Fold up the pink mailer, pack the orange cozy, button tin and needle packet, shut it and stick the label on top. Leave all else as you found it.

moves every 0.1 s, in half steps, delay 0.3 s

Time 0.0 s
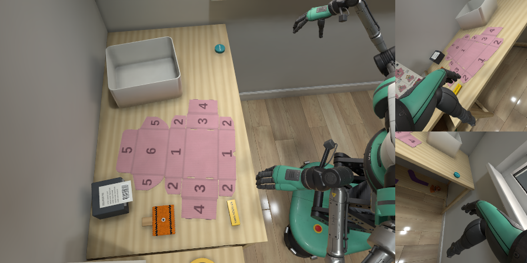C563 R621718488499600500405499531096t515488623i521606624m504606625r487607622l472604602e701721446 L560710310500600500595501468096t515512623i521394624m504394625r488393622l472396602e589705228

hold
Rt500499499i500502499
Rt500492497i500509496m500505498r500503499
Rt498485492i500517490m500513493r500510495l499505497
Rt499480487i500522484m500520486r500516490l499511492
Rt501483486i500518486m500515488r500517488l498518484
Rt501490490i500511490m500510491r500511491l499514487
Rt501496495i500505495m500506495r500507493
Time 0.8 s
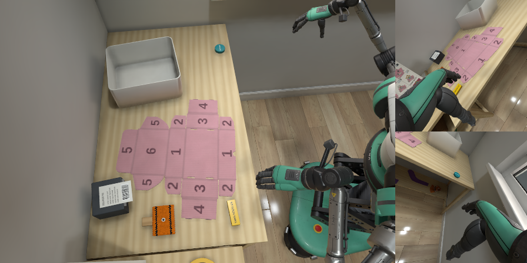C563 R621718488499600500405499531096t514478619i521615620m504614621r487613619l471607601e701721446 L560710310500600500595501468096t515512623i521394624m504394625r488393622l472396602e589705228

Rr500506495l499504495
Ri500500499m500503498l499503496
R502494499 L502494499
R502484499e497492500 L502484499e502492503
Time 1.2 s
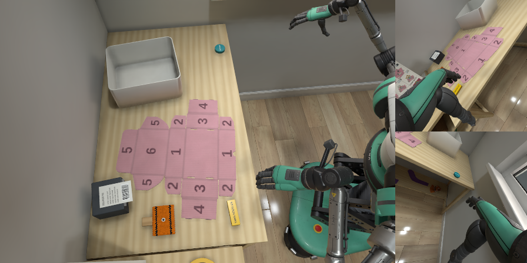C563 R621718488499600500405499531096t515464607i521630608m504628610r487627607l470622587e701721446 L560710310500600500595501468096t515512623i521394624m504394625r488393622l472396602e589705228

R502470499501500502500e498478497 L503470500501500502500e508480504
R503458500e501464494 L504458499e514466502
R504452499e502454496 L503452498e514458502
R502446499e502448499 L502446499e509456506
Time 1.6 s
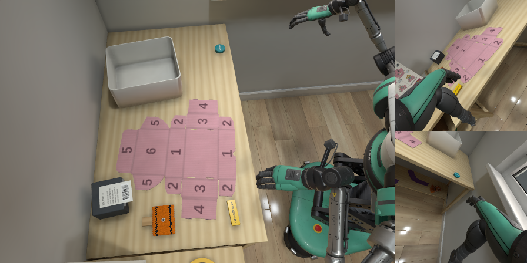C563 R621716488499600500405499531096t515464606i521630607m504630608r487631605l470623585e700718446 L560708310500600501595501468096t515512623i521394624m504394625r488393622l472396602e589703229

R500446500500500500500e503446500 L500446500e507456507
R500456500e505452496 L500456500e512458503
R500458500e505452496 L500458500e516458501
R500456500e505450496 L500456500e514456499
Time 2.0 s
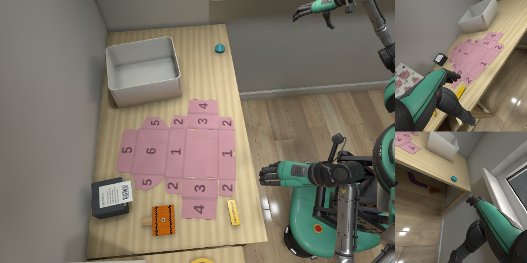C563 R622705487498600501405498531096t515464606i521630607m504630608r487631605l470624585e701707446 L561697310499600501595501468096t515512623i521394624m504394625r488393622l472396602e591693230

R500456500e506450498 L500456500e513456501
R500458500e506452498 L500458500e511458502
R500460500e505454496 L500460500e513462501
R500460500e505454496 L500460500e513460501
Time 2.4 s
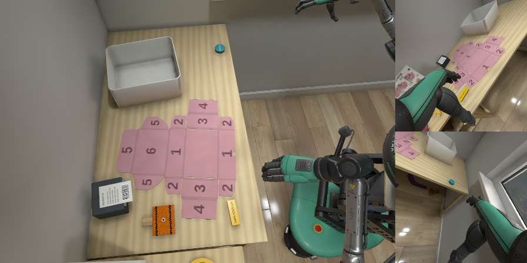C563 R622695488498600501405498531096t515464606i521630607m504630608r487631605l470624585e702697445 L560687310499600501595501468096t515512623i521394624m504394625r488393622l472396602e594684230

R500460500e505454496 L500460500e513458501
R500458500e503452498 L500458500e510458503
R500458500e503454498 L500460500e510460503
R499460498e502454499 L498460501e508462504
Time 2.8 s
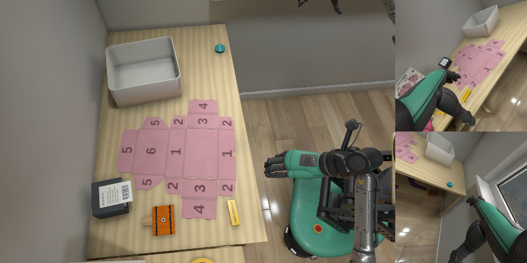C563 R622686488498600501405498531096t515464606i521630607m504630608r487631605l470624585e702687445 L560678310499600501595501468096t515512623i521394624m504394625r488393622l472396602e596675231

R499462498e502456499 L498462501e508464504
R500462500e500458497 L499462498e508466504
R500464503e499458498 L499464498e508466504
R498468501499500498500e499462496 L500468500e508468504
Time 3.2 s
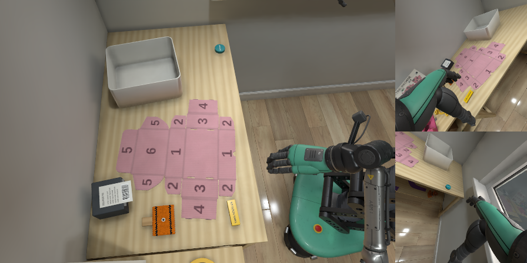C563 R622678487498600501405498531096t515464606i521630607m504630608r487631605l470624585e703677444 L560670310499600501595501468096t515512623i521394624m504394625r488393622l472396602e598667232

R499476498e499468496 L498478501e511472502
Re499484496 L498490501499500498500e507488503
R500500500 Le501500504
hold
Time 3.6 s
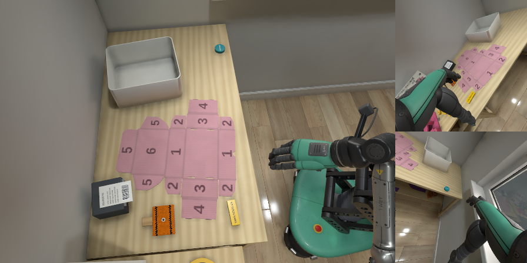C563 R621671488499600500405499531096t515464606i521630607m504630608r487631605l470624585e703669444 L560663310499600501595501468096t515512623i521394624m504394625r488393622l472396602e600661232

hold
hold
R496498495i500499501m500499501r500498501l500500501 L496502498m500501500r500501500
R477514468500502497500t500505506i500494506m500493506r500493506l502494507 L470532497498502497500t500494501i500506501m500506500r500506500l500504502
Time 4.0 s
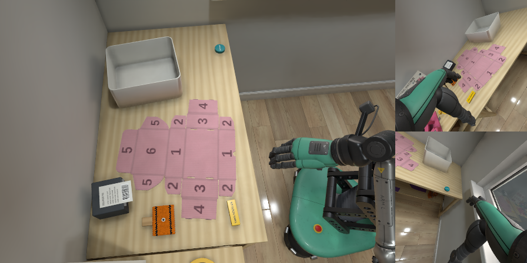C563 R621671488499600500405499531096t515464606i521630607m504630608r487631605l470624585e703669443 L560663310500600500595500468096t515512623i521394624m504394625r488393622l472396602e600661233

R454530437499502496500t500511510i500488510m500488510r500487510l502489511 L442566498497504492500t500489501i500511501m500512500r500512500l500509504
R440538420499502496500t500511509i500487510m500487510r500488510 L423586499497506492500t500489501i500512501m500512500r500512500l500508504
R437540420498504497500t500510506i500485510m500487509r500487509l501489509 L419588497497506492500t500487500i500512500m500512500r500512500
R440540420496504495500t500506503i500486508m500487507r500487508l500489508 L422588497497506492500t500488500i500512500m500512500r500512500l501505503
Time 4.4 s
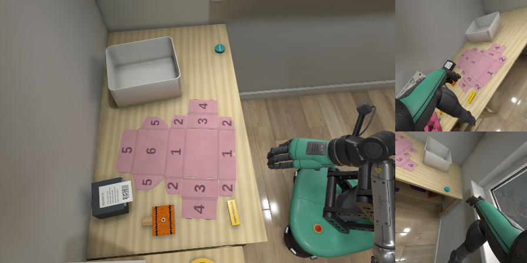C563 R618673483500600500405500532096t515466609i521627610m504627612r487627608l471621589e702670443 L556667310501600499594498467096t515509624i521398625m504397625r488397622l472398603e601663233

R441538419496502495500t500504502i500487507m500487506r500486505l500488507 L424586498497506492500t500488500i500511500m500512500r500512500l501510503
R441538419498502497500t500504502i500487504m500488503r500487503l500489506 L424586498497506492500t500488500i500511500m500512500r500511500
R441540419498502497500t500505503i500489502m500489501r500489501 L422586497497504492500t500489500i500504500m500502500r500505500l500509501
R440540420498504497500t500508504i500491500m500489500r500488500l500498501 L422586497497504492500t499500500m500501500l499499499
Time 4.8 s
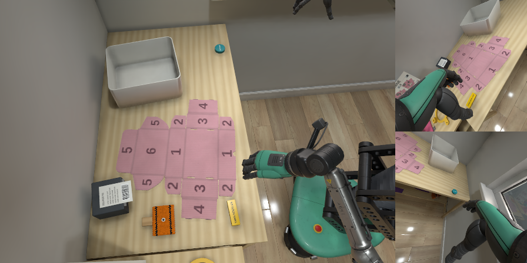C563 R605681466504600499406505534096t515478618i521609622m504610623r487610620l472605602e697673442 L539686310508600497592491463065t515493624i521414626m504413625r488413622l472406607e601668236

R441540422499504496500t500508504i500490500m500487500r500488500l500497501 L422586497495506494500t500499500i500502500m500502500r500502500l499501499
R441540422499502496500t500512503i500488500m500487500r500488500l500493503 L422586497496506495500t501489498i500509499m500506499l499503499
R443540421496502495500t500511502i500487500m500488500r500488500l500491503 L427580498496506495500t500499500i500502500m500502500l500501500
R441538419496504495500t500509501i500488500m500488500r500489500l500490502 L454550498t500493499i500504499m500503499l500503500
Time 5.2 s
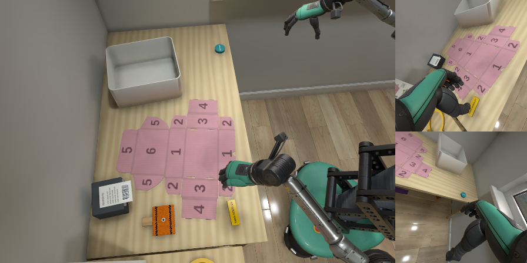C563 R593690449507600497407508537096t515485622i521595625m504596625r487595622l472596606e687677439 L523704309515599493590483460050t515485624i521420626m504419625r488420622l473416610e597671247

R443538421498504497500t500510500i500495500m500495500r500495500 L483516500t499505501i500497501m500499501
R443538421498502497500t500513500i500496500m500495500r500496500l500496500 Li500498500
R443540421499502496500t500512500l500496500
R440540420499504496500t500512500l500496500
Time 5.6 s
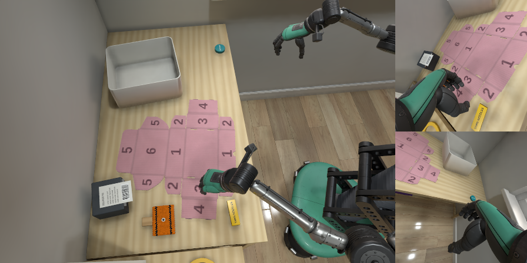C563 R582698435511599495408512538070t515497624i521582625m504582625r487582622l472587609e677681434 L512717309519598491588479457042t515480624i521425625m504423625r488422622l472418610e594671256

R440540420498504497500t500504500i500497500m500498500
R443540421498502497500t501516499i500490499m500495500
R443540421499502496500t500503500i501500500m500500501
R443538421499504496500t500510499i500497500m500499500 L500498500
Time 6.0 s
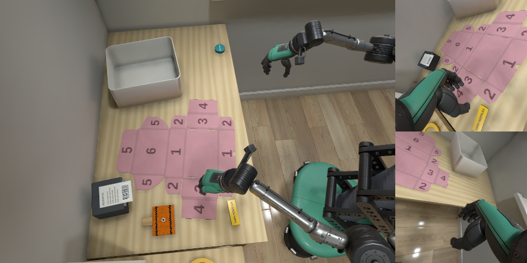C563 R568707416515599494410516541051t515512624i521578625m504578625r487578622l473580609e660686422 L511717309518598491588480457046t515483625i521423625m504422626r488422622l472420610e594671256

R446536425t499496500i500506500m500503500
R466524453499502498500i500503500
R488508484
hold
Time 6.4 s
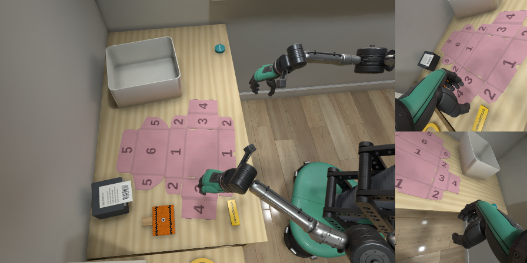C563 R556716399519598492412520542039t516520624i521574625m504576625r487578622l472580609e648686410 L511717309518598491588480457046t515483625i521423625m504422626r488422622l472420610e594671256

hold
hold
hold
B501498502
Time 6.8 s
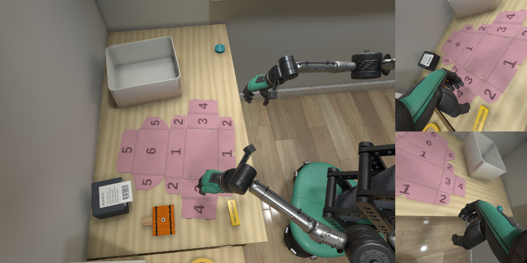C563 R553718395519598491412521543046t515516624i521577625m504578625r487578622l472580609e646685408 L511717309518598491588480457046t515483625i521423625m504422626r488422622l472420610e594671256

B505494506
B512487513
B518479520
B524472527
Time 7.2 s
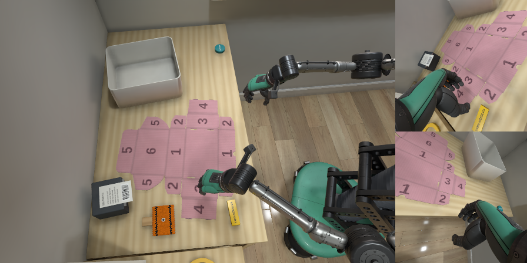C563 R553718394519598492412521542046t515516624i521577625m504578625r487578622l472580609e646686409 L511717308518598491588480458046t515483625i521423625m504422626r488422622l472420610e594671257

B529467533
L500500503 B533463538
B536460542
B539458544
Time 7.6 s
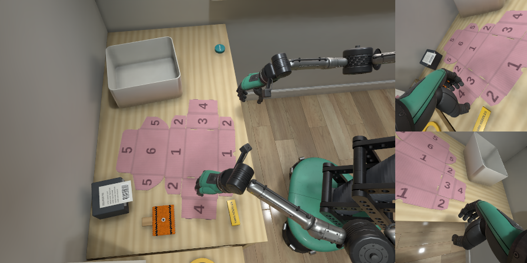C563 R543718397519598493409521537046t515516624i521577625m504578625r487578622l472580609e633686420 L508717309518598492591480463046t515483625i521423625m504422626r488422622l472420610e594671263

B541456545
B541455545
B539456545
B537459543
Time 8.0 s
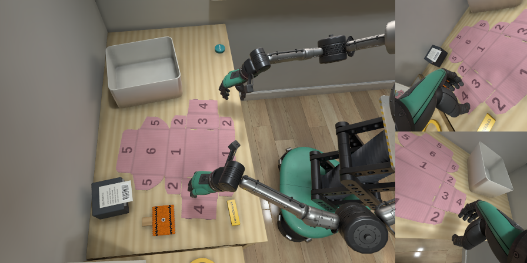C563 R525717401520598495405521525046t515516624i521577625m504578625r487578622l472580609e611686434 L501717308519598495595480475046t515483625i521423625m504422626r488422622l472420610e592671274

B534462539
B531466534
B526471529
B520477523
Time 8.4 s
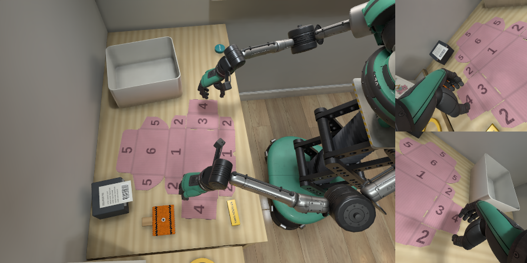C563 R506718402521598498403521513046t515516624i521577625m504578625r487578622l472580609e587686446 L493717307520598497597480487046t515483625i521423625m504422626r488422622l472420610e588671284

B514484517
B508491510
hold
hold
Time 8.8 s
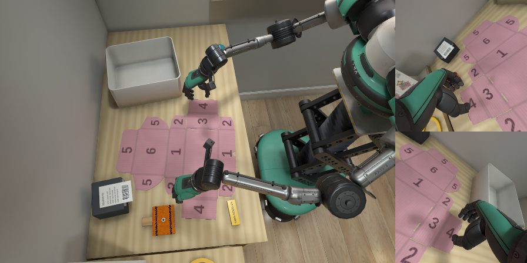C563 R493718402521598499402521505046t515516624i521577625m504578625r487578622l472580609e573686451 L488718306520598498598480495046t515483625i521423625m504422626r488422622l472420610e586671290

hold
hold
hold
R481528501 L486530495
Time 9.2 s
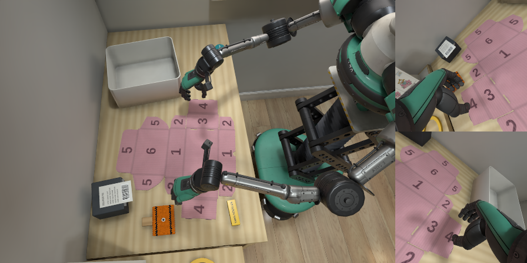C563 R492718401521598500402521504046t515516624i521577625m504578625r487578622l472580609e572686451 L489717305520598499598480496046t515483625i521423625m504422626r488422622l472420610e586671290

R466556500 L475558489
R460570502 L471572487
R464568504 L470568489500500500500
R471562508 L476564495
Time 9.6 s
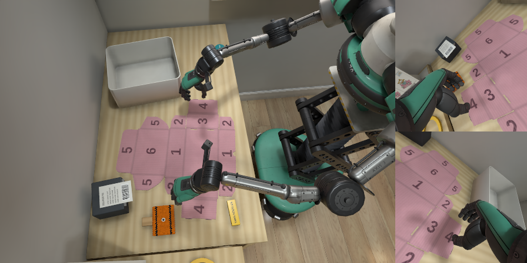C563 R490721401521598500402521504046t515516624i521577625m504578625r487578622l472580609e571685449 L487721304520598499598480496046t515483625i521423625m504422626r488422622l472420610e584671294

R480554510 L482554498
R489534508 L490534500
hold
hold
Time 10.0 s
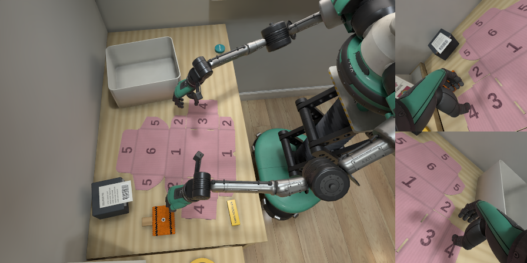C563 R483735402522598500402522504046t515516624i521577625m504578625r487578622l472580609e570684444 L481736303521598499598479496046t515483625i521423625m504422626r488422622l472420610e577670304

hold
hold
R501500502
R504510502 L501508504
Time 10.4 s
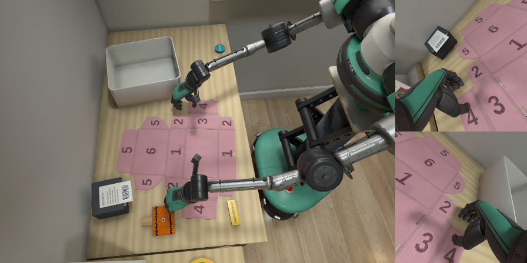C563 R482738402521598500402521504046t515516624i521577625m504578625r487578622l472580609e570684444 L480738303521598499598479496046t515483625i521423625m504422626r488422622l472420610e576670306

R509528506 L501524512502500499500
R511532505 L502530513
R508520501 L503518510
R506508495 L505508504
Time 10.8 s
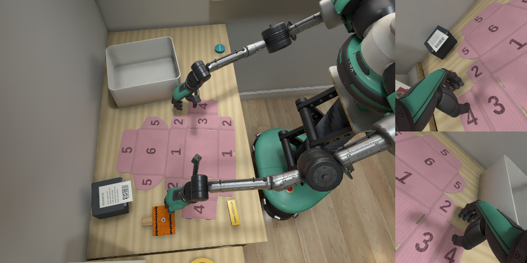C563 R482741403521598500402521504046t515516624i521577625m504578625r487578622l472580609e571685444 L480741303521598499598479496046t515483625i521423625m504422626r488422622l472420610e576670308

R507504493 L506508501
R509506491 L506506501
R511506492 L508504504
R515508489 L509504506
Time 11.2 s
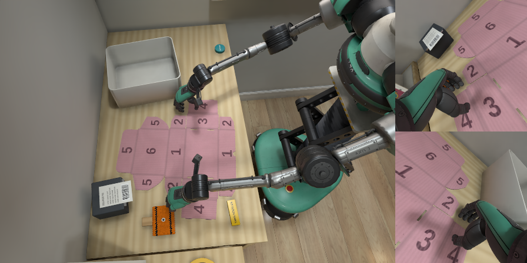C563 R484744403521598500402521504046t515516624i521577625m504578625r487578622l472580609e572687444 L481744305521598500598479496046t515483625i521423625m504422626r488423621l472420610e576671308

R515508489500500500500 L509504506
R524508500500504500500 L509502516500502500500
R540506518500508497500i500500501 L513504528500506500500
R546504536500508497500 L516506540500510500500m500500499
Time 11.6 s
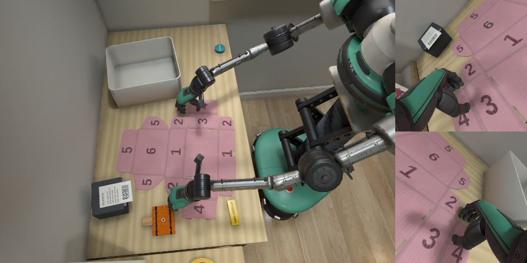C563 R486744401520598499402520504046t515516624i521577625m504578625r487578622l472580609e574688445 L483745306521598499598479496046t515483625i521423625m504422626r488422622l472420610e578673306

R540504548500506497500 L518506549
R529504551 L520506552
R518504549500498497500 L525504548500498497500
R513504545500494497500 L532504544500496497500
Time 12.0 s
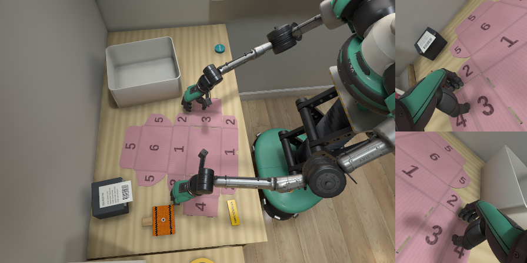C563 R494744406519598498402519509047t515516624i521577626m504578625r487578622l472580609e580693453 L486745313520598498598480492045t515483625i520424625m504423625r488422622l472420610e582678303

R511504539500492497500 L539504536500492497500i501498501m500500501
R512506533500490497500 L545504532500490497500
R515506528500490497500 L550502525500490497500
R520506525500490497500i499501500 L554502520500490497500
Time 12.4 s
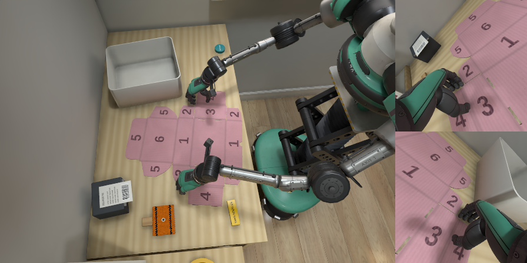C563 R497744415519598499402519505046t515516624i521576626m504578625r487578622l472580609e584695460 L491745322520598499598480495046t515483625i521423625m504422625r488422622l472420610e587682300

R524506520502490496500 L555502515500490497500i501501500
R529506513502490496500 L557500511500490497500i501502500
R534504510500492497500 L559500507499492498500
R538504505500492497500i500499499 L561498506499494498500i500502500
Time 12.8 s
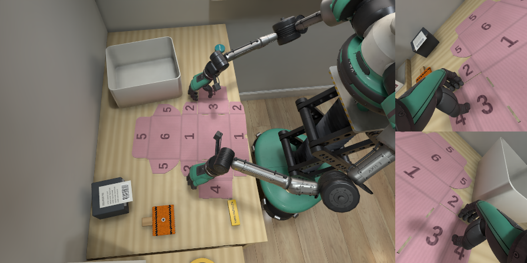C563 R500744419520598500402520498047t515516624i521578626m504578625r487578622l472580609e587695466 L502744326520598501598480502047t515483625i521421626m504423626r488422622l472420610e595686294

R540504504500494497500 L560498504500494497500i499502500
R533502501500496497500 L546498502502494499500
L523500501
R506502501502498499500 L504500499
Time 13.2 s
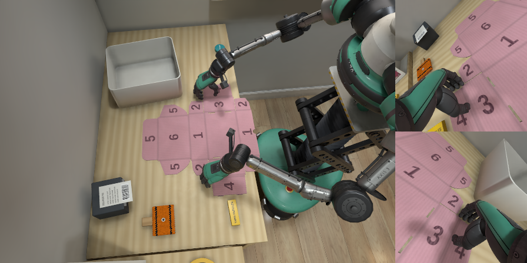C563 R507744421520598501402520492047t515516624i520578625m504578625r487578622l472580609e592696470 L514744328521598502598479508046t515483625i522422626m504423626r488422622l472420610e604689288

hold
Ri501499501 Li500499500
B496500500
B484500500
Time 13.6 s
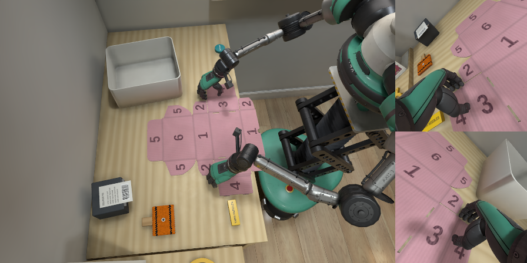C563 R509744421520598502402520491047t515516624i521578625m504577625r487578622l472580609e593696471 L517744328521598502597479509045t515483625i521424626m504423626r488422622l472420610e606689286

B472500500
R513502501 B467500500
Li500501500 B475500500
Ri500498500
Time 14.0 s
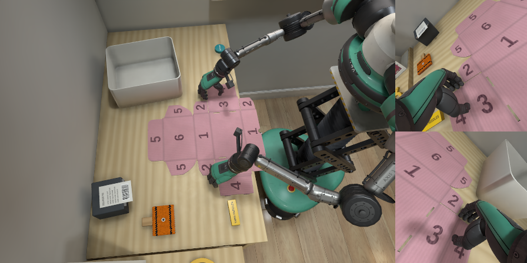C563 R513744421520598502402520491047t515516624i521579625m504578625r487578622l472580609e599696472 L521744328521598503597479509046t515483625i521422626m504423626r488422622l472420610e612689287

Ri500499500
Ri499500500
Ri500504500
Ri500510501
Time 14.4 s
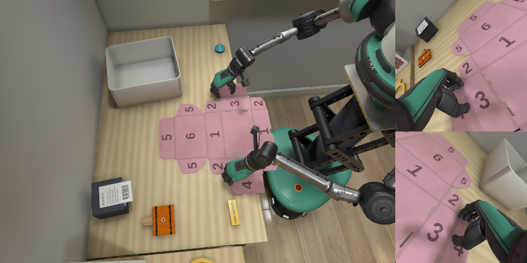C563 R522744422520598502402520491044t515516624i521573625m504578625r487578622l472580609e606696473 L531744329520598502597480509046t515483625i521423626m504423626r488422622l472420610e618689288

Ri500512501 Li500494500
Ri500511501
Ri500509501 Li500499500
Ri500501500
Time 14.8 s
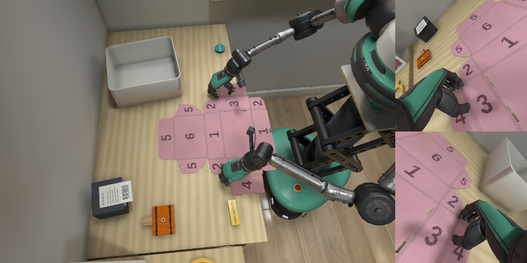C563 R522744422520598502402520491045t515516624i521574625m504578625r487578622l472580609e605696472 L530744329521598502597479509045t515483625i521423626m504423626r488422622l472420610e618689288

hold
R500498500 L500498500t500498500i500501500m500502500r500502500
R498482497500500500500i500501501 L494480499502498499500t501495500i500502500r500503500l500503500
R494462492498498501500i500500501 L486458498506496498500t501488498i500506499m500504499
R509462471494494505500i500498500 L474456492521490495500t502482496i500510498m500505498
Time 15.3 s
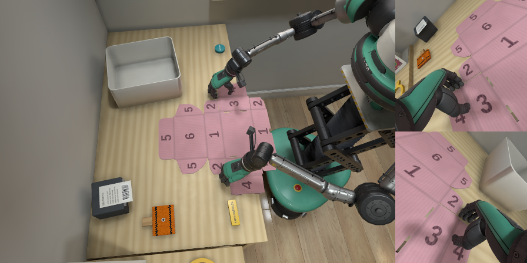C563 R521744422520598502402520491047t515516624i521579625m504578625r487578622l472580609e605696472 L529744329521598502597479509045t515483625i521423625m504423626r488422622l472420610e618689288

R530476446486488508500 L466468487539482489500t500502500i500500501m500501500
R548490426483484510500 L463478483551476485500i500497501m500499501
R552496418481482511500 L462482481555474485500
R554500414479482512500 L460484482557472486500m500499500
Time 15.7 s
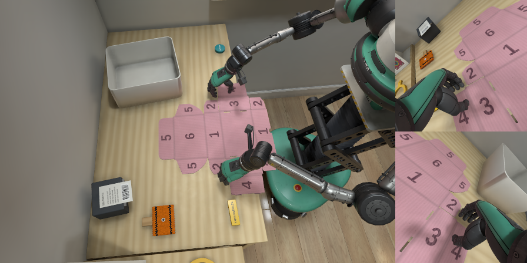C563 R521738419519598501402519489047t515516624i521579626m504578625r487578622l472580609e604696473 L526738328522597510597477511030t516473623i521429625m504427625r488425622l472423610e616687287

R555500416479482512500 L461484484557472486500t500502500
R555500416479482512500 L463486483555472485500
R553502420479482512500 L463486483555472485500
R538518440484488509500 L464488484555472485500
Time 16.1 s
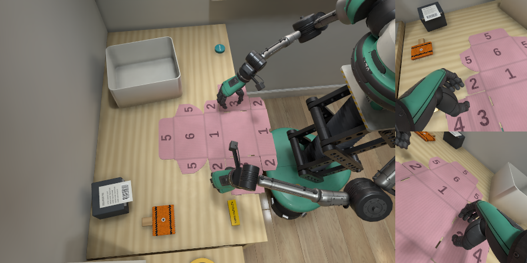C563 R533737400510599488404506473047t515516624i521577625m504578625r487578622l472580609e613701472 L517733326526579555590459516039t515480624i521426626m504426625r488425622l472423610e611687292

R523536466491494504500 L463488487554472486500
R509540489 L465490486551474485500
R503534498 L469492488547476486500
R500524500499500506500 L475494493537480490500
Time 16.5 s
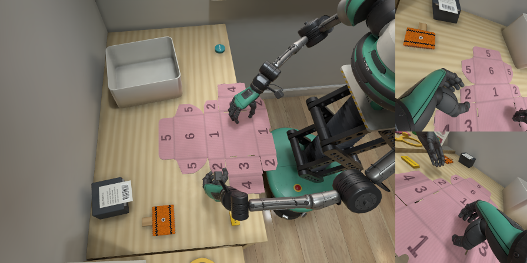C563 R542739385504597477407495463047t515516624i521577625m504578625r487578622l472580609e619704469 L509728324519546586581443512040t515481624i521426626m504426625r488425622l472423610e603684298

R506512501499500516500 L488498497521488495500
R510512503499500526500t500502500
R508512501498500531500
R508512501499500533500r500501500
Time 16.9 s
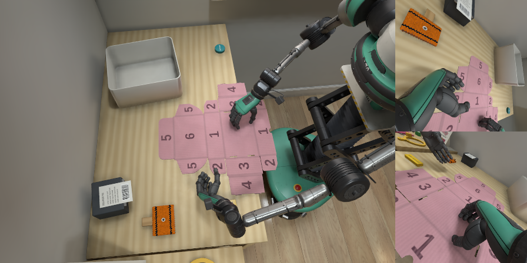C563 R542744384501597475408492463048t515515624i521577625m504577625r488577621l472580609e622705469 L503725323508516598575434505040t515481624i521426626m504426625r488425622l472423610e594676303

R508512501498500531500t500502501
R507512500498500531500r500501501
R507512500496500532500
R504512499498498528500r500501501 L497502512499500498500
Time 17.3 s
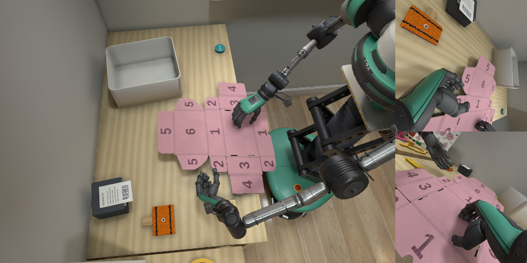C563 R543744384480594474412471463047t515516624i521577625m504578625r488577621l472580609e632707471 L503725322507515599575433505040t515481624i521426626m504426625r488425622l472423610e594677303

R502512499 L493500542499500496500
R497512500499500506500 L490500569
Rr500501500 L490500581501500494500
L490500581501500494500
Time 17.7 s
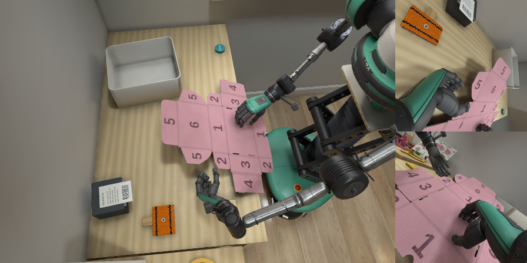C563 R545744384461588473420453463046t514516625i521577625m504578625r487578622l472580609e641708468 L503725324507516599574433505040t515481624i521426626m504426625r488425622l472423610e595679303

Rt502501500 L489500580501500494500
R493510500501500494500 L492498567500500500500
R488510501502500482500 L505500541500500507500
R486510501502500472500t502501500e441490521 L515498514499500513500e537532486
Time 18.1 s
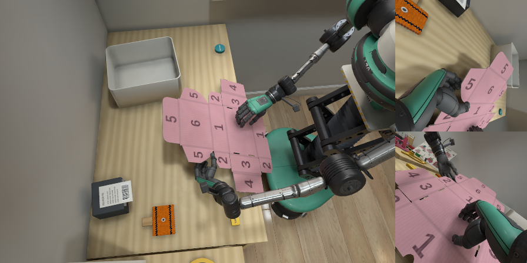C563 R545744384460587473420452463046t514516625i521577625m504578625r488578622l472580609e642708468 L501725341508515599572430505040t515481624i521426626m504426625r488425622l472423610e597685309

R486510501501502467500e436488517 L521498502500500517500
R488512501503502466500t502502500e441488508 L522496504498500518500
R490516503503500466500 L524496505498500518500
R490518503501500464500r499502501 L526494506500502520500
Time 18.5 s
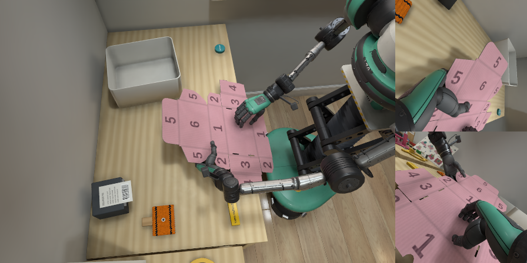C563 R544744384472592473415463463046t514516625i521577625m504577625r488578621l472580609e632707471 L503724348507516598576435505041t515481624i521425626m504426625r488425622l472423610e604691308

R491520504503500463500 L529496506500502524500i500504499
R492520503504500468500r499503502 L532498507498502528500
R497520502502500479500m499502501 L535498507497502534500i500504499
Rm499503502 L539500506495502538500i500504500m500502500
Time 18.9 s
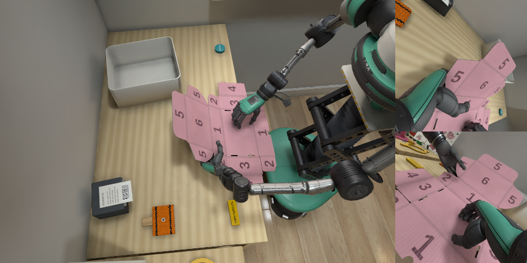C563 R543744384493596474409483463045t516517625i521577625m504576624r488577621l472580609e622704471 L508723349504518598584447506042t515481624i521423626m504424625r488425622l472423610e613697306

Rt499501500r499504502 L542502507496502540500
L543506508496502540500m500502500
Rt499500500 L543514508494502539500
Rt499499500m500502501 L543520508494502539500i499503499
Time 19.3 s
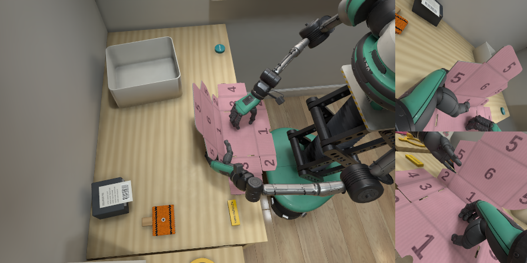C563 R542744384503597476408493462045t516517624i521577625m504577625r488577621l472580609e619704470 L514723349500521598594466507041t515481624i521425625m504425625r488425622l472423610e622702306

Rt498499500r499504501 L540522508495502538500
L537524507493502537500t500499500i499502500l500503500
Rt498499500 L535524507491502539500t500491499i500504500m500503499r500501500l500506500
Rt498498500m501503500 L532528507491502539500t501482496i500509498m500505498r500502500e530512528
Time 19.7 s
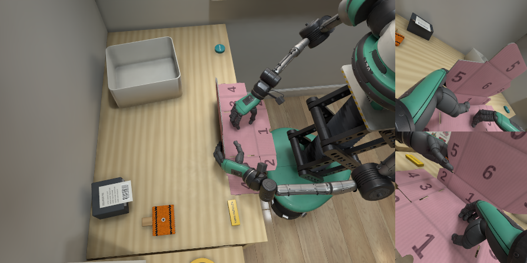C563 R542744384503597475408493462045t516517624i521577625m504577626r487577622l472580609e619704470 L524725350493524597600498508040t515481624i521426625m504425626r488425622l472423610e636709311

L528528505491500539500t502475493i500513497m500507498r500504499l500500499e525506514
Rt497498500r499504500 L520526503493498532500t500505501i500499500m500501500r500502500l500498500e517502503
Rm500501500 L510516500496498518500m500499501
Rt497497500m500498500r499505500 Li500493502l500499500
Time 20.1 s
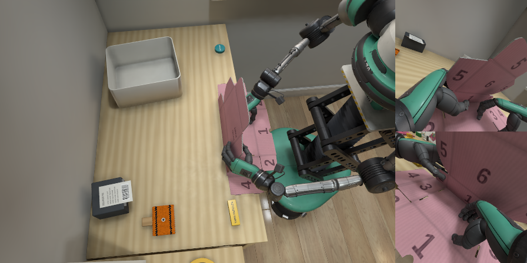C563 R542744384503597475408493462045t516518624i521577625m504578626r487577622l472580609e619704470 L531730351486528595596527506025t516469622i521431624m504428624r488426622l473428610e643711316

R501518504 Lm500499501
L497504500i500500501
Rt497497501m499497500r500503501
Rt496497501 Li500501499m500501500
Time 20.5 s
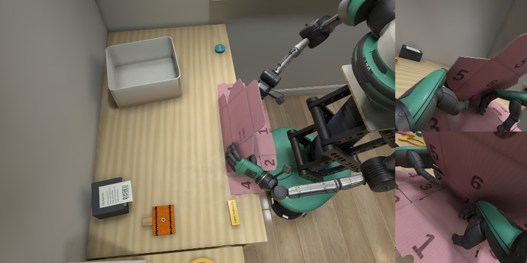C563 R542745384503597475408494462046t516517624i521577625m504579625r487578621l472580609e619704470 L533732351482528594592538507035t515477624i521427625m504427625r488427622l473425609e644711316

Rr500502501 Li500501499m500502500
Rm500498500r500501501 L490496500501500492500t500503500i500498499m500499500r500499500l500497500
L469482498506502471500
L448470496509502454500m499499499
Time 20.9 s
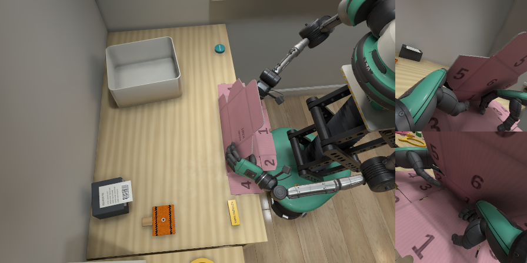C563 R542744384504597475408494462045t516517624i521577625m504577625r487580622l472580609e619704470 L533732351482528594592538506036t515478624i521427625m504427626r488427622l473426609e644711316

Rt495496500r500500501 L435470495506502444500r500499500
Rm500501500 L432478495502500442500m500500499
L431486490497498445500
R504512505t495492499i500504500m500505500r500505500l500504500 L436494477494498450500
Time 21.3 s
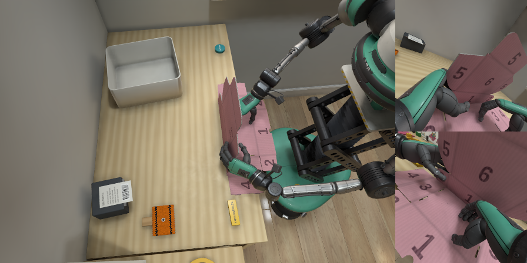C563 R542744384503597475407494463045t516517625i521577625m504576625r487579622l472580609e619704470 L524727350492527596599510506040t515481624i521425625m503426625r488426622l473423609e635707307

R504496505500496497500t495485499i500510500m500510500r500511500l500510500 L449500450492500461500
R499484506503484500500t495480499i500511500m500512500r500513500l500511499 L467508427488502477500
R491482504505466504500t498486499i500508500r500511499 L488514412484504492500
R487490507507452507500t503498500r500503499 L501514406480504500500
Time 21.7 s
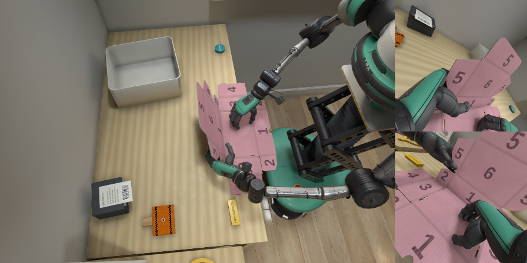C563 R542744384504597476408495462055t513511624i521581625m504581625r487583622l472585610e618704470 L512726345502530595597475506040t515481624i521425625m504426625r488425622l473423609e619698300

R485498511507446507500t504504501r500499500 L509516403476506505500
R485500511506442508500t504505501r500497500 L510514419477506506500
R484500509507442510500 L507508455486504505500
R484500509509442509500t501502500
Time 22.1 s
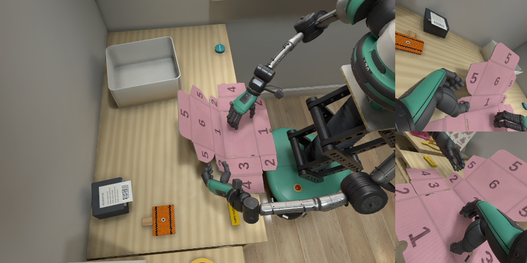C563 R540742385506598483424494435073t513501624i521589625m504589625r487592621l472591609e610698475 L511729326506543590596473507040t515481624i521425625m504426625r488425622l473423609e615692295

R485500511509442509500t500501500
R486500508509442509500
R487500507509442509500
R487500507507444507500
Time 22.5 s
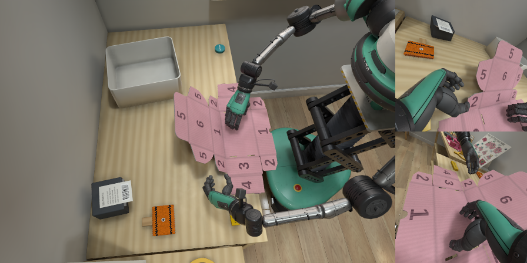C563 R537742388505599491458494409070t515504624i521589625m504589625r487590621l472591609e601691475 L512731320506549587597476506040t515481624i521425625m504426625r488425622l473423609e615691293

R489504508507450507500
R492512506505460506500
R495522504502478503500
R500526503501492502500
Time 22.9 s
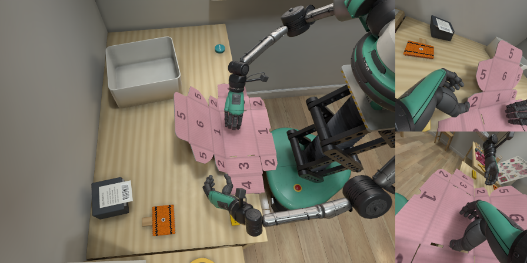C563 R534743389502600499497499400070t515504624i521589625m504589625r487590621l472591609e593688470 L512731320506549587597476506040t515481624i521425625m504426625r488425622l473423609e615691293

hold
hold
hold
hold
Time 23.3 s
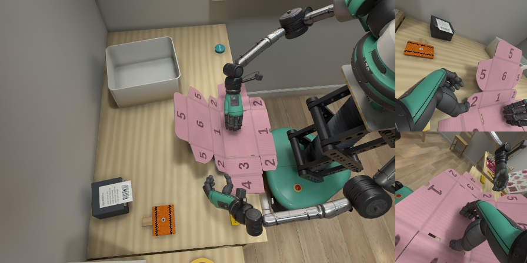C563 R534745389499600499508499400070t515504624i521589625m504589625r487590621l472591609e592688467 L513730320506548587597476506040t515481624i521425625m504426625r488425622l473423609e615691293

Rm500501501
L497500500
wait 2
R501520502 L491502529477506492500
R501524502m500501502 L487506557458510486500
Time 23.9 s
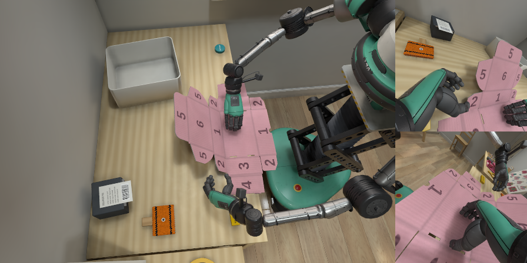C563 R534745389499600499508499400070t515504624i521589625m504589625r487590621l472591609e592688467 L512731320506548587597476506040t515481624i521425625m504426625r488425622l473423609e615691293

Rt499501500 L495514555459510488500
Rm499503502 L511526539471506491500
Rt499502500i500501500 L525532521488502497500e521508488
L534528513504500502500
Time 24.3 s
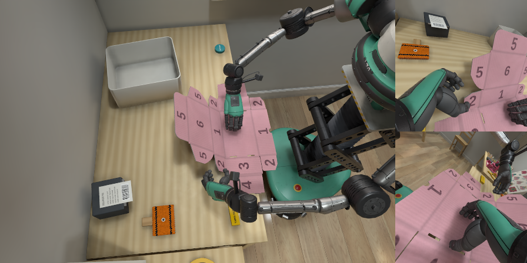C563 R534745389499600499508499400070t515503624i521588625m504588625r487590621l472591609e592688467 L512732328515565574595470507040t515481624i521425625m504426625r488425622l473423609e612689293

Ri500502500m499504502 L541512510516498508500
L543494511523494515500
Rt498503500 L542484517524492517500
Rm499505502 L538482525520490518500i500502500
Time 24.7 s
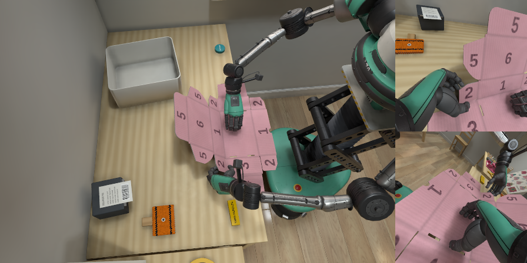C563 R534745389499600499508499400070t516503624i521589625m504588625r487590621l472591609e592688467 L519737332514566574596472507041t515481624i521425625m504426625r488425622l473423609e619692290

Rt498504500i500499500 L528482539508486519500
Rm499506502 L520484552498482518500
L509488560490482517500i500502500
R501524504m499506502 L500492564485484516500i500502501
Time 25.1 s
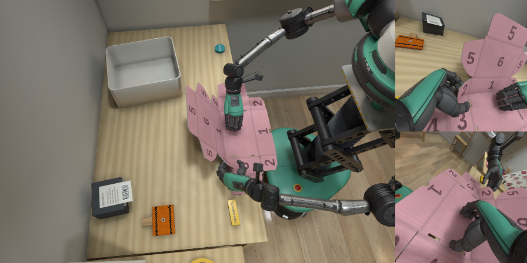C563 R534745389499600498508499400071t515503624i521590625m504588625r487590621l472591609e592689467 L526733337499557582598484512041t515481624i521425625m504426625r488425622l473423609e634697288

Rt498504501m499506502 L491496566481486514500i501502501
L484500566477486512500
Rt498504501m499507502 L476506562474484509500
Rt498504500 L468510555474484509500
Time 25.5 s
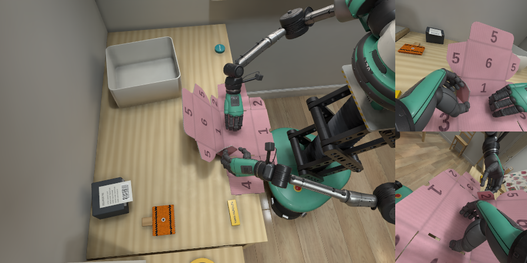C563 R534745389499600498508499400071t515503624i521590625m504588625r487590621l472591609e592688467 L527731349482564575597498525040t515481624i521427626m504426625r488425622l473423609e640701292

Rt498504500 L463516544470484507500i500499499
L461516535469486505500
L472482520480492502500i500498500m500499501
Rm498507502 L488446504t500503500i500496500m500496501r500497500l500498500
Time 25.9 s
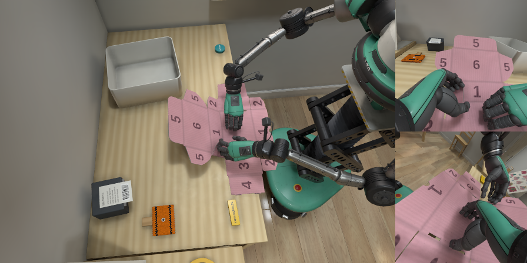C563 R534745389499600499507499400070t515504625i521589625m504589625r487590621l472591609e592688467 L521733360470575559593510535039t515481624i522428626m504426625r488425622l473423609e637708308

L509436481501502504500t500505500i500494500m500494501r500495500l500495500
L526448464506506508500r500495500l500496500
L544468441511512512500m500498500
L557482425513516515500
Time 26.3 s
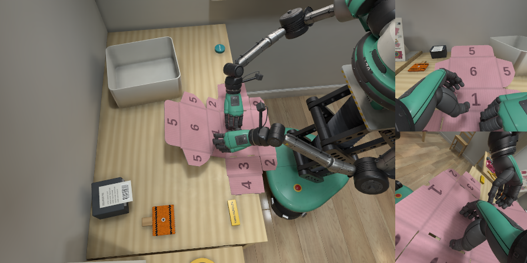C563 R534745390499600499508499400070t515505625i521589625m504589625r487590621l472591609e592688467 L519724361466579551592515537045t515483624i522423625m504423626r488423622l473421609e635709312

L565490416514518519500
Rt498503500 L566492418515518521500t500502500i499498500m500498500r500498500l500498500
L561500427517518520500t500505500i499495500m500495500r500495500l500495500
L554510439515520521500
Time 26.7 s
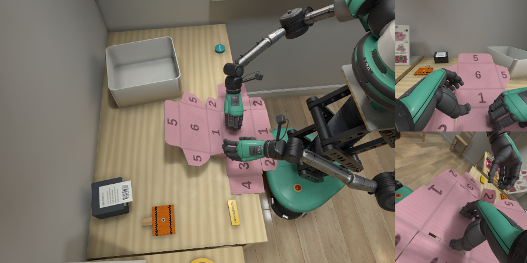C563 R534745390499600499508499400070t515505625i521589625m504589625r487590621l472591609e592688467 L531719347463571560593523529050t515485624i522421625m504421626r488420622l473418609e650703294

L547520446515520524500i500497500
L543530447516518525500e462368414
L542534445516518525500e468420456
L550542457515524528500
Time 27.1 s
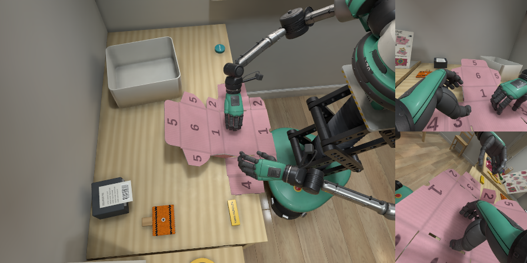C563 R534745390499600499508499400070t515504624i521589625m504589625r487590621l472591609e592688467 L543718336462559571592534520059t515490624i521416625m504416626r488416622l473414609e658687276

L558552468517528534500
L562560487516528535500t500505500i500496500m500496500r500496500l500496500
L561564510512522531500
L558562532509514526500t500504500
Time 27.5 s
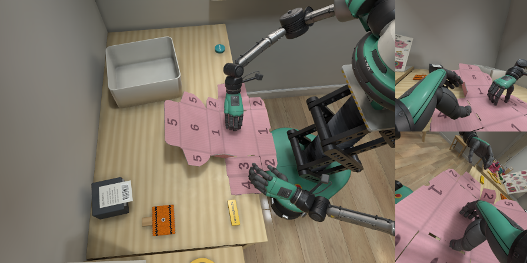C563 R534745390499600498508499400070t515504624i521589625m504589625r487590621l472591609e592688467 L555727326463540584583554511060t515490624i521416625m504416626r488415622l473413609e652671265

Rm499508501 L554560547505508521500
L536552550503504515500
L508540539503504510500
L481522521502504506500t500498500i500501500r500504500l500504500
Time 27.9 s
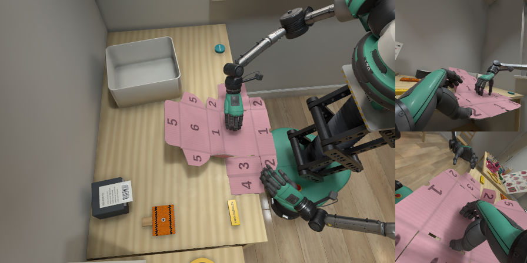C563 R534745390499600498508499400070t515504624i521589625m504589625r487590621l472591609e592688467 L568739331466528590572569505068t515495624i521412625m504412626r488411622l473409609e652684273

L457504506502502499500t501490500i500505500m500502499
Rt498502500 L456484500499498488500t500498500i500502500m500502500r500501500l500502500
L467462502493492480500t500493500i500504500m500503500r500501500
L480452507487488472500t501484499i500508500m500505500r500504500l500503500
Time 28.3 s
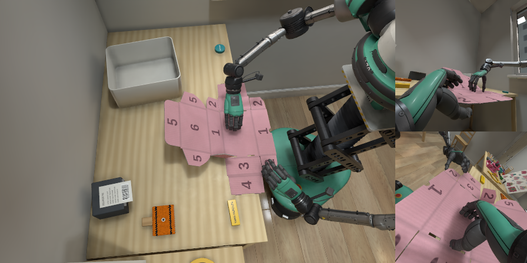C563 R534745390499600499507499400070t515505624i521589625m504589625r487590621l472591609e592688467 L566744337467525591568573505065t515492624i521413625m504412625r488414622l473413609e649691279

L488456518487488468500t502469495i500515499m500508499
Rm499508502 L493468527487488468500t504461490i500519497m500510498
L492478533484488467500t500507500i500498500m500503500r500503500l499502500
L493488537482492468500t500520504i500494501m500502501r500505500l500504500
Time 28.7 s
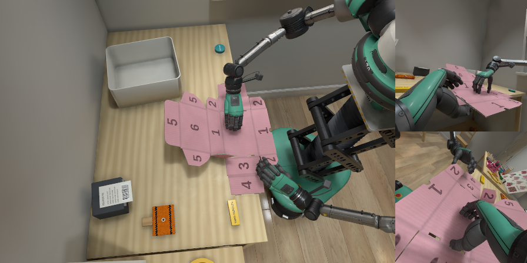C563 R534745390499600499507499400070t515504624i521589625m504589625r487590621l472591609e592688467 L562736338467537587580559506043t515479624i521423625m504418625r488417622l473416609e653681271

L493496542478496469500t499530506r500504500l500504500
Rt497502500 L494504544476498470500t500519502
L496510545475502472500t501512500
L497518547474504474500t501498500i500501500r500503500l500503500
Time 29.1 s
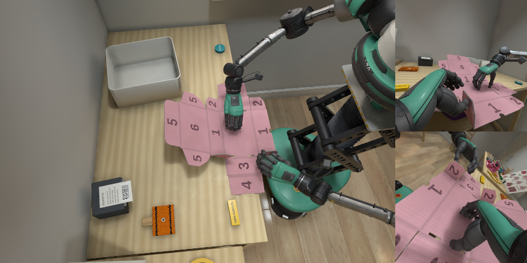C563 R534745390499600499507499400070t515504624i521589625m504589625r487590621l472591609e592688467 L561733346472555579591540504045t514483625i521424625m504423625r488422622l473420609e656677268

L496524545469504478500t502480497i500506499m500503499
Rm498508502 L496532542467504485500t503464493i500514497m500507498
L494540536464504491500t504456486i500520495m500510497
L494536526470504497500t499507501i500496501m500500501
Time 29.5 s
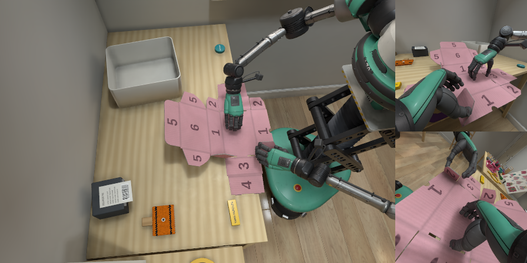C563 R534745390499600499507499400070t515504624i521589625m504589625r487590621l472591609e592688467 L562737355486573567597523496048t515487625i521425625m504424625r488424622l473422609e657685274

L495520514t498522506m500496502
Lt498527507
Lt499513502
Lt499507500
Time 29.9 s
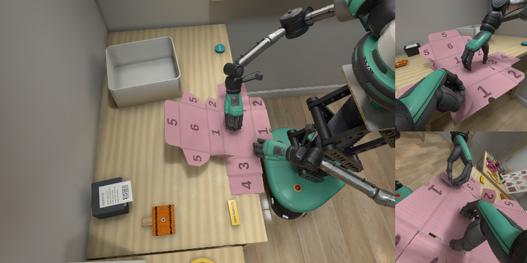C563 R534745390499600499507499400070t515504624i521589625m504589625r487590621l472591609e592688467 L561744361490585552598518490026t516470622i521430625m504427625r488425622l473423609e657694282

L497488500t499509500i500497500m500497500r500497500l500497500
Rm499509502 L497456500t499511500i500495500m500495500r500495500l500495500
L493432493502502499500t500498500i500501500m500501500r500503500l500503500
L484430485505508496500t501482498i500508499m500506499
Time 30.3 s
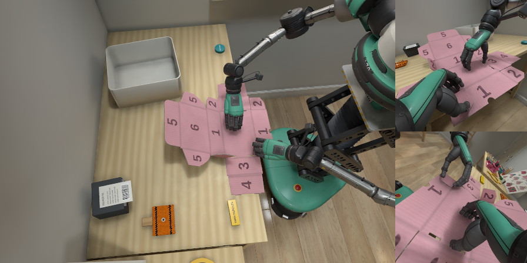C563 R534745390499600499507499400070t515504624i521589625m504589625r487590621l472591609e592688467 L561743361490585552598518490043t515483624i521425625m504425626r488425622l473423609e657694282

L477444475509514496500t503466493i500517497m500511498
L471464467515518494500t504459486i500521495m500512497
Rt498501500 L467480462517520493500t499507502i500497501m500500501
L463484455517520493500t498521506
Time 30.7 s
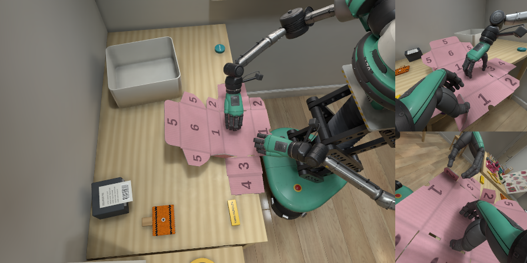C563 R534745390499600498507498400070t515505624i521589625m504589625r487590621l472591609e592688467 L560729358494584555597517485026t516471623i521431624m504428625r488427622l473425609e652686275

L459484450517522493500e470482492
L456484446521526492500e481526518
L454482447526530491500t500501500i500502500m500502500r500503500l500503500e473548534
L459482443528528497500i500502500
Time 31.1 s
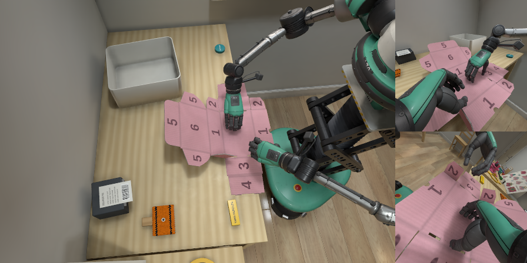C563 R534745390499600498507498400070t515504624i521589625m504589625r487590621l472591609e592688467 L553725349507577563595514472031t515475624i521429625m504429626r488428622l473425609e643676268

Rt497501500 L465484441526520506500t500498500r500502500
L482490444523508515500
L502496454522494526500
L521502465517480537500
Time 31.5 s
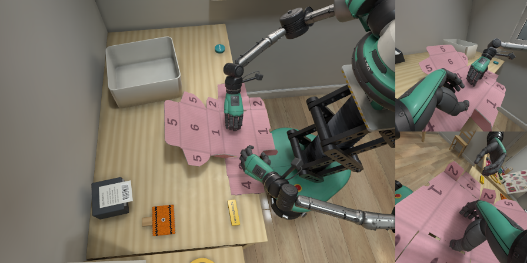C563 R534745390499600498507498400070t515504624i521589625m504589625r487590621l472591609e592688467 L546720338520564574589520458031t515476624i521430625m504431625r488430622l473428609e637684275

Rm498509501 L533506474513468542500
L541508478513460545500
L542510480514458547500
Rm499510501 L542512480514460547500
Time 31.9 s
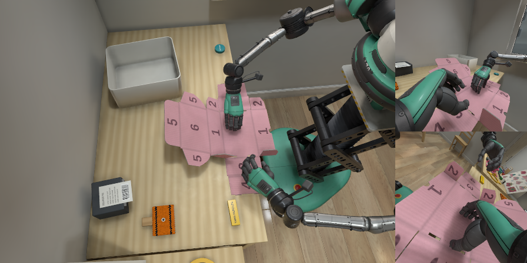C563 R534745389499600498507498400070t515504624i521589625m504589625r487590621l472591609e592688467 L549719330496556582584546473030t515476624i521430625m504431625r488430622l473428609e651690277

L540512481513460545500
L539516482512460543500
L535524484510460542500
L529536489510462535500
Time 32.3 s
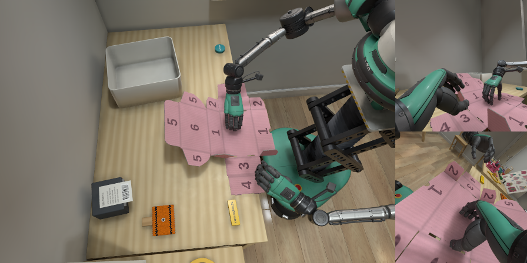C563 R534745390499600499507499400070t515504624i521589625m504589625r487590621l472591609e592688467 L557720325455540580568574501030t515476624i521430625m504431625r488430622l473428609e672701297

L521544492508466529500
L516556495505470521500
L512568496503470515500
L510576497504472509500
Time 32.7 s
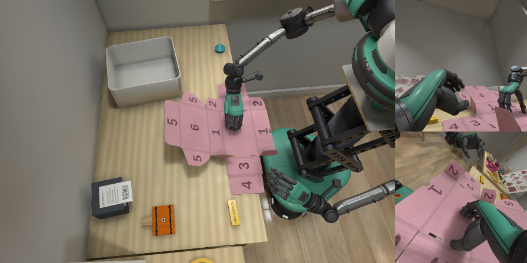C563 R534745390499600499507499400070t515505624i521589625m504590625r487590621l472591609e592688467 L563726321426520565543588522030t515476624i521430625m504431625r488430622l473428609e677708321

L507580500504474505500e469510525
L504584499502474503500e466510507
Rm499509502 L503584498502474503500e457510499
L494576499501478502500e444512498
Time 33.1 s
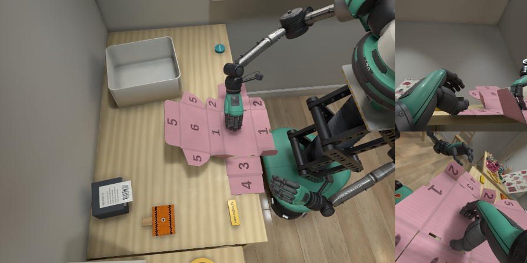C563 R534745390499600499507499400070t515505624i521589625m504590625r487590621l472591609e592688467 L565739320414511550530590531030t515476624i521430625m504431625r488430622l473428609e673710331

Rt498500501 L480564497500488500500e431512493
L468546496500494500500e429510490
Rt498500500 L458526496e440504492
L459500498499502498500e467500499
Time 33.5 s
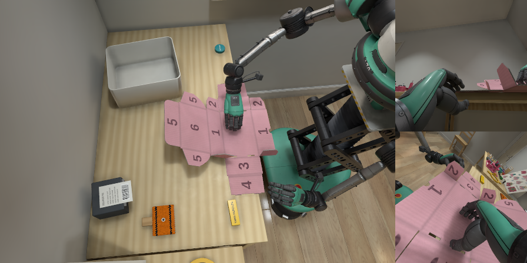C563 R534745390499600499507499400070t515505624i521589625m504589625r487590621l472591609e592688467 L565756319406508534521590537030t515476624i521430625m504431625r488430622l473428609e659713332

Rt499502500i500498500m499501500 L469478498496504498500e501500502
Rt500510500i500494500m500498500 L482462498493506500500e530498501
Rt500513500i500493500m500497500 L489448498490508503500e543498501
Rt500510500i500496500 L490440503482510503500e545498497
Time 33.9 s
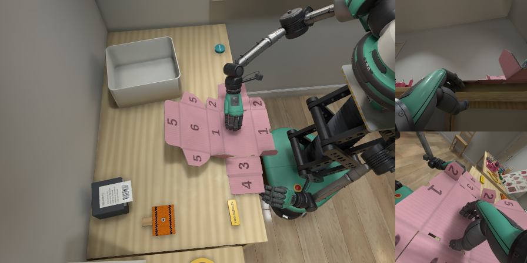C563 R534745389499600499507499400070t515504625i521589625m504589625r487590621l472591609e592688467 L558758318406508534521591537030t515476624i521430625m504431625r488430622l473428609e651713331

Rt500507500i500498500m500499500 L490436510472514505500
Rt500505500i500499500 L489438515465518506500
Rt500503500 L488440518460520506500e527492463
Rt500502500i500500501m500500501 L485444523459520508500e522492452
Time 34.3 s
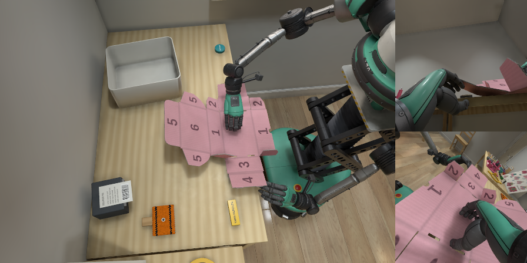C563 R533745389499600499508499400066t515506625i521587625m504588625r487590621l472591609e592688467 L556745319409511540521595522030t515476624i521432625m504431625r488430622l473428609e661713330

Rt500501500 L481450531459522508500
Ri500501500m500501501 L478456538460524506500
Rt499500500 L476460542462524505500i501498501
L478468548468522503500
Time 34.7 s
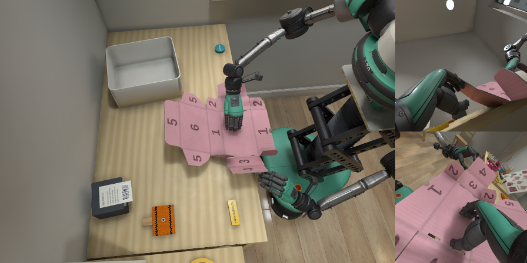C563 R533745389499600499508499400066t515506624i521587626m504588625r487590621l472591609e592688467 L553733325415520549517598490030t515476624i521431625m504431625r488430622l473428609e665711321

L481476553476520500500
L482480557480518497500
L482484557484516495500i500499500
Rt500499500 L491494529
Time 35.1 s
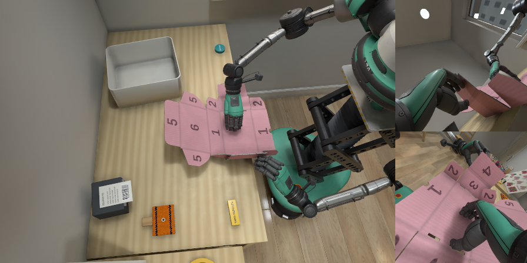C563 R533745389499600499508499400067t515506624i521587625m505588625r487590621l472591609e592688467 L550726335423530556511593465030t515476624i522430626m504431625r488430622l473428609e664710315

L502506482506496501500
L509514451514486505500
L511518443517484503500i499500500
L516522444525484497500e514500509
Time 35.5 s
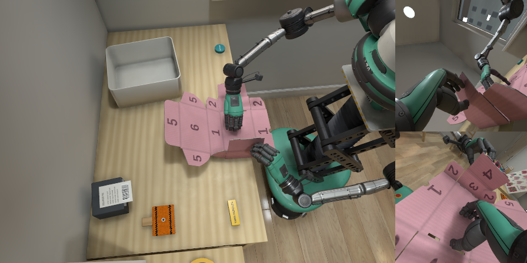C563 R533745389499600499508499400067t515506624i521587625m505588625r487590621l472591609e592688467 L548725340426535558510591459031t515476624i521430626m504431625r488430622l473428609e662710313

L521528448535482487500e521498512
L536530457542486477500e536496516
L550528467544490468500i500501500e552490517
L563522474544496461500e569480507
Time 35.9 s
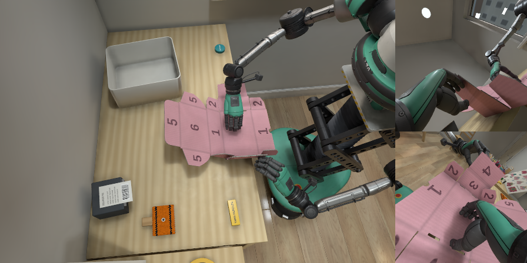C563 R533745389499600499508499400067t515506624i521587625m505588625r487590621l472591609e592688467 L552729328420526554516596478031t515476624i520430626m504431625r488430622l473428609e666710316

L572516483542500455500e582468497
L557512491530502466500e564472493
L528506497513502483500
hold
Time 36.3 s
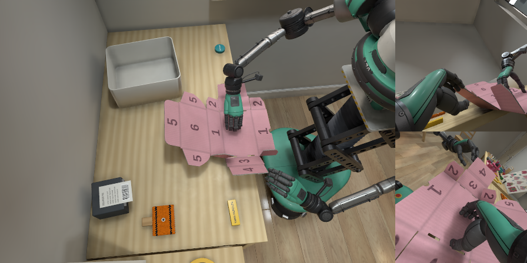C563 R533745389499600499508499400067t515506624i521587625m505588625r487590621l472591609e592688467 L566734323426529560542590509030t515476624i520431626m504431625r488430622l473428609e679706318

L496500501500500500500
hold
R502526506 L503504510495506506500t500505500i501494500m500494500r500494500l499494500
R502528506 L515510528486516515500t500511500i501489500m500489500r500489500l500491500
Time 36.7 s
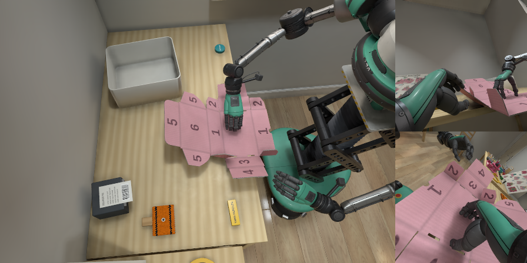C563 R533745389499600499508499400067t515506624i521587625m505588625r487590621l472591609e592688467 L570734322428531562549586514030t515476624i520431626m504431625r488430622l473428609e683704317

R502530506 L524514540481522518500t500516500i500484500m500484500r500487500l500484500
L526516543480524520500t500518500i500483500m500482500r500485500l500483499
L524514544479524522500t500519500i500482500m500482500r500482500l500484497
L523514545481522521500t500517500i500484500m500484500r500482500l500488495
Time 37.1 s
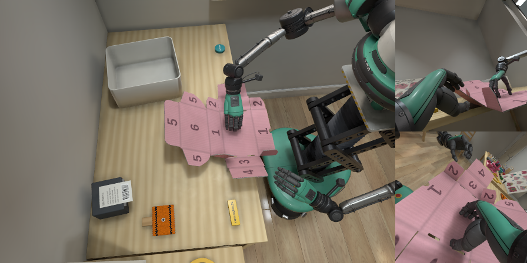C563 R533745389499600499508499400067t515506624i521587625m505588625r487590621l472591609e592688467 L573736327431530566542591502049t515485625i521421626m504421626r488421622l473419609e682705316

L517514552483520517500e490502493
L511512559485518513500e492502496
L502510570487514509500l499496498e494504509
L494508583492508506500e496506522
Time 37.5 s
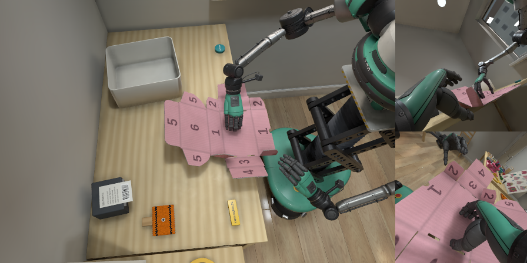C563 R533745389499600499508499400067t516506624i521587625m505588625r487590621l472591609e592688467 L579739338438530572526595484092t515507625i521399626m504401626r488400622l473403606e680706315

L486506594494504502500e496506525
L481504600e495506516
L477504598496502498500e488508518
L474504593e485510523
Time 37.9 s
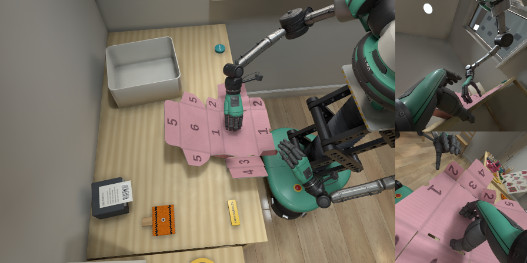C563 R533745389499600499508499400067t516506624i521587625m505588625r487590621l472591609e592688467 L578741355441532574520595475094t515508624i521399626m504399626r488399622l473401605e679707319

L465502585e473512514
L457502573498498497500e465514510
L453498558
L455490547
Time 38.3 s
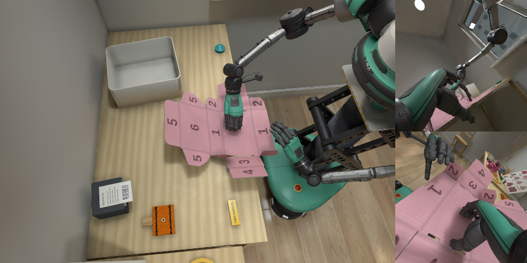C563 R533745389499600499508499400067t515506624i521587625m505588625r487590621l472591609e592688467 L573741375442533574520594473094t515508624i521399626m504399626r488399622l473401605e675709322

L465474533499496498500
L477452516499492498500
L477436506500488500500t500495501e519494499
L466434500501486502500t500492502e508498487
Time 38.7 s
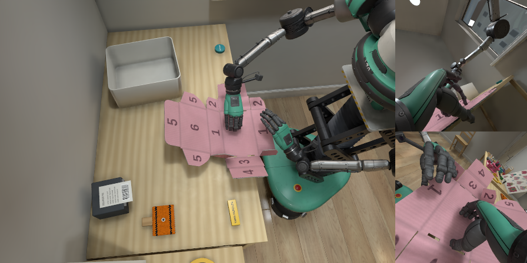C563 R533745389499600499508499400067t515505624i521587625m505588625r487590621l472591609e592688467 L565739385441536573522593472096t515512623i521399626m504399626r488399622l473401605e669711326

L450442499501482502500t500489503e490502490
L439454497500482500500i500499500m500498500r500498500l499498499
L469470485499498491500i500498499m500497500l499497498
L525490462496524478500t497488504m500499500l500498499
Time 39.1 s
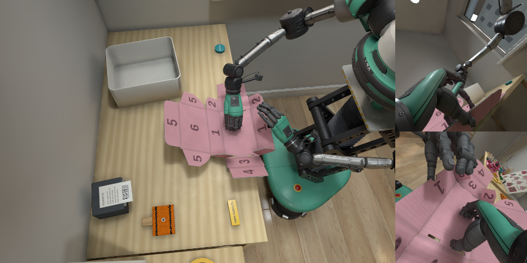C563 R533745389499600499508499400067t515505624i521586625m504587625r487590621l472591609e592688467 L559727385434536566525593474096t516514622i521399626m504399626r488399622l473400605e671710324

L551508444494538465500t496493502i500495498m500496499r500496499l500496497
L542520438490536455500
R504530505 L514532438484528447500t496503499m500497500e440438356
L490540435478522442500t494507498r500499500e413426366
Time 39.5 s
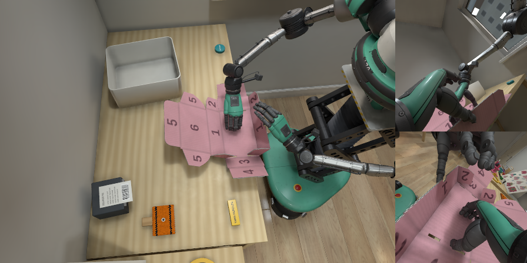C563 R533745389499600499508499400067t515506624i521587625m504588625r487590621l472591609e592688467 L561724379448547572535588468091t517505625i521401626m504397626r488396622l473399604e669707308

L476544436474518440500t498506498e399422391
L472548437474516440500t499506498e399428422
L478536449480510455500t499505499e426448455
L487518472489504478500
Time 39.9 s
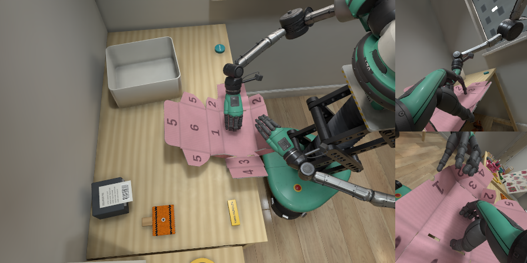C563 R533745389499600499507499400067t515505624i521587625m504588625r487590621l472591609e592688467 L563732367485570570559563450096t515509624i521399626m504394625r487393621l473399604e653693281

L493506490t495502499
Lt494501500
Lt493501500
R505532506 L484498502496502498500t492501499
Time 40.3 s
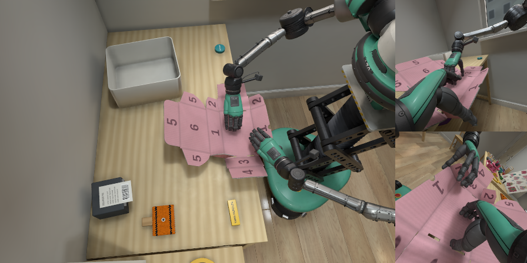C563 R533745389499600499507499400067t515505624i521587625m504588625r487590621l472591609e592688467 L562737360503577564568545442096t519513623i521399626m504394626r487393621l473399604e643686275

R505534506 L467490502489500491500
L458488503477498482500t491498500
L457492506467496475500
L464502504460492472500t489494501
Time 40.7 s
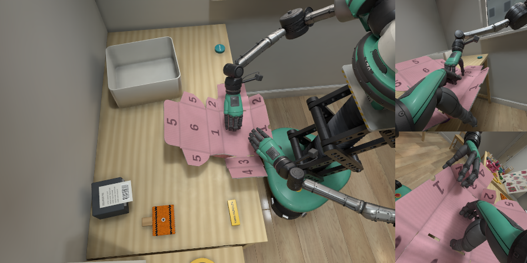C563 R533745389499600499507499400067t515505624i521587625m504588625r487590621l472591609e592688467 L561737360505578562569543441096t518516622i521399626m504394626r487393621l473399604e642686275

L468508503457488472500t489493502
L472514503455484476500t490493502
L474518502454482477500t491492502
L474516499455484476500t492491502
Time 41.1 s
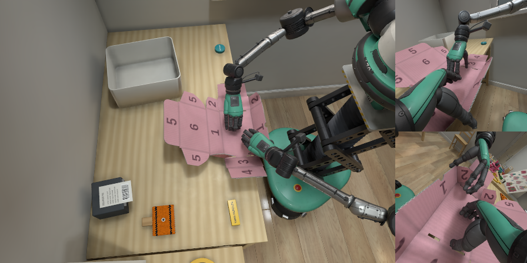C563 R533745389499600499507499400067t515505624i521587625m504588625r487590621l472591609e592688467 L554736360520590539579509439096t515516621i521399626m504394626r487393621l473399604e625677273

L475512496459486470500t494490503
L478514496467490472500
L481520501477492475500t498491503i500498500r500501500l499499499
L484522505486496481500t503493503r500505500l499501500
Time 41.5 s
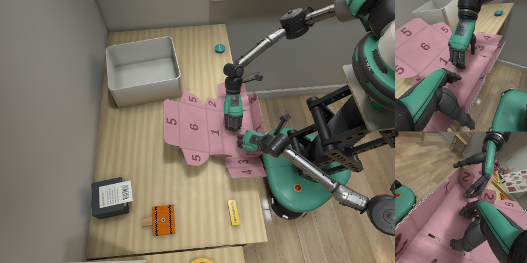C563 R533745389499600499507499400067t515505624i521587625m504588625r487590621l472591609e592688467 L551738358534593514585476453096t511515622i521399626m504394626r487393621l473399604e613676280

L487518507491500487500t504488504i500502500m500502500r500506500l499501501
L491518504495502489500t505488504
L494518505496502488500i500502501
L495516504t502491503
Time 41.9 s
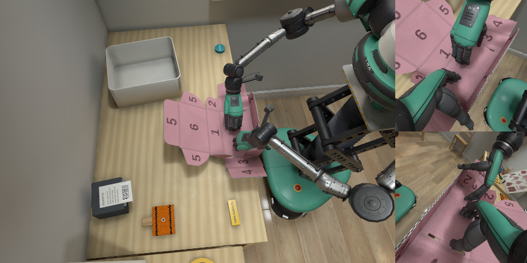C563 R533745389498600499507499400067t515505624i521587625m504588625r487590621l472591609e592688467 L548739358545589505583460461096t512515622i521398625m505398625r489397621l473402605e606677287

L498516504497500492500t502491503i500501501
Lt502490503
hold
Lt502492502i500499500
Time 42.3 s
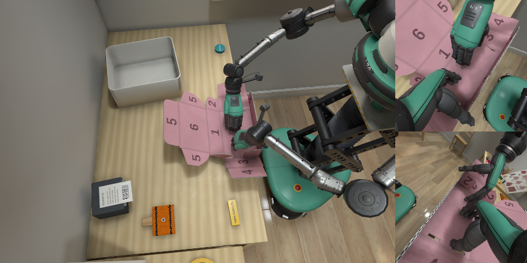C563 R533745389498600499507499400067t515505624i521587625m504588625r487590621l472591609e592688467 L547739359548588503581457461096t513513623i521400626m505401625r489401621l472400605e604677289

R504506505 L501518502
R504462505t500501501i500498501m500498501r500496500l500499500
R501424504500504497500t501512500i500492500m500493500r500490500l500491501 Lt501493502
R499408506499510496500t501527497i500484499m500489499 Lt501492502i500501500
R503428510496522491500t503539492i500479497m500488498 Lt501487503i500502500m499499500r498498500l500501500
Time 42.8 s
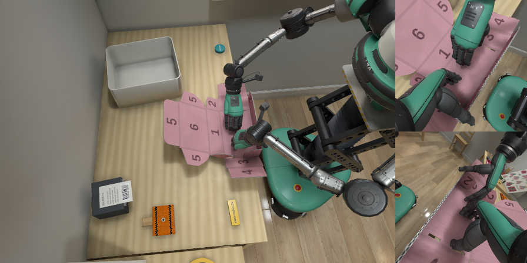C563 R534745389499600500507500400068t515505624i521588625m504589625r487590621l472591609e592688467 L547739359548588503581457461095t514511623i521400626m505402625r489401621l472400605e604677289

R506452518492538486500t499496500i500499500m500498500l500502499 Li500505500r498503500l500504502
R508472524492548481500t499489502i500502501m500496501r500495500l500497499 Lt501490502i500501499m499499500
R511484529489554478500t498484504r500495500l500496500 Lt501493502i500497498m498498500
R512490531489558478500l500494500 Lt501494502i500494498
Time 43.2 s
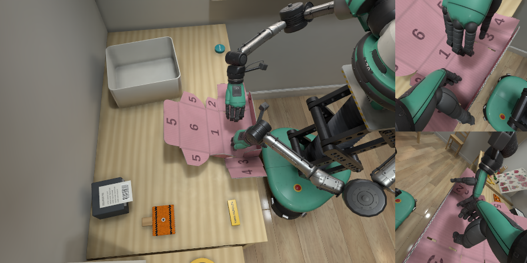C563 R535727391503600497496498400023t517535621i521569624m504577624r487580621l473582610e593684475 L546740359548588503581457461091t514509624i521405627m506402625r489402621l472401605e604677289

R512492531489560478500i500499500r500498500 Lt501495502i501493498m498497501
R512490531488560479500 Lt501494502i501494498
R512490531488560479500 Li501494498
R515492531488558479500e547484548 Lt500486503i500498498m498498500
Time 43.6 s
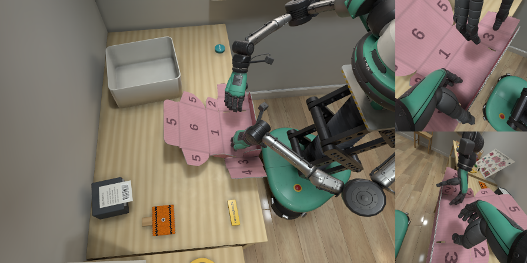C563 R538724397515598486456494410041t515519625i521575625m504575625r487576621l473578609e602685484 L546740359549587503581456461092t514512623i520408628m506403625r487405621l472404607e603677289

R518496532484556482500
R519500533479556485500 Li500500499
R522504534473554490500 Lm498498501
R523508535469554495500
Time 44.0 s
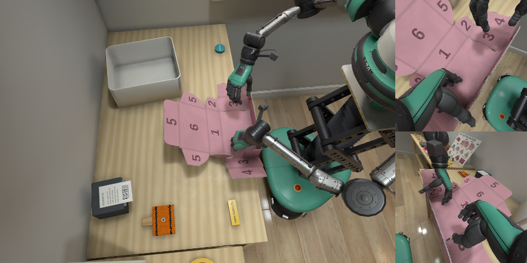C563 R541721403519593469422495438040t515519625i521574625m504574625r487575621l473577609e612682495 L546740359549587503581456461092t515511623i521406627m506403625r487405621l472404607e603677289

R526514536466552500500
R531516532464550504500e607510512
R531516529464550504500 Lt501493502i500499500
R523514525472540503500 Lt501494502i500498500
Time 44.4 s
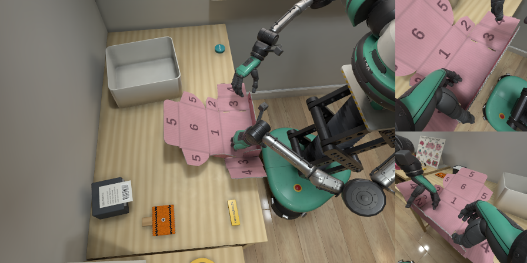C563 R546722410507583445404491474040t515519625i521574625m504574625r487575621l473577609e628677503 L546740359549587503581456461089t514508624i521405626m506403625r487405621l472404607e603677289

R508510514 Lt501495502m498497501
R498506504497506500500 Lt501495501i500498499
hold
Lt500494501m498497500
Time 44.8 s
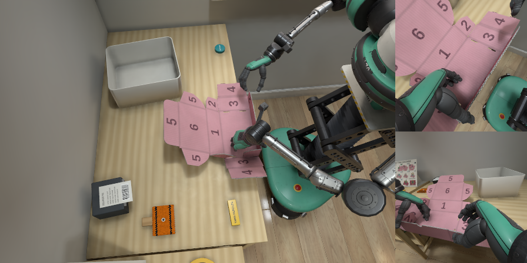C563 R551723415485569429401486507040t515519625i521574625m504574625r487575621l473577609e648684500 L546740359548587503581456461092t514510624i521404626m506403625r487405621l472404607e603677289

R497518500498500501500 L507518500i500499500
R496542501492502503500 L507520500
R487552502490502503500 L506522501t500496502
R476546500491500501500
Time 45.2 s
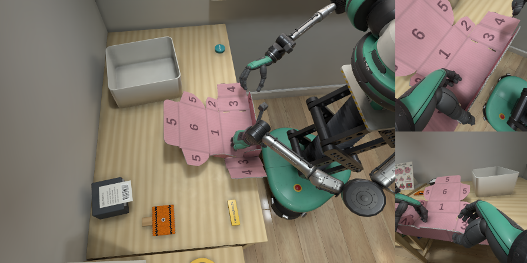C563 R550724416484569429401486508040t515519625i521574625m504574625r487575621l473577609e649685499 L546740359548588503581457461093t515510623i521402625m506404625r487406621l472404607e604677289

R459532495495494496500 Lm498495501
R444516491499490491500
R438506486501488487500 Lt500489503i500501500
R444504477504488482500 Lt500485504i500503501m498497501
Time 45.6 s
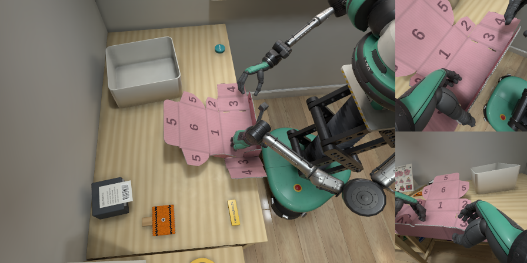C563 R547733415483564425402485509040t515519625i521574625m504574625r487575621l473577609e643687498 L546740359548588503582457461096t515515622i521402626m506404625r487406621l472404607e603677289

R451504464508486480500
R460502452511484477500t500503499 Li500502500
R473502443515484477500t501504499 Lt500490503i500500499m498496501
R487502438518482477500 Lt500492502i500498499
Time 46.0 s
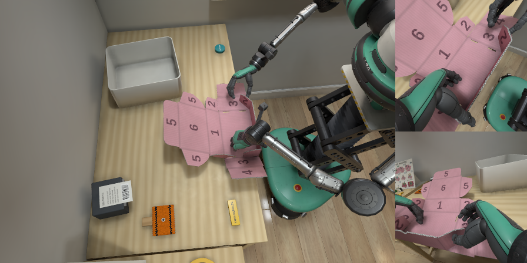C563 R537735411497565424400495500043t515517625i521574625m504574625r487575621l473577609e622681499 L546740359548588503581457461093t515512623i521403626m506405625r487407621l472404607e603677289

R502504437519482479500t503504500 Lt500492502m498495501
R512504442520480480500
R525506450522478482500e454502464
R531504458523478484500t502499500 Lt500493502
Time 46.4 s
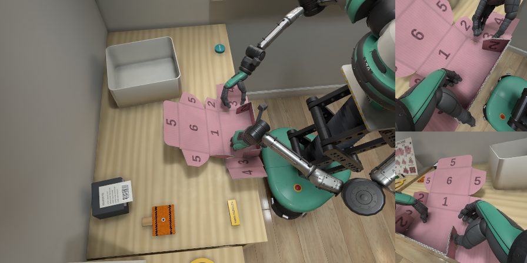C563 R533736400518572433402513487039t514520624i521574625m504574625r487575621l473577609e609684491 L546740359548588503581456462094t515513623i521404626m506404625r487407621l472404607e603677290

R525504472518484487500 Li500499500
R512502486t501497500 Lt500494502
R500480497502498499500
R498448501t500496501
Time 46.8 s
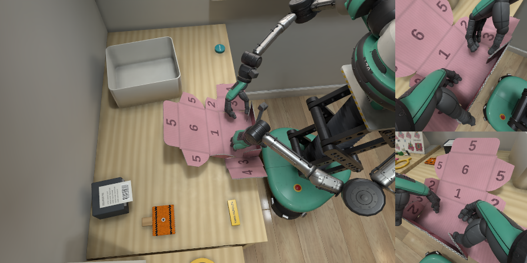C563 R540737390537578449407528476037t516522624i521574625m504574625r487575621l473577609e601685484 L546740359548588503582457462094t515512623i521403626m506405625r487407621l472404607e603677289

R491432511497502500500t500495501 Lt499489503i500501500
R485438528496506501500 Lt499485504i500503501m498496501
R477458551490510503500t499500500
R468476575485516503500
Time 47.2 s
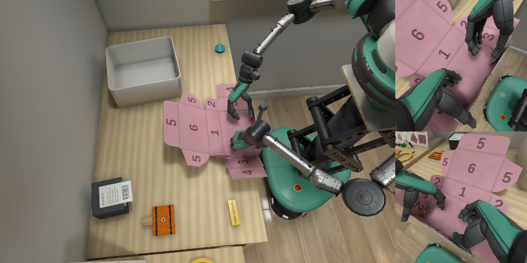C563 R541730390538578451408529475040t516520624i521574625m504574625r487575621l473577609e600682486 L546740359548588503582457462096t516515622i521402626m506405625r487407621l472404607e603677289

R461486590482520506500 Lt499490503i500500499
R460490595480522507500 Lt500491502i500499499
R460494591484520505500 Lt500492502i500498499m498495500
R456500586487518502500 Lt500490502m498496500
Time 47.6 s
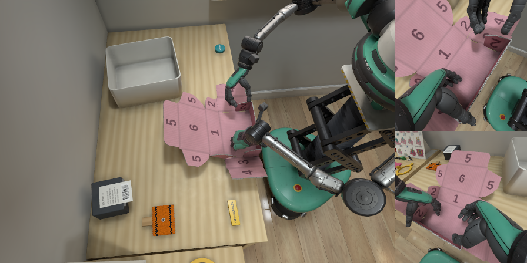C563 R536721402532575441405525481041t515519625i521574625m504574625r487575621l473577609e607677495 L546740359548588503582457461093t515512623i521405627m506404625r487406621l472404607e603677289

R447514570496514498500
R437532556507510490500 Lt499493502m498495501
R428544540515506484500 Lt499495502i500499500
R423554531522502479500e430516444
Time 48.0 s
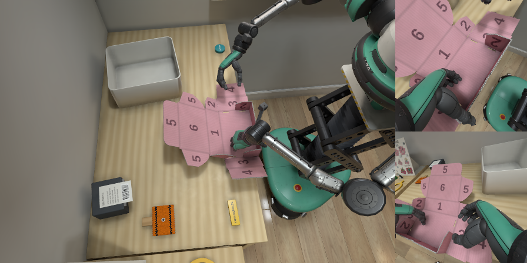C563 R527720420520568430402520492041t515519625i521574625m504574625r487575621l473577609e612673500 L546740359548588503582457461092t516511623i521403625m506405625r487407621l472404607e603677289

R442544519519500482500e439506453
R471520508 Lt500492502
Lt500489503i500501500
Lt500488503
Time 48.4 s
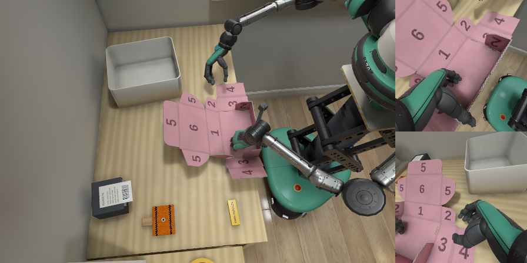C563 R513730429527573437406533497041t515519625i521574625m504574625r487575621l473577609e600677490 L546740359548588503582457462096t515514622i521402625m506405625r487407621l472404607e603677289

Lt499491503
Lt499492502
R496504498 Lt499493502i500499500
R494504499 Lt499493502
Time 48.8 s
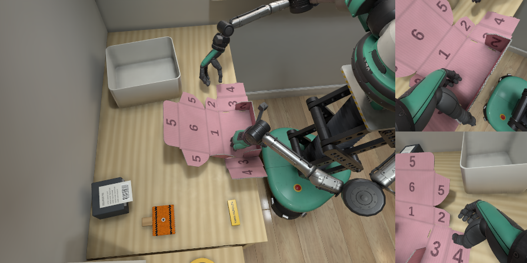C563 R511731430528574438406535498041t515519625i521574625m504574625r487575621l473577609e599677490 L546740359548588503582457462093t516511623i521403625m506404625r487407621l472404607e603677289

hold
hold
R493502493503500498500
R475510466511500495500 L509522499t500493502i500499500
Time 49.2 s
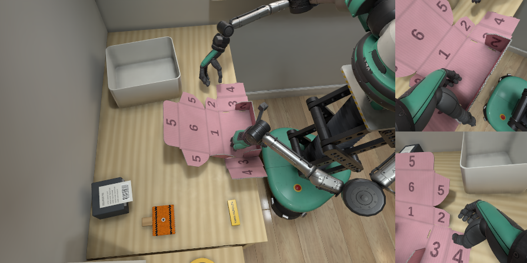C563 R511731430528574438406535499041t515519625i521574625m504574625r487575621l473577609e599677490 L546740359548588503582457462095t516513623i521402625m506405625r487407621l472404607e603677289

R458516439520498490500 L509524499
R452520426526496488500
R458522432525496490500
R488528452517498493500 Lt499493502
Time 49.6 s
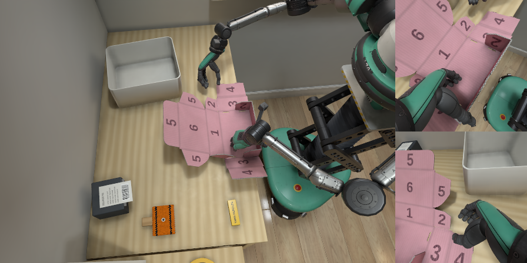C563 R507733424531577444408538501041t515519625i521574625m504574625r487575621l473577609e592677483 L546740359548588503582457462095t516513623i521401625m506405625r487407621l472404607e603677289

R517530476
R534524493495502504500
R536512499483502507500
R533500501474502512500
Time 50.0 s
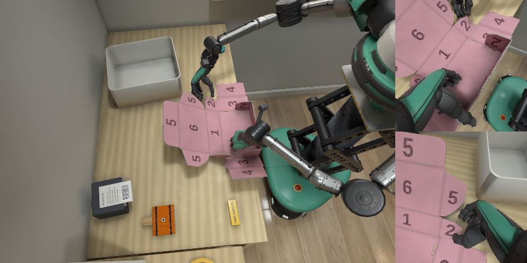C563 R503737414537581454410543504041t515519625i521574625m504574625r487575621l473577609e584677471 L546740359548588503582457461096t516514623i521401625m506405625r487407621l472404607e603677289

R529492499468504513500
R527488500465504516500
R526488501465504516500
R526488501466504515500
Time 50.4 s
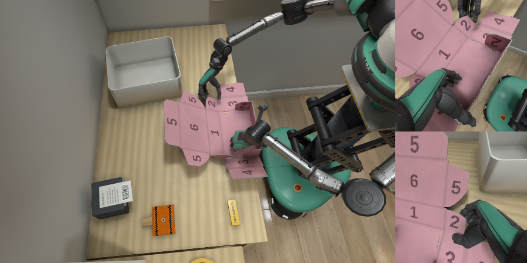C563 R511738413529575441407536499041t515519625i521575625m504574625r487575621l473577609e595682481 L546740359548588503582457461096t516513623i521401625m506405625r487407621l472404607e603677289

R525488497468504513500t500503500i500499500m500497500r500497500l500498500
R525488484476508515500t500507499i500496500m500498500r500494500l500494500
R525486472488512514500t501516497i500491499m500496499r500495500e534498523
R524486458498514511500t502526492i500485497m500494498
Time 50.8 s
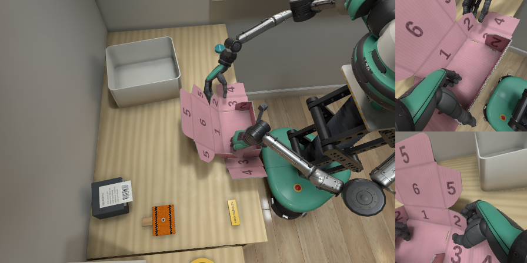C563 R517735413520561423403524494041t515519625i521576625m504574625r487574621l473577609e606685488 L546740359548588503582457461096t516513623i521401625m506405625r487407621l472404607e603677289

R520488446505514511500t503531488i500482495m500492497
R513490436510514510500t502519492i500487496m500495498
R505492428513512508500t500506498i501489498m500501500
R498498422516510505500t499493503i502492499m500505502 L512524503
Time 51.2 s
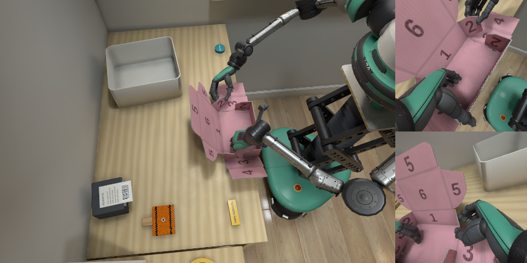C563 R521732406505560420401515504016t517538620i520572625m504567623r487570621l473571609e611685491 L545740359547588503582457462096t516514623i521401625m504405625r487408621l472404607e603677289

R494502423519510506500t498486504i503495500m500506502
R486510433519510506500t497490504i501495500m500500502l500501500
R479516444521510505500t498487503i500502501m500500501e479532434
R478526452521510505500e479524436
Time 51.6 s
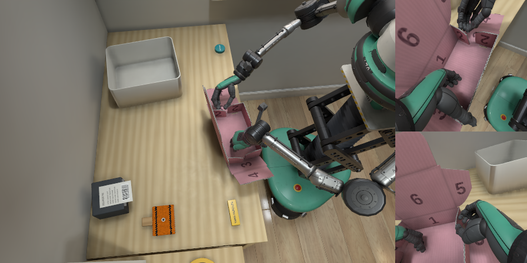C563 R521731394496567426401509514014t517540620i520568624m504569624r487569621l473571609e612692484 L545740359547588503582457463095t517514623i521402625m503407625r487408621l472404607e603677289

R485522472515506504500
Ri501501501
hold
R497502500 L498500501500500500500
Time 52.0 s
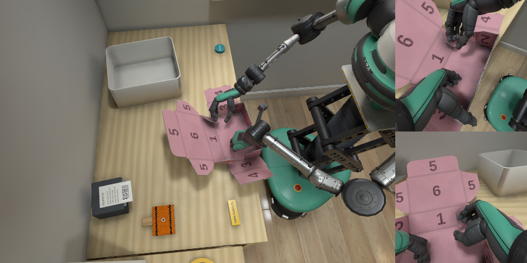C563 R517736383487577437403502522029t515525624i521569625m504569625r487569621l473572609e608700469 L545740358547588503582457463095t518513623i521401625m503407625r487408621l472404607e603677289

hold
R497500500 L498504501
hold
Ri499500499
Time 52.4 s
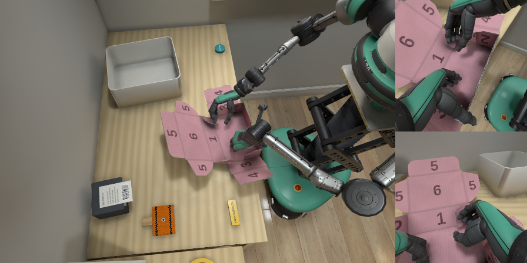C563 R516736383487577438403502522030t515524624i522570626m504569625r487569621l473572609e608700468 L545739358546589503583458464094t516510624i521401625m504402626r487406621l472404607e603677289

hold
hold
hold
R507494510494498499500 L514520505501504492500
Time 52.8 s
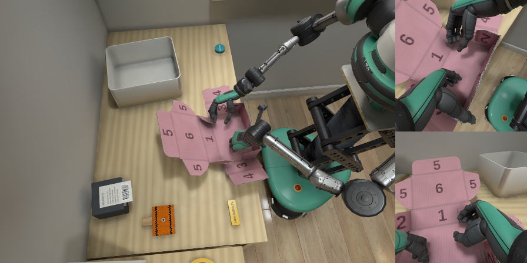C563 R516736384487577438403502522030t515524624i521569625m504569625r487569621l473572609e608700469 L545740358546589503583458464094t516510624i521401625m504402625r487405621l472404607e604677289

R511488515492496499500 L522530506503508488500
R499504498500500500500 L525532507
R486524478511506502500
R488524477511506502500i500502501
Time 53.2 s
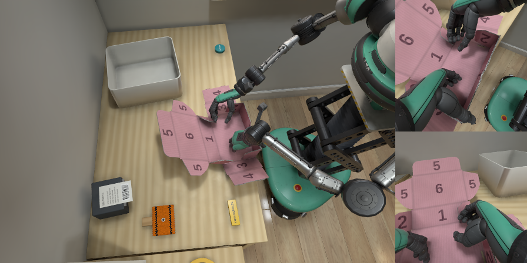C563 R518734385488575435402503521030t515524624i521569625m504569625r487569621l473572609e609699471 L545740358548588503582457462094t516510624i521401625m503403624r487406621l472404607e603677289

R492504489
R496468498
R497434502i501501500
R496422508
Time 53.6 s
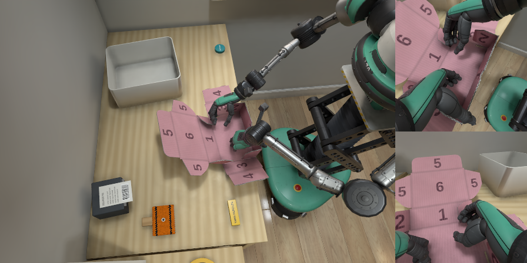C563 R516737382485579440403500524030t515524624i521569625m504569625r487569621l473572609e608701466 L546740359547588503582458461094t517512623i521401625m503404624r487406621l472404607e604677289

R495428516498498497500t500497500i500502500m500503500r500503500l500503500e482476526
R491444539493496490500t500492500i500508500m500508500r500509500l500508500
R487462564489492485500t500486500i500513500m500514500r500513500l500510500
R484480591487490482500t500483500i500516500m500517500r500515500l500514500
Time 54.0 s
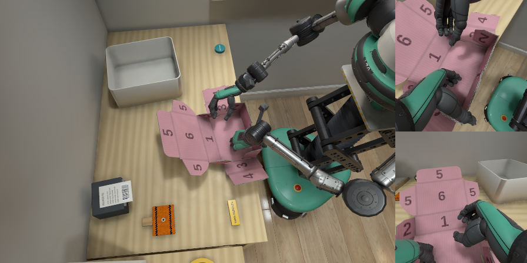C563 R516723384486578439403501524031t515524624i521571626m504570625r487570621l473573609e605698469 L546740359547588503582458461094t517512623i521401625m503404624r487406621l472404607e604677289

R481490607485488479500t500482500i500517500m500518500r500517500l500514498
R482496614481488477500t500485500i500514500m500514500r500515500l500512497
R482496614480488475500l500508497
R482498614480488475500r500505500
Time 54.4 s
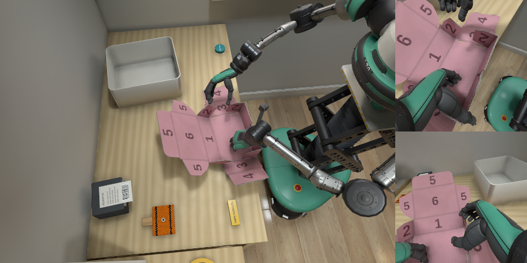C563 R514717398497575433402512518061t514509624i521585626m504585625r487584622l473587610e605692478 L546740359547588503582458461094t517512623i521401625m503404624r487406621l472404607e604677289

R483496606482490478500l499505498
R488496565488492487500
R495498524
hold
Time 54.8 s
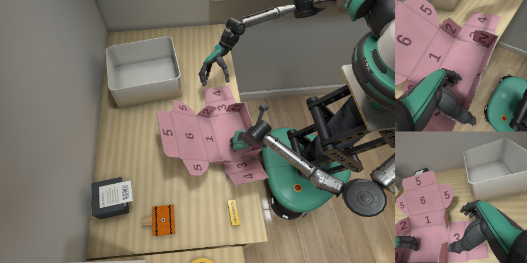C563 R512716422515563424405530506084t514497624i521596626m504596625r487597622l473596606e606683489 L546740359547588503582458461094t517512623i521401625m503404624r487406621l472404607e604677289

hold
hold
hold
R487512489524488505500t501506500i500496500m500495500r500495500l500495502
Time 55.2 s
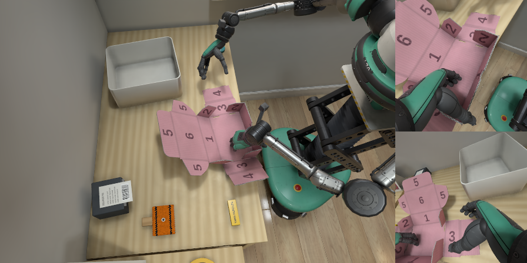C563 R511715427520560423406534503085t514497624i521596626m504596625r487597622l472597606e606682490 L546740359547588503582458461094t517512623i521401625m503404624r487406621l472404607e604677289

R478522479544474510500t501511500i500490500m500489500r500489500l500490503
R471524474554468513500t500512500i500490500m500488500r500488500l500490503
R473526473555468515500t500511500i500490500m500488500r500488500l500491501
R474526474555468515500t500510500i500490500m500495500r500490500l500494500
R477528475554468513500t500503500i500497500m500495500r500495500l500495500
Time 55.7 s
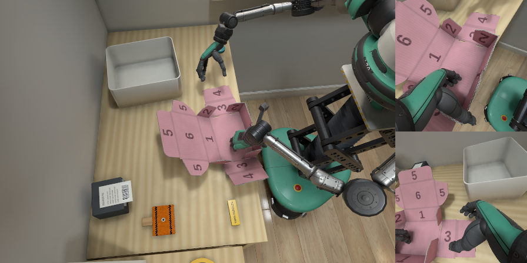C563 R509719425525575439404529498070t515504625i521590626m504589625r487590622l472590608e598680486 L546740359547588503582458461094t517512623i521401625m503404624r487406621l472404607e604677289

R477530475551470513500t500503500i500496500m500496500r500496500l500496500
R481534477547472513500t500499500m500499500
R487544482535478511500t500509499i499493499m500498499
R492552489522486506500t500501500i500498500m500499500
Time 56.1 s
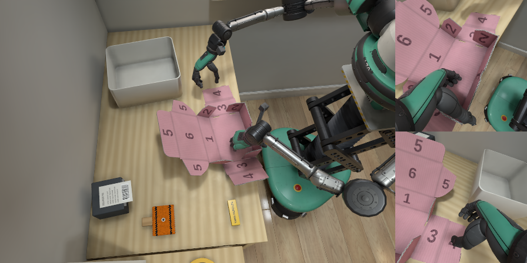C563 R504725421526594479404523486052t515513625i521581626m504581626r487580622l472582609e588677476 L546740359547588503582458461094t517512623i521401625m503404624r487406621l472404607e604677289

R496560495511494502500t500506499i500496499m500497499
R500562500t500498500i500501500m500499500
R503552500i500501500
R503538500
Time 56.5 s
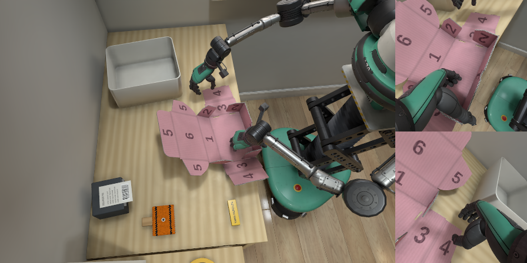C563 R501734419521598504405521477045t515517624i521576625m504578625r487578622l472580609e585679470 L546740359547588503582458461094t517512623i521401625m503404624r487406621l472404607e604677289

R511522502e508504511
R521510505 Lt498493502i500501500
R527506507500504500500 L515530504t498489503i500503501m501497502
R527506510502510499500 L512530503t498487503i500504501
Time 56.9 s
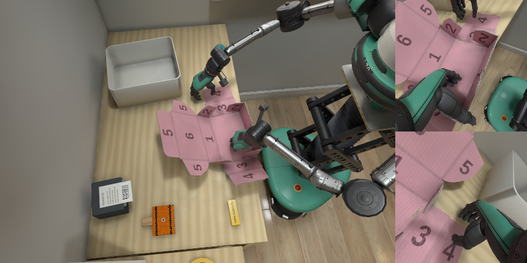C563 R502744419520598505405521478045t515516624i521577625m504577625r487578622l472580609e587681469 L546740359547588503582458461094t517512623i521401625m503404624r487406621l472404607e604677289

R527506510500512497500 L511532505
R527506510500512497500 L509534506
R527506510500512497500 L509534506
R527508510500512497500i500498500m500496500 L509534506
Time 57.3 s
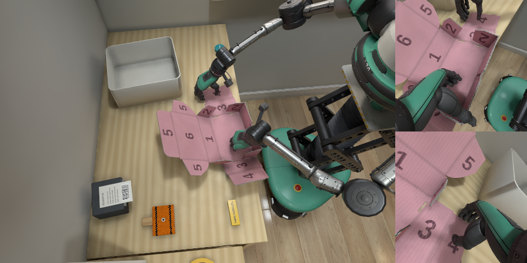C563 R508744421519598504404519482047t515516624i521578625m504579625r487578622l472580609e590682474 L545740359547588503582458461093t517512623i521404626m504405624r488407621l472404607e603677290

R527510510499512496500 L506534505
R529508509499512496500i500497500m500493500 L506536505t501486504
R530510511499512496500m500492500
R529510509499510496500m500491499
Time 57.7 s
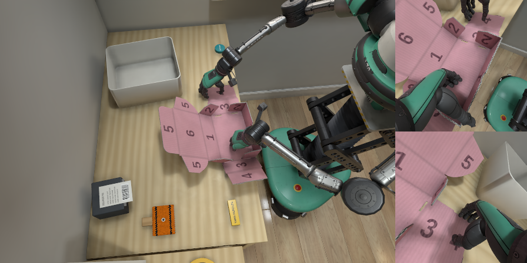C563 R513743423519598502402519490049t515516624i521579626m504582625r487578622l472580609e594683478 L545741360548588503581457461092t514514622i521406627m504409625r488410621l472404607e603678291

R529510509501510494500i500497499m501491499 Lt500488503
R526506508501512494500m501490499 Lt500489502i499496499
R511484505 L506532498t500488502m499489500
R494460502496504495500t500496500i500502500m500494499r500504500l500504500 Lt500488502i499497500m499490501
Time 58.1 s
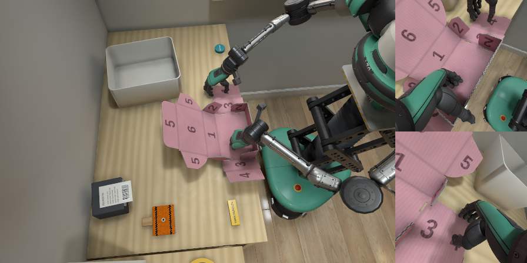C563 R518744425519598500402519497048t515516624i521578626m503581626r487578622l472580609e597683482 L545741360548588503581457460082t515508624i522410627m505412625r489413621l472404607e603678291

R484448502481508494500t500491500i500510500m500503499r500510500l500509500 Lt500489502i499498500
R483452507467514492500t500486501i500516501m500514500r500515500l500512499 Lt500488502
R484460512453520490500t500484500i500517500m500520500r500516500l500512497e517484530
R484464512446522490500m500516500l500508497 Lt500486502i499500500m499491501
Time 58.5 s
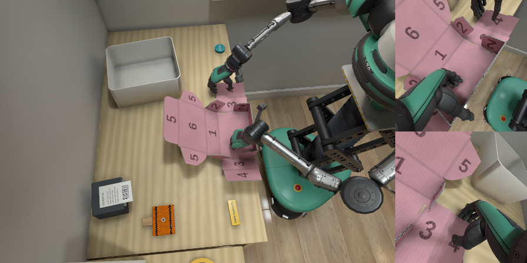C563 R520738426520598497402520502047t515515624i521577625m504575625r487580622l472582609e598681484 L545741361547588503581458460077t515503625i521411627m505413625r489413621l472404607e603678291

R485466513443524489500l500505498 Lt500485502
R487470512446522490500 Lt500483502i500501500m499492501
R489482505465514493500
R491496501 Lt500482502i499503500
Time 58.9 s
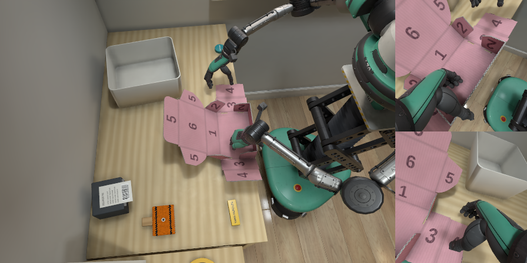C563 R518730426524591466404527506080t515499625i521595625m504593625r487596622l473594608e601679489 L545741360547588503581458460076t515503625i521411627m505413625r489413621l472404607e603678291

Lt500481502m499493501
R494504499499500498500 Lt500480501i500503500
Lt500479501i500502500m499494501
Lt500478501i500502500
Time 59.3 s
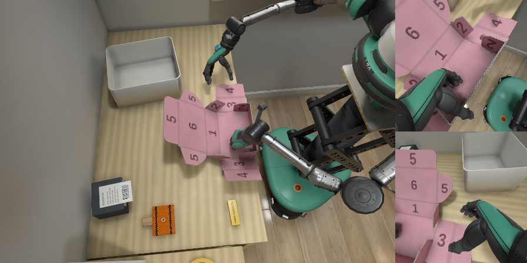C563 R517724427523578442406533508085t515497624i521596625m504596625r487597622l472598606e605679492 L545741360547588503581458460074t515501626i521412627m505412625r489413621l472404607e603678291

hold
Lt500478501i500503500m499495501
R492506499
R490508497 Lt500476500i500503500m499496501
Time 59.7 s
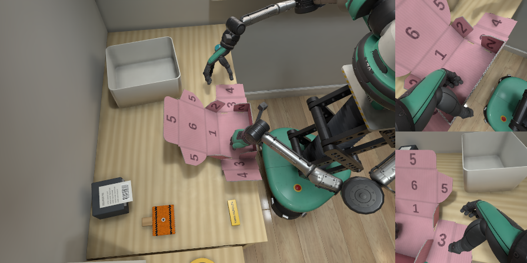C563 R517724427523578441406534508085t515497624i521596625m504597625r487597622l472598606e605680492 L545741360547588503581458460069t516497626i520416627m505412625r489412621l472404607e603678291

Lt500475500i500502500m499497501
Lt500474500i500502500
Lt500474499i500502500m499498501
Lt500473499i500503500
R471512494490504497500 L503532498t500472499m499499501
R432524485476508495500 L505528496t499475499m499498501
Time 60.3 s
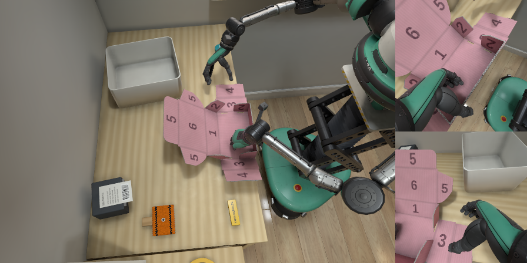C563 R517725427523578441406534508085t515497624i521596625m504597625r487597622l472598606e605680492 L545741360547588503582458460064t517494626i520419627m505411625r489411621l472404607e603678291

R407530474465512493500 Lt499485500i500496500m499496501
R407530466464512491500 L502528499t498497501i500490500m499494501
R426524455470512492500 Lt498502501i500488500m499493501
R453512438480508492500 Lt498498501i500492500
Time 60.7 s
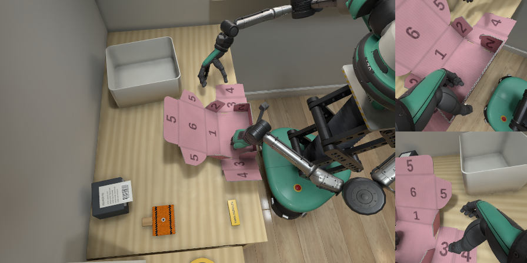C563 R506727423522567429408538507085t515497624i521596625m504597625r487597622l472598606e599684483 L546741360547588503582458460059t517490626i520421627m505410625r489409621l472404607e603678290

R478498435490506493500 Lt499479500i500504500m500495500
R497486445495502494500 Lt500461498i500515500m500499501
R515476462499498498500
R533470481502496506500 Lt500462493i500514498m500506500r498499501l500503501
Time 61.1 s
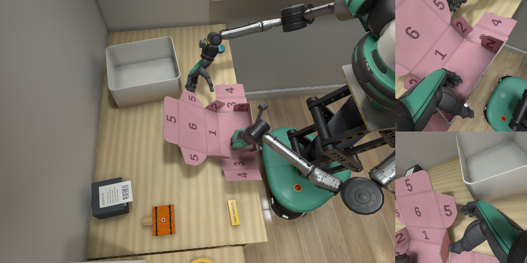C563 R496729411522553418410544505085t515497624i521596625m504597625r487597622l472598606e590685469 L545741360547588503581458460072t517498626i521411627m505412625r489411621l472404607e603678290

R547476490501492512500t500499500i500502500m500502500r500501500l500501499 Lt499473493i500506498m499504499r499502501l500505502
R555488490501488514500e544508547 Lt498490497i500498499m499501499
R554504483501488512500t500496500i500504500m500504500r500504500l500503498 Lt497508501i500489500m500495500
R553516474499490506500i500504500 L506524498t496516503i500486501m500493501
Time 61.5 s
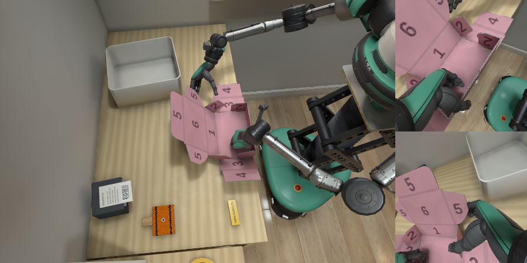C563 R504722406522554419409541503085t515497624i521597625m504597625r487598622l472598606e595687475 L546741360547588503582458461034t519471624i520429626m505415625r489412620l472407608e603678290

R548528470498494497500t500496500i500504500m500504500r500504500l499506497 Lt496516501i500488500m500492501
R538534470499498491500t500495499i500504499m500506500r500506500l499506497 Lt497503499i500508499m500503501r499498501l500501500
R531534475501502492500i500504499m500504500r500504500l499506497 Lt498493498m500507501r499503501l500507501
R530530476504504495500t500492497i500509497m500508498r500508497l499511493 Lt499492498i500510499r498508502l500512500
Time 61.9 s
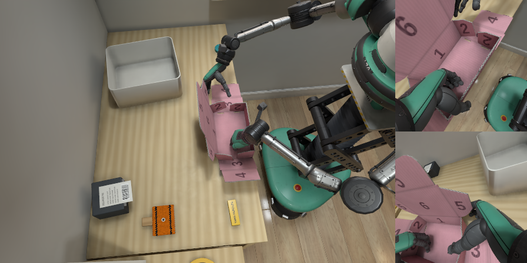C563 R515725402524555420407536497095t515492624i521603625m504601625r487602622l473598606e602689480 L545741360548588502581457461055t517486626i521415626m504416624r489415620l472409609e603678291

R529524479507508500500t500497499i500504498m500503499r500502499l500505497 Lt499495499r499511502l500515500
R533518481509512506500t500492496i499508496m500507496r500507496l501504497 Lt499498500i500499500
R536512481508512511500t500496497i500508496l500504497 Lm500498500
R536512479507512513500t500492495i499508495m499510493r500509494l499510493 Lt499498500
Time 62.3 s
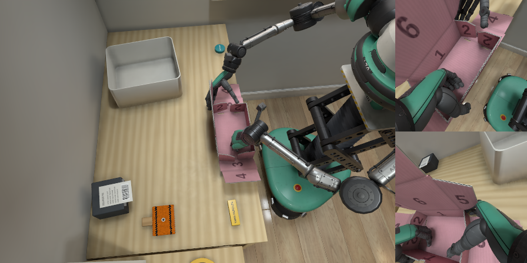C563 R521731398523556421408539501096t515486622i521610622m504610624r487609620l472606601e606691481 L545742360549587502581456461044t516484624i520426625m504424625r488425621l472421609e603678291

R538512480507508513500t498488493i500516488m499510491r501511492l498514488 Lm500496501
R542512480506504515500t499484489i500519482m499517485r501513490l497516485
R537510483504500512500t501487490i500517481m500511490 L506512505501502494500t500496500i500499500
Ri500511483m500510490r500509493
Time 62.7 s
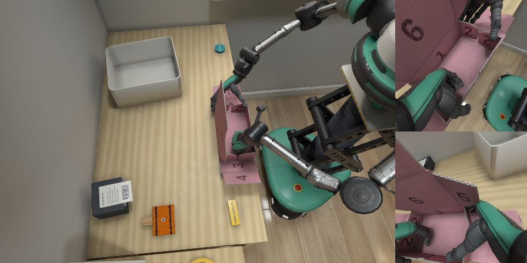C563 R528733396510561422406531512096t515477617i521621617m504620617r487617615l472612597e613693484 L546743359549587502581455461047t515487624i520425625m504426623r488429621l472426609e603678291

Rt501497496i500503492m501504495
Ri500499498m501502497l499504496
Ri501499501m501497503
Ri501498503m500496505l499503496
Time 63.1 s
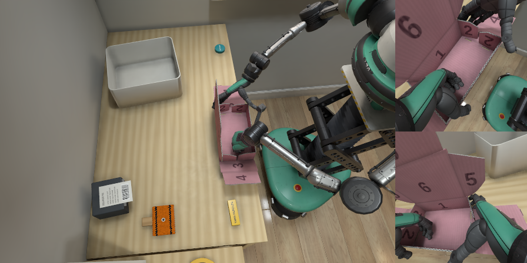C563 R532734394506563423404525513096t515464607i520639595m503635603r488630605l471621588e618695484 L546743359550587503580455461047t515487624i521425625m504426623r488429621l472426609e603678291

R499500498i501497505m500496505
R502498499i501495507
R503498500i501495507
Ri501492509
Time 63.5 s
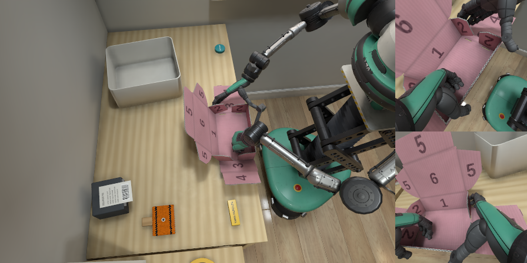C563 R532734394506563423404525513096t515464606i521638596m504632607r488631604l469625584e617695484 L546743359550587503580455461047t515487624i521424625m504426623r488429621l472426609e603678291

Ri500492508
Ri500493507
Ri500495505
hold
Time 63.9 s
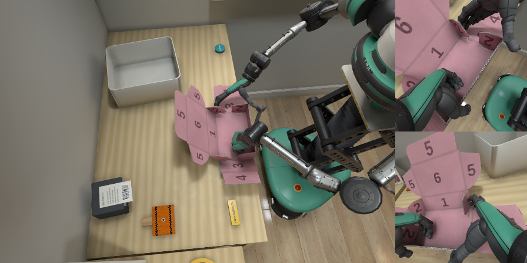C563 R533734394506563423404525513096t515464606i522631605m504631608r488631604l469625583e618695485 L546743359550587503580455461047t515487624i521424625m504426623r488429621l472426609e603678291

hold
hold
Ri500500499
R492500506t500501501i500499501r500498502l501499502
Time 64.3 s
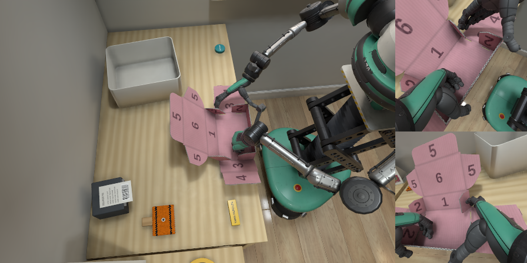C563 R533734394506563423404525513096t515464606i521627610m504631608r488631604l469625583e618695485 L546743359550587503580455461047t515487624i521424625m504426623r488429621l472426609e603678291

R475496523499496496500t500504503i500498501m500498501
R463494537499494491500t500510507i500493504m500496502r500496504l501497504
R456496539496494488500t500519512i499488506m500493503
R458500530498494487500t500519511i499489506r500495504l501496505
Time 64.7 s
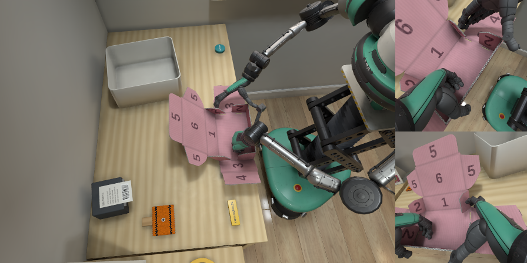C563 R531733396508563423404526512096t515465607i521626610m504630608r488629606l470624584e616693485 L546743359550587503580455461047t515487624i521424625m504426623r488429621l472426609e603678291

R458504523499494486500t500496499i500502500m500499503
R457506516501492484500t500492496i501504500m500500503r500495504l501496504e457488482
R459508512501492484500m500499503l501497503
R462506505501494487500t500499500i500497503m500496504r500495504l501496504
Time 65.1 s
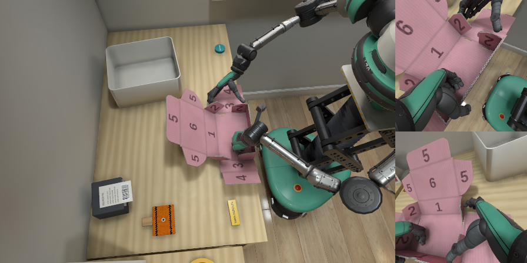C563 R523733402517561422407535507096t515482618i520616616m504624611r488625610l471620589e609690485 L546743359550587503580455461047t515487624i521424625m504426623r488429621l472426609e603678291

R470504492500494490500i500497502m500495504
R479502478500494493500t500505504i500495504m500495504r500495503l500496504
R489502464499496496500t500501501i500497502m500494504
R501498460t500502501i500496502m500495503r500497502l500497503
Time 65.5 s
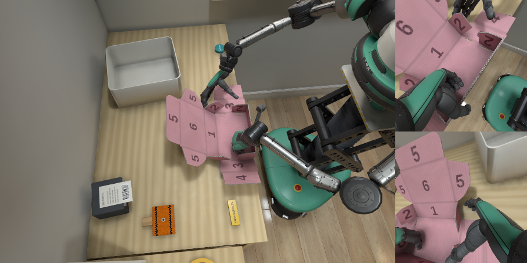C563 R516734403527558423410544501096t515473615i521618617m504622616r488619614l472616593e601689479 L546743359550587503580455461047t515487624i521424625m504426623r488429621l472426609e603678291

R515490469497504502500t500502501i500498501m500496503
R529488479496508508500t500501500i500503498m500502499r500502498l500502498
R540490484498510514500t500499499i501502498
R544496483502510516500t497495497i502504496m500506495r500506495l499507494
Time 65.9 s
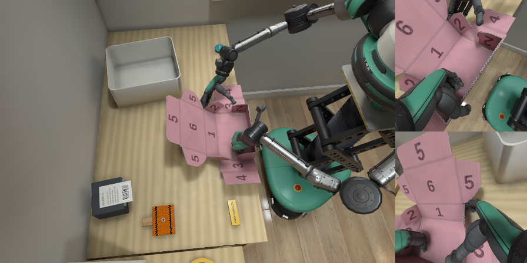C563 R516733396529557423411545500096t515476617i520616618m504616620r488616617l472612597e599689476 L546743359550587503580455461047t515487624i521424625m504426623r488429621l472426609e603678291

R543504481506510518500t499493496i502505495m500507495r500508495
R543508481506508518500t500495497i502502497m500504496r500505497l499506494
R545510484503504518500t502493494i502505494m499507493r500508494l498507493
R539508486502500513500t501493493i502505494m499506492r500507494
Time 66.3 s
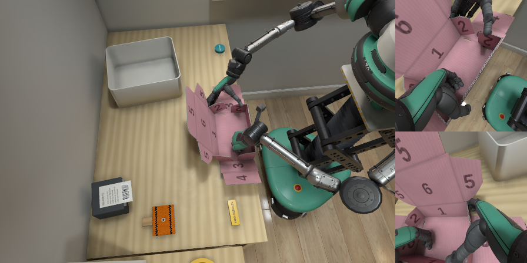C563 R523732394515561422407535509096t514473615i520625612m505623615r488621612l471617593e607691482 L546743360550587503581455461047t515487624i521425625m504426623r488429621l472426609e603678291

R525506490500498507500m498504493l499505495
Rt500497497l499504495
Ri503498503m498498500
Ri503496504m499497502
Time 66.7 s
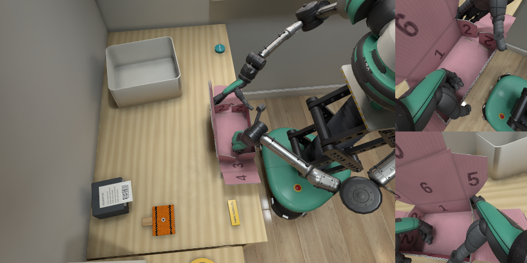C563 R530734392506563423404525513096t515465607i520634602m505634605r488630605l470622587e614694484 L546743360550587503580455461047t515488624i521425625m504427623r488429621l472426609e603678291

R502502496501498504500i503495505m499496503
R504512495501498512500i503494506m500495504
R505520494500498517500i503493506
R507524493498498518500i502493506m500496503
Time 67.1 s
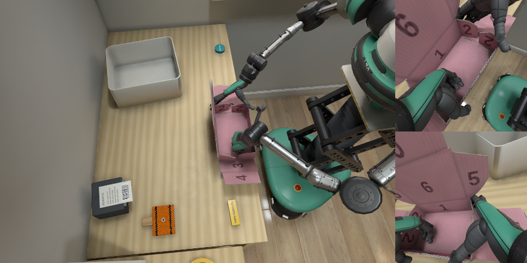C563 R530734392506563423404525513096t515464607i521634602m503634604r488631605l469625584e614694484 L546743360550587503580455461047t515488624i521425625m504427623r488429621l472426609e603678291

R507522493496498515500t500505504i500495504m501498502r500495505l501496504
R505520494i499497503e507504500 L505512504
R501518494500498503500r500494505
R499518496498500501500t492506505
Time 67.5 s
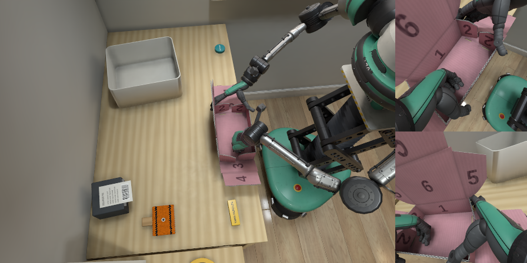C563 R529736393498562422402513513096t522463606i522632605m503631607r488630606l470624584e618696483 L546743360550587502581455461047t515488624i521425625m504427623r488429621l472426609e603678291

R498516497497500502500
R497516500497500502500
R496518498497500500500t492506505l499504496
R494524499497502492500
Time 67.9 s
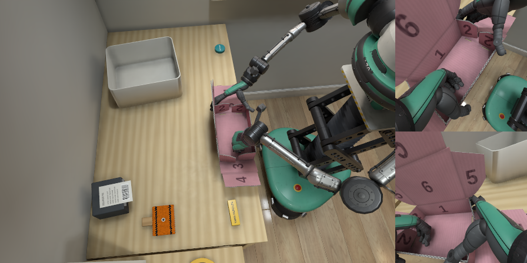C563 R529737393499560420402514512096t523463607i521633605m504631607r488625610l470621587e617695484 L546743359550587503581455461047t515487624i521425625m504426623r488429621l472426609e603678291

R494526499496502491500t492507506
R497522500t491504503i500497502r500500499
Rt491507504i500495503m500498501
hold
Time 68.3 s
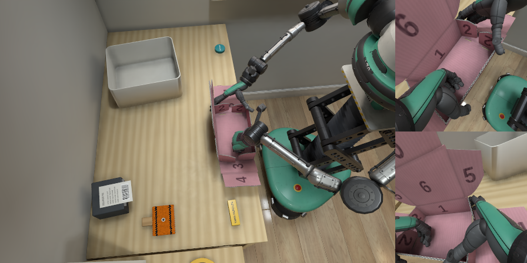C563 R528738393501557418403520512096t524463607i521632606m504630608r488625610l469625584e616694484 L546743359550587503580455461047t515487624i521425625m504426623r488429621l472426609e603678291

hold
hold
R502518499
R502518499501498502500
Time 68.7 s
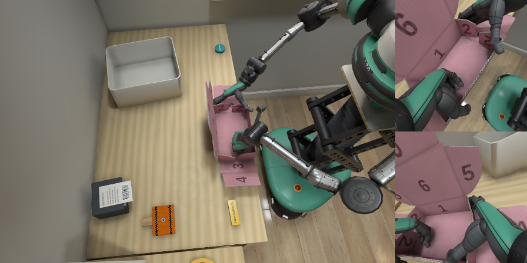C563 R528738393501557418403521513096t524463606i521630606m504629608r488624609l469625583e615694484 L546743359550587503580455461047t515487624i521425625m504426623r488429621l472426609e603678291

R502520499
R500522500
hold
hold
hold
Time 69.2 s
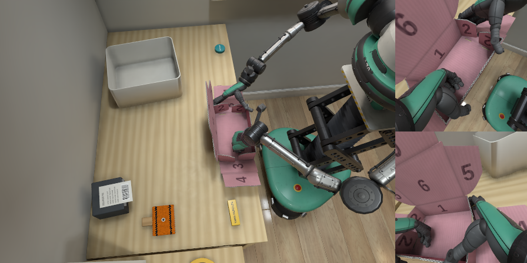C563 R528738392502557418403521512096t525463605i522630606m505629608r488625609l469625583e615694484 L546743359550587503580455461047t515487624i521425625m504426623r488429621l472426609e603678291

R502520499
R502522499
R502524499
R500526500
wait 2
L504496505t500497500
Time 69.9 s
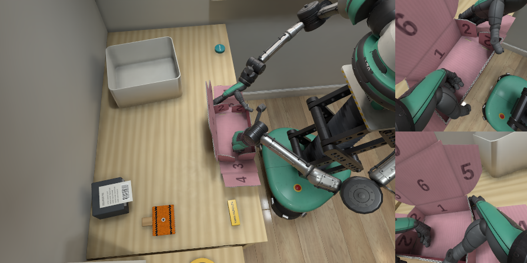C563 R528739393502556418403522512096t526462605i522630606m505629608r488625609l469625583e615694484 L546743359550587503580455461047t515487624i521425625m504426623r488429621l472426609e603678291

L504474505t500501501i500496501m500493502r499494501l500495501
L500448503502502496500t500508501i501489501m500488502r499486501l500487500
L498430497506502498500t500513500i500485500m500486500r500485500l500481498
L501428484520508503500t500511500i500487500r500485499
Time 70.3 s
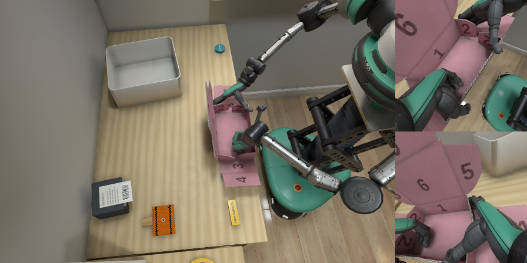C563 R528739392503557418403522512096t527462605i522630606m505629608r488625609l469625583e615694484 L547740360551586502580454461047t515485624i521424625m504422625r488427622l472425609e603678291

R502524499 L503432470536514506500i500493499r500490499e539480447
L506440456549518509500
R502524499502500503500 L506444451557520511500r500498500
L506450446558516512500
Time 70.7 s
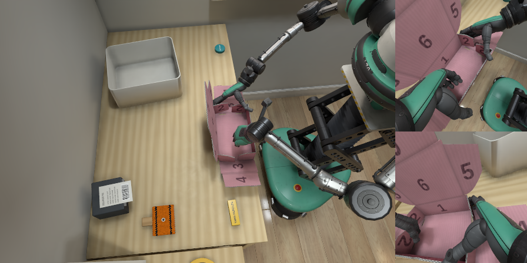C563 R528739393503557418403522512096t527462605i522630606m505629608r489625609l469625583e615694484 L547726357549587511579462451075t515498625i521408626m504408625r487409622l472407608e606674284

L505456442555510512500t500499499i500504500m500503500r500503500l500508502
L509466437551498513500t500493499i500509500m500509500r500508500l500514502
L511476430548484512500t500489499i500513500m500512500r500512500l500516501
L515486425541468510500t500487500i500513500m500512500r500512500l500512500
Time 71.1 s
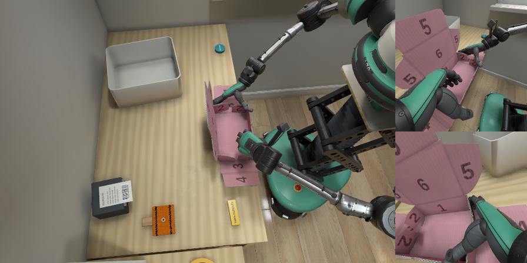C563 R528739392503557418403522512096t527462605i522630606m505629608r489625609l469625583e615694484 L549714347543581540574493433075t515499625i521409625m504408625r487408622l472408608e620673274

L517496421537458507500t500487500i500512500m500512500r500512500l500511500
L519502420535452507500t500489500i500512500m500512500r500512500l500511500
L519506420534448505500t500490500i500512500m500512500r500512500l500505500e589448470
L515510432529452506500t500491500i500507500m500510500r500511500l500505500
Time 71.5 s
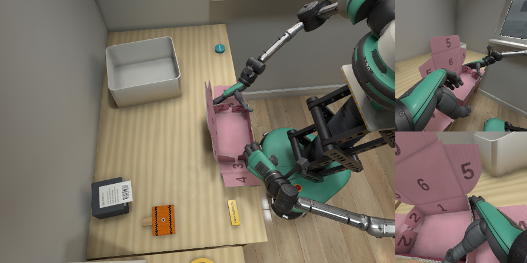C563 R528739392503557418403522512096t527462605i522630606m505629608r489625609l469625583e615694484 L552709333525568569585519451047t515485624i521424625m504423625r487422622l473426609e638670266

L510512446524460505500t500491500i500505500m500505500r500505500l500502500e563494499
L509512451520466508500t500498500m500501500r500503500e569536517
L509518447520464518500t500501500i500501500m500501500r500501500e583580544
L508528440521462529500t500498500i500501500e588616577
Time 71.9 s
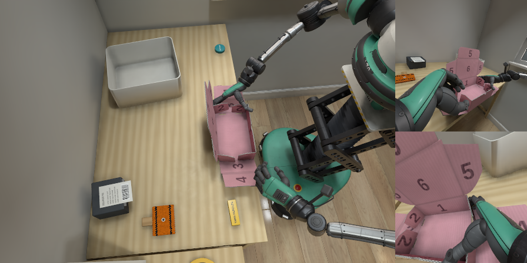C563 R528739392503557418403522512096t527462605i522630606m505629608r489625609l469625583e615694484 L554709319496552585594530486024t515474624i521435625m504435625r487435622l473433609e654663262

L506538439516462540500t501486497i500507498m500504499e569640613
L501548450510466547500t500499500i500501500m500501500e536644639
L502556472500468552500t500499500i500501500e505632654
L506566495492470550500i500497501e486606658
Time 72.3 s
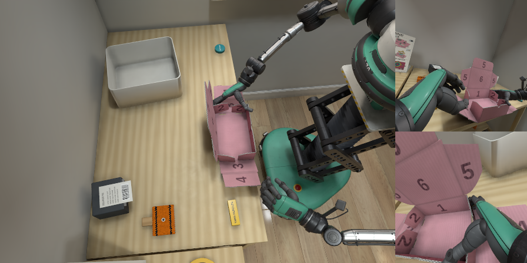C563 R528739392503557418403522512096t527462605i521630606m505629608r489625609l469625583e615694484 L555713307464536586586549516018t515470624i521438625m504437625r487436622l473434609e671684277

L515576524481468546500t500501501e480576650
L523584545472468540500e483548631
L527588557465468537500e484530608
L526588560464468536500e479520587
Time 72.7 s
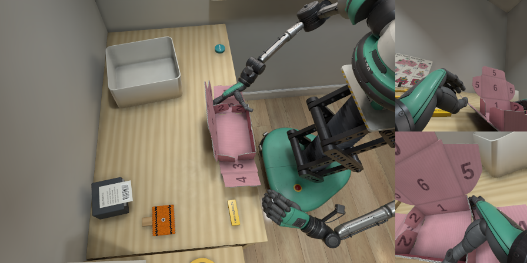C563 R528739392503557418403522512096t527462605i521630606m505629608r489625609l469625583e615694484 L557726304435522572557577529017t515469624i521438625m504437625r487436622l473434609e670707308

L515558541476478525500
L505524516
hold
hold
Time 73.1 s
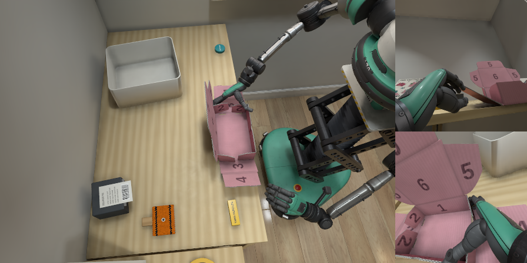C563 R528739393503557418403522512096t527462605i521630606m505629608r489625609l469625583e615694484 L562742315416518552532593519018t515470624i521437625m504437625r487436622l473434609e666712327

hold
hold
hold
L496502498
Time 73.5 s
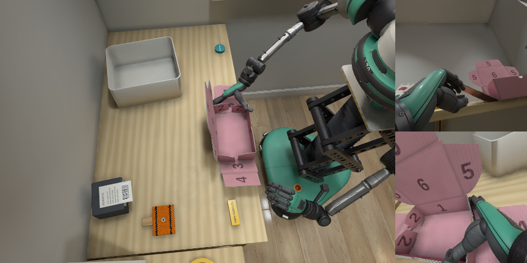C563 R528739392503557418403522512096t527462605i521630606m505629608r489625609l469625583e615694484 L562742315416518551531593518018t515470624i521437625m504437625r487436622l473434609e666712327

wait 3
L473498497497496502500t500495500i500504500m500505500r500505500l500505500
L450496496495494506500t501490497i500504499m500502499
L442494498491494509500t500498500i500501500m500501500r500502500l500502500
L446492500491496509500t500496499i500502500m500501500r500502500l500502500
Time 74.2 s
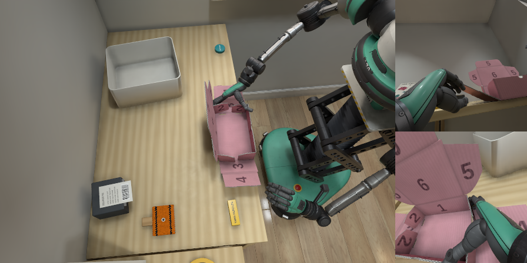C563 R528739392503557418403522512096t527462605i521630606m505629608r489625609l469625583e615694484 L560742314415518550530594518016t515469625i521438625m504438625r487437622l473435609e664712327

L456484504486500508500t501486495i500508498m500505499
L468476511477506506500t499506500i500496500m500496500r500495500l500495500
L477468519470512507500t499515502i500488501m500490501r500491500l500491500
L480462527466518507500m500489501r500490500
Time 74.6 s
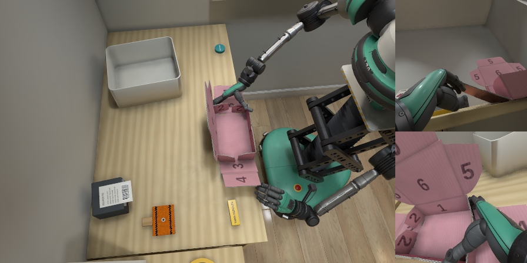C563 R528739392503557418403522512096t527462605i521630606m505629608r489625609l469625583e615694484 L549740314413515547524596512005t516461623i521442625m504441625r487441622l473439609e655713326

L480462537464520509500l500494500e502496469
L479464542463520510500t500502500i500499500m499500500r500499500l500499500e498494467
L472468543465520510500i500502500m500501500e487494462
L460472541469520508500e473494463
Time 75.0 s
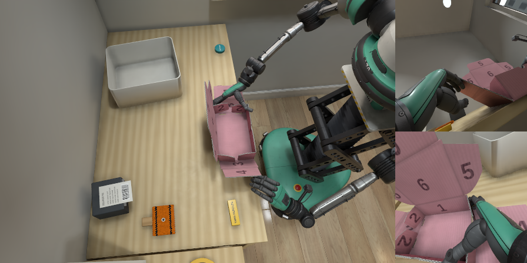C563 R528739392503557418403522512096t527462605i521630606m505629608r489625609l469625583e615694484 L545732320418523552518597486029t515475625i521431626m504431625r487431622l473430609e655713321

L450480536471518504500t500499500e457492464
L442484529474518502500e445490468
L438488527476518500500e435488471
L442490525478516501500i500499500e436486477
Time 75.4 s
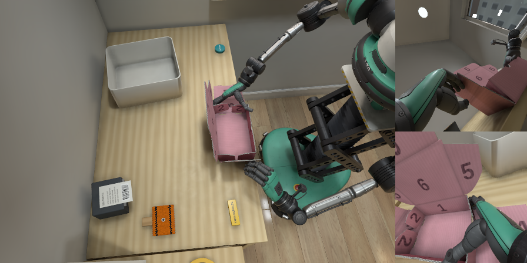C563 R528739392503557418403522512096t527462605i521630606m505629608r489625609l469625583e615694484 L538726329424531557509592461026t515474624i521434626m504432625r487432622l473430609e650711314

L462494515486510501500
hold
Li500498500
hold
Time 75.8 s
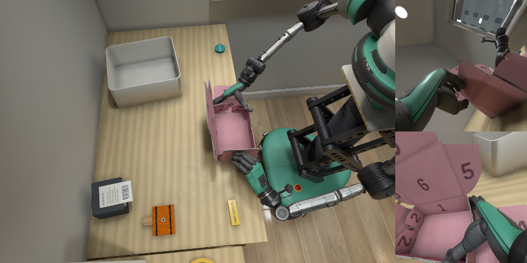C563 R528739392503557418403522512096t527462605i521630606m504629608r489625609l469625583e615694484 L528724334430539560503585447026t515474624i521434625m504432625r487432622l473430609e638708309

L495500504
L489502523494500499500
L485502541490500500500t500503500i501496500m500498500r500498500l500497500
L486504542484500499500t500505500i501493500m500495500r500495500l500495500
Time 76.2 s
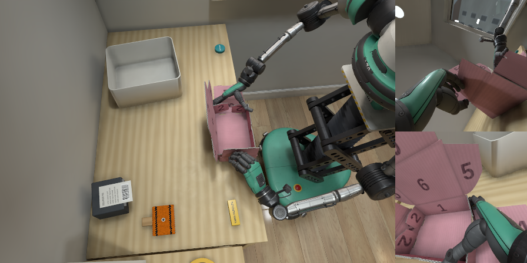C563 R528739392503557418403522512096t527462605i521630606m504629608r489625609l469625583e615694484 L528724334430540559503585447026t515474624i521433625m504432625r487432622l473430609e638708309

L490504537480500500500t500503500i501494500m500498500r500498500l500498500
L493508532477500499500t500506500i500487500m500494500r500494500l500494500
L495512528474500499500t500502500i500490501m500498500r500498500l500498500
L496518525470500497500t500507500i500486500m500493500r500493500l500493500
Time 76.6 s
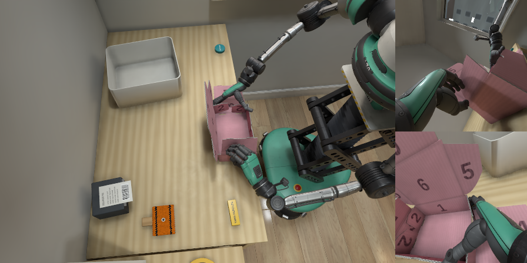C563 R528739392503557418403522512096t527462605i521630606m504629608r489625609l469625583e615694484 L526724342430546555503578438033t515477624i521431624m504429625r487428622l473426609e638709310

L496524522469500498500t500502500i500493500m500498500r500498500l500498500
L497528517466500497500t501508500i500489500m500493500r500493500l500493500
L498532514466500497500t502504500i501495500m500497500r500497500l500498500
L497532510466500497500t502508500i501493500m500494500r500494500l500495500
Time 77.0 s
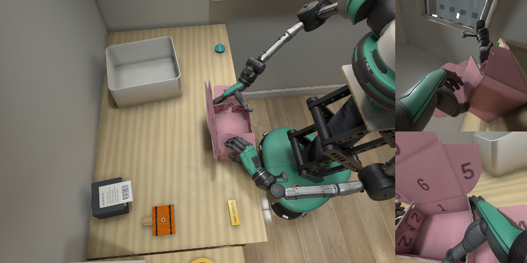C563 R528739392503557418403522512096t527462605i521630606m504629608r489625609l469625583e615694484 L525728347431557544504564423048t514483624i521418625m504424625r487423622l473421609e639708308

L496530505469500498500t502503500i501500500m500499500r500499500l500499500e497490475
L497522500474500499500t501501500i501502501
L496516498480500500500t500496500i501500501m500503500r500503500l500502500
L496512498483500497500t500494500i500504501m500501500r500503500l500503500
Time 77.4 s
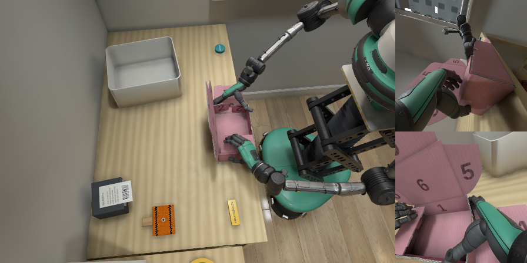C563 R528739392503557418403522512096t527462605i521629607m504629608r489625609l469625583e615694484 L525734348431567529505544410061t515490624i521411625m504419625r487418622l473416610e639707303

L498512497483500497500t500492499i500506500m500501499
L496510495484500499500t500493499i500507500m500501499r500502500l500502500
L496510495484500499500i501507500m500502500r500502500l500502500
L496508495484500499500t500496500i501507500m500503500r500503500l500503500
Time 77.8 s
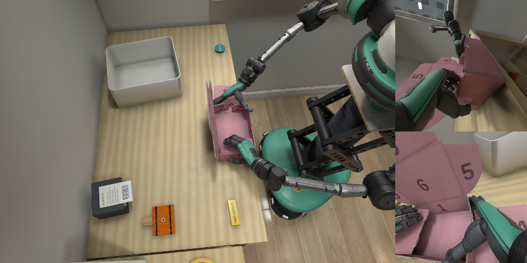C563 R528739392503557418403522512096t527462605i521630607m504629608r489625609l469625583e615694484 L526736348432570520505532405054t516485624i520412625m504420625r487421622l473419610e638705300

L496508495486500498500
L496506495486500498500t500497500i500507500m500503500r500503500l500503500
L495506494484500499500t500497500i500507500r500503500
L495506494484500499500m500503500l500503500
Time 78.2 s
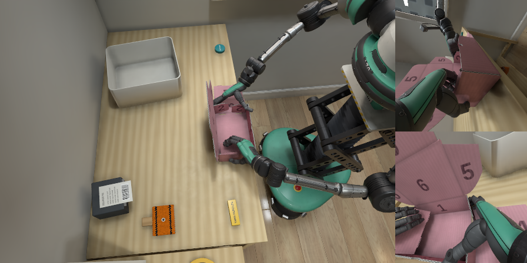C563 R528739392503557418403522512096t527462605i521629607m504629608r489625609l469625583e615694484 L526737347432573512505521402045t516479624i521416625m504423625r487424622l473422610e638704299

L497504492486500498500t500498500i500507500m500503500r500502500
L497504492487500499500t499498500m500503500r500502500l500502500
L498506494486500498500t499498500i500507500r500502500l500502500
L499508498479498491500t500498500m500503500
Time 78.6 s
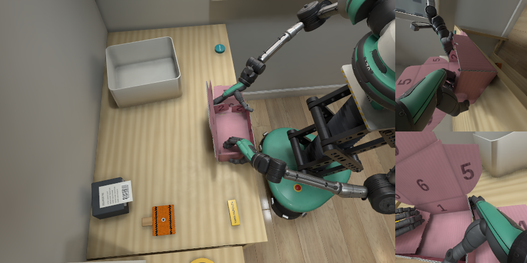C563 R528739392503557418403522512096t527462605i521629607m504629608r489625609l469625583e615694484 L526738346433574505505512401041t516477624i521418625m504425625r487426622l473424609e637704298

L501510502472496481500
L502514503468496476500
L502516503470494475500i501504499
L503516500473494480500
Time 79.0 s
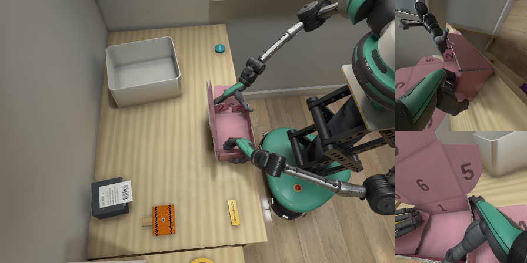C563 R528739392503557418403522512096t527462605i521629607m504629608r489625609l469625583e615694484 L526739345437577493507496400036t516475624i520421626m504427625r487429622l473427609e633702297

L503516498477496482500
L502516496485498486500i501503500
L503516493490498490500
L501516492
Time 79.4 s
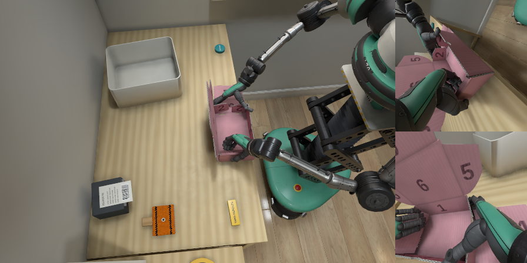C563 R528739393503557418403522512096t527462605i521629607m504629608r489625609l469625583e615694484 L527740347448582476509478403036t516474624i520422625m503426625r487429622l473427609e626701300

L502516489
L501516487499500496500
hold
L501516487501500494500
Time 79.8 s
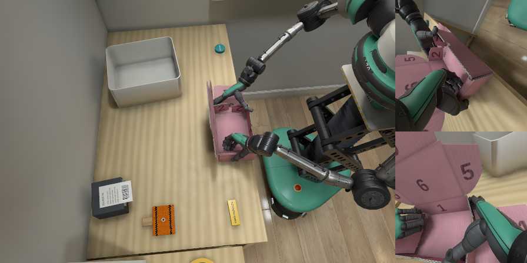C563 R528739393503557418403522512096t527462605i521629607m504629608r489625609l469625583e615694484 L527740347451583473509474404036t516474624i520422625m503425625r487429622l473427609e624701300

L501518487502500496500
L501518484503500498500
L501518484505500496500
L501518484505500496500
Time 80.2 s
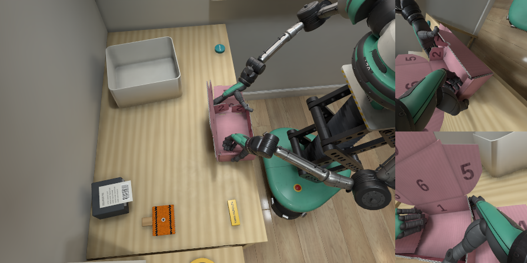C563 R528739393503557418403522512096t527462605i521629607m504629608r489625609l469625583e615694484 L527740346451584476509477403036t516474624i519422625m503425625r487429622l473427609e625701300

L501518484505500496500m501504499
hold
hold
hold
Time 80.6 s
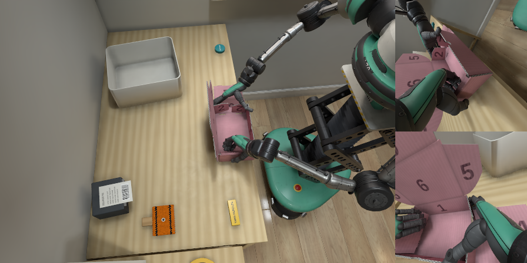C563 R528739393503557418403522512096t527462605i521629607m504629608r489625609l469625583e615694484 L527740346450584480509482402037t516474624i519421625m503424626r487429622l473427609e626701299

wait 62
L500510493495500496500
L500504493490500497500
L499500496489500495500
L499496498489500495500
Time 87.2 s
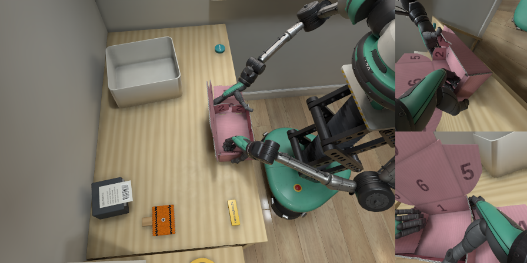C563 R528739392503557418403522512096t527462605i521629607m504629608r489625609l469625583e615694484 L528740345450585481509483402038t516474624i519420625m503423625r487429622l473427609e627701299

L497492500490500497500
L498492501492500499500
L497494500494500499500
Lt500498500i500507500m500505500r500502500l499502500
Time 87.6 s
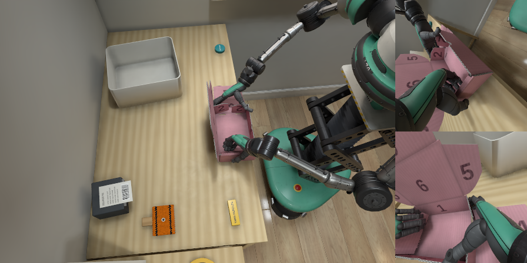C563 R528739392503557418403522512096t527462605i521629607m504629608r489625609l469625583e614694484 L528739345452584476508477403038t516474624i520420625m504424626r487429622l473427609e625701299

Lr500503500
Lt500498499l500502500
Lm500504499l500502500
hold
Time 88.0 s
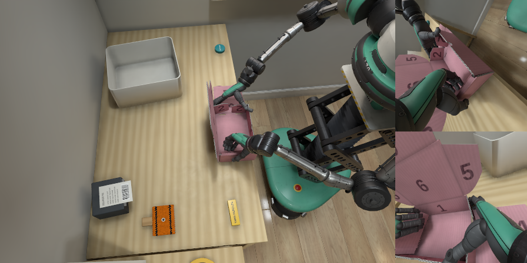C563 R528739392503557418403522511096t527462605i521629607m504629608r489625609l469625583e614694484 L528738346452584473508474404034t516473624i521422626m504427626r487430622l472428609e624700299

hold
L498506501
L498508504t499502500i500504499m500501499r500498500l500498500
L497510507t499506501i500502499m500498500r500495500l500494500
L497512507t500498500i500504499m500501500r500501500l500501500
Lt502480495i500510499m500506499
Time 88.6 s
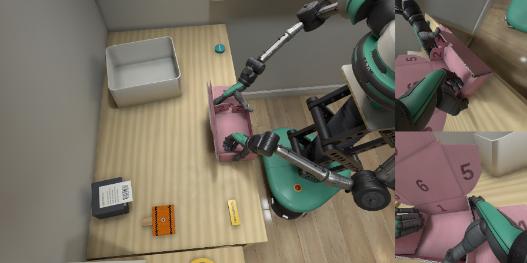C563 R528739392503557418403522511096t527462605i521629607m504629608r489625609l469625583e614694484 L528738346452584473508474404032t516473623i521423626m504429625r487431622l472430610e624700300

Lt501484497i500508499m500505499
Lt501484496i500508499m500504499
L498504501t502484496i500509498m501504499r500502500l500502500
Lt502483496
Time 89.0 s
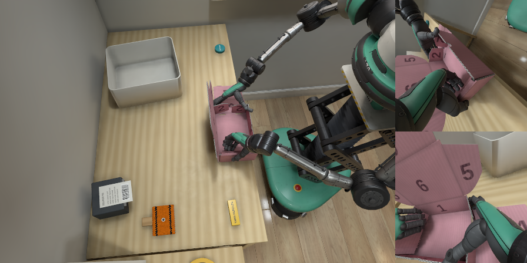C563 R528739392503557418403522512096t527462605i521629607m504629608r489625609l469625583e614694484 L528739347452583473509474404029t515474623i520428625m504432625r487431622l472430610e624701300

L497504500t502482495i500510498
Lt502481495i500511498m500505499
L497504500502500499500t502480494m500506498r500501500
L499504498t502479493i500512497m500507498l500501500
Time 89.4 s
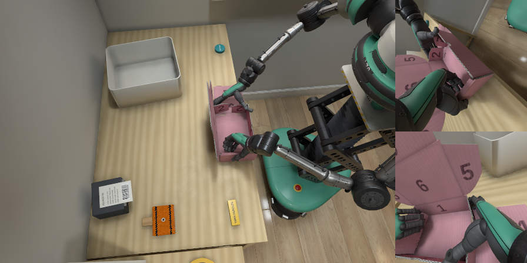C563 R528739392503557418403522512096t527462605i521629607m504629608r489625609l469625583e614694484 L528740346452583473509474404028t515473623i520428625m504432625r487433622l472432610e624701300

L498504497502500499500t503478493i500513497m500507498r500501500
L498504497502500499500t503478493i500514497m500508498
L498504497503500500500t503477492
Lt503476492i500516496m501510497r500501500l500501500
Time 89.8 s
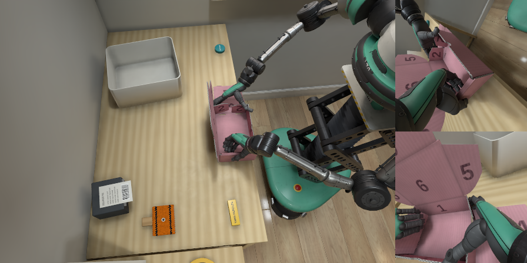C563 R528739392503557418403522511096t527462605i521629607m504629608r489625609l469625583e614694484 L528739346452584474509475404025t515471623i520429625m504432625r487434622l472432610e624701300

L498506497502500499500t504475491i500517496r500502500l500502500
Lt504475490i500518495m501511496
Lt504474490i500519495m500512496
Lt504473489i499520494m500513495
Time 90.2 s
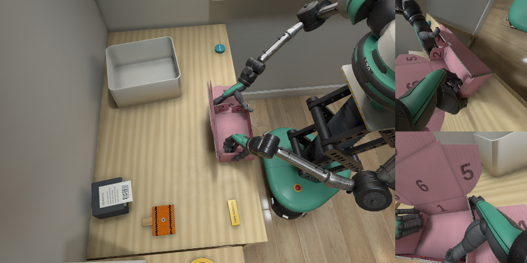C563 R528739392503557418403522511096t527462605i521629607m504629608r489625609l469625583e614694484 L528739346451584475509477403024t515469623i521429625m504432625r487435622l472433610e625701299

hold
L498506497502500499500t504471488i499521494r500501500l500501500
L498504497507500500500t505469487m501514495
L496502495514500499500t505469486i500522493
L498502494516500498500t505468486i500522493m501514495
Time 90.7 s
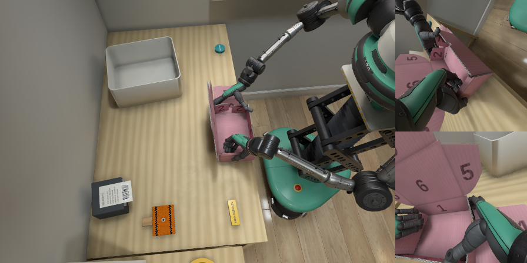C563 R528739392503557418403522511096t527462605i521629607m504629608r489625609l469625583e614694484 L528739346452584476509477403023t514468623i520430625m503432625r487437622l473435610e625701299

L498502494517500500500t506467485i500522493m501515495r500501500l500501500
L498500494517500500500i500523492m501516494
L498500494517498500500
L498500494517498500500t506468485i499523492m501516493r501506498
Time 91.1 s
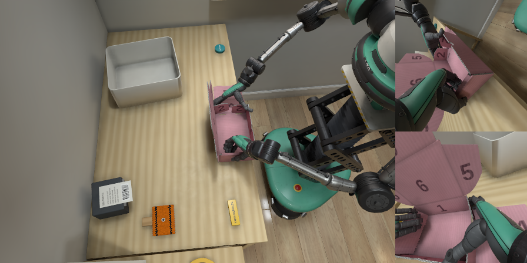C563 R528739392503557418403522512096t527462605i521629607m504629609r489625609l469625583e614694484 L528739345451586484509487401020t514467623i520431625m504433626r487438622l473436610e627701298

L498498494517500500500
L498498494512500499500
hold
L496500498
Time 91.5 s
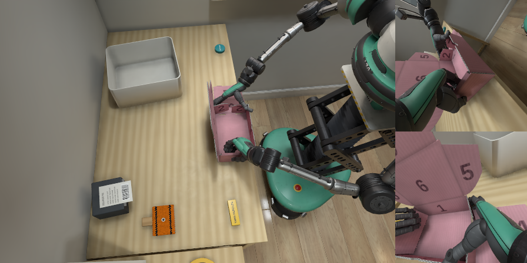C563 R528739392503557418403522512096t527462605i521629607m504629609r489625609l470625583e614694484 L528739345451587495509499400018t514465623i521432625m504434626r488437622l473436610e630701297

hold
hold
L495502504497500500500t503484494i500511497m500508497r500504499
L496506508492502499500t501500500i500501500m500501500r500501500
L495510514489504495500t500501500i500499500m500499500r500499500l500499500
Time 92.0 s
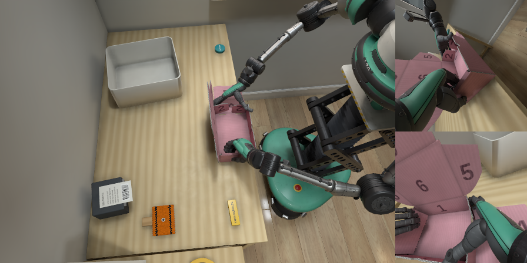C563 R528739392503557418403522511096t527462605i521629607m504629609r489625609l470625583e614694484 L528739344451587498509503400017t514465623i520432625m504434626r488437622l473436610e630701297

L496514515489504495500i500498500m500498500r500497500l500498500
L495520514491502494500t500499499i500497500m500496500r500496500l500497500
L495520511492502496500t500498499i500497500m500496500r500496500l500496500
L497520510492502496500t501507500i500491500m500492500r500489500l500489500
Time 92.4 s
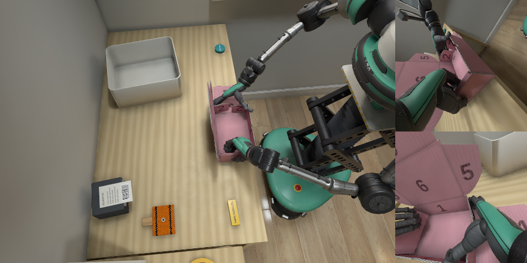C563 R528739392503557418403522511096t527462605i521629607m504629609r489625609l469625583e614694484 L528740346453588493506495400024t514471624i520431625m504433626r488437622l473436610e627701298

L497518507t502500500i501499500m500504499r500504499l500504500
L498512504498500497500t502500500i501499500l500506500
L497506500t501499500i501500500m500501500r500503499l500501499
Lt502483496i500505499m500500499r500496500
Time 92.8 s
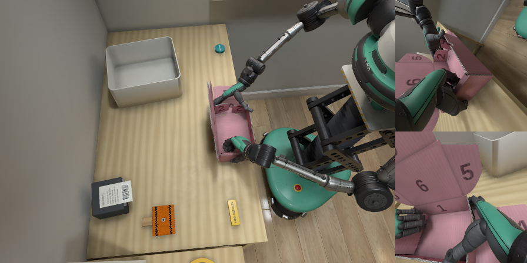C563 R528739392503557418403522511096t527462605i521629607m504629609r489625609l470625583e614694484 L528743347455589489506490401037t514477624i520423625m504427626r488430622l473428610e625701300

L498502497500500500500t504469490i500514497m500504498
L498502497t505460483i499520495m501509496
L498502501t505464485m501509497
L499500506t504467485i499517495m501510497r500502500l500502500
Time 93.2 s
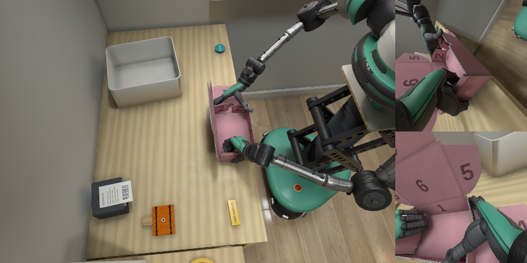C563 R528739392503557418403522511096t527462605i521629607m504629609r489625609l469625583e614694484 L528744346456589488506489401028t514472623i521428625m504430625r488432621l473430609e625701299

Li500517495r500503500l500503500
L499500506m500510497
hold
L499500506503500500500
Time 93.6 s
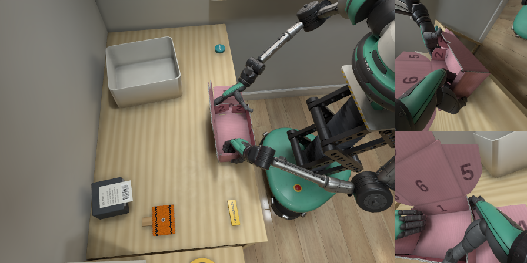C563 R528739392503557418403522511096t527462605i521629607m504629609r489625609l469625583e614694484 L528744345455589487506489401019t514467623i520432624m505434624r488433622l473431609e625701299

L499500506
L498500504
hold
L498500504502502499500
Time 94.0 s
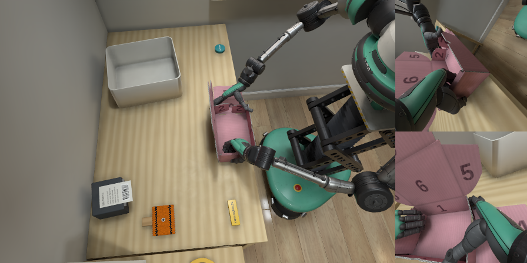C563 R528739392503557418403522511096t527462605i521629607m504629609r489625609l469625583e614694484 L528744345455589488506490401019t514466622i521432624m504434624r488434622l473432609e626701299

L500500503
hold
hold
R501512504506496495500t492507506
R500498510511490487500t492506505i500499501r499502499
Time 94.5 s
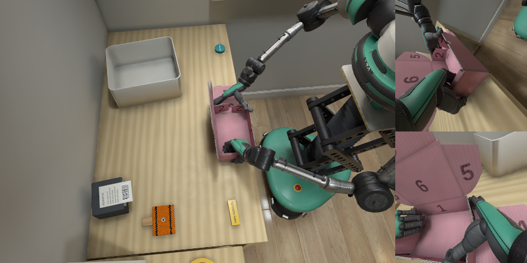C563 R528739392503557418403522511096t527462605i521628607m504629609r489625609l469625583e614694484 L528744345455589489506491401018t514466622i521432624m504434624r488434622l473432609e626701299

R498488514513486483500t494503502i500501500m500501500r498504497
R497482520511486485500t495499499m499502500r498504497
R492482540507486490500t495497497i500501499r499504497 Lt505471487i499518494m500511496
R487488564508486497500t496501501i500497502m500498502r500497503l501498503 Lt503478491i499514496m500508497
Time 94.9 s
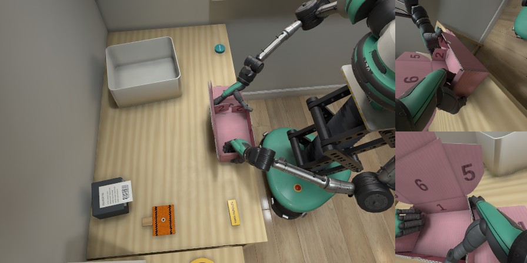C563 R528738393511560421404528508096t521465608i521628608m505629608r489625609l469625583e610690485 L528744345455589489505491401018t514465622i521431624m504433624r488434622l473432609e626701299

R478492582505490504500t497508507i500492507m500491507r500491508l502494507 L500500503t501492498i500505499m500503499
R472494592503496510500t499512509i500489509m500487510r500488509l502491510 L497500507t500501500i501500500m500499500r500499500l500499500
R470494595502498513500t500510508i500489509m500488509r500487509l502490510 L499500508t500501500i501499500r500498500l500498500
R471494590502498513500t500508505i500488508m500488508r500489507l501489509 L500500507t502497500i500501500m500501500r500501500l500501500
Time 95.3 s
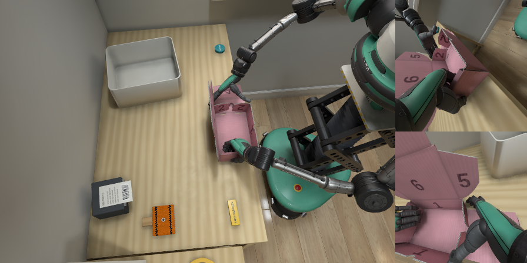C563 R527735403522564427406533500096t515465607i521628608m504629609r488628608l470624585e608684490 L528744345455589490505491401018t514465622i520431625m504433625r488434622l473432609e626701299

R481494558501500509500i500490507m500495504r500495503l500494505 L501500504t503480494i499510498m500505499
Rt500504502i500494503m500495503r500496502l500495504 L500500500t505466486i499517496m501509498
Rt500504502i500496502m500496502r500498501l500497502 L500502497t505464482i499520494m501510496
Rt500506504 L501500494t505470485i500520494m501512496r500501500l500501500
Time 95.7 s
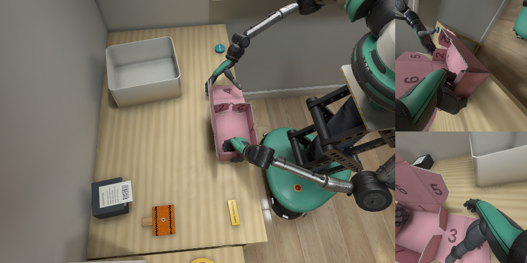C563 R520734422517567428403525499096t515477617i521614619m504614621r488613618l472611597e611680495 L527744347455589489505491401024t514469623i521429625m504432625r488434622l473432609e625701299

Rt501500500i500497501m500498500 L501500494i499521493m500513495r500506498
Rt500495497i500499500m500499500 Lt504473486i499522493m500513495l500501500
Rt500502500 L500500497t504472485m500513495l500502500
Rt500508503i500499501 L499500496
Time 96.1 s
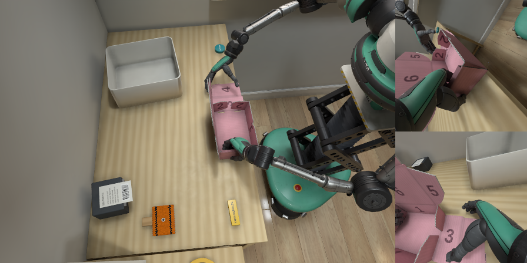C563 R520734423517567428403524500096t515482620i521609622m504610623r488610620l472607600e611680495 L528744346455589490505491401013t515460621i521431625m505433625r488435622l473433609e625701299

Rt500516506i500495502m500498501
R500500500t500518505i500492503m500496501 L500498497503498500500
Rt500498499i500501500m500501500 L500498497
Rt500491497i500505498m500502500
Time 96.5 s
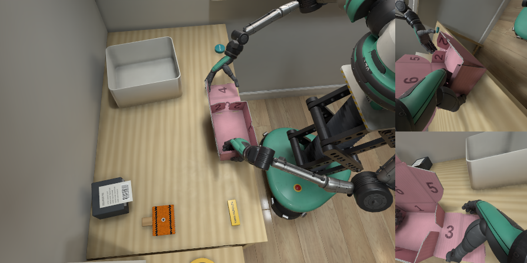C563 R520734423517567428403524500096t515486621i521608623m504609623r488610620l472607600e611680495 L528744345456589489505491401012t515460622i520432625m504434625r487437621l473435609e625701299

Rt500488497 L500498497
L500498497
L500500497t503472485
L500500497
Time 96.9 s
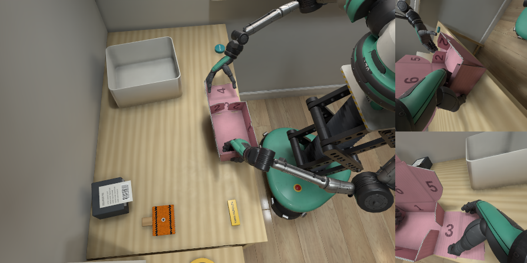C563 R520734423517567428403524500096t515488622i521607623m504609624r488610620l472607600e611680495 L528744345456589490506492400012t515460622i520432625m504434625r487437621l473435609e626701298

hold
hold
hold
hold
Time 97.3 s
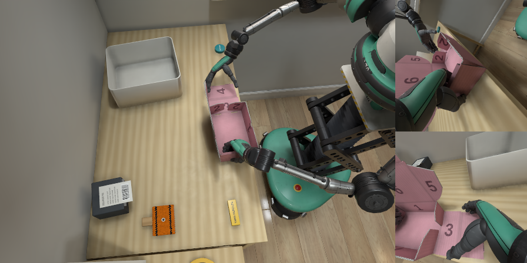C563 R520734423517567428403524500096t515485621i521608622m504609624r488610620l472607600e611680495 L528744344456589490506492401012t515460622i520432625m504434625r487437621l473435609e626701298

Lt502472486
L503498500
R502498499
L503498500
hold
R501500502
R505500504497500500500t500503501m500498501r500498501l500498502
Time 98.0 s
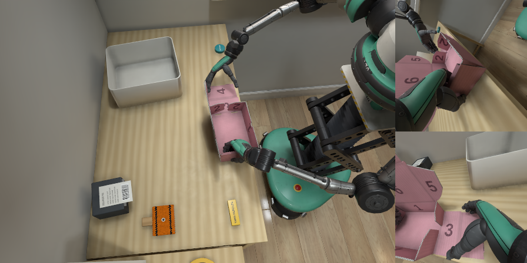C563 R520734423517567428403524500096t515484621i521608622m504609624r488610620l472607600e611680495 L528744345455589490506492401012t515460622i520432625m504434625r487437621l473435609e626701298

R534490513476496505500t500508503i500494503m500492502r500493502l500494504 L507500500503502500500
R568480525454494511500t500512503i500490503m500488501r500489502l500491506 L513500501503504500500
R587474536445494515500i500489503m500489501r500490501l500491505 L517498503500506500500
R586472537444496518500i500491501m500489500r500488500 L517498503t501473486m501513494r501503500
R558480525459498515500i500490500m500495500r500490500l500496502e568522498 L511498502
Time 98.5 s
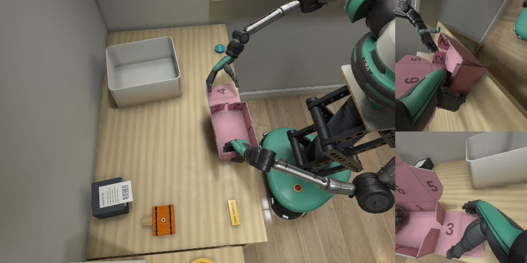C563 R523733424517563424403523497096t515487622i521608623m504607625r488608621l472606601e614680497 L528744345456589491506493400012t515460622i520432625m504434625r487437621l473435609e627701298

R524492512t500504500i500496500m500495500r500495500l500496502e520494508 L504500499500502500500
Rt500504500i500497500m500496500r500497500l500496502e487474517 Lr500504499
R503500500497498500500t500506500i500496500m500494500r500496500l500494502e486474515
R522494506489500513500t500510500i500489500m500490500r500491500l500490502e523508498 L506498501e508504504
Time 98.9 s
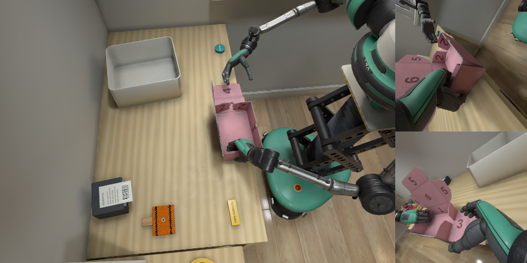C563 R539727430514533407401508488081t515497625i521592626m504593625r488592622l472596607e633683501 L532743345455589492503493400012t514460622i520432625m504434625r488437622l473435609e629701296

R544488513481502528500t500511500i500490500m500488500r500488500l500487501e569546472 L514498502500502500500t502473486i500521492m500513494r501505499l500501500
R549492514486506542500t500511500i500489500m500488500r500488500 L520498503500504500500
R539496509497510551500t500510500i500489500m500488500r500488500 L517498500500506500500
R527500503507514557500t500510500i500489500m500495500r500495500l500495499 L510502500
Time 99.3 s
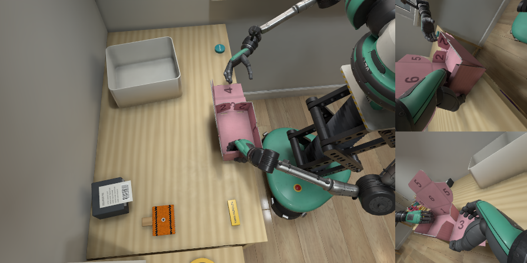C563 R542726431513529405401502487064t515506625i521585626m504585625r488585622l473584611e637684500 L532744345455589492502493400010t514459622i520433625m505435624r488438622l473435609e630701297

R520504500513516559500t500510500i500494500m500495500r500495500l500497500 L503506500
R519506499516518560500t500500499m500498500r500497500l500495500 L500506500
R519508499516518560500t500505499i500495499m500495499l500497500e547544424 L500506500
R519510496516520560500t500503500i500498500m500498500e539540420 L502506499
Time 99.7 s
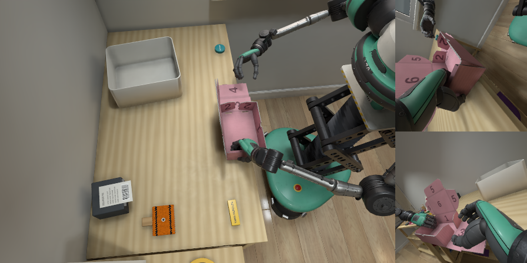C563 R548725433494530405407464495039t515518625i521572626m504573625r488573622l473576609e653695489 L535744345455589494499492400010t514459622i520434625m504436624r488438622l473436609e631701296

R520516493515522555500t500506499i500496499e532536415 L500508500
R522528486511530549500t500500501i500501500e533534402 L500510500
R526544478505536541500t500501500
R531560471499544533500
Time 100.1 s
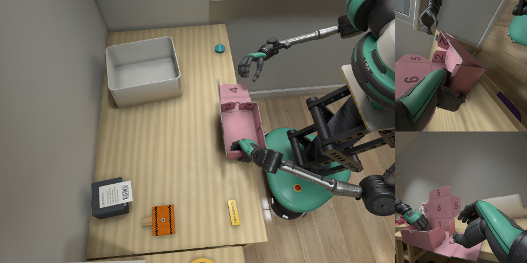C563 R551727433466533412430428501030t515523624i521568625m504569625r488570622l473572610e662703472 L535744345454589494499492400009t513459622i520434625m504436624r488438622l473436609e631701296

R533572464494552526500t500501500e516514375
R536582457491556521500e501508396
R536580457488554518500e481506422
R522554472493536510500e480504458
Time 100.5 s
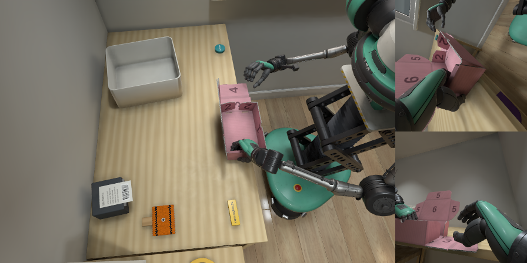C563 R556735430438523425452413513030t515524624i521569625m504569625r488570622l473572610e666708453 L535744345454589494499493400009t513459621i520434624m504436624r488439622l473436609e631701296

hold
R497502500500502500500
hold
hold
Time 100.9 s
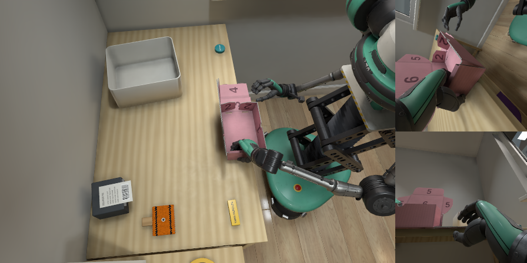C563 R562750423413509452473410533030t515525624i521569625m504569625r488570622l473572610e664709436 L535744345454589494499493400009t513459621i520434624m504436624r488439622l473436609e631701296

Lt503474487m500512495r500504498
R500500500
R499510496 L500512500
R495532484500502500500e473510507 L500518500
R488544477500504500500e456514504 L500522500
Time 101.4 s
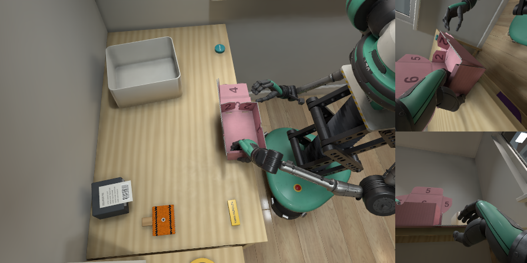C563 R562750423413509452473410534030t515525624i521569625m504569625r488570622l473572610e664709436 L535744345454589494499493400009t513459621i520434624m503436624r488439621l473436609e632701296

R482540478502504499500e450512496
R473528483e453508492 Lt507470484i500517494m502509497
R463514490e458506496
R462500495503500500500e473506500
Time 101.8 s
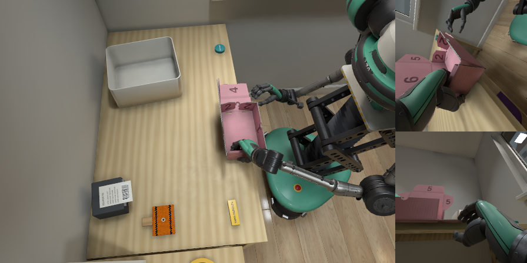C563 R560756420412508453473410534030t515525624i521569625m504569625r488570622l473572610e656711436 L535745345454588494499493400008t513459621i520435624m503437624r488439621l473436609e632701296

R469484498504498502500e495502506
R480472500507494503500e515500514
R488460501512490503500e529498526
R493454497519484506500e534496537
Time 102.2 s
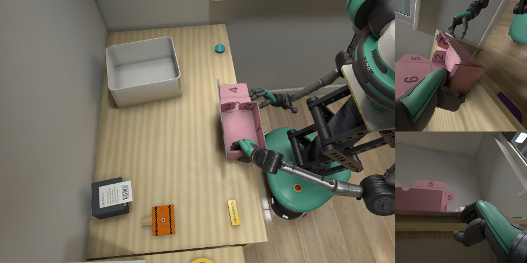C563 R554758418412508454474409533029t515525624i521569625m504569625r488570622l473572610e650712436 L535745345454588494499493400008t513459621i520435624m504436624r488439621l473436609e632701296

R495452494529480509500e531494537
R495460494527480507500i501502500e522496524
R496478498515488504500
hold
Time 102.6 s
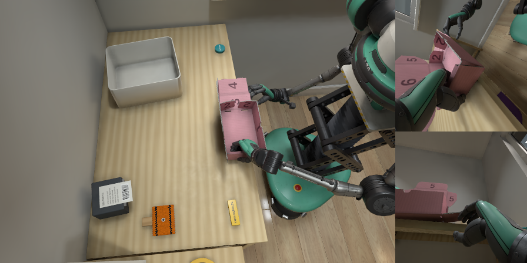C563 R552750417416511447475405520029t515525624i521568625m504569625r488570622l473572610e656712442 L535745345454588494499493400009t514459622i519435624m504437624r488440620l473436609e632701296

Ri500502501
hold
R496508501496504498500
R492520503488508497500m500501500
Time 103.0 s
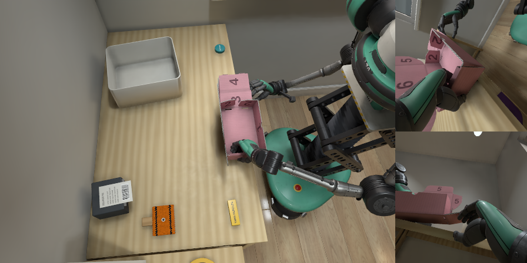C563 R552746417420514442477403509029t515525624i521569625m504569625r488570622l473572610e658711444 L535744345454589495499494400009t515460622i519435624m504438624r488441620l473436609e632701296

R492530506479512495500e475504489 L503522500498500501500
R491534509477514492500e471504491 L506522501496500508500
R493530507483510493500e478504486 L506522501495500514500
R495516504489506495500i500501500e488502487 L506522501496500518500
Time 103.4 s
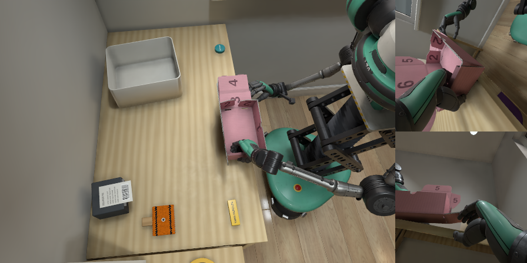C563 R551749417417510445476405519030t515525624i521569626m504569625r488570622l473572610e655712442 L535745345453588495500494400008t515460622i519435624m504438624r488441620l473436609e632702296

L506522501496500518500
R497500500 L506522501496502518500
L507522500496502518500
L507522500496500518500
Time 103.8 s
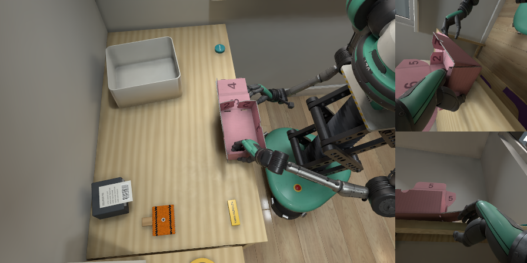C563 R551753419414508449474408529030t515525624i521569626m504570625r488570622l473572610e652712440 L535745345442581493501492400008t514459622i519435624m504437624r488440620l473436609e638702295

L506522501496500515500
L506522501497502510500
Ri500501499
hold
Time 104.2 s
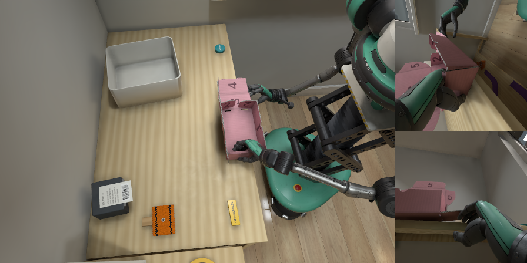C563 R550753419414508449474408529030t515525624i521569626m504570625r488570622l473572610e652712440 L535744345433574492502491400008t514459622i519435624m505438624r488441620l473436609e642703295

hold
hold
Ri500501501
R497500500
hold
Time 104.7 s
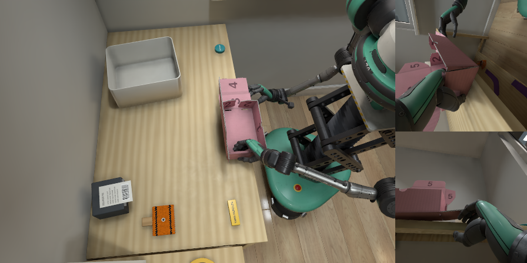C563 R550753418415508449474408529030t515525624i521570625m504570625r488570622l473572610e652712440 L535744345432573492502491400008t514459622i519435624m505438624r488441620l473436609e643703294

hold
L504526502490502503500
R496498498503498500500 L504526502483502500500
R495488496511492502500 L504526502480500500500
R494474495519486506500 L504526502480500500500
R494466495523482508500e516498515
R491468494522484506500i500501500e513498515
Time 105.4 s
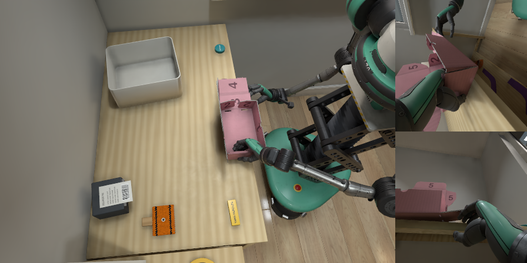C563 R550753418415509448474407527030t515525624i521569625m504570625r488570622l473572610e652712440 L535745346434574488501485401008t514460622i519435624m505438624r488442620l473436609e642703295

R494480495515490504500 L503526498
hold
hold
hold
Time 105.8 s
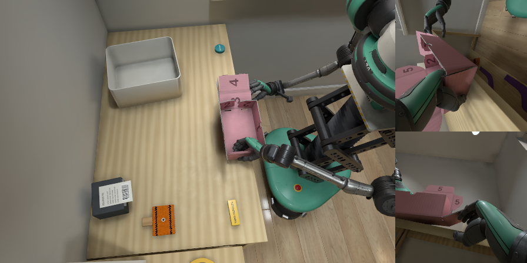C563 R549746417421514440477403509030t515525624i521568625m504570625r488570622l473572610e655712444 L535745346433572484502480402008t515461622i518436623m505439624r488442620l473436609e641703296

R497486485514492502500 L504528499492500496500
R495474472528482505500i501502500 L504530499490500497500
R491470464532476504500 L504532499489500495500
R485474466531476502500i501503501 L503532498489500495500
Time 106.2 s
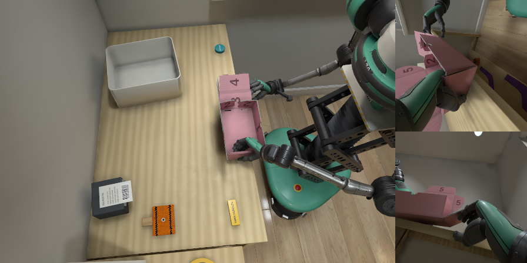C563 R550745416422515439477403504030t515525624i520568625m504570625r488570622l473572610e655712446 L535745346433572484501479402008t515461622i518437623m505439624r488442620l473436609e641703296

R474470474528478502500 L503532498
R463464487528480505500i501505501
R456460497526482506500e462494557
R453458500526484508500t500502500i500502501m500498500r500498500l500498500e454492556
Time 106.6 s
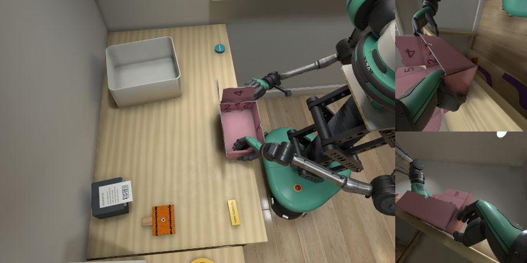C563 R547739409432528432481404479029t515525624i521568625m504570625r488570622l473572610e655711454 L535745346433571481502475403008t514461622i518437623m505439624r488442620l473436609e640704297

R450460502524486512500t500505499i500500501m500499499
R448462503523486515500t501511497i500496499m500497499
R448464503522488516500t499500500i500501500m500499500
R452468502520490518500t500497501
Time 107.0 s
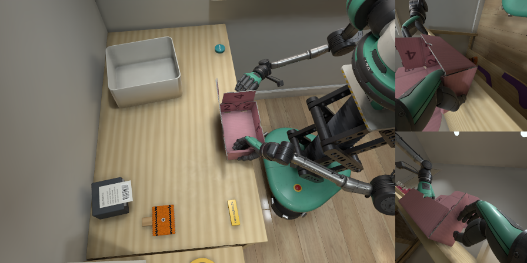C563 R539731409438537430492409459026t515526624i521566625m504569625r488569622l473571610e645709465 L535745346433571480502475403008t514461622i518437623m505439624r488442620l473436609e640704297

R468482501513494511500i500505502 L504532495
R484494499i500504501
Rt500499500
hold
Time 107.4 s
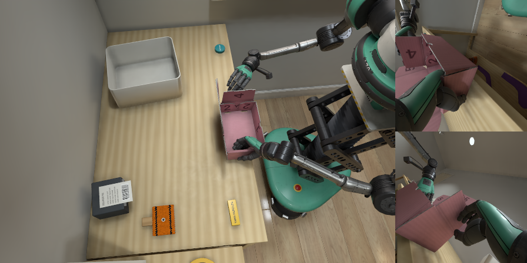C563 R531724410439539431505415448024t515528624i521566625m504568625r488568622l473571610e637708468 L535745346433571480502475403008t514461622i518437623m505439624r488442620l473436609e640704297

Ri500502500
hold
R496504498
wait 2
R495502496
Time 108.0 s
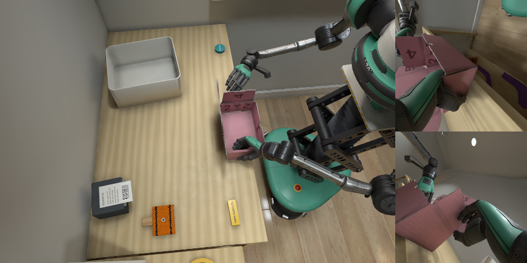C563 R530724410439540431505415447027t515526624i521568625m504568625r488568622l473570610e635708469 L535745346433571480502475403008t514461622i518437623m505439624r488442620l473436609e640704297

hold
R496502498i500500501
hold
R495502489503500500500
R492502471507502500500
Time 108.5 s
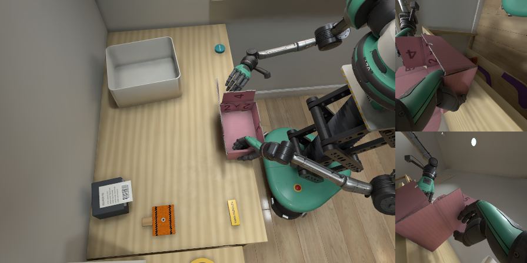C563 R530724410439540431505415447027t515526624i521568626m504568625r488568622l473570610e635708469 L535745346433571480502475403008t514461622i518437623m505439624r488442620l473436609e640704297

R491502460513502501500t500495500i500505499m500504500r500504500l500504500e494498502
R492504459518502502500i500506499
R496506464521500502500i501509499m500504500r500504500l500504500
R498508467524500502500t500492500i501515500m500508500r500508500l499508500
R499512471528500502500t500496500i501511500m500505500r500505500l499504500
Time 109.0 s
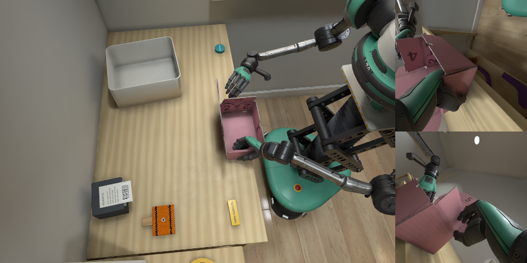C563 R529724404438543434505419442029t515524624i521567625m504569625r488570622l473572610e634708469 L535745346433571480502475403008t514461622i518437623m505439624r488442620l473436609e640704297

R498520474530500501500t500491500i501514500m500509500r500509500l500508500
R498526477533498501500t501497500i501507500m500503500r500503500l500503500
R499530481534498503500t502491500i501510500m500507500r500507500l500507500
R498532487534500503500t503496500i500504500m500503500r500503500l500503499e470474537
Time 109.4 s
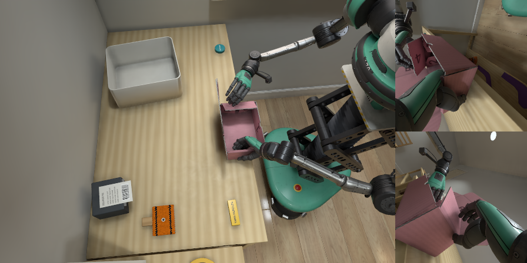C563 R529726399437554444506431428046t514517624i521580624m504577625r488577622l472579610e632705473 L535745346433571480502475403008t514461622i518437623m505440624r488442620l473436609e640704297

R497532490533500501500i500502501e467472536
R496528495530500501500t502502500i500493501m500498500r500498500l500498500
R497520500523498501500t500507500i500494501m500499500r500496500l500496500
R497516502520498500500t500510500i500493501m500498500
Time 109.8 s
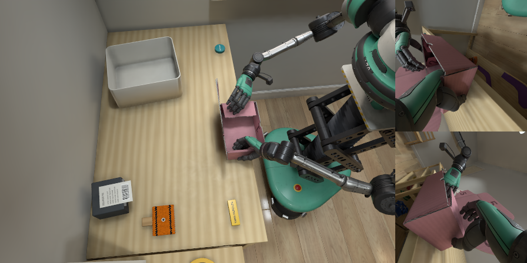C563 R529732396436564458507451413063t514508624i521590624m504583625r488583622l472585609e626701480 L535745346433571480502475403008t514461622i518437623m505439624r488442620l473436609e640704297

R497514502517500500500t500508500
R497512502516500501500t501505500
R496510501516500501500t501504500i501493500m500498500r500498500l500498500
R495512504517500500500t502504500r500497500
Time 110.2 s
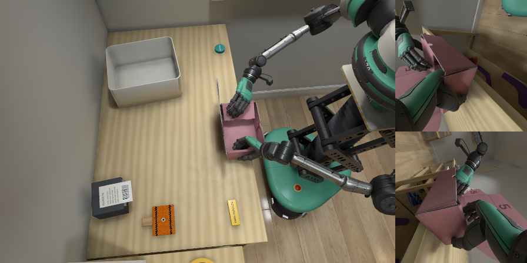C563 R529736396435570469508465407055t514514624i520586626m504581625r488580622l473581609e622697484 L535745346433571480502475403008t514461622i518437623m505439624r488442620l473436609e640704297

R495510504516500498500t501504500m500497500l500497500
R497508502514500499500t501506499i500495499m500497499r500497500l500497500
R497506502514500499500i500494499m500496499r500497500l500497500
R497506502514500499500t501505500m500497500r500496500l500497500
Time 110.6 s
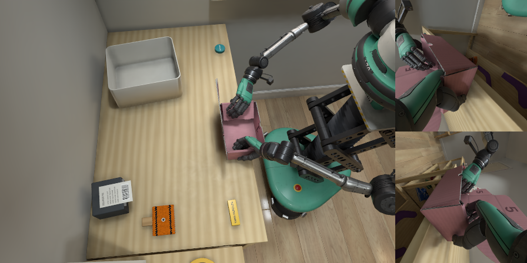C563 R529737397435572477508476403048t515517624i521582626m504579625r488578622l473580609e620696484 L535745346433571480502475403008t514461622i518437623m505440624r488442620l473436609e640704297

R497504502514500499500t501505500i500494500m500497501
R495504504514500502500t501507499i500494500m500497500r500497500l500498500
R495504504514500502500t501508499i500492500m500496500r500497500l500497500
R498504501519500496500t501508498i500491499m500496499r500497500l500497500
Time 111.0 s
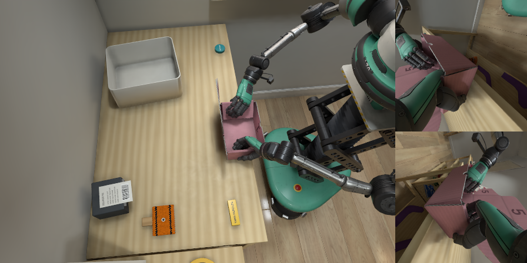C563 R529738398434574484508486401041t515521624i521579625m504575625r488574622l473576609e619696483 L535745346433571480502475403008t514461622i518437623m505440624r488442620l473436609e640704297

R500506497526502488500t501508499i500490499m500496500r500497500l500497500
R503510493532504482500t501509498i500489498m500496499r500497500l500497500
R504512492533506481500i500492499l500497500
R504512492530506483500t502509498i500493499m500497500r500497500l500497500
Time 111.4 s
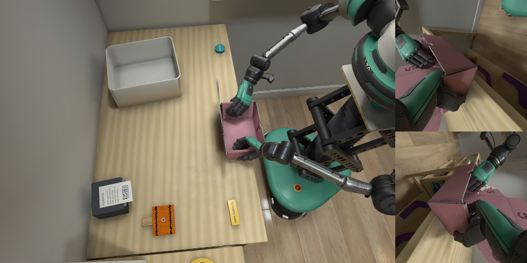C563 R529739399435576494508499400031t515527623i521575625m504571625r488570622l473573609e617697481 L535745346433571480502475403008t514461622i518437623m505440624r488442620l473436609e640704297

R504512492525504484500t502508499i500497500l500497500
R505512494519502486500t503514497i500495499m500497500
R504512495513502491500t504517495i500494498
R502510496t504520494i500492498m500496499r500498500l500498500
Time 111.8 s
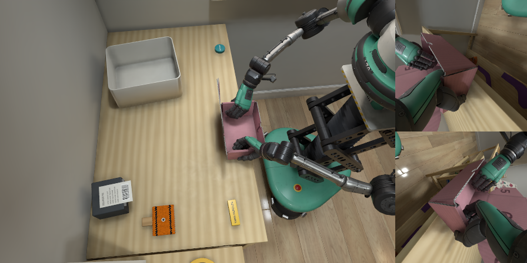C563 R530740399443581512505518402026t514528623i520569625m504568624r488568622l473570609e612698476 L535745346433571480502475403006t514460622i518439622m505440623r488442620l473436609e640704297

R503510498t505521494i500492498m500496499
Rt505521493i500491498
R503508498498498497500t505522493i501491498m500496499r500498500l500498500
R503510498495498496500t506523493i501490498m500495499
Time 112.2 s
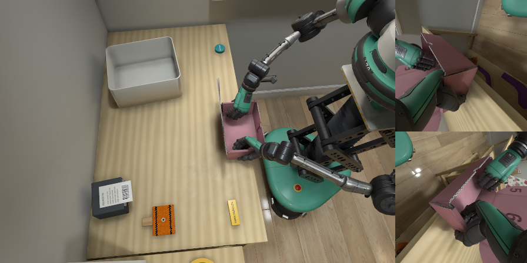C563 R530741399448583521504527404022t514529623i520567624m504565624r488566622l473568609e608698472 L535745346433571480502475403006t514461622i518439622m505441623r488442620l473436609e640704297

R503510498495500496500t506523492i500489497
R503510498493500497500t506524491i500488497m500494498r500498500l500498500
R502510499493498497500t506525490i500486496m500493497
R500510500490498497500t506526490m500493497r500498500
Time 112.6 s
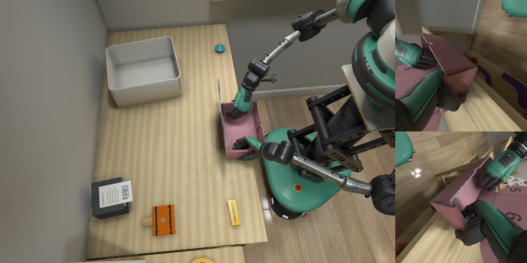C563 R530741400448583520504525403018t513532623i521566624m504563624r488563622l473565609e609698473 L535745346433571480502475403006t514460622i518439622m505441623r488442620l473436609e640704297

R500510500490500497500t506526490i500486496m501493498l499499500
R500510500493500497500t506527489i499486495
R500510497t507527489i499485495m501492497r500499500l500498500
Rt507528488i499484494m500491496r499498500
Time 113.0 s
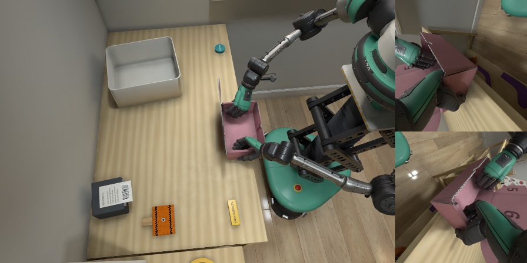C563 R531741401449585515504520402013t514535622i521564624m504561624r488561622l473563609e610698475 L535745346433571480502474403004t514460622i518440622m505441623r488442620l473436609e640704297

Rt507528487i499483494m500490496
Rt508529486l500499500
Rt508530486i500483494m500490496
Rt508531485
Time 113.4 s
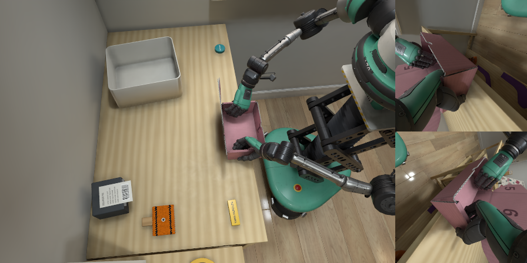C563 R531741401449585514504518402011t514536623i521563624m504561624r487560622l473562609e611698476 L535745346433571480502474403004t514460622i518440622m505441623r488442620l473436609e640704297

Rt508532484i500482493
hold
R502510496495498504500 L503526498503500498500
R502510496487498512500 L500518497514496499500
R503510498482500520500 L500510497521494502500
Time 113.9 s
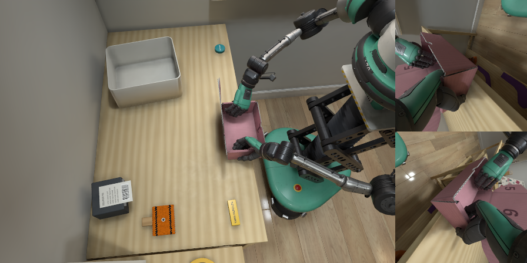C563 R531741401449585514504518402010t514536622i521562624m504560624r487559622l473561609e611698476 L535745346433571480502474403004t514460622i518440622m505441623r488442620l473436609e640704297

R503510498482500523500t509532484m501490495 L499504498525494504500
R503506498481500521500m501489495r501495498 L497496500526496506500
R503500498484498519500 L498486501525498507500r500501500e519500496
R500490497488498514500 L500476503517500507500e515498497
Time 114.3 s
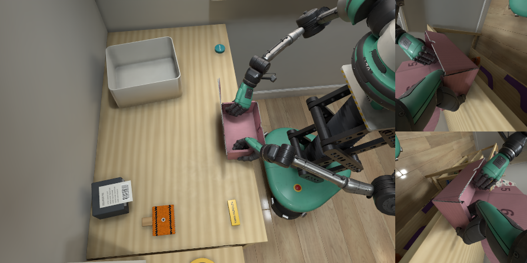C563 R531742401440580507502510401009t513537622i521562624m503560624r487559622l473561609e618698480 L535745346434573484507484401004t513460622i519440623m505441623r488442620l473436609e643704296

R499480498493500507500 L499468506511502505500i500510496r500503499e506496495
R492474499 L493470507r500504499
R484478499498498501500 L486478508
R474484502 L480484510503498500500
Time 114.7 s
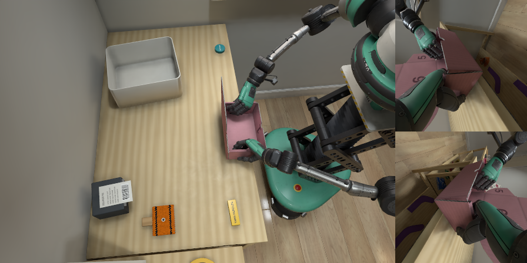C563 R531740401431573499503502400008t514537622i521561624m504560624r487559622l473561609e622697483 L535742345432573491510497401004t513459622i520441623m505440623r488440621l473436609e646704296

R465490503498498501500i499486495 L471490511r501506498
R462494505497498500500 L468494513503496500500r501507498
R461496504497496500500t501532484 L467494512
R470496502 L475496510500498500500
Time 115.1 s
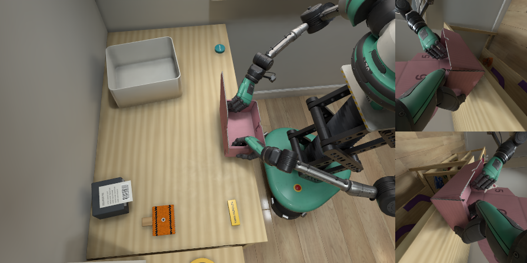C563 R527736402431572499504502400007t520537623i521559624m504558623r488557621l473561609e618696483 L532737346431572492510499401004t514459622i520441623m505440624r487439621l473436609e642704297

R486496498 L487496507
hold
L501498504r500506498
Rt500531484 Lt506471484
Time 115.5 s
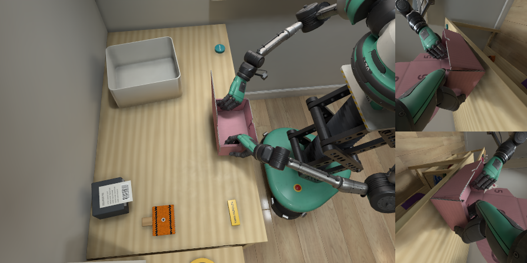C563 R519735403431572497506501400007t519537623i519559624m504558623r488556621l473561609e613694482 L526737348432572491512499401004t514459622i520441623m505440624r488439622l473436609e637704299

B502501500
B507505500
B515510500
B523516499
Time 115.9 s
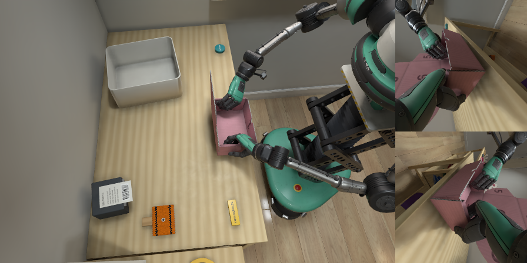C563 R520735403431572497506501400007t519537623i519559624m504558623r488556621l473561609e613694482 L525737348431572491512499401004t514459622i520441623m505440624r488439622l473436609e637704299

Rt499531484 Lt505471484r501506497 B530521499
Li501510497 B536524499
Lr501507497 B539526499
B541527499
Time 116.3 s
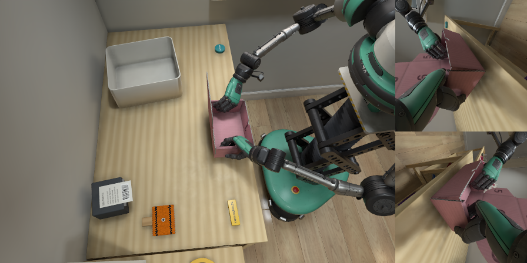C563 R513735398431572497506501400007t519537623i519559624m504558623r488556621l473561609e605694476 L519736343431572491512499401004t514459622i520441623m505440624r487439622l473436609e628704292

Rt498531484m501491495 B540527499
Li499510496 B539526499
B535524499
B530521499
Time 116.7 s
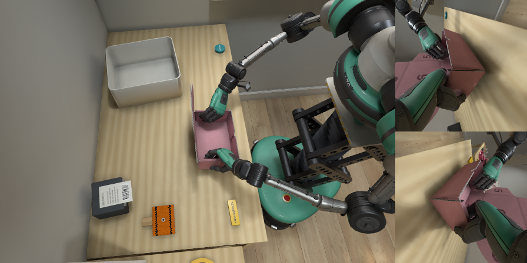C563 R497735386431572497505501400007t518537623i519559624m504558623r488556621l473561609e589694463 L503737330431572491512499401004t514459622i521441623m505440624r488439621l473436609e612704279

Rt497531485 B523516499
B516511500
B508505500
hold
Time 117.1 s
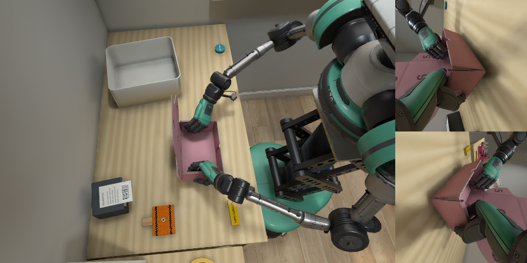C563 R484736375431572497505501400007t518537623i519559624m504558623r488556621l473561609e577694453 L489737320432573492511499401004t514459622i520441623m505440624r488439621l473436609e600704269

hold
Rt496531484i501487495
hold
hold
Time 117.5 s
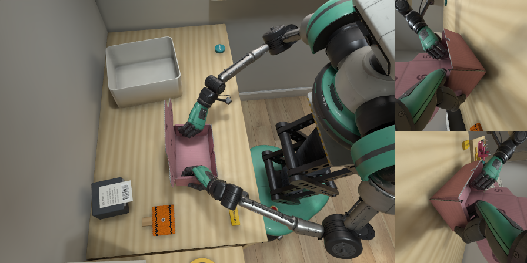C563 R481735373431572497505501400007t518537623i519559624m504558623r488556621l473561609e576694452 L487737318432572492511499401004t514459622i520441623m505440624r488439621l473436609e598704268

R499512496 L500512503
R502522496 L501522504
R503528498 L502526506r501508497
R505526496 L501522504t504471485
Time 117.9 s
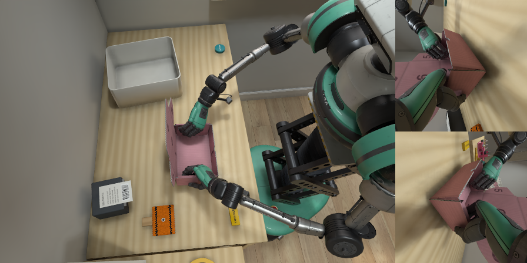C563 R481735373431572497505501400007t518537623i520559624m504558623r488557621l473561609e576694451 L487737318431572492511499401004t514459622i520441623m505440624r488439621l473436609e598704268

R505526496 L501518504
R503528498 L499514506
R504532499 L499510506
R503536500t506532483i500486494m500493498 L497510507
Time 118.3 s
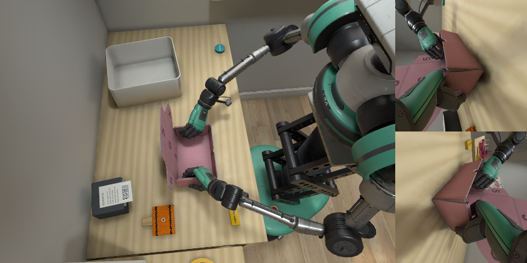C563 R481739373430572497505500400007t515537623i520559624m504558623r487558621l473561609e576695451 L487742318432573491511499401004t515459622i520441623m505440624r489440621l473436609e598705269

R500538500 L497514507501500502500
R500542500 L497516507t504471484
hold
hold
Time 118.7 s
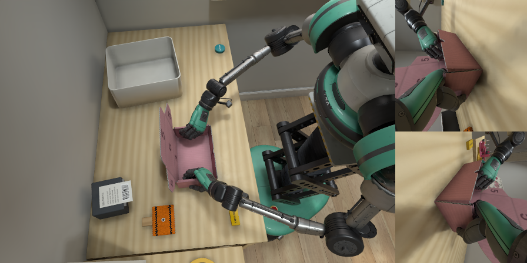C563 R481740373429571497505500400006t512537622i520559624m504559623r487558621l473561609e576695450 L487743318432573492512499401004t515460622i520442623m505440623r489441621l473436609e598705269

hold
R499538498502498496500 L498518504m500505498
R499540496501498502500 L498520501
R498540494501498502500 L497524500
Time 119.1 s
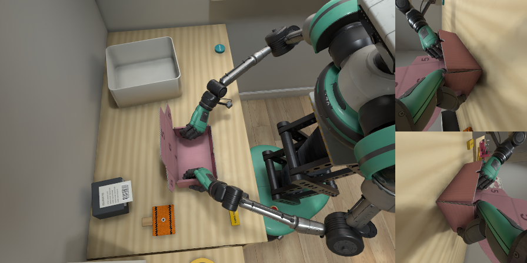C563 R481741373429570496505500400007t510537622i521559623m504559623r487558621l473561609e576696450 L487744318432573492512500401004t514460622i520442623m505441623r489441621l473436609e598705269

R498540494501498502500 L496526498498500501500
R499540491501498502500 L496528495t506469483i500510496r499503499
R497540490501498502500 L495530494
L495532494r500503499
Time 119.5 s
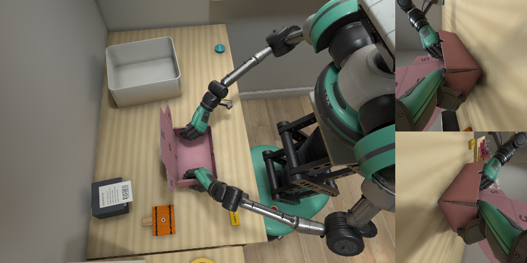C563 R481741372425566496505499400007t510537622i521558623m504558623r487558621l473561609e578696450 L487744317432573491512500401004t514459622i520441623m505440624r489441621l473436609e598705269

hold
hold
hold
R498538494t509527488i500491497m500496498 Lt505476488i500507497m500504498r500503499
R498540497t508522492i500494498m500498499r500498499 L495534494t504482492i500504499m500502499r500502500
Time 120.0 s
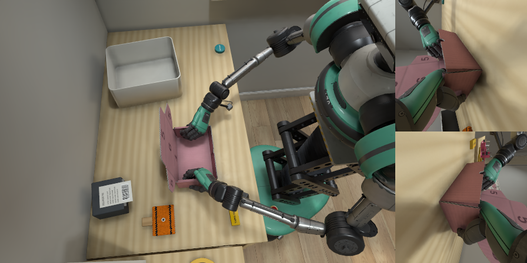C563 R481742372424565496505499400007t510536622i521558623m504558623r488557621l473561609e578697450 L487744317432573491513500401004t514459622i520441623m505440624r488439621l473436609e598705269

R499540498t507518494i500497499m500499500r500499500 L495536494t503486494i500502499m499501499
R498538501t507515495i500498499 L497538492500502503500t503489496i500501500m500501500r500501500
R498538501t507513496i500499500m501500500 Lt503491497i500501500m500501500
R498538504t507512497r500499500 L497540492t503492497i500500501m500501500
Rt507510498i500499500 Lt503493498m500501500
Rm500499500 Lt503494498i500499500m499500500
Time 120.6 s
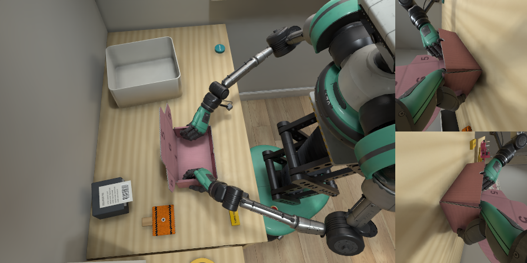C563 R481742372425566496505499400009t509535622i521559623m504559624r487558621l473561609e578696450 L487744317432573491514500401005t514459622i520439623m504438624r487438622l473436609e598705269

Rt506509498i500499500r501499500 Lt503495498
Rm500499500 Lt503493498i500501500m500502500l500502500
Rt505507498i500499500 Lt503495499i500501500m501501500
R498536501t505505499i500501500m499500500r500499499 L496540495t502497499i500500501r500501500
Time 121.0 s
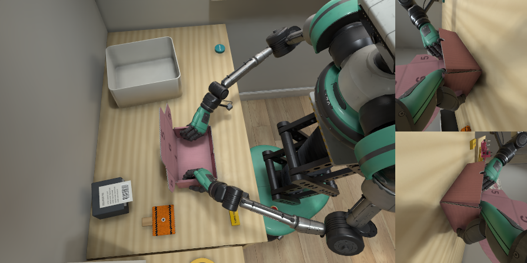C563 R482743372426567496505500400010t511535623i521560624m504560624r487559622l473561609e577696450 L487744317433574490514500401007t513460622i520438624m504438624r487438622l473436609e598705269

R499540498t504504499 L496542501t502498500i500499501
R499542496t504503499i500501500m500501500 L497542502t502498500i501498500
R499542496t504503499i500501500 L495544504t502498500
R499542498t504503499 L497542500t502497499i500498500m499500500
R498540504i500501500 L497540492t502497499
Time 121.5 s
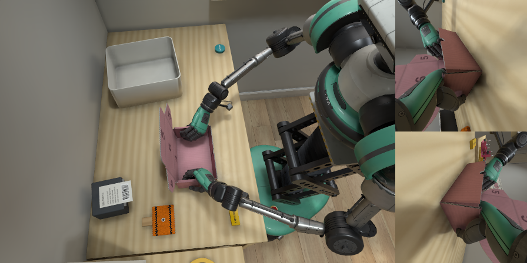C563 R482743372427568497505500400012t512534623i521561624m503560624r488559621l473561609e577697449 L487745317433574491514500401009t513462623i520438625m505438624r487438622l473438609e598705270

R497540510t503504500 L497540490
R497540510i500501501 L498540487
R497540510t502503500
Rl500499500
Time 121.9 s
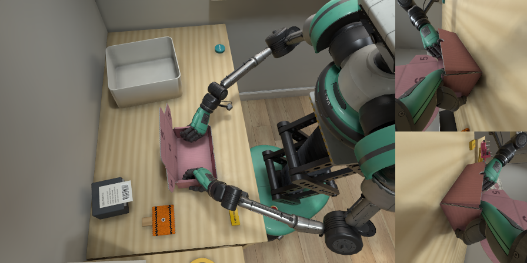C563 R482743372428569496505499400014t513532624i521562624m504561624r488558621l473561609e577696449 L487745318434575491514500401012t513464624i521436625m504438624r487439622l473438609e597705270

R492506499499500498500t501503499i500499499m500499500 L492506499500500497500m501500500
Rr500499500
Ri500499500m500498500r500499500l500499500 Lt501499500
hold
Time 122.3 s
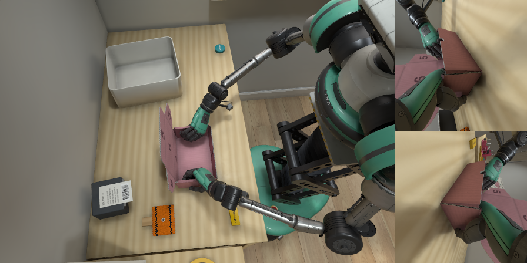C563 R482743372429570498503501400013t515534624i521563625m504561624r487559621l473560609e577697448 L488745317435575490515499401011t514463623i520435625m504438625r487438622l473438609e597705270

R501504502499498506500 Li501499501
R501506502
R505518506499498508500 L502522499499504508500
R511534512497494517500 L507540500499506516500
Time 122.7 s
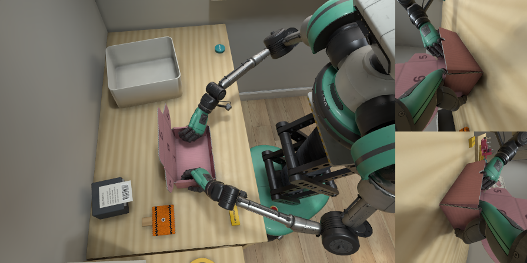C563 R481743372430571498503500400014t515533624i521563625m504562625r487560622l473559609e576697449 L486745317436576490515500401012t515463624i520436625m504437625r487438622l473438609e597705270

R513540518497494517500 L509546496498506514500i500499500
R511542522 L509548489
L506550488
R504542512 L502548489
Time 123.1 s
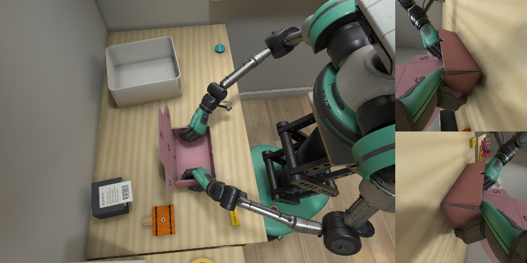C563 R481743372426567497504499400015t515532624i521563625m504562625r487560622l473559609e578697449 L486744318431572491514501401013t515465624i521436625m505437625r487438622l473438609e598705270

R504542509 L501546492
R506542508 L503546493
hold
L503546493
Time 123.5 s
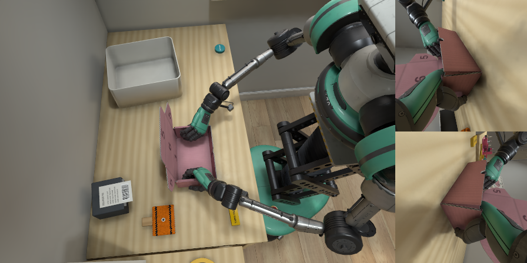C563 R482743373426568500501501400015t515534624i521564625m504563626r487561622l473559609e579698448 L487745318433574490515500401013t515463624i521435625m504436625r487437622l473438609e598705270

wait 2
R504540505t501506499i500496499m500496499 L501544494497508512500t501494499i500502500m500502500
R504540502t502518494i499490497m500493498r501496499 L499542496496508515500t502482493i500508498m500506498r501504499
R504540499t504531486i499483494m500490496r501495498 L499540498497506517500t504469485i500515495m500509497r501505498
R506540498t505537481i499481492m501489495r501494498 L497540500498506518500t505464480i500518493m500511496r501506498
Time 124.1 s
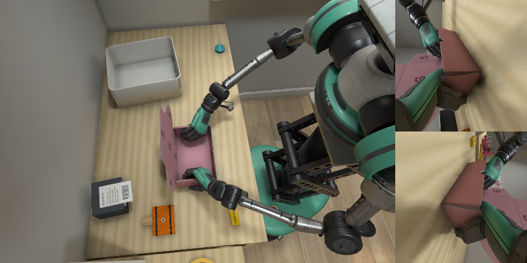C563 R482743373427568499501500400015t515534624i521564625m504563625r487561622l473559609e579698449 L487745318433574490515501401013t515464624i520435625m504436625r487437622l473438609e597705270

R506540498
Rt505537480i499482492m501489495l500499500 Lt504464480
hold
Ri500482493
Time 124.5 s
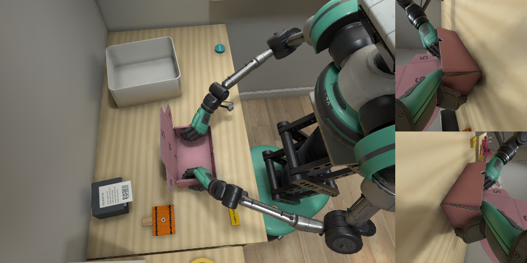C563 R482743372427568499502501400011t515534624i520561624m504560625r488559621l473559609e578698449 L486745318431572490515500401009t516462624i522438624m504438625r488438622l473438609e598705271

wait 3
R504536499 L499536498
R504532499 L499532498
R504530499 L499528498
R504526499 L499524498
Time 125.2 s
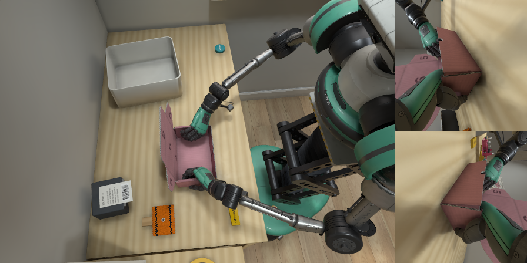C563 R482743372427568499502501400011t515534624i521560625m504560625r488558621l473558609e578698449 L487745318431572489515499401009t516462624i522438624m504438625r488438622l473438609e598705270

R504522499 L499520498
R504518499 L499516498
hold
Lr500505498
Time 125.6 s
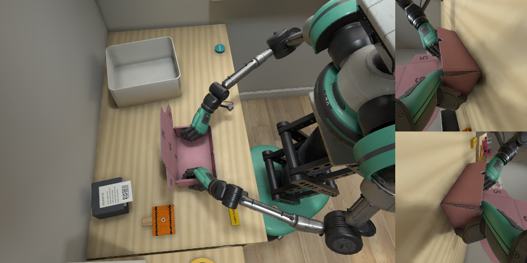C563 R482743372427568499502501400010t516535624i521560625m504559625r488558621l473558609e579698449 L487744318431572489515499401008t516461623i522439624m504439625r488439622l473438609e599705270

hold
hold
R502518499498494504500 L497518500502506506500
R501516502499496498500 L497514500501504502500
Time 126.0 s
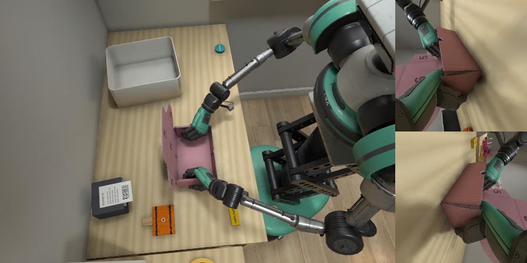C563 R482743373426567499503501400010t516535624i521560624m504559624r488558621l473558609e579698449 L487744318430571489515499401006t516461623i522440624m504439625r488439622l473438609e599705270

R500512500498496497500 L498512501502504499500
R500506500498496497500 L500508500502504499500
Rt505535482i499486494m500492497r500496498 L500506500503502500500
R502504499t505536481i499486494m500491497l500498500 L500506500502502503500
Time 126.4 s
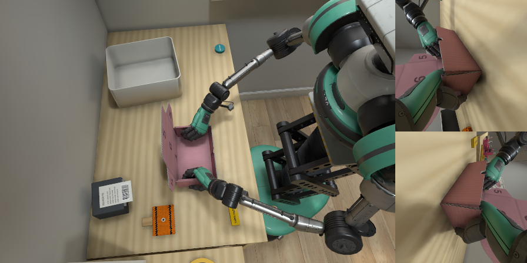C563 R482743373428570501501502400007t516536623i521558624m504558624r488558621l473558609e579698449 L487745318433573488515498401004t516460623i522442623m504440624r488440621l473438609e598705270

hold
hold
hold
R502510499496496505500 L501510502502502506500
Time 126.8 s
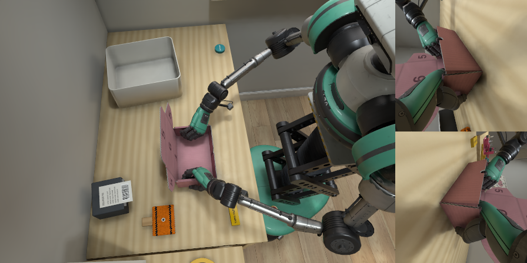C563 R482743373429571501502503400004t515538623i521556624m504557624r488557621l473557609e578697449 L487745318434574488515498401004t516460623i522442623m504440624r488440621l473438609e598705270

R502514496495496511500 L501516502501502509500
R502520496497496512500 L501522502500504510500i499512495
R502526496497496512500 L501528502501504512500
R502532496495496514500 L501534502499504513500
R502538496496494515500 L501538502501504514500
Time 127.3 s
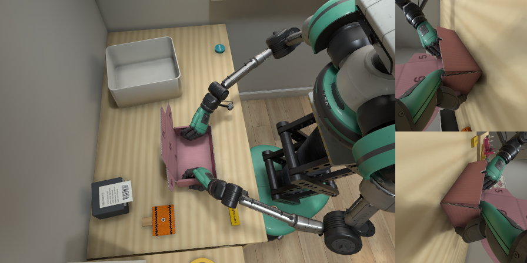C563 R482743373427569501501503400004t515537623i520555623m504556624r488557621l473557609e579698449 L487744318432572488516498401004t516460623i522442623m504441624r488440621l473438609e599705270

hold
L500540503
hold
hold
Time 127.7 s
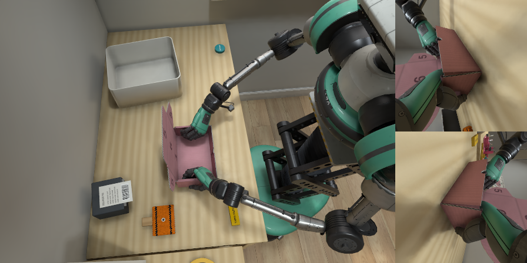C563 R482743373426567501500502400004t515537623i520555623m504556624r488557621l473557609e580698448 L487744318430571487517498401004t516460623i522442623m504441624r488440621l473438609e599706271

R502536496495492516500 L501536502499508516500
hold
hold
hold
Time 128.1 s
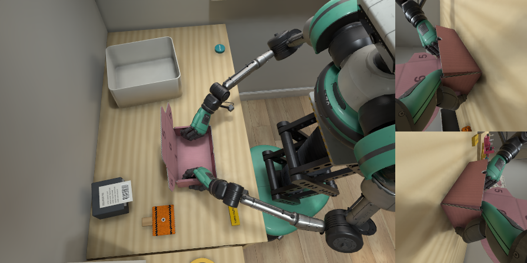C563 R482743373427568502500503400004t515537623i520555623m504556624r488557621l473557609e579698448 L487745318432572487518498402004t516460623i522442623m504441624r488440621l473438609e599706271

R503538500t504531486i500490496m501494497r500498500 L500538497t503472486i499509497m500506498r500503499
R501538504t503524490i500493497m501496498r500499500 L501540494t502479490i499505498m500504498
R501540509t502520492i500496498m500497498 L500542490t502483493i499503499m500503499r500502499
R501542512t502517494i499497499m500497499 L501542487t501486495i499502500m500502499
R501542509t501515495i499498499m500497499 L500542490t501489496i499501500m500502499r500502499
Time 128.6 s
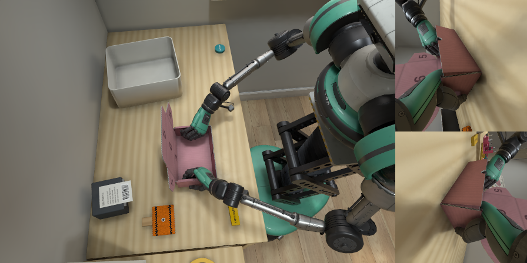C563 R482743373426568501500501400004t515537624i521555624m504556624r487557621l473557609e580698448 L487745318431571486518498402005t516460623i522441623m504440625r488439621l473438609e599706271

R502544506t501513496m500497499r500499500 L500542493t501490497m500502499r500502499
R502544503t500511496i500498499 L499542496t500492497i500501499
R504544502t500511497m500498499 L500542497m500502499r500502500
R504542505t500510497i500499500 Lt500493497r500501500
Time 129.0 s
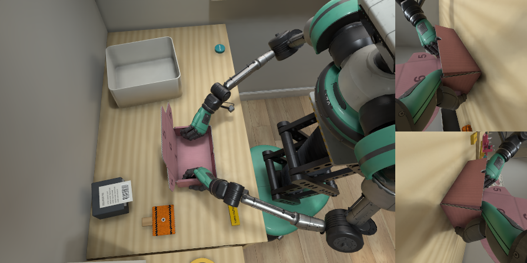C563 R482743373426567502498501400005t516537624i520557624m504558625r487558621l473558609e580699448 L487745318431571485518497402006t516460623i521439624m504438625r487438622l473438609e599706271

R503542508 L500542493i499500500e521498488
L500542490t500493498r500502499
R503542510t500510497 L502542489l500501500
hold
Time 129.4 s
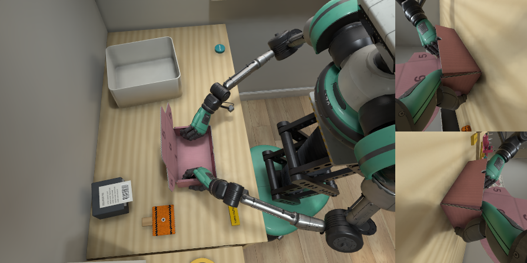C563 R482743373426567501499501400006t516536624i521557624m504558625r487558622l473557609e580699448 L487745318432572486518498402007t516460623i521439624m504439625r487438622l473438609e599706272

R504544505 L501542494i501501500
R504544502t499509497 L500542497r500502500
hold
Ri500499500
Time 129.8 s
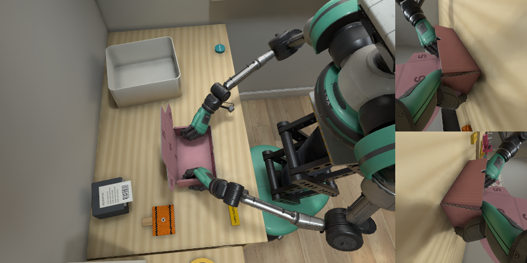C563 R482743373426567502498501400006t517537624i521557624m504558625r487559622l473558609e580699448 L487745317431571485518497402007t516460623i520438624m504438625r487438622l473438609e599706272

R504542505 L501542494
R503542508 L501542492r500502499
R503542510
L500542490
hold
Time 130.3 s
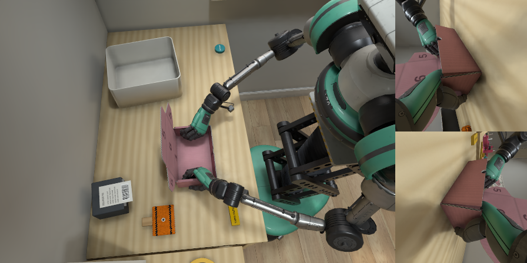C563 R482743373426567501499501400006t516536624i521557624m504558625r487558622l473557609e580699448 L487745318431571486518498402007t516460624i521439624m504438625r487438622l473438609e599706272

hold
R502540506500490510500t501518493i500494497m500495498r501497499 L503532493501508512500t500497499m500501500r500501500
R502536503499494508500t503530485i500487494m500492496r501495498l499498499 L502522496501506509500t500501500i500501500m500501500r500501500
R501530502499494508500t504536480i499484492m500489495r501494498 L502510499503506510500i500499500m500499500r500499500l500499500
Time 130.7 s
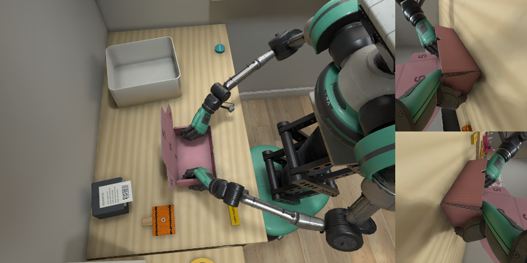C563 R482743373426567502498501400006t516537624i521557625m504558625r487559622l473558609e580699448 L487745317431571485518497402007t516460624i521439624m504438625r487438622l473438609e599706272

R502526499496496508500 L504496499501506509500t500502500i500498500r500498500l500498500
Rl500498500 L513468498503512508500t500502500i500497500m500497500r500497500l500497500
R500524500 L524438500506516505500t500503500i500497500m500497500r500497500l500497500
R500524500499498508500 L540422501507510503500t500510500i500494500m500494500r500495500l500493500e529486465
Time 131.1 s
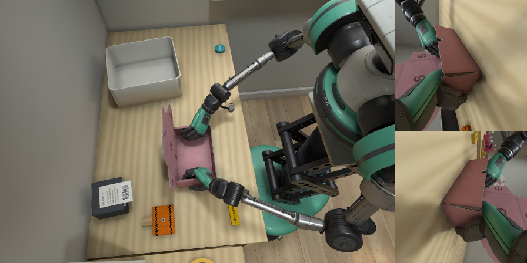C563 R482744373427568503498502400004t515538623i520556623m503558625r488558622l472558609e580699447 L487744317432572485518497402010t516462624i521438624m504437625r487437622l473437609e600706271

Rl501498499 L551422503507502500500t499508501i500497501m500498500r500499500l500497500e538492477
L544434506517490493500t499512500i500492501m500494500r500495500l500493500e537498493
L525450504529480486500t499513500i500488501m500490500r501491500l500489500e529506509
L510466503540472481500t500517500i500484500m500484500r501485500l500487500
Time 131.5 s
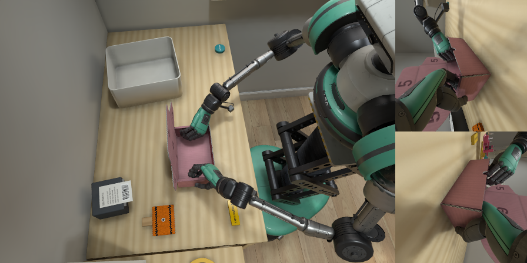C563 R482744373427568502499502400004t515538623i519556623m503557625r488558622l472557609e580699448 L496729318430571493512501401022t516469624i521432625m504432625r487432622l473431609e606704264

L500474503546468479500t500515500i500487500m500487500l500488500
L497476502550466476500i500493500m500493500r500491499
L496478501550466476500i500499500
L497480502550464476500l500497500
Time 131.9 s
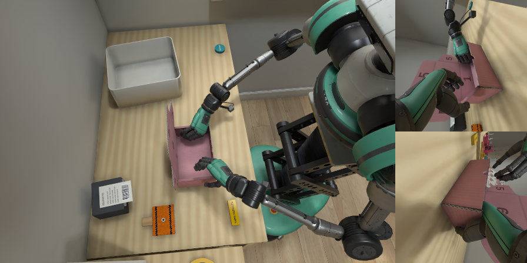C563 R482744373427568502499502400004t515538623i519556623m503557625r488558622l473557609e580699448 L500720319440580502531525408054t515486624i521417625m504418625r488419622l473418609e611706268

L497480502551464478500i500501500e521520559
L497478502548464480500e522520565
L497478502542466482500e520512545
L497486502525478490500e511496487
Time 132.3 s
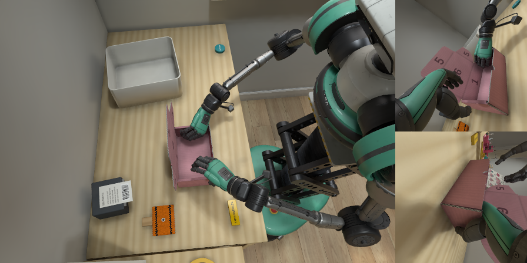C563 R482744373427568502499502400004t515538623i519556623m503557625r488558622l473557609e580699448 L501716320451585519558548434060t515491624i521416625m504416625r488415621l473413609e614710278

L497496502509492496500e500480436
Le494470416
Le489466417
Le484462420
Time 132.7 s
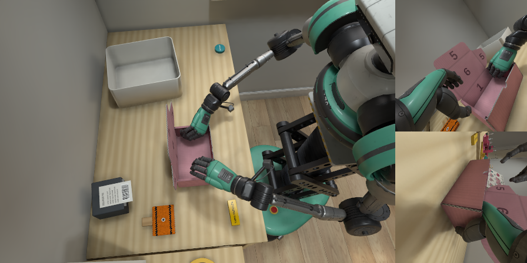C563 R482744373427568502499501400004t515538623i519556623m503557625r488558622l473557609e580699448 L501712321454584528571554454060t515491624i521416625m504416625r488415621l473413609e617709277

L497504500e483460426
Le481456432
Le480456438
L496502498e477454445
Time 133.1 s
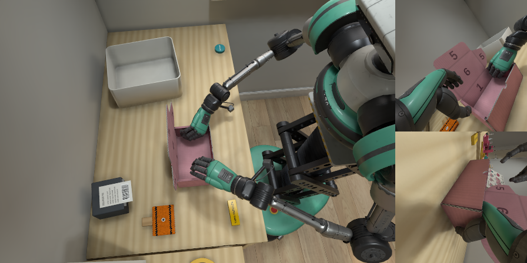C563 R482744373427568502499501400004t515538623i519556623m503557625r488558622l473557609e580699448 L501712321454584528571554454060t515491624i521416625m504416625r488415621l473413609e614702261

Le478456452
L497502500500498500500e478456456
L497502500e477458462
Lt500501500i500499500m500498500r500499500l500499500e479462471
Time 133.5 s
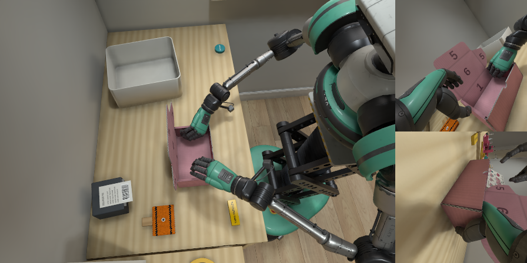C563 R482744373427568502499502400004t515538623i519556623m503557625r488558622l473557609e580699448 L501712321454584529571554454060t515491624i521416625m504416625r488415621l473413609e609692249

L496488508506486498500t500507500i500493500m500493500r500493500l500496499
L497470520514466499500t500512500i500488500m500487500r500488500l500492498e531570567
L498454528512448503500t500516500i500484500m500484500r500484500l500488495e541608618
L495444531501440509500t500516499i500488500m500484500r500485500l499488495
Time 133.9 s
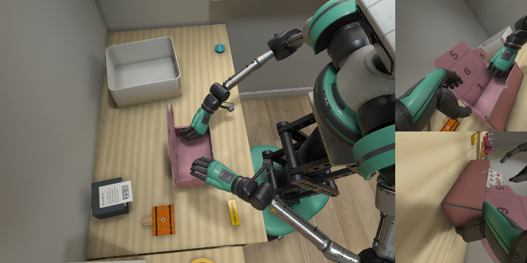C563 R482744373427568502499502400004t515538623i519556623m503557625r488558622l473557609e580698448 L501711321453584528572555458063t515492624i521414626m504414625r488413621l473411609e607688245

L492440533494436512500i500493499l499490495
L491440536492436513500i500496499r500495500e494562672
L494456526494454509500i500496499l500498499e485530612
L495478511
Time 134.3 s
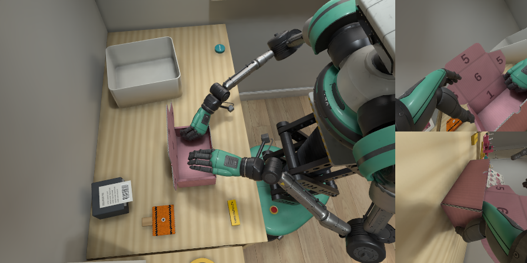C563 R482744373427568502499502400004t515538623i519556623m503557625r488558622l473557609e580699448 L500700327441580510579560491096t515511623i521398625m504395625r488395622l472398603e612708274

L497498500
hold
hold
hold
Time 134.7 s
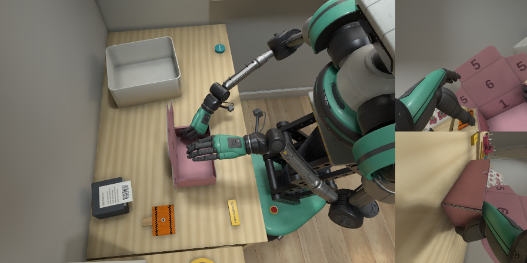C563 R482744373427568502499501400004t515538623i519556623m503557625r488558622l473557609e580699448 L500694330437577496577563505096t515512623i521394624m504394625r487393622l472396602e610712288

L494504502
L493504500
L493504500
hold
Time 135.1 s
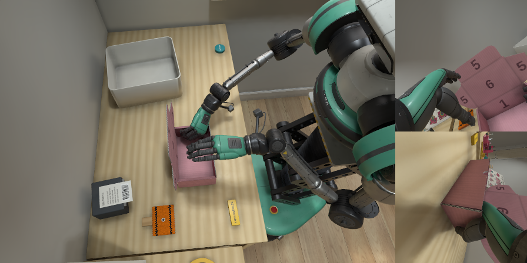C563 R482744373427568502499501400004t515538623i519556623m503557625r488558622l473557609e580699448 L500695330437578496577563505096t515512623i521394624m504394625r487393622l472396602e610712288

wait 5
Lt504498501i500498499
Lt529481502i501489495m500493499r500498499
Lt555451492i503479489m500482496r499488496l498496498
Lt556423472i505468477m500466487r497480491l494491493
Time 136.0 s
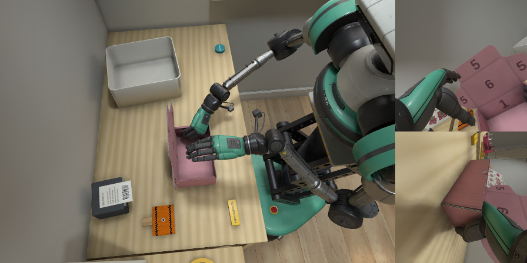C563 R482744373427568502499501400004t515538623i519556623m503557625r488558622l473557609e580699448 L499695330437578496577563505096t515512623i521394624m504394625r487393622l472396602e610712288

Lt524410455i504477482m501467484r495468480l490485487
Lt491427458i502486487m501477486r496475482l490484485
Li501493493m501488490l493489488
Lt487485490m500493493r499493493
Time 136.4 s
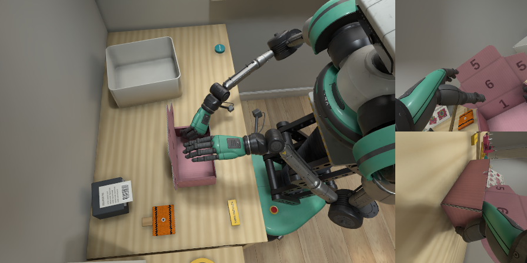C563 R482744373427568502499501400004t515538623i519556623m503557625r488558622l473557609e580699448 L499695330437578496577563505072t576455610i525368609m504368618r486378616l469391600e610712288

Lt490495499i501497497m500495495l499498497
L481496504500498497500t494497500e474498499
L452488512500498490500i500500499m500498498e422492497
L428480520501498484500t498499499e385482494
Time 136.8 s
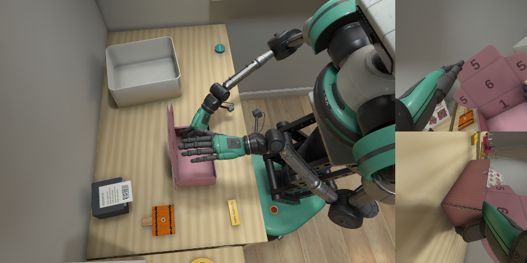C563 R482744373427568502499501400004t515538623i519556623m503557625r488558622l473557609e580699448 L499695330437578496577563505029t561399575i526359601m505350604r482356599l461379587e610712288

L424480521501500484500i500500499e378470492
L437490516501500484500i500496495e407470493
L463510510501500487500t501500500e450482499
L486524505501500492500
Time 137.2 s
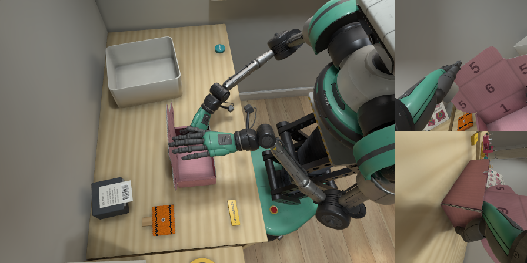C563 R482744373427568502499501400004t515538623i519556623m503557625r488558622l473557609e580699448 L489692333443582495582557507027t555396575i526361603m505347602r482355597l460377585e590709287

L505530504502500496500i501496495
L518530502500500500500
L530524503499500506500
L535520504500500507500e550516498
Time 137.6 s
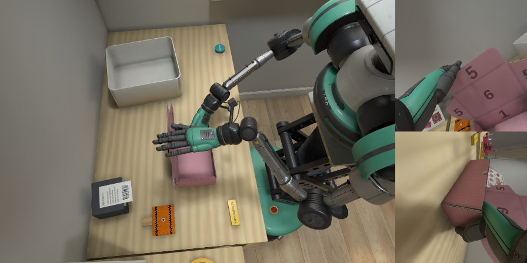C563 R482744373427568502499501400004t515538623i519556623m503557625r488558622l473557609e580699448 L484694335450586496586551507028t556396575i526360601m505347602r482355597l460377585e585707287

L535522504500500507500i501499498
L532526504499500506500i502499498
L527532503498500504500
L518534504i503500499
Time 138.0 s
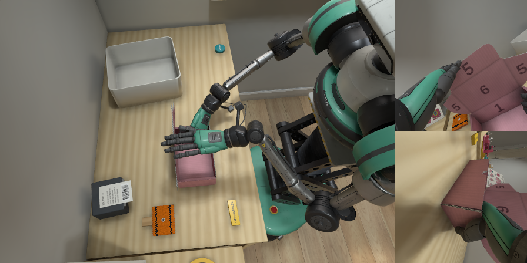C563 R482744373427568502499502400004t515538623i519556623m503557625r488558622l473557609e580699448 L490698335446584496583555508030t556396575i525357597m505347602r482355597l460377585e594710286

L508536504497502500500i503503502
L500540503497502500500i504504503
L497546502497500500500i504505503
L495544504i504505504m500501501
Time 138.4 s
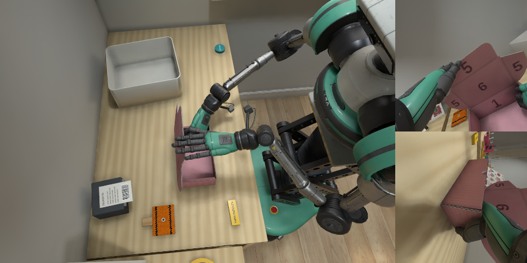C563 R482744373427568503499502400004t515538623i519556623m503557625r488558622l473557609e580699447 L496701335441581496580559508031t556396575i525353593m505347602r482354596l460377585e601710284

L494538505i504506505m500501502
L495538504498502494500i504505505m500504505r501504506
L500550503498502501500i504505506
L502564503498502504500i504505507m500506508r502506508
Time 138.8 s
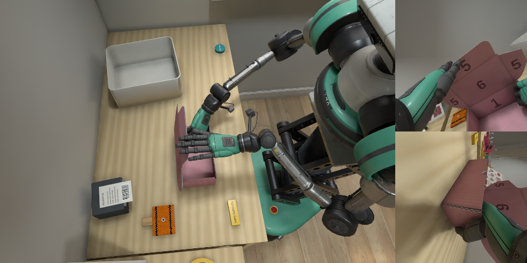C563 R482744373427568503499502400004t515538623i519556623m503557625r488558622l473557609e580699447 L496704335436577495577564508033t556396575i526353591m505344598r481349590l460377585e604711283

L505570504498502504500m500506508r502509511
L502556503498502504500i502504505r502508510
L502548503499502496500i501500501m500503504r502508508
L497544502501500487500i500500501
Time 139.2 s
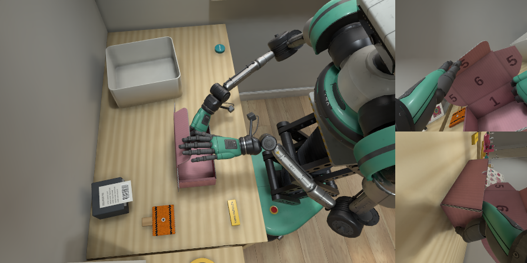C563 R482744373427568503499502400004t515538623i519556623m503557625r488558622l473557609e580699447 L498711335431572494572569507030t556396575i529356595m504346601r482352593l460377585e610711282

L487542502500500483500i499501501
L483536500500500483500i498501502m500502502e481500501
L488522501i497500500r501504504
L501504502501502492500i498499499m501503503
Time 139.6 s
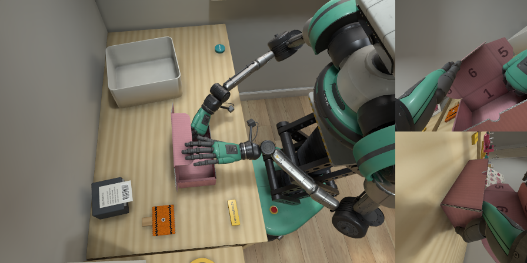C563 R482744373427568503498502400004t515538623i519556623m503557625r488558622l473557609e580699447 L498720336432573494573568507030t556396575i530357597m504347603r482357599l460377585e611711283

L517482503501502492500m501502503r500502503
L529466499500500490500m501503503
L534460493499500486500m501503503r500501502
L538458485502500482500m500501500r500502501
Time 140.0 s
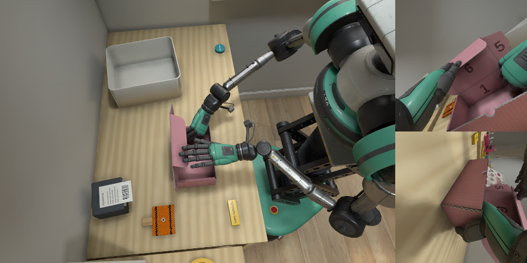C563 R482744373427568503498502400004t515538623i519556623m503557625r488558622l473557609e580699447 L498722336436577495577564507030t556396575i527357597m504346601r483358600l460377585e611711282

L540458476503500480500m500499498r499502502
L535462467503502480500m500498498
L526468457505504479500r499500500e500486463
L512478442506506478500r499497496e497480448
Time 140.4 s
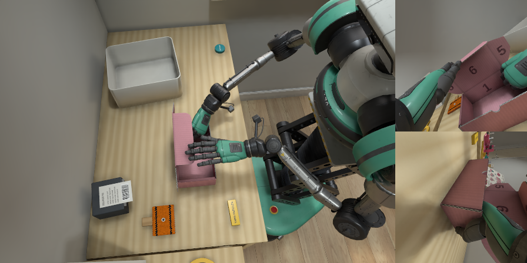C563 R482744373427568503499502400004t515538623i519556623m503557625r488558622l473557609e580699447 L507713334444583495582556507029t556396575i527357597m505349604r484358601l460377585e614710279

L498490422509508479500r500496496e501470433
L487500411512510479500r500497496e504460420
L481504402513512481500
L478508398515514479500
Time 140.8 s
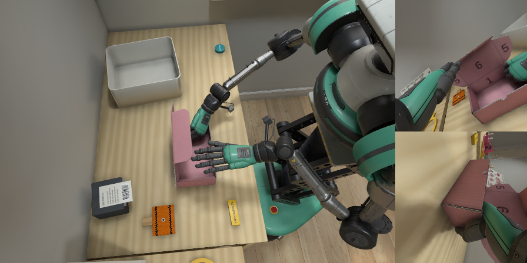C563 R482744373427568502499502400004t515538623i519556623m503557625r488558622l473557609e580699448 L512707323456590501590543506030t556396575i527357597m505347602r482358600l460377585e614706268

L475508397515514479500
L479506416513510483500
L488504457507506490500
L495502489
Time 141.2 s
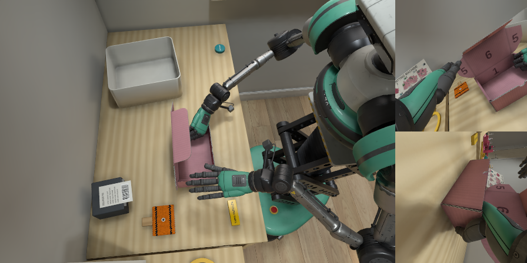C563 R482744373427568502499501400004t515538623i519556623m503557625r488558622l473557609e580699448 L510708303470595513595530500030t556396575i527357597m505347602r483356597l460377585e616694251

hold
hold
Lt502501501i500501502
Lt517516509i499508509m500505505r500506507l500501501
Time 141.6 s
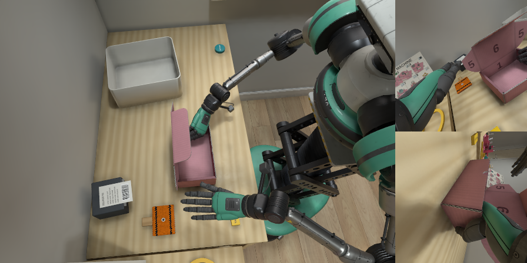C563 R482744373427568502499501400004t515538623i519556623m503557625r488558622l473557609e580699448 L508708294477596518597524498030t556396575i527357597m505347602r483356597l460377585e616690247

Lt522544528i498519518m501516514r502544523l501515511
Lt504574543i498529522m501533520r505589507l509557516
Lt462591542i498528518m501536517r507594469l517579489
Lt441578525m501531510r506559449l515565463
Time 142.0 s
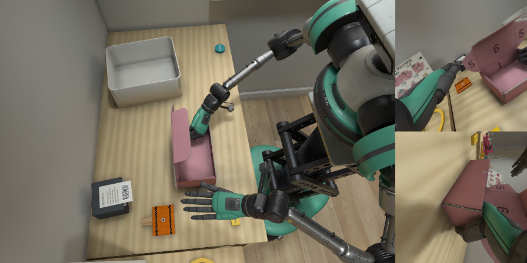C563 R482744373427568502499501400004t515538623i519556623m503557625r488558622l473557609e580699448 L508708294477596518597524498033t565403579i526361602m505349605r483359601l461378586e616690247

Lt451546507i499510505r503519460l513529462
Lt475522497l506504481
Lt490508497m500502500r500501495l502500494
Lt496504499l501499496
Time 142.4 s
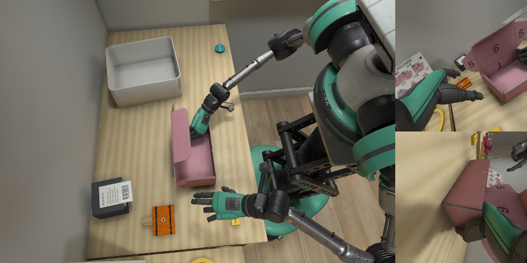C563 R482744373427568502499501400004t515538623i519556623m503557625r488558622l473557609e580699448 L508708295477596518597524498094t532499626i524391623m506390625r490459576l477460573e616690247

hold
R501520502t502521491i501491497m501494498r500497499l500499500 L484504495494508502500t499490501i500505501m500505500l500500498
R501516502t500502500i500499500m500499500r500499500l500499500 L453512482485524506500t500484502i500510501m500511500
R501510502499500506500t500499500i500501500m500501500r500501500l500501500 L430518472477536509500t500484501i500514501m500512500
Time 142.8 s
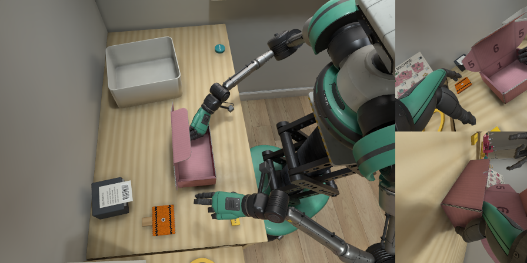C563 R482744373427568502499501400004t515538623i519556623m503557625r488558622l473557609e580699448 L508708295477596518597524498096t515512623i524394624m506394625r490460567l479461561e616690247

R501504502499498506500t500499500i499501500m500502500r500502500l500502500 L421518466474542512500t500488500i500512500m500512500
R510488503498496501500t500499499i499502499r500503500l500503500e510496510 L422518467472542513500t500489500i500511500m500512500
R524464502498490497500t500498500i500503500m500503500r500503500l500503500 L423520472472542513500i500511500m500512500
R540438504495490496500t500491500i500510501m500508500r500509500l500508500 L425522478472542513500t500492500i500510500m500512500
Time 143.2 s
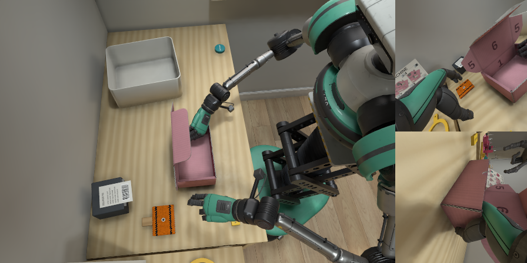C563 R482744373427568502499502400007t515536624i519558624m503558625r488559622l473558609e580698448 L498711290475596511593527477076t515497625i524406626m506405625r490460567l479461560e606685242

R555422505496494498500t500490501i501511502l500509500 L424524483472544513500t500489499i500503500m500502499r500500499
R561414506499498498500t500492500i501508501m501506500l500509500 L423528489472544513500t500501500i500501500m500501500
R558408505t500497500 L422530495472544513500t500498500i500503500m500503500
R545414514497506500500t500497500i501503500m501504500r500503500l500505500 L422534497472544513500t501487498i499510499m500511499r500499498l500500498
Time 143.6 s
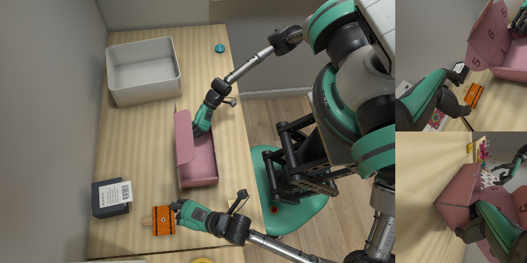C563 R488735373429570497505500400018t515530624i519564624m503564625r487565622l473564609e583694455 L481715284469595500579526444052t515486625i524419625m506419625r490460567l479461559e592682244

R527432535492518496500t500492500i501508500m500509500r500509500l500509500 L421534500472544513500t499500500i500502500m500503500r500499500l500500501
R511456559485532493500t500486500i501514500m500514500r500512500l500511500e545486524 L424536501474542512500t500503500r500500501l500500501
R494480583481546491500t500483500i500517500m500517500r500516500l500517500e561496516 L431540503477536512500
R486496597479554491500t500485500i500513500m500514500r500514500l500513499e568506505 L442550505483526510500
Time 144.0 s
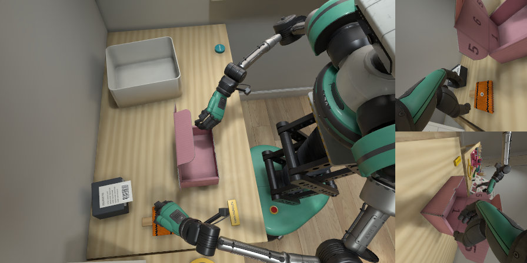C563 R499717376429571497502499400031t515524624i520571625m504569625r487570622l473572609e588689463 L465722282459591492555517418038t516478624i523425625m506425625r490460565l479461558e575682253

R487500601477558492500e571514493 L453564510
R492502602477558492500l500502499e574524479 L468560511496504501500
R502504602479558491500e575528468 L486532505
R512506602479558491500e574530456 L497508500
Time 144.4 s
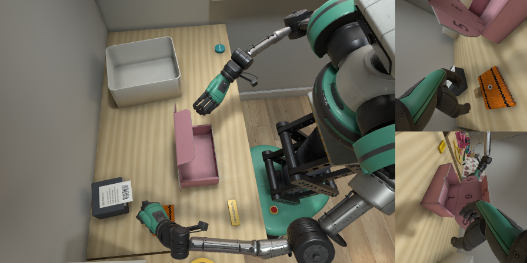C563 R498713394435576509469485406067t515506624i521588625m504588625r487588622l473590609e602689465 L450731283451587490534508406048t515484624i524422625m506422625r490460566l478461560e560680267

R519508602479560491500
R524512601477560489500
R525514603477560489500
R525512603477558489500
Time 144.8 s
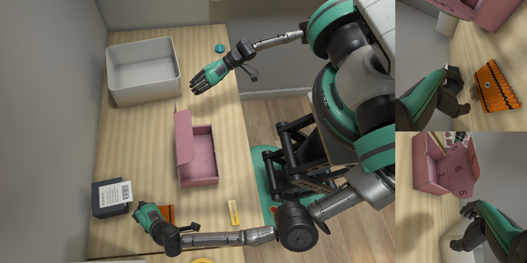C563 R499714416447582520433474430071t515504624i521589625m504590625r487590622l473588610e617694458 L447737285451587489533507406048t515484624i524422625m506422625r490460566l478461560e557679271

R525512603477558489500
R525512603479560491500
R526512604479560491500
R526512604477558489500
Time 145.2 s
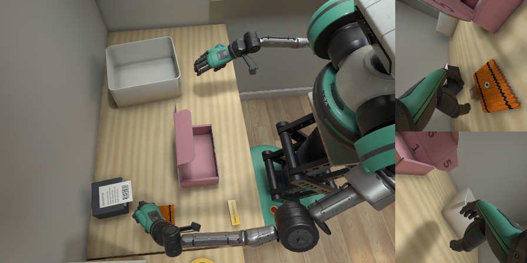C563 R505717438463590524409471469071t515504624i521589625m504590625r487590622l473588610e626699447 L447737285451587489533507406048t515485624i524422625m506422625r490460566l478461560e557679271

R524512606477558489500
R523512604476558490500
R526514604476560490500
R526514604477558489500
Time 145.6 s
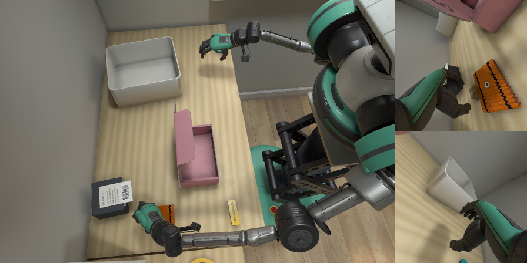C563 R512719460480596520404477514071t515504624i521589625m504590625r487590622l473588610e625703440 L447737284451587489533507406048t515485624i524422625m506422625r490460566l478461560e557679271

R525514603477556489500
R521524591480550490500
R516542567485538493500
R509560540492524496500
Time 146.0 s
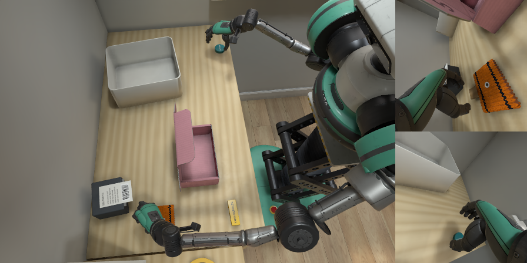C563 R518722481492599509417489555071t515504624i521589625m504590625r487590622l473588610e616706439 L447737284451587489533507406048t515485624i524422625m506422625r490460566l478461560e557679271

R503576518
R500570503
R500540497
R499512498500500500500
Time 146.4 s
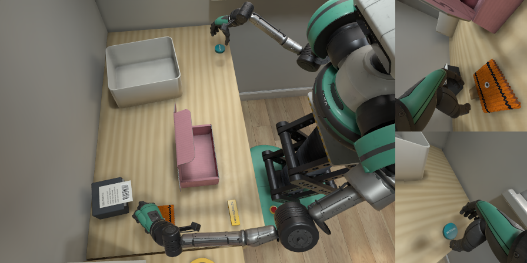C563 R521732494498600500433499574071t515504624i521589625m504590625r487590622l473588610e612707438 L447737285451587489533507406048t515485624i524422625m506422625r490460566l478461560e557679271

hold
hold
hold
R500498500
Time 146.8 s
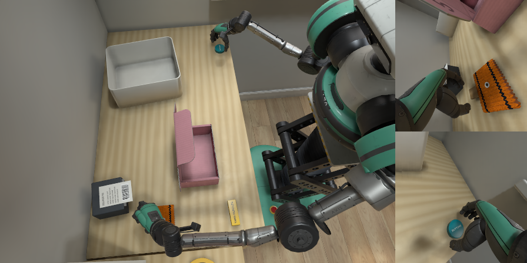C563 R521740494498600500433499574071t515504624i521589625m504590625r487590622l473588610e612708437 L447737284451587489533507406048t515485624i524422625m506422625r490460566l478461560e557679271

R503496500 L504498499
R504496502
hold
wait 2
R500502500t500502500i500499500r500497500l499502500 L500502500
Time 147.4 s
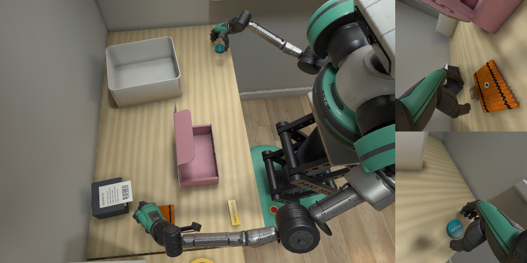C563 R521739494498600500433499574071t515504624i521589625m504590625r487590622l473588610e612708437 L448737284451587489533507406048t515485624i524422625m506422625r490460566l478461560e558679270

R497510502t500508500i500496500m500498500 L500512500
R495518504500502497500t500503500i500497500m500497500r500498500 L500520500
R495522504i500499500m500498500 L501524502
R494522502m500499500 L500526500
R494522502 L500526500500498500500
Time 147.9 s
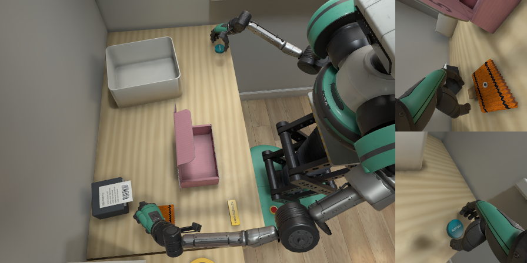C563 R521741494499600500434499575064t515508624i521587625m504588625r487588622l473589609e612708437 L448740284451587489533507406048t515485624i524422625m506422625r490460566l478461560e557679272

R495518504502500499500 L501522502
R498514501 L500512500
R500506500 L500506500
hold
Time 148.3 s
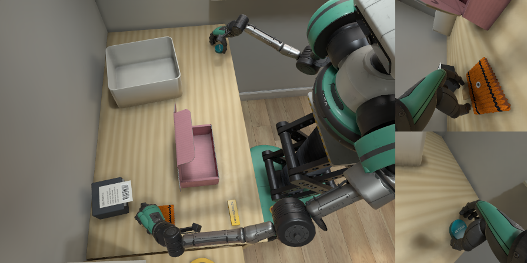C563 R519746495500600500434500575065t515507624i521587625m504587625r487588622l473590609e610708437 L448745285451587489534507406048t515484624i524422625m506422625r490460566l478461560e556680275

R500504500499500498500
L497502500
hold
hold
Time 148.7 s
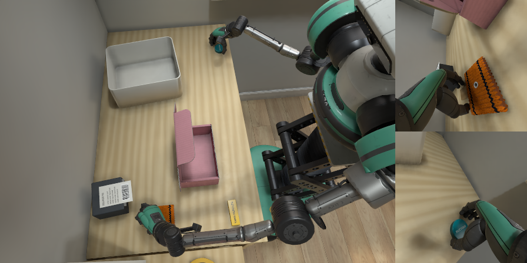C563 R519746495500600501434499575065t515507624i521587625m504587625r487588622l473590609e610708437 L448745285451587489534507406048t514484624i524422625m506422625r490460566l479461560e555679275

R502504499t500505500i500495500m500496500r500497500l500496500 L500502500t501496500i500504500m500504500
Rt500510500i500490500m500491500r500491500l500490500 Lt501490500i500510500m500509500
Rt500513500i500487500m500488500r500489500l500488500 Lt501488500i500512500m500512500
Rt500512500i500488500m500488500r500488500l500489500 Lt500489500i500513500m500511500
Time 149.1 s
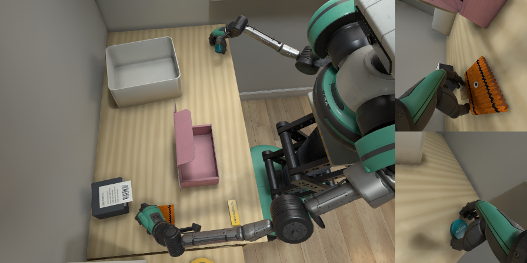C563 R519746495500600501434499575064t515507624i521587625m504587625r487587622l473589609e610708437 L448746285451587489534507406047t514484624i524422625m506423625r490460566l478461560e555679276

Rt501504500i500498500m501500500r500495500l500497500 Lt500498500i500502500m500502500
Rt501511499i500498500m500499500 Lt500492498i500503499m500503498r500500498l500500498
Rt501519497i500495499m500498499l500501500 Lt501485495i499506497m500506496r500500497l501500497
R500504500i500494499m500495499 Lt501482494i499509497m500508496
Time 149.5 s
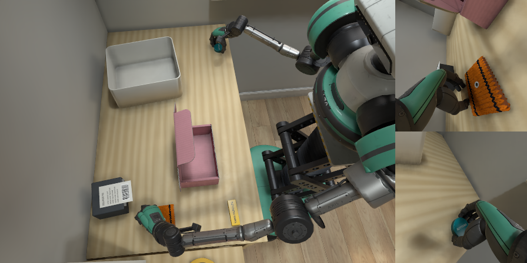C563 R519746495500600500434500575046t515515625i521575625m504577625r487574622l473575609e610708437 L447745285451587489534507406027t515475625i523432626m506433626r490460566l478461560e555679276

Rt501520496i500490498m500491498r500497499l500498500 Lt501483495i499510497m500511496r500500497l501499497
Ri500489498r500496499l500496500 Lm499511497r500500497
Ll501500498
Rr500498500 L499504498r500500497l500500498
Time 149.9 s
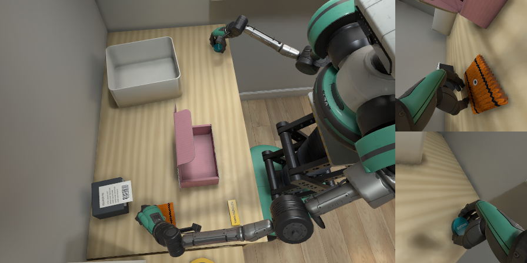C563 R519746495500600500434500575044t515518624i521576625m504578625r487575622l473576609e610708437 L448746285451587489534507406025t516472623i523432625m506432624r490460563l479461557e555679276

hold
R500502500 Lr500500497l500500498
L500502500
R500504500r500498500 Lr500499498l500499498
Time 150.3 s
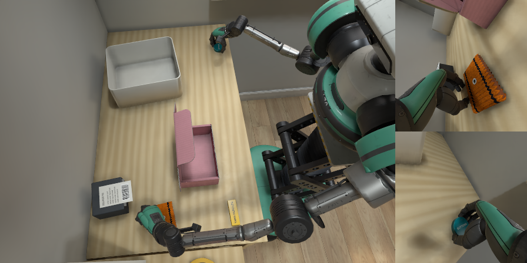C563 R519746495500600500434500575044t515518624i521576625m504578625r487572621l473573609e610708437 L448746285451587489534507406024t516472623i523432625m506433625r490460560l479460554e555679276

L499504498
hold
Lt499484496r499499499l500499499
L500502500
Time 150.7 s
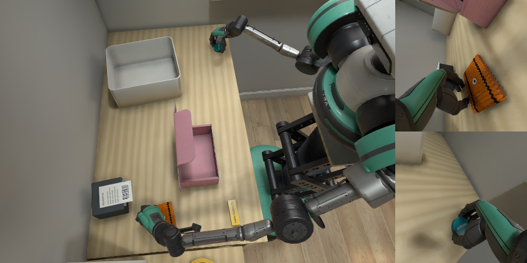C563 R519746495500600500434500575044t515518624i521576625m504578625r487571622l473573609e610708437 L447746285451587489534507406024t516472623i523433625m506433625r491459558l479459552e555679276

R502502499 L500504500
Rt500520496r501497499 Lr500498499
hold
R500504500
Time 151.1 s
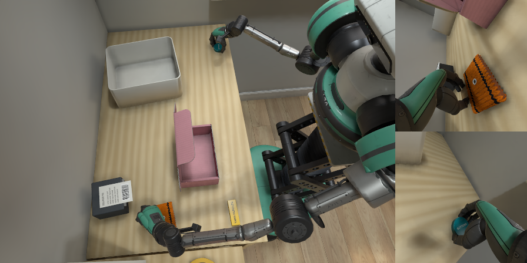C563 R519746495500600500434500575044t515518624i521576625m504578625r487571622l473573609e610708437 L447746285451587489534507406025t515472624i523433625m506433625r490459557l478459551e555679276

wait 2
R500480500 L499480498
R500456500 L499452498
R498426501 L498422501t499486496i500507499m500508497
R500414497 L504408499t499489497i500506499m501507498
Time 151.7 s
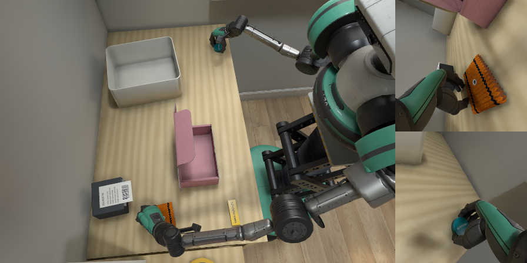C563 R519746495500600500434500575044t515518624i521576625m504578625r488571621l473573609e610708437 L447746285451587489534507406025t515472624i523433625m506433625r490457556l478458551e555679276

R498416487500494500500 L512412489500492500500t499487496m500508497
R492428469500488500500 L524430475500480500500t500485496i499508498m500509497
R485452442498476501500 L542458455500464500500t501483495i499509497m499510496
R479474416497466500500 L561478441500450500500
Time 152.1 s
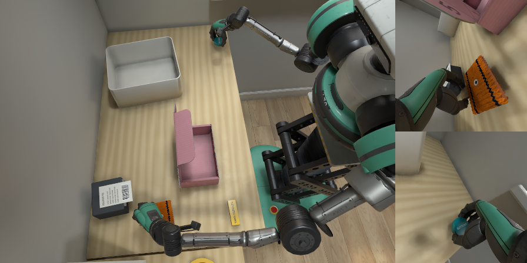C563 R519731494500600500434500575044t515518624i521576625m504578625r488571621l473573609e609707440 L448729284451586488535507406025t515473624i524433625m506433625r490457556l478458551e561679265

R475488397499458498500 L580492450500440500500t501482495i499510498m500511496
R475494390500456500500 L590494474500438500500
R475500387498454501500 L598496503500438500500
R472500387497454500500 L604498521500436500500
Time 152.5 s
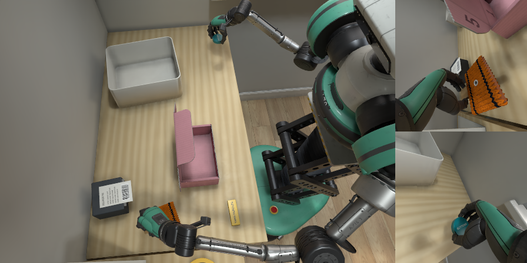C563 R516722481500600500420500560044t515518624i521576625m504578625r488571621l473573609e609707440 L458722273457586474560506420024t514472624i524433625m506433625r490457556l478458551e577681251

R471500385497454500500 L606498527500434500500
R471500385498454501500 L606498527500434500500
R472498387498452501500 L608498526500434500500
R472498387498452501500 L602500528500434500500
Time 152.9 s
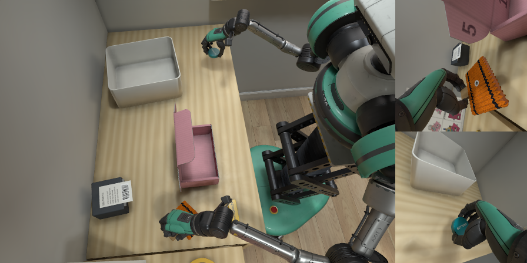C563 R510722457501600500405501531044t515518624i521576625m504578625r488571621l473573609e610707439 L480721274472586458589507454024t514472624i524434626m507433625r490457556l478458551e592686247

R472498387498454501500 L566500546499434498500t502482495i498510497
R472500387497454500500 L527500562499438498500
R471500388499454498500 L504500549499460498500
R471500395500456500500
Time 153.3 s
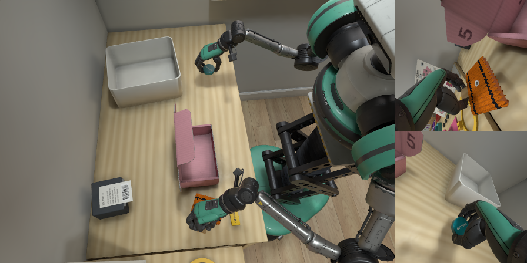C563 R505721433500600500400500497044t515518624i521576625m504578625r488571621l473573609e604707440 L502721279493586450600508499024t514472624i524434626m507433625r490457556l478458551e596695255

R482498431498472501500
L502498499
hold
Rt499520496i499490499m501491498r500499500
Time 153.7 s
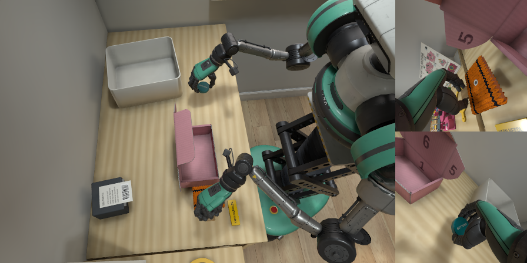C563 R499721410501600501406501465044t515518624i521576625m504578625r488571621l473573609e595707439 L504721287505586449597508523024t515472624i523433626m507434625r490457556l478458551e590700264

hold
R500500500
L518500519
L550498553
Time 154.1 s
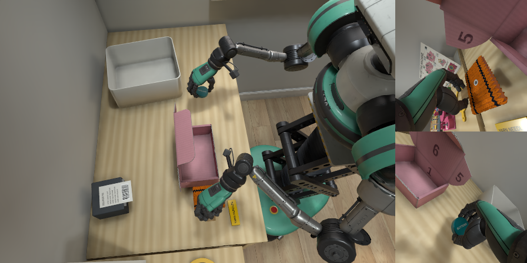C563 R499721409500600500407500464044t515518624i521576625m504578625r488571621l473573609e595707439 L504721287505586449597508522024t515472624i523433626m507434625r490457556l478458551e590700264

L560498580t503482495
L543498590
L508498593
L470500595
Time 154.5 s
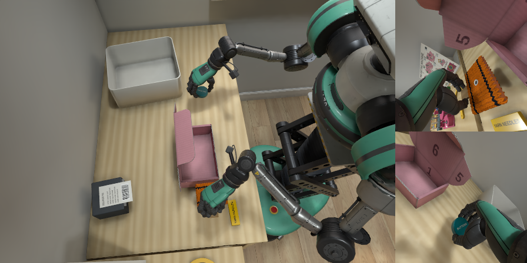C563 R499721409500600500407500464044t514518624i521575625m504578625r488571622l473573609e595707439 L510721293505586450597508522024t515472624i523433626m507434625r490457556l478458551e592702267

L447500597
L438500599e431488589
L439500601e434480587
L439500601
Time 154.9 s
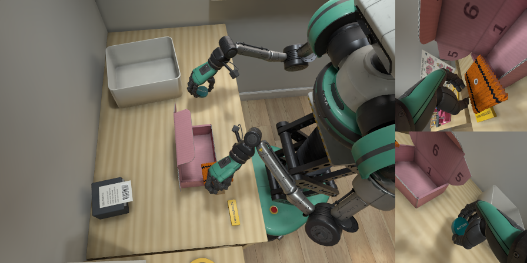C563 R499721409500600500407500464044t514518624i521575625m504578625r488571622l473573609e595707439 L510721313505586449597507523024t517473624i523433626m507434625r490457556l478458551e582705283

L448510585
L462530560
L481552531e485488516
L493566510t500482495m499510496e494496495
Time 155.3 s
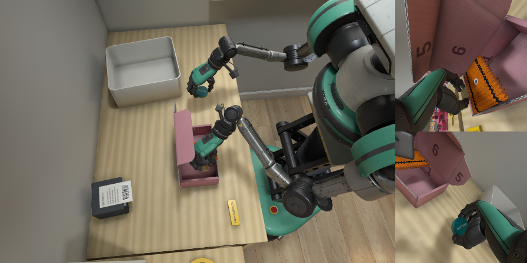C563 R499721409500600500407500464044t514518624i521575625m504578625r488571622l473573609e595707439 L497721334506586449597507523024t517473624i523433626m507434625r490457556l478458551e570700302

L498572497e507504493
L500570497
L502560499
L502548499
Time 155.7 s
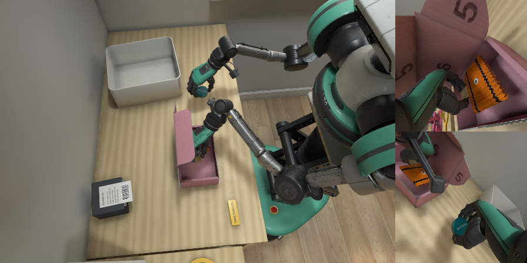C563 R499721409500600500407500464044t514518624i521575625m504578625r488571622l473573609e595707439 L493732340506586449597507523024t516473624i523433626m507434625r490457556l478458551e569699304

L499530498t500491498i500505498m500505498
L500512500t501500500i500500501m500501500
Lt500501500i500499500m500499500
Lt500501500i500498500m500498500
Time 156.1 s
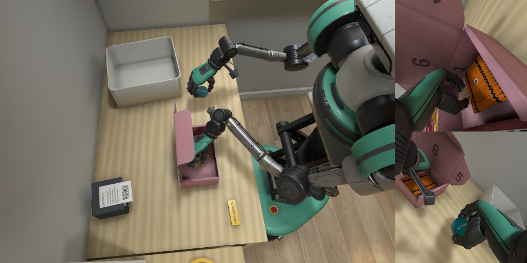C563 R499721409500600500407500464044t514518624i521575625m504578625r488571622l473573609e595707439 L493744340506586449597507523024t516473624i523433626m506434625r490457556l478458551e571700305

Lt500502500i500498499m500497500
Lt500503500i500497500m500496500
Lt499507500i500493500m500491500r500501504l500500502
Lt499505500m500493500l500501503
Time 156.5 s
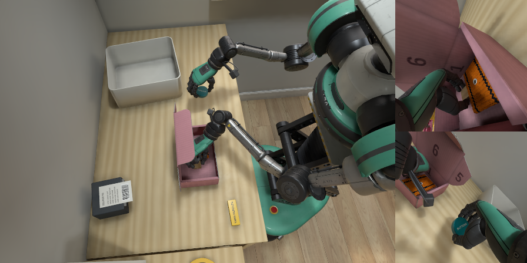C563 R499721409500600500407500464044t514518624i521575625m504578625r488571622l473573609e595707439 L493745340505586450597507522028t516475624i523431626m506433625r490457556l478458551e571700305

Rt501520496r500498499 Li501494499m500496500r500502507l501503504
Li501499499l501502505
Lr500500503l500500503
L500500500i500501500r500500502l500500503
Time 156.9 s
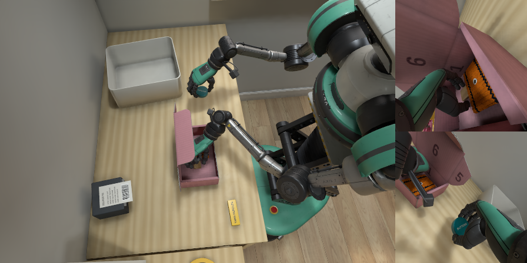C563 R499721409500600500407500464044t514518624i521575625m504578625r487571622l473573609e595707439 L493745340505586450597507522041t516480624i523425626m506425625r490458559l478459553e571700305

L500480500r500500502
L500442500l500500502
L500412500
L500402500r500501501l501500501
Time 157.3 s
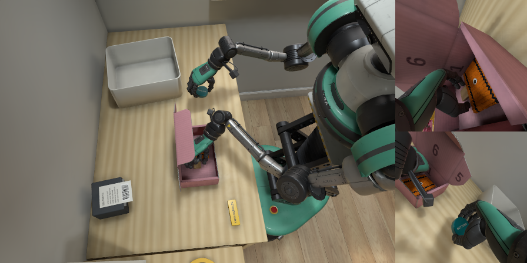C563 R499721409500600500407500464044t515518624i521575625m504578625r487571621l473573609e595707439 L493745340505586450597507522041t515481624i524425625m506425625r490459564l478461558e571700305

L508414487504500499500t500504500i500496500m500496500
L525438462513502501500e510508449
R497500472 L544466431523504501500e540524415
R492498424 L558488409533504501500t500502500e572532394
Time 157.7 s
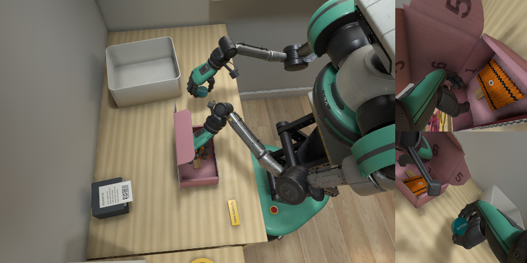C563 R499721409500600500407500464044t515518624i521575625m504578625r487571621l473573609e595707439 L493727340505587450597507522041t515481624i524425625m506425625r490460566l479461559e568699303

R486498389 L564498397537504500500
R484498376 L566502393538506502500
R485498377 L566502396537506503500
R485498380 L567502398537506503500
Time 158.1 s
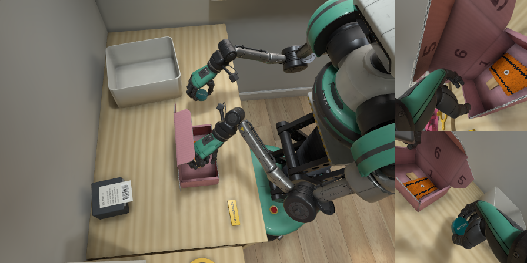C563 R498721399500600499407500464044t515518624i521575625m504578625r487571621l473573609e590708433 L502721326503595468598504521049t515485624i524421625m506421625r490460566l479461559e582704282

R487500383e451494456 L566504400537506503500
R488504388e445486475 L563506403536504501500
R490522418e461488491 L553516420530504501500
R495550459e493498500 L538536443521502502500
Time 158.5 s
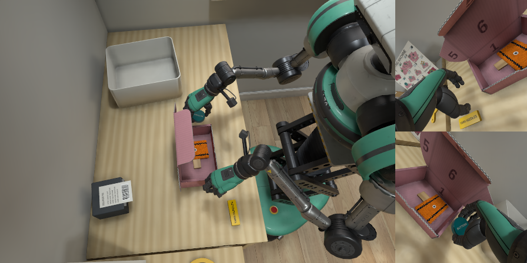C563 R494721373501600500407501464044t515518624i521575625m504578625r487571621l473573609e580709421 L516722305499600495599502516049t515485624i524421625m506421625r490460566l479461559e609701260

R499570488 L521558468513502501500
R500572500 L509576486504500499500
R501564502 L502566496
R501552502 L500536500
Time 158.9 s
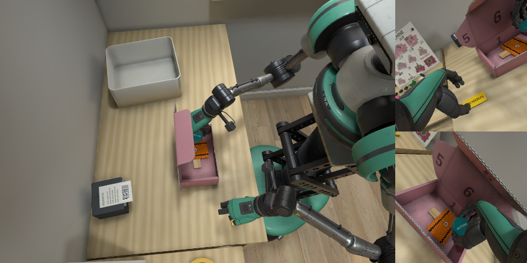C563 R493728359501600500407501464044t515518624i521575625m504578625r487571621l473573609e577708420 L526727290498599514599500514049t515485624i524421625m506421625r490460566l479461559e630692251

R501532502t501510498i500495499m500495499r500499500 L500508500
R501512502t500501500i500499500m500499500r500499500
Rt500499500i500501500m500501500r500501500l500501500
R500502500t500499500i500502500m500502500r500502500l500502500
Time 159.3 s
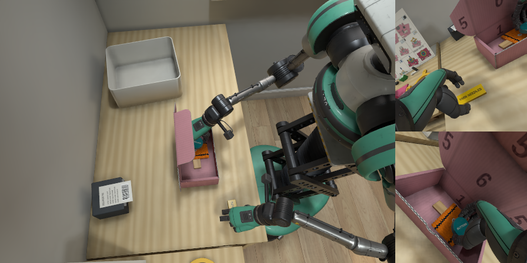C563 R493741359501600500407500464044t515518624i521575625m504578625r487571621l473573609e580709421 L527738289498599515599500514049t515485624i524421625m506421625r490460566l479461559e631693254

Rt500499500i500503500m500503500r500503500l500503500
Rt500498500i500503500m500503500r500504500l500504500
Rt500494500i500507500m500507500r500511500l500509500
Rt500495500i500508500m500508500
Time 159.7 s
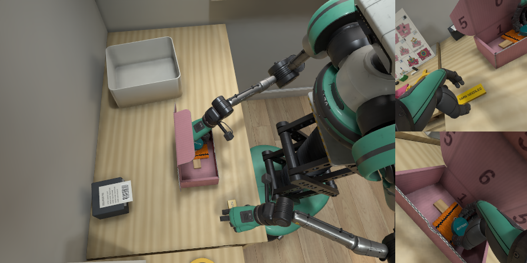C563 R493741359500600499407500464048t515515624i521577625m504579625r487572621l473574609e580709421 L527738289498599515599500514049t515485624i524421625m506421625r490460566l479461559e631693254

Rt500497500i500508500m500508500
Ri500505500l500504500
hold
Rm500502501
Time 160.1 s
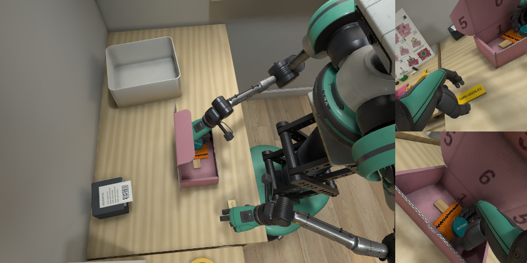C563 R493742359500600499407500464059t515510624i521583625m504586625r487582621l473583609e580709421 L527738289498599515599500514049t515485624i524421625m506421625r490460566l479461559e631693254

R500478500m500501501
R498436501i500500501m500500501
R499404506t500494500i500504500m500503500r500506500l500503500
R503396510i500503500m500501500
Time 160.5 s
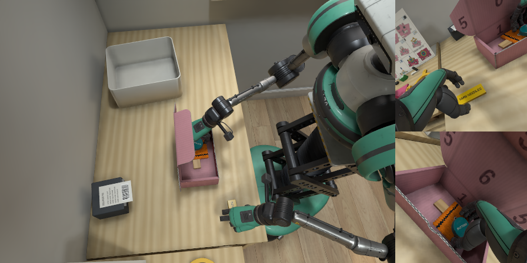C563 R493740359500600499407500464063t515510624i521587625m504589625r487583621l473586609e580709421 L527738289498599515599500514049t515485624i524421625m506421625r490460566l479461559e631693254

R514410537496502501500
R531432577488504501500m500499500l500503499
R543450604486504501500
R548454614486504501500
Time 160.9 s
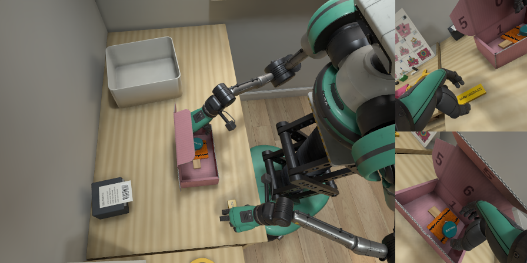C563 R494720362500600498406499465070t515505625i521590625m504591626r487589621l473589609e576707422 L527738289498599515599500514049t515485624i524421625m506421625r490460566l479461559e631693254

R542456613486506501500
R530460609486506501500
R494470598486504501500
R444486580486504501500
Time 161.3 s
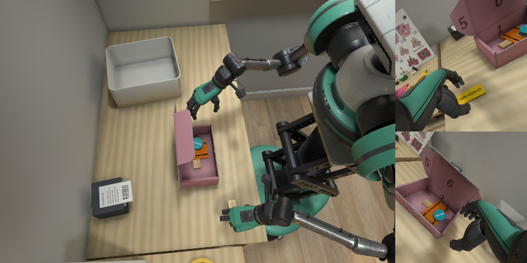C563 R503710384498599487405494468071t515504624i521590625m504590626r487589621l473592608e589707437 L527738290498599515599500514049t515485624i524421625m506421625r490460566l479461559e631693254

R431496555488504501500
R459500525
R489500505498502501500
hold
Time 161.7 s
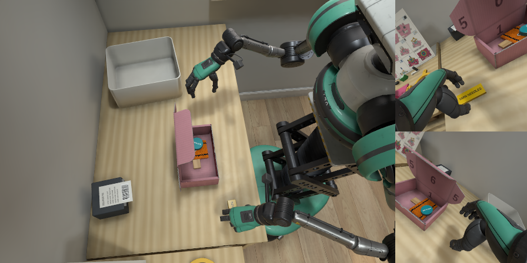C563 R496706400497597477405490472071t515504624i521590625m504590626r487589621l473592608e589705442 L527738289498599515599500514049t515485624i524421625m506421625r490460566l479461559e632693254

hold
hold
hold
R500502500
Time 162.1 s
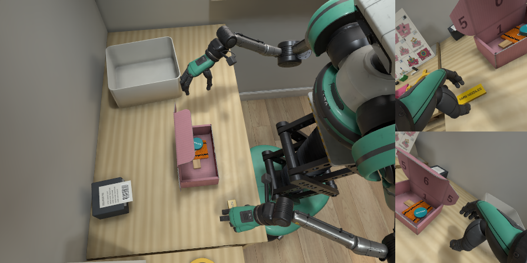C563 R494706401496597477404489472071t515504624i521590625m504590626r487589621l473592608e589705442 L527738289498599515599500514049t515485624i524421625m506421625r490460566l479461559e631693254

R500502500
hold
hold
L500502500
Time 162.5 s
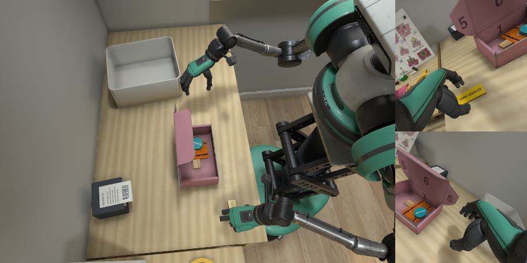C563 R494706401496597477404489473071t515504624i521590625m504590626r487589621l473592608e589705442 L527738289498599515599500514049t515485624i524421625m506421625r490460566l479461559e631693254

L500510500
L501520502
L501526502
L501526502
L500526503
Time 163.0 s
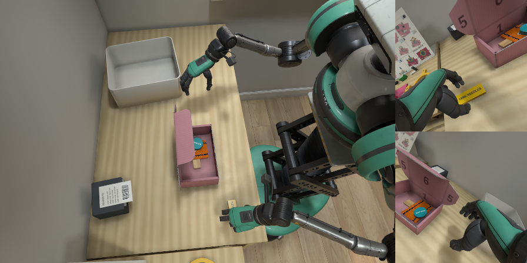C563 R494706401496597477404489473071t515504624i521590625m504590626r487589621l473592608e589705442 L527740290498599515599500514049t515485624i524421625m506421625r490460566l479461559e632693254

L500526503
L500516500
L500508500
hold
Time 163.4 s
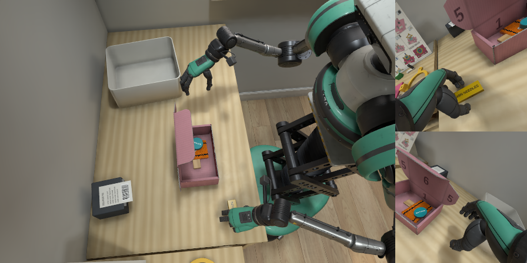C563 R494706401496597477404489473071t515504624i521590625m504590626r487589621l473592608e589705442 L527746290498599515599500514049t515485624i524421625m506421625r490460566l479461559e632695256

L503504500
Lm500499501
hold
hold
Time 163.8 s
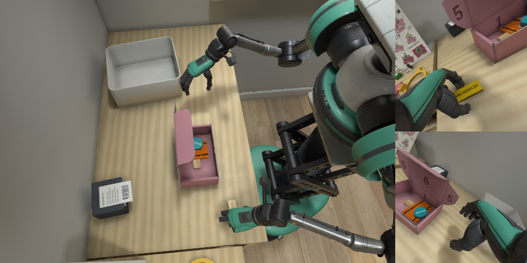C563 R494706401496597477404489473071t515504624i521590625m504590626r487589621l473592608e589705442 L527746290497599515599501514049t515485624i524421625m506421624r490460566l479461559e632695256

Lt500497500i500502500m500502501
L502502499t500491500i500508500m500507501
Lt500488500i500512500m500511500
Lt500489500i500511500m500512500
Lt500498500i500501500m500501500
Lt500492498i499503499m499503499r500499498l500500499
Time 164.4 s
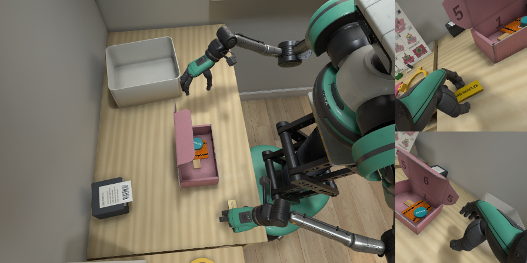C563 R494706401496597477404489473071t515504624i521590625m504590626r487589621l473592608e589705442 L527746290497599515599501514036t515478624i524428625m507426625r490460566l479461559e632695256

Lt501485496i499506498m499505498r500500497l500500497
Lt501482495i499509498m499508498
L500502500r500500497
L500504500i499510498m500510498r500500497l501499498
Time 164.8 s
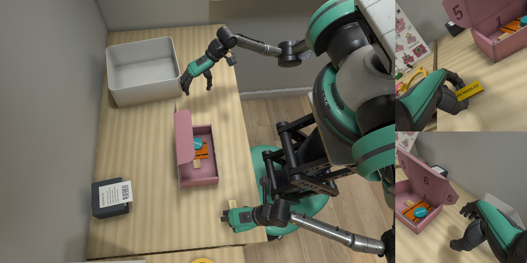C563 R494706401496597477404489473071t515504624i521590625m504590626r487589621l473592608e589705442 L527746290498599515599500514026t515472624i523431625m506431624r490460564l479461558e632695256

Lt502484495l501499498
Lr500500497l501499498
L503502500l500500498
hold
Lr500499497l500500498
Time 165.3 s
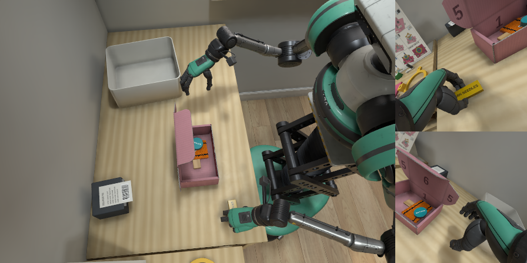C563 R494706401496597477404489473071t515504624i521590625m504590626r487589621l473592608e589705442 L527746290497599515599501514025t515472624i523432625m506432625r490460560l479460555e632695256

L501504502
hold
Lr499499499l500499499
L503502500
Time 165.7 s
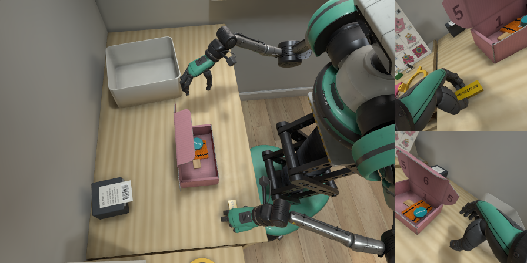C563 R494706401496597477404489473071t515504624i521590625m504590626r487589621l473592608e589705442 L527746290497599515599501514025t515472624i524432625m506432625r491459557l479460552e632695256

hold
Lr500498499l500499499
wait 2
R473498497480514497500t500505500i500495500m500494500r500494500l500495501 L500478500
R449498495459526495500t500511500i500489500m500489500r500488500l500489501 L500450500
R436498494451532494500t500512500i500488500m500488500l500488501 L497422500t501486496i499508498m500507497
R438498493451534494500t500502500i500499500m500500499r500496500l500496500 L497408502t500490498i499506499m500506498
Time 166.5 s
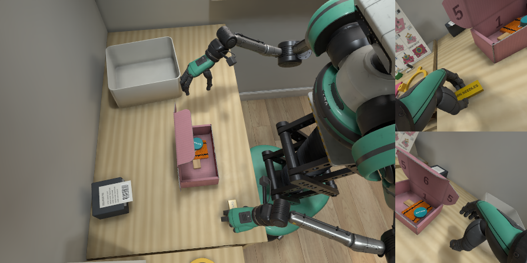C563 R492706401496596472403489477069t515505624i521589625m504589626r487588621l473591609e588705441 L527745290498599515599500514025t515472624i524432625m506432625r490457556l478458551e632695256

R438498493451534494500t501508499i500497499m500498499r500497500l500497500e480514438 L487412517t500488497
R440500492451534494500t500502500i500497500m500497500e484508455 L476430535t501486496i499507498m499507497
R440502492451534494500t500503500m500495500e488502477 L456458562t501487497m499506498
R437504491455536496500t500502500i500498500m500499500e491498491 L440480585502502499500t501485496m500507497
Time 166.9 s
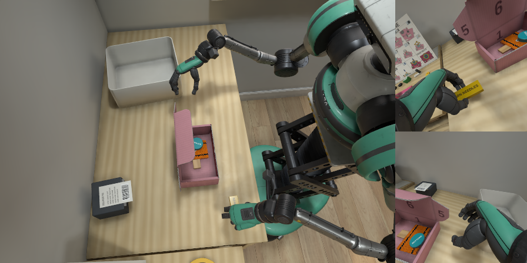C563 R479705398490580441401491504052t515514624i521581625m504581625r487579621l473581610e583708429 L526727291498599515599500514025t515473624i523433625m507432625r490457556l478458551e628693252

R436510487469542498500t501511498i500495499m500498499e490502483 L431492599t501487497i500506499m500506498
R439518480484544499500t500501500i500499500m500499500e491502477 L429496603500502500500t501485496i500507499
R458526473494532502500t500498500i500501500e497502485 L429498603501502502500t502483495i499508498m500507497
R481530474500518503500e503500500 L429496603501502502500t502482495m500508497
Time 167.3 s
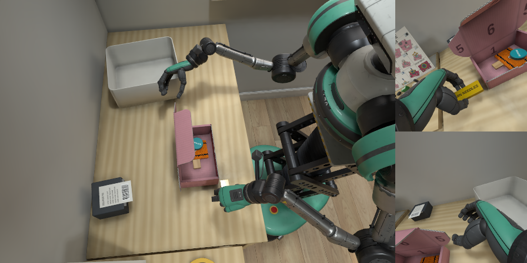C563 R465705395475559424405500531042t515520624i521576625m504577625r487577621l473579610e580708425 L514722307499599515599499513025t515473624i523433625m506432624r490457556l478458551e609701260

R497540482501510502500e513502511 L431500602501502502500t502481494i499510497m500510497
R503540490501508502500e514502512 L436506596501502502500
R504528495e511502509 L457532563501502502500
L479558530
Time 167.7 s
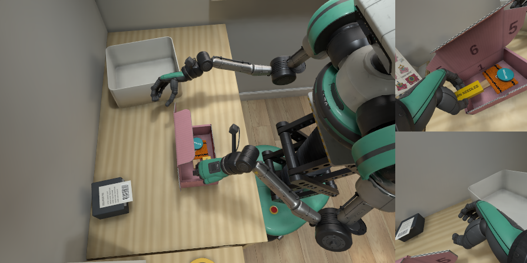C563 R459712391462557427411500546043t515518624i521576625m504576625r487577621l473579610e581708424 L499721329499599516599499511025t515472624i523433625m507432624r490457556l478458551e588705277

L495574506
L502574499
L503562498t502484496i499508498m499508497
L502546499t501487497i499506499m499507498
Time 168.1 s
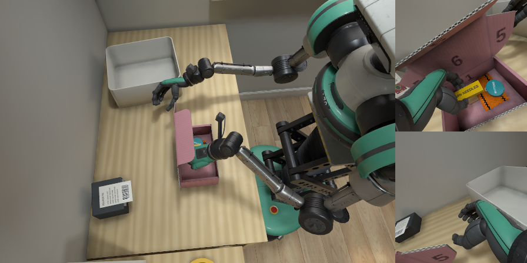C563 R459716390460557428412500548043t515518624i521577625m504576625r487577621l473579610e582709425 L493731338499599516599499510025t515472624i524433625m507433625r490457556l478458551e585706284

L500524500t500496499i500502499m500502499
Lt500501500i500499500m500499500
Li500499500
Lt500501500i500498500m500498500
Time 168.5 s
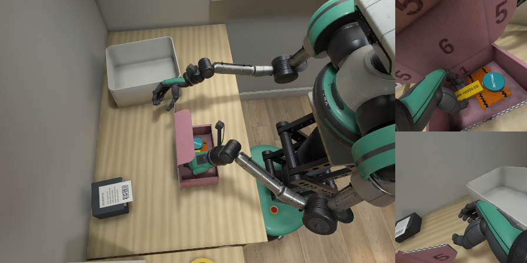C563 R459715390460557428412500548043t515518624i521577625m504576625r487577621l473579610e582709425 L493741338499599516599500510025t515473624i524433625m507432625r490457556l478458551e588707284

Lt500502500i500498500m500498500
Lt500506500i500494500m500494500r500501501l500501501
Lt500507500r500501502
Lr500502506l501502505
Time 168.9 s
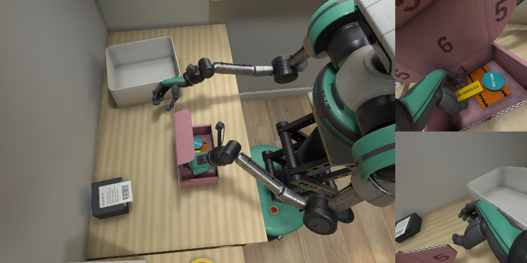C563 R459715390460557428412500548043t515518624i521577625m504576625r487577621l473579610e582709425 L493741338499599516599500511029t515475624i524431625m507430625r490457556l478458551e588707284

Lr500501504l500501503
L500500500r500503504l501501506
Lr500501505
L500502500l501501504
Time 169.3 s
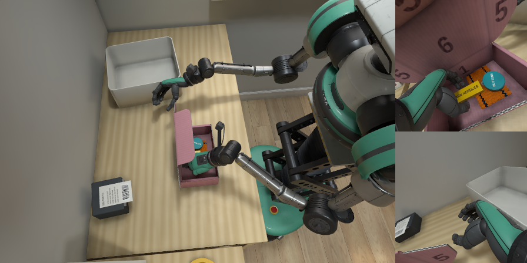C563 R459715390460557428412500548043t515518624i521577625m504576625r487577621l473579610e582709425 L493741338499599516599500511042t515481624i524425625m507425625r490459560l478460555e588707284

L500508500l500500502
L500514500
L500518500r500500501
L500518500
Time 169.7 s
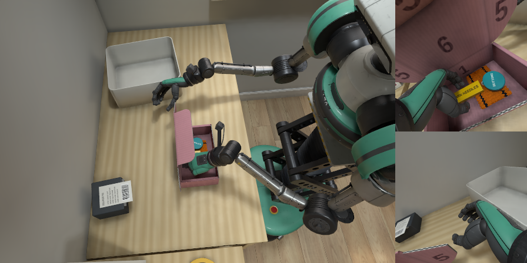C563 R459715390460557428412500548043t515518624i521577625m504576625r487577621l473579610e582709425 L493742338499599516599500511042t515482624i524425625m507425625r490460565l479461559e588707284

hold
hold
Lm499499501
hold
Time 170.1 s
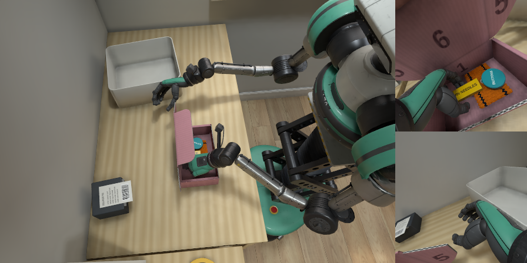C563 R459715390460557428412500548043t515518624i521577625m504576625r487577621l473579610e582709425 L493745338498599516599500511042t515482624i524425625m507425625r490460566l478460559e588707284

L502504499
R501500502 L502514499
R506500501 L502522499
R520500498 L502522499
R538502495 Lm500497502
R547506490
R545506484499496498500 Lm500497503
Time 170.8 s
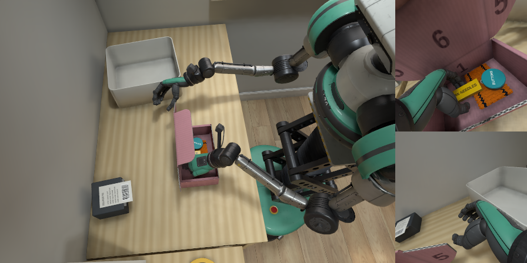C563 R460715390460557428412500548043t515518624i521577625m504576625r487577621l473579610e584709426 L493745338497599516599501511042t515482624i524425625m506426624r490460566l478460559e589707284

R540506476500488497500 Lm500496503
R534506468502482499500t500494500i500502500m500503500r500503500l499503500
R525502462500474500500t500489500i500506500m500506500r500506500l499506500 Lt501499500m500495503
R514496461500468500500t501488500
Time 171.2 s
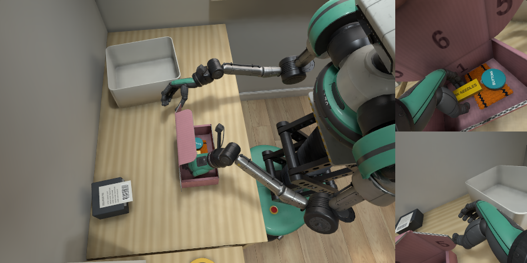C563 R469716389461557428412500548042t515519624i521577625m504576625r487577621l473579610e591711426 L493745338497599516599501511042t515482624i524425625m506426624r490460566l478460559e588707284

R505492462500464500500t501489500 Lt501498501m500494504
R502492462499462498500t502491500
R499488461498462501500t502493501 Lm501493504
R497488458500464503500 Lm501492504
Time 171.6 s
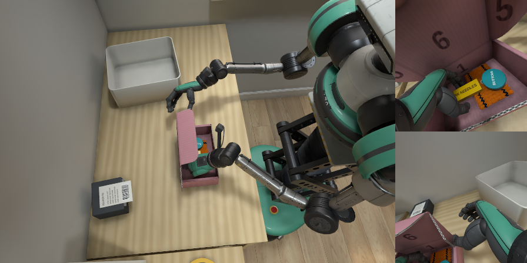C563 R475716381477558422404500528053t514513624i521582625m504581625r487582621l472584610e589708434 L493745338497599516599501511042t515483624i524425625m506427624r490460566l478460559e589707284

R497488458500466503500t503498501i500499500
R495488462498472501500t502502500i500497500m500498500r500497500l500498500
R493490470500482500500t501504500m500497500l500497500 Lt501498499m500491503
R494494475500492500500t501506500i500495500m500495500r500495500l500496500
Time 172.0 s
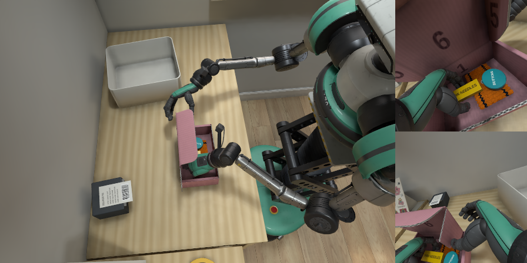C563 R477713372498557418400498501061t514506624i521582625m504582625r487582621l472585610e580704438 L493745338497599516599502511041t515482625i524425625m507427625r490460566l478460559e589707284

R496494481500498500500t501505500m500496500l500496500 Lm500490503
R495494484t502507500i500495500m500495500r500495500l500496500 L504522499
R495494484t502503500i500499500m500499500r500495500l500495500 Lm500489504
R495496486t502506500i500498500l500496500 Lt500501500
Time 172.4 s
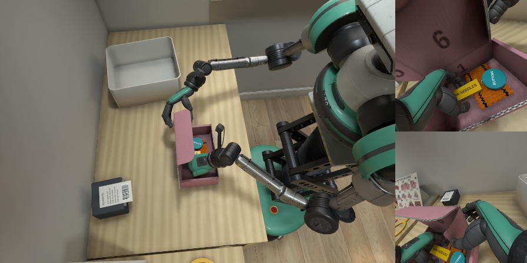C563 R477711366508557418401498489053t513510624i521578625m504578625r487579621l472581610e575703436 L493745338496599516599502511040t516481624i524425625m506427625r490460566l478460559e589708284

R496496488500500503500t502507500i500496500m500498500r500497500l500496500 Lt500501500m500489504
R495498489r500496500l500496500
R496500491t502506500i500496500m500496500r500496500l500495500
R497500492500500503500t501506499i500496500m500496500r500495500l500495500 Lt500501500m500488504
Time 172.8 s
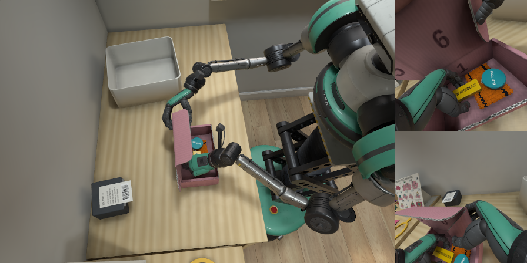C563 R476710363507557418401497489046t514514624i521575625m504576625r487573621l472576610e574703435 L493745338496599516599502511040t516480624i524425625m506426625r490460566l478460559e589708284

R497500492t501506499i500496500m500496500r500496500l500496500 Lt499501500
R495500494t501506499i500495500m500496500r500496500l500496500
R495500496500502500500t502507499i500494499m500496499r500496500l500497500 Lt499502500m501487504
R495500496t502508499i500494499l500497500
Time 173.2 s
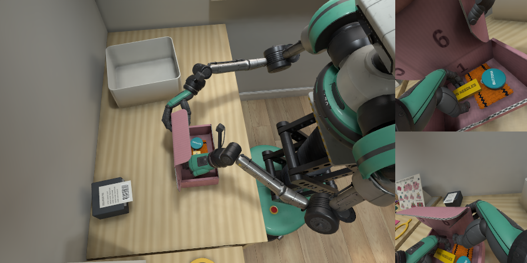C563 R476709361506557418401495489036t514520624i521571625m504571625r487569621l472570610e574703434 L493745338496599516599502511040t516481624i524425625m506426625r490460566l478460559e589708284

Rt501510499i500494499m500497500l500497500 Lt499501501
Rt501509499i500494499m500497500r501498500
R494502499t501509498i500493499m500496500l500497500 Lm500486505
Rt501509498i500492498m500495499l500497500
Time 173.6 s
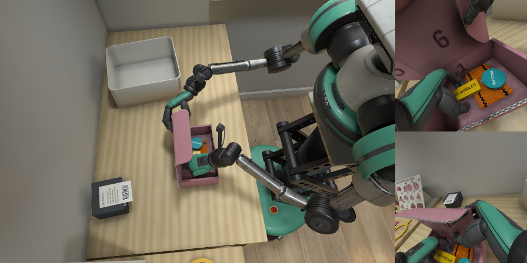C563 R476709361505557418401494490027t515525624i521566625m504567624r487565621l472566610e574703433 L493745338496599516599502511042t515482624i524425625m506426625r490460566l478460559e589708284

Rt500510497i500492498m500496499r500498500l500497500
Rt500510498i500492498m500496500l500497500 Lt500502500
Rt500509498i500492498m500496500l500497500 Lm501485504
Rt500508498i500492498r500498499
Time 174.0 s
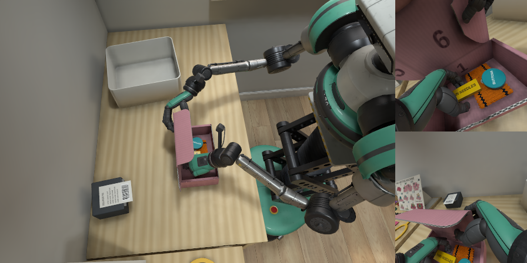C563 R475709361505557418401494490015t516532623i521562624m504562624r488563621l472563610e574703433 L493745338496599516599502511041t515482625i524425625m506426625r490460566l478460559e589708284

Rt500507498i499492498m500496499l500497500
Rt500509497i499491497m500496499
R496500501t500511496i499490497 Lt500500499
Rt501514495i500489496m500495498l500498500 Lm500484504
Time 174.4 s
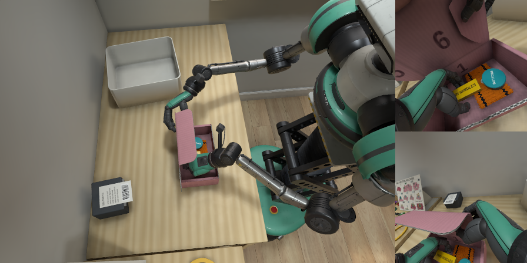C563 R475709360505557418401494490006t515537622i521558624m504559624r488562621l472560610e574703433 L493745338496599516599502511042t515482625i524425625m506426625r490460566l478460559e589708284

Rt501515495l500498500
R496502501t501513496i500490497l500498500
Rt500510497i499491497m500496499l500498499
Rt500507498i499492498 Lm501484503
Rt501514495i499489496m501495498l501498499 L502506499m501483503
R496506501t501520492i499487494m501494497r500499500 L504474499
R497508500t502522491i499485494m501492497l501499500 L504444499500502497500
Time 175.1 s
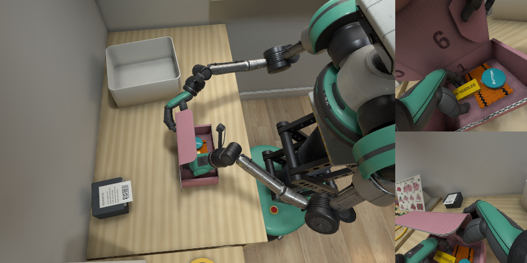C563 R475709361505557418401494490005t515536623i521556625m504557624r488560621l472556609e574703433 L493745338496599516599502511042t515482624i524425625m506425625r490460566l478460559e589708284

R500510500t501524490i500484493 L508422497500504503500m500505499
Rt502526489i500482493m500491497r500498500 L517424490498510514500t501493500i499502500m499505497r500500499
Rt501527488i499481492m500491496 L528432480494518526500t500500501i499498500m499494497r499500500e531492443
Rt501528487m500490495l499499500 L533448457502516526500m500496498r499500500
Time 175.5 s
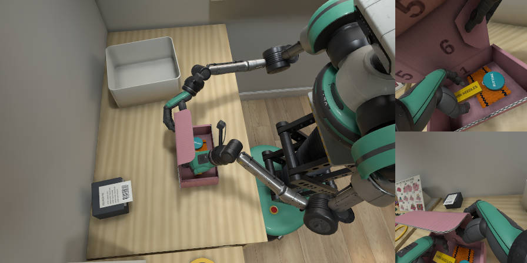C563 R474709361505557418401494490003t515537623i520556625m505556625r488560621l473555609e574703433 L494735338497599515600502510050t515482624i524425625m507410628r490460566l478460559e588707283

Rt501529486i497480491r500498499 L535466428518504514500i500498500m500503499r500500501
Rt501531485m500490495r500498499 L531480406532494504500t500502500m500512500
Rt501531484i495480490m500489495l501498499 L527486397538490497500m500512500
Rt502532484i499478489m500489494 L520486394541488495500t501492499i500504500m500502500r500500499
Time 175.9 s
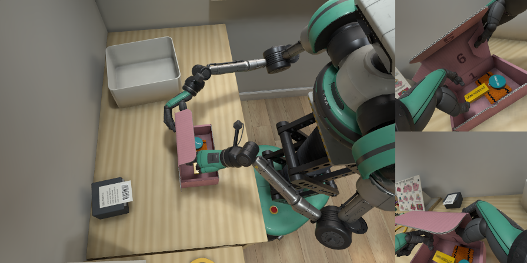C563 R475710361505557418401494490003t517537623i524555625m504555625r488558620l473555609e574703433 L500724329483597519598517502050t515482625i523424625m507410625r490460566l478460559e598705269

L510488391545484494500t501479496i499510499m500505499r500500497l501500498
L497488394546482496500t500501500i500499500m500501500r500499500l501501500
L485486400548482498500m500504500r500500501
L465482417543482498500
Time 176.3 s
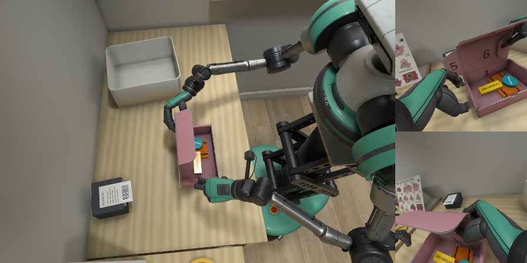C563 R475709361505557418401494490003t515537623i521555625m503555625r488557620l473555609e574703433 L505720308481587545598513516037t516475624i523428625m506420625r490460565l479460559e614697254

Rt502532484m502488494r500499500l501499500 L443478435536482499500
L424476453530482501500t500502500
L411474468526480501500
L408482482518476502500
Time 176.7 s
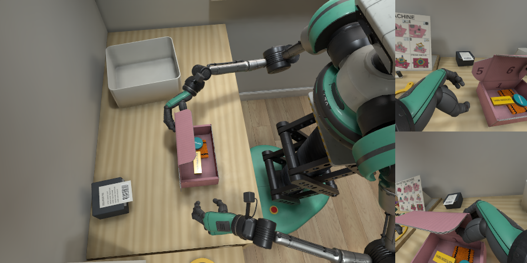C563 R475709361505557418401494490003t515537623i520555625m503555625r488556620l472555609e574703433 L498716291475570567595505531043t515482625i524424625m506423625r490460566l479461559e616692249

L414496493514468502500
L427512511508462501500
L441524528503458500500
Rt501532484m502487493r500498500 L460522541500466500500
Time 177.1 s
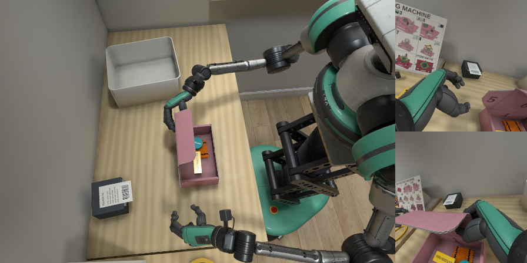C563 R475709361505557418401494490003t515537623i520555625m503555625r488556620l472555609e574703433 L479712286462558572588500547044t515482624i524424625m506423625r490460566l479461559e603697256

L478512548498482501500
L491504539
L497502520
L499500506
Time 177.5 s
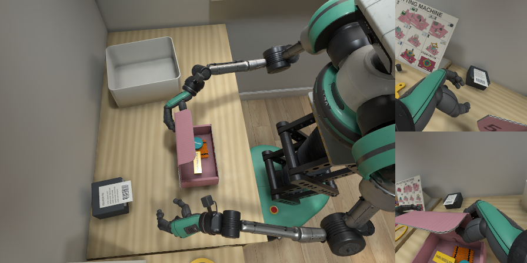C563 R475709361505557418401494490003t515537623i520555625m504555625r488556620l472555609e574703433 L470715293447557563576499565044t515482624i524424625m506423625r490460566l479461559e597706272

Rt500531484r500497499
hold
R502512499
R502516499
L510502503
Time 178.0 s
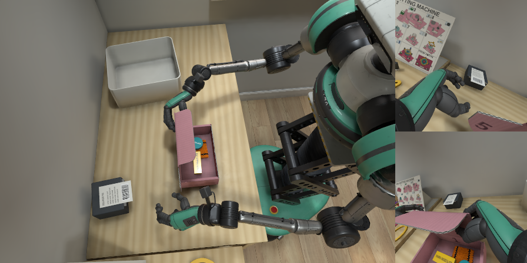C563 R475709361505557418401494490003t515537623i520555625m504555625r487555620l472555609e574703433 L469715295446557562576500565044t515482624i524424625m506424625r490460566l479461559e597706274

R502516499 L529502509
L542504517
L544504523502502499500
L538506529502508499500
Rt499531485r501497499 L531506537500514500500t501505500
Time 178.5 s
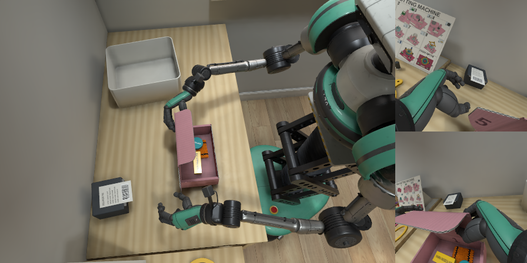C563 R475709361505556418401493490003t515537623i520555625m504555625r487555620l472555609e574703433 L473715296446557562576500565044t515482624i524424625m506424625r490460566l479461559e602708274

L520504542500522500500t501512500i500495500m500495500
L510498545500530500500t501514500i500494500m500494500
L500494542500534500500t502513500
L496492540502538499500t503511500
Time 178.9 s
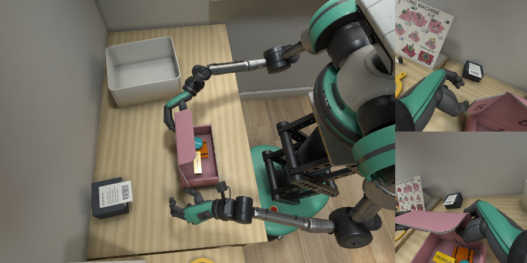C563 R475709361505557418401493490003t515537623i520555625m504555625r488555620l472555609e574703433 L481716302451557566580500560041t514480624i524424625m506423625r490460566l479461559e607707272

L494490539502538499500
L491488539500538500500
L489488540500536500500t503503500m500501500
L488488538500532500500t503500501
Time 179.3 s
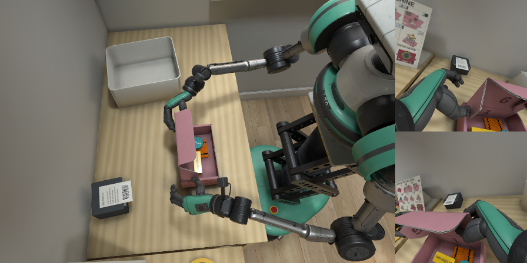C563 R475709361505556418401493490003t515537623i520555625m504555625r488555620l472555609e574703433 L482715311469557576593500538059t514491624i524418625m506418625r490460566l479461559e600701262

Rt498530485m501487492 L489488533500522500500t501494501i500503500m500503500
L490490527500512500500
L492492520t500489500i500505500m500505500e482496503
L492494516t501496500i500502500m500502500
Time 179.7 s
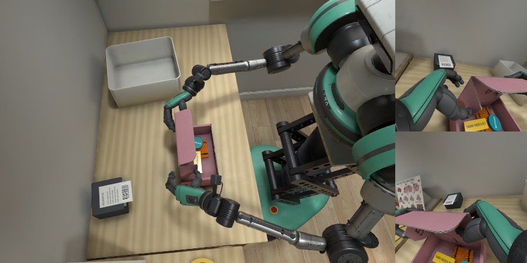C563 R475709361505556418401493490003t515537623i520555625m504555625r488555620l472555609e574703433 L481712320488558581599500514062t515495624i524418625m506418625r490460566l479461559e591697260

L492494513t502486499i500507500m500507499r500499498l500499498
L494496512501500502500t502492499i500504499m500503499r500500497
L494496512i500504500m500504500r500500497
L495496511t502494500i500504500m500504500r500500498l500500499
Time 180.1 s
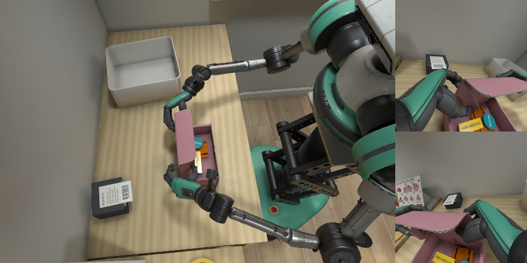C563 R475709361505557418401494490003t515537623i521555625m508555624r488555620l473555609e574703433 L480711324491558581599500511052t513489624i524422625m506422625r490460566l479461559e588697261

L496496508501500502500t502495500l500500499
L496498508500500503500t502494500i500504500m500504500
Rr500496498 L496500508t502494500i500504500m500504500
L497498507500500503500
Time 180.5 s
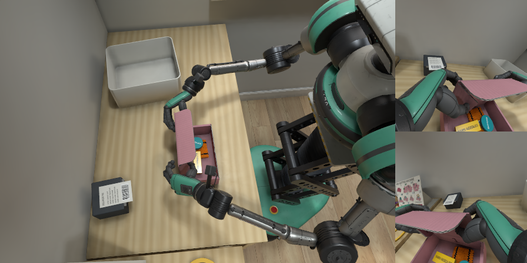C563 R474709361505557418401494490003t515537623i521555625m508555624r488555620l473555609e574703433 L479710326491557582599501510039t513482624i524428625m506428625r490460563l479460557e588697262

L496500505t502494500i500503500m500504500
Lt502494499i500504499m500504499
L496500501m500504500
L496500501t501494499i500504500m500503500
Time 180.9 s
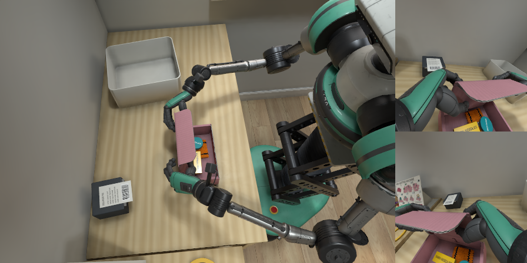C563 R474709361505557418401494490003t515537623i521554625m508554624r488555620l473555609e574703433 L479709327490557581599504510030t514478624i524432625m506433624r490460563l479460557e587698263

Lt501493499i500503500m500503500
Rm497486492l502499500 Lt501492499i500503500m500503500
L497500500t501491498i499504499m500504499r500499499
Lt501490498i499505499m500504499l500500499
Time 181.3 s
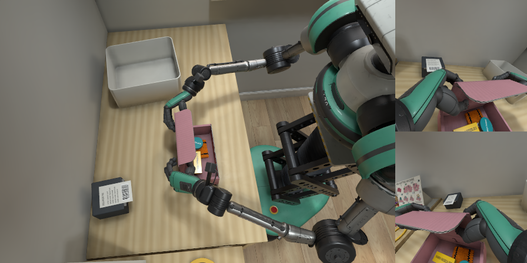C563 R475709361505556418401494490003t515537623i521554625m508554624r488555620l473555609e574703433 L478709328490557581599504510023t514474624i524437625m506437624r490460563l479460557e587698263

Lt501489497i499505499m500504498
Lt501490497i500504499m500504499r500500499
Lt501490497i500504499m500504499
Rt499531485m496485491r501496498l500499499 Lt501491498i500505499m499504499
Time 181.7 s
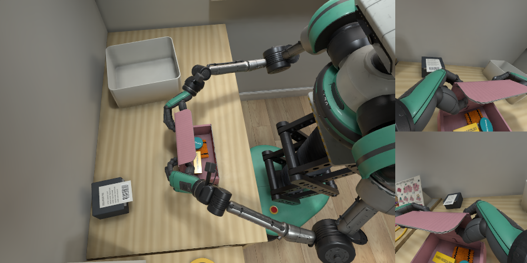C563 R475709361505556418401494490003t515537623i521554625m509554624r488554620l474554609e574703433 L478709328490557581599504510012t515468623i523442624m506441623r490459562l479460556e587698263

Lt501491498i499506499m499505499r500500499l501499499
R497500500500500500500 Lt501490497i499506498m499506498
Rl500501500 Lt501487496i499507498m500507498
Lt501486495i499508497m500508497l500500499
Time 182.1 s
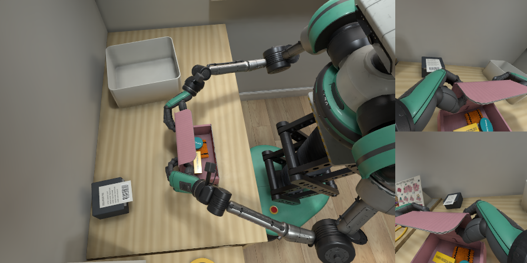C563 R475709361505556418401494490003t515537623i521554625m508554624r488554620l474554609e574703433 L478709328489557581599504510005t515464622i523444624m506444623r490459561l479460556e587698263

Rl499500500 Lt501485495i499509497r499499499
Lt502483494i498510497m499509496
R500500500 Lt502482493i498511496m499510495
Lt502480492i497512496m499511495r500500499l500500499
Lt502479492i498512495m500512495
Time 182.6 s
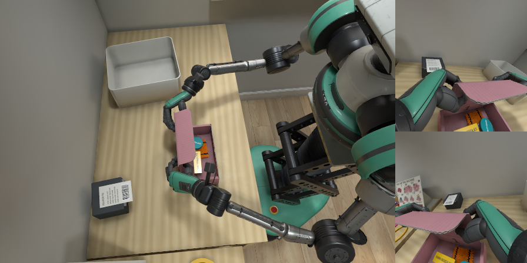C563 R474709361505556417401494490003t515536623i520554625m508554624r488554620l473555609e574703433 L478709327489557581599504510003t515463623i523445625m506445624r490458560l479460554e587698263

Lt502478491i497513495
Rt499526489i499483492r500497499l500499500 Lt502481493i498510496m500510495
Rt499510497i500494498m498495498r500499500 Lt501493498i499504499m499504498
Rt500499500i500501500m500501500r500501500l500501500 Lt500501500i500499500m499499500
Rl500502500 Lt500501500m499498500
Rt500499500i499502500m501502500r500502500l500503500 Lt500502500i500498500m500498500
Rt500499500i500502500m501502500r500503500l500503500 Lt500502500i500498500m500498500
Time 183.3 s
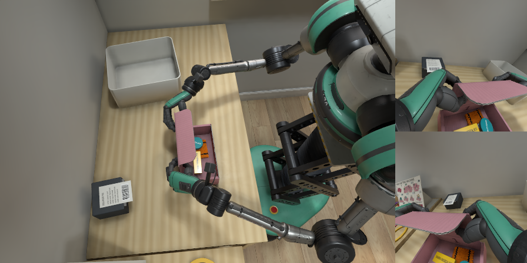C563 R474709361505556418401494490004t515535624i521554625m508554624r488554620l473554609e573703433 L478709327489557581599504510004t515464623i523445625m506446624r490459559l478460553e587698263

Rt500496500i500507500m501505500r500506500l500507500 Lt500505500i500494500m500494500r500500501l500500501
Rt500489500i500512500m499512501r500511501l500513500 Lt500512500i500485500m500485500r500500502l500501503
Rt500486499i500513500r500511501 Lt500514500i500483499m501485500l500501504
Rt500488500m497509501r500510501l500510500 Lt500513501i501489500m501491501r500500502l501501504
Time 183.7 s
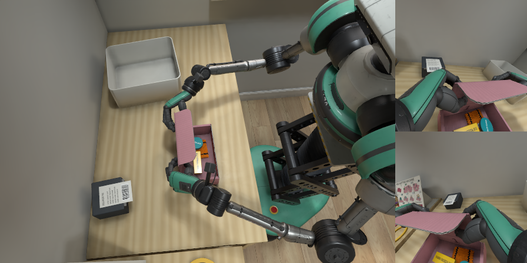C563 R474709361505556418401494490009t515533624i521557625m508557624r488557620l473557609e574703433 L478709327490557581599503510010t515467623i523442625m505442625r490459559l478460553e587698263

Rt500492500i500505500m498505500l500506500 Lt500509500i501497500r500500502
Rm497503500 Li501502500r500500502
R501498502t501497500i500503500m498503500r500504501l500504500 L500498497t501506500i500499500m500497500r500500502l500500502
R504488519502500499500t501496500i500505500m499504500r500505500l500505500 L506484478t501505500i500497500r500500502
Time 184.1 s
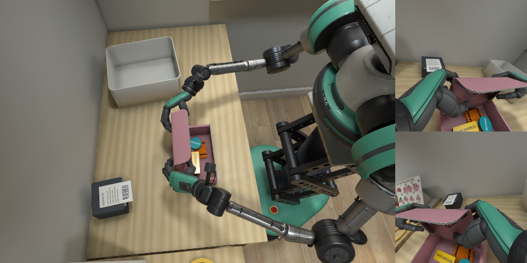C563 R474709361505556418401494490034t515520624i521569625m507568625r488568621l473570609e574703433 L478709328490557581599503510039t515481624i523427625m506428625r490459561l478461557e587698263

R506474543502500496500m500504500 L517466456m500496500r500500502
R504458561t501499500i500503500m500504500r500503500l500503500 L518456436500500503500t501500501
R502448568503498498500t500501500i500504500m500504500r500504500l500504500 L516456429497506502500t500500501i500495501m500495500r500501501
R507438564519498496500i500504500m500504500r500504500l500504500 L505482435489522505500t500504501i500490501m500490500r500501501
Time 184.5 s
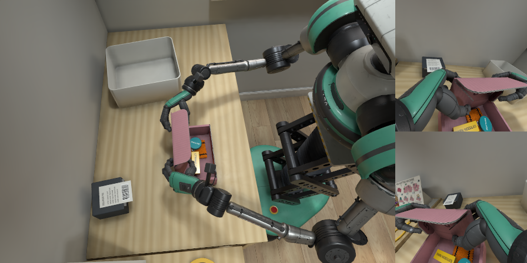C563 R475708363505557418401494490045t515514624i521574625m504574625r488574621l473576609e574702436 L479707324489557581599504510049t515489624i524425625m506426625r490459564l478461560e589696260

R517432557537498490500 L496512446481540508500t500510500i500485500m500485500
R524432550551498485500 L490532453475550510500t500515500i500483500m500483500
R526434543557498483500 L490538455472556513500t500517499i500482500m500482500
R518456529542498490500 L491540457472558513500t500514498i500485498m500484499
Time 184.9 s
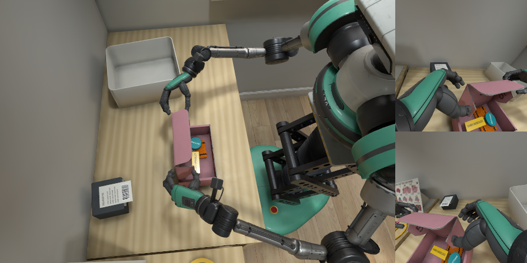C563 R476698375507561421401497489049t515514624i521578625m504578625r488578621l473580609e573698443 L482701312493560580600506504055t515490625i524420626m506420626r490459565l478461560e590692254

R507482513 L491540460472558513500
R501498502 L492540461472558513500i500496499
L493540463472554513500
L496526474480536510500
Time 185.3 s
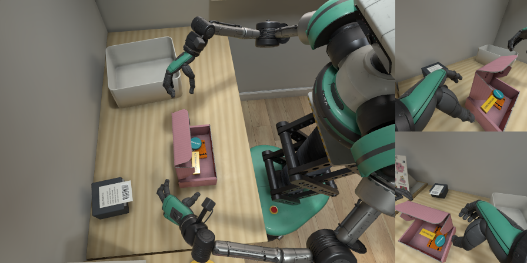C563 R481687385514584447401510490050t515514624i521579625m504579625r488580621l473582609e563686451 L481709302516574565593511464095t515509624i524398625m506399626r490460566l478461560e578687256

hold
hold
L502500499500500500500
hold
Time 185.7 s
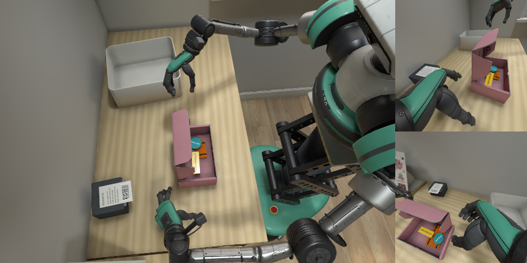C563 R481686386515584448401511489050t515514624i521579625m504579625r488580621l473582609e562686451 L479717294529586542572509431096t515512623i524394624m506394625r490460566l478461560e564679261

hold
hold
hold
R503498500
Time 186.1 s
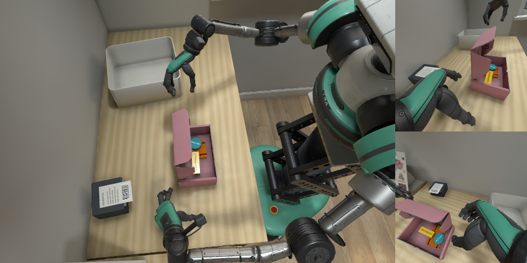C563 R481686385515584448401510489050t515514624i521579625m504579625r488580621l473582609e562686451 L480717294530586542572509431096t515512623i524394624m506394625r490460566l478461560e564679261

R504498499
R504498499
hold
hold
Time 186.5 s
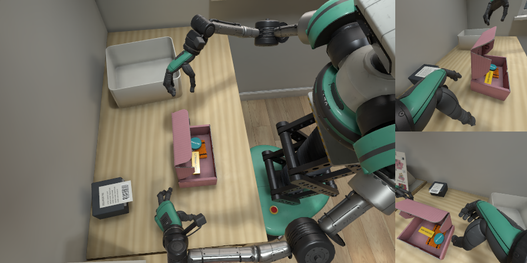C563 R481686385515584448401510489050t515514624i521579625m504579625r488580621l473582609e563686451 L480717294529586542572509431096t515512623i524394624m506394625r490460566l478461560e564679261

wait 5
Li499500500r500502507l501500501
Li498500500m499500500r499495532l502504516
Li497500500m498500500r496465553l499486542
Lr497442547l493452546
Lr499443525l492437527
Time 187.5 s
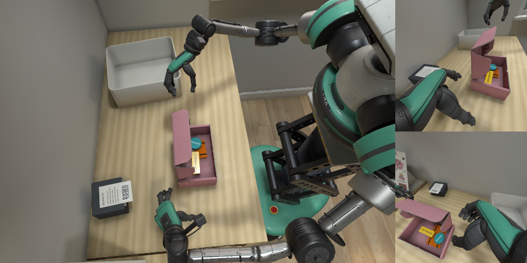C563 R482686385515584448401510489050t515514624i521579625m504579625r488580621l473582609e563686451 L480718294529586542572509431096t515512623i523394624m506394625r490462576l479462563e564679261

Lr501468505l493450503
Lr501485499l499477494
Lr500491498l500492496
Ll501496498
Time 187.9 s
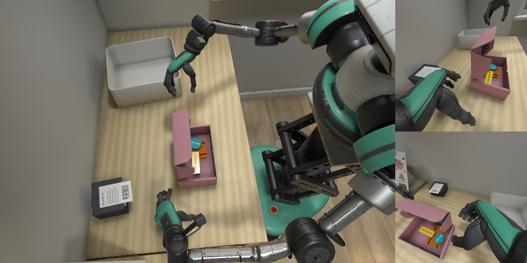C563 R482686385515584448401510489050t515514624i521579625m504579625r488580621l473582609e563686451 L480718294530586542572509431096t515512623i521394624m504394625r487405623l473412609e564679261

hold
Lr500499500l500499500
Rt500499501i500502501m500501500 Ll500498499
Rt500492502i500510502m500506501r500503501l500501500
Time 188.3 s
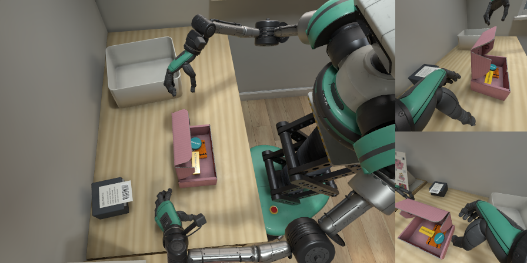C563 R482686385515584448401510489050t515514624i521579625m504579625r488580621l473582609e563686451 L480718294529586542572509431096t515512623i521394624m504394625r488393621l472397603e564679261

Rt500483501i500515501m500515501r500510502l499506499
Rt500478498i500521498m500522500r500520501l499514497
Rt500481497i500515498m500521499r500522499l500517496
Ri500510498r500517498l500516494
Rt500495499i500505499
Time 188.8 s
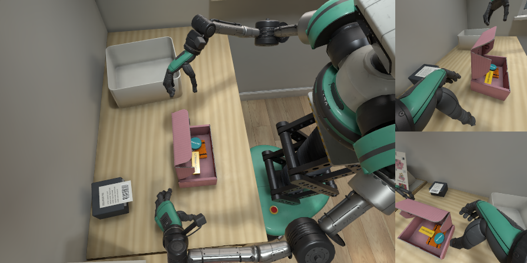C563 R482686385515584448401510489080t515499625i521595626m504593627r488590623l472588608e563686451 L480718294529586542572509431096t515512623i521394624m504394625r488393622l472395602e564679261

hold
Rl500501500
hold
hold
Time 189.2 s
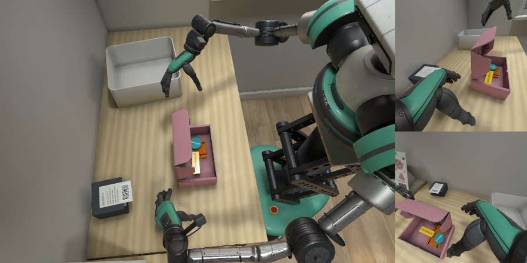C563 R482686385515584448401510489096t515488623i521606624m504606625r488606621l472603603e563686451 L480718294529586542572509431096t515512623i521394624m504394625r488393622l472395602e564679261

Rl500501500
hold
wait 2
R496496454510498497500t500510502i500495502m500495500r500494500l500496502 L497526534
R490492408520496493500t500516502i500489502m500490500r500489500l500491504 L495550568
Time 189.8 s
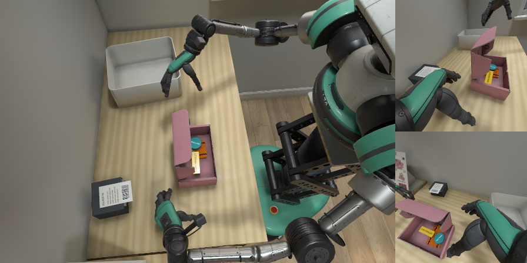C563 R482686385515584448401510489096t515488623i521606624m504606625r488606621l472603603e563686451 L480718294529586542572509431096t515512623i521394624m504394625r488393622l472395602e564679261

R487488386526496491500t500516501i500489501m500488500r500487500l500490505 L492564585
R488488388526496491500t500511500i500489500m500488500r500487500l500489503 L493564582
R491488388525496494500t500510500i500491499m500488500r500487500l500489501 L506568577
R492490393525496494500t500506500i500490500m500488500r500487500l500494501 L516564567
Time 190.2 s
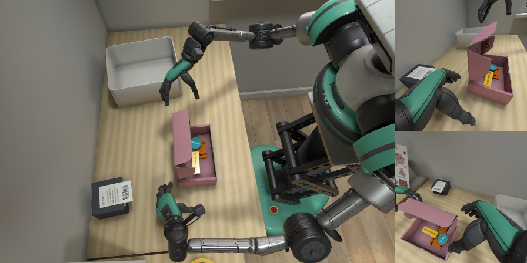C563 R480685371519589458402516489080t515502625i521596626m504597625r488596621l473593608e552683441 L478726305530586542572509431096t515512623i521394624m504394625r488393622l472395602e563683267

R495496400521496495500t500506500i500489500m500489500r500495500l499496500 L514540539
R498506408515498497500t500504500i500495500m500495500r500496500 L505514514
R501520420i500496500m500497500l500498500e482474451
R505526435t500503500e489482471
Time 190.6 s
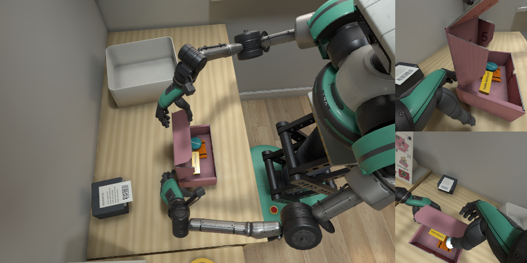C563 R479684349525593475403523489058t515511625i521584626m504583625r488582621l473584609e539674421 L480738318530586542572509431096t515512623i521394624m504394625r488393622l472395602e564688273

R504518465t501512498i500493499m500496499
Rt500502500i500499500m500499500
R501500502500500500500t500498500
hold
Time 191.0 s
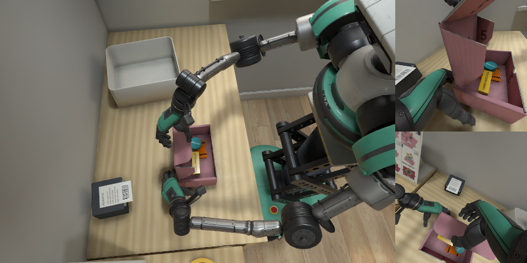C563 R479688335526594478404524490048t515516624i521579625m504579625r488581621l473582609e536670413 L480739319530586542572509431096t515512623i521394624m504394625r488393622l472395602e564688273

R500500500
hold
hold
hold
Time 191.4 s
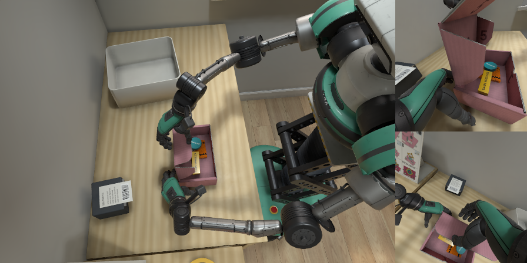C563 R479688335526594479404524490050t515514624i521579626m504579625r488581621l473582609e536670413 L480738319530586542572509431096t515512623i521394624m504394625r488393622l472395602e564688273

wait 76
R493506500t500501500i500499500m500499500r500497500l500497500 L505500504500502500500
R484512499500502500500t500508499i500496499m500498499r500496500 L507500507500504500500
R484518499t500502500i500498500m500498500r500498500l500499500 L505500506
R491524501m499500500
R504534502500502503500t500497500
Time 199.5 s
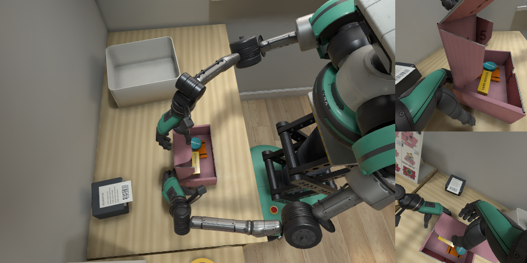C563 R478689335526594478404525490048t515516624i521578625m504578625r488578621l473580609e536670412 L481739319530586541571509430096t515512623i521394624m504394625r488393622l472395602e564688273

R517542503t500500501i500498500m500498500r500499500l500498500
R521544502499500508500t500505500i500497500m500498500
R521542502498500511500t501514498i500494499m500497499r500497500l500497500
R523538501498500514500t501523495i500490498m500495499
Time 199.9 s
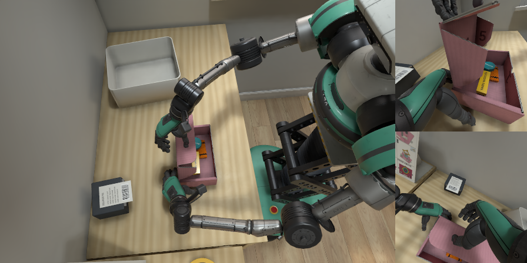C563 R477695335525594478403524491047t515515624i521577625m504578625r488578621l473580609e537672412 L481739320530586541571509430096t515512623i521394624m504394625r488393622l472395602e564688274

R527534500499500516500t501518496r500495500l500495500
R531542502501500514500t501511499i500498500m500498500r500497500l500497500
R534552503501500512500t500500501i500506501m500503501r500501500l500501500
R532556504501500512500t500491501i500512501m500507501r500507500l500507500 Li502502501
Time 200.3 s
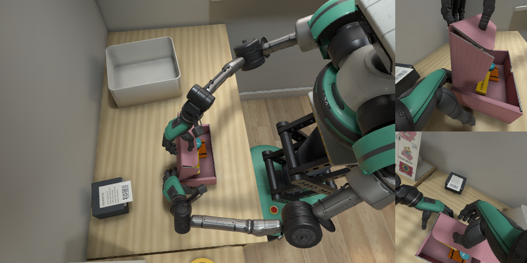C563 R483701336516596476401514491031t516524623i521568624m504573624r488575621l473576609e542680419 L481738320530586541571509430096t515512623i520393624m504394625r488393622l472395602e564688274

R532556504501500514500t499496501i500507501m500504501r500504500l500504500 Li503503501
R532550504498502524500t499498500i500508501m500506500r500506500l500506500
R532548504496502532500t499505500i500502500m500502500r500502500l500502500e539528541 Li502503501
R532544504497500537500t499507500
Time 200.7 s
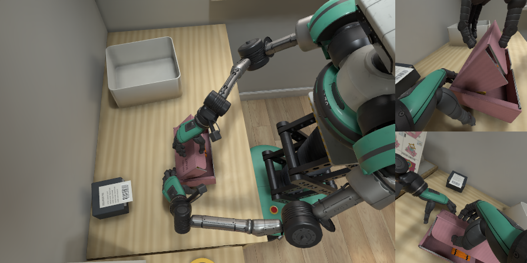C563 R490710336508597476401505490052t516510624i521577625m504577625r488578621l473580609e548686424 L481738320530586541571509430096t515512623i520393624m504394625r488393622l472395602e564688274

R532540504497500537500t499504500i500497500m500497500r500497500l500498500
R528532502497500530500t500512500i500496500r500494500l500494500 Li502504501
R526524501498500521500t500509500i500497500m500498500 Li502504501
R523522501499500516500r500499500
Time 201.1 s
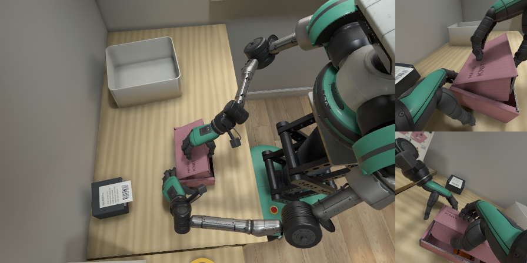C563 R496719337484595474402481491055t515509624i521578625m504580625r488579621l473581610e556692432 L481738320530586541571509430096t515512623i521393624m504394625r488393622l472395602e564688274

R521520502498500511500 Li500502501
R516514501499500506500r500499500 Li499502501
Li499499500
Rt500508499i500498500m500494499r500499500
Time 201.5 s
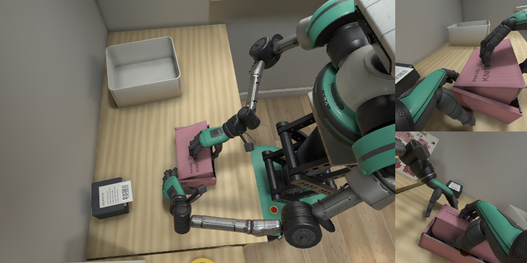C563 R500723337471592473406468491053t515512625i521576625m504583626r488581622l473576610e562695435 L481739320530586541571509430096t515512623i523396624m504394625r488393622l472395602e564688274

Li499497499
hold
hold
hold
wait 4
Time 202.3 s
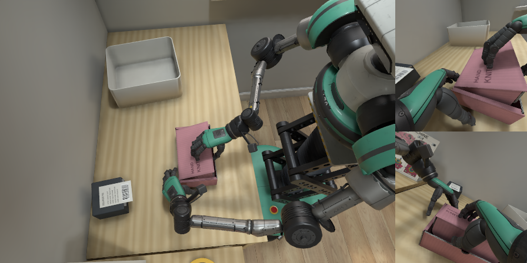C563 R500723337470592473406467491052t515512624i521576625m504583626r488582622l473576610e562696435 L481738320530586541571509430096t515512623i521394624m504394625r488393622l472395602e564688274

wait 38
R507504500503500493500t500506500m500494499l500499500
R515504497505500489500t500502500i500499500m500498500r500499500 L499500498
R519504496507500485500t500499500i500501500m500501500r500501500l500501500 L496498498
R519502496507502485500i500501500l500501500 L495498496500498500500
R518502497508502487500t500498500i500502500m500501500r500501500l500502500 L491498494
R518502497506500488500i500501500m500499500 L489498491
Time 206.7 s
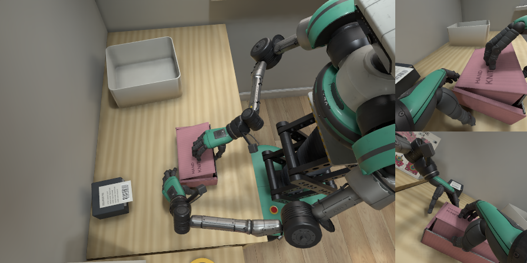C563 R503724337475594476404472491052t515513624i521576625m504584626r488582622l473575610e562696434 L481738319530586541571509430096t515512623i521394624m504394625r488393622l472395602e563688274

R516504498507500490500t500497500i500503500m500501500r500502500l500503500 L489494491
R516506498506502491500t500492500i500511500m500507500r500509500l500511500 L489494491
R514518499503502498500t500487500i500517500m500513499r500512499l500515498 L491496494
R512530499500500507500t500487500i500517500m500515499r500514499l500515497e509506506
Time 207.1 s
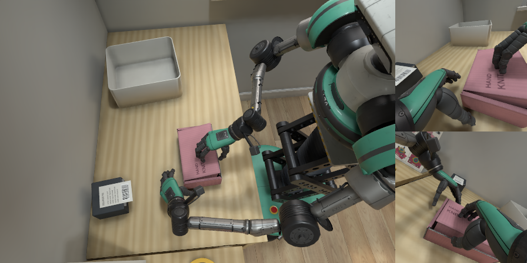C563 R507724337483597481402481490057t515511624i521578625m504588626r488584622l473578610e561696431 L479738318530586542571509431096t515512623i521394624m504394625r488393622l472395602e562686274

R508536501500500510500m500513499r500507500l500509497e510506510
R504534502499500508500m500508499l500506498
R501524502r500499500l499503499
Rm500497500
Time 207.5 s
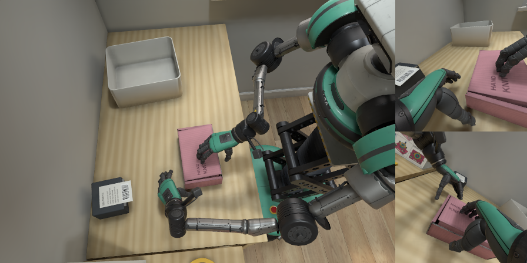C563 R509729337480596482403478490088t515497625i521596626m504604625r488599621l473595607e562697431 L478737317530586542571509431096t515512623i521394624m504394625r488393622l472395602e560685275

Rm500492501r499498500
Rm500491501
Rm500490501r499497501
Rm500489501
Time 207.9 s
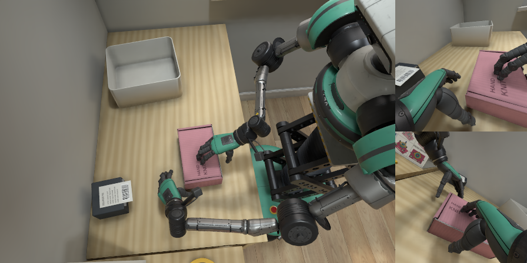C563 R509731337477596482404475491091t515496624i521597625m504606624r488600621l472598606e563698432 L478737317530586541571509431096t515512623i521394624m504394625r488393622l472395602e560686275

Rm500488501
Rm500488501r499498501
Rm500488501
Rm500488501
R501506502500500497500m500488501r499499500
Rm500487501
hold
R503508500r500501499
Rm499488501
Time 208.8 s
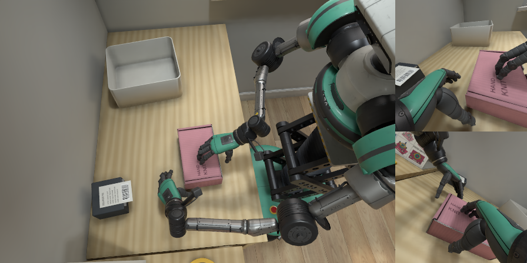C563 R509731337476595482404474491087t515496624i521597625m505599625r487597622l472598606e563698432 L477737317530586542571509431096t515512623i521394624m504394625r488393622l472395602e560686275

Rm499488501r501501500
Rm499487501
hold
Rm499487501
hold
hold
hold
Rm499487500
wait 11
Rm499488501
hold
hold
hold
L500500500
hold
Rm499489500
hold
hold
hold
hold
hold
hold
hold
hold
Rm500490501
hold
R503496500 L502478489
R503474500 L508442470500496500500
R500452500m499492500 L512416455500492503500
R499438498m500504499 L510412453498490504500e531488441
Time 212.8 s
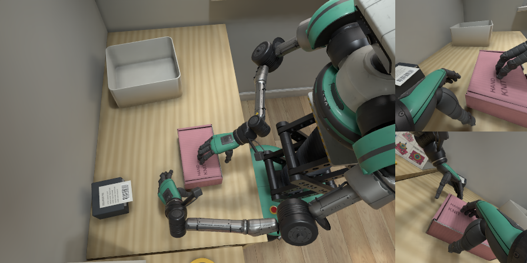C563 R509730337476595482404474490086t515496624i521597625m504597626r488598622l472598606e563698432 L478737317530586541571509431096t515512623i521394624m504394625r488393622l472395602e561686274

R500450500m500509499 L500428463496484508500t500489501i500510501m500507500r500506500l500504502
R500476500 L485448476493474515500t500484501i500516501m500512500r500511500l500508504
Rm500505500 L471472491491464521500t500484501i500515501m500513501r500512500l500508504
L460488502487456529500t500487500i500512500m500513500r500512500
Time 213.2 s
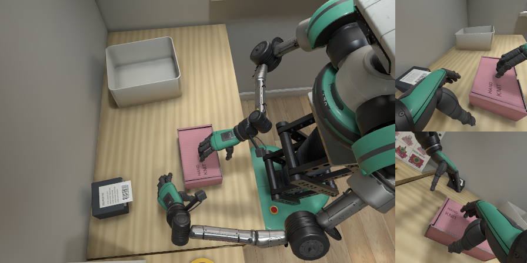C563 R509721337478596482403476490083t515496624i521597625m503590626r488598622l472598606e561696431 L479721308525587542575510435096t515512623i521394624m504394625r488393622l472395602e567684262

L454500511486452535500t500486500i500513500m500512500r500512500l500505503
L452504515485450538500t500486500i500512500m500512500r500512500l500509503
L450506516485450538500t500487500i500512500m500512500r500512500l501512503
L448504517484450536500t500496500i500505500m500512500r500512500l500510501
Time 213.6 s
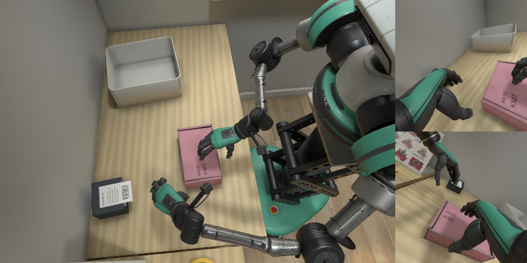C563 R509719337478596482403476491086t515496624i521597625m504597625r488598622l472598606e560696431 L471716306498593538588520457067t515493624i521413625m504410625r488408622l472404606e575687258

L448504517484452536500t500498500i500505500m500505500r500510500l500507499
L448504517484452536500t500499500i500503500m500505500r500505500
L452508515486452535500t500498500i500503500m500503500r500503500l500507499
L455510513486454532500t500501500i500501500m499500500l500505500
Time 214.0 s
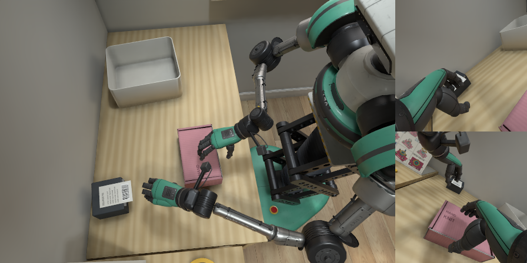C563 R509719337478596482403476491086t515496624i521597625m504597625r488598622l472598606e560696431 L459716308463591521591540486041t515480624i521425625m504425625r488423622l473418611e578696267

L461516514485458528500t500493499i500504499m500502499l500504500e496522621
R500498500 L472544513488470518500t500499500i500501500m500501500e490504571
L484568509494484512500t500495500i500502500e487496527
L494558502496492505500t501489498i500506499m500504500e492496506
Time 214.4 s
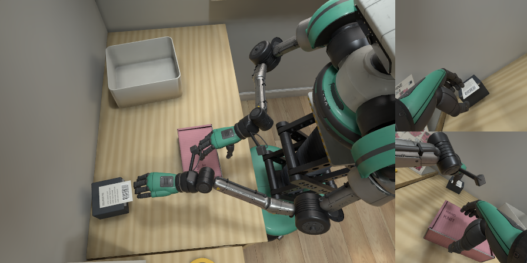C563 R509719337478596482403476491086t515496624i521597625m504597625r488598622l472598606e560696431 L449717310440580497579560510037t515480624i521428625m504427625r488428622l473425609e578704292

L498524501t500501500i500499500m500500501
Lm500499500
Lm500498500
R499500506t500502500i500498500m500498500r500499500l500498501 L498500501t500500501i500501501m500502500r500502500l500502500
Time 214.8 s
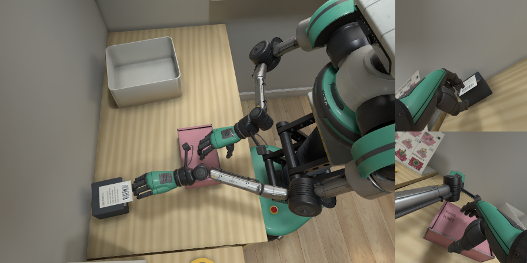C563 R509719337478596482403476491086t515496624i521597625m504597625r488598622l472598606e560696431 L445727311435575486573566516025t516471623i521433625m504430625r488428622l473426609e576704296

R493492537499496498500t500505500i500495500m500495500r500496500l501496502 L483504497t500496500i500502500m500502500r500503500l500503500e481488494
R483484576500492497500 L466508495t500499500i500501500m500501500r500502500l500501500e461476491
R478480600500490497500t500504500i500495500m500495500r500496500l500496502 L457510492t500495500i500505500m500505500r500505500l500505500e454470498
R477480605499490496500t500504500i500496500r500496500l500497501 L455510493r500505500l500505500
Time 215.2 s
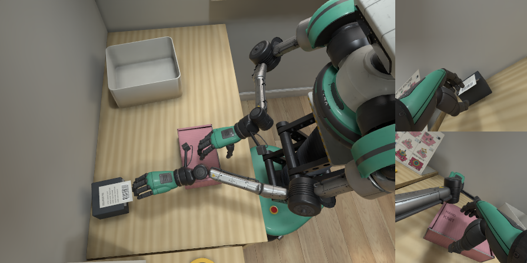C563 R509719338478596482403476490084t515497625i521596625m504596625r488597622l472597606e561695434 L445727311435575486573566516032t515476624i521430626m504430625r488429622l473427609e575703295

R479478604499490496500t500504500i500498500m500499500r500496500e527434602 L461506494t500499500i500502500m500502500
R479478601499490496500t500501500i500499500m500499500r500499500 L468502493t500494499i500503499m500502499r500506500l500506500
R479478601500490497500t500503500i500498500m500499500r500499500 L483500493t500499500i500503500m500502500r500501500l500501500
R479478601500490497500t501510500i500494500m500496499 Lt500496500i500505500m500505500r500505500l500505500
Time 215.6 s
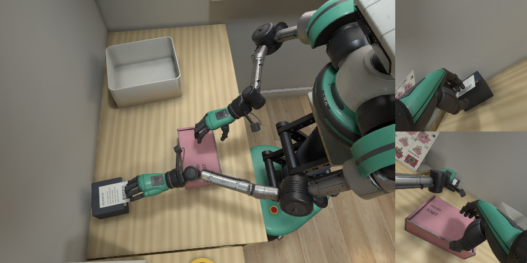C563 R505715358482596480404478483073t515503625i521590625m504590625r488592622l473591609e565684455 L436730310435575486573566516022t515471624i521435626m504434625r488434622l473432609e565696297

R478478602499490496500t500502500i500499500m500499500 L500500500t500498500r500505500l500505500
R478478602499490496500t500498500i500502500 Lt500497500i500505500m500505500
R478478602499490496500 Lt500496500i500505500m500505500r500505500l500505500
R480480598500490497500 Li500505500m500505500r500505500l500505500
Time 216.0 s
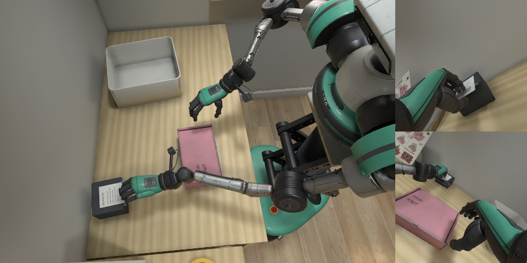C563 R500711379485597479405480476063t515509625i521586625m504588625r488590622l473589609e574668472 L433730309435575486573566516016t515469624i521438625m504437625r488438622l472436609e563694297

R485486565499494498500 Lt499496500i500506500m499500500r500505500l500505500
R495494524 Lt500495500i500501500r500505500l500505500
Lt500493498i500504498m500503499
Lt501492497i500504498r500502499
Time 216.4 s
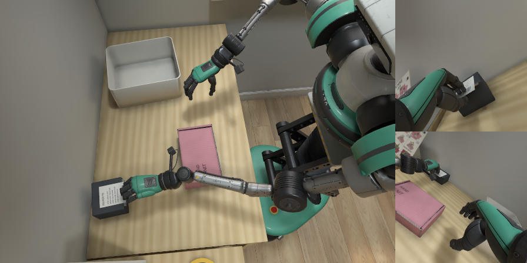C563 R496706400489597478407482469069t515505625i521589625m504589625r488590622l473589609e583652480 L433730309435575486573566516010t515467625i521443626m504441626r488445622l472443609e563694297

L499502498500500500500r500502499
R500500500
L500504500
hold
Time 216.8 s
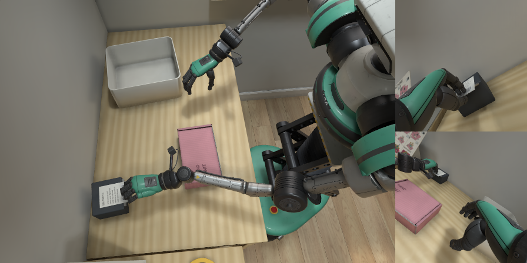C563 R496706401489597478407483469069t515505625i521589625m504589625r488590622l473589609e583652480 L433729309435575486573567516006t515465624i521445625m504443625r487447622l472447609e563694297

Li499504498m500502499
Lt501493498
L506496501t501491497i500505498m500503498
L517480503t501490497i500506498r500503499
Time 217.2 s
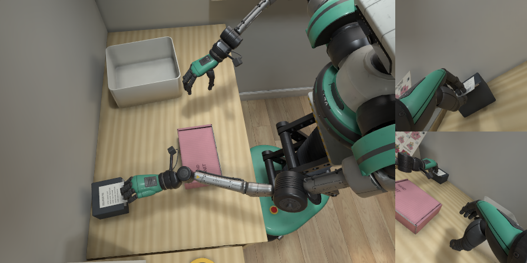C563 R496706401490597478407483469069t515505625i521589625m504589625r488590622l473589609e583652480 L433729309435574486573567516005t515464624i521445625m504443625r487447622l472447609e563694297

R500500500 L531462505i500507498m500504499r501504498e529520469
L546446509t500493498i499508498r501504498e533520449
L550432511t500492498i499507498r501502499e531516451
L551426513500500503500t501491497i499507497m501503499l500501500e532516462
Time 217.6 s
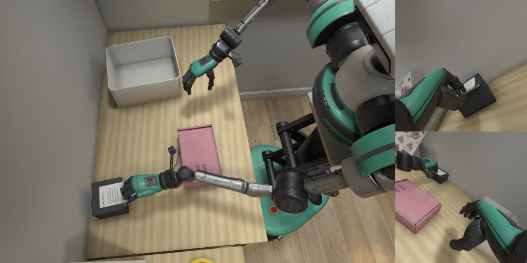C563 R495706401490597478407483469069t515505625i521589625m504589625r488590622l473589609e583652480 L434727309435575486573566516000t516460623i521446625m504445624r487447622l472447609e566697294

L553420516499500506500t501489496i500508497m501504498l500502500
L560422521497502507500t501488496i500509497m501505498
L573432533499502506500t502487495i500510496m500505498
L591454550501502504500t502486495m500505498
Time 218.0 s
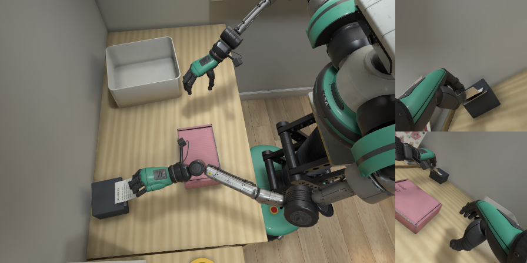C563 R496706401490597478407483469069t515505625i521589625m504589625r488590622l473589609e583652480 L445712312434574486572568516000t515459623i520448625m504446624r488450620l472447609e573700286

L603470561500502503500t502485494i499511496m500506498l501501500e553526501
L607476566498504501500
L607476566500504500500i498511495m500506497
L606478569500504500500t501484494i498511495m500506497l500501500
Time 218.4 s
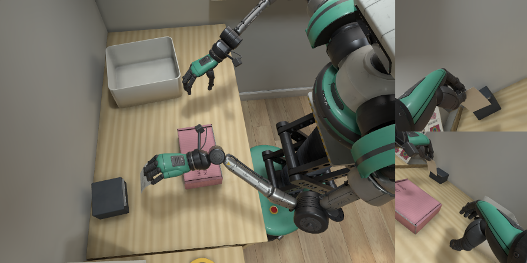C563 R496706401490597478407483469069t515505625i521589625m504589625r488590622l473589609e583652480 L459701318431571487570570514000t515458623i522449625m504446624r488450620l472449609e581704284

L599488562e547516518
L582508552500502500500e544512510
L556520536
L526514516
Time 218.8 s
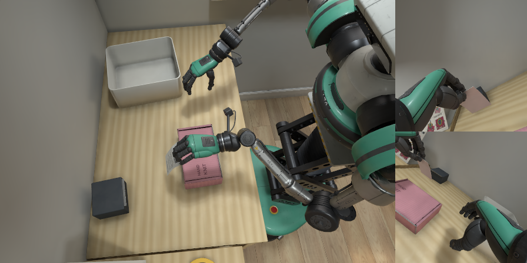C563 R496706401490597478407483469069t515505625i521589625m504589625r488590622l473589609e583652480 L484695334430571489570571512000t515458623i521448625m504447624r488450620l473450609e595710287

L505504504
hold
L500500500
L500510500
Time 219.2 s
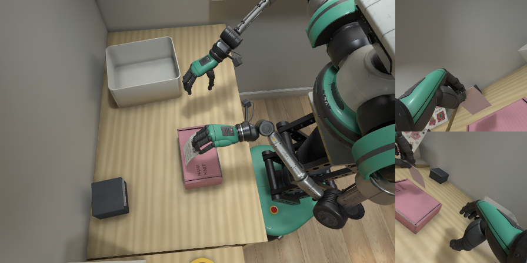C563 R496706401490597478407483469069t515505625i521589625m504589625r488590622l473589609e583652480 L494698340430571489570571511000t515458623i521448625m504447624r488450620l472450609e599711288

L497536500
L500552500
L513552501
L525544504
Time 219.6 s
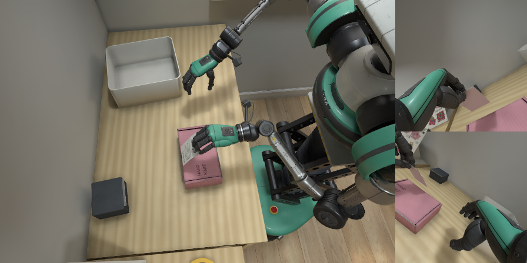C563 R496706401490597478407483469069t515505625i521589625m504589625r488590622l473589609e583652480 L494700340430571489570571511000t515458623i521448625m504447624r488450620l472450609e600711288

L535538504
L538538505m501507497
L536540506i499512495
L531542505t502485494e522500489
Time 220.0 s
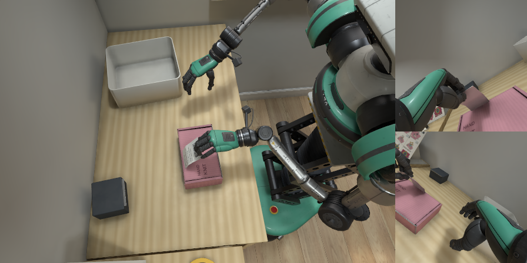C563 R496706401490597478407483469069t515505625i521589625m504589625r488590622l473589609e583652480 L497710341430571489570571511000t515459624i521448625m504447625r488450620l472450609e606712286

L528546505e516500488
L520538503t501491497i500507497m500503498
L511522502t500499500i500501500m500501500
Lt500501500i500499500m500499500r500499500l500499500
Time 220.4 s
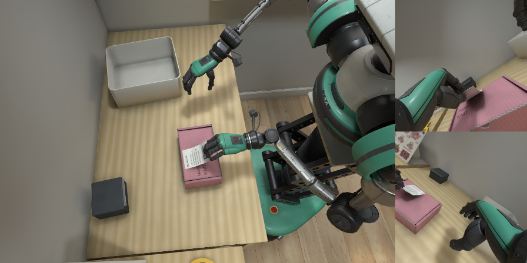C563 R496706401490597478407483469069t515505625i521589625m504589625r488590622l473589609e583652480 L504719342430571489570571511000t515459623i520448625m505448625r488450620l472450609e611712284

Lt500501500i500498500m500498500r500498500l500498500
Lt500502500i500498500m500497500r500497500l500497500
L499498498t500503500i500497500m500497500r500496500l500496500
Lt500507500i500493500m500493500r500491501l500491500
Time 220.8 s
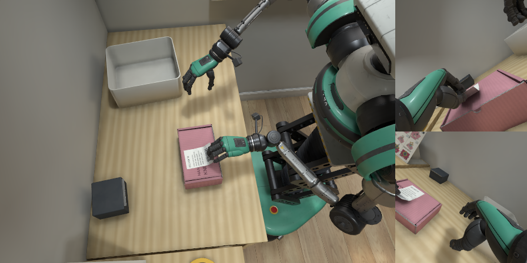C563 R496706401490597478407483469069t515505625i521589625m504589625r488590622l473589609e583652480 L506723342430571489570571511000t515460624i520447625m505447625r488450620l472450609e612712284

Lt500509500i501493500l500488500
Lt500509500r499493501l499491500
Lt500507500m500498501l500495500
hold
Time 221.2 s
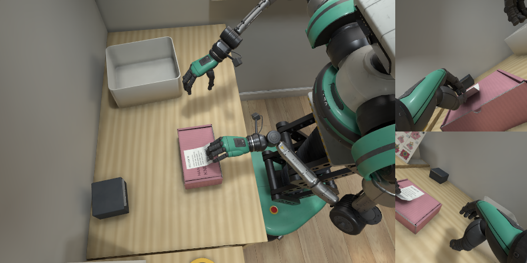C563 R496706401490597478407483469069t515505625i521589625m504589625r488590622l473589609e583652480 L506723342430571489570571511007t515464624i520443625m505442625r488443621l472443609e612712284

hold
L508498501t499500501
L528496505t499499501
L539488506501500494500t500499500i500501500m500501500r500504500l500504500
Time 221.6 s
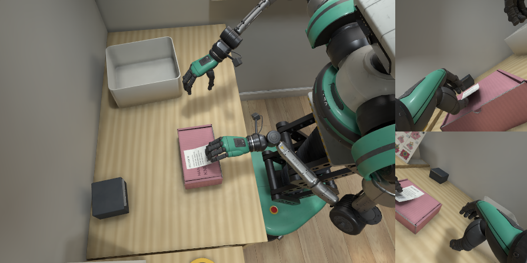C563 R496706401490597478407483469069t515505625i521589625m504589625r488590622l473589609e583652480 L506723342430571489570571511019t515472624i521439625m504439625r487438622l472436609e612712284

L534478505502500486500t501492498i500504499m500503499r500506500l500506500
L517466503504500475500t501487496i500507498m500504498
L497462500506500464500t502481494i499510497m500505498
L474470499507500455500e449506539
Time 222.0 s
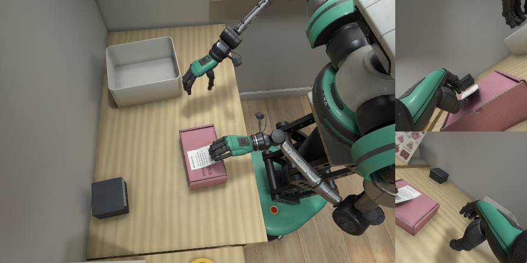C563 R496706401490597478407483469069t515505625i521589625m504589625r488590622l473589609e583652480 L512721343432573489572569512017t515471624i521439625m505439626r487440622l472438609e616711284

L452488498507500448500t501489496i500506498m500504499r500502500l500502500e405500532
L436504497509500444500t501491497i500508497m500503499r500503500l500503500e375488521
L428516495509500441500i500509497m500503499e361472509
L433522496509500447500t501492497m500504499r500503500l500503500e375462501
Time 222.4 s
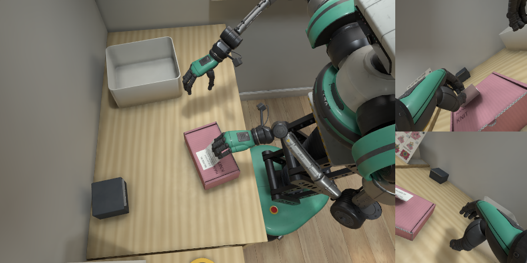C563 R496706401489597478407483469069t515505625i521589625m504589625r488590622l473589609e583652480 L510716343454589493588546515000t516458621i520445624m505444623r487444622l472442609e606712291

L446528497507502458500i499509497m500505499e409464497
L467534499506502474500t501492497e446474490
L486534498502500489500t500493498i499508497r500501500l500501500e473484480
L499528498t500494499i500507498m500503499r500501500l500501500e491492477
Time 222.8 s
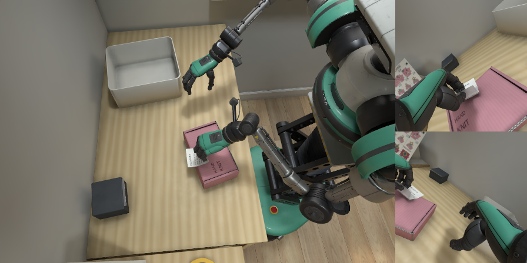C563 R496706401490597478407483469069t515505625i521589625m504589625r488590622l473589609e583652480 L499719343488599498598512516000t516457621i521446624m504445624r487447622l472445609e585708292

Lt500498500i500505498e499498486
L506516501t500503502i500505499m500504499r500501500
Lt500506502i500505498m500503498
Lt500507503i500504499m500503499
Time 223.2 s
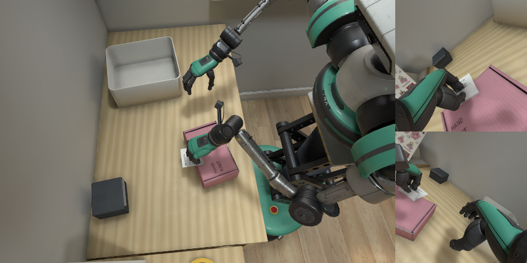C563 R496706401490597478407483469069t515505625i521589625m504589625r488590622l473589609e583652480 L494725343500600500599500516000t516454620i521445625m504444625r487449622l472447609e577703288

L506508501t500504502i500509497m500504498
L511500502t501497499i499512495m500506497e500498490
L517492503501500502500t501492497i499514494m501507496e499496486
L520490503499500506500t502491497i499511495
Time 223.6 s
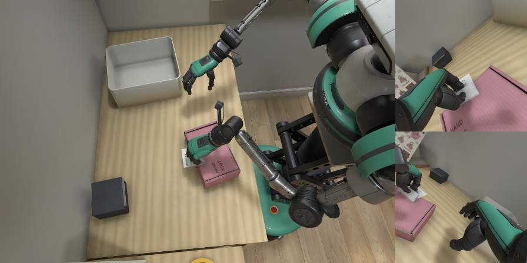C563 R496706401490597478407483469069t515505625i521589625m504589625r488590622l473589609e583652480 L494725343500600500599500516000t515456621i521444625m504445625r487450622l472447609e577703288

L520490503498500514500r500501500l500501500
L521490505496500525500t502489496i499510496m500505498
L522494504495500531500m500506498
L522494504495500534500
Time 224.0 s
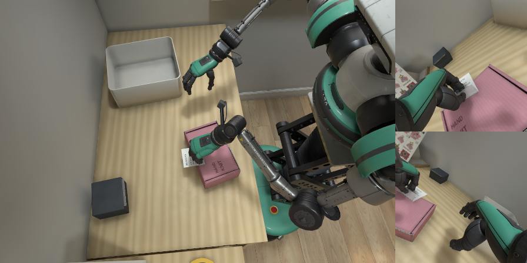C563 R496706401490597478407483469069t515505625i521589625m504589625r488590622l473589609e583652480 L497724343498600500599502516000t516457622i521447624m505446624r487450622l472448609e578703286

L520494503496500535500
L517490503496500535500i499512495m500506497r500501500l501501500
L514488502495500534500
L511484502495500531500
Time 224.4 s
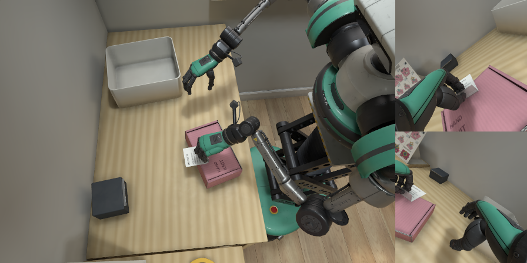C563 R496706401490597478407483469069t515505625i521589625m504589625r488590622l473589609e583652480 L501722344475597496596525515000t516457622i521447625m505447625r487451622l472448609e585705281

L508486501496500522500
L504492499498500511500
L501498502
hold
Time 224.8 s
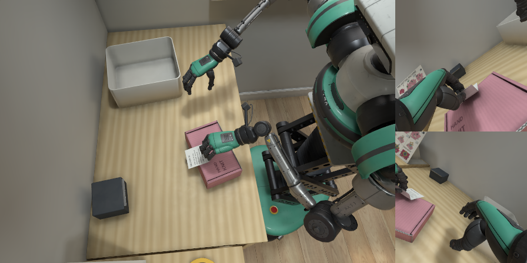C563 R496706401490597478407483469069t515505625i521589625m504589625r488590622l473589609e583652480 L502719344453588493587547514000t515457622i520447625m504447625r487451622l473449609e590706278

hold
L498490497500500503500
L495480496499500506500
L495474496499500508500e490494493
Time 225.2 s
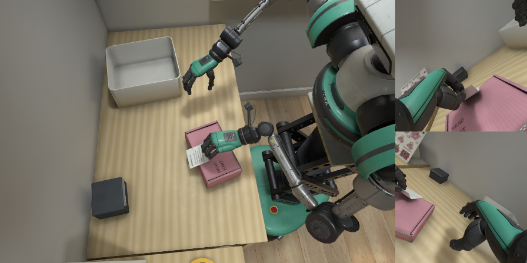C563 R496706401490597478407483469069t515505625i521589625m504589625r488590622l473589609e583652480 L503718344451587493586550514000t515457622i520447625m504447625r487451622l473449609e590706278

L496474498499500508500
L496476498499500508500
L496478498499500508500
L497486500
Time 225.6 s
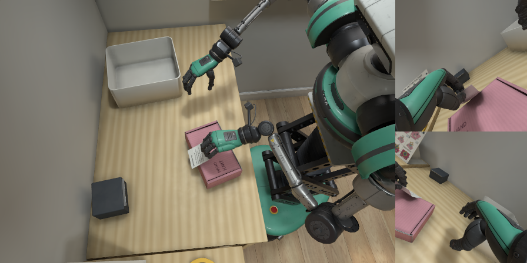C563 R496706401490597478407483469069t515505625i521589625m504589625r488590622l473589609e583652480 L502715343448585492584553514000t515457622i520447625m504447625r487451622l473449609e589705277

hold
hold
Lm500507496
R500500497t500502500i500498500m500497500r500498500l499499500 L500496500500502500500
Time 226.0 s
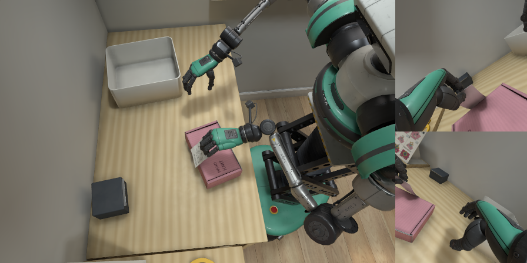C563 R496706401490597478407483469069t515505625i521589625m504589625r488590622l473589609e583652480 L501711343443582491581557513000t515457622i520447625m504447625r487451622l473449609e588705276

R498504487504498499500t500507500i500492500m500492500r500492500l499494500 L500478497499510508500
R497508475508496497500t500511500i500488500m500488500r500489500l499491500 L502462496500520517500
R497510468509494496500t500511500i500488500m500488500r500488500 L506462498500532517500
R497510468509494496500t500510500i500488500m500488500r500488500l500492499 L506470501501540514500
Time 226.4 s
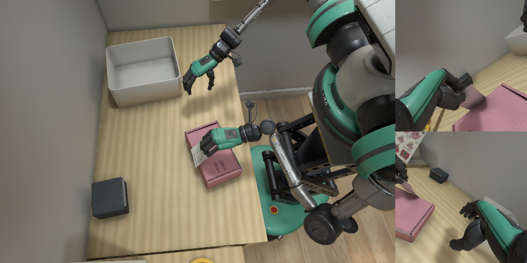C563 R496706401490597478407483469068t515505625i521589625m504587625r488589622l473587610e582653480 L501710343443582492581558512000t515457622i520447625m503448624r487452622l473449609e588704275

R497512468508494497500t500510500i500488500m500487500r500488500l500490500 L506482505501548509500e505450418
R497512468508494497500t500510500i500488500m500487500r500488500l500489500 L506492508504556505500
R495510469510494497500t500510500i500487500m500487500r500487500l500488500 L507496510504560502500
R495510469510496497500t500511500i500494500m500494500r500492500l500489500 L505496511503560500500
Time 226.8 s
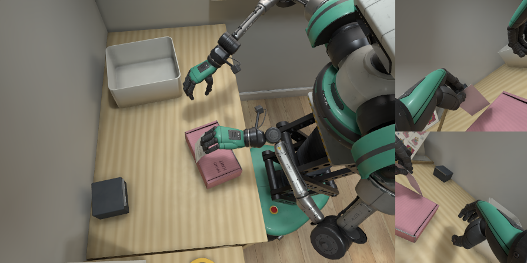C563 R495709395493598484408488464040t515518625i521573626m504573626r488574622l472577609e576660476 L501702344434574507574567493000t515457622i520447625m503448624r487452622l473449609e590697261

R495512469509496496500t500511500i500494500m500495500r500494500l500494500e469518478 L504496512501560502500
R498512470508494497500t500503499i500497499m500498499r500496500l500496500 L503498510504560502500t501489497m501506497
R496510471508494497500t501509497i500492498m500495498 L503496510504560502500
R498510470509494496500t500502499i500498499m500499499 L503496510503560500500
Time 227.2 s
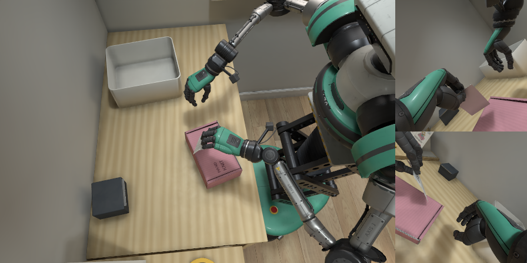C563 R494711389496599490409492460017t515528625i521561626m504560626r488561622l472564610e571665472 L503701347439573532565568467000t515457622i520447625m503448624r487452622l473449609e590687249

R495510469509494496500t501509498i500496499m500498499 L501494512503560500500
R496512471508494497500t501513496i499495498m501497499 L499496508503556500500
R497506482t502518493i499492497m501496498 L499498506501536502500
R501502494503500500500t499495502i500503501m500502501
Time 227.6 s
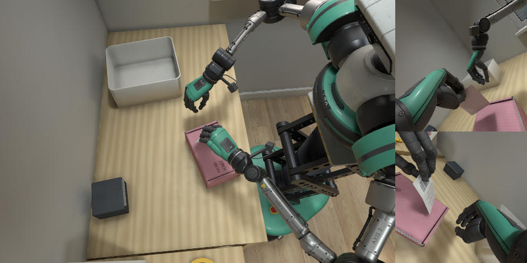C563 R494714382499600497410498456003t516537623i521555624m504556624r488558622l472560609e563670465 L505701351460571558541570442000t515457623i520447625m504447625r487452622l473449609e579668241

Rt499492503
hold
L500502500
L502522499500502500500e505518504
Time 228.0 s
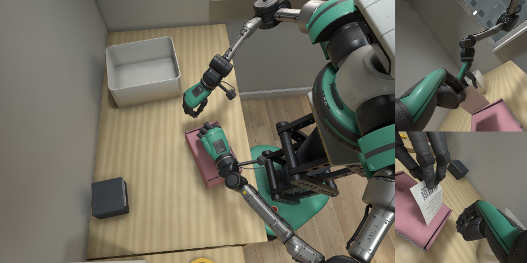C563 R493715379500600500411500454000t515543622i521555624m504555624r488558622l472560609e561671462 L505700352473570566527571435000t515457623i520447625m504447625r487452622l473449609e574662242

L505542496e509530506
L511548487e516528501
R500498500 L512540479e521520495
L515534472e524514492
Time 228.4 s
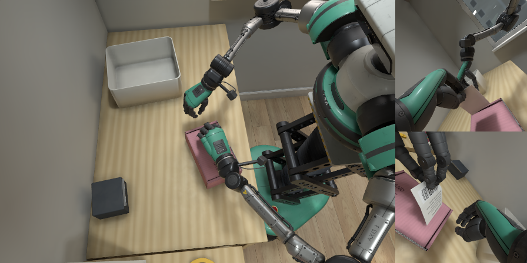C563 R493715379500600500411500454005t515537624i521557625m504557625r488558622l472560609e561671462 L506703352473570566527571435000t515457623i520447625m504447625r487452622l473449609e575665242

L513532471t501488495i500513494e526510491
L512534469t501487494i500514494m501508496r500502500l500502500e524510492
R502502496 L512538472
R511506475 L511542477i500513495
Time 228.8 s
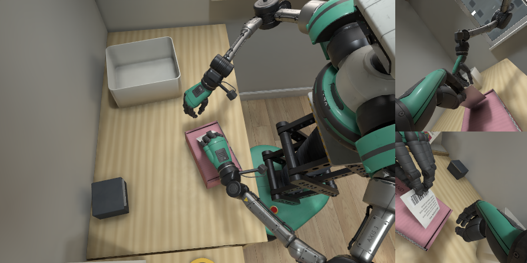C563 R493715379500600500411500454005t515537624i521557625m504557625r488558622l472560609e561671462 L508711348473570566527571435000t515458623i520447625m504448625r487452622l473449609e580669241

R521508450 L507538483m500506497
R526512437 L505524489
R526514437 L502510496
R524516441
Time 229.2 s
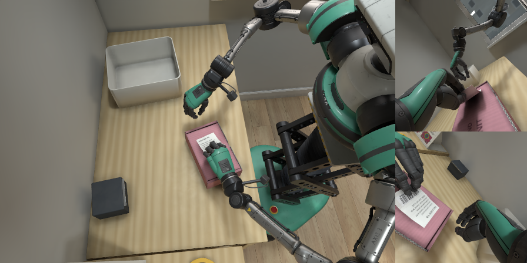C563 R495716376500600500411500454005t515537624i521557625m504557625r488558622l472560609e560673460 L510720342473570566527571435000t515459623i521448625m504449624r487453622l473451609e583672241

R523518446
R518526457
R512534469
R509534481
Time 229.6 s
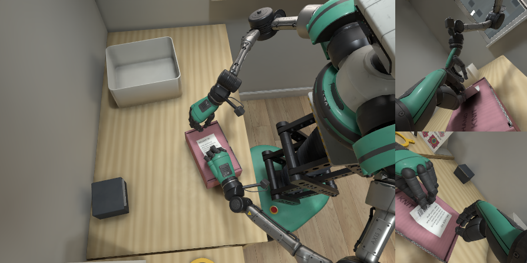C563 R500719363500600500411500454005t515537624i521557625m504557625r488558622l472560609e556679451 L511722341473570566527571435000t515459623i521449625m504449624r487453622l473451609e584672241

R504528492e502506496
R503516498
R500504500
hold
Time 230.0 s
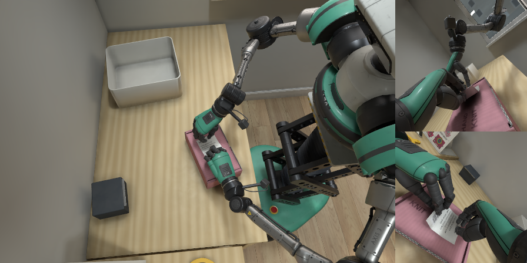C563 R502725357500600500411500454005t515537624i521557625m504557625r488558622l472560609e556682448 L511722341473570566527571435000t515459623i521449625m504449624r487453622l473451609e584672241

hold
R500502500
R500508500
R502512499
R501510502
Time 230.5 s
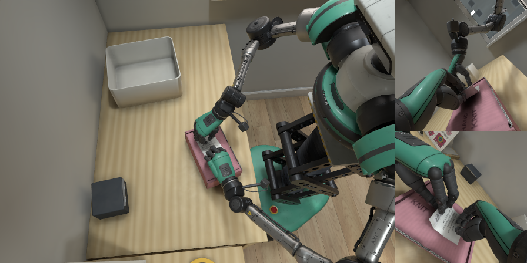C563 R502727357500600500411500454005t515537624i521557625m504557625r488558622l472560609e556683448 L511722341473570566527571435000t515459623i521449625m504449624r487453622l473451609e584672241

Ri500501501
hold
R501508502t501500500m500501501
Ri500502501
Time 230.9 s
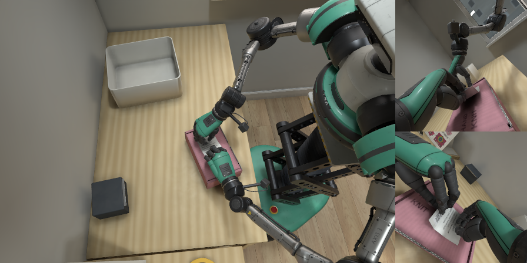C563 R502728357500600499411499454005t515537624i521556625m504557625r488558622l472560609e557683448 L511722341473570566527571435000t515459623i521449625m504449624r487453622l473451609e584672241

hold
Ri500503501
hold
hold
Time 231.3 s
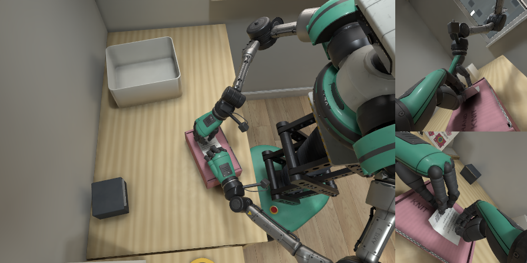C563 R502727357499600499411499454005t515536624i521556625m504557625r488558622l472560609e557683448 L511722341473570566527571435000t515459623i521449625m504449624r487453622l473451609e584672241

R501508502i501504501 Lt500492498i499506498m501503499
Lt499500500i500501500m500501500
R501506502 Lt500501500i500499500m500499500r500499500l500499500
Ri501504501 Lt500502500i500498500m499498500r500498500l500498500
Ri500504501 Lt500502499i500498499m500497499r500497500l500497500
Lt500503500i500497500m500497500r500496500l500496500
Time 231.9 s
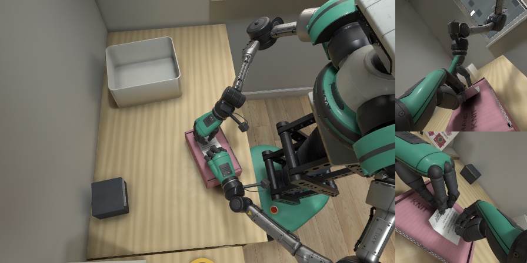C563 R502727357500600500411499454005t515536624i521556625m504557625r488558622l472560609e557683448 L511722341473570566527571435000t515460623i521448625m504448625r487453622l473451609e584672241

Ri500504501 Lt500508500i500492500m500492500r500492500l500490500
Lt500510502i500492501m500493501r500489500l499487500
Rm500501500 Lt499511501r500492499l500491500
Ri500504501 Lt499508501r500492500l500494500
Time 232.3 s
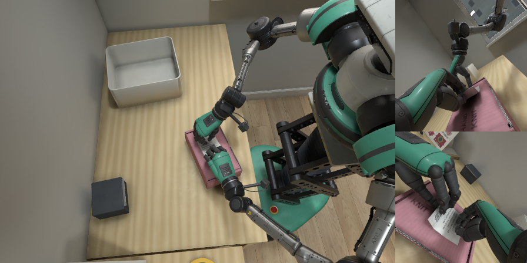C563 R502727357500600500411500454005t515536624i521557625m504557625r488558622l472560609e557683448 L511722341473570566527571435005t515464623i521444625m504444625r487449622l473446609e584672241

Ri500504502 Lt499505501i500499500m500499500
Rm500501501
Ri500505502 L501498492
L508498477t499499500
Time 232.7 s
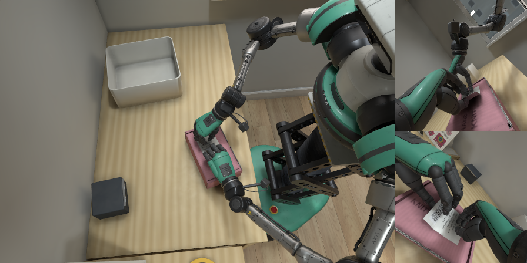C563 R502727357500600500411500454006t515536624i521557625m504558625r488558622l472560609e557683448 L511722341473570566527571435021t515474624i521438626m504438625r487438621l473436609e584672241

Rm500499500 L513498466499500498500t500498500
L515494459t500498499
L516484457496500498500t501505499i500493500m500493500r500494500l500493500
L517468458489500495500t501507499r500493500
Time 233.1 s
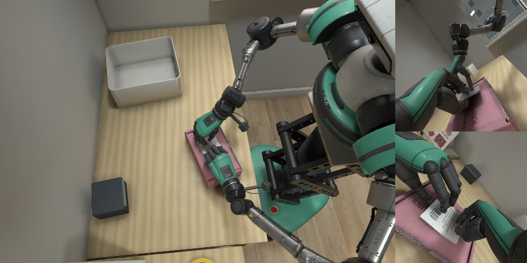C563 R502727357500600499411499454006t515537624i521558626m504558626r488558622l472560609e557683448 L512722338473571566527571435021t514474625i521438625m504438625r487437622l473435609e586671239

Ri500503500 L517450458483500493500t501508499
R501506502 L515438459479500491500t500505500
Ri500502500 L512448469481500491500t500503500l500499500
Ri500501500 L504472485489500495500
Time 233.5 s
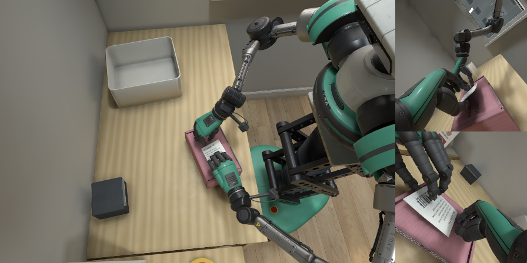C563 R502727357500600499411499454006t515537624i521559626m504557626r488558622l472560609e557683448 L516716329475576560529565430033t515479624i521432625m503432625r487431622l473429609e591661233

R501506502 Lt500499500
Ri501500500
Ri500499500 L500500500t500498500
R501508502m500501500 Lt500498500
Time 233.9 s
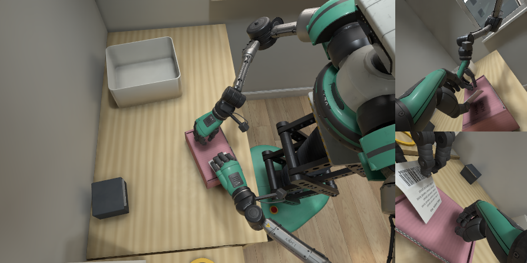C563 R502727357500600499411499454007t515537624i521560625m504557626r488558622l472560609e557683448 L518709325478582553532558425036t515482624i521431625m503431625r487430622l473428609e593652231

Lt500497501
R501506502i500499501
hold
R501508502i500499500
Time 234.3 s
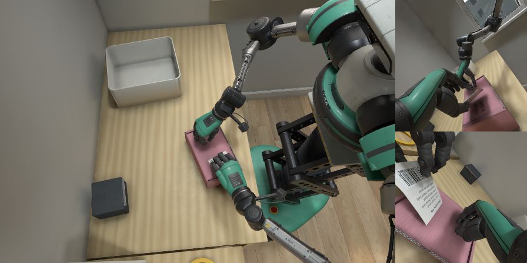C563 R502727357499600499411499454006t515537624i521559625m504557625r488558622l472560609e557683448 L518709324478582553531558425033t515479624i521431625m503431625r487430622l473428609e593652231

Ri500499500 Lt500499500
R504508502
R502504503i500499500 L498500501
R501494504 L495498511
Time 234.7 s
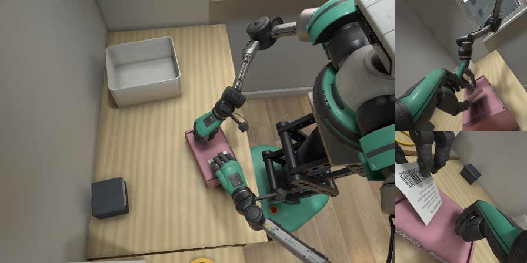C563 R502727356499600499411499454006t515537624i521558626m504558625r488558622l472560609e557683448 L518709325478582553531558425032t515478625i521431625m503431625r487430622l473428609e593652231

R499482508 L491496519
R493468517502500499500 L489496523t500500499
R488464528 L489496523
R484464536 L489496523
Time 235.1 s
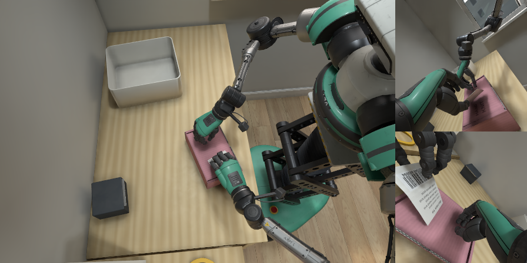C563 R502726357500600500411500454006t515537624i521557626m504558625r488558622l472560609e557682448 L517709326478582553531558425031t515477625i521431625m503431625r487430622l473428609e591653231

R484466536 L489496523
R490478524 Lt499501500
L498500504
R500498500 L500500500
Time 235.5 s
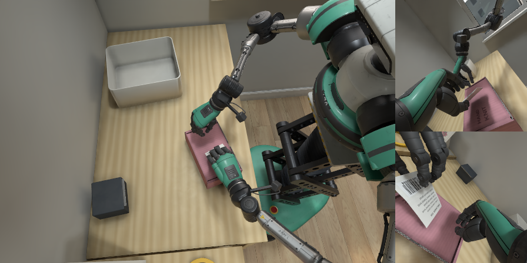C563 R499718364500600500411501454006t515537624i521557626m504558625r488558622l472560609e557678453 L514708331478582553531558424031t515477624i521431625m503431625r487430622l473428609e587654233

hold
Lt500500501
hold
hold
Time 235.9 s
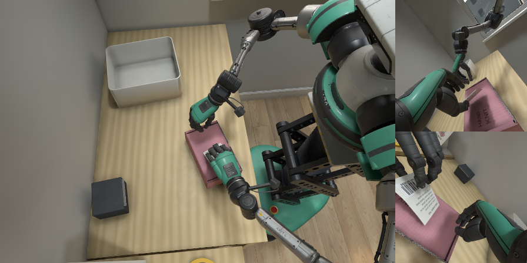C563 R499717365500600500411501454006t515537624i521557626m504558625r488558622l472560609e557677454 L514708332478582553531558425032t515478624i521431625m503431625r487430622l473428609e586654233

hold
hold
Lt501500500
hold
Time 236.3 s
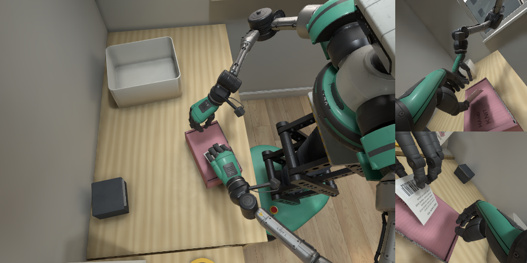C563 R499717365501600500411501454006t515537624i521557626m504558625r488558622l472560609e557677454 L514708332478582553531558424032t515478625i521431625m503431625r487430622l473428609e586654233

L500500503t500498500i500503500m501502500r500503500l500503500
L491502521i500505500m501505500r500505500l500505500
L482506540i500505500r500505500
R500500500 L478508548i500506500m500505500r500505500l500505500
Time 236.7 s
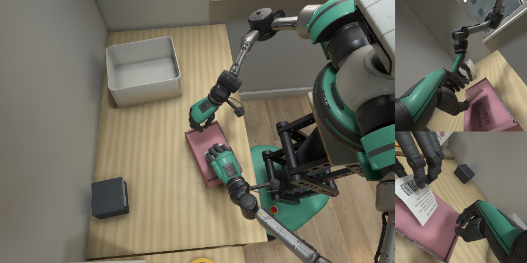C563 R499717365501600500411501454006t515537624i521557626m504558625r488558622l472560609e557677454 L514708332478582553531558425032t515478625i521431625m504431625r487431622l472429609e586654233

L478510545t500497499i500501500m499500500r500506500l500506500
L487518529t501491498i500502499m500500499
L495528514t501484496i500505498m500501499
L502534499t502479494i499509497m500504499
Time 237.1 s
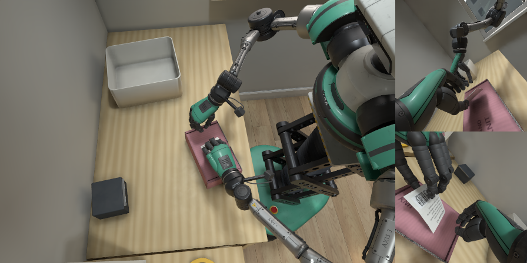C563 R499717365501600500411501454006t515537624i521557626m504558625r488558622l472560609e557677454 L510710341479582553531558424024t515476625i521438626m504437625r487437622l472435609e578656237

L504538492m500504499
L506538491t501489496i500507498m500505499r500502500l500502500
R500502497 L504536492m500504499r500503500l500503500
R507508483 L504532495i500506498r500504500l500503500
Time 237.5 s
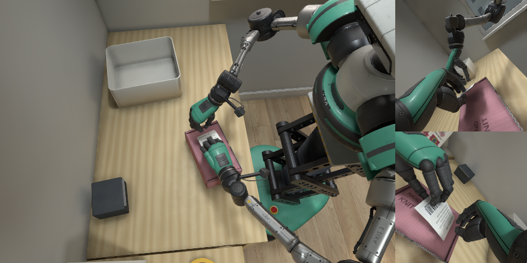C563 R499717365501600500411501454006t515537624i521557626m504558625r488558622l472560609e557677454 L509717342478582553531558425001t516457620i520443623m504439624r487440622l472438609e578661239

R514514465 L504530495t500495499m500503500l500503500
R517516458 L502518496t500497500i499505499m500502500r500502500
R517518458 Lt500499500i500504499m500501500r500502500l500502500
R516522464 Lt500502501i500503500m500501500r500502500l500502500
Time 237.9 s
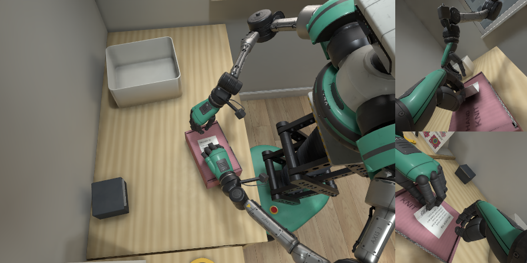C563 R500719362501600500411501454006t515537624i521557626m504558625r488558622l472560609e556679451 L510724341478582553531558425000t516455620i521445623m504442624r487444622l472442609e579666240

R512526472 Lt499504502i500502500m500500501r500502500
R508526484 Lt499505502i500501500
R506524491 Lt499506502i500499500
R502516496 Lt499506502
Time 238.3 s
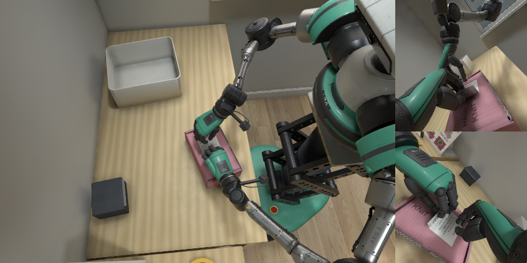C563 R503724354501600501411501454006t515537624i521557626m504558625r488558622l472560609e555683445 L510725340478582553531558425000t516457621i521445624m504443624r487446622l472444609e579666240

Lt499506502i500499501r500501500l500501500
R500500500i500501500 Lt499506502
Lt499506502
R500502500 Lt499506502r500501500
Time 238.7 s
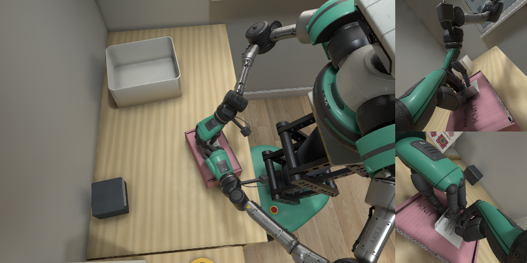C563 R504727353501600500411501454005t515537624i521556626m504558625r488558622l472560609e556685444 L510724340478582553531558425001t516459622i521444625m504442625r487446622l472445609e579666240

R500506500i500501500 Lt499505502i500496500m500497500r500492499l500492500
R500512500500498500500i500502500 Lt500504501r500494500l500493500
R500500500500500500500 Li500496500r501494499l501494500
Lr501497500l500497500
Ll500498500
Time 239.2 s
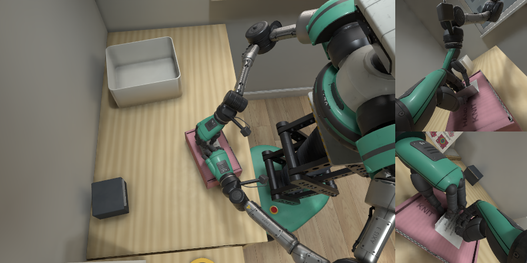C563 R504727353500600500411500454005t515537624i521555625m504557625r488558622l472560609e556685444 L510725340478582553531558425011t515466624i521441625m504440625r487441622l472440609e579666240

Lr500499500
hold
hold
R500502500i500499500 L498502501
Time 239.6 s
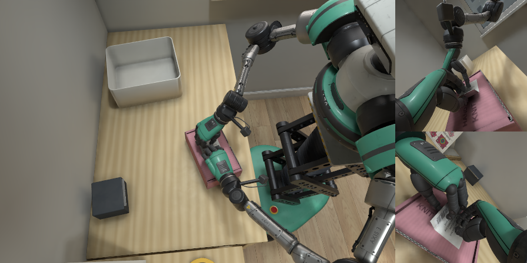C563 R504727353500600500411500454006t515537624i521558625m504558625r488558622l472560609e556685444 L510725340478582553532558425013t515467624i521439625m504439625r488438622l472437609e579666240

R500508500 L500504503
R502512499500498500500 L499506506
R503514500 L499506506
L497506507
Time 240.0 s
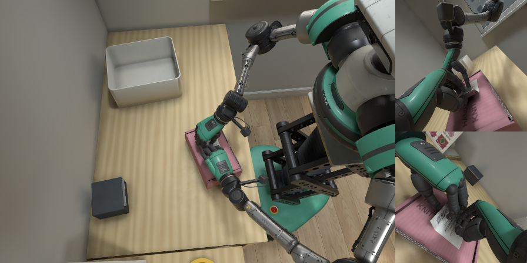C563 R504727353500600500411500454005t515537624i521557625m504557625r488558622l472560609e556685444 L510725340478582553531558425013t515467624i521439625m504439625r488438621l472437609e579667241

R503512500i500502501 L496508505
L496508505
R503512500502500499500t499500500 L498508504498500501500
Ri501503501 L498508504
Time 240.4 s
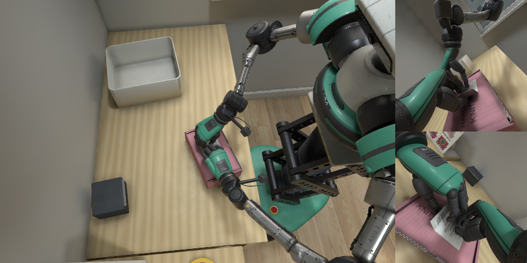C563 R503728352499600499411499454005t515536624i521556625m504557625r488558622l472560609e556685444 L510726342478582553531558425013t515466624i521439625m504439625r488438621l472437609e578668242

Ri501504501
Lt499504501
Lt499506502
Ri500504502m500502501 Lt499507502i500499500m500499500r500499500l500499500
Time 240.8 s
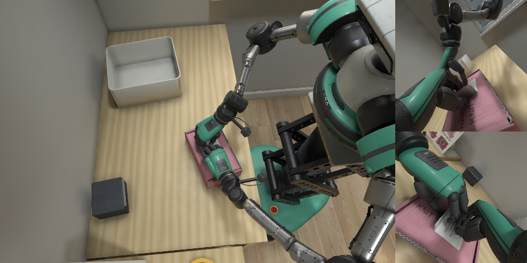C563 R503727352499600500411499454005t515537624i521556625m504557625r488558622l472560609e556685444 L510727342478582553531557424010t516464623i521439625m504439625r488438621l472437609e578668242

Rt500499500 L499500498t499509502i500498500m500498500r500498500l500498500
Ri500505502 L501494494i500499500m500499500r500499500l500499500
L502490489500500497500t499512501i500497500m500497500r500498500l500497500
L504488485t499509501i501500500m500500501r499500500l501500500
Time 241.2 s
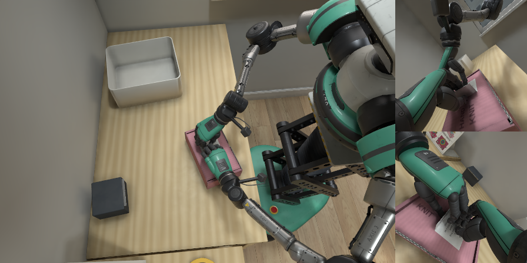C563 R504727352499600500411499454005t515537624i521556625m504557625r488558622l472560609e556685444 L510727342478582553531557424011t515465624i521439625m504438625r488438621l472436609e578668242

Ri501506502 L505488484t500510500i500497500m500497500r500497500l500497500
Rm500501501 L507488483t500501500i500499500m500499500r500499500l500499500
Ri501507502 L505492479t501499499i500496500m500497499r500496500l500496500
R503512500 L506494478t501495499i500498500m500498500r500498500l500498500
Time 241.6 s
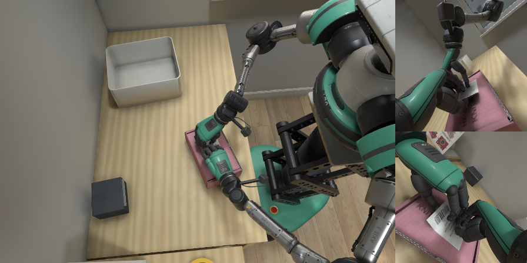C563 R504727352499600499411499454006t515536624i521556625m504557625r488558622l472560609e556685444 L511724340479582553532557424024t514476625i521437625m504436626r487436621l473434609e579666240

L508496477t500499499i500496500m500497500r500496500l500497500
Ri500508501 L509496479i500498500r500498500
L505498484t500501500m500498500
hold
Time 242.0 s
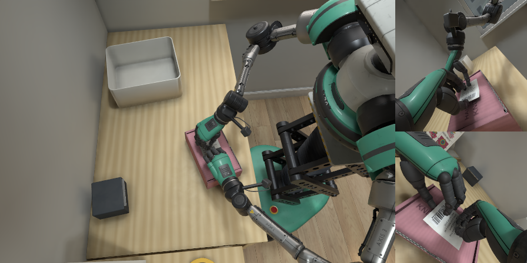C563 R504727352499600500411499454006t515536624i521556625m504558625r488558622l472560609e556685444 L512723335479582553532557424026t515474624i521433625m504434625r487433621l472431609e583664237

L499500498
Ri501506502
hold
hold
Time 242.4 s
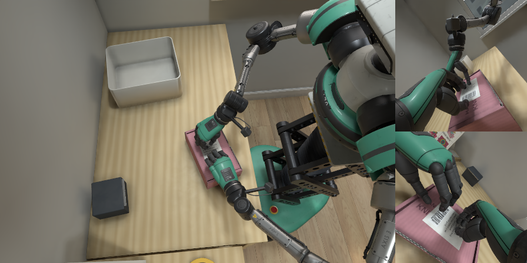C563 R504727352499600500411499454007t515536624i521558625m504558625r488558622l472560609e556685444 L513723333479582553532557424028t515475624i521432625m504432625r487431622l472430609e584663236

hold
L497500500
Ri500505502
hold
Rm499501501
hold
L499502496t500497500i500502500m500503500r500502500l500502500
Ri501505502 L503502488m500501500
Rm500501500 L506504478t501491498i500505499m500502499r500505500l500505500
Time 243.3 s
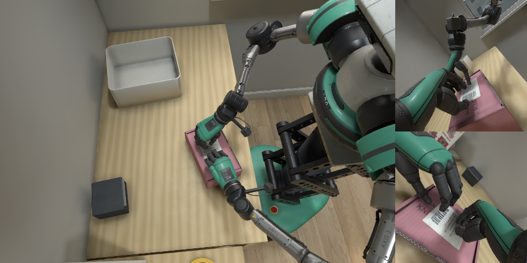C563 R504727352499600500411499454007t515536624i521558626m504557626r488558622l472560609e556685444 L513723333479582553532557424028t515475624i521432625m504432625r487431622l472430609e584663237

L510504476t500497500i500504500m500504500
R503512500 L510504476t500498500i500501500m500501500r500505500l500505500
Rm501500500 L508504474t500494499i500503499m500502500
L507506475t500499501i500503500m500503500r500503500l500503500
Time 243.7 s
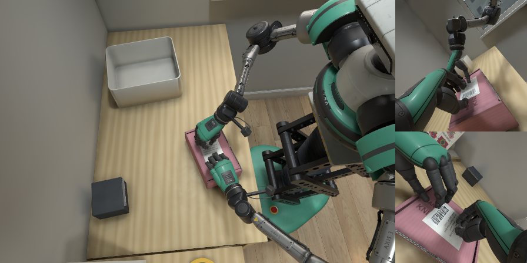C563 R503727352499600499411499454007t515536624i521557626m503558626r488558622l472560609e556685444 L515723329478582553532557424019t515469623i521436625m504434625r487436622l472434609e587662235

Rm500499500 L506510481t500498501m500504501r500502500
Ri501506501 L505514489t500500501i500502501m500504500
L501512494t500497500i500501500m500501500
L499504498t501489497i500505499m500503499
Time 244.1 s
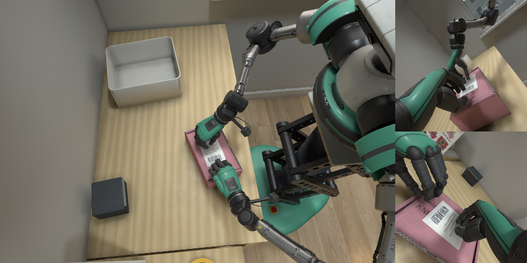C563 R504727352499600499411499454007t515536624i521557626m504558626r488558622l472560609e556685444 L516724325478582553532557424014t515467624i521439625m504438625r487439622l472438609e590662234

Ri500505501 Lt500498500i500501500m500501500
R503510500 Lt500494498i500504499m500503499
Lt499506502i500498501m500500501
R503512500m501500500 L500504500
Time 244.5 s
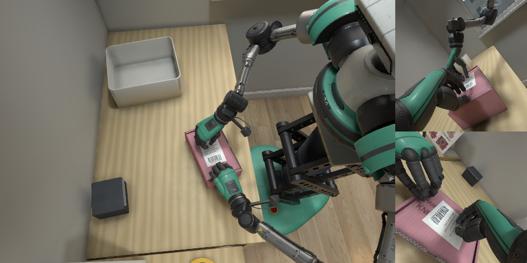C563 R503727352499600500411499454007t515536624i521558626m504557625r488558622l472560609e556685444 L517726324479582553531557424005t516461623i521442625m504440625r487440622l472438609e590662234

L500508500
L500510500t500502500
L499510498t500503501
Ri501504501 Lt500505501
Lt500507502
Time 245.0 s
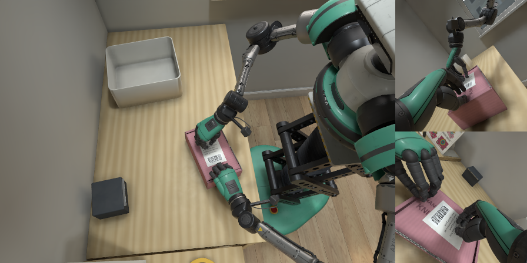C563 R504727352499600500411499454007t515536624i521558625m504557625r488558622l472560609e556685444 L517726324478582553531557424007t515462624i521441626m504441626r487440622l472438609e590663234

Rm499500500 L498504501t499508502
Ri500503501 Lt499509502
Rm499501500 Lt499510502
Rm500501500 Lt499511502
hold
L500508500t498512502
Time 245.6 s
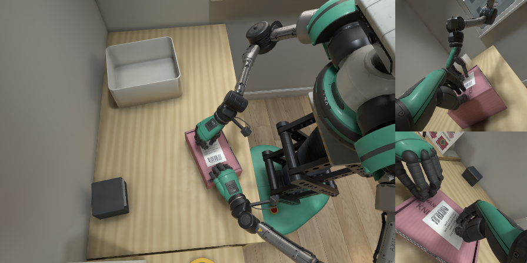C563 R504727352499600499411499454007t515536624i521558625m504557625r488558622l472560609e556685444 L517727324478582553531557424007t516462623i521441626m504441626r487440622l472438609e590663234

R501508502
R503508500i501502501 Lt498512503
R504506495 L499506498t498513503
R506506488i500501501 Lt498514503
R508506484
R508506484 Lt498514503
R508506484 Lt498515503
R507506483
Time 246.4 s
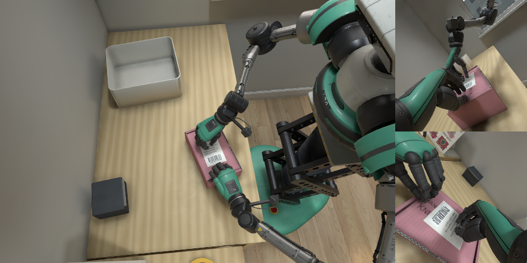C563 R504727351499600500411499454007t515536624i521558625m504558625r488558622l472560609e556686443 L517726324479582553531557424008t515463624i521441626m504441626r487440622l472438609e590663234

R507506483 L500508497
R507506485i501502501 L500508497t498515502
R506506491 Lt498515502
R504506495 Lt498516502
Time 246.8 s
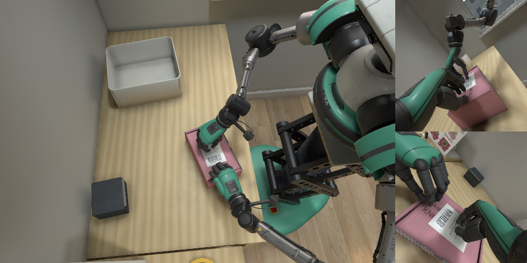C563 R506727348499600500411499454007t515536624i521557626m504558625r488558622l472560609e555687440 L517726324479582553531558424009t515464624i521441626m504441626r487440622l472438609e590663234

L500506497
hold
R504506495i500502500 L499508496
R507506485
R511506477
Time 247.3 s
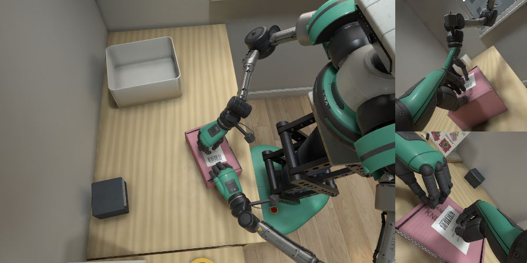C563 R506727347499600500411499454007t515536624i521557626m504558625r488558622l472560609e555687440 L517726325478582553531558424010t515466624i521441626m504441626r487440622l472438609e590663234

R513506473
R513506473
R513506473500500497500
R511506475t500496500i500506500m500504500r500504500l500504500
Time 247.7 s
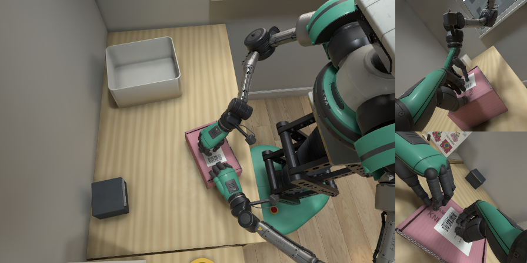C563 R507727344499600500411499454007t515536624i521558625m504558625r488558622l472560609e554688437 L516726325479582553531558424010t515466624i521441626m504441626r487440622l472438609e590663234

R507506483500500500500t500495500i500508500m500505500r500505500l500505500
R504506492498500504500t500497500m500504500r500504500l500504500
R503504498496500505500t500493500i501513501m500509501r500507500l500507500 Lt498515503
R502504499496498505500t500496500i501510501m500507501r500504500l500504500
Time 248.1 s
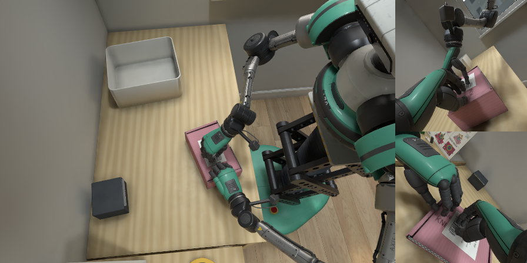C563 R510728339500600500411500454009t515534624i521558625m504559625r488559622l472562610e554689433 L516726325479582553531558424010t515466624i521441626m504441626r487440622l472438609e590663234

R500506500499498506500t500489500i501514500m500512500r500508500l500508500
R498506504499500506500t500488500i500513500m500512500r500507500l500507500 L501508494
R493506515t500487501m500511500
R490506527t500488501i499499500m500502500
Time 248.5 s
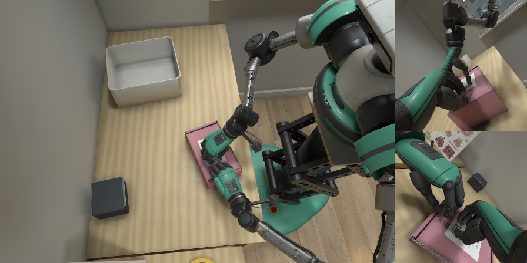C563 R510728338496600497412495453023t515530624i522569625m504566625r488566622l472568610e555690434 L517726325478582553531558425010t515465625i521441626m504441626r487440622l472438609e590663234

R487506534t499490501i499494500m500497500 Lt498516502
R487506534t497492500i500493500m500495500
R487508534 Lt499516501
R486506535t496497500 L499508496
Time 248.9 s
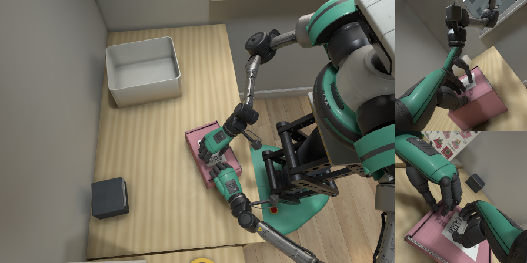C563 R508727342494600497412493454042t518520624i521578625m504576625r488572622l473575610e556689438 L517726324478582554531558425010t515465625i521441626m504441626r487440622l472438609e590663234

R486506535t495500501
R485506533t495501501
R486506535t495503501
R486508532t495503500
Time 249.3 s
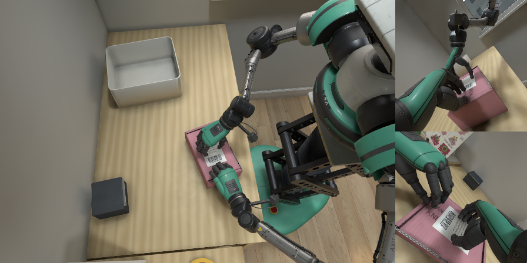C563 R506727349495600497412494454043t517515624i521573625m504572625r488572622l473575610e557687443 L516726324478582554531558425011t515466624i521441626m504441626r487440622l472438609e590663234

R491508521t495503500
Rt495503499
Rt495503499 Lt499514503
Rt496503499
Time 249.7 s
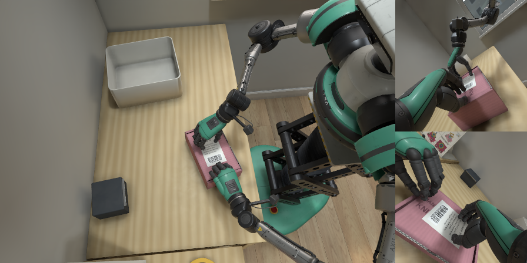C563 R504727354495600497412494454040t516518625i521573625m504572625r488572622l473575610e559685447 L516726324478582553531558425011t515466624i521441626m504441626r487440622l472438609e590663234

R497506502t496503500
Rt497503500 Lt499513502
R497502502t498503500 L500504497
R497488502t499503500 L500492497
R497470502 L500476497
R500450500t502500500 L500458497t499509501
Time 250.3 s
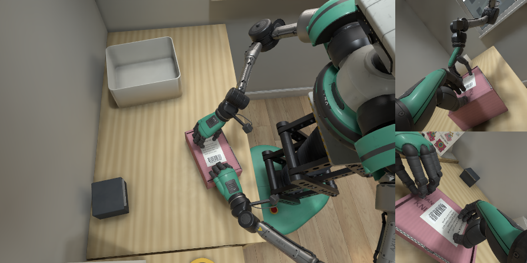C563 R503727355495600497412494454037t513520624i521573625m504572625r488572622l473575610e559685448 L517726324478582553531558424011t515466624i521441626m504441626r487440622l472438609e590662234

R500440503t503496500i500503500m500503500r500504500l500503500 L503446493500498500500t500500499i500497500m500496500r500497500l500497500
R491442521496498501500t503490500i500508500m500509500r500509500l500508500 L511446477497492500500t501499499i500491500m500491500r500491500l501492500
R483452544493496500500t501485500i500513500m500514500r500513500l500514500 L521454458496486498500t501503499i500486500m500486500r500490500l501489500
R473466572488494501500t500485500i500514500m500514500r500514499 L532460438495480496500t501510499i500483500m500483500r500485500l501486500
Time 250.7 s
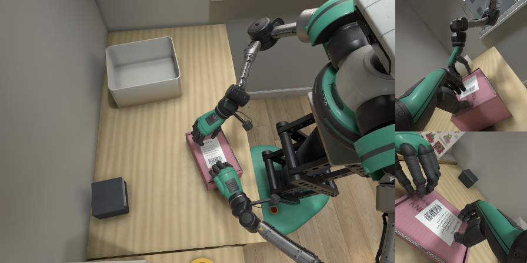C563 R503720355494600497412494454035t513523624i521573625m504572625r488572622l473575610e557683448 L517720324478582553532557424023t514478626i521441626m504441626r487440622l472438609e592658232

R464476590486494501500 L537466424492474496500t500515499i500482499m500482499r500482500l500482500
R461482600484492499500l500503499 L540468419492474496500t500516499i500483499m500483499r500485501l500484500
R461482600483492500500 L537472429492476496500t500511500i500489500r500487500
R461482600483492500500 L523484456496486498500
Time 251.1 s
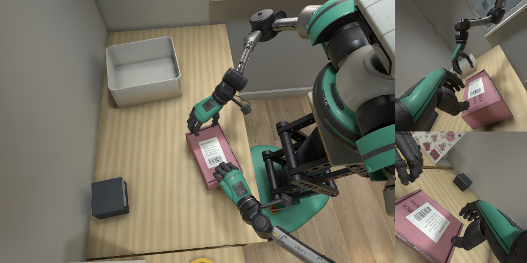C563 R498711366494599491413490451065t515507625i521587625m504587625r488587622l472589609e563675461 L521710313474584547542554427043t515482625i521425626m504424626r487426622l473424610e607647227

R464484590486494501500 L507494485499496498500l500497499
R475490555491496501500e519466523
hold
R500500500
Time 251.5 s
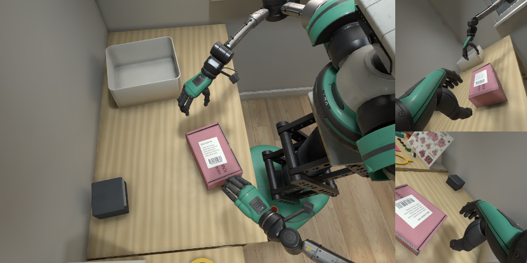C563 R491707386495598479416484447070t515504624i521589625m504589625r488590621l472591609e572664472 L528706301469587540553550431070t515496625i521411625m504411625r487411622l473411609e618639227

hold
hold
hold
hold
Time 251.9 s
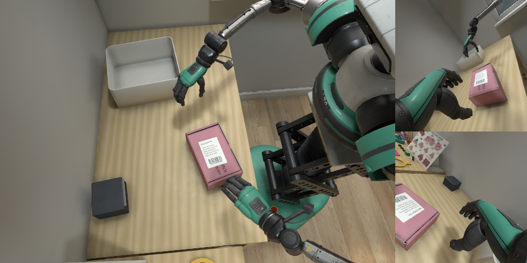C563 R488706391494597476417482447070t515504624i521589625m504589625r488590621l472591609e573662473 L527706301470587540553550431071t515496625i521411626m504410625r487410622l473408608e618639227

hold
L503500500
hold
hold
hold
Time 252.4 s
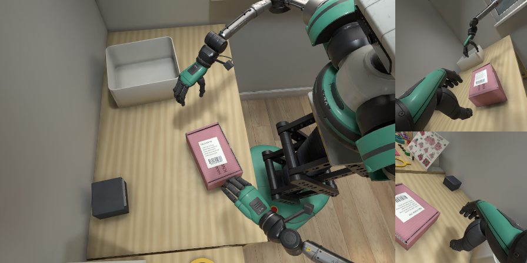C563 R488706391494597476417482447070t515504624i521589625m504589625r488590621l472591609e573662473 L527706301470587540553550431071t515496625i521411626m504410625r487410622l473408608e618639227

hold
hold
hold
hold
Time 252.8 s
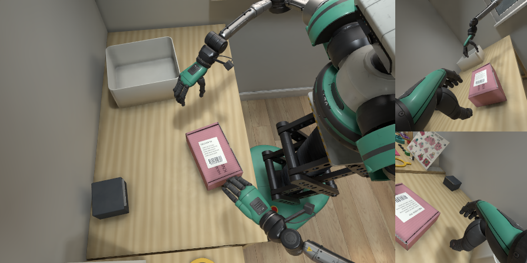C563 R488706391494597476417482447070t515504624i521589625m504589625r488590621l472591609e573662473 L527706301470587540553550431071t515496625i521411626m504410625r487410622l473408608e618639227

hold
hold
hold
hold
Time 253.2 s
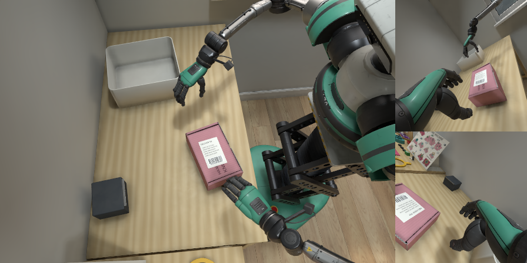C563 R488706391494597476417482447070t515504624i521589625m504589625r488590621l472591609e573662473 L527706301470587540553550431071t515496625i521411626m504410625r487410622l473408608e618639227

hold
hold
hold
hold
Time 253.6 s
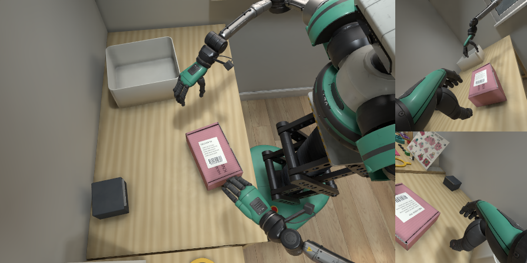C563 R488706391494597476417482447070t515504624i521589625m504589625r488590621l472591609e573662473 L527706301470587540553550431071t515496625i521411626m504410625r487410622l473408608e618639227

done
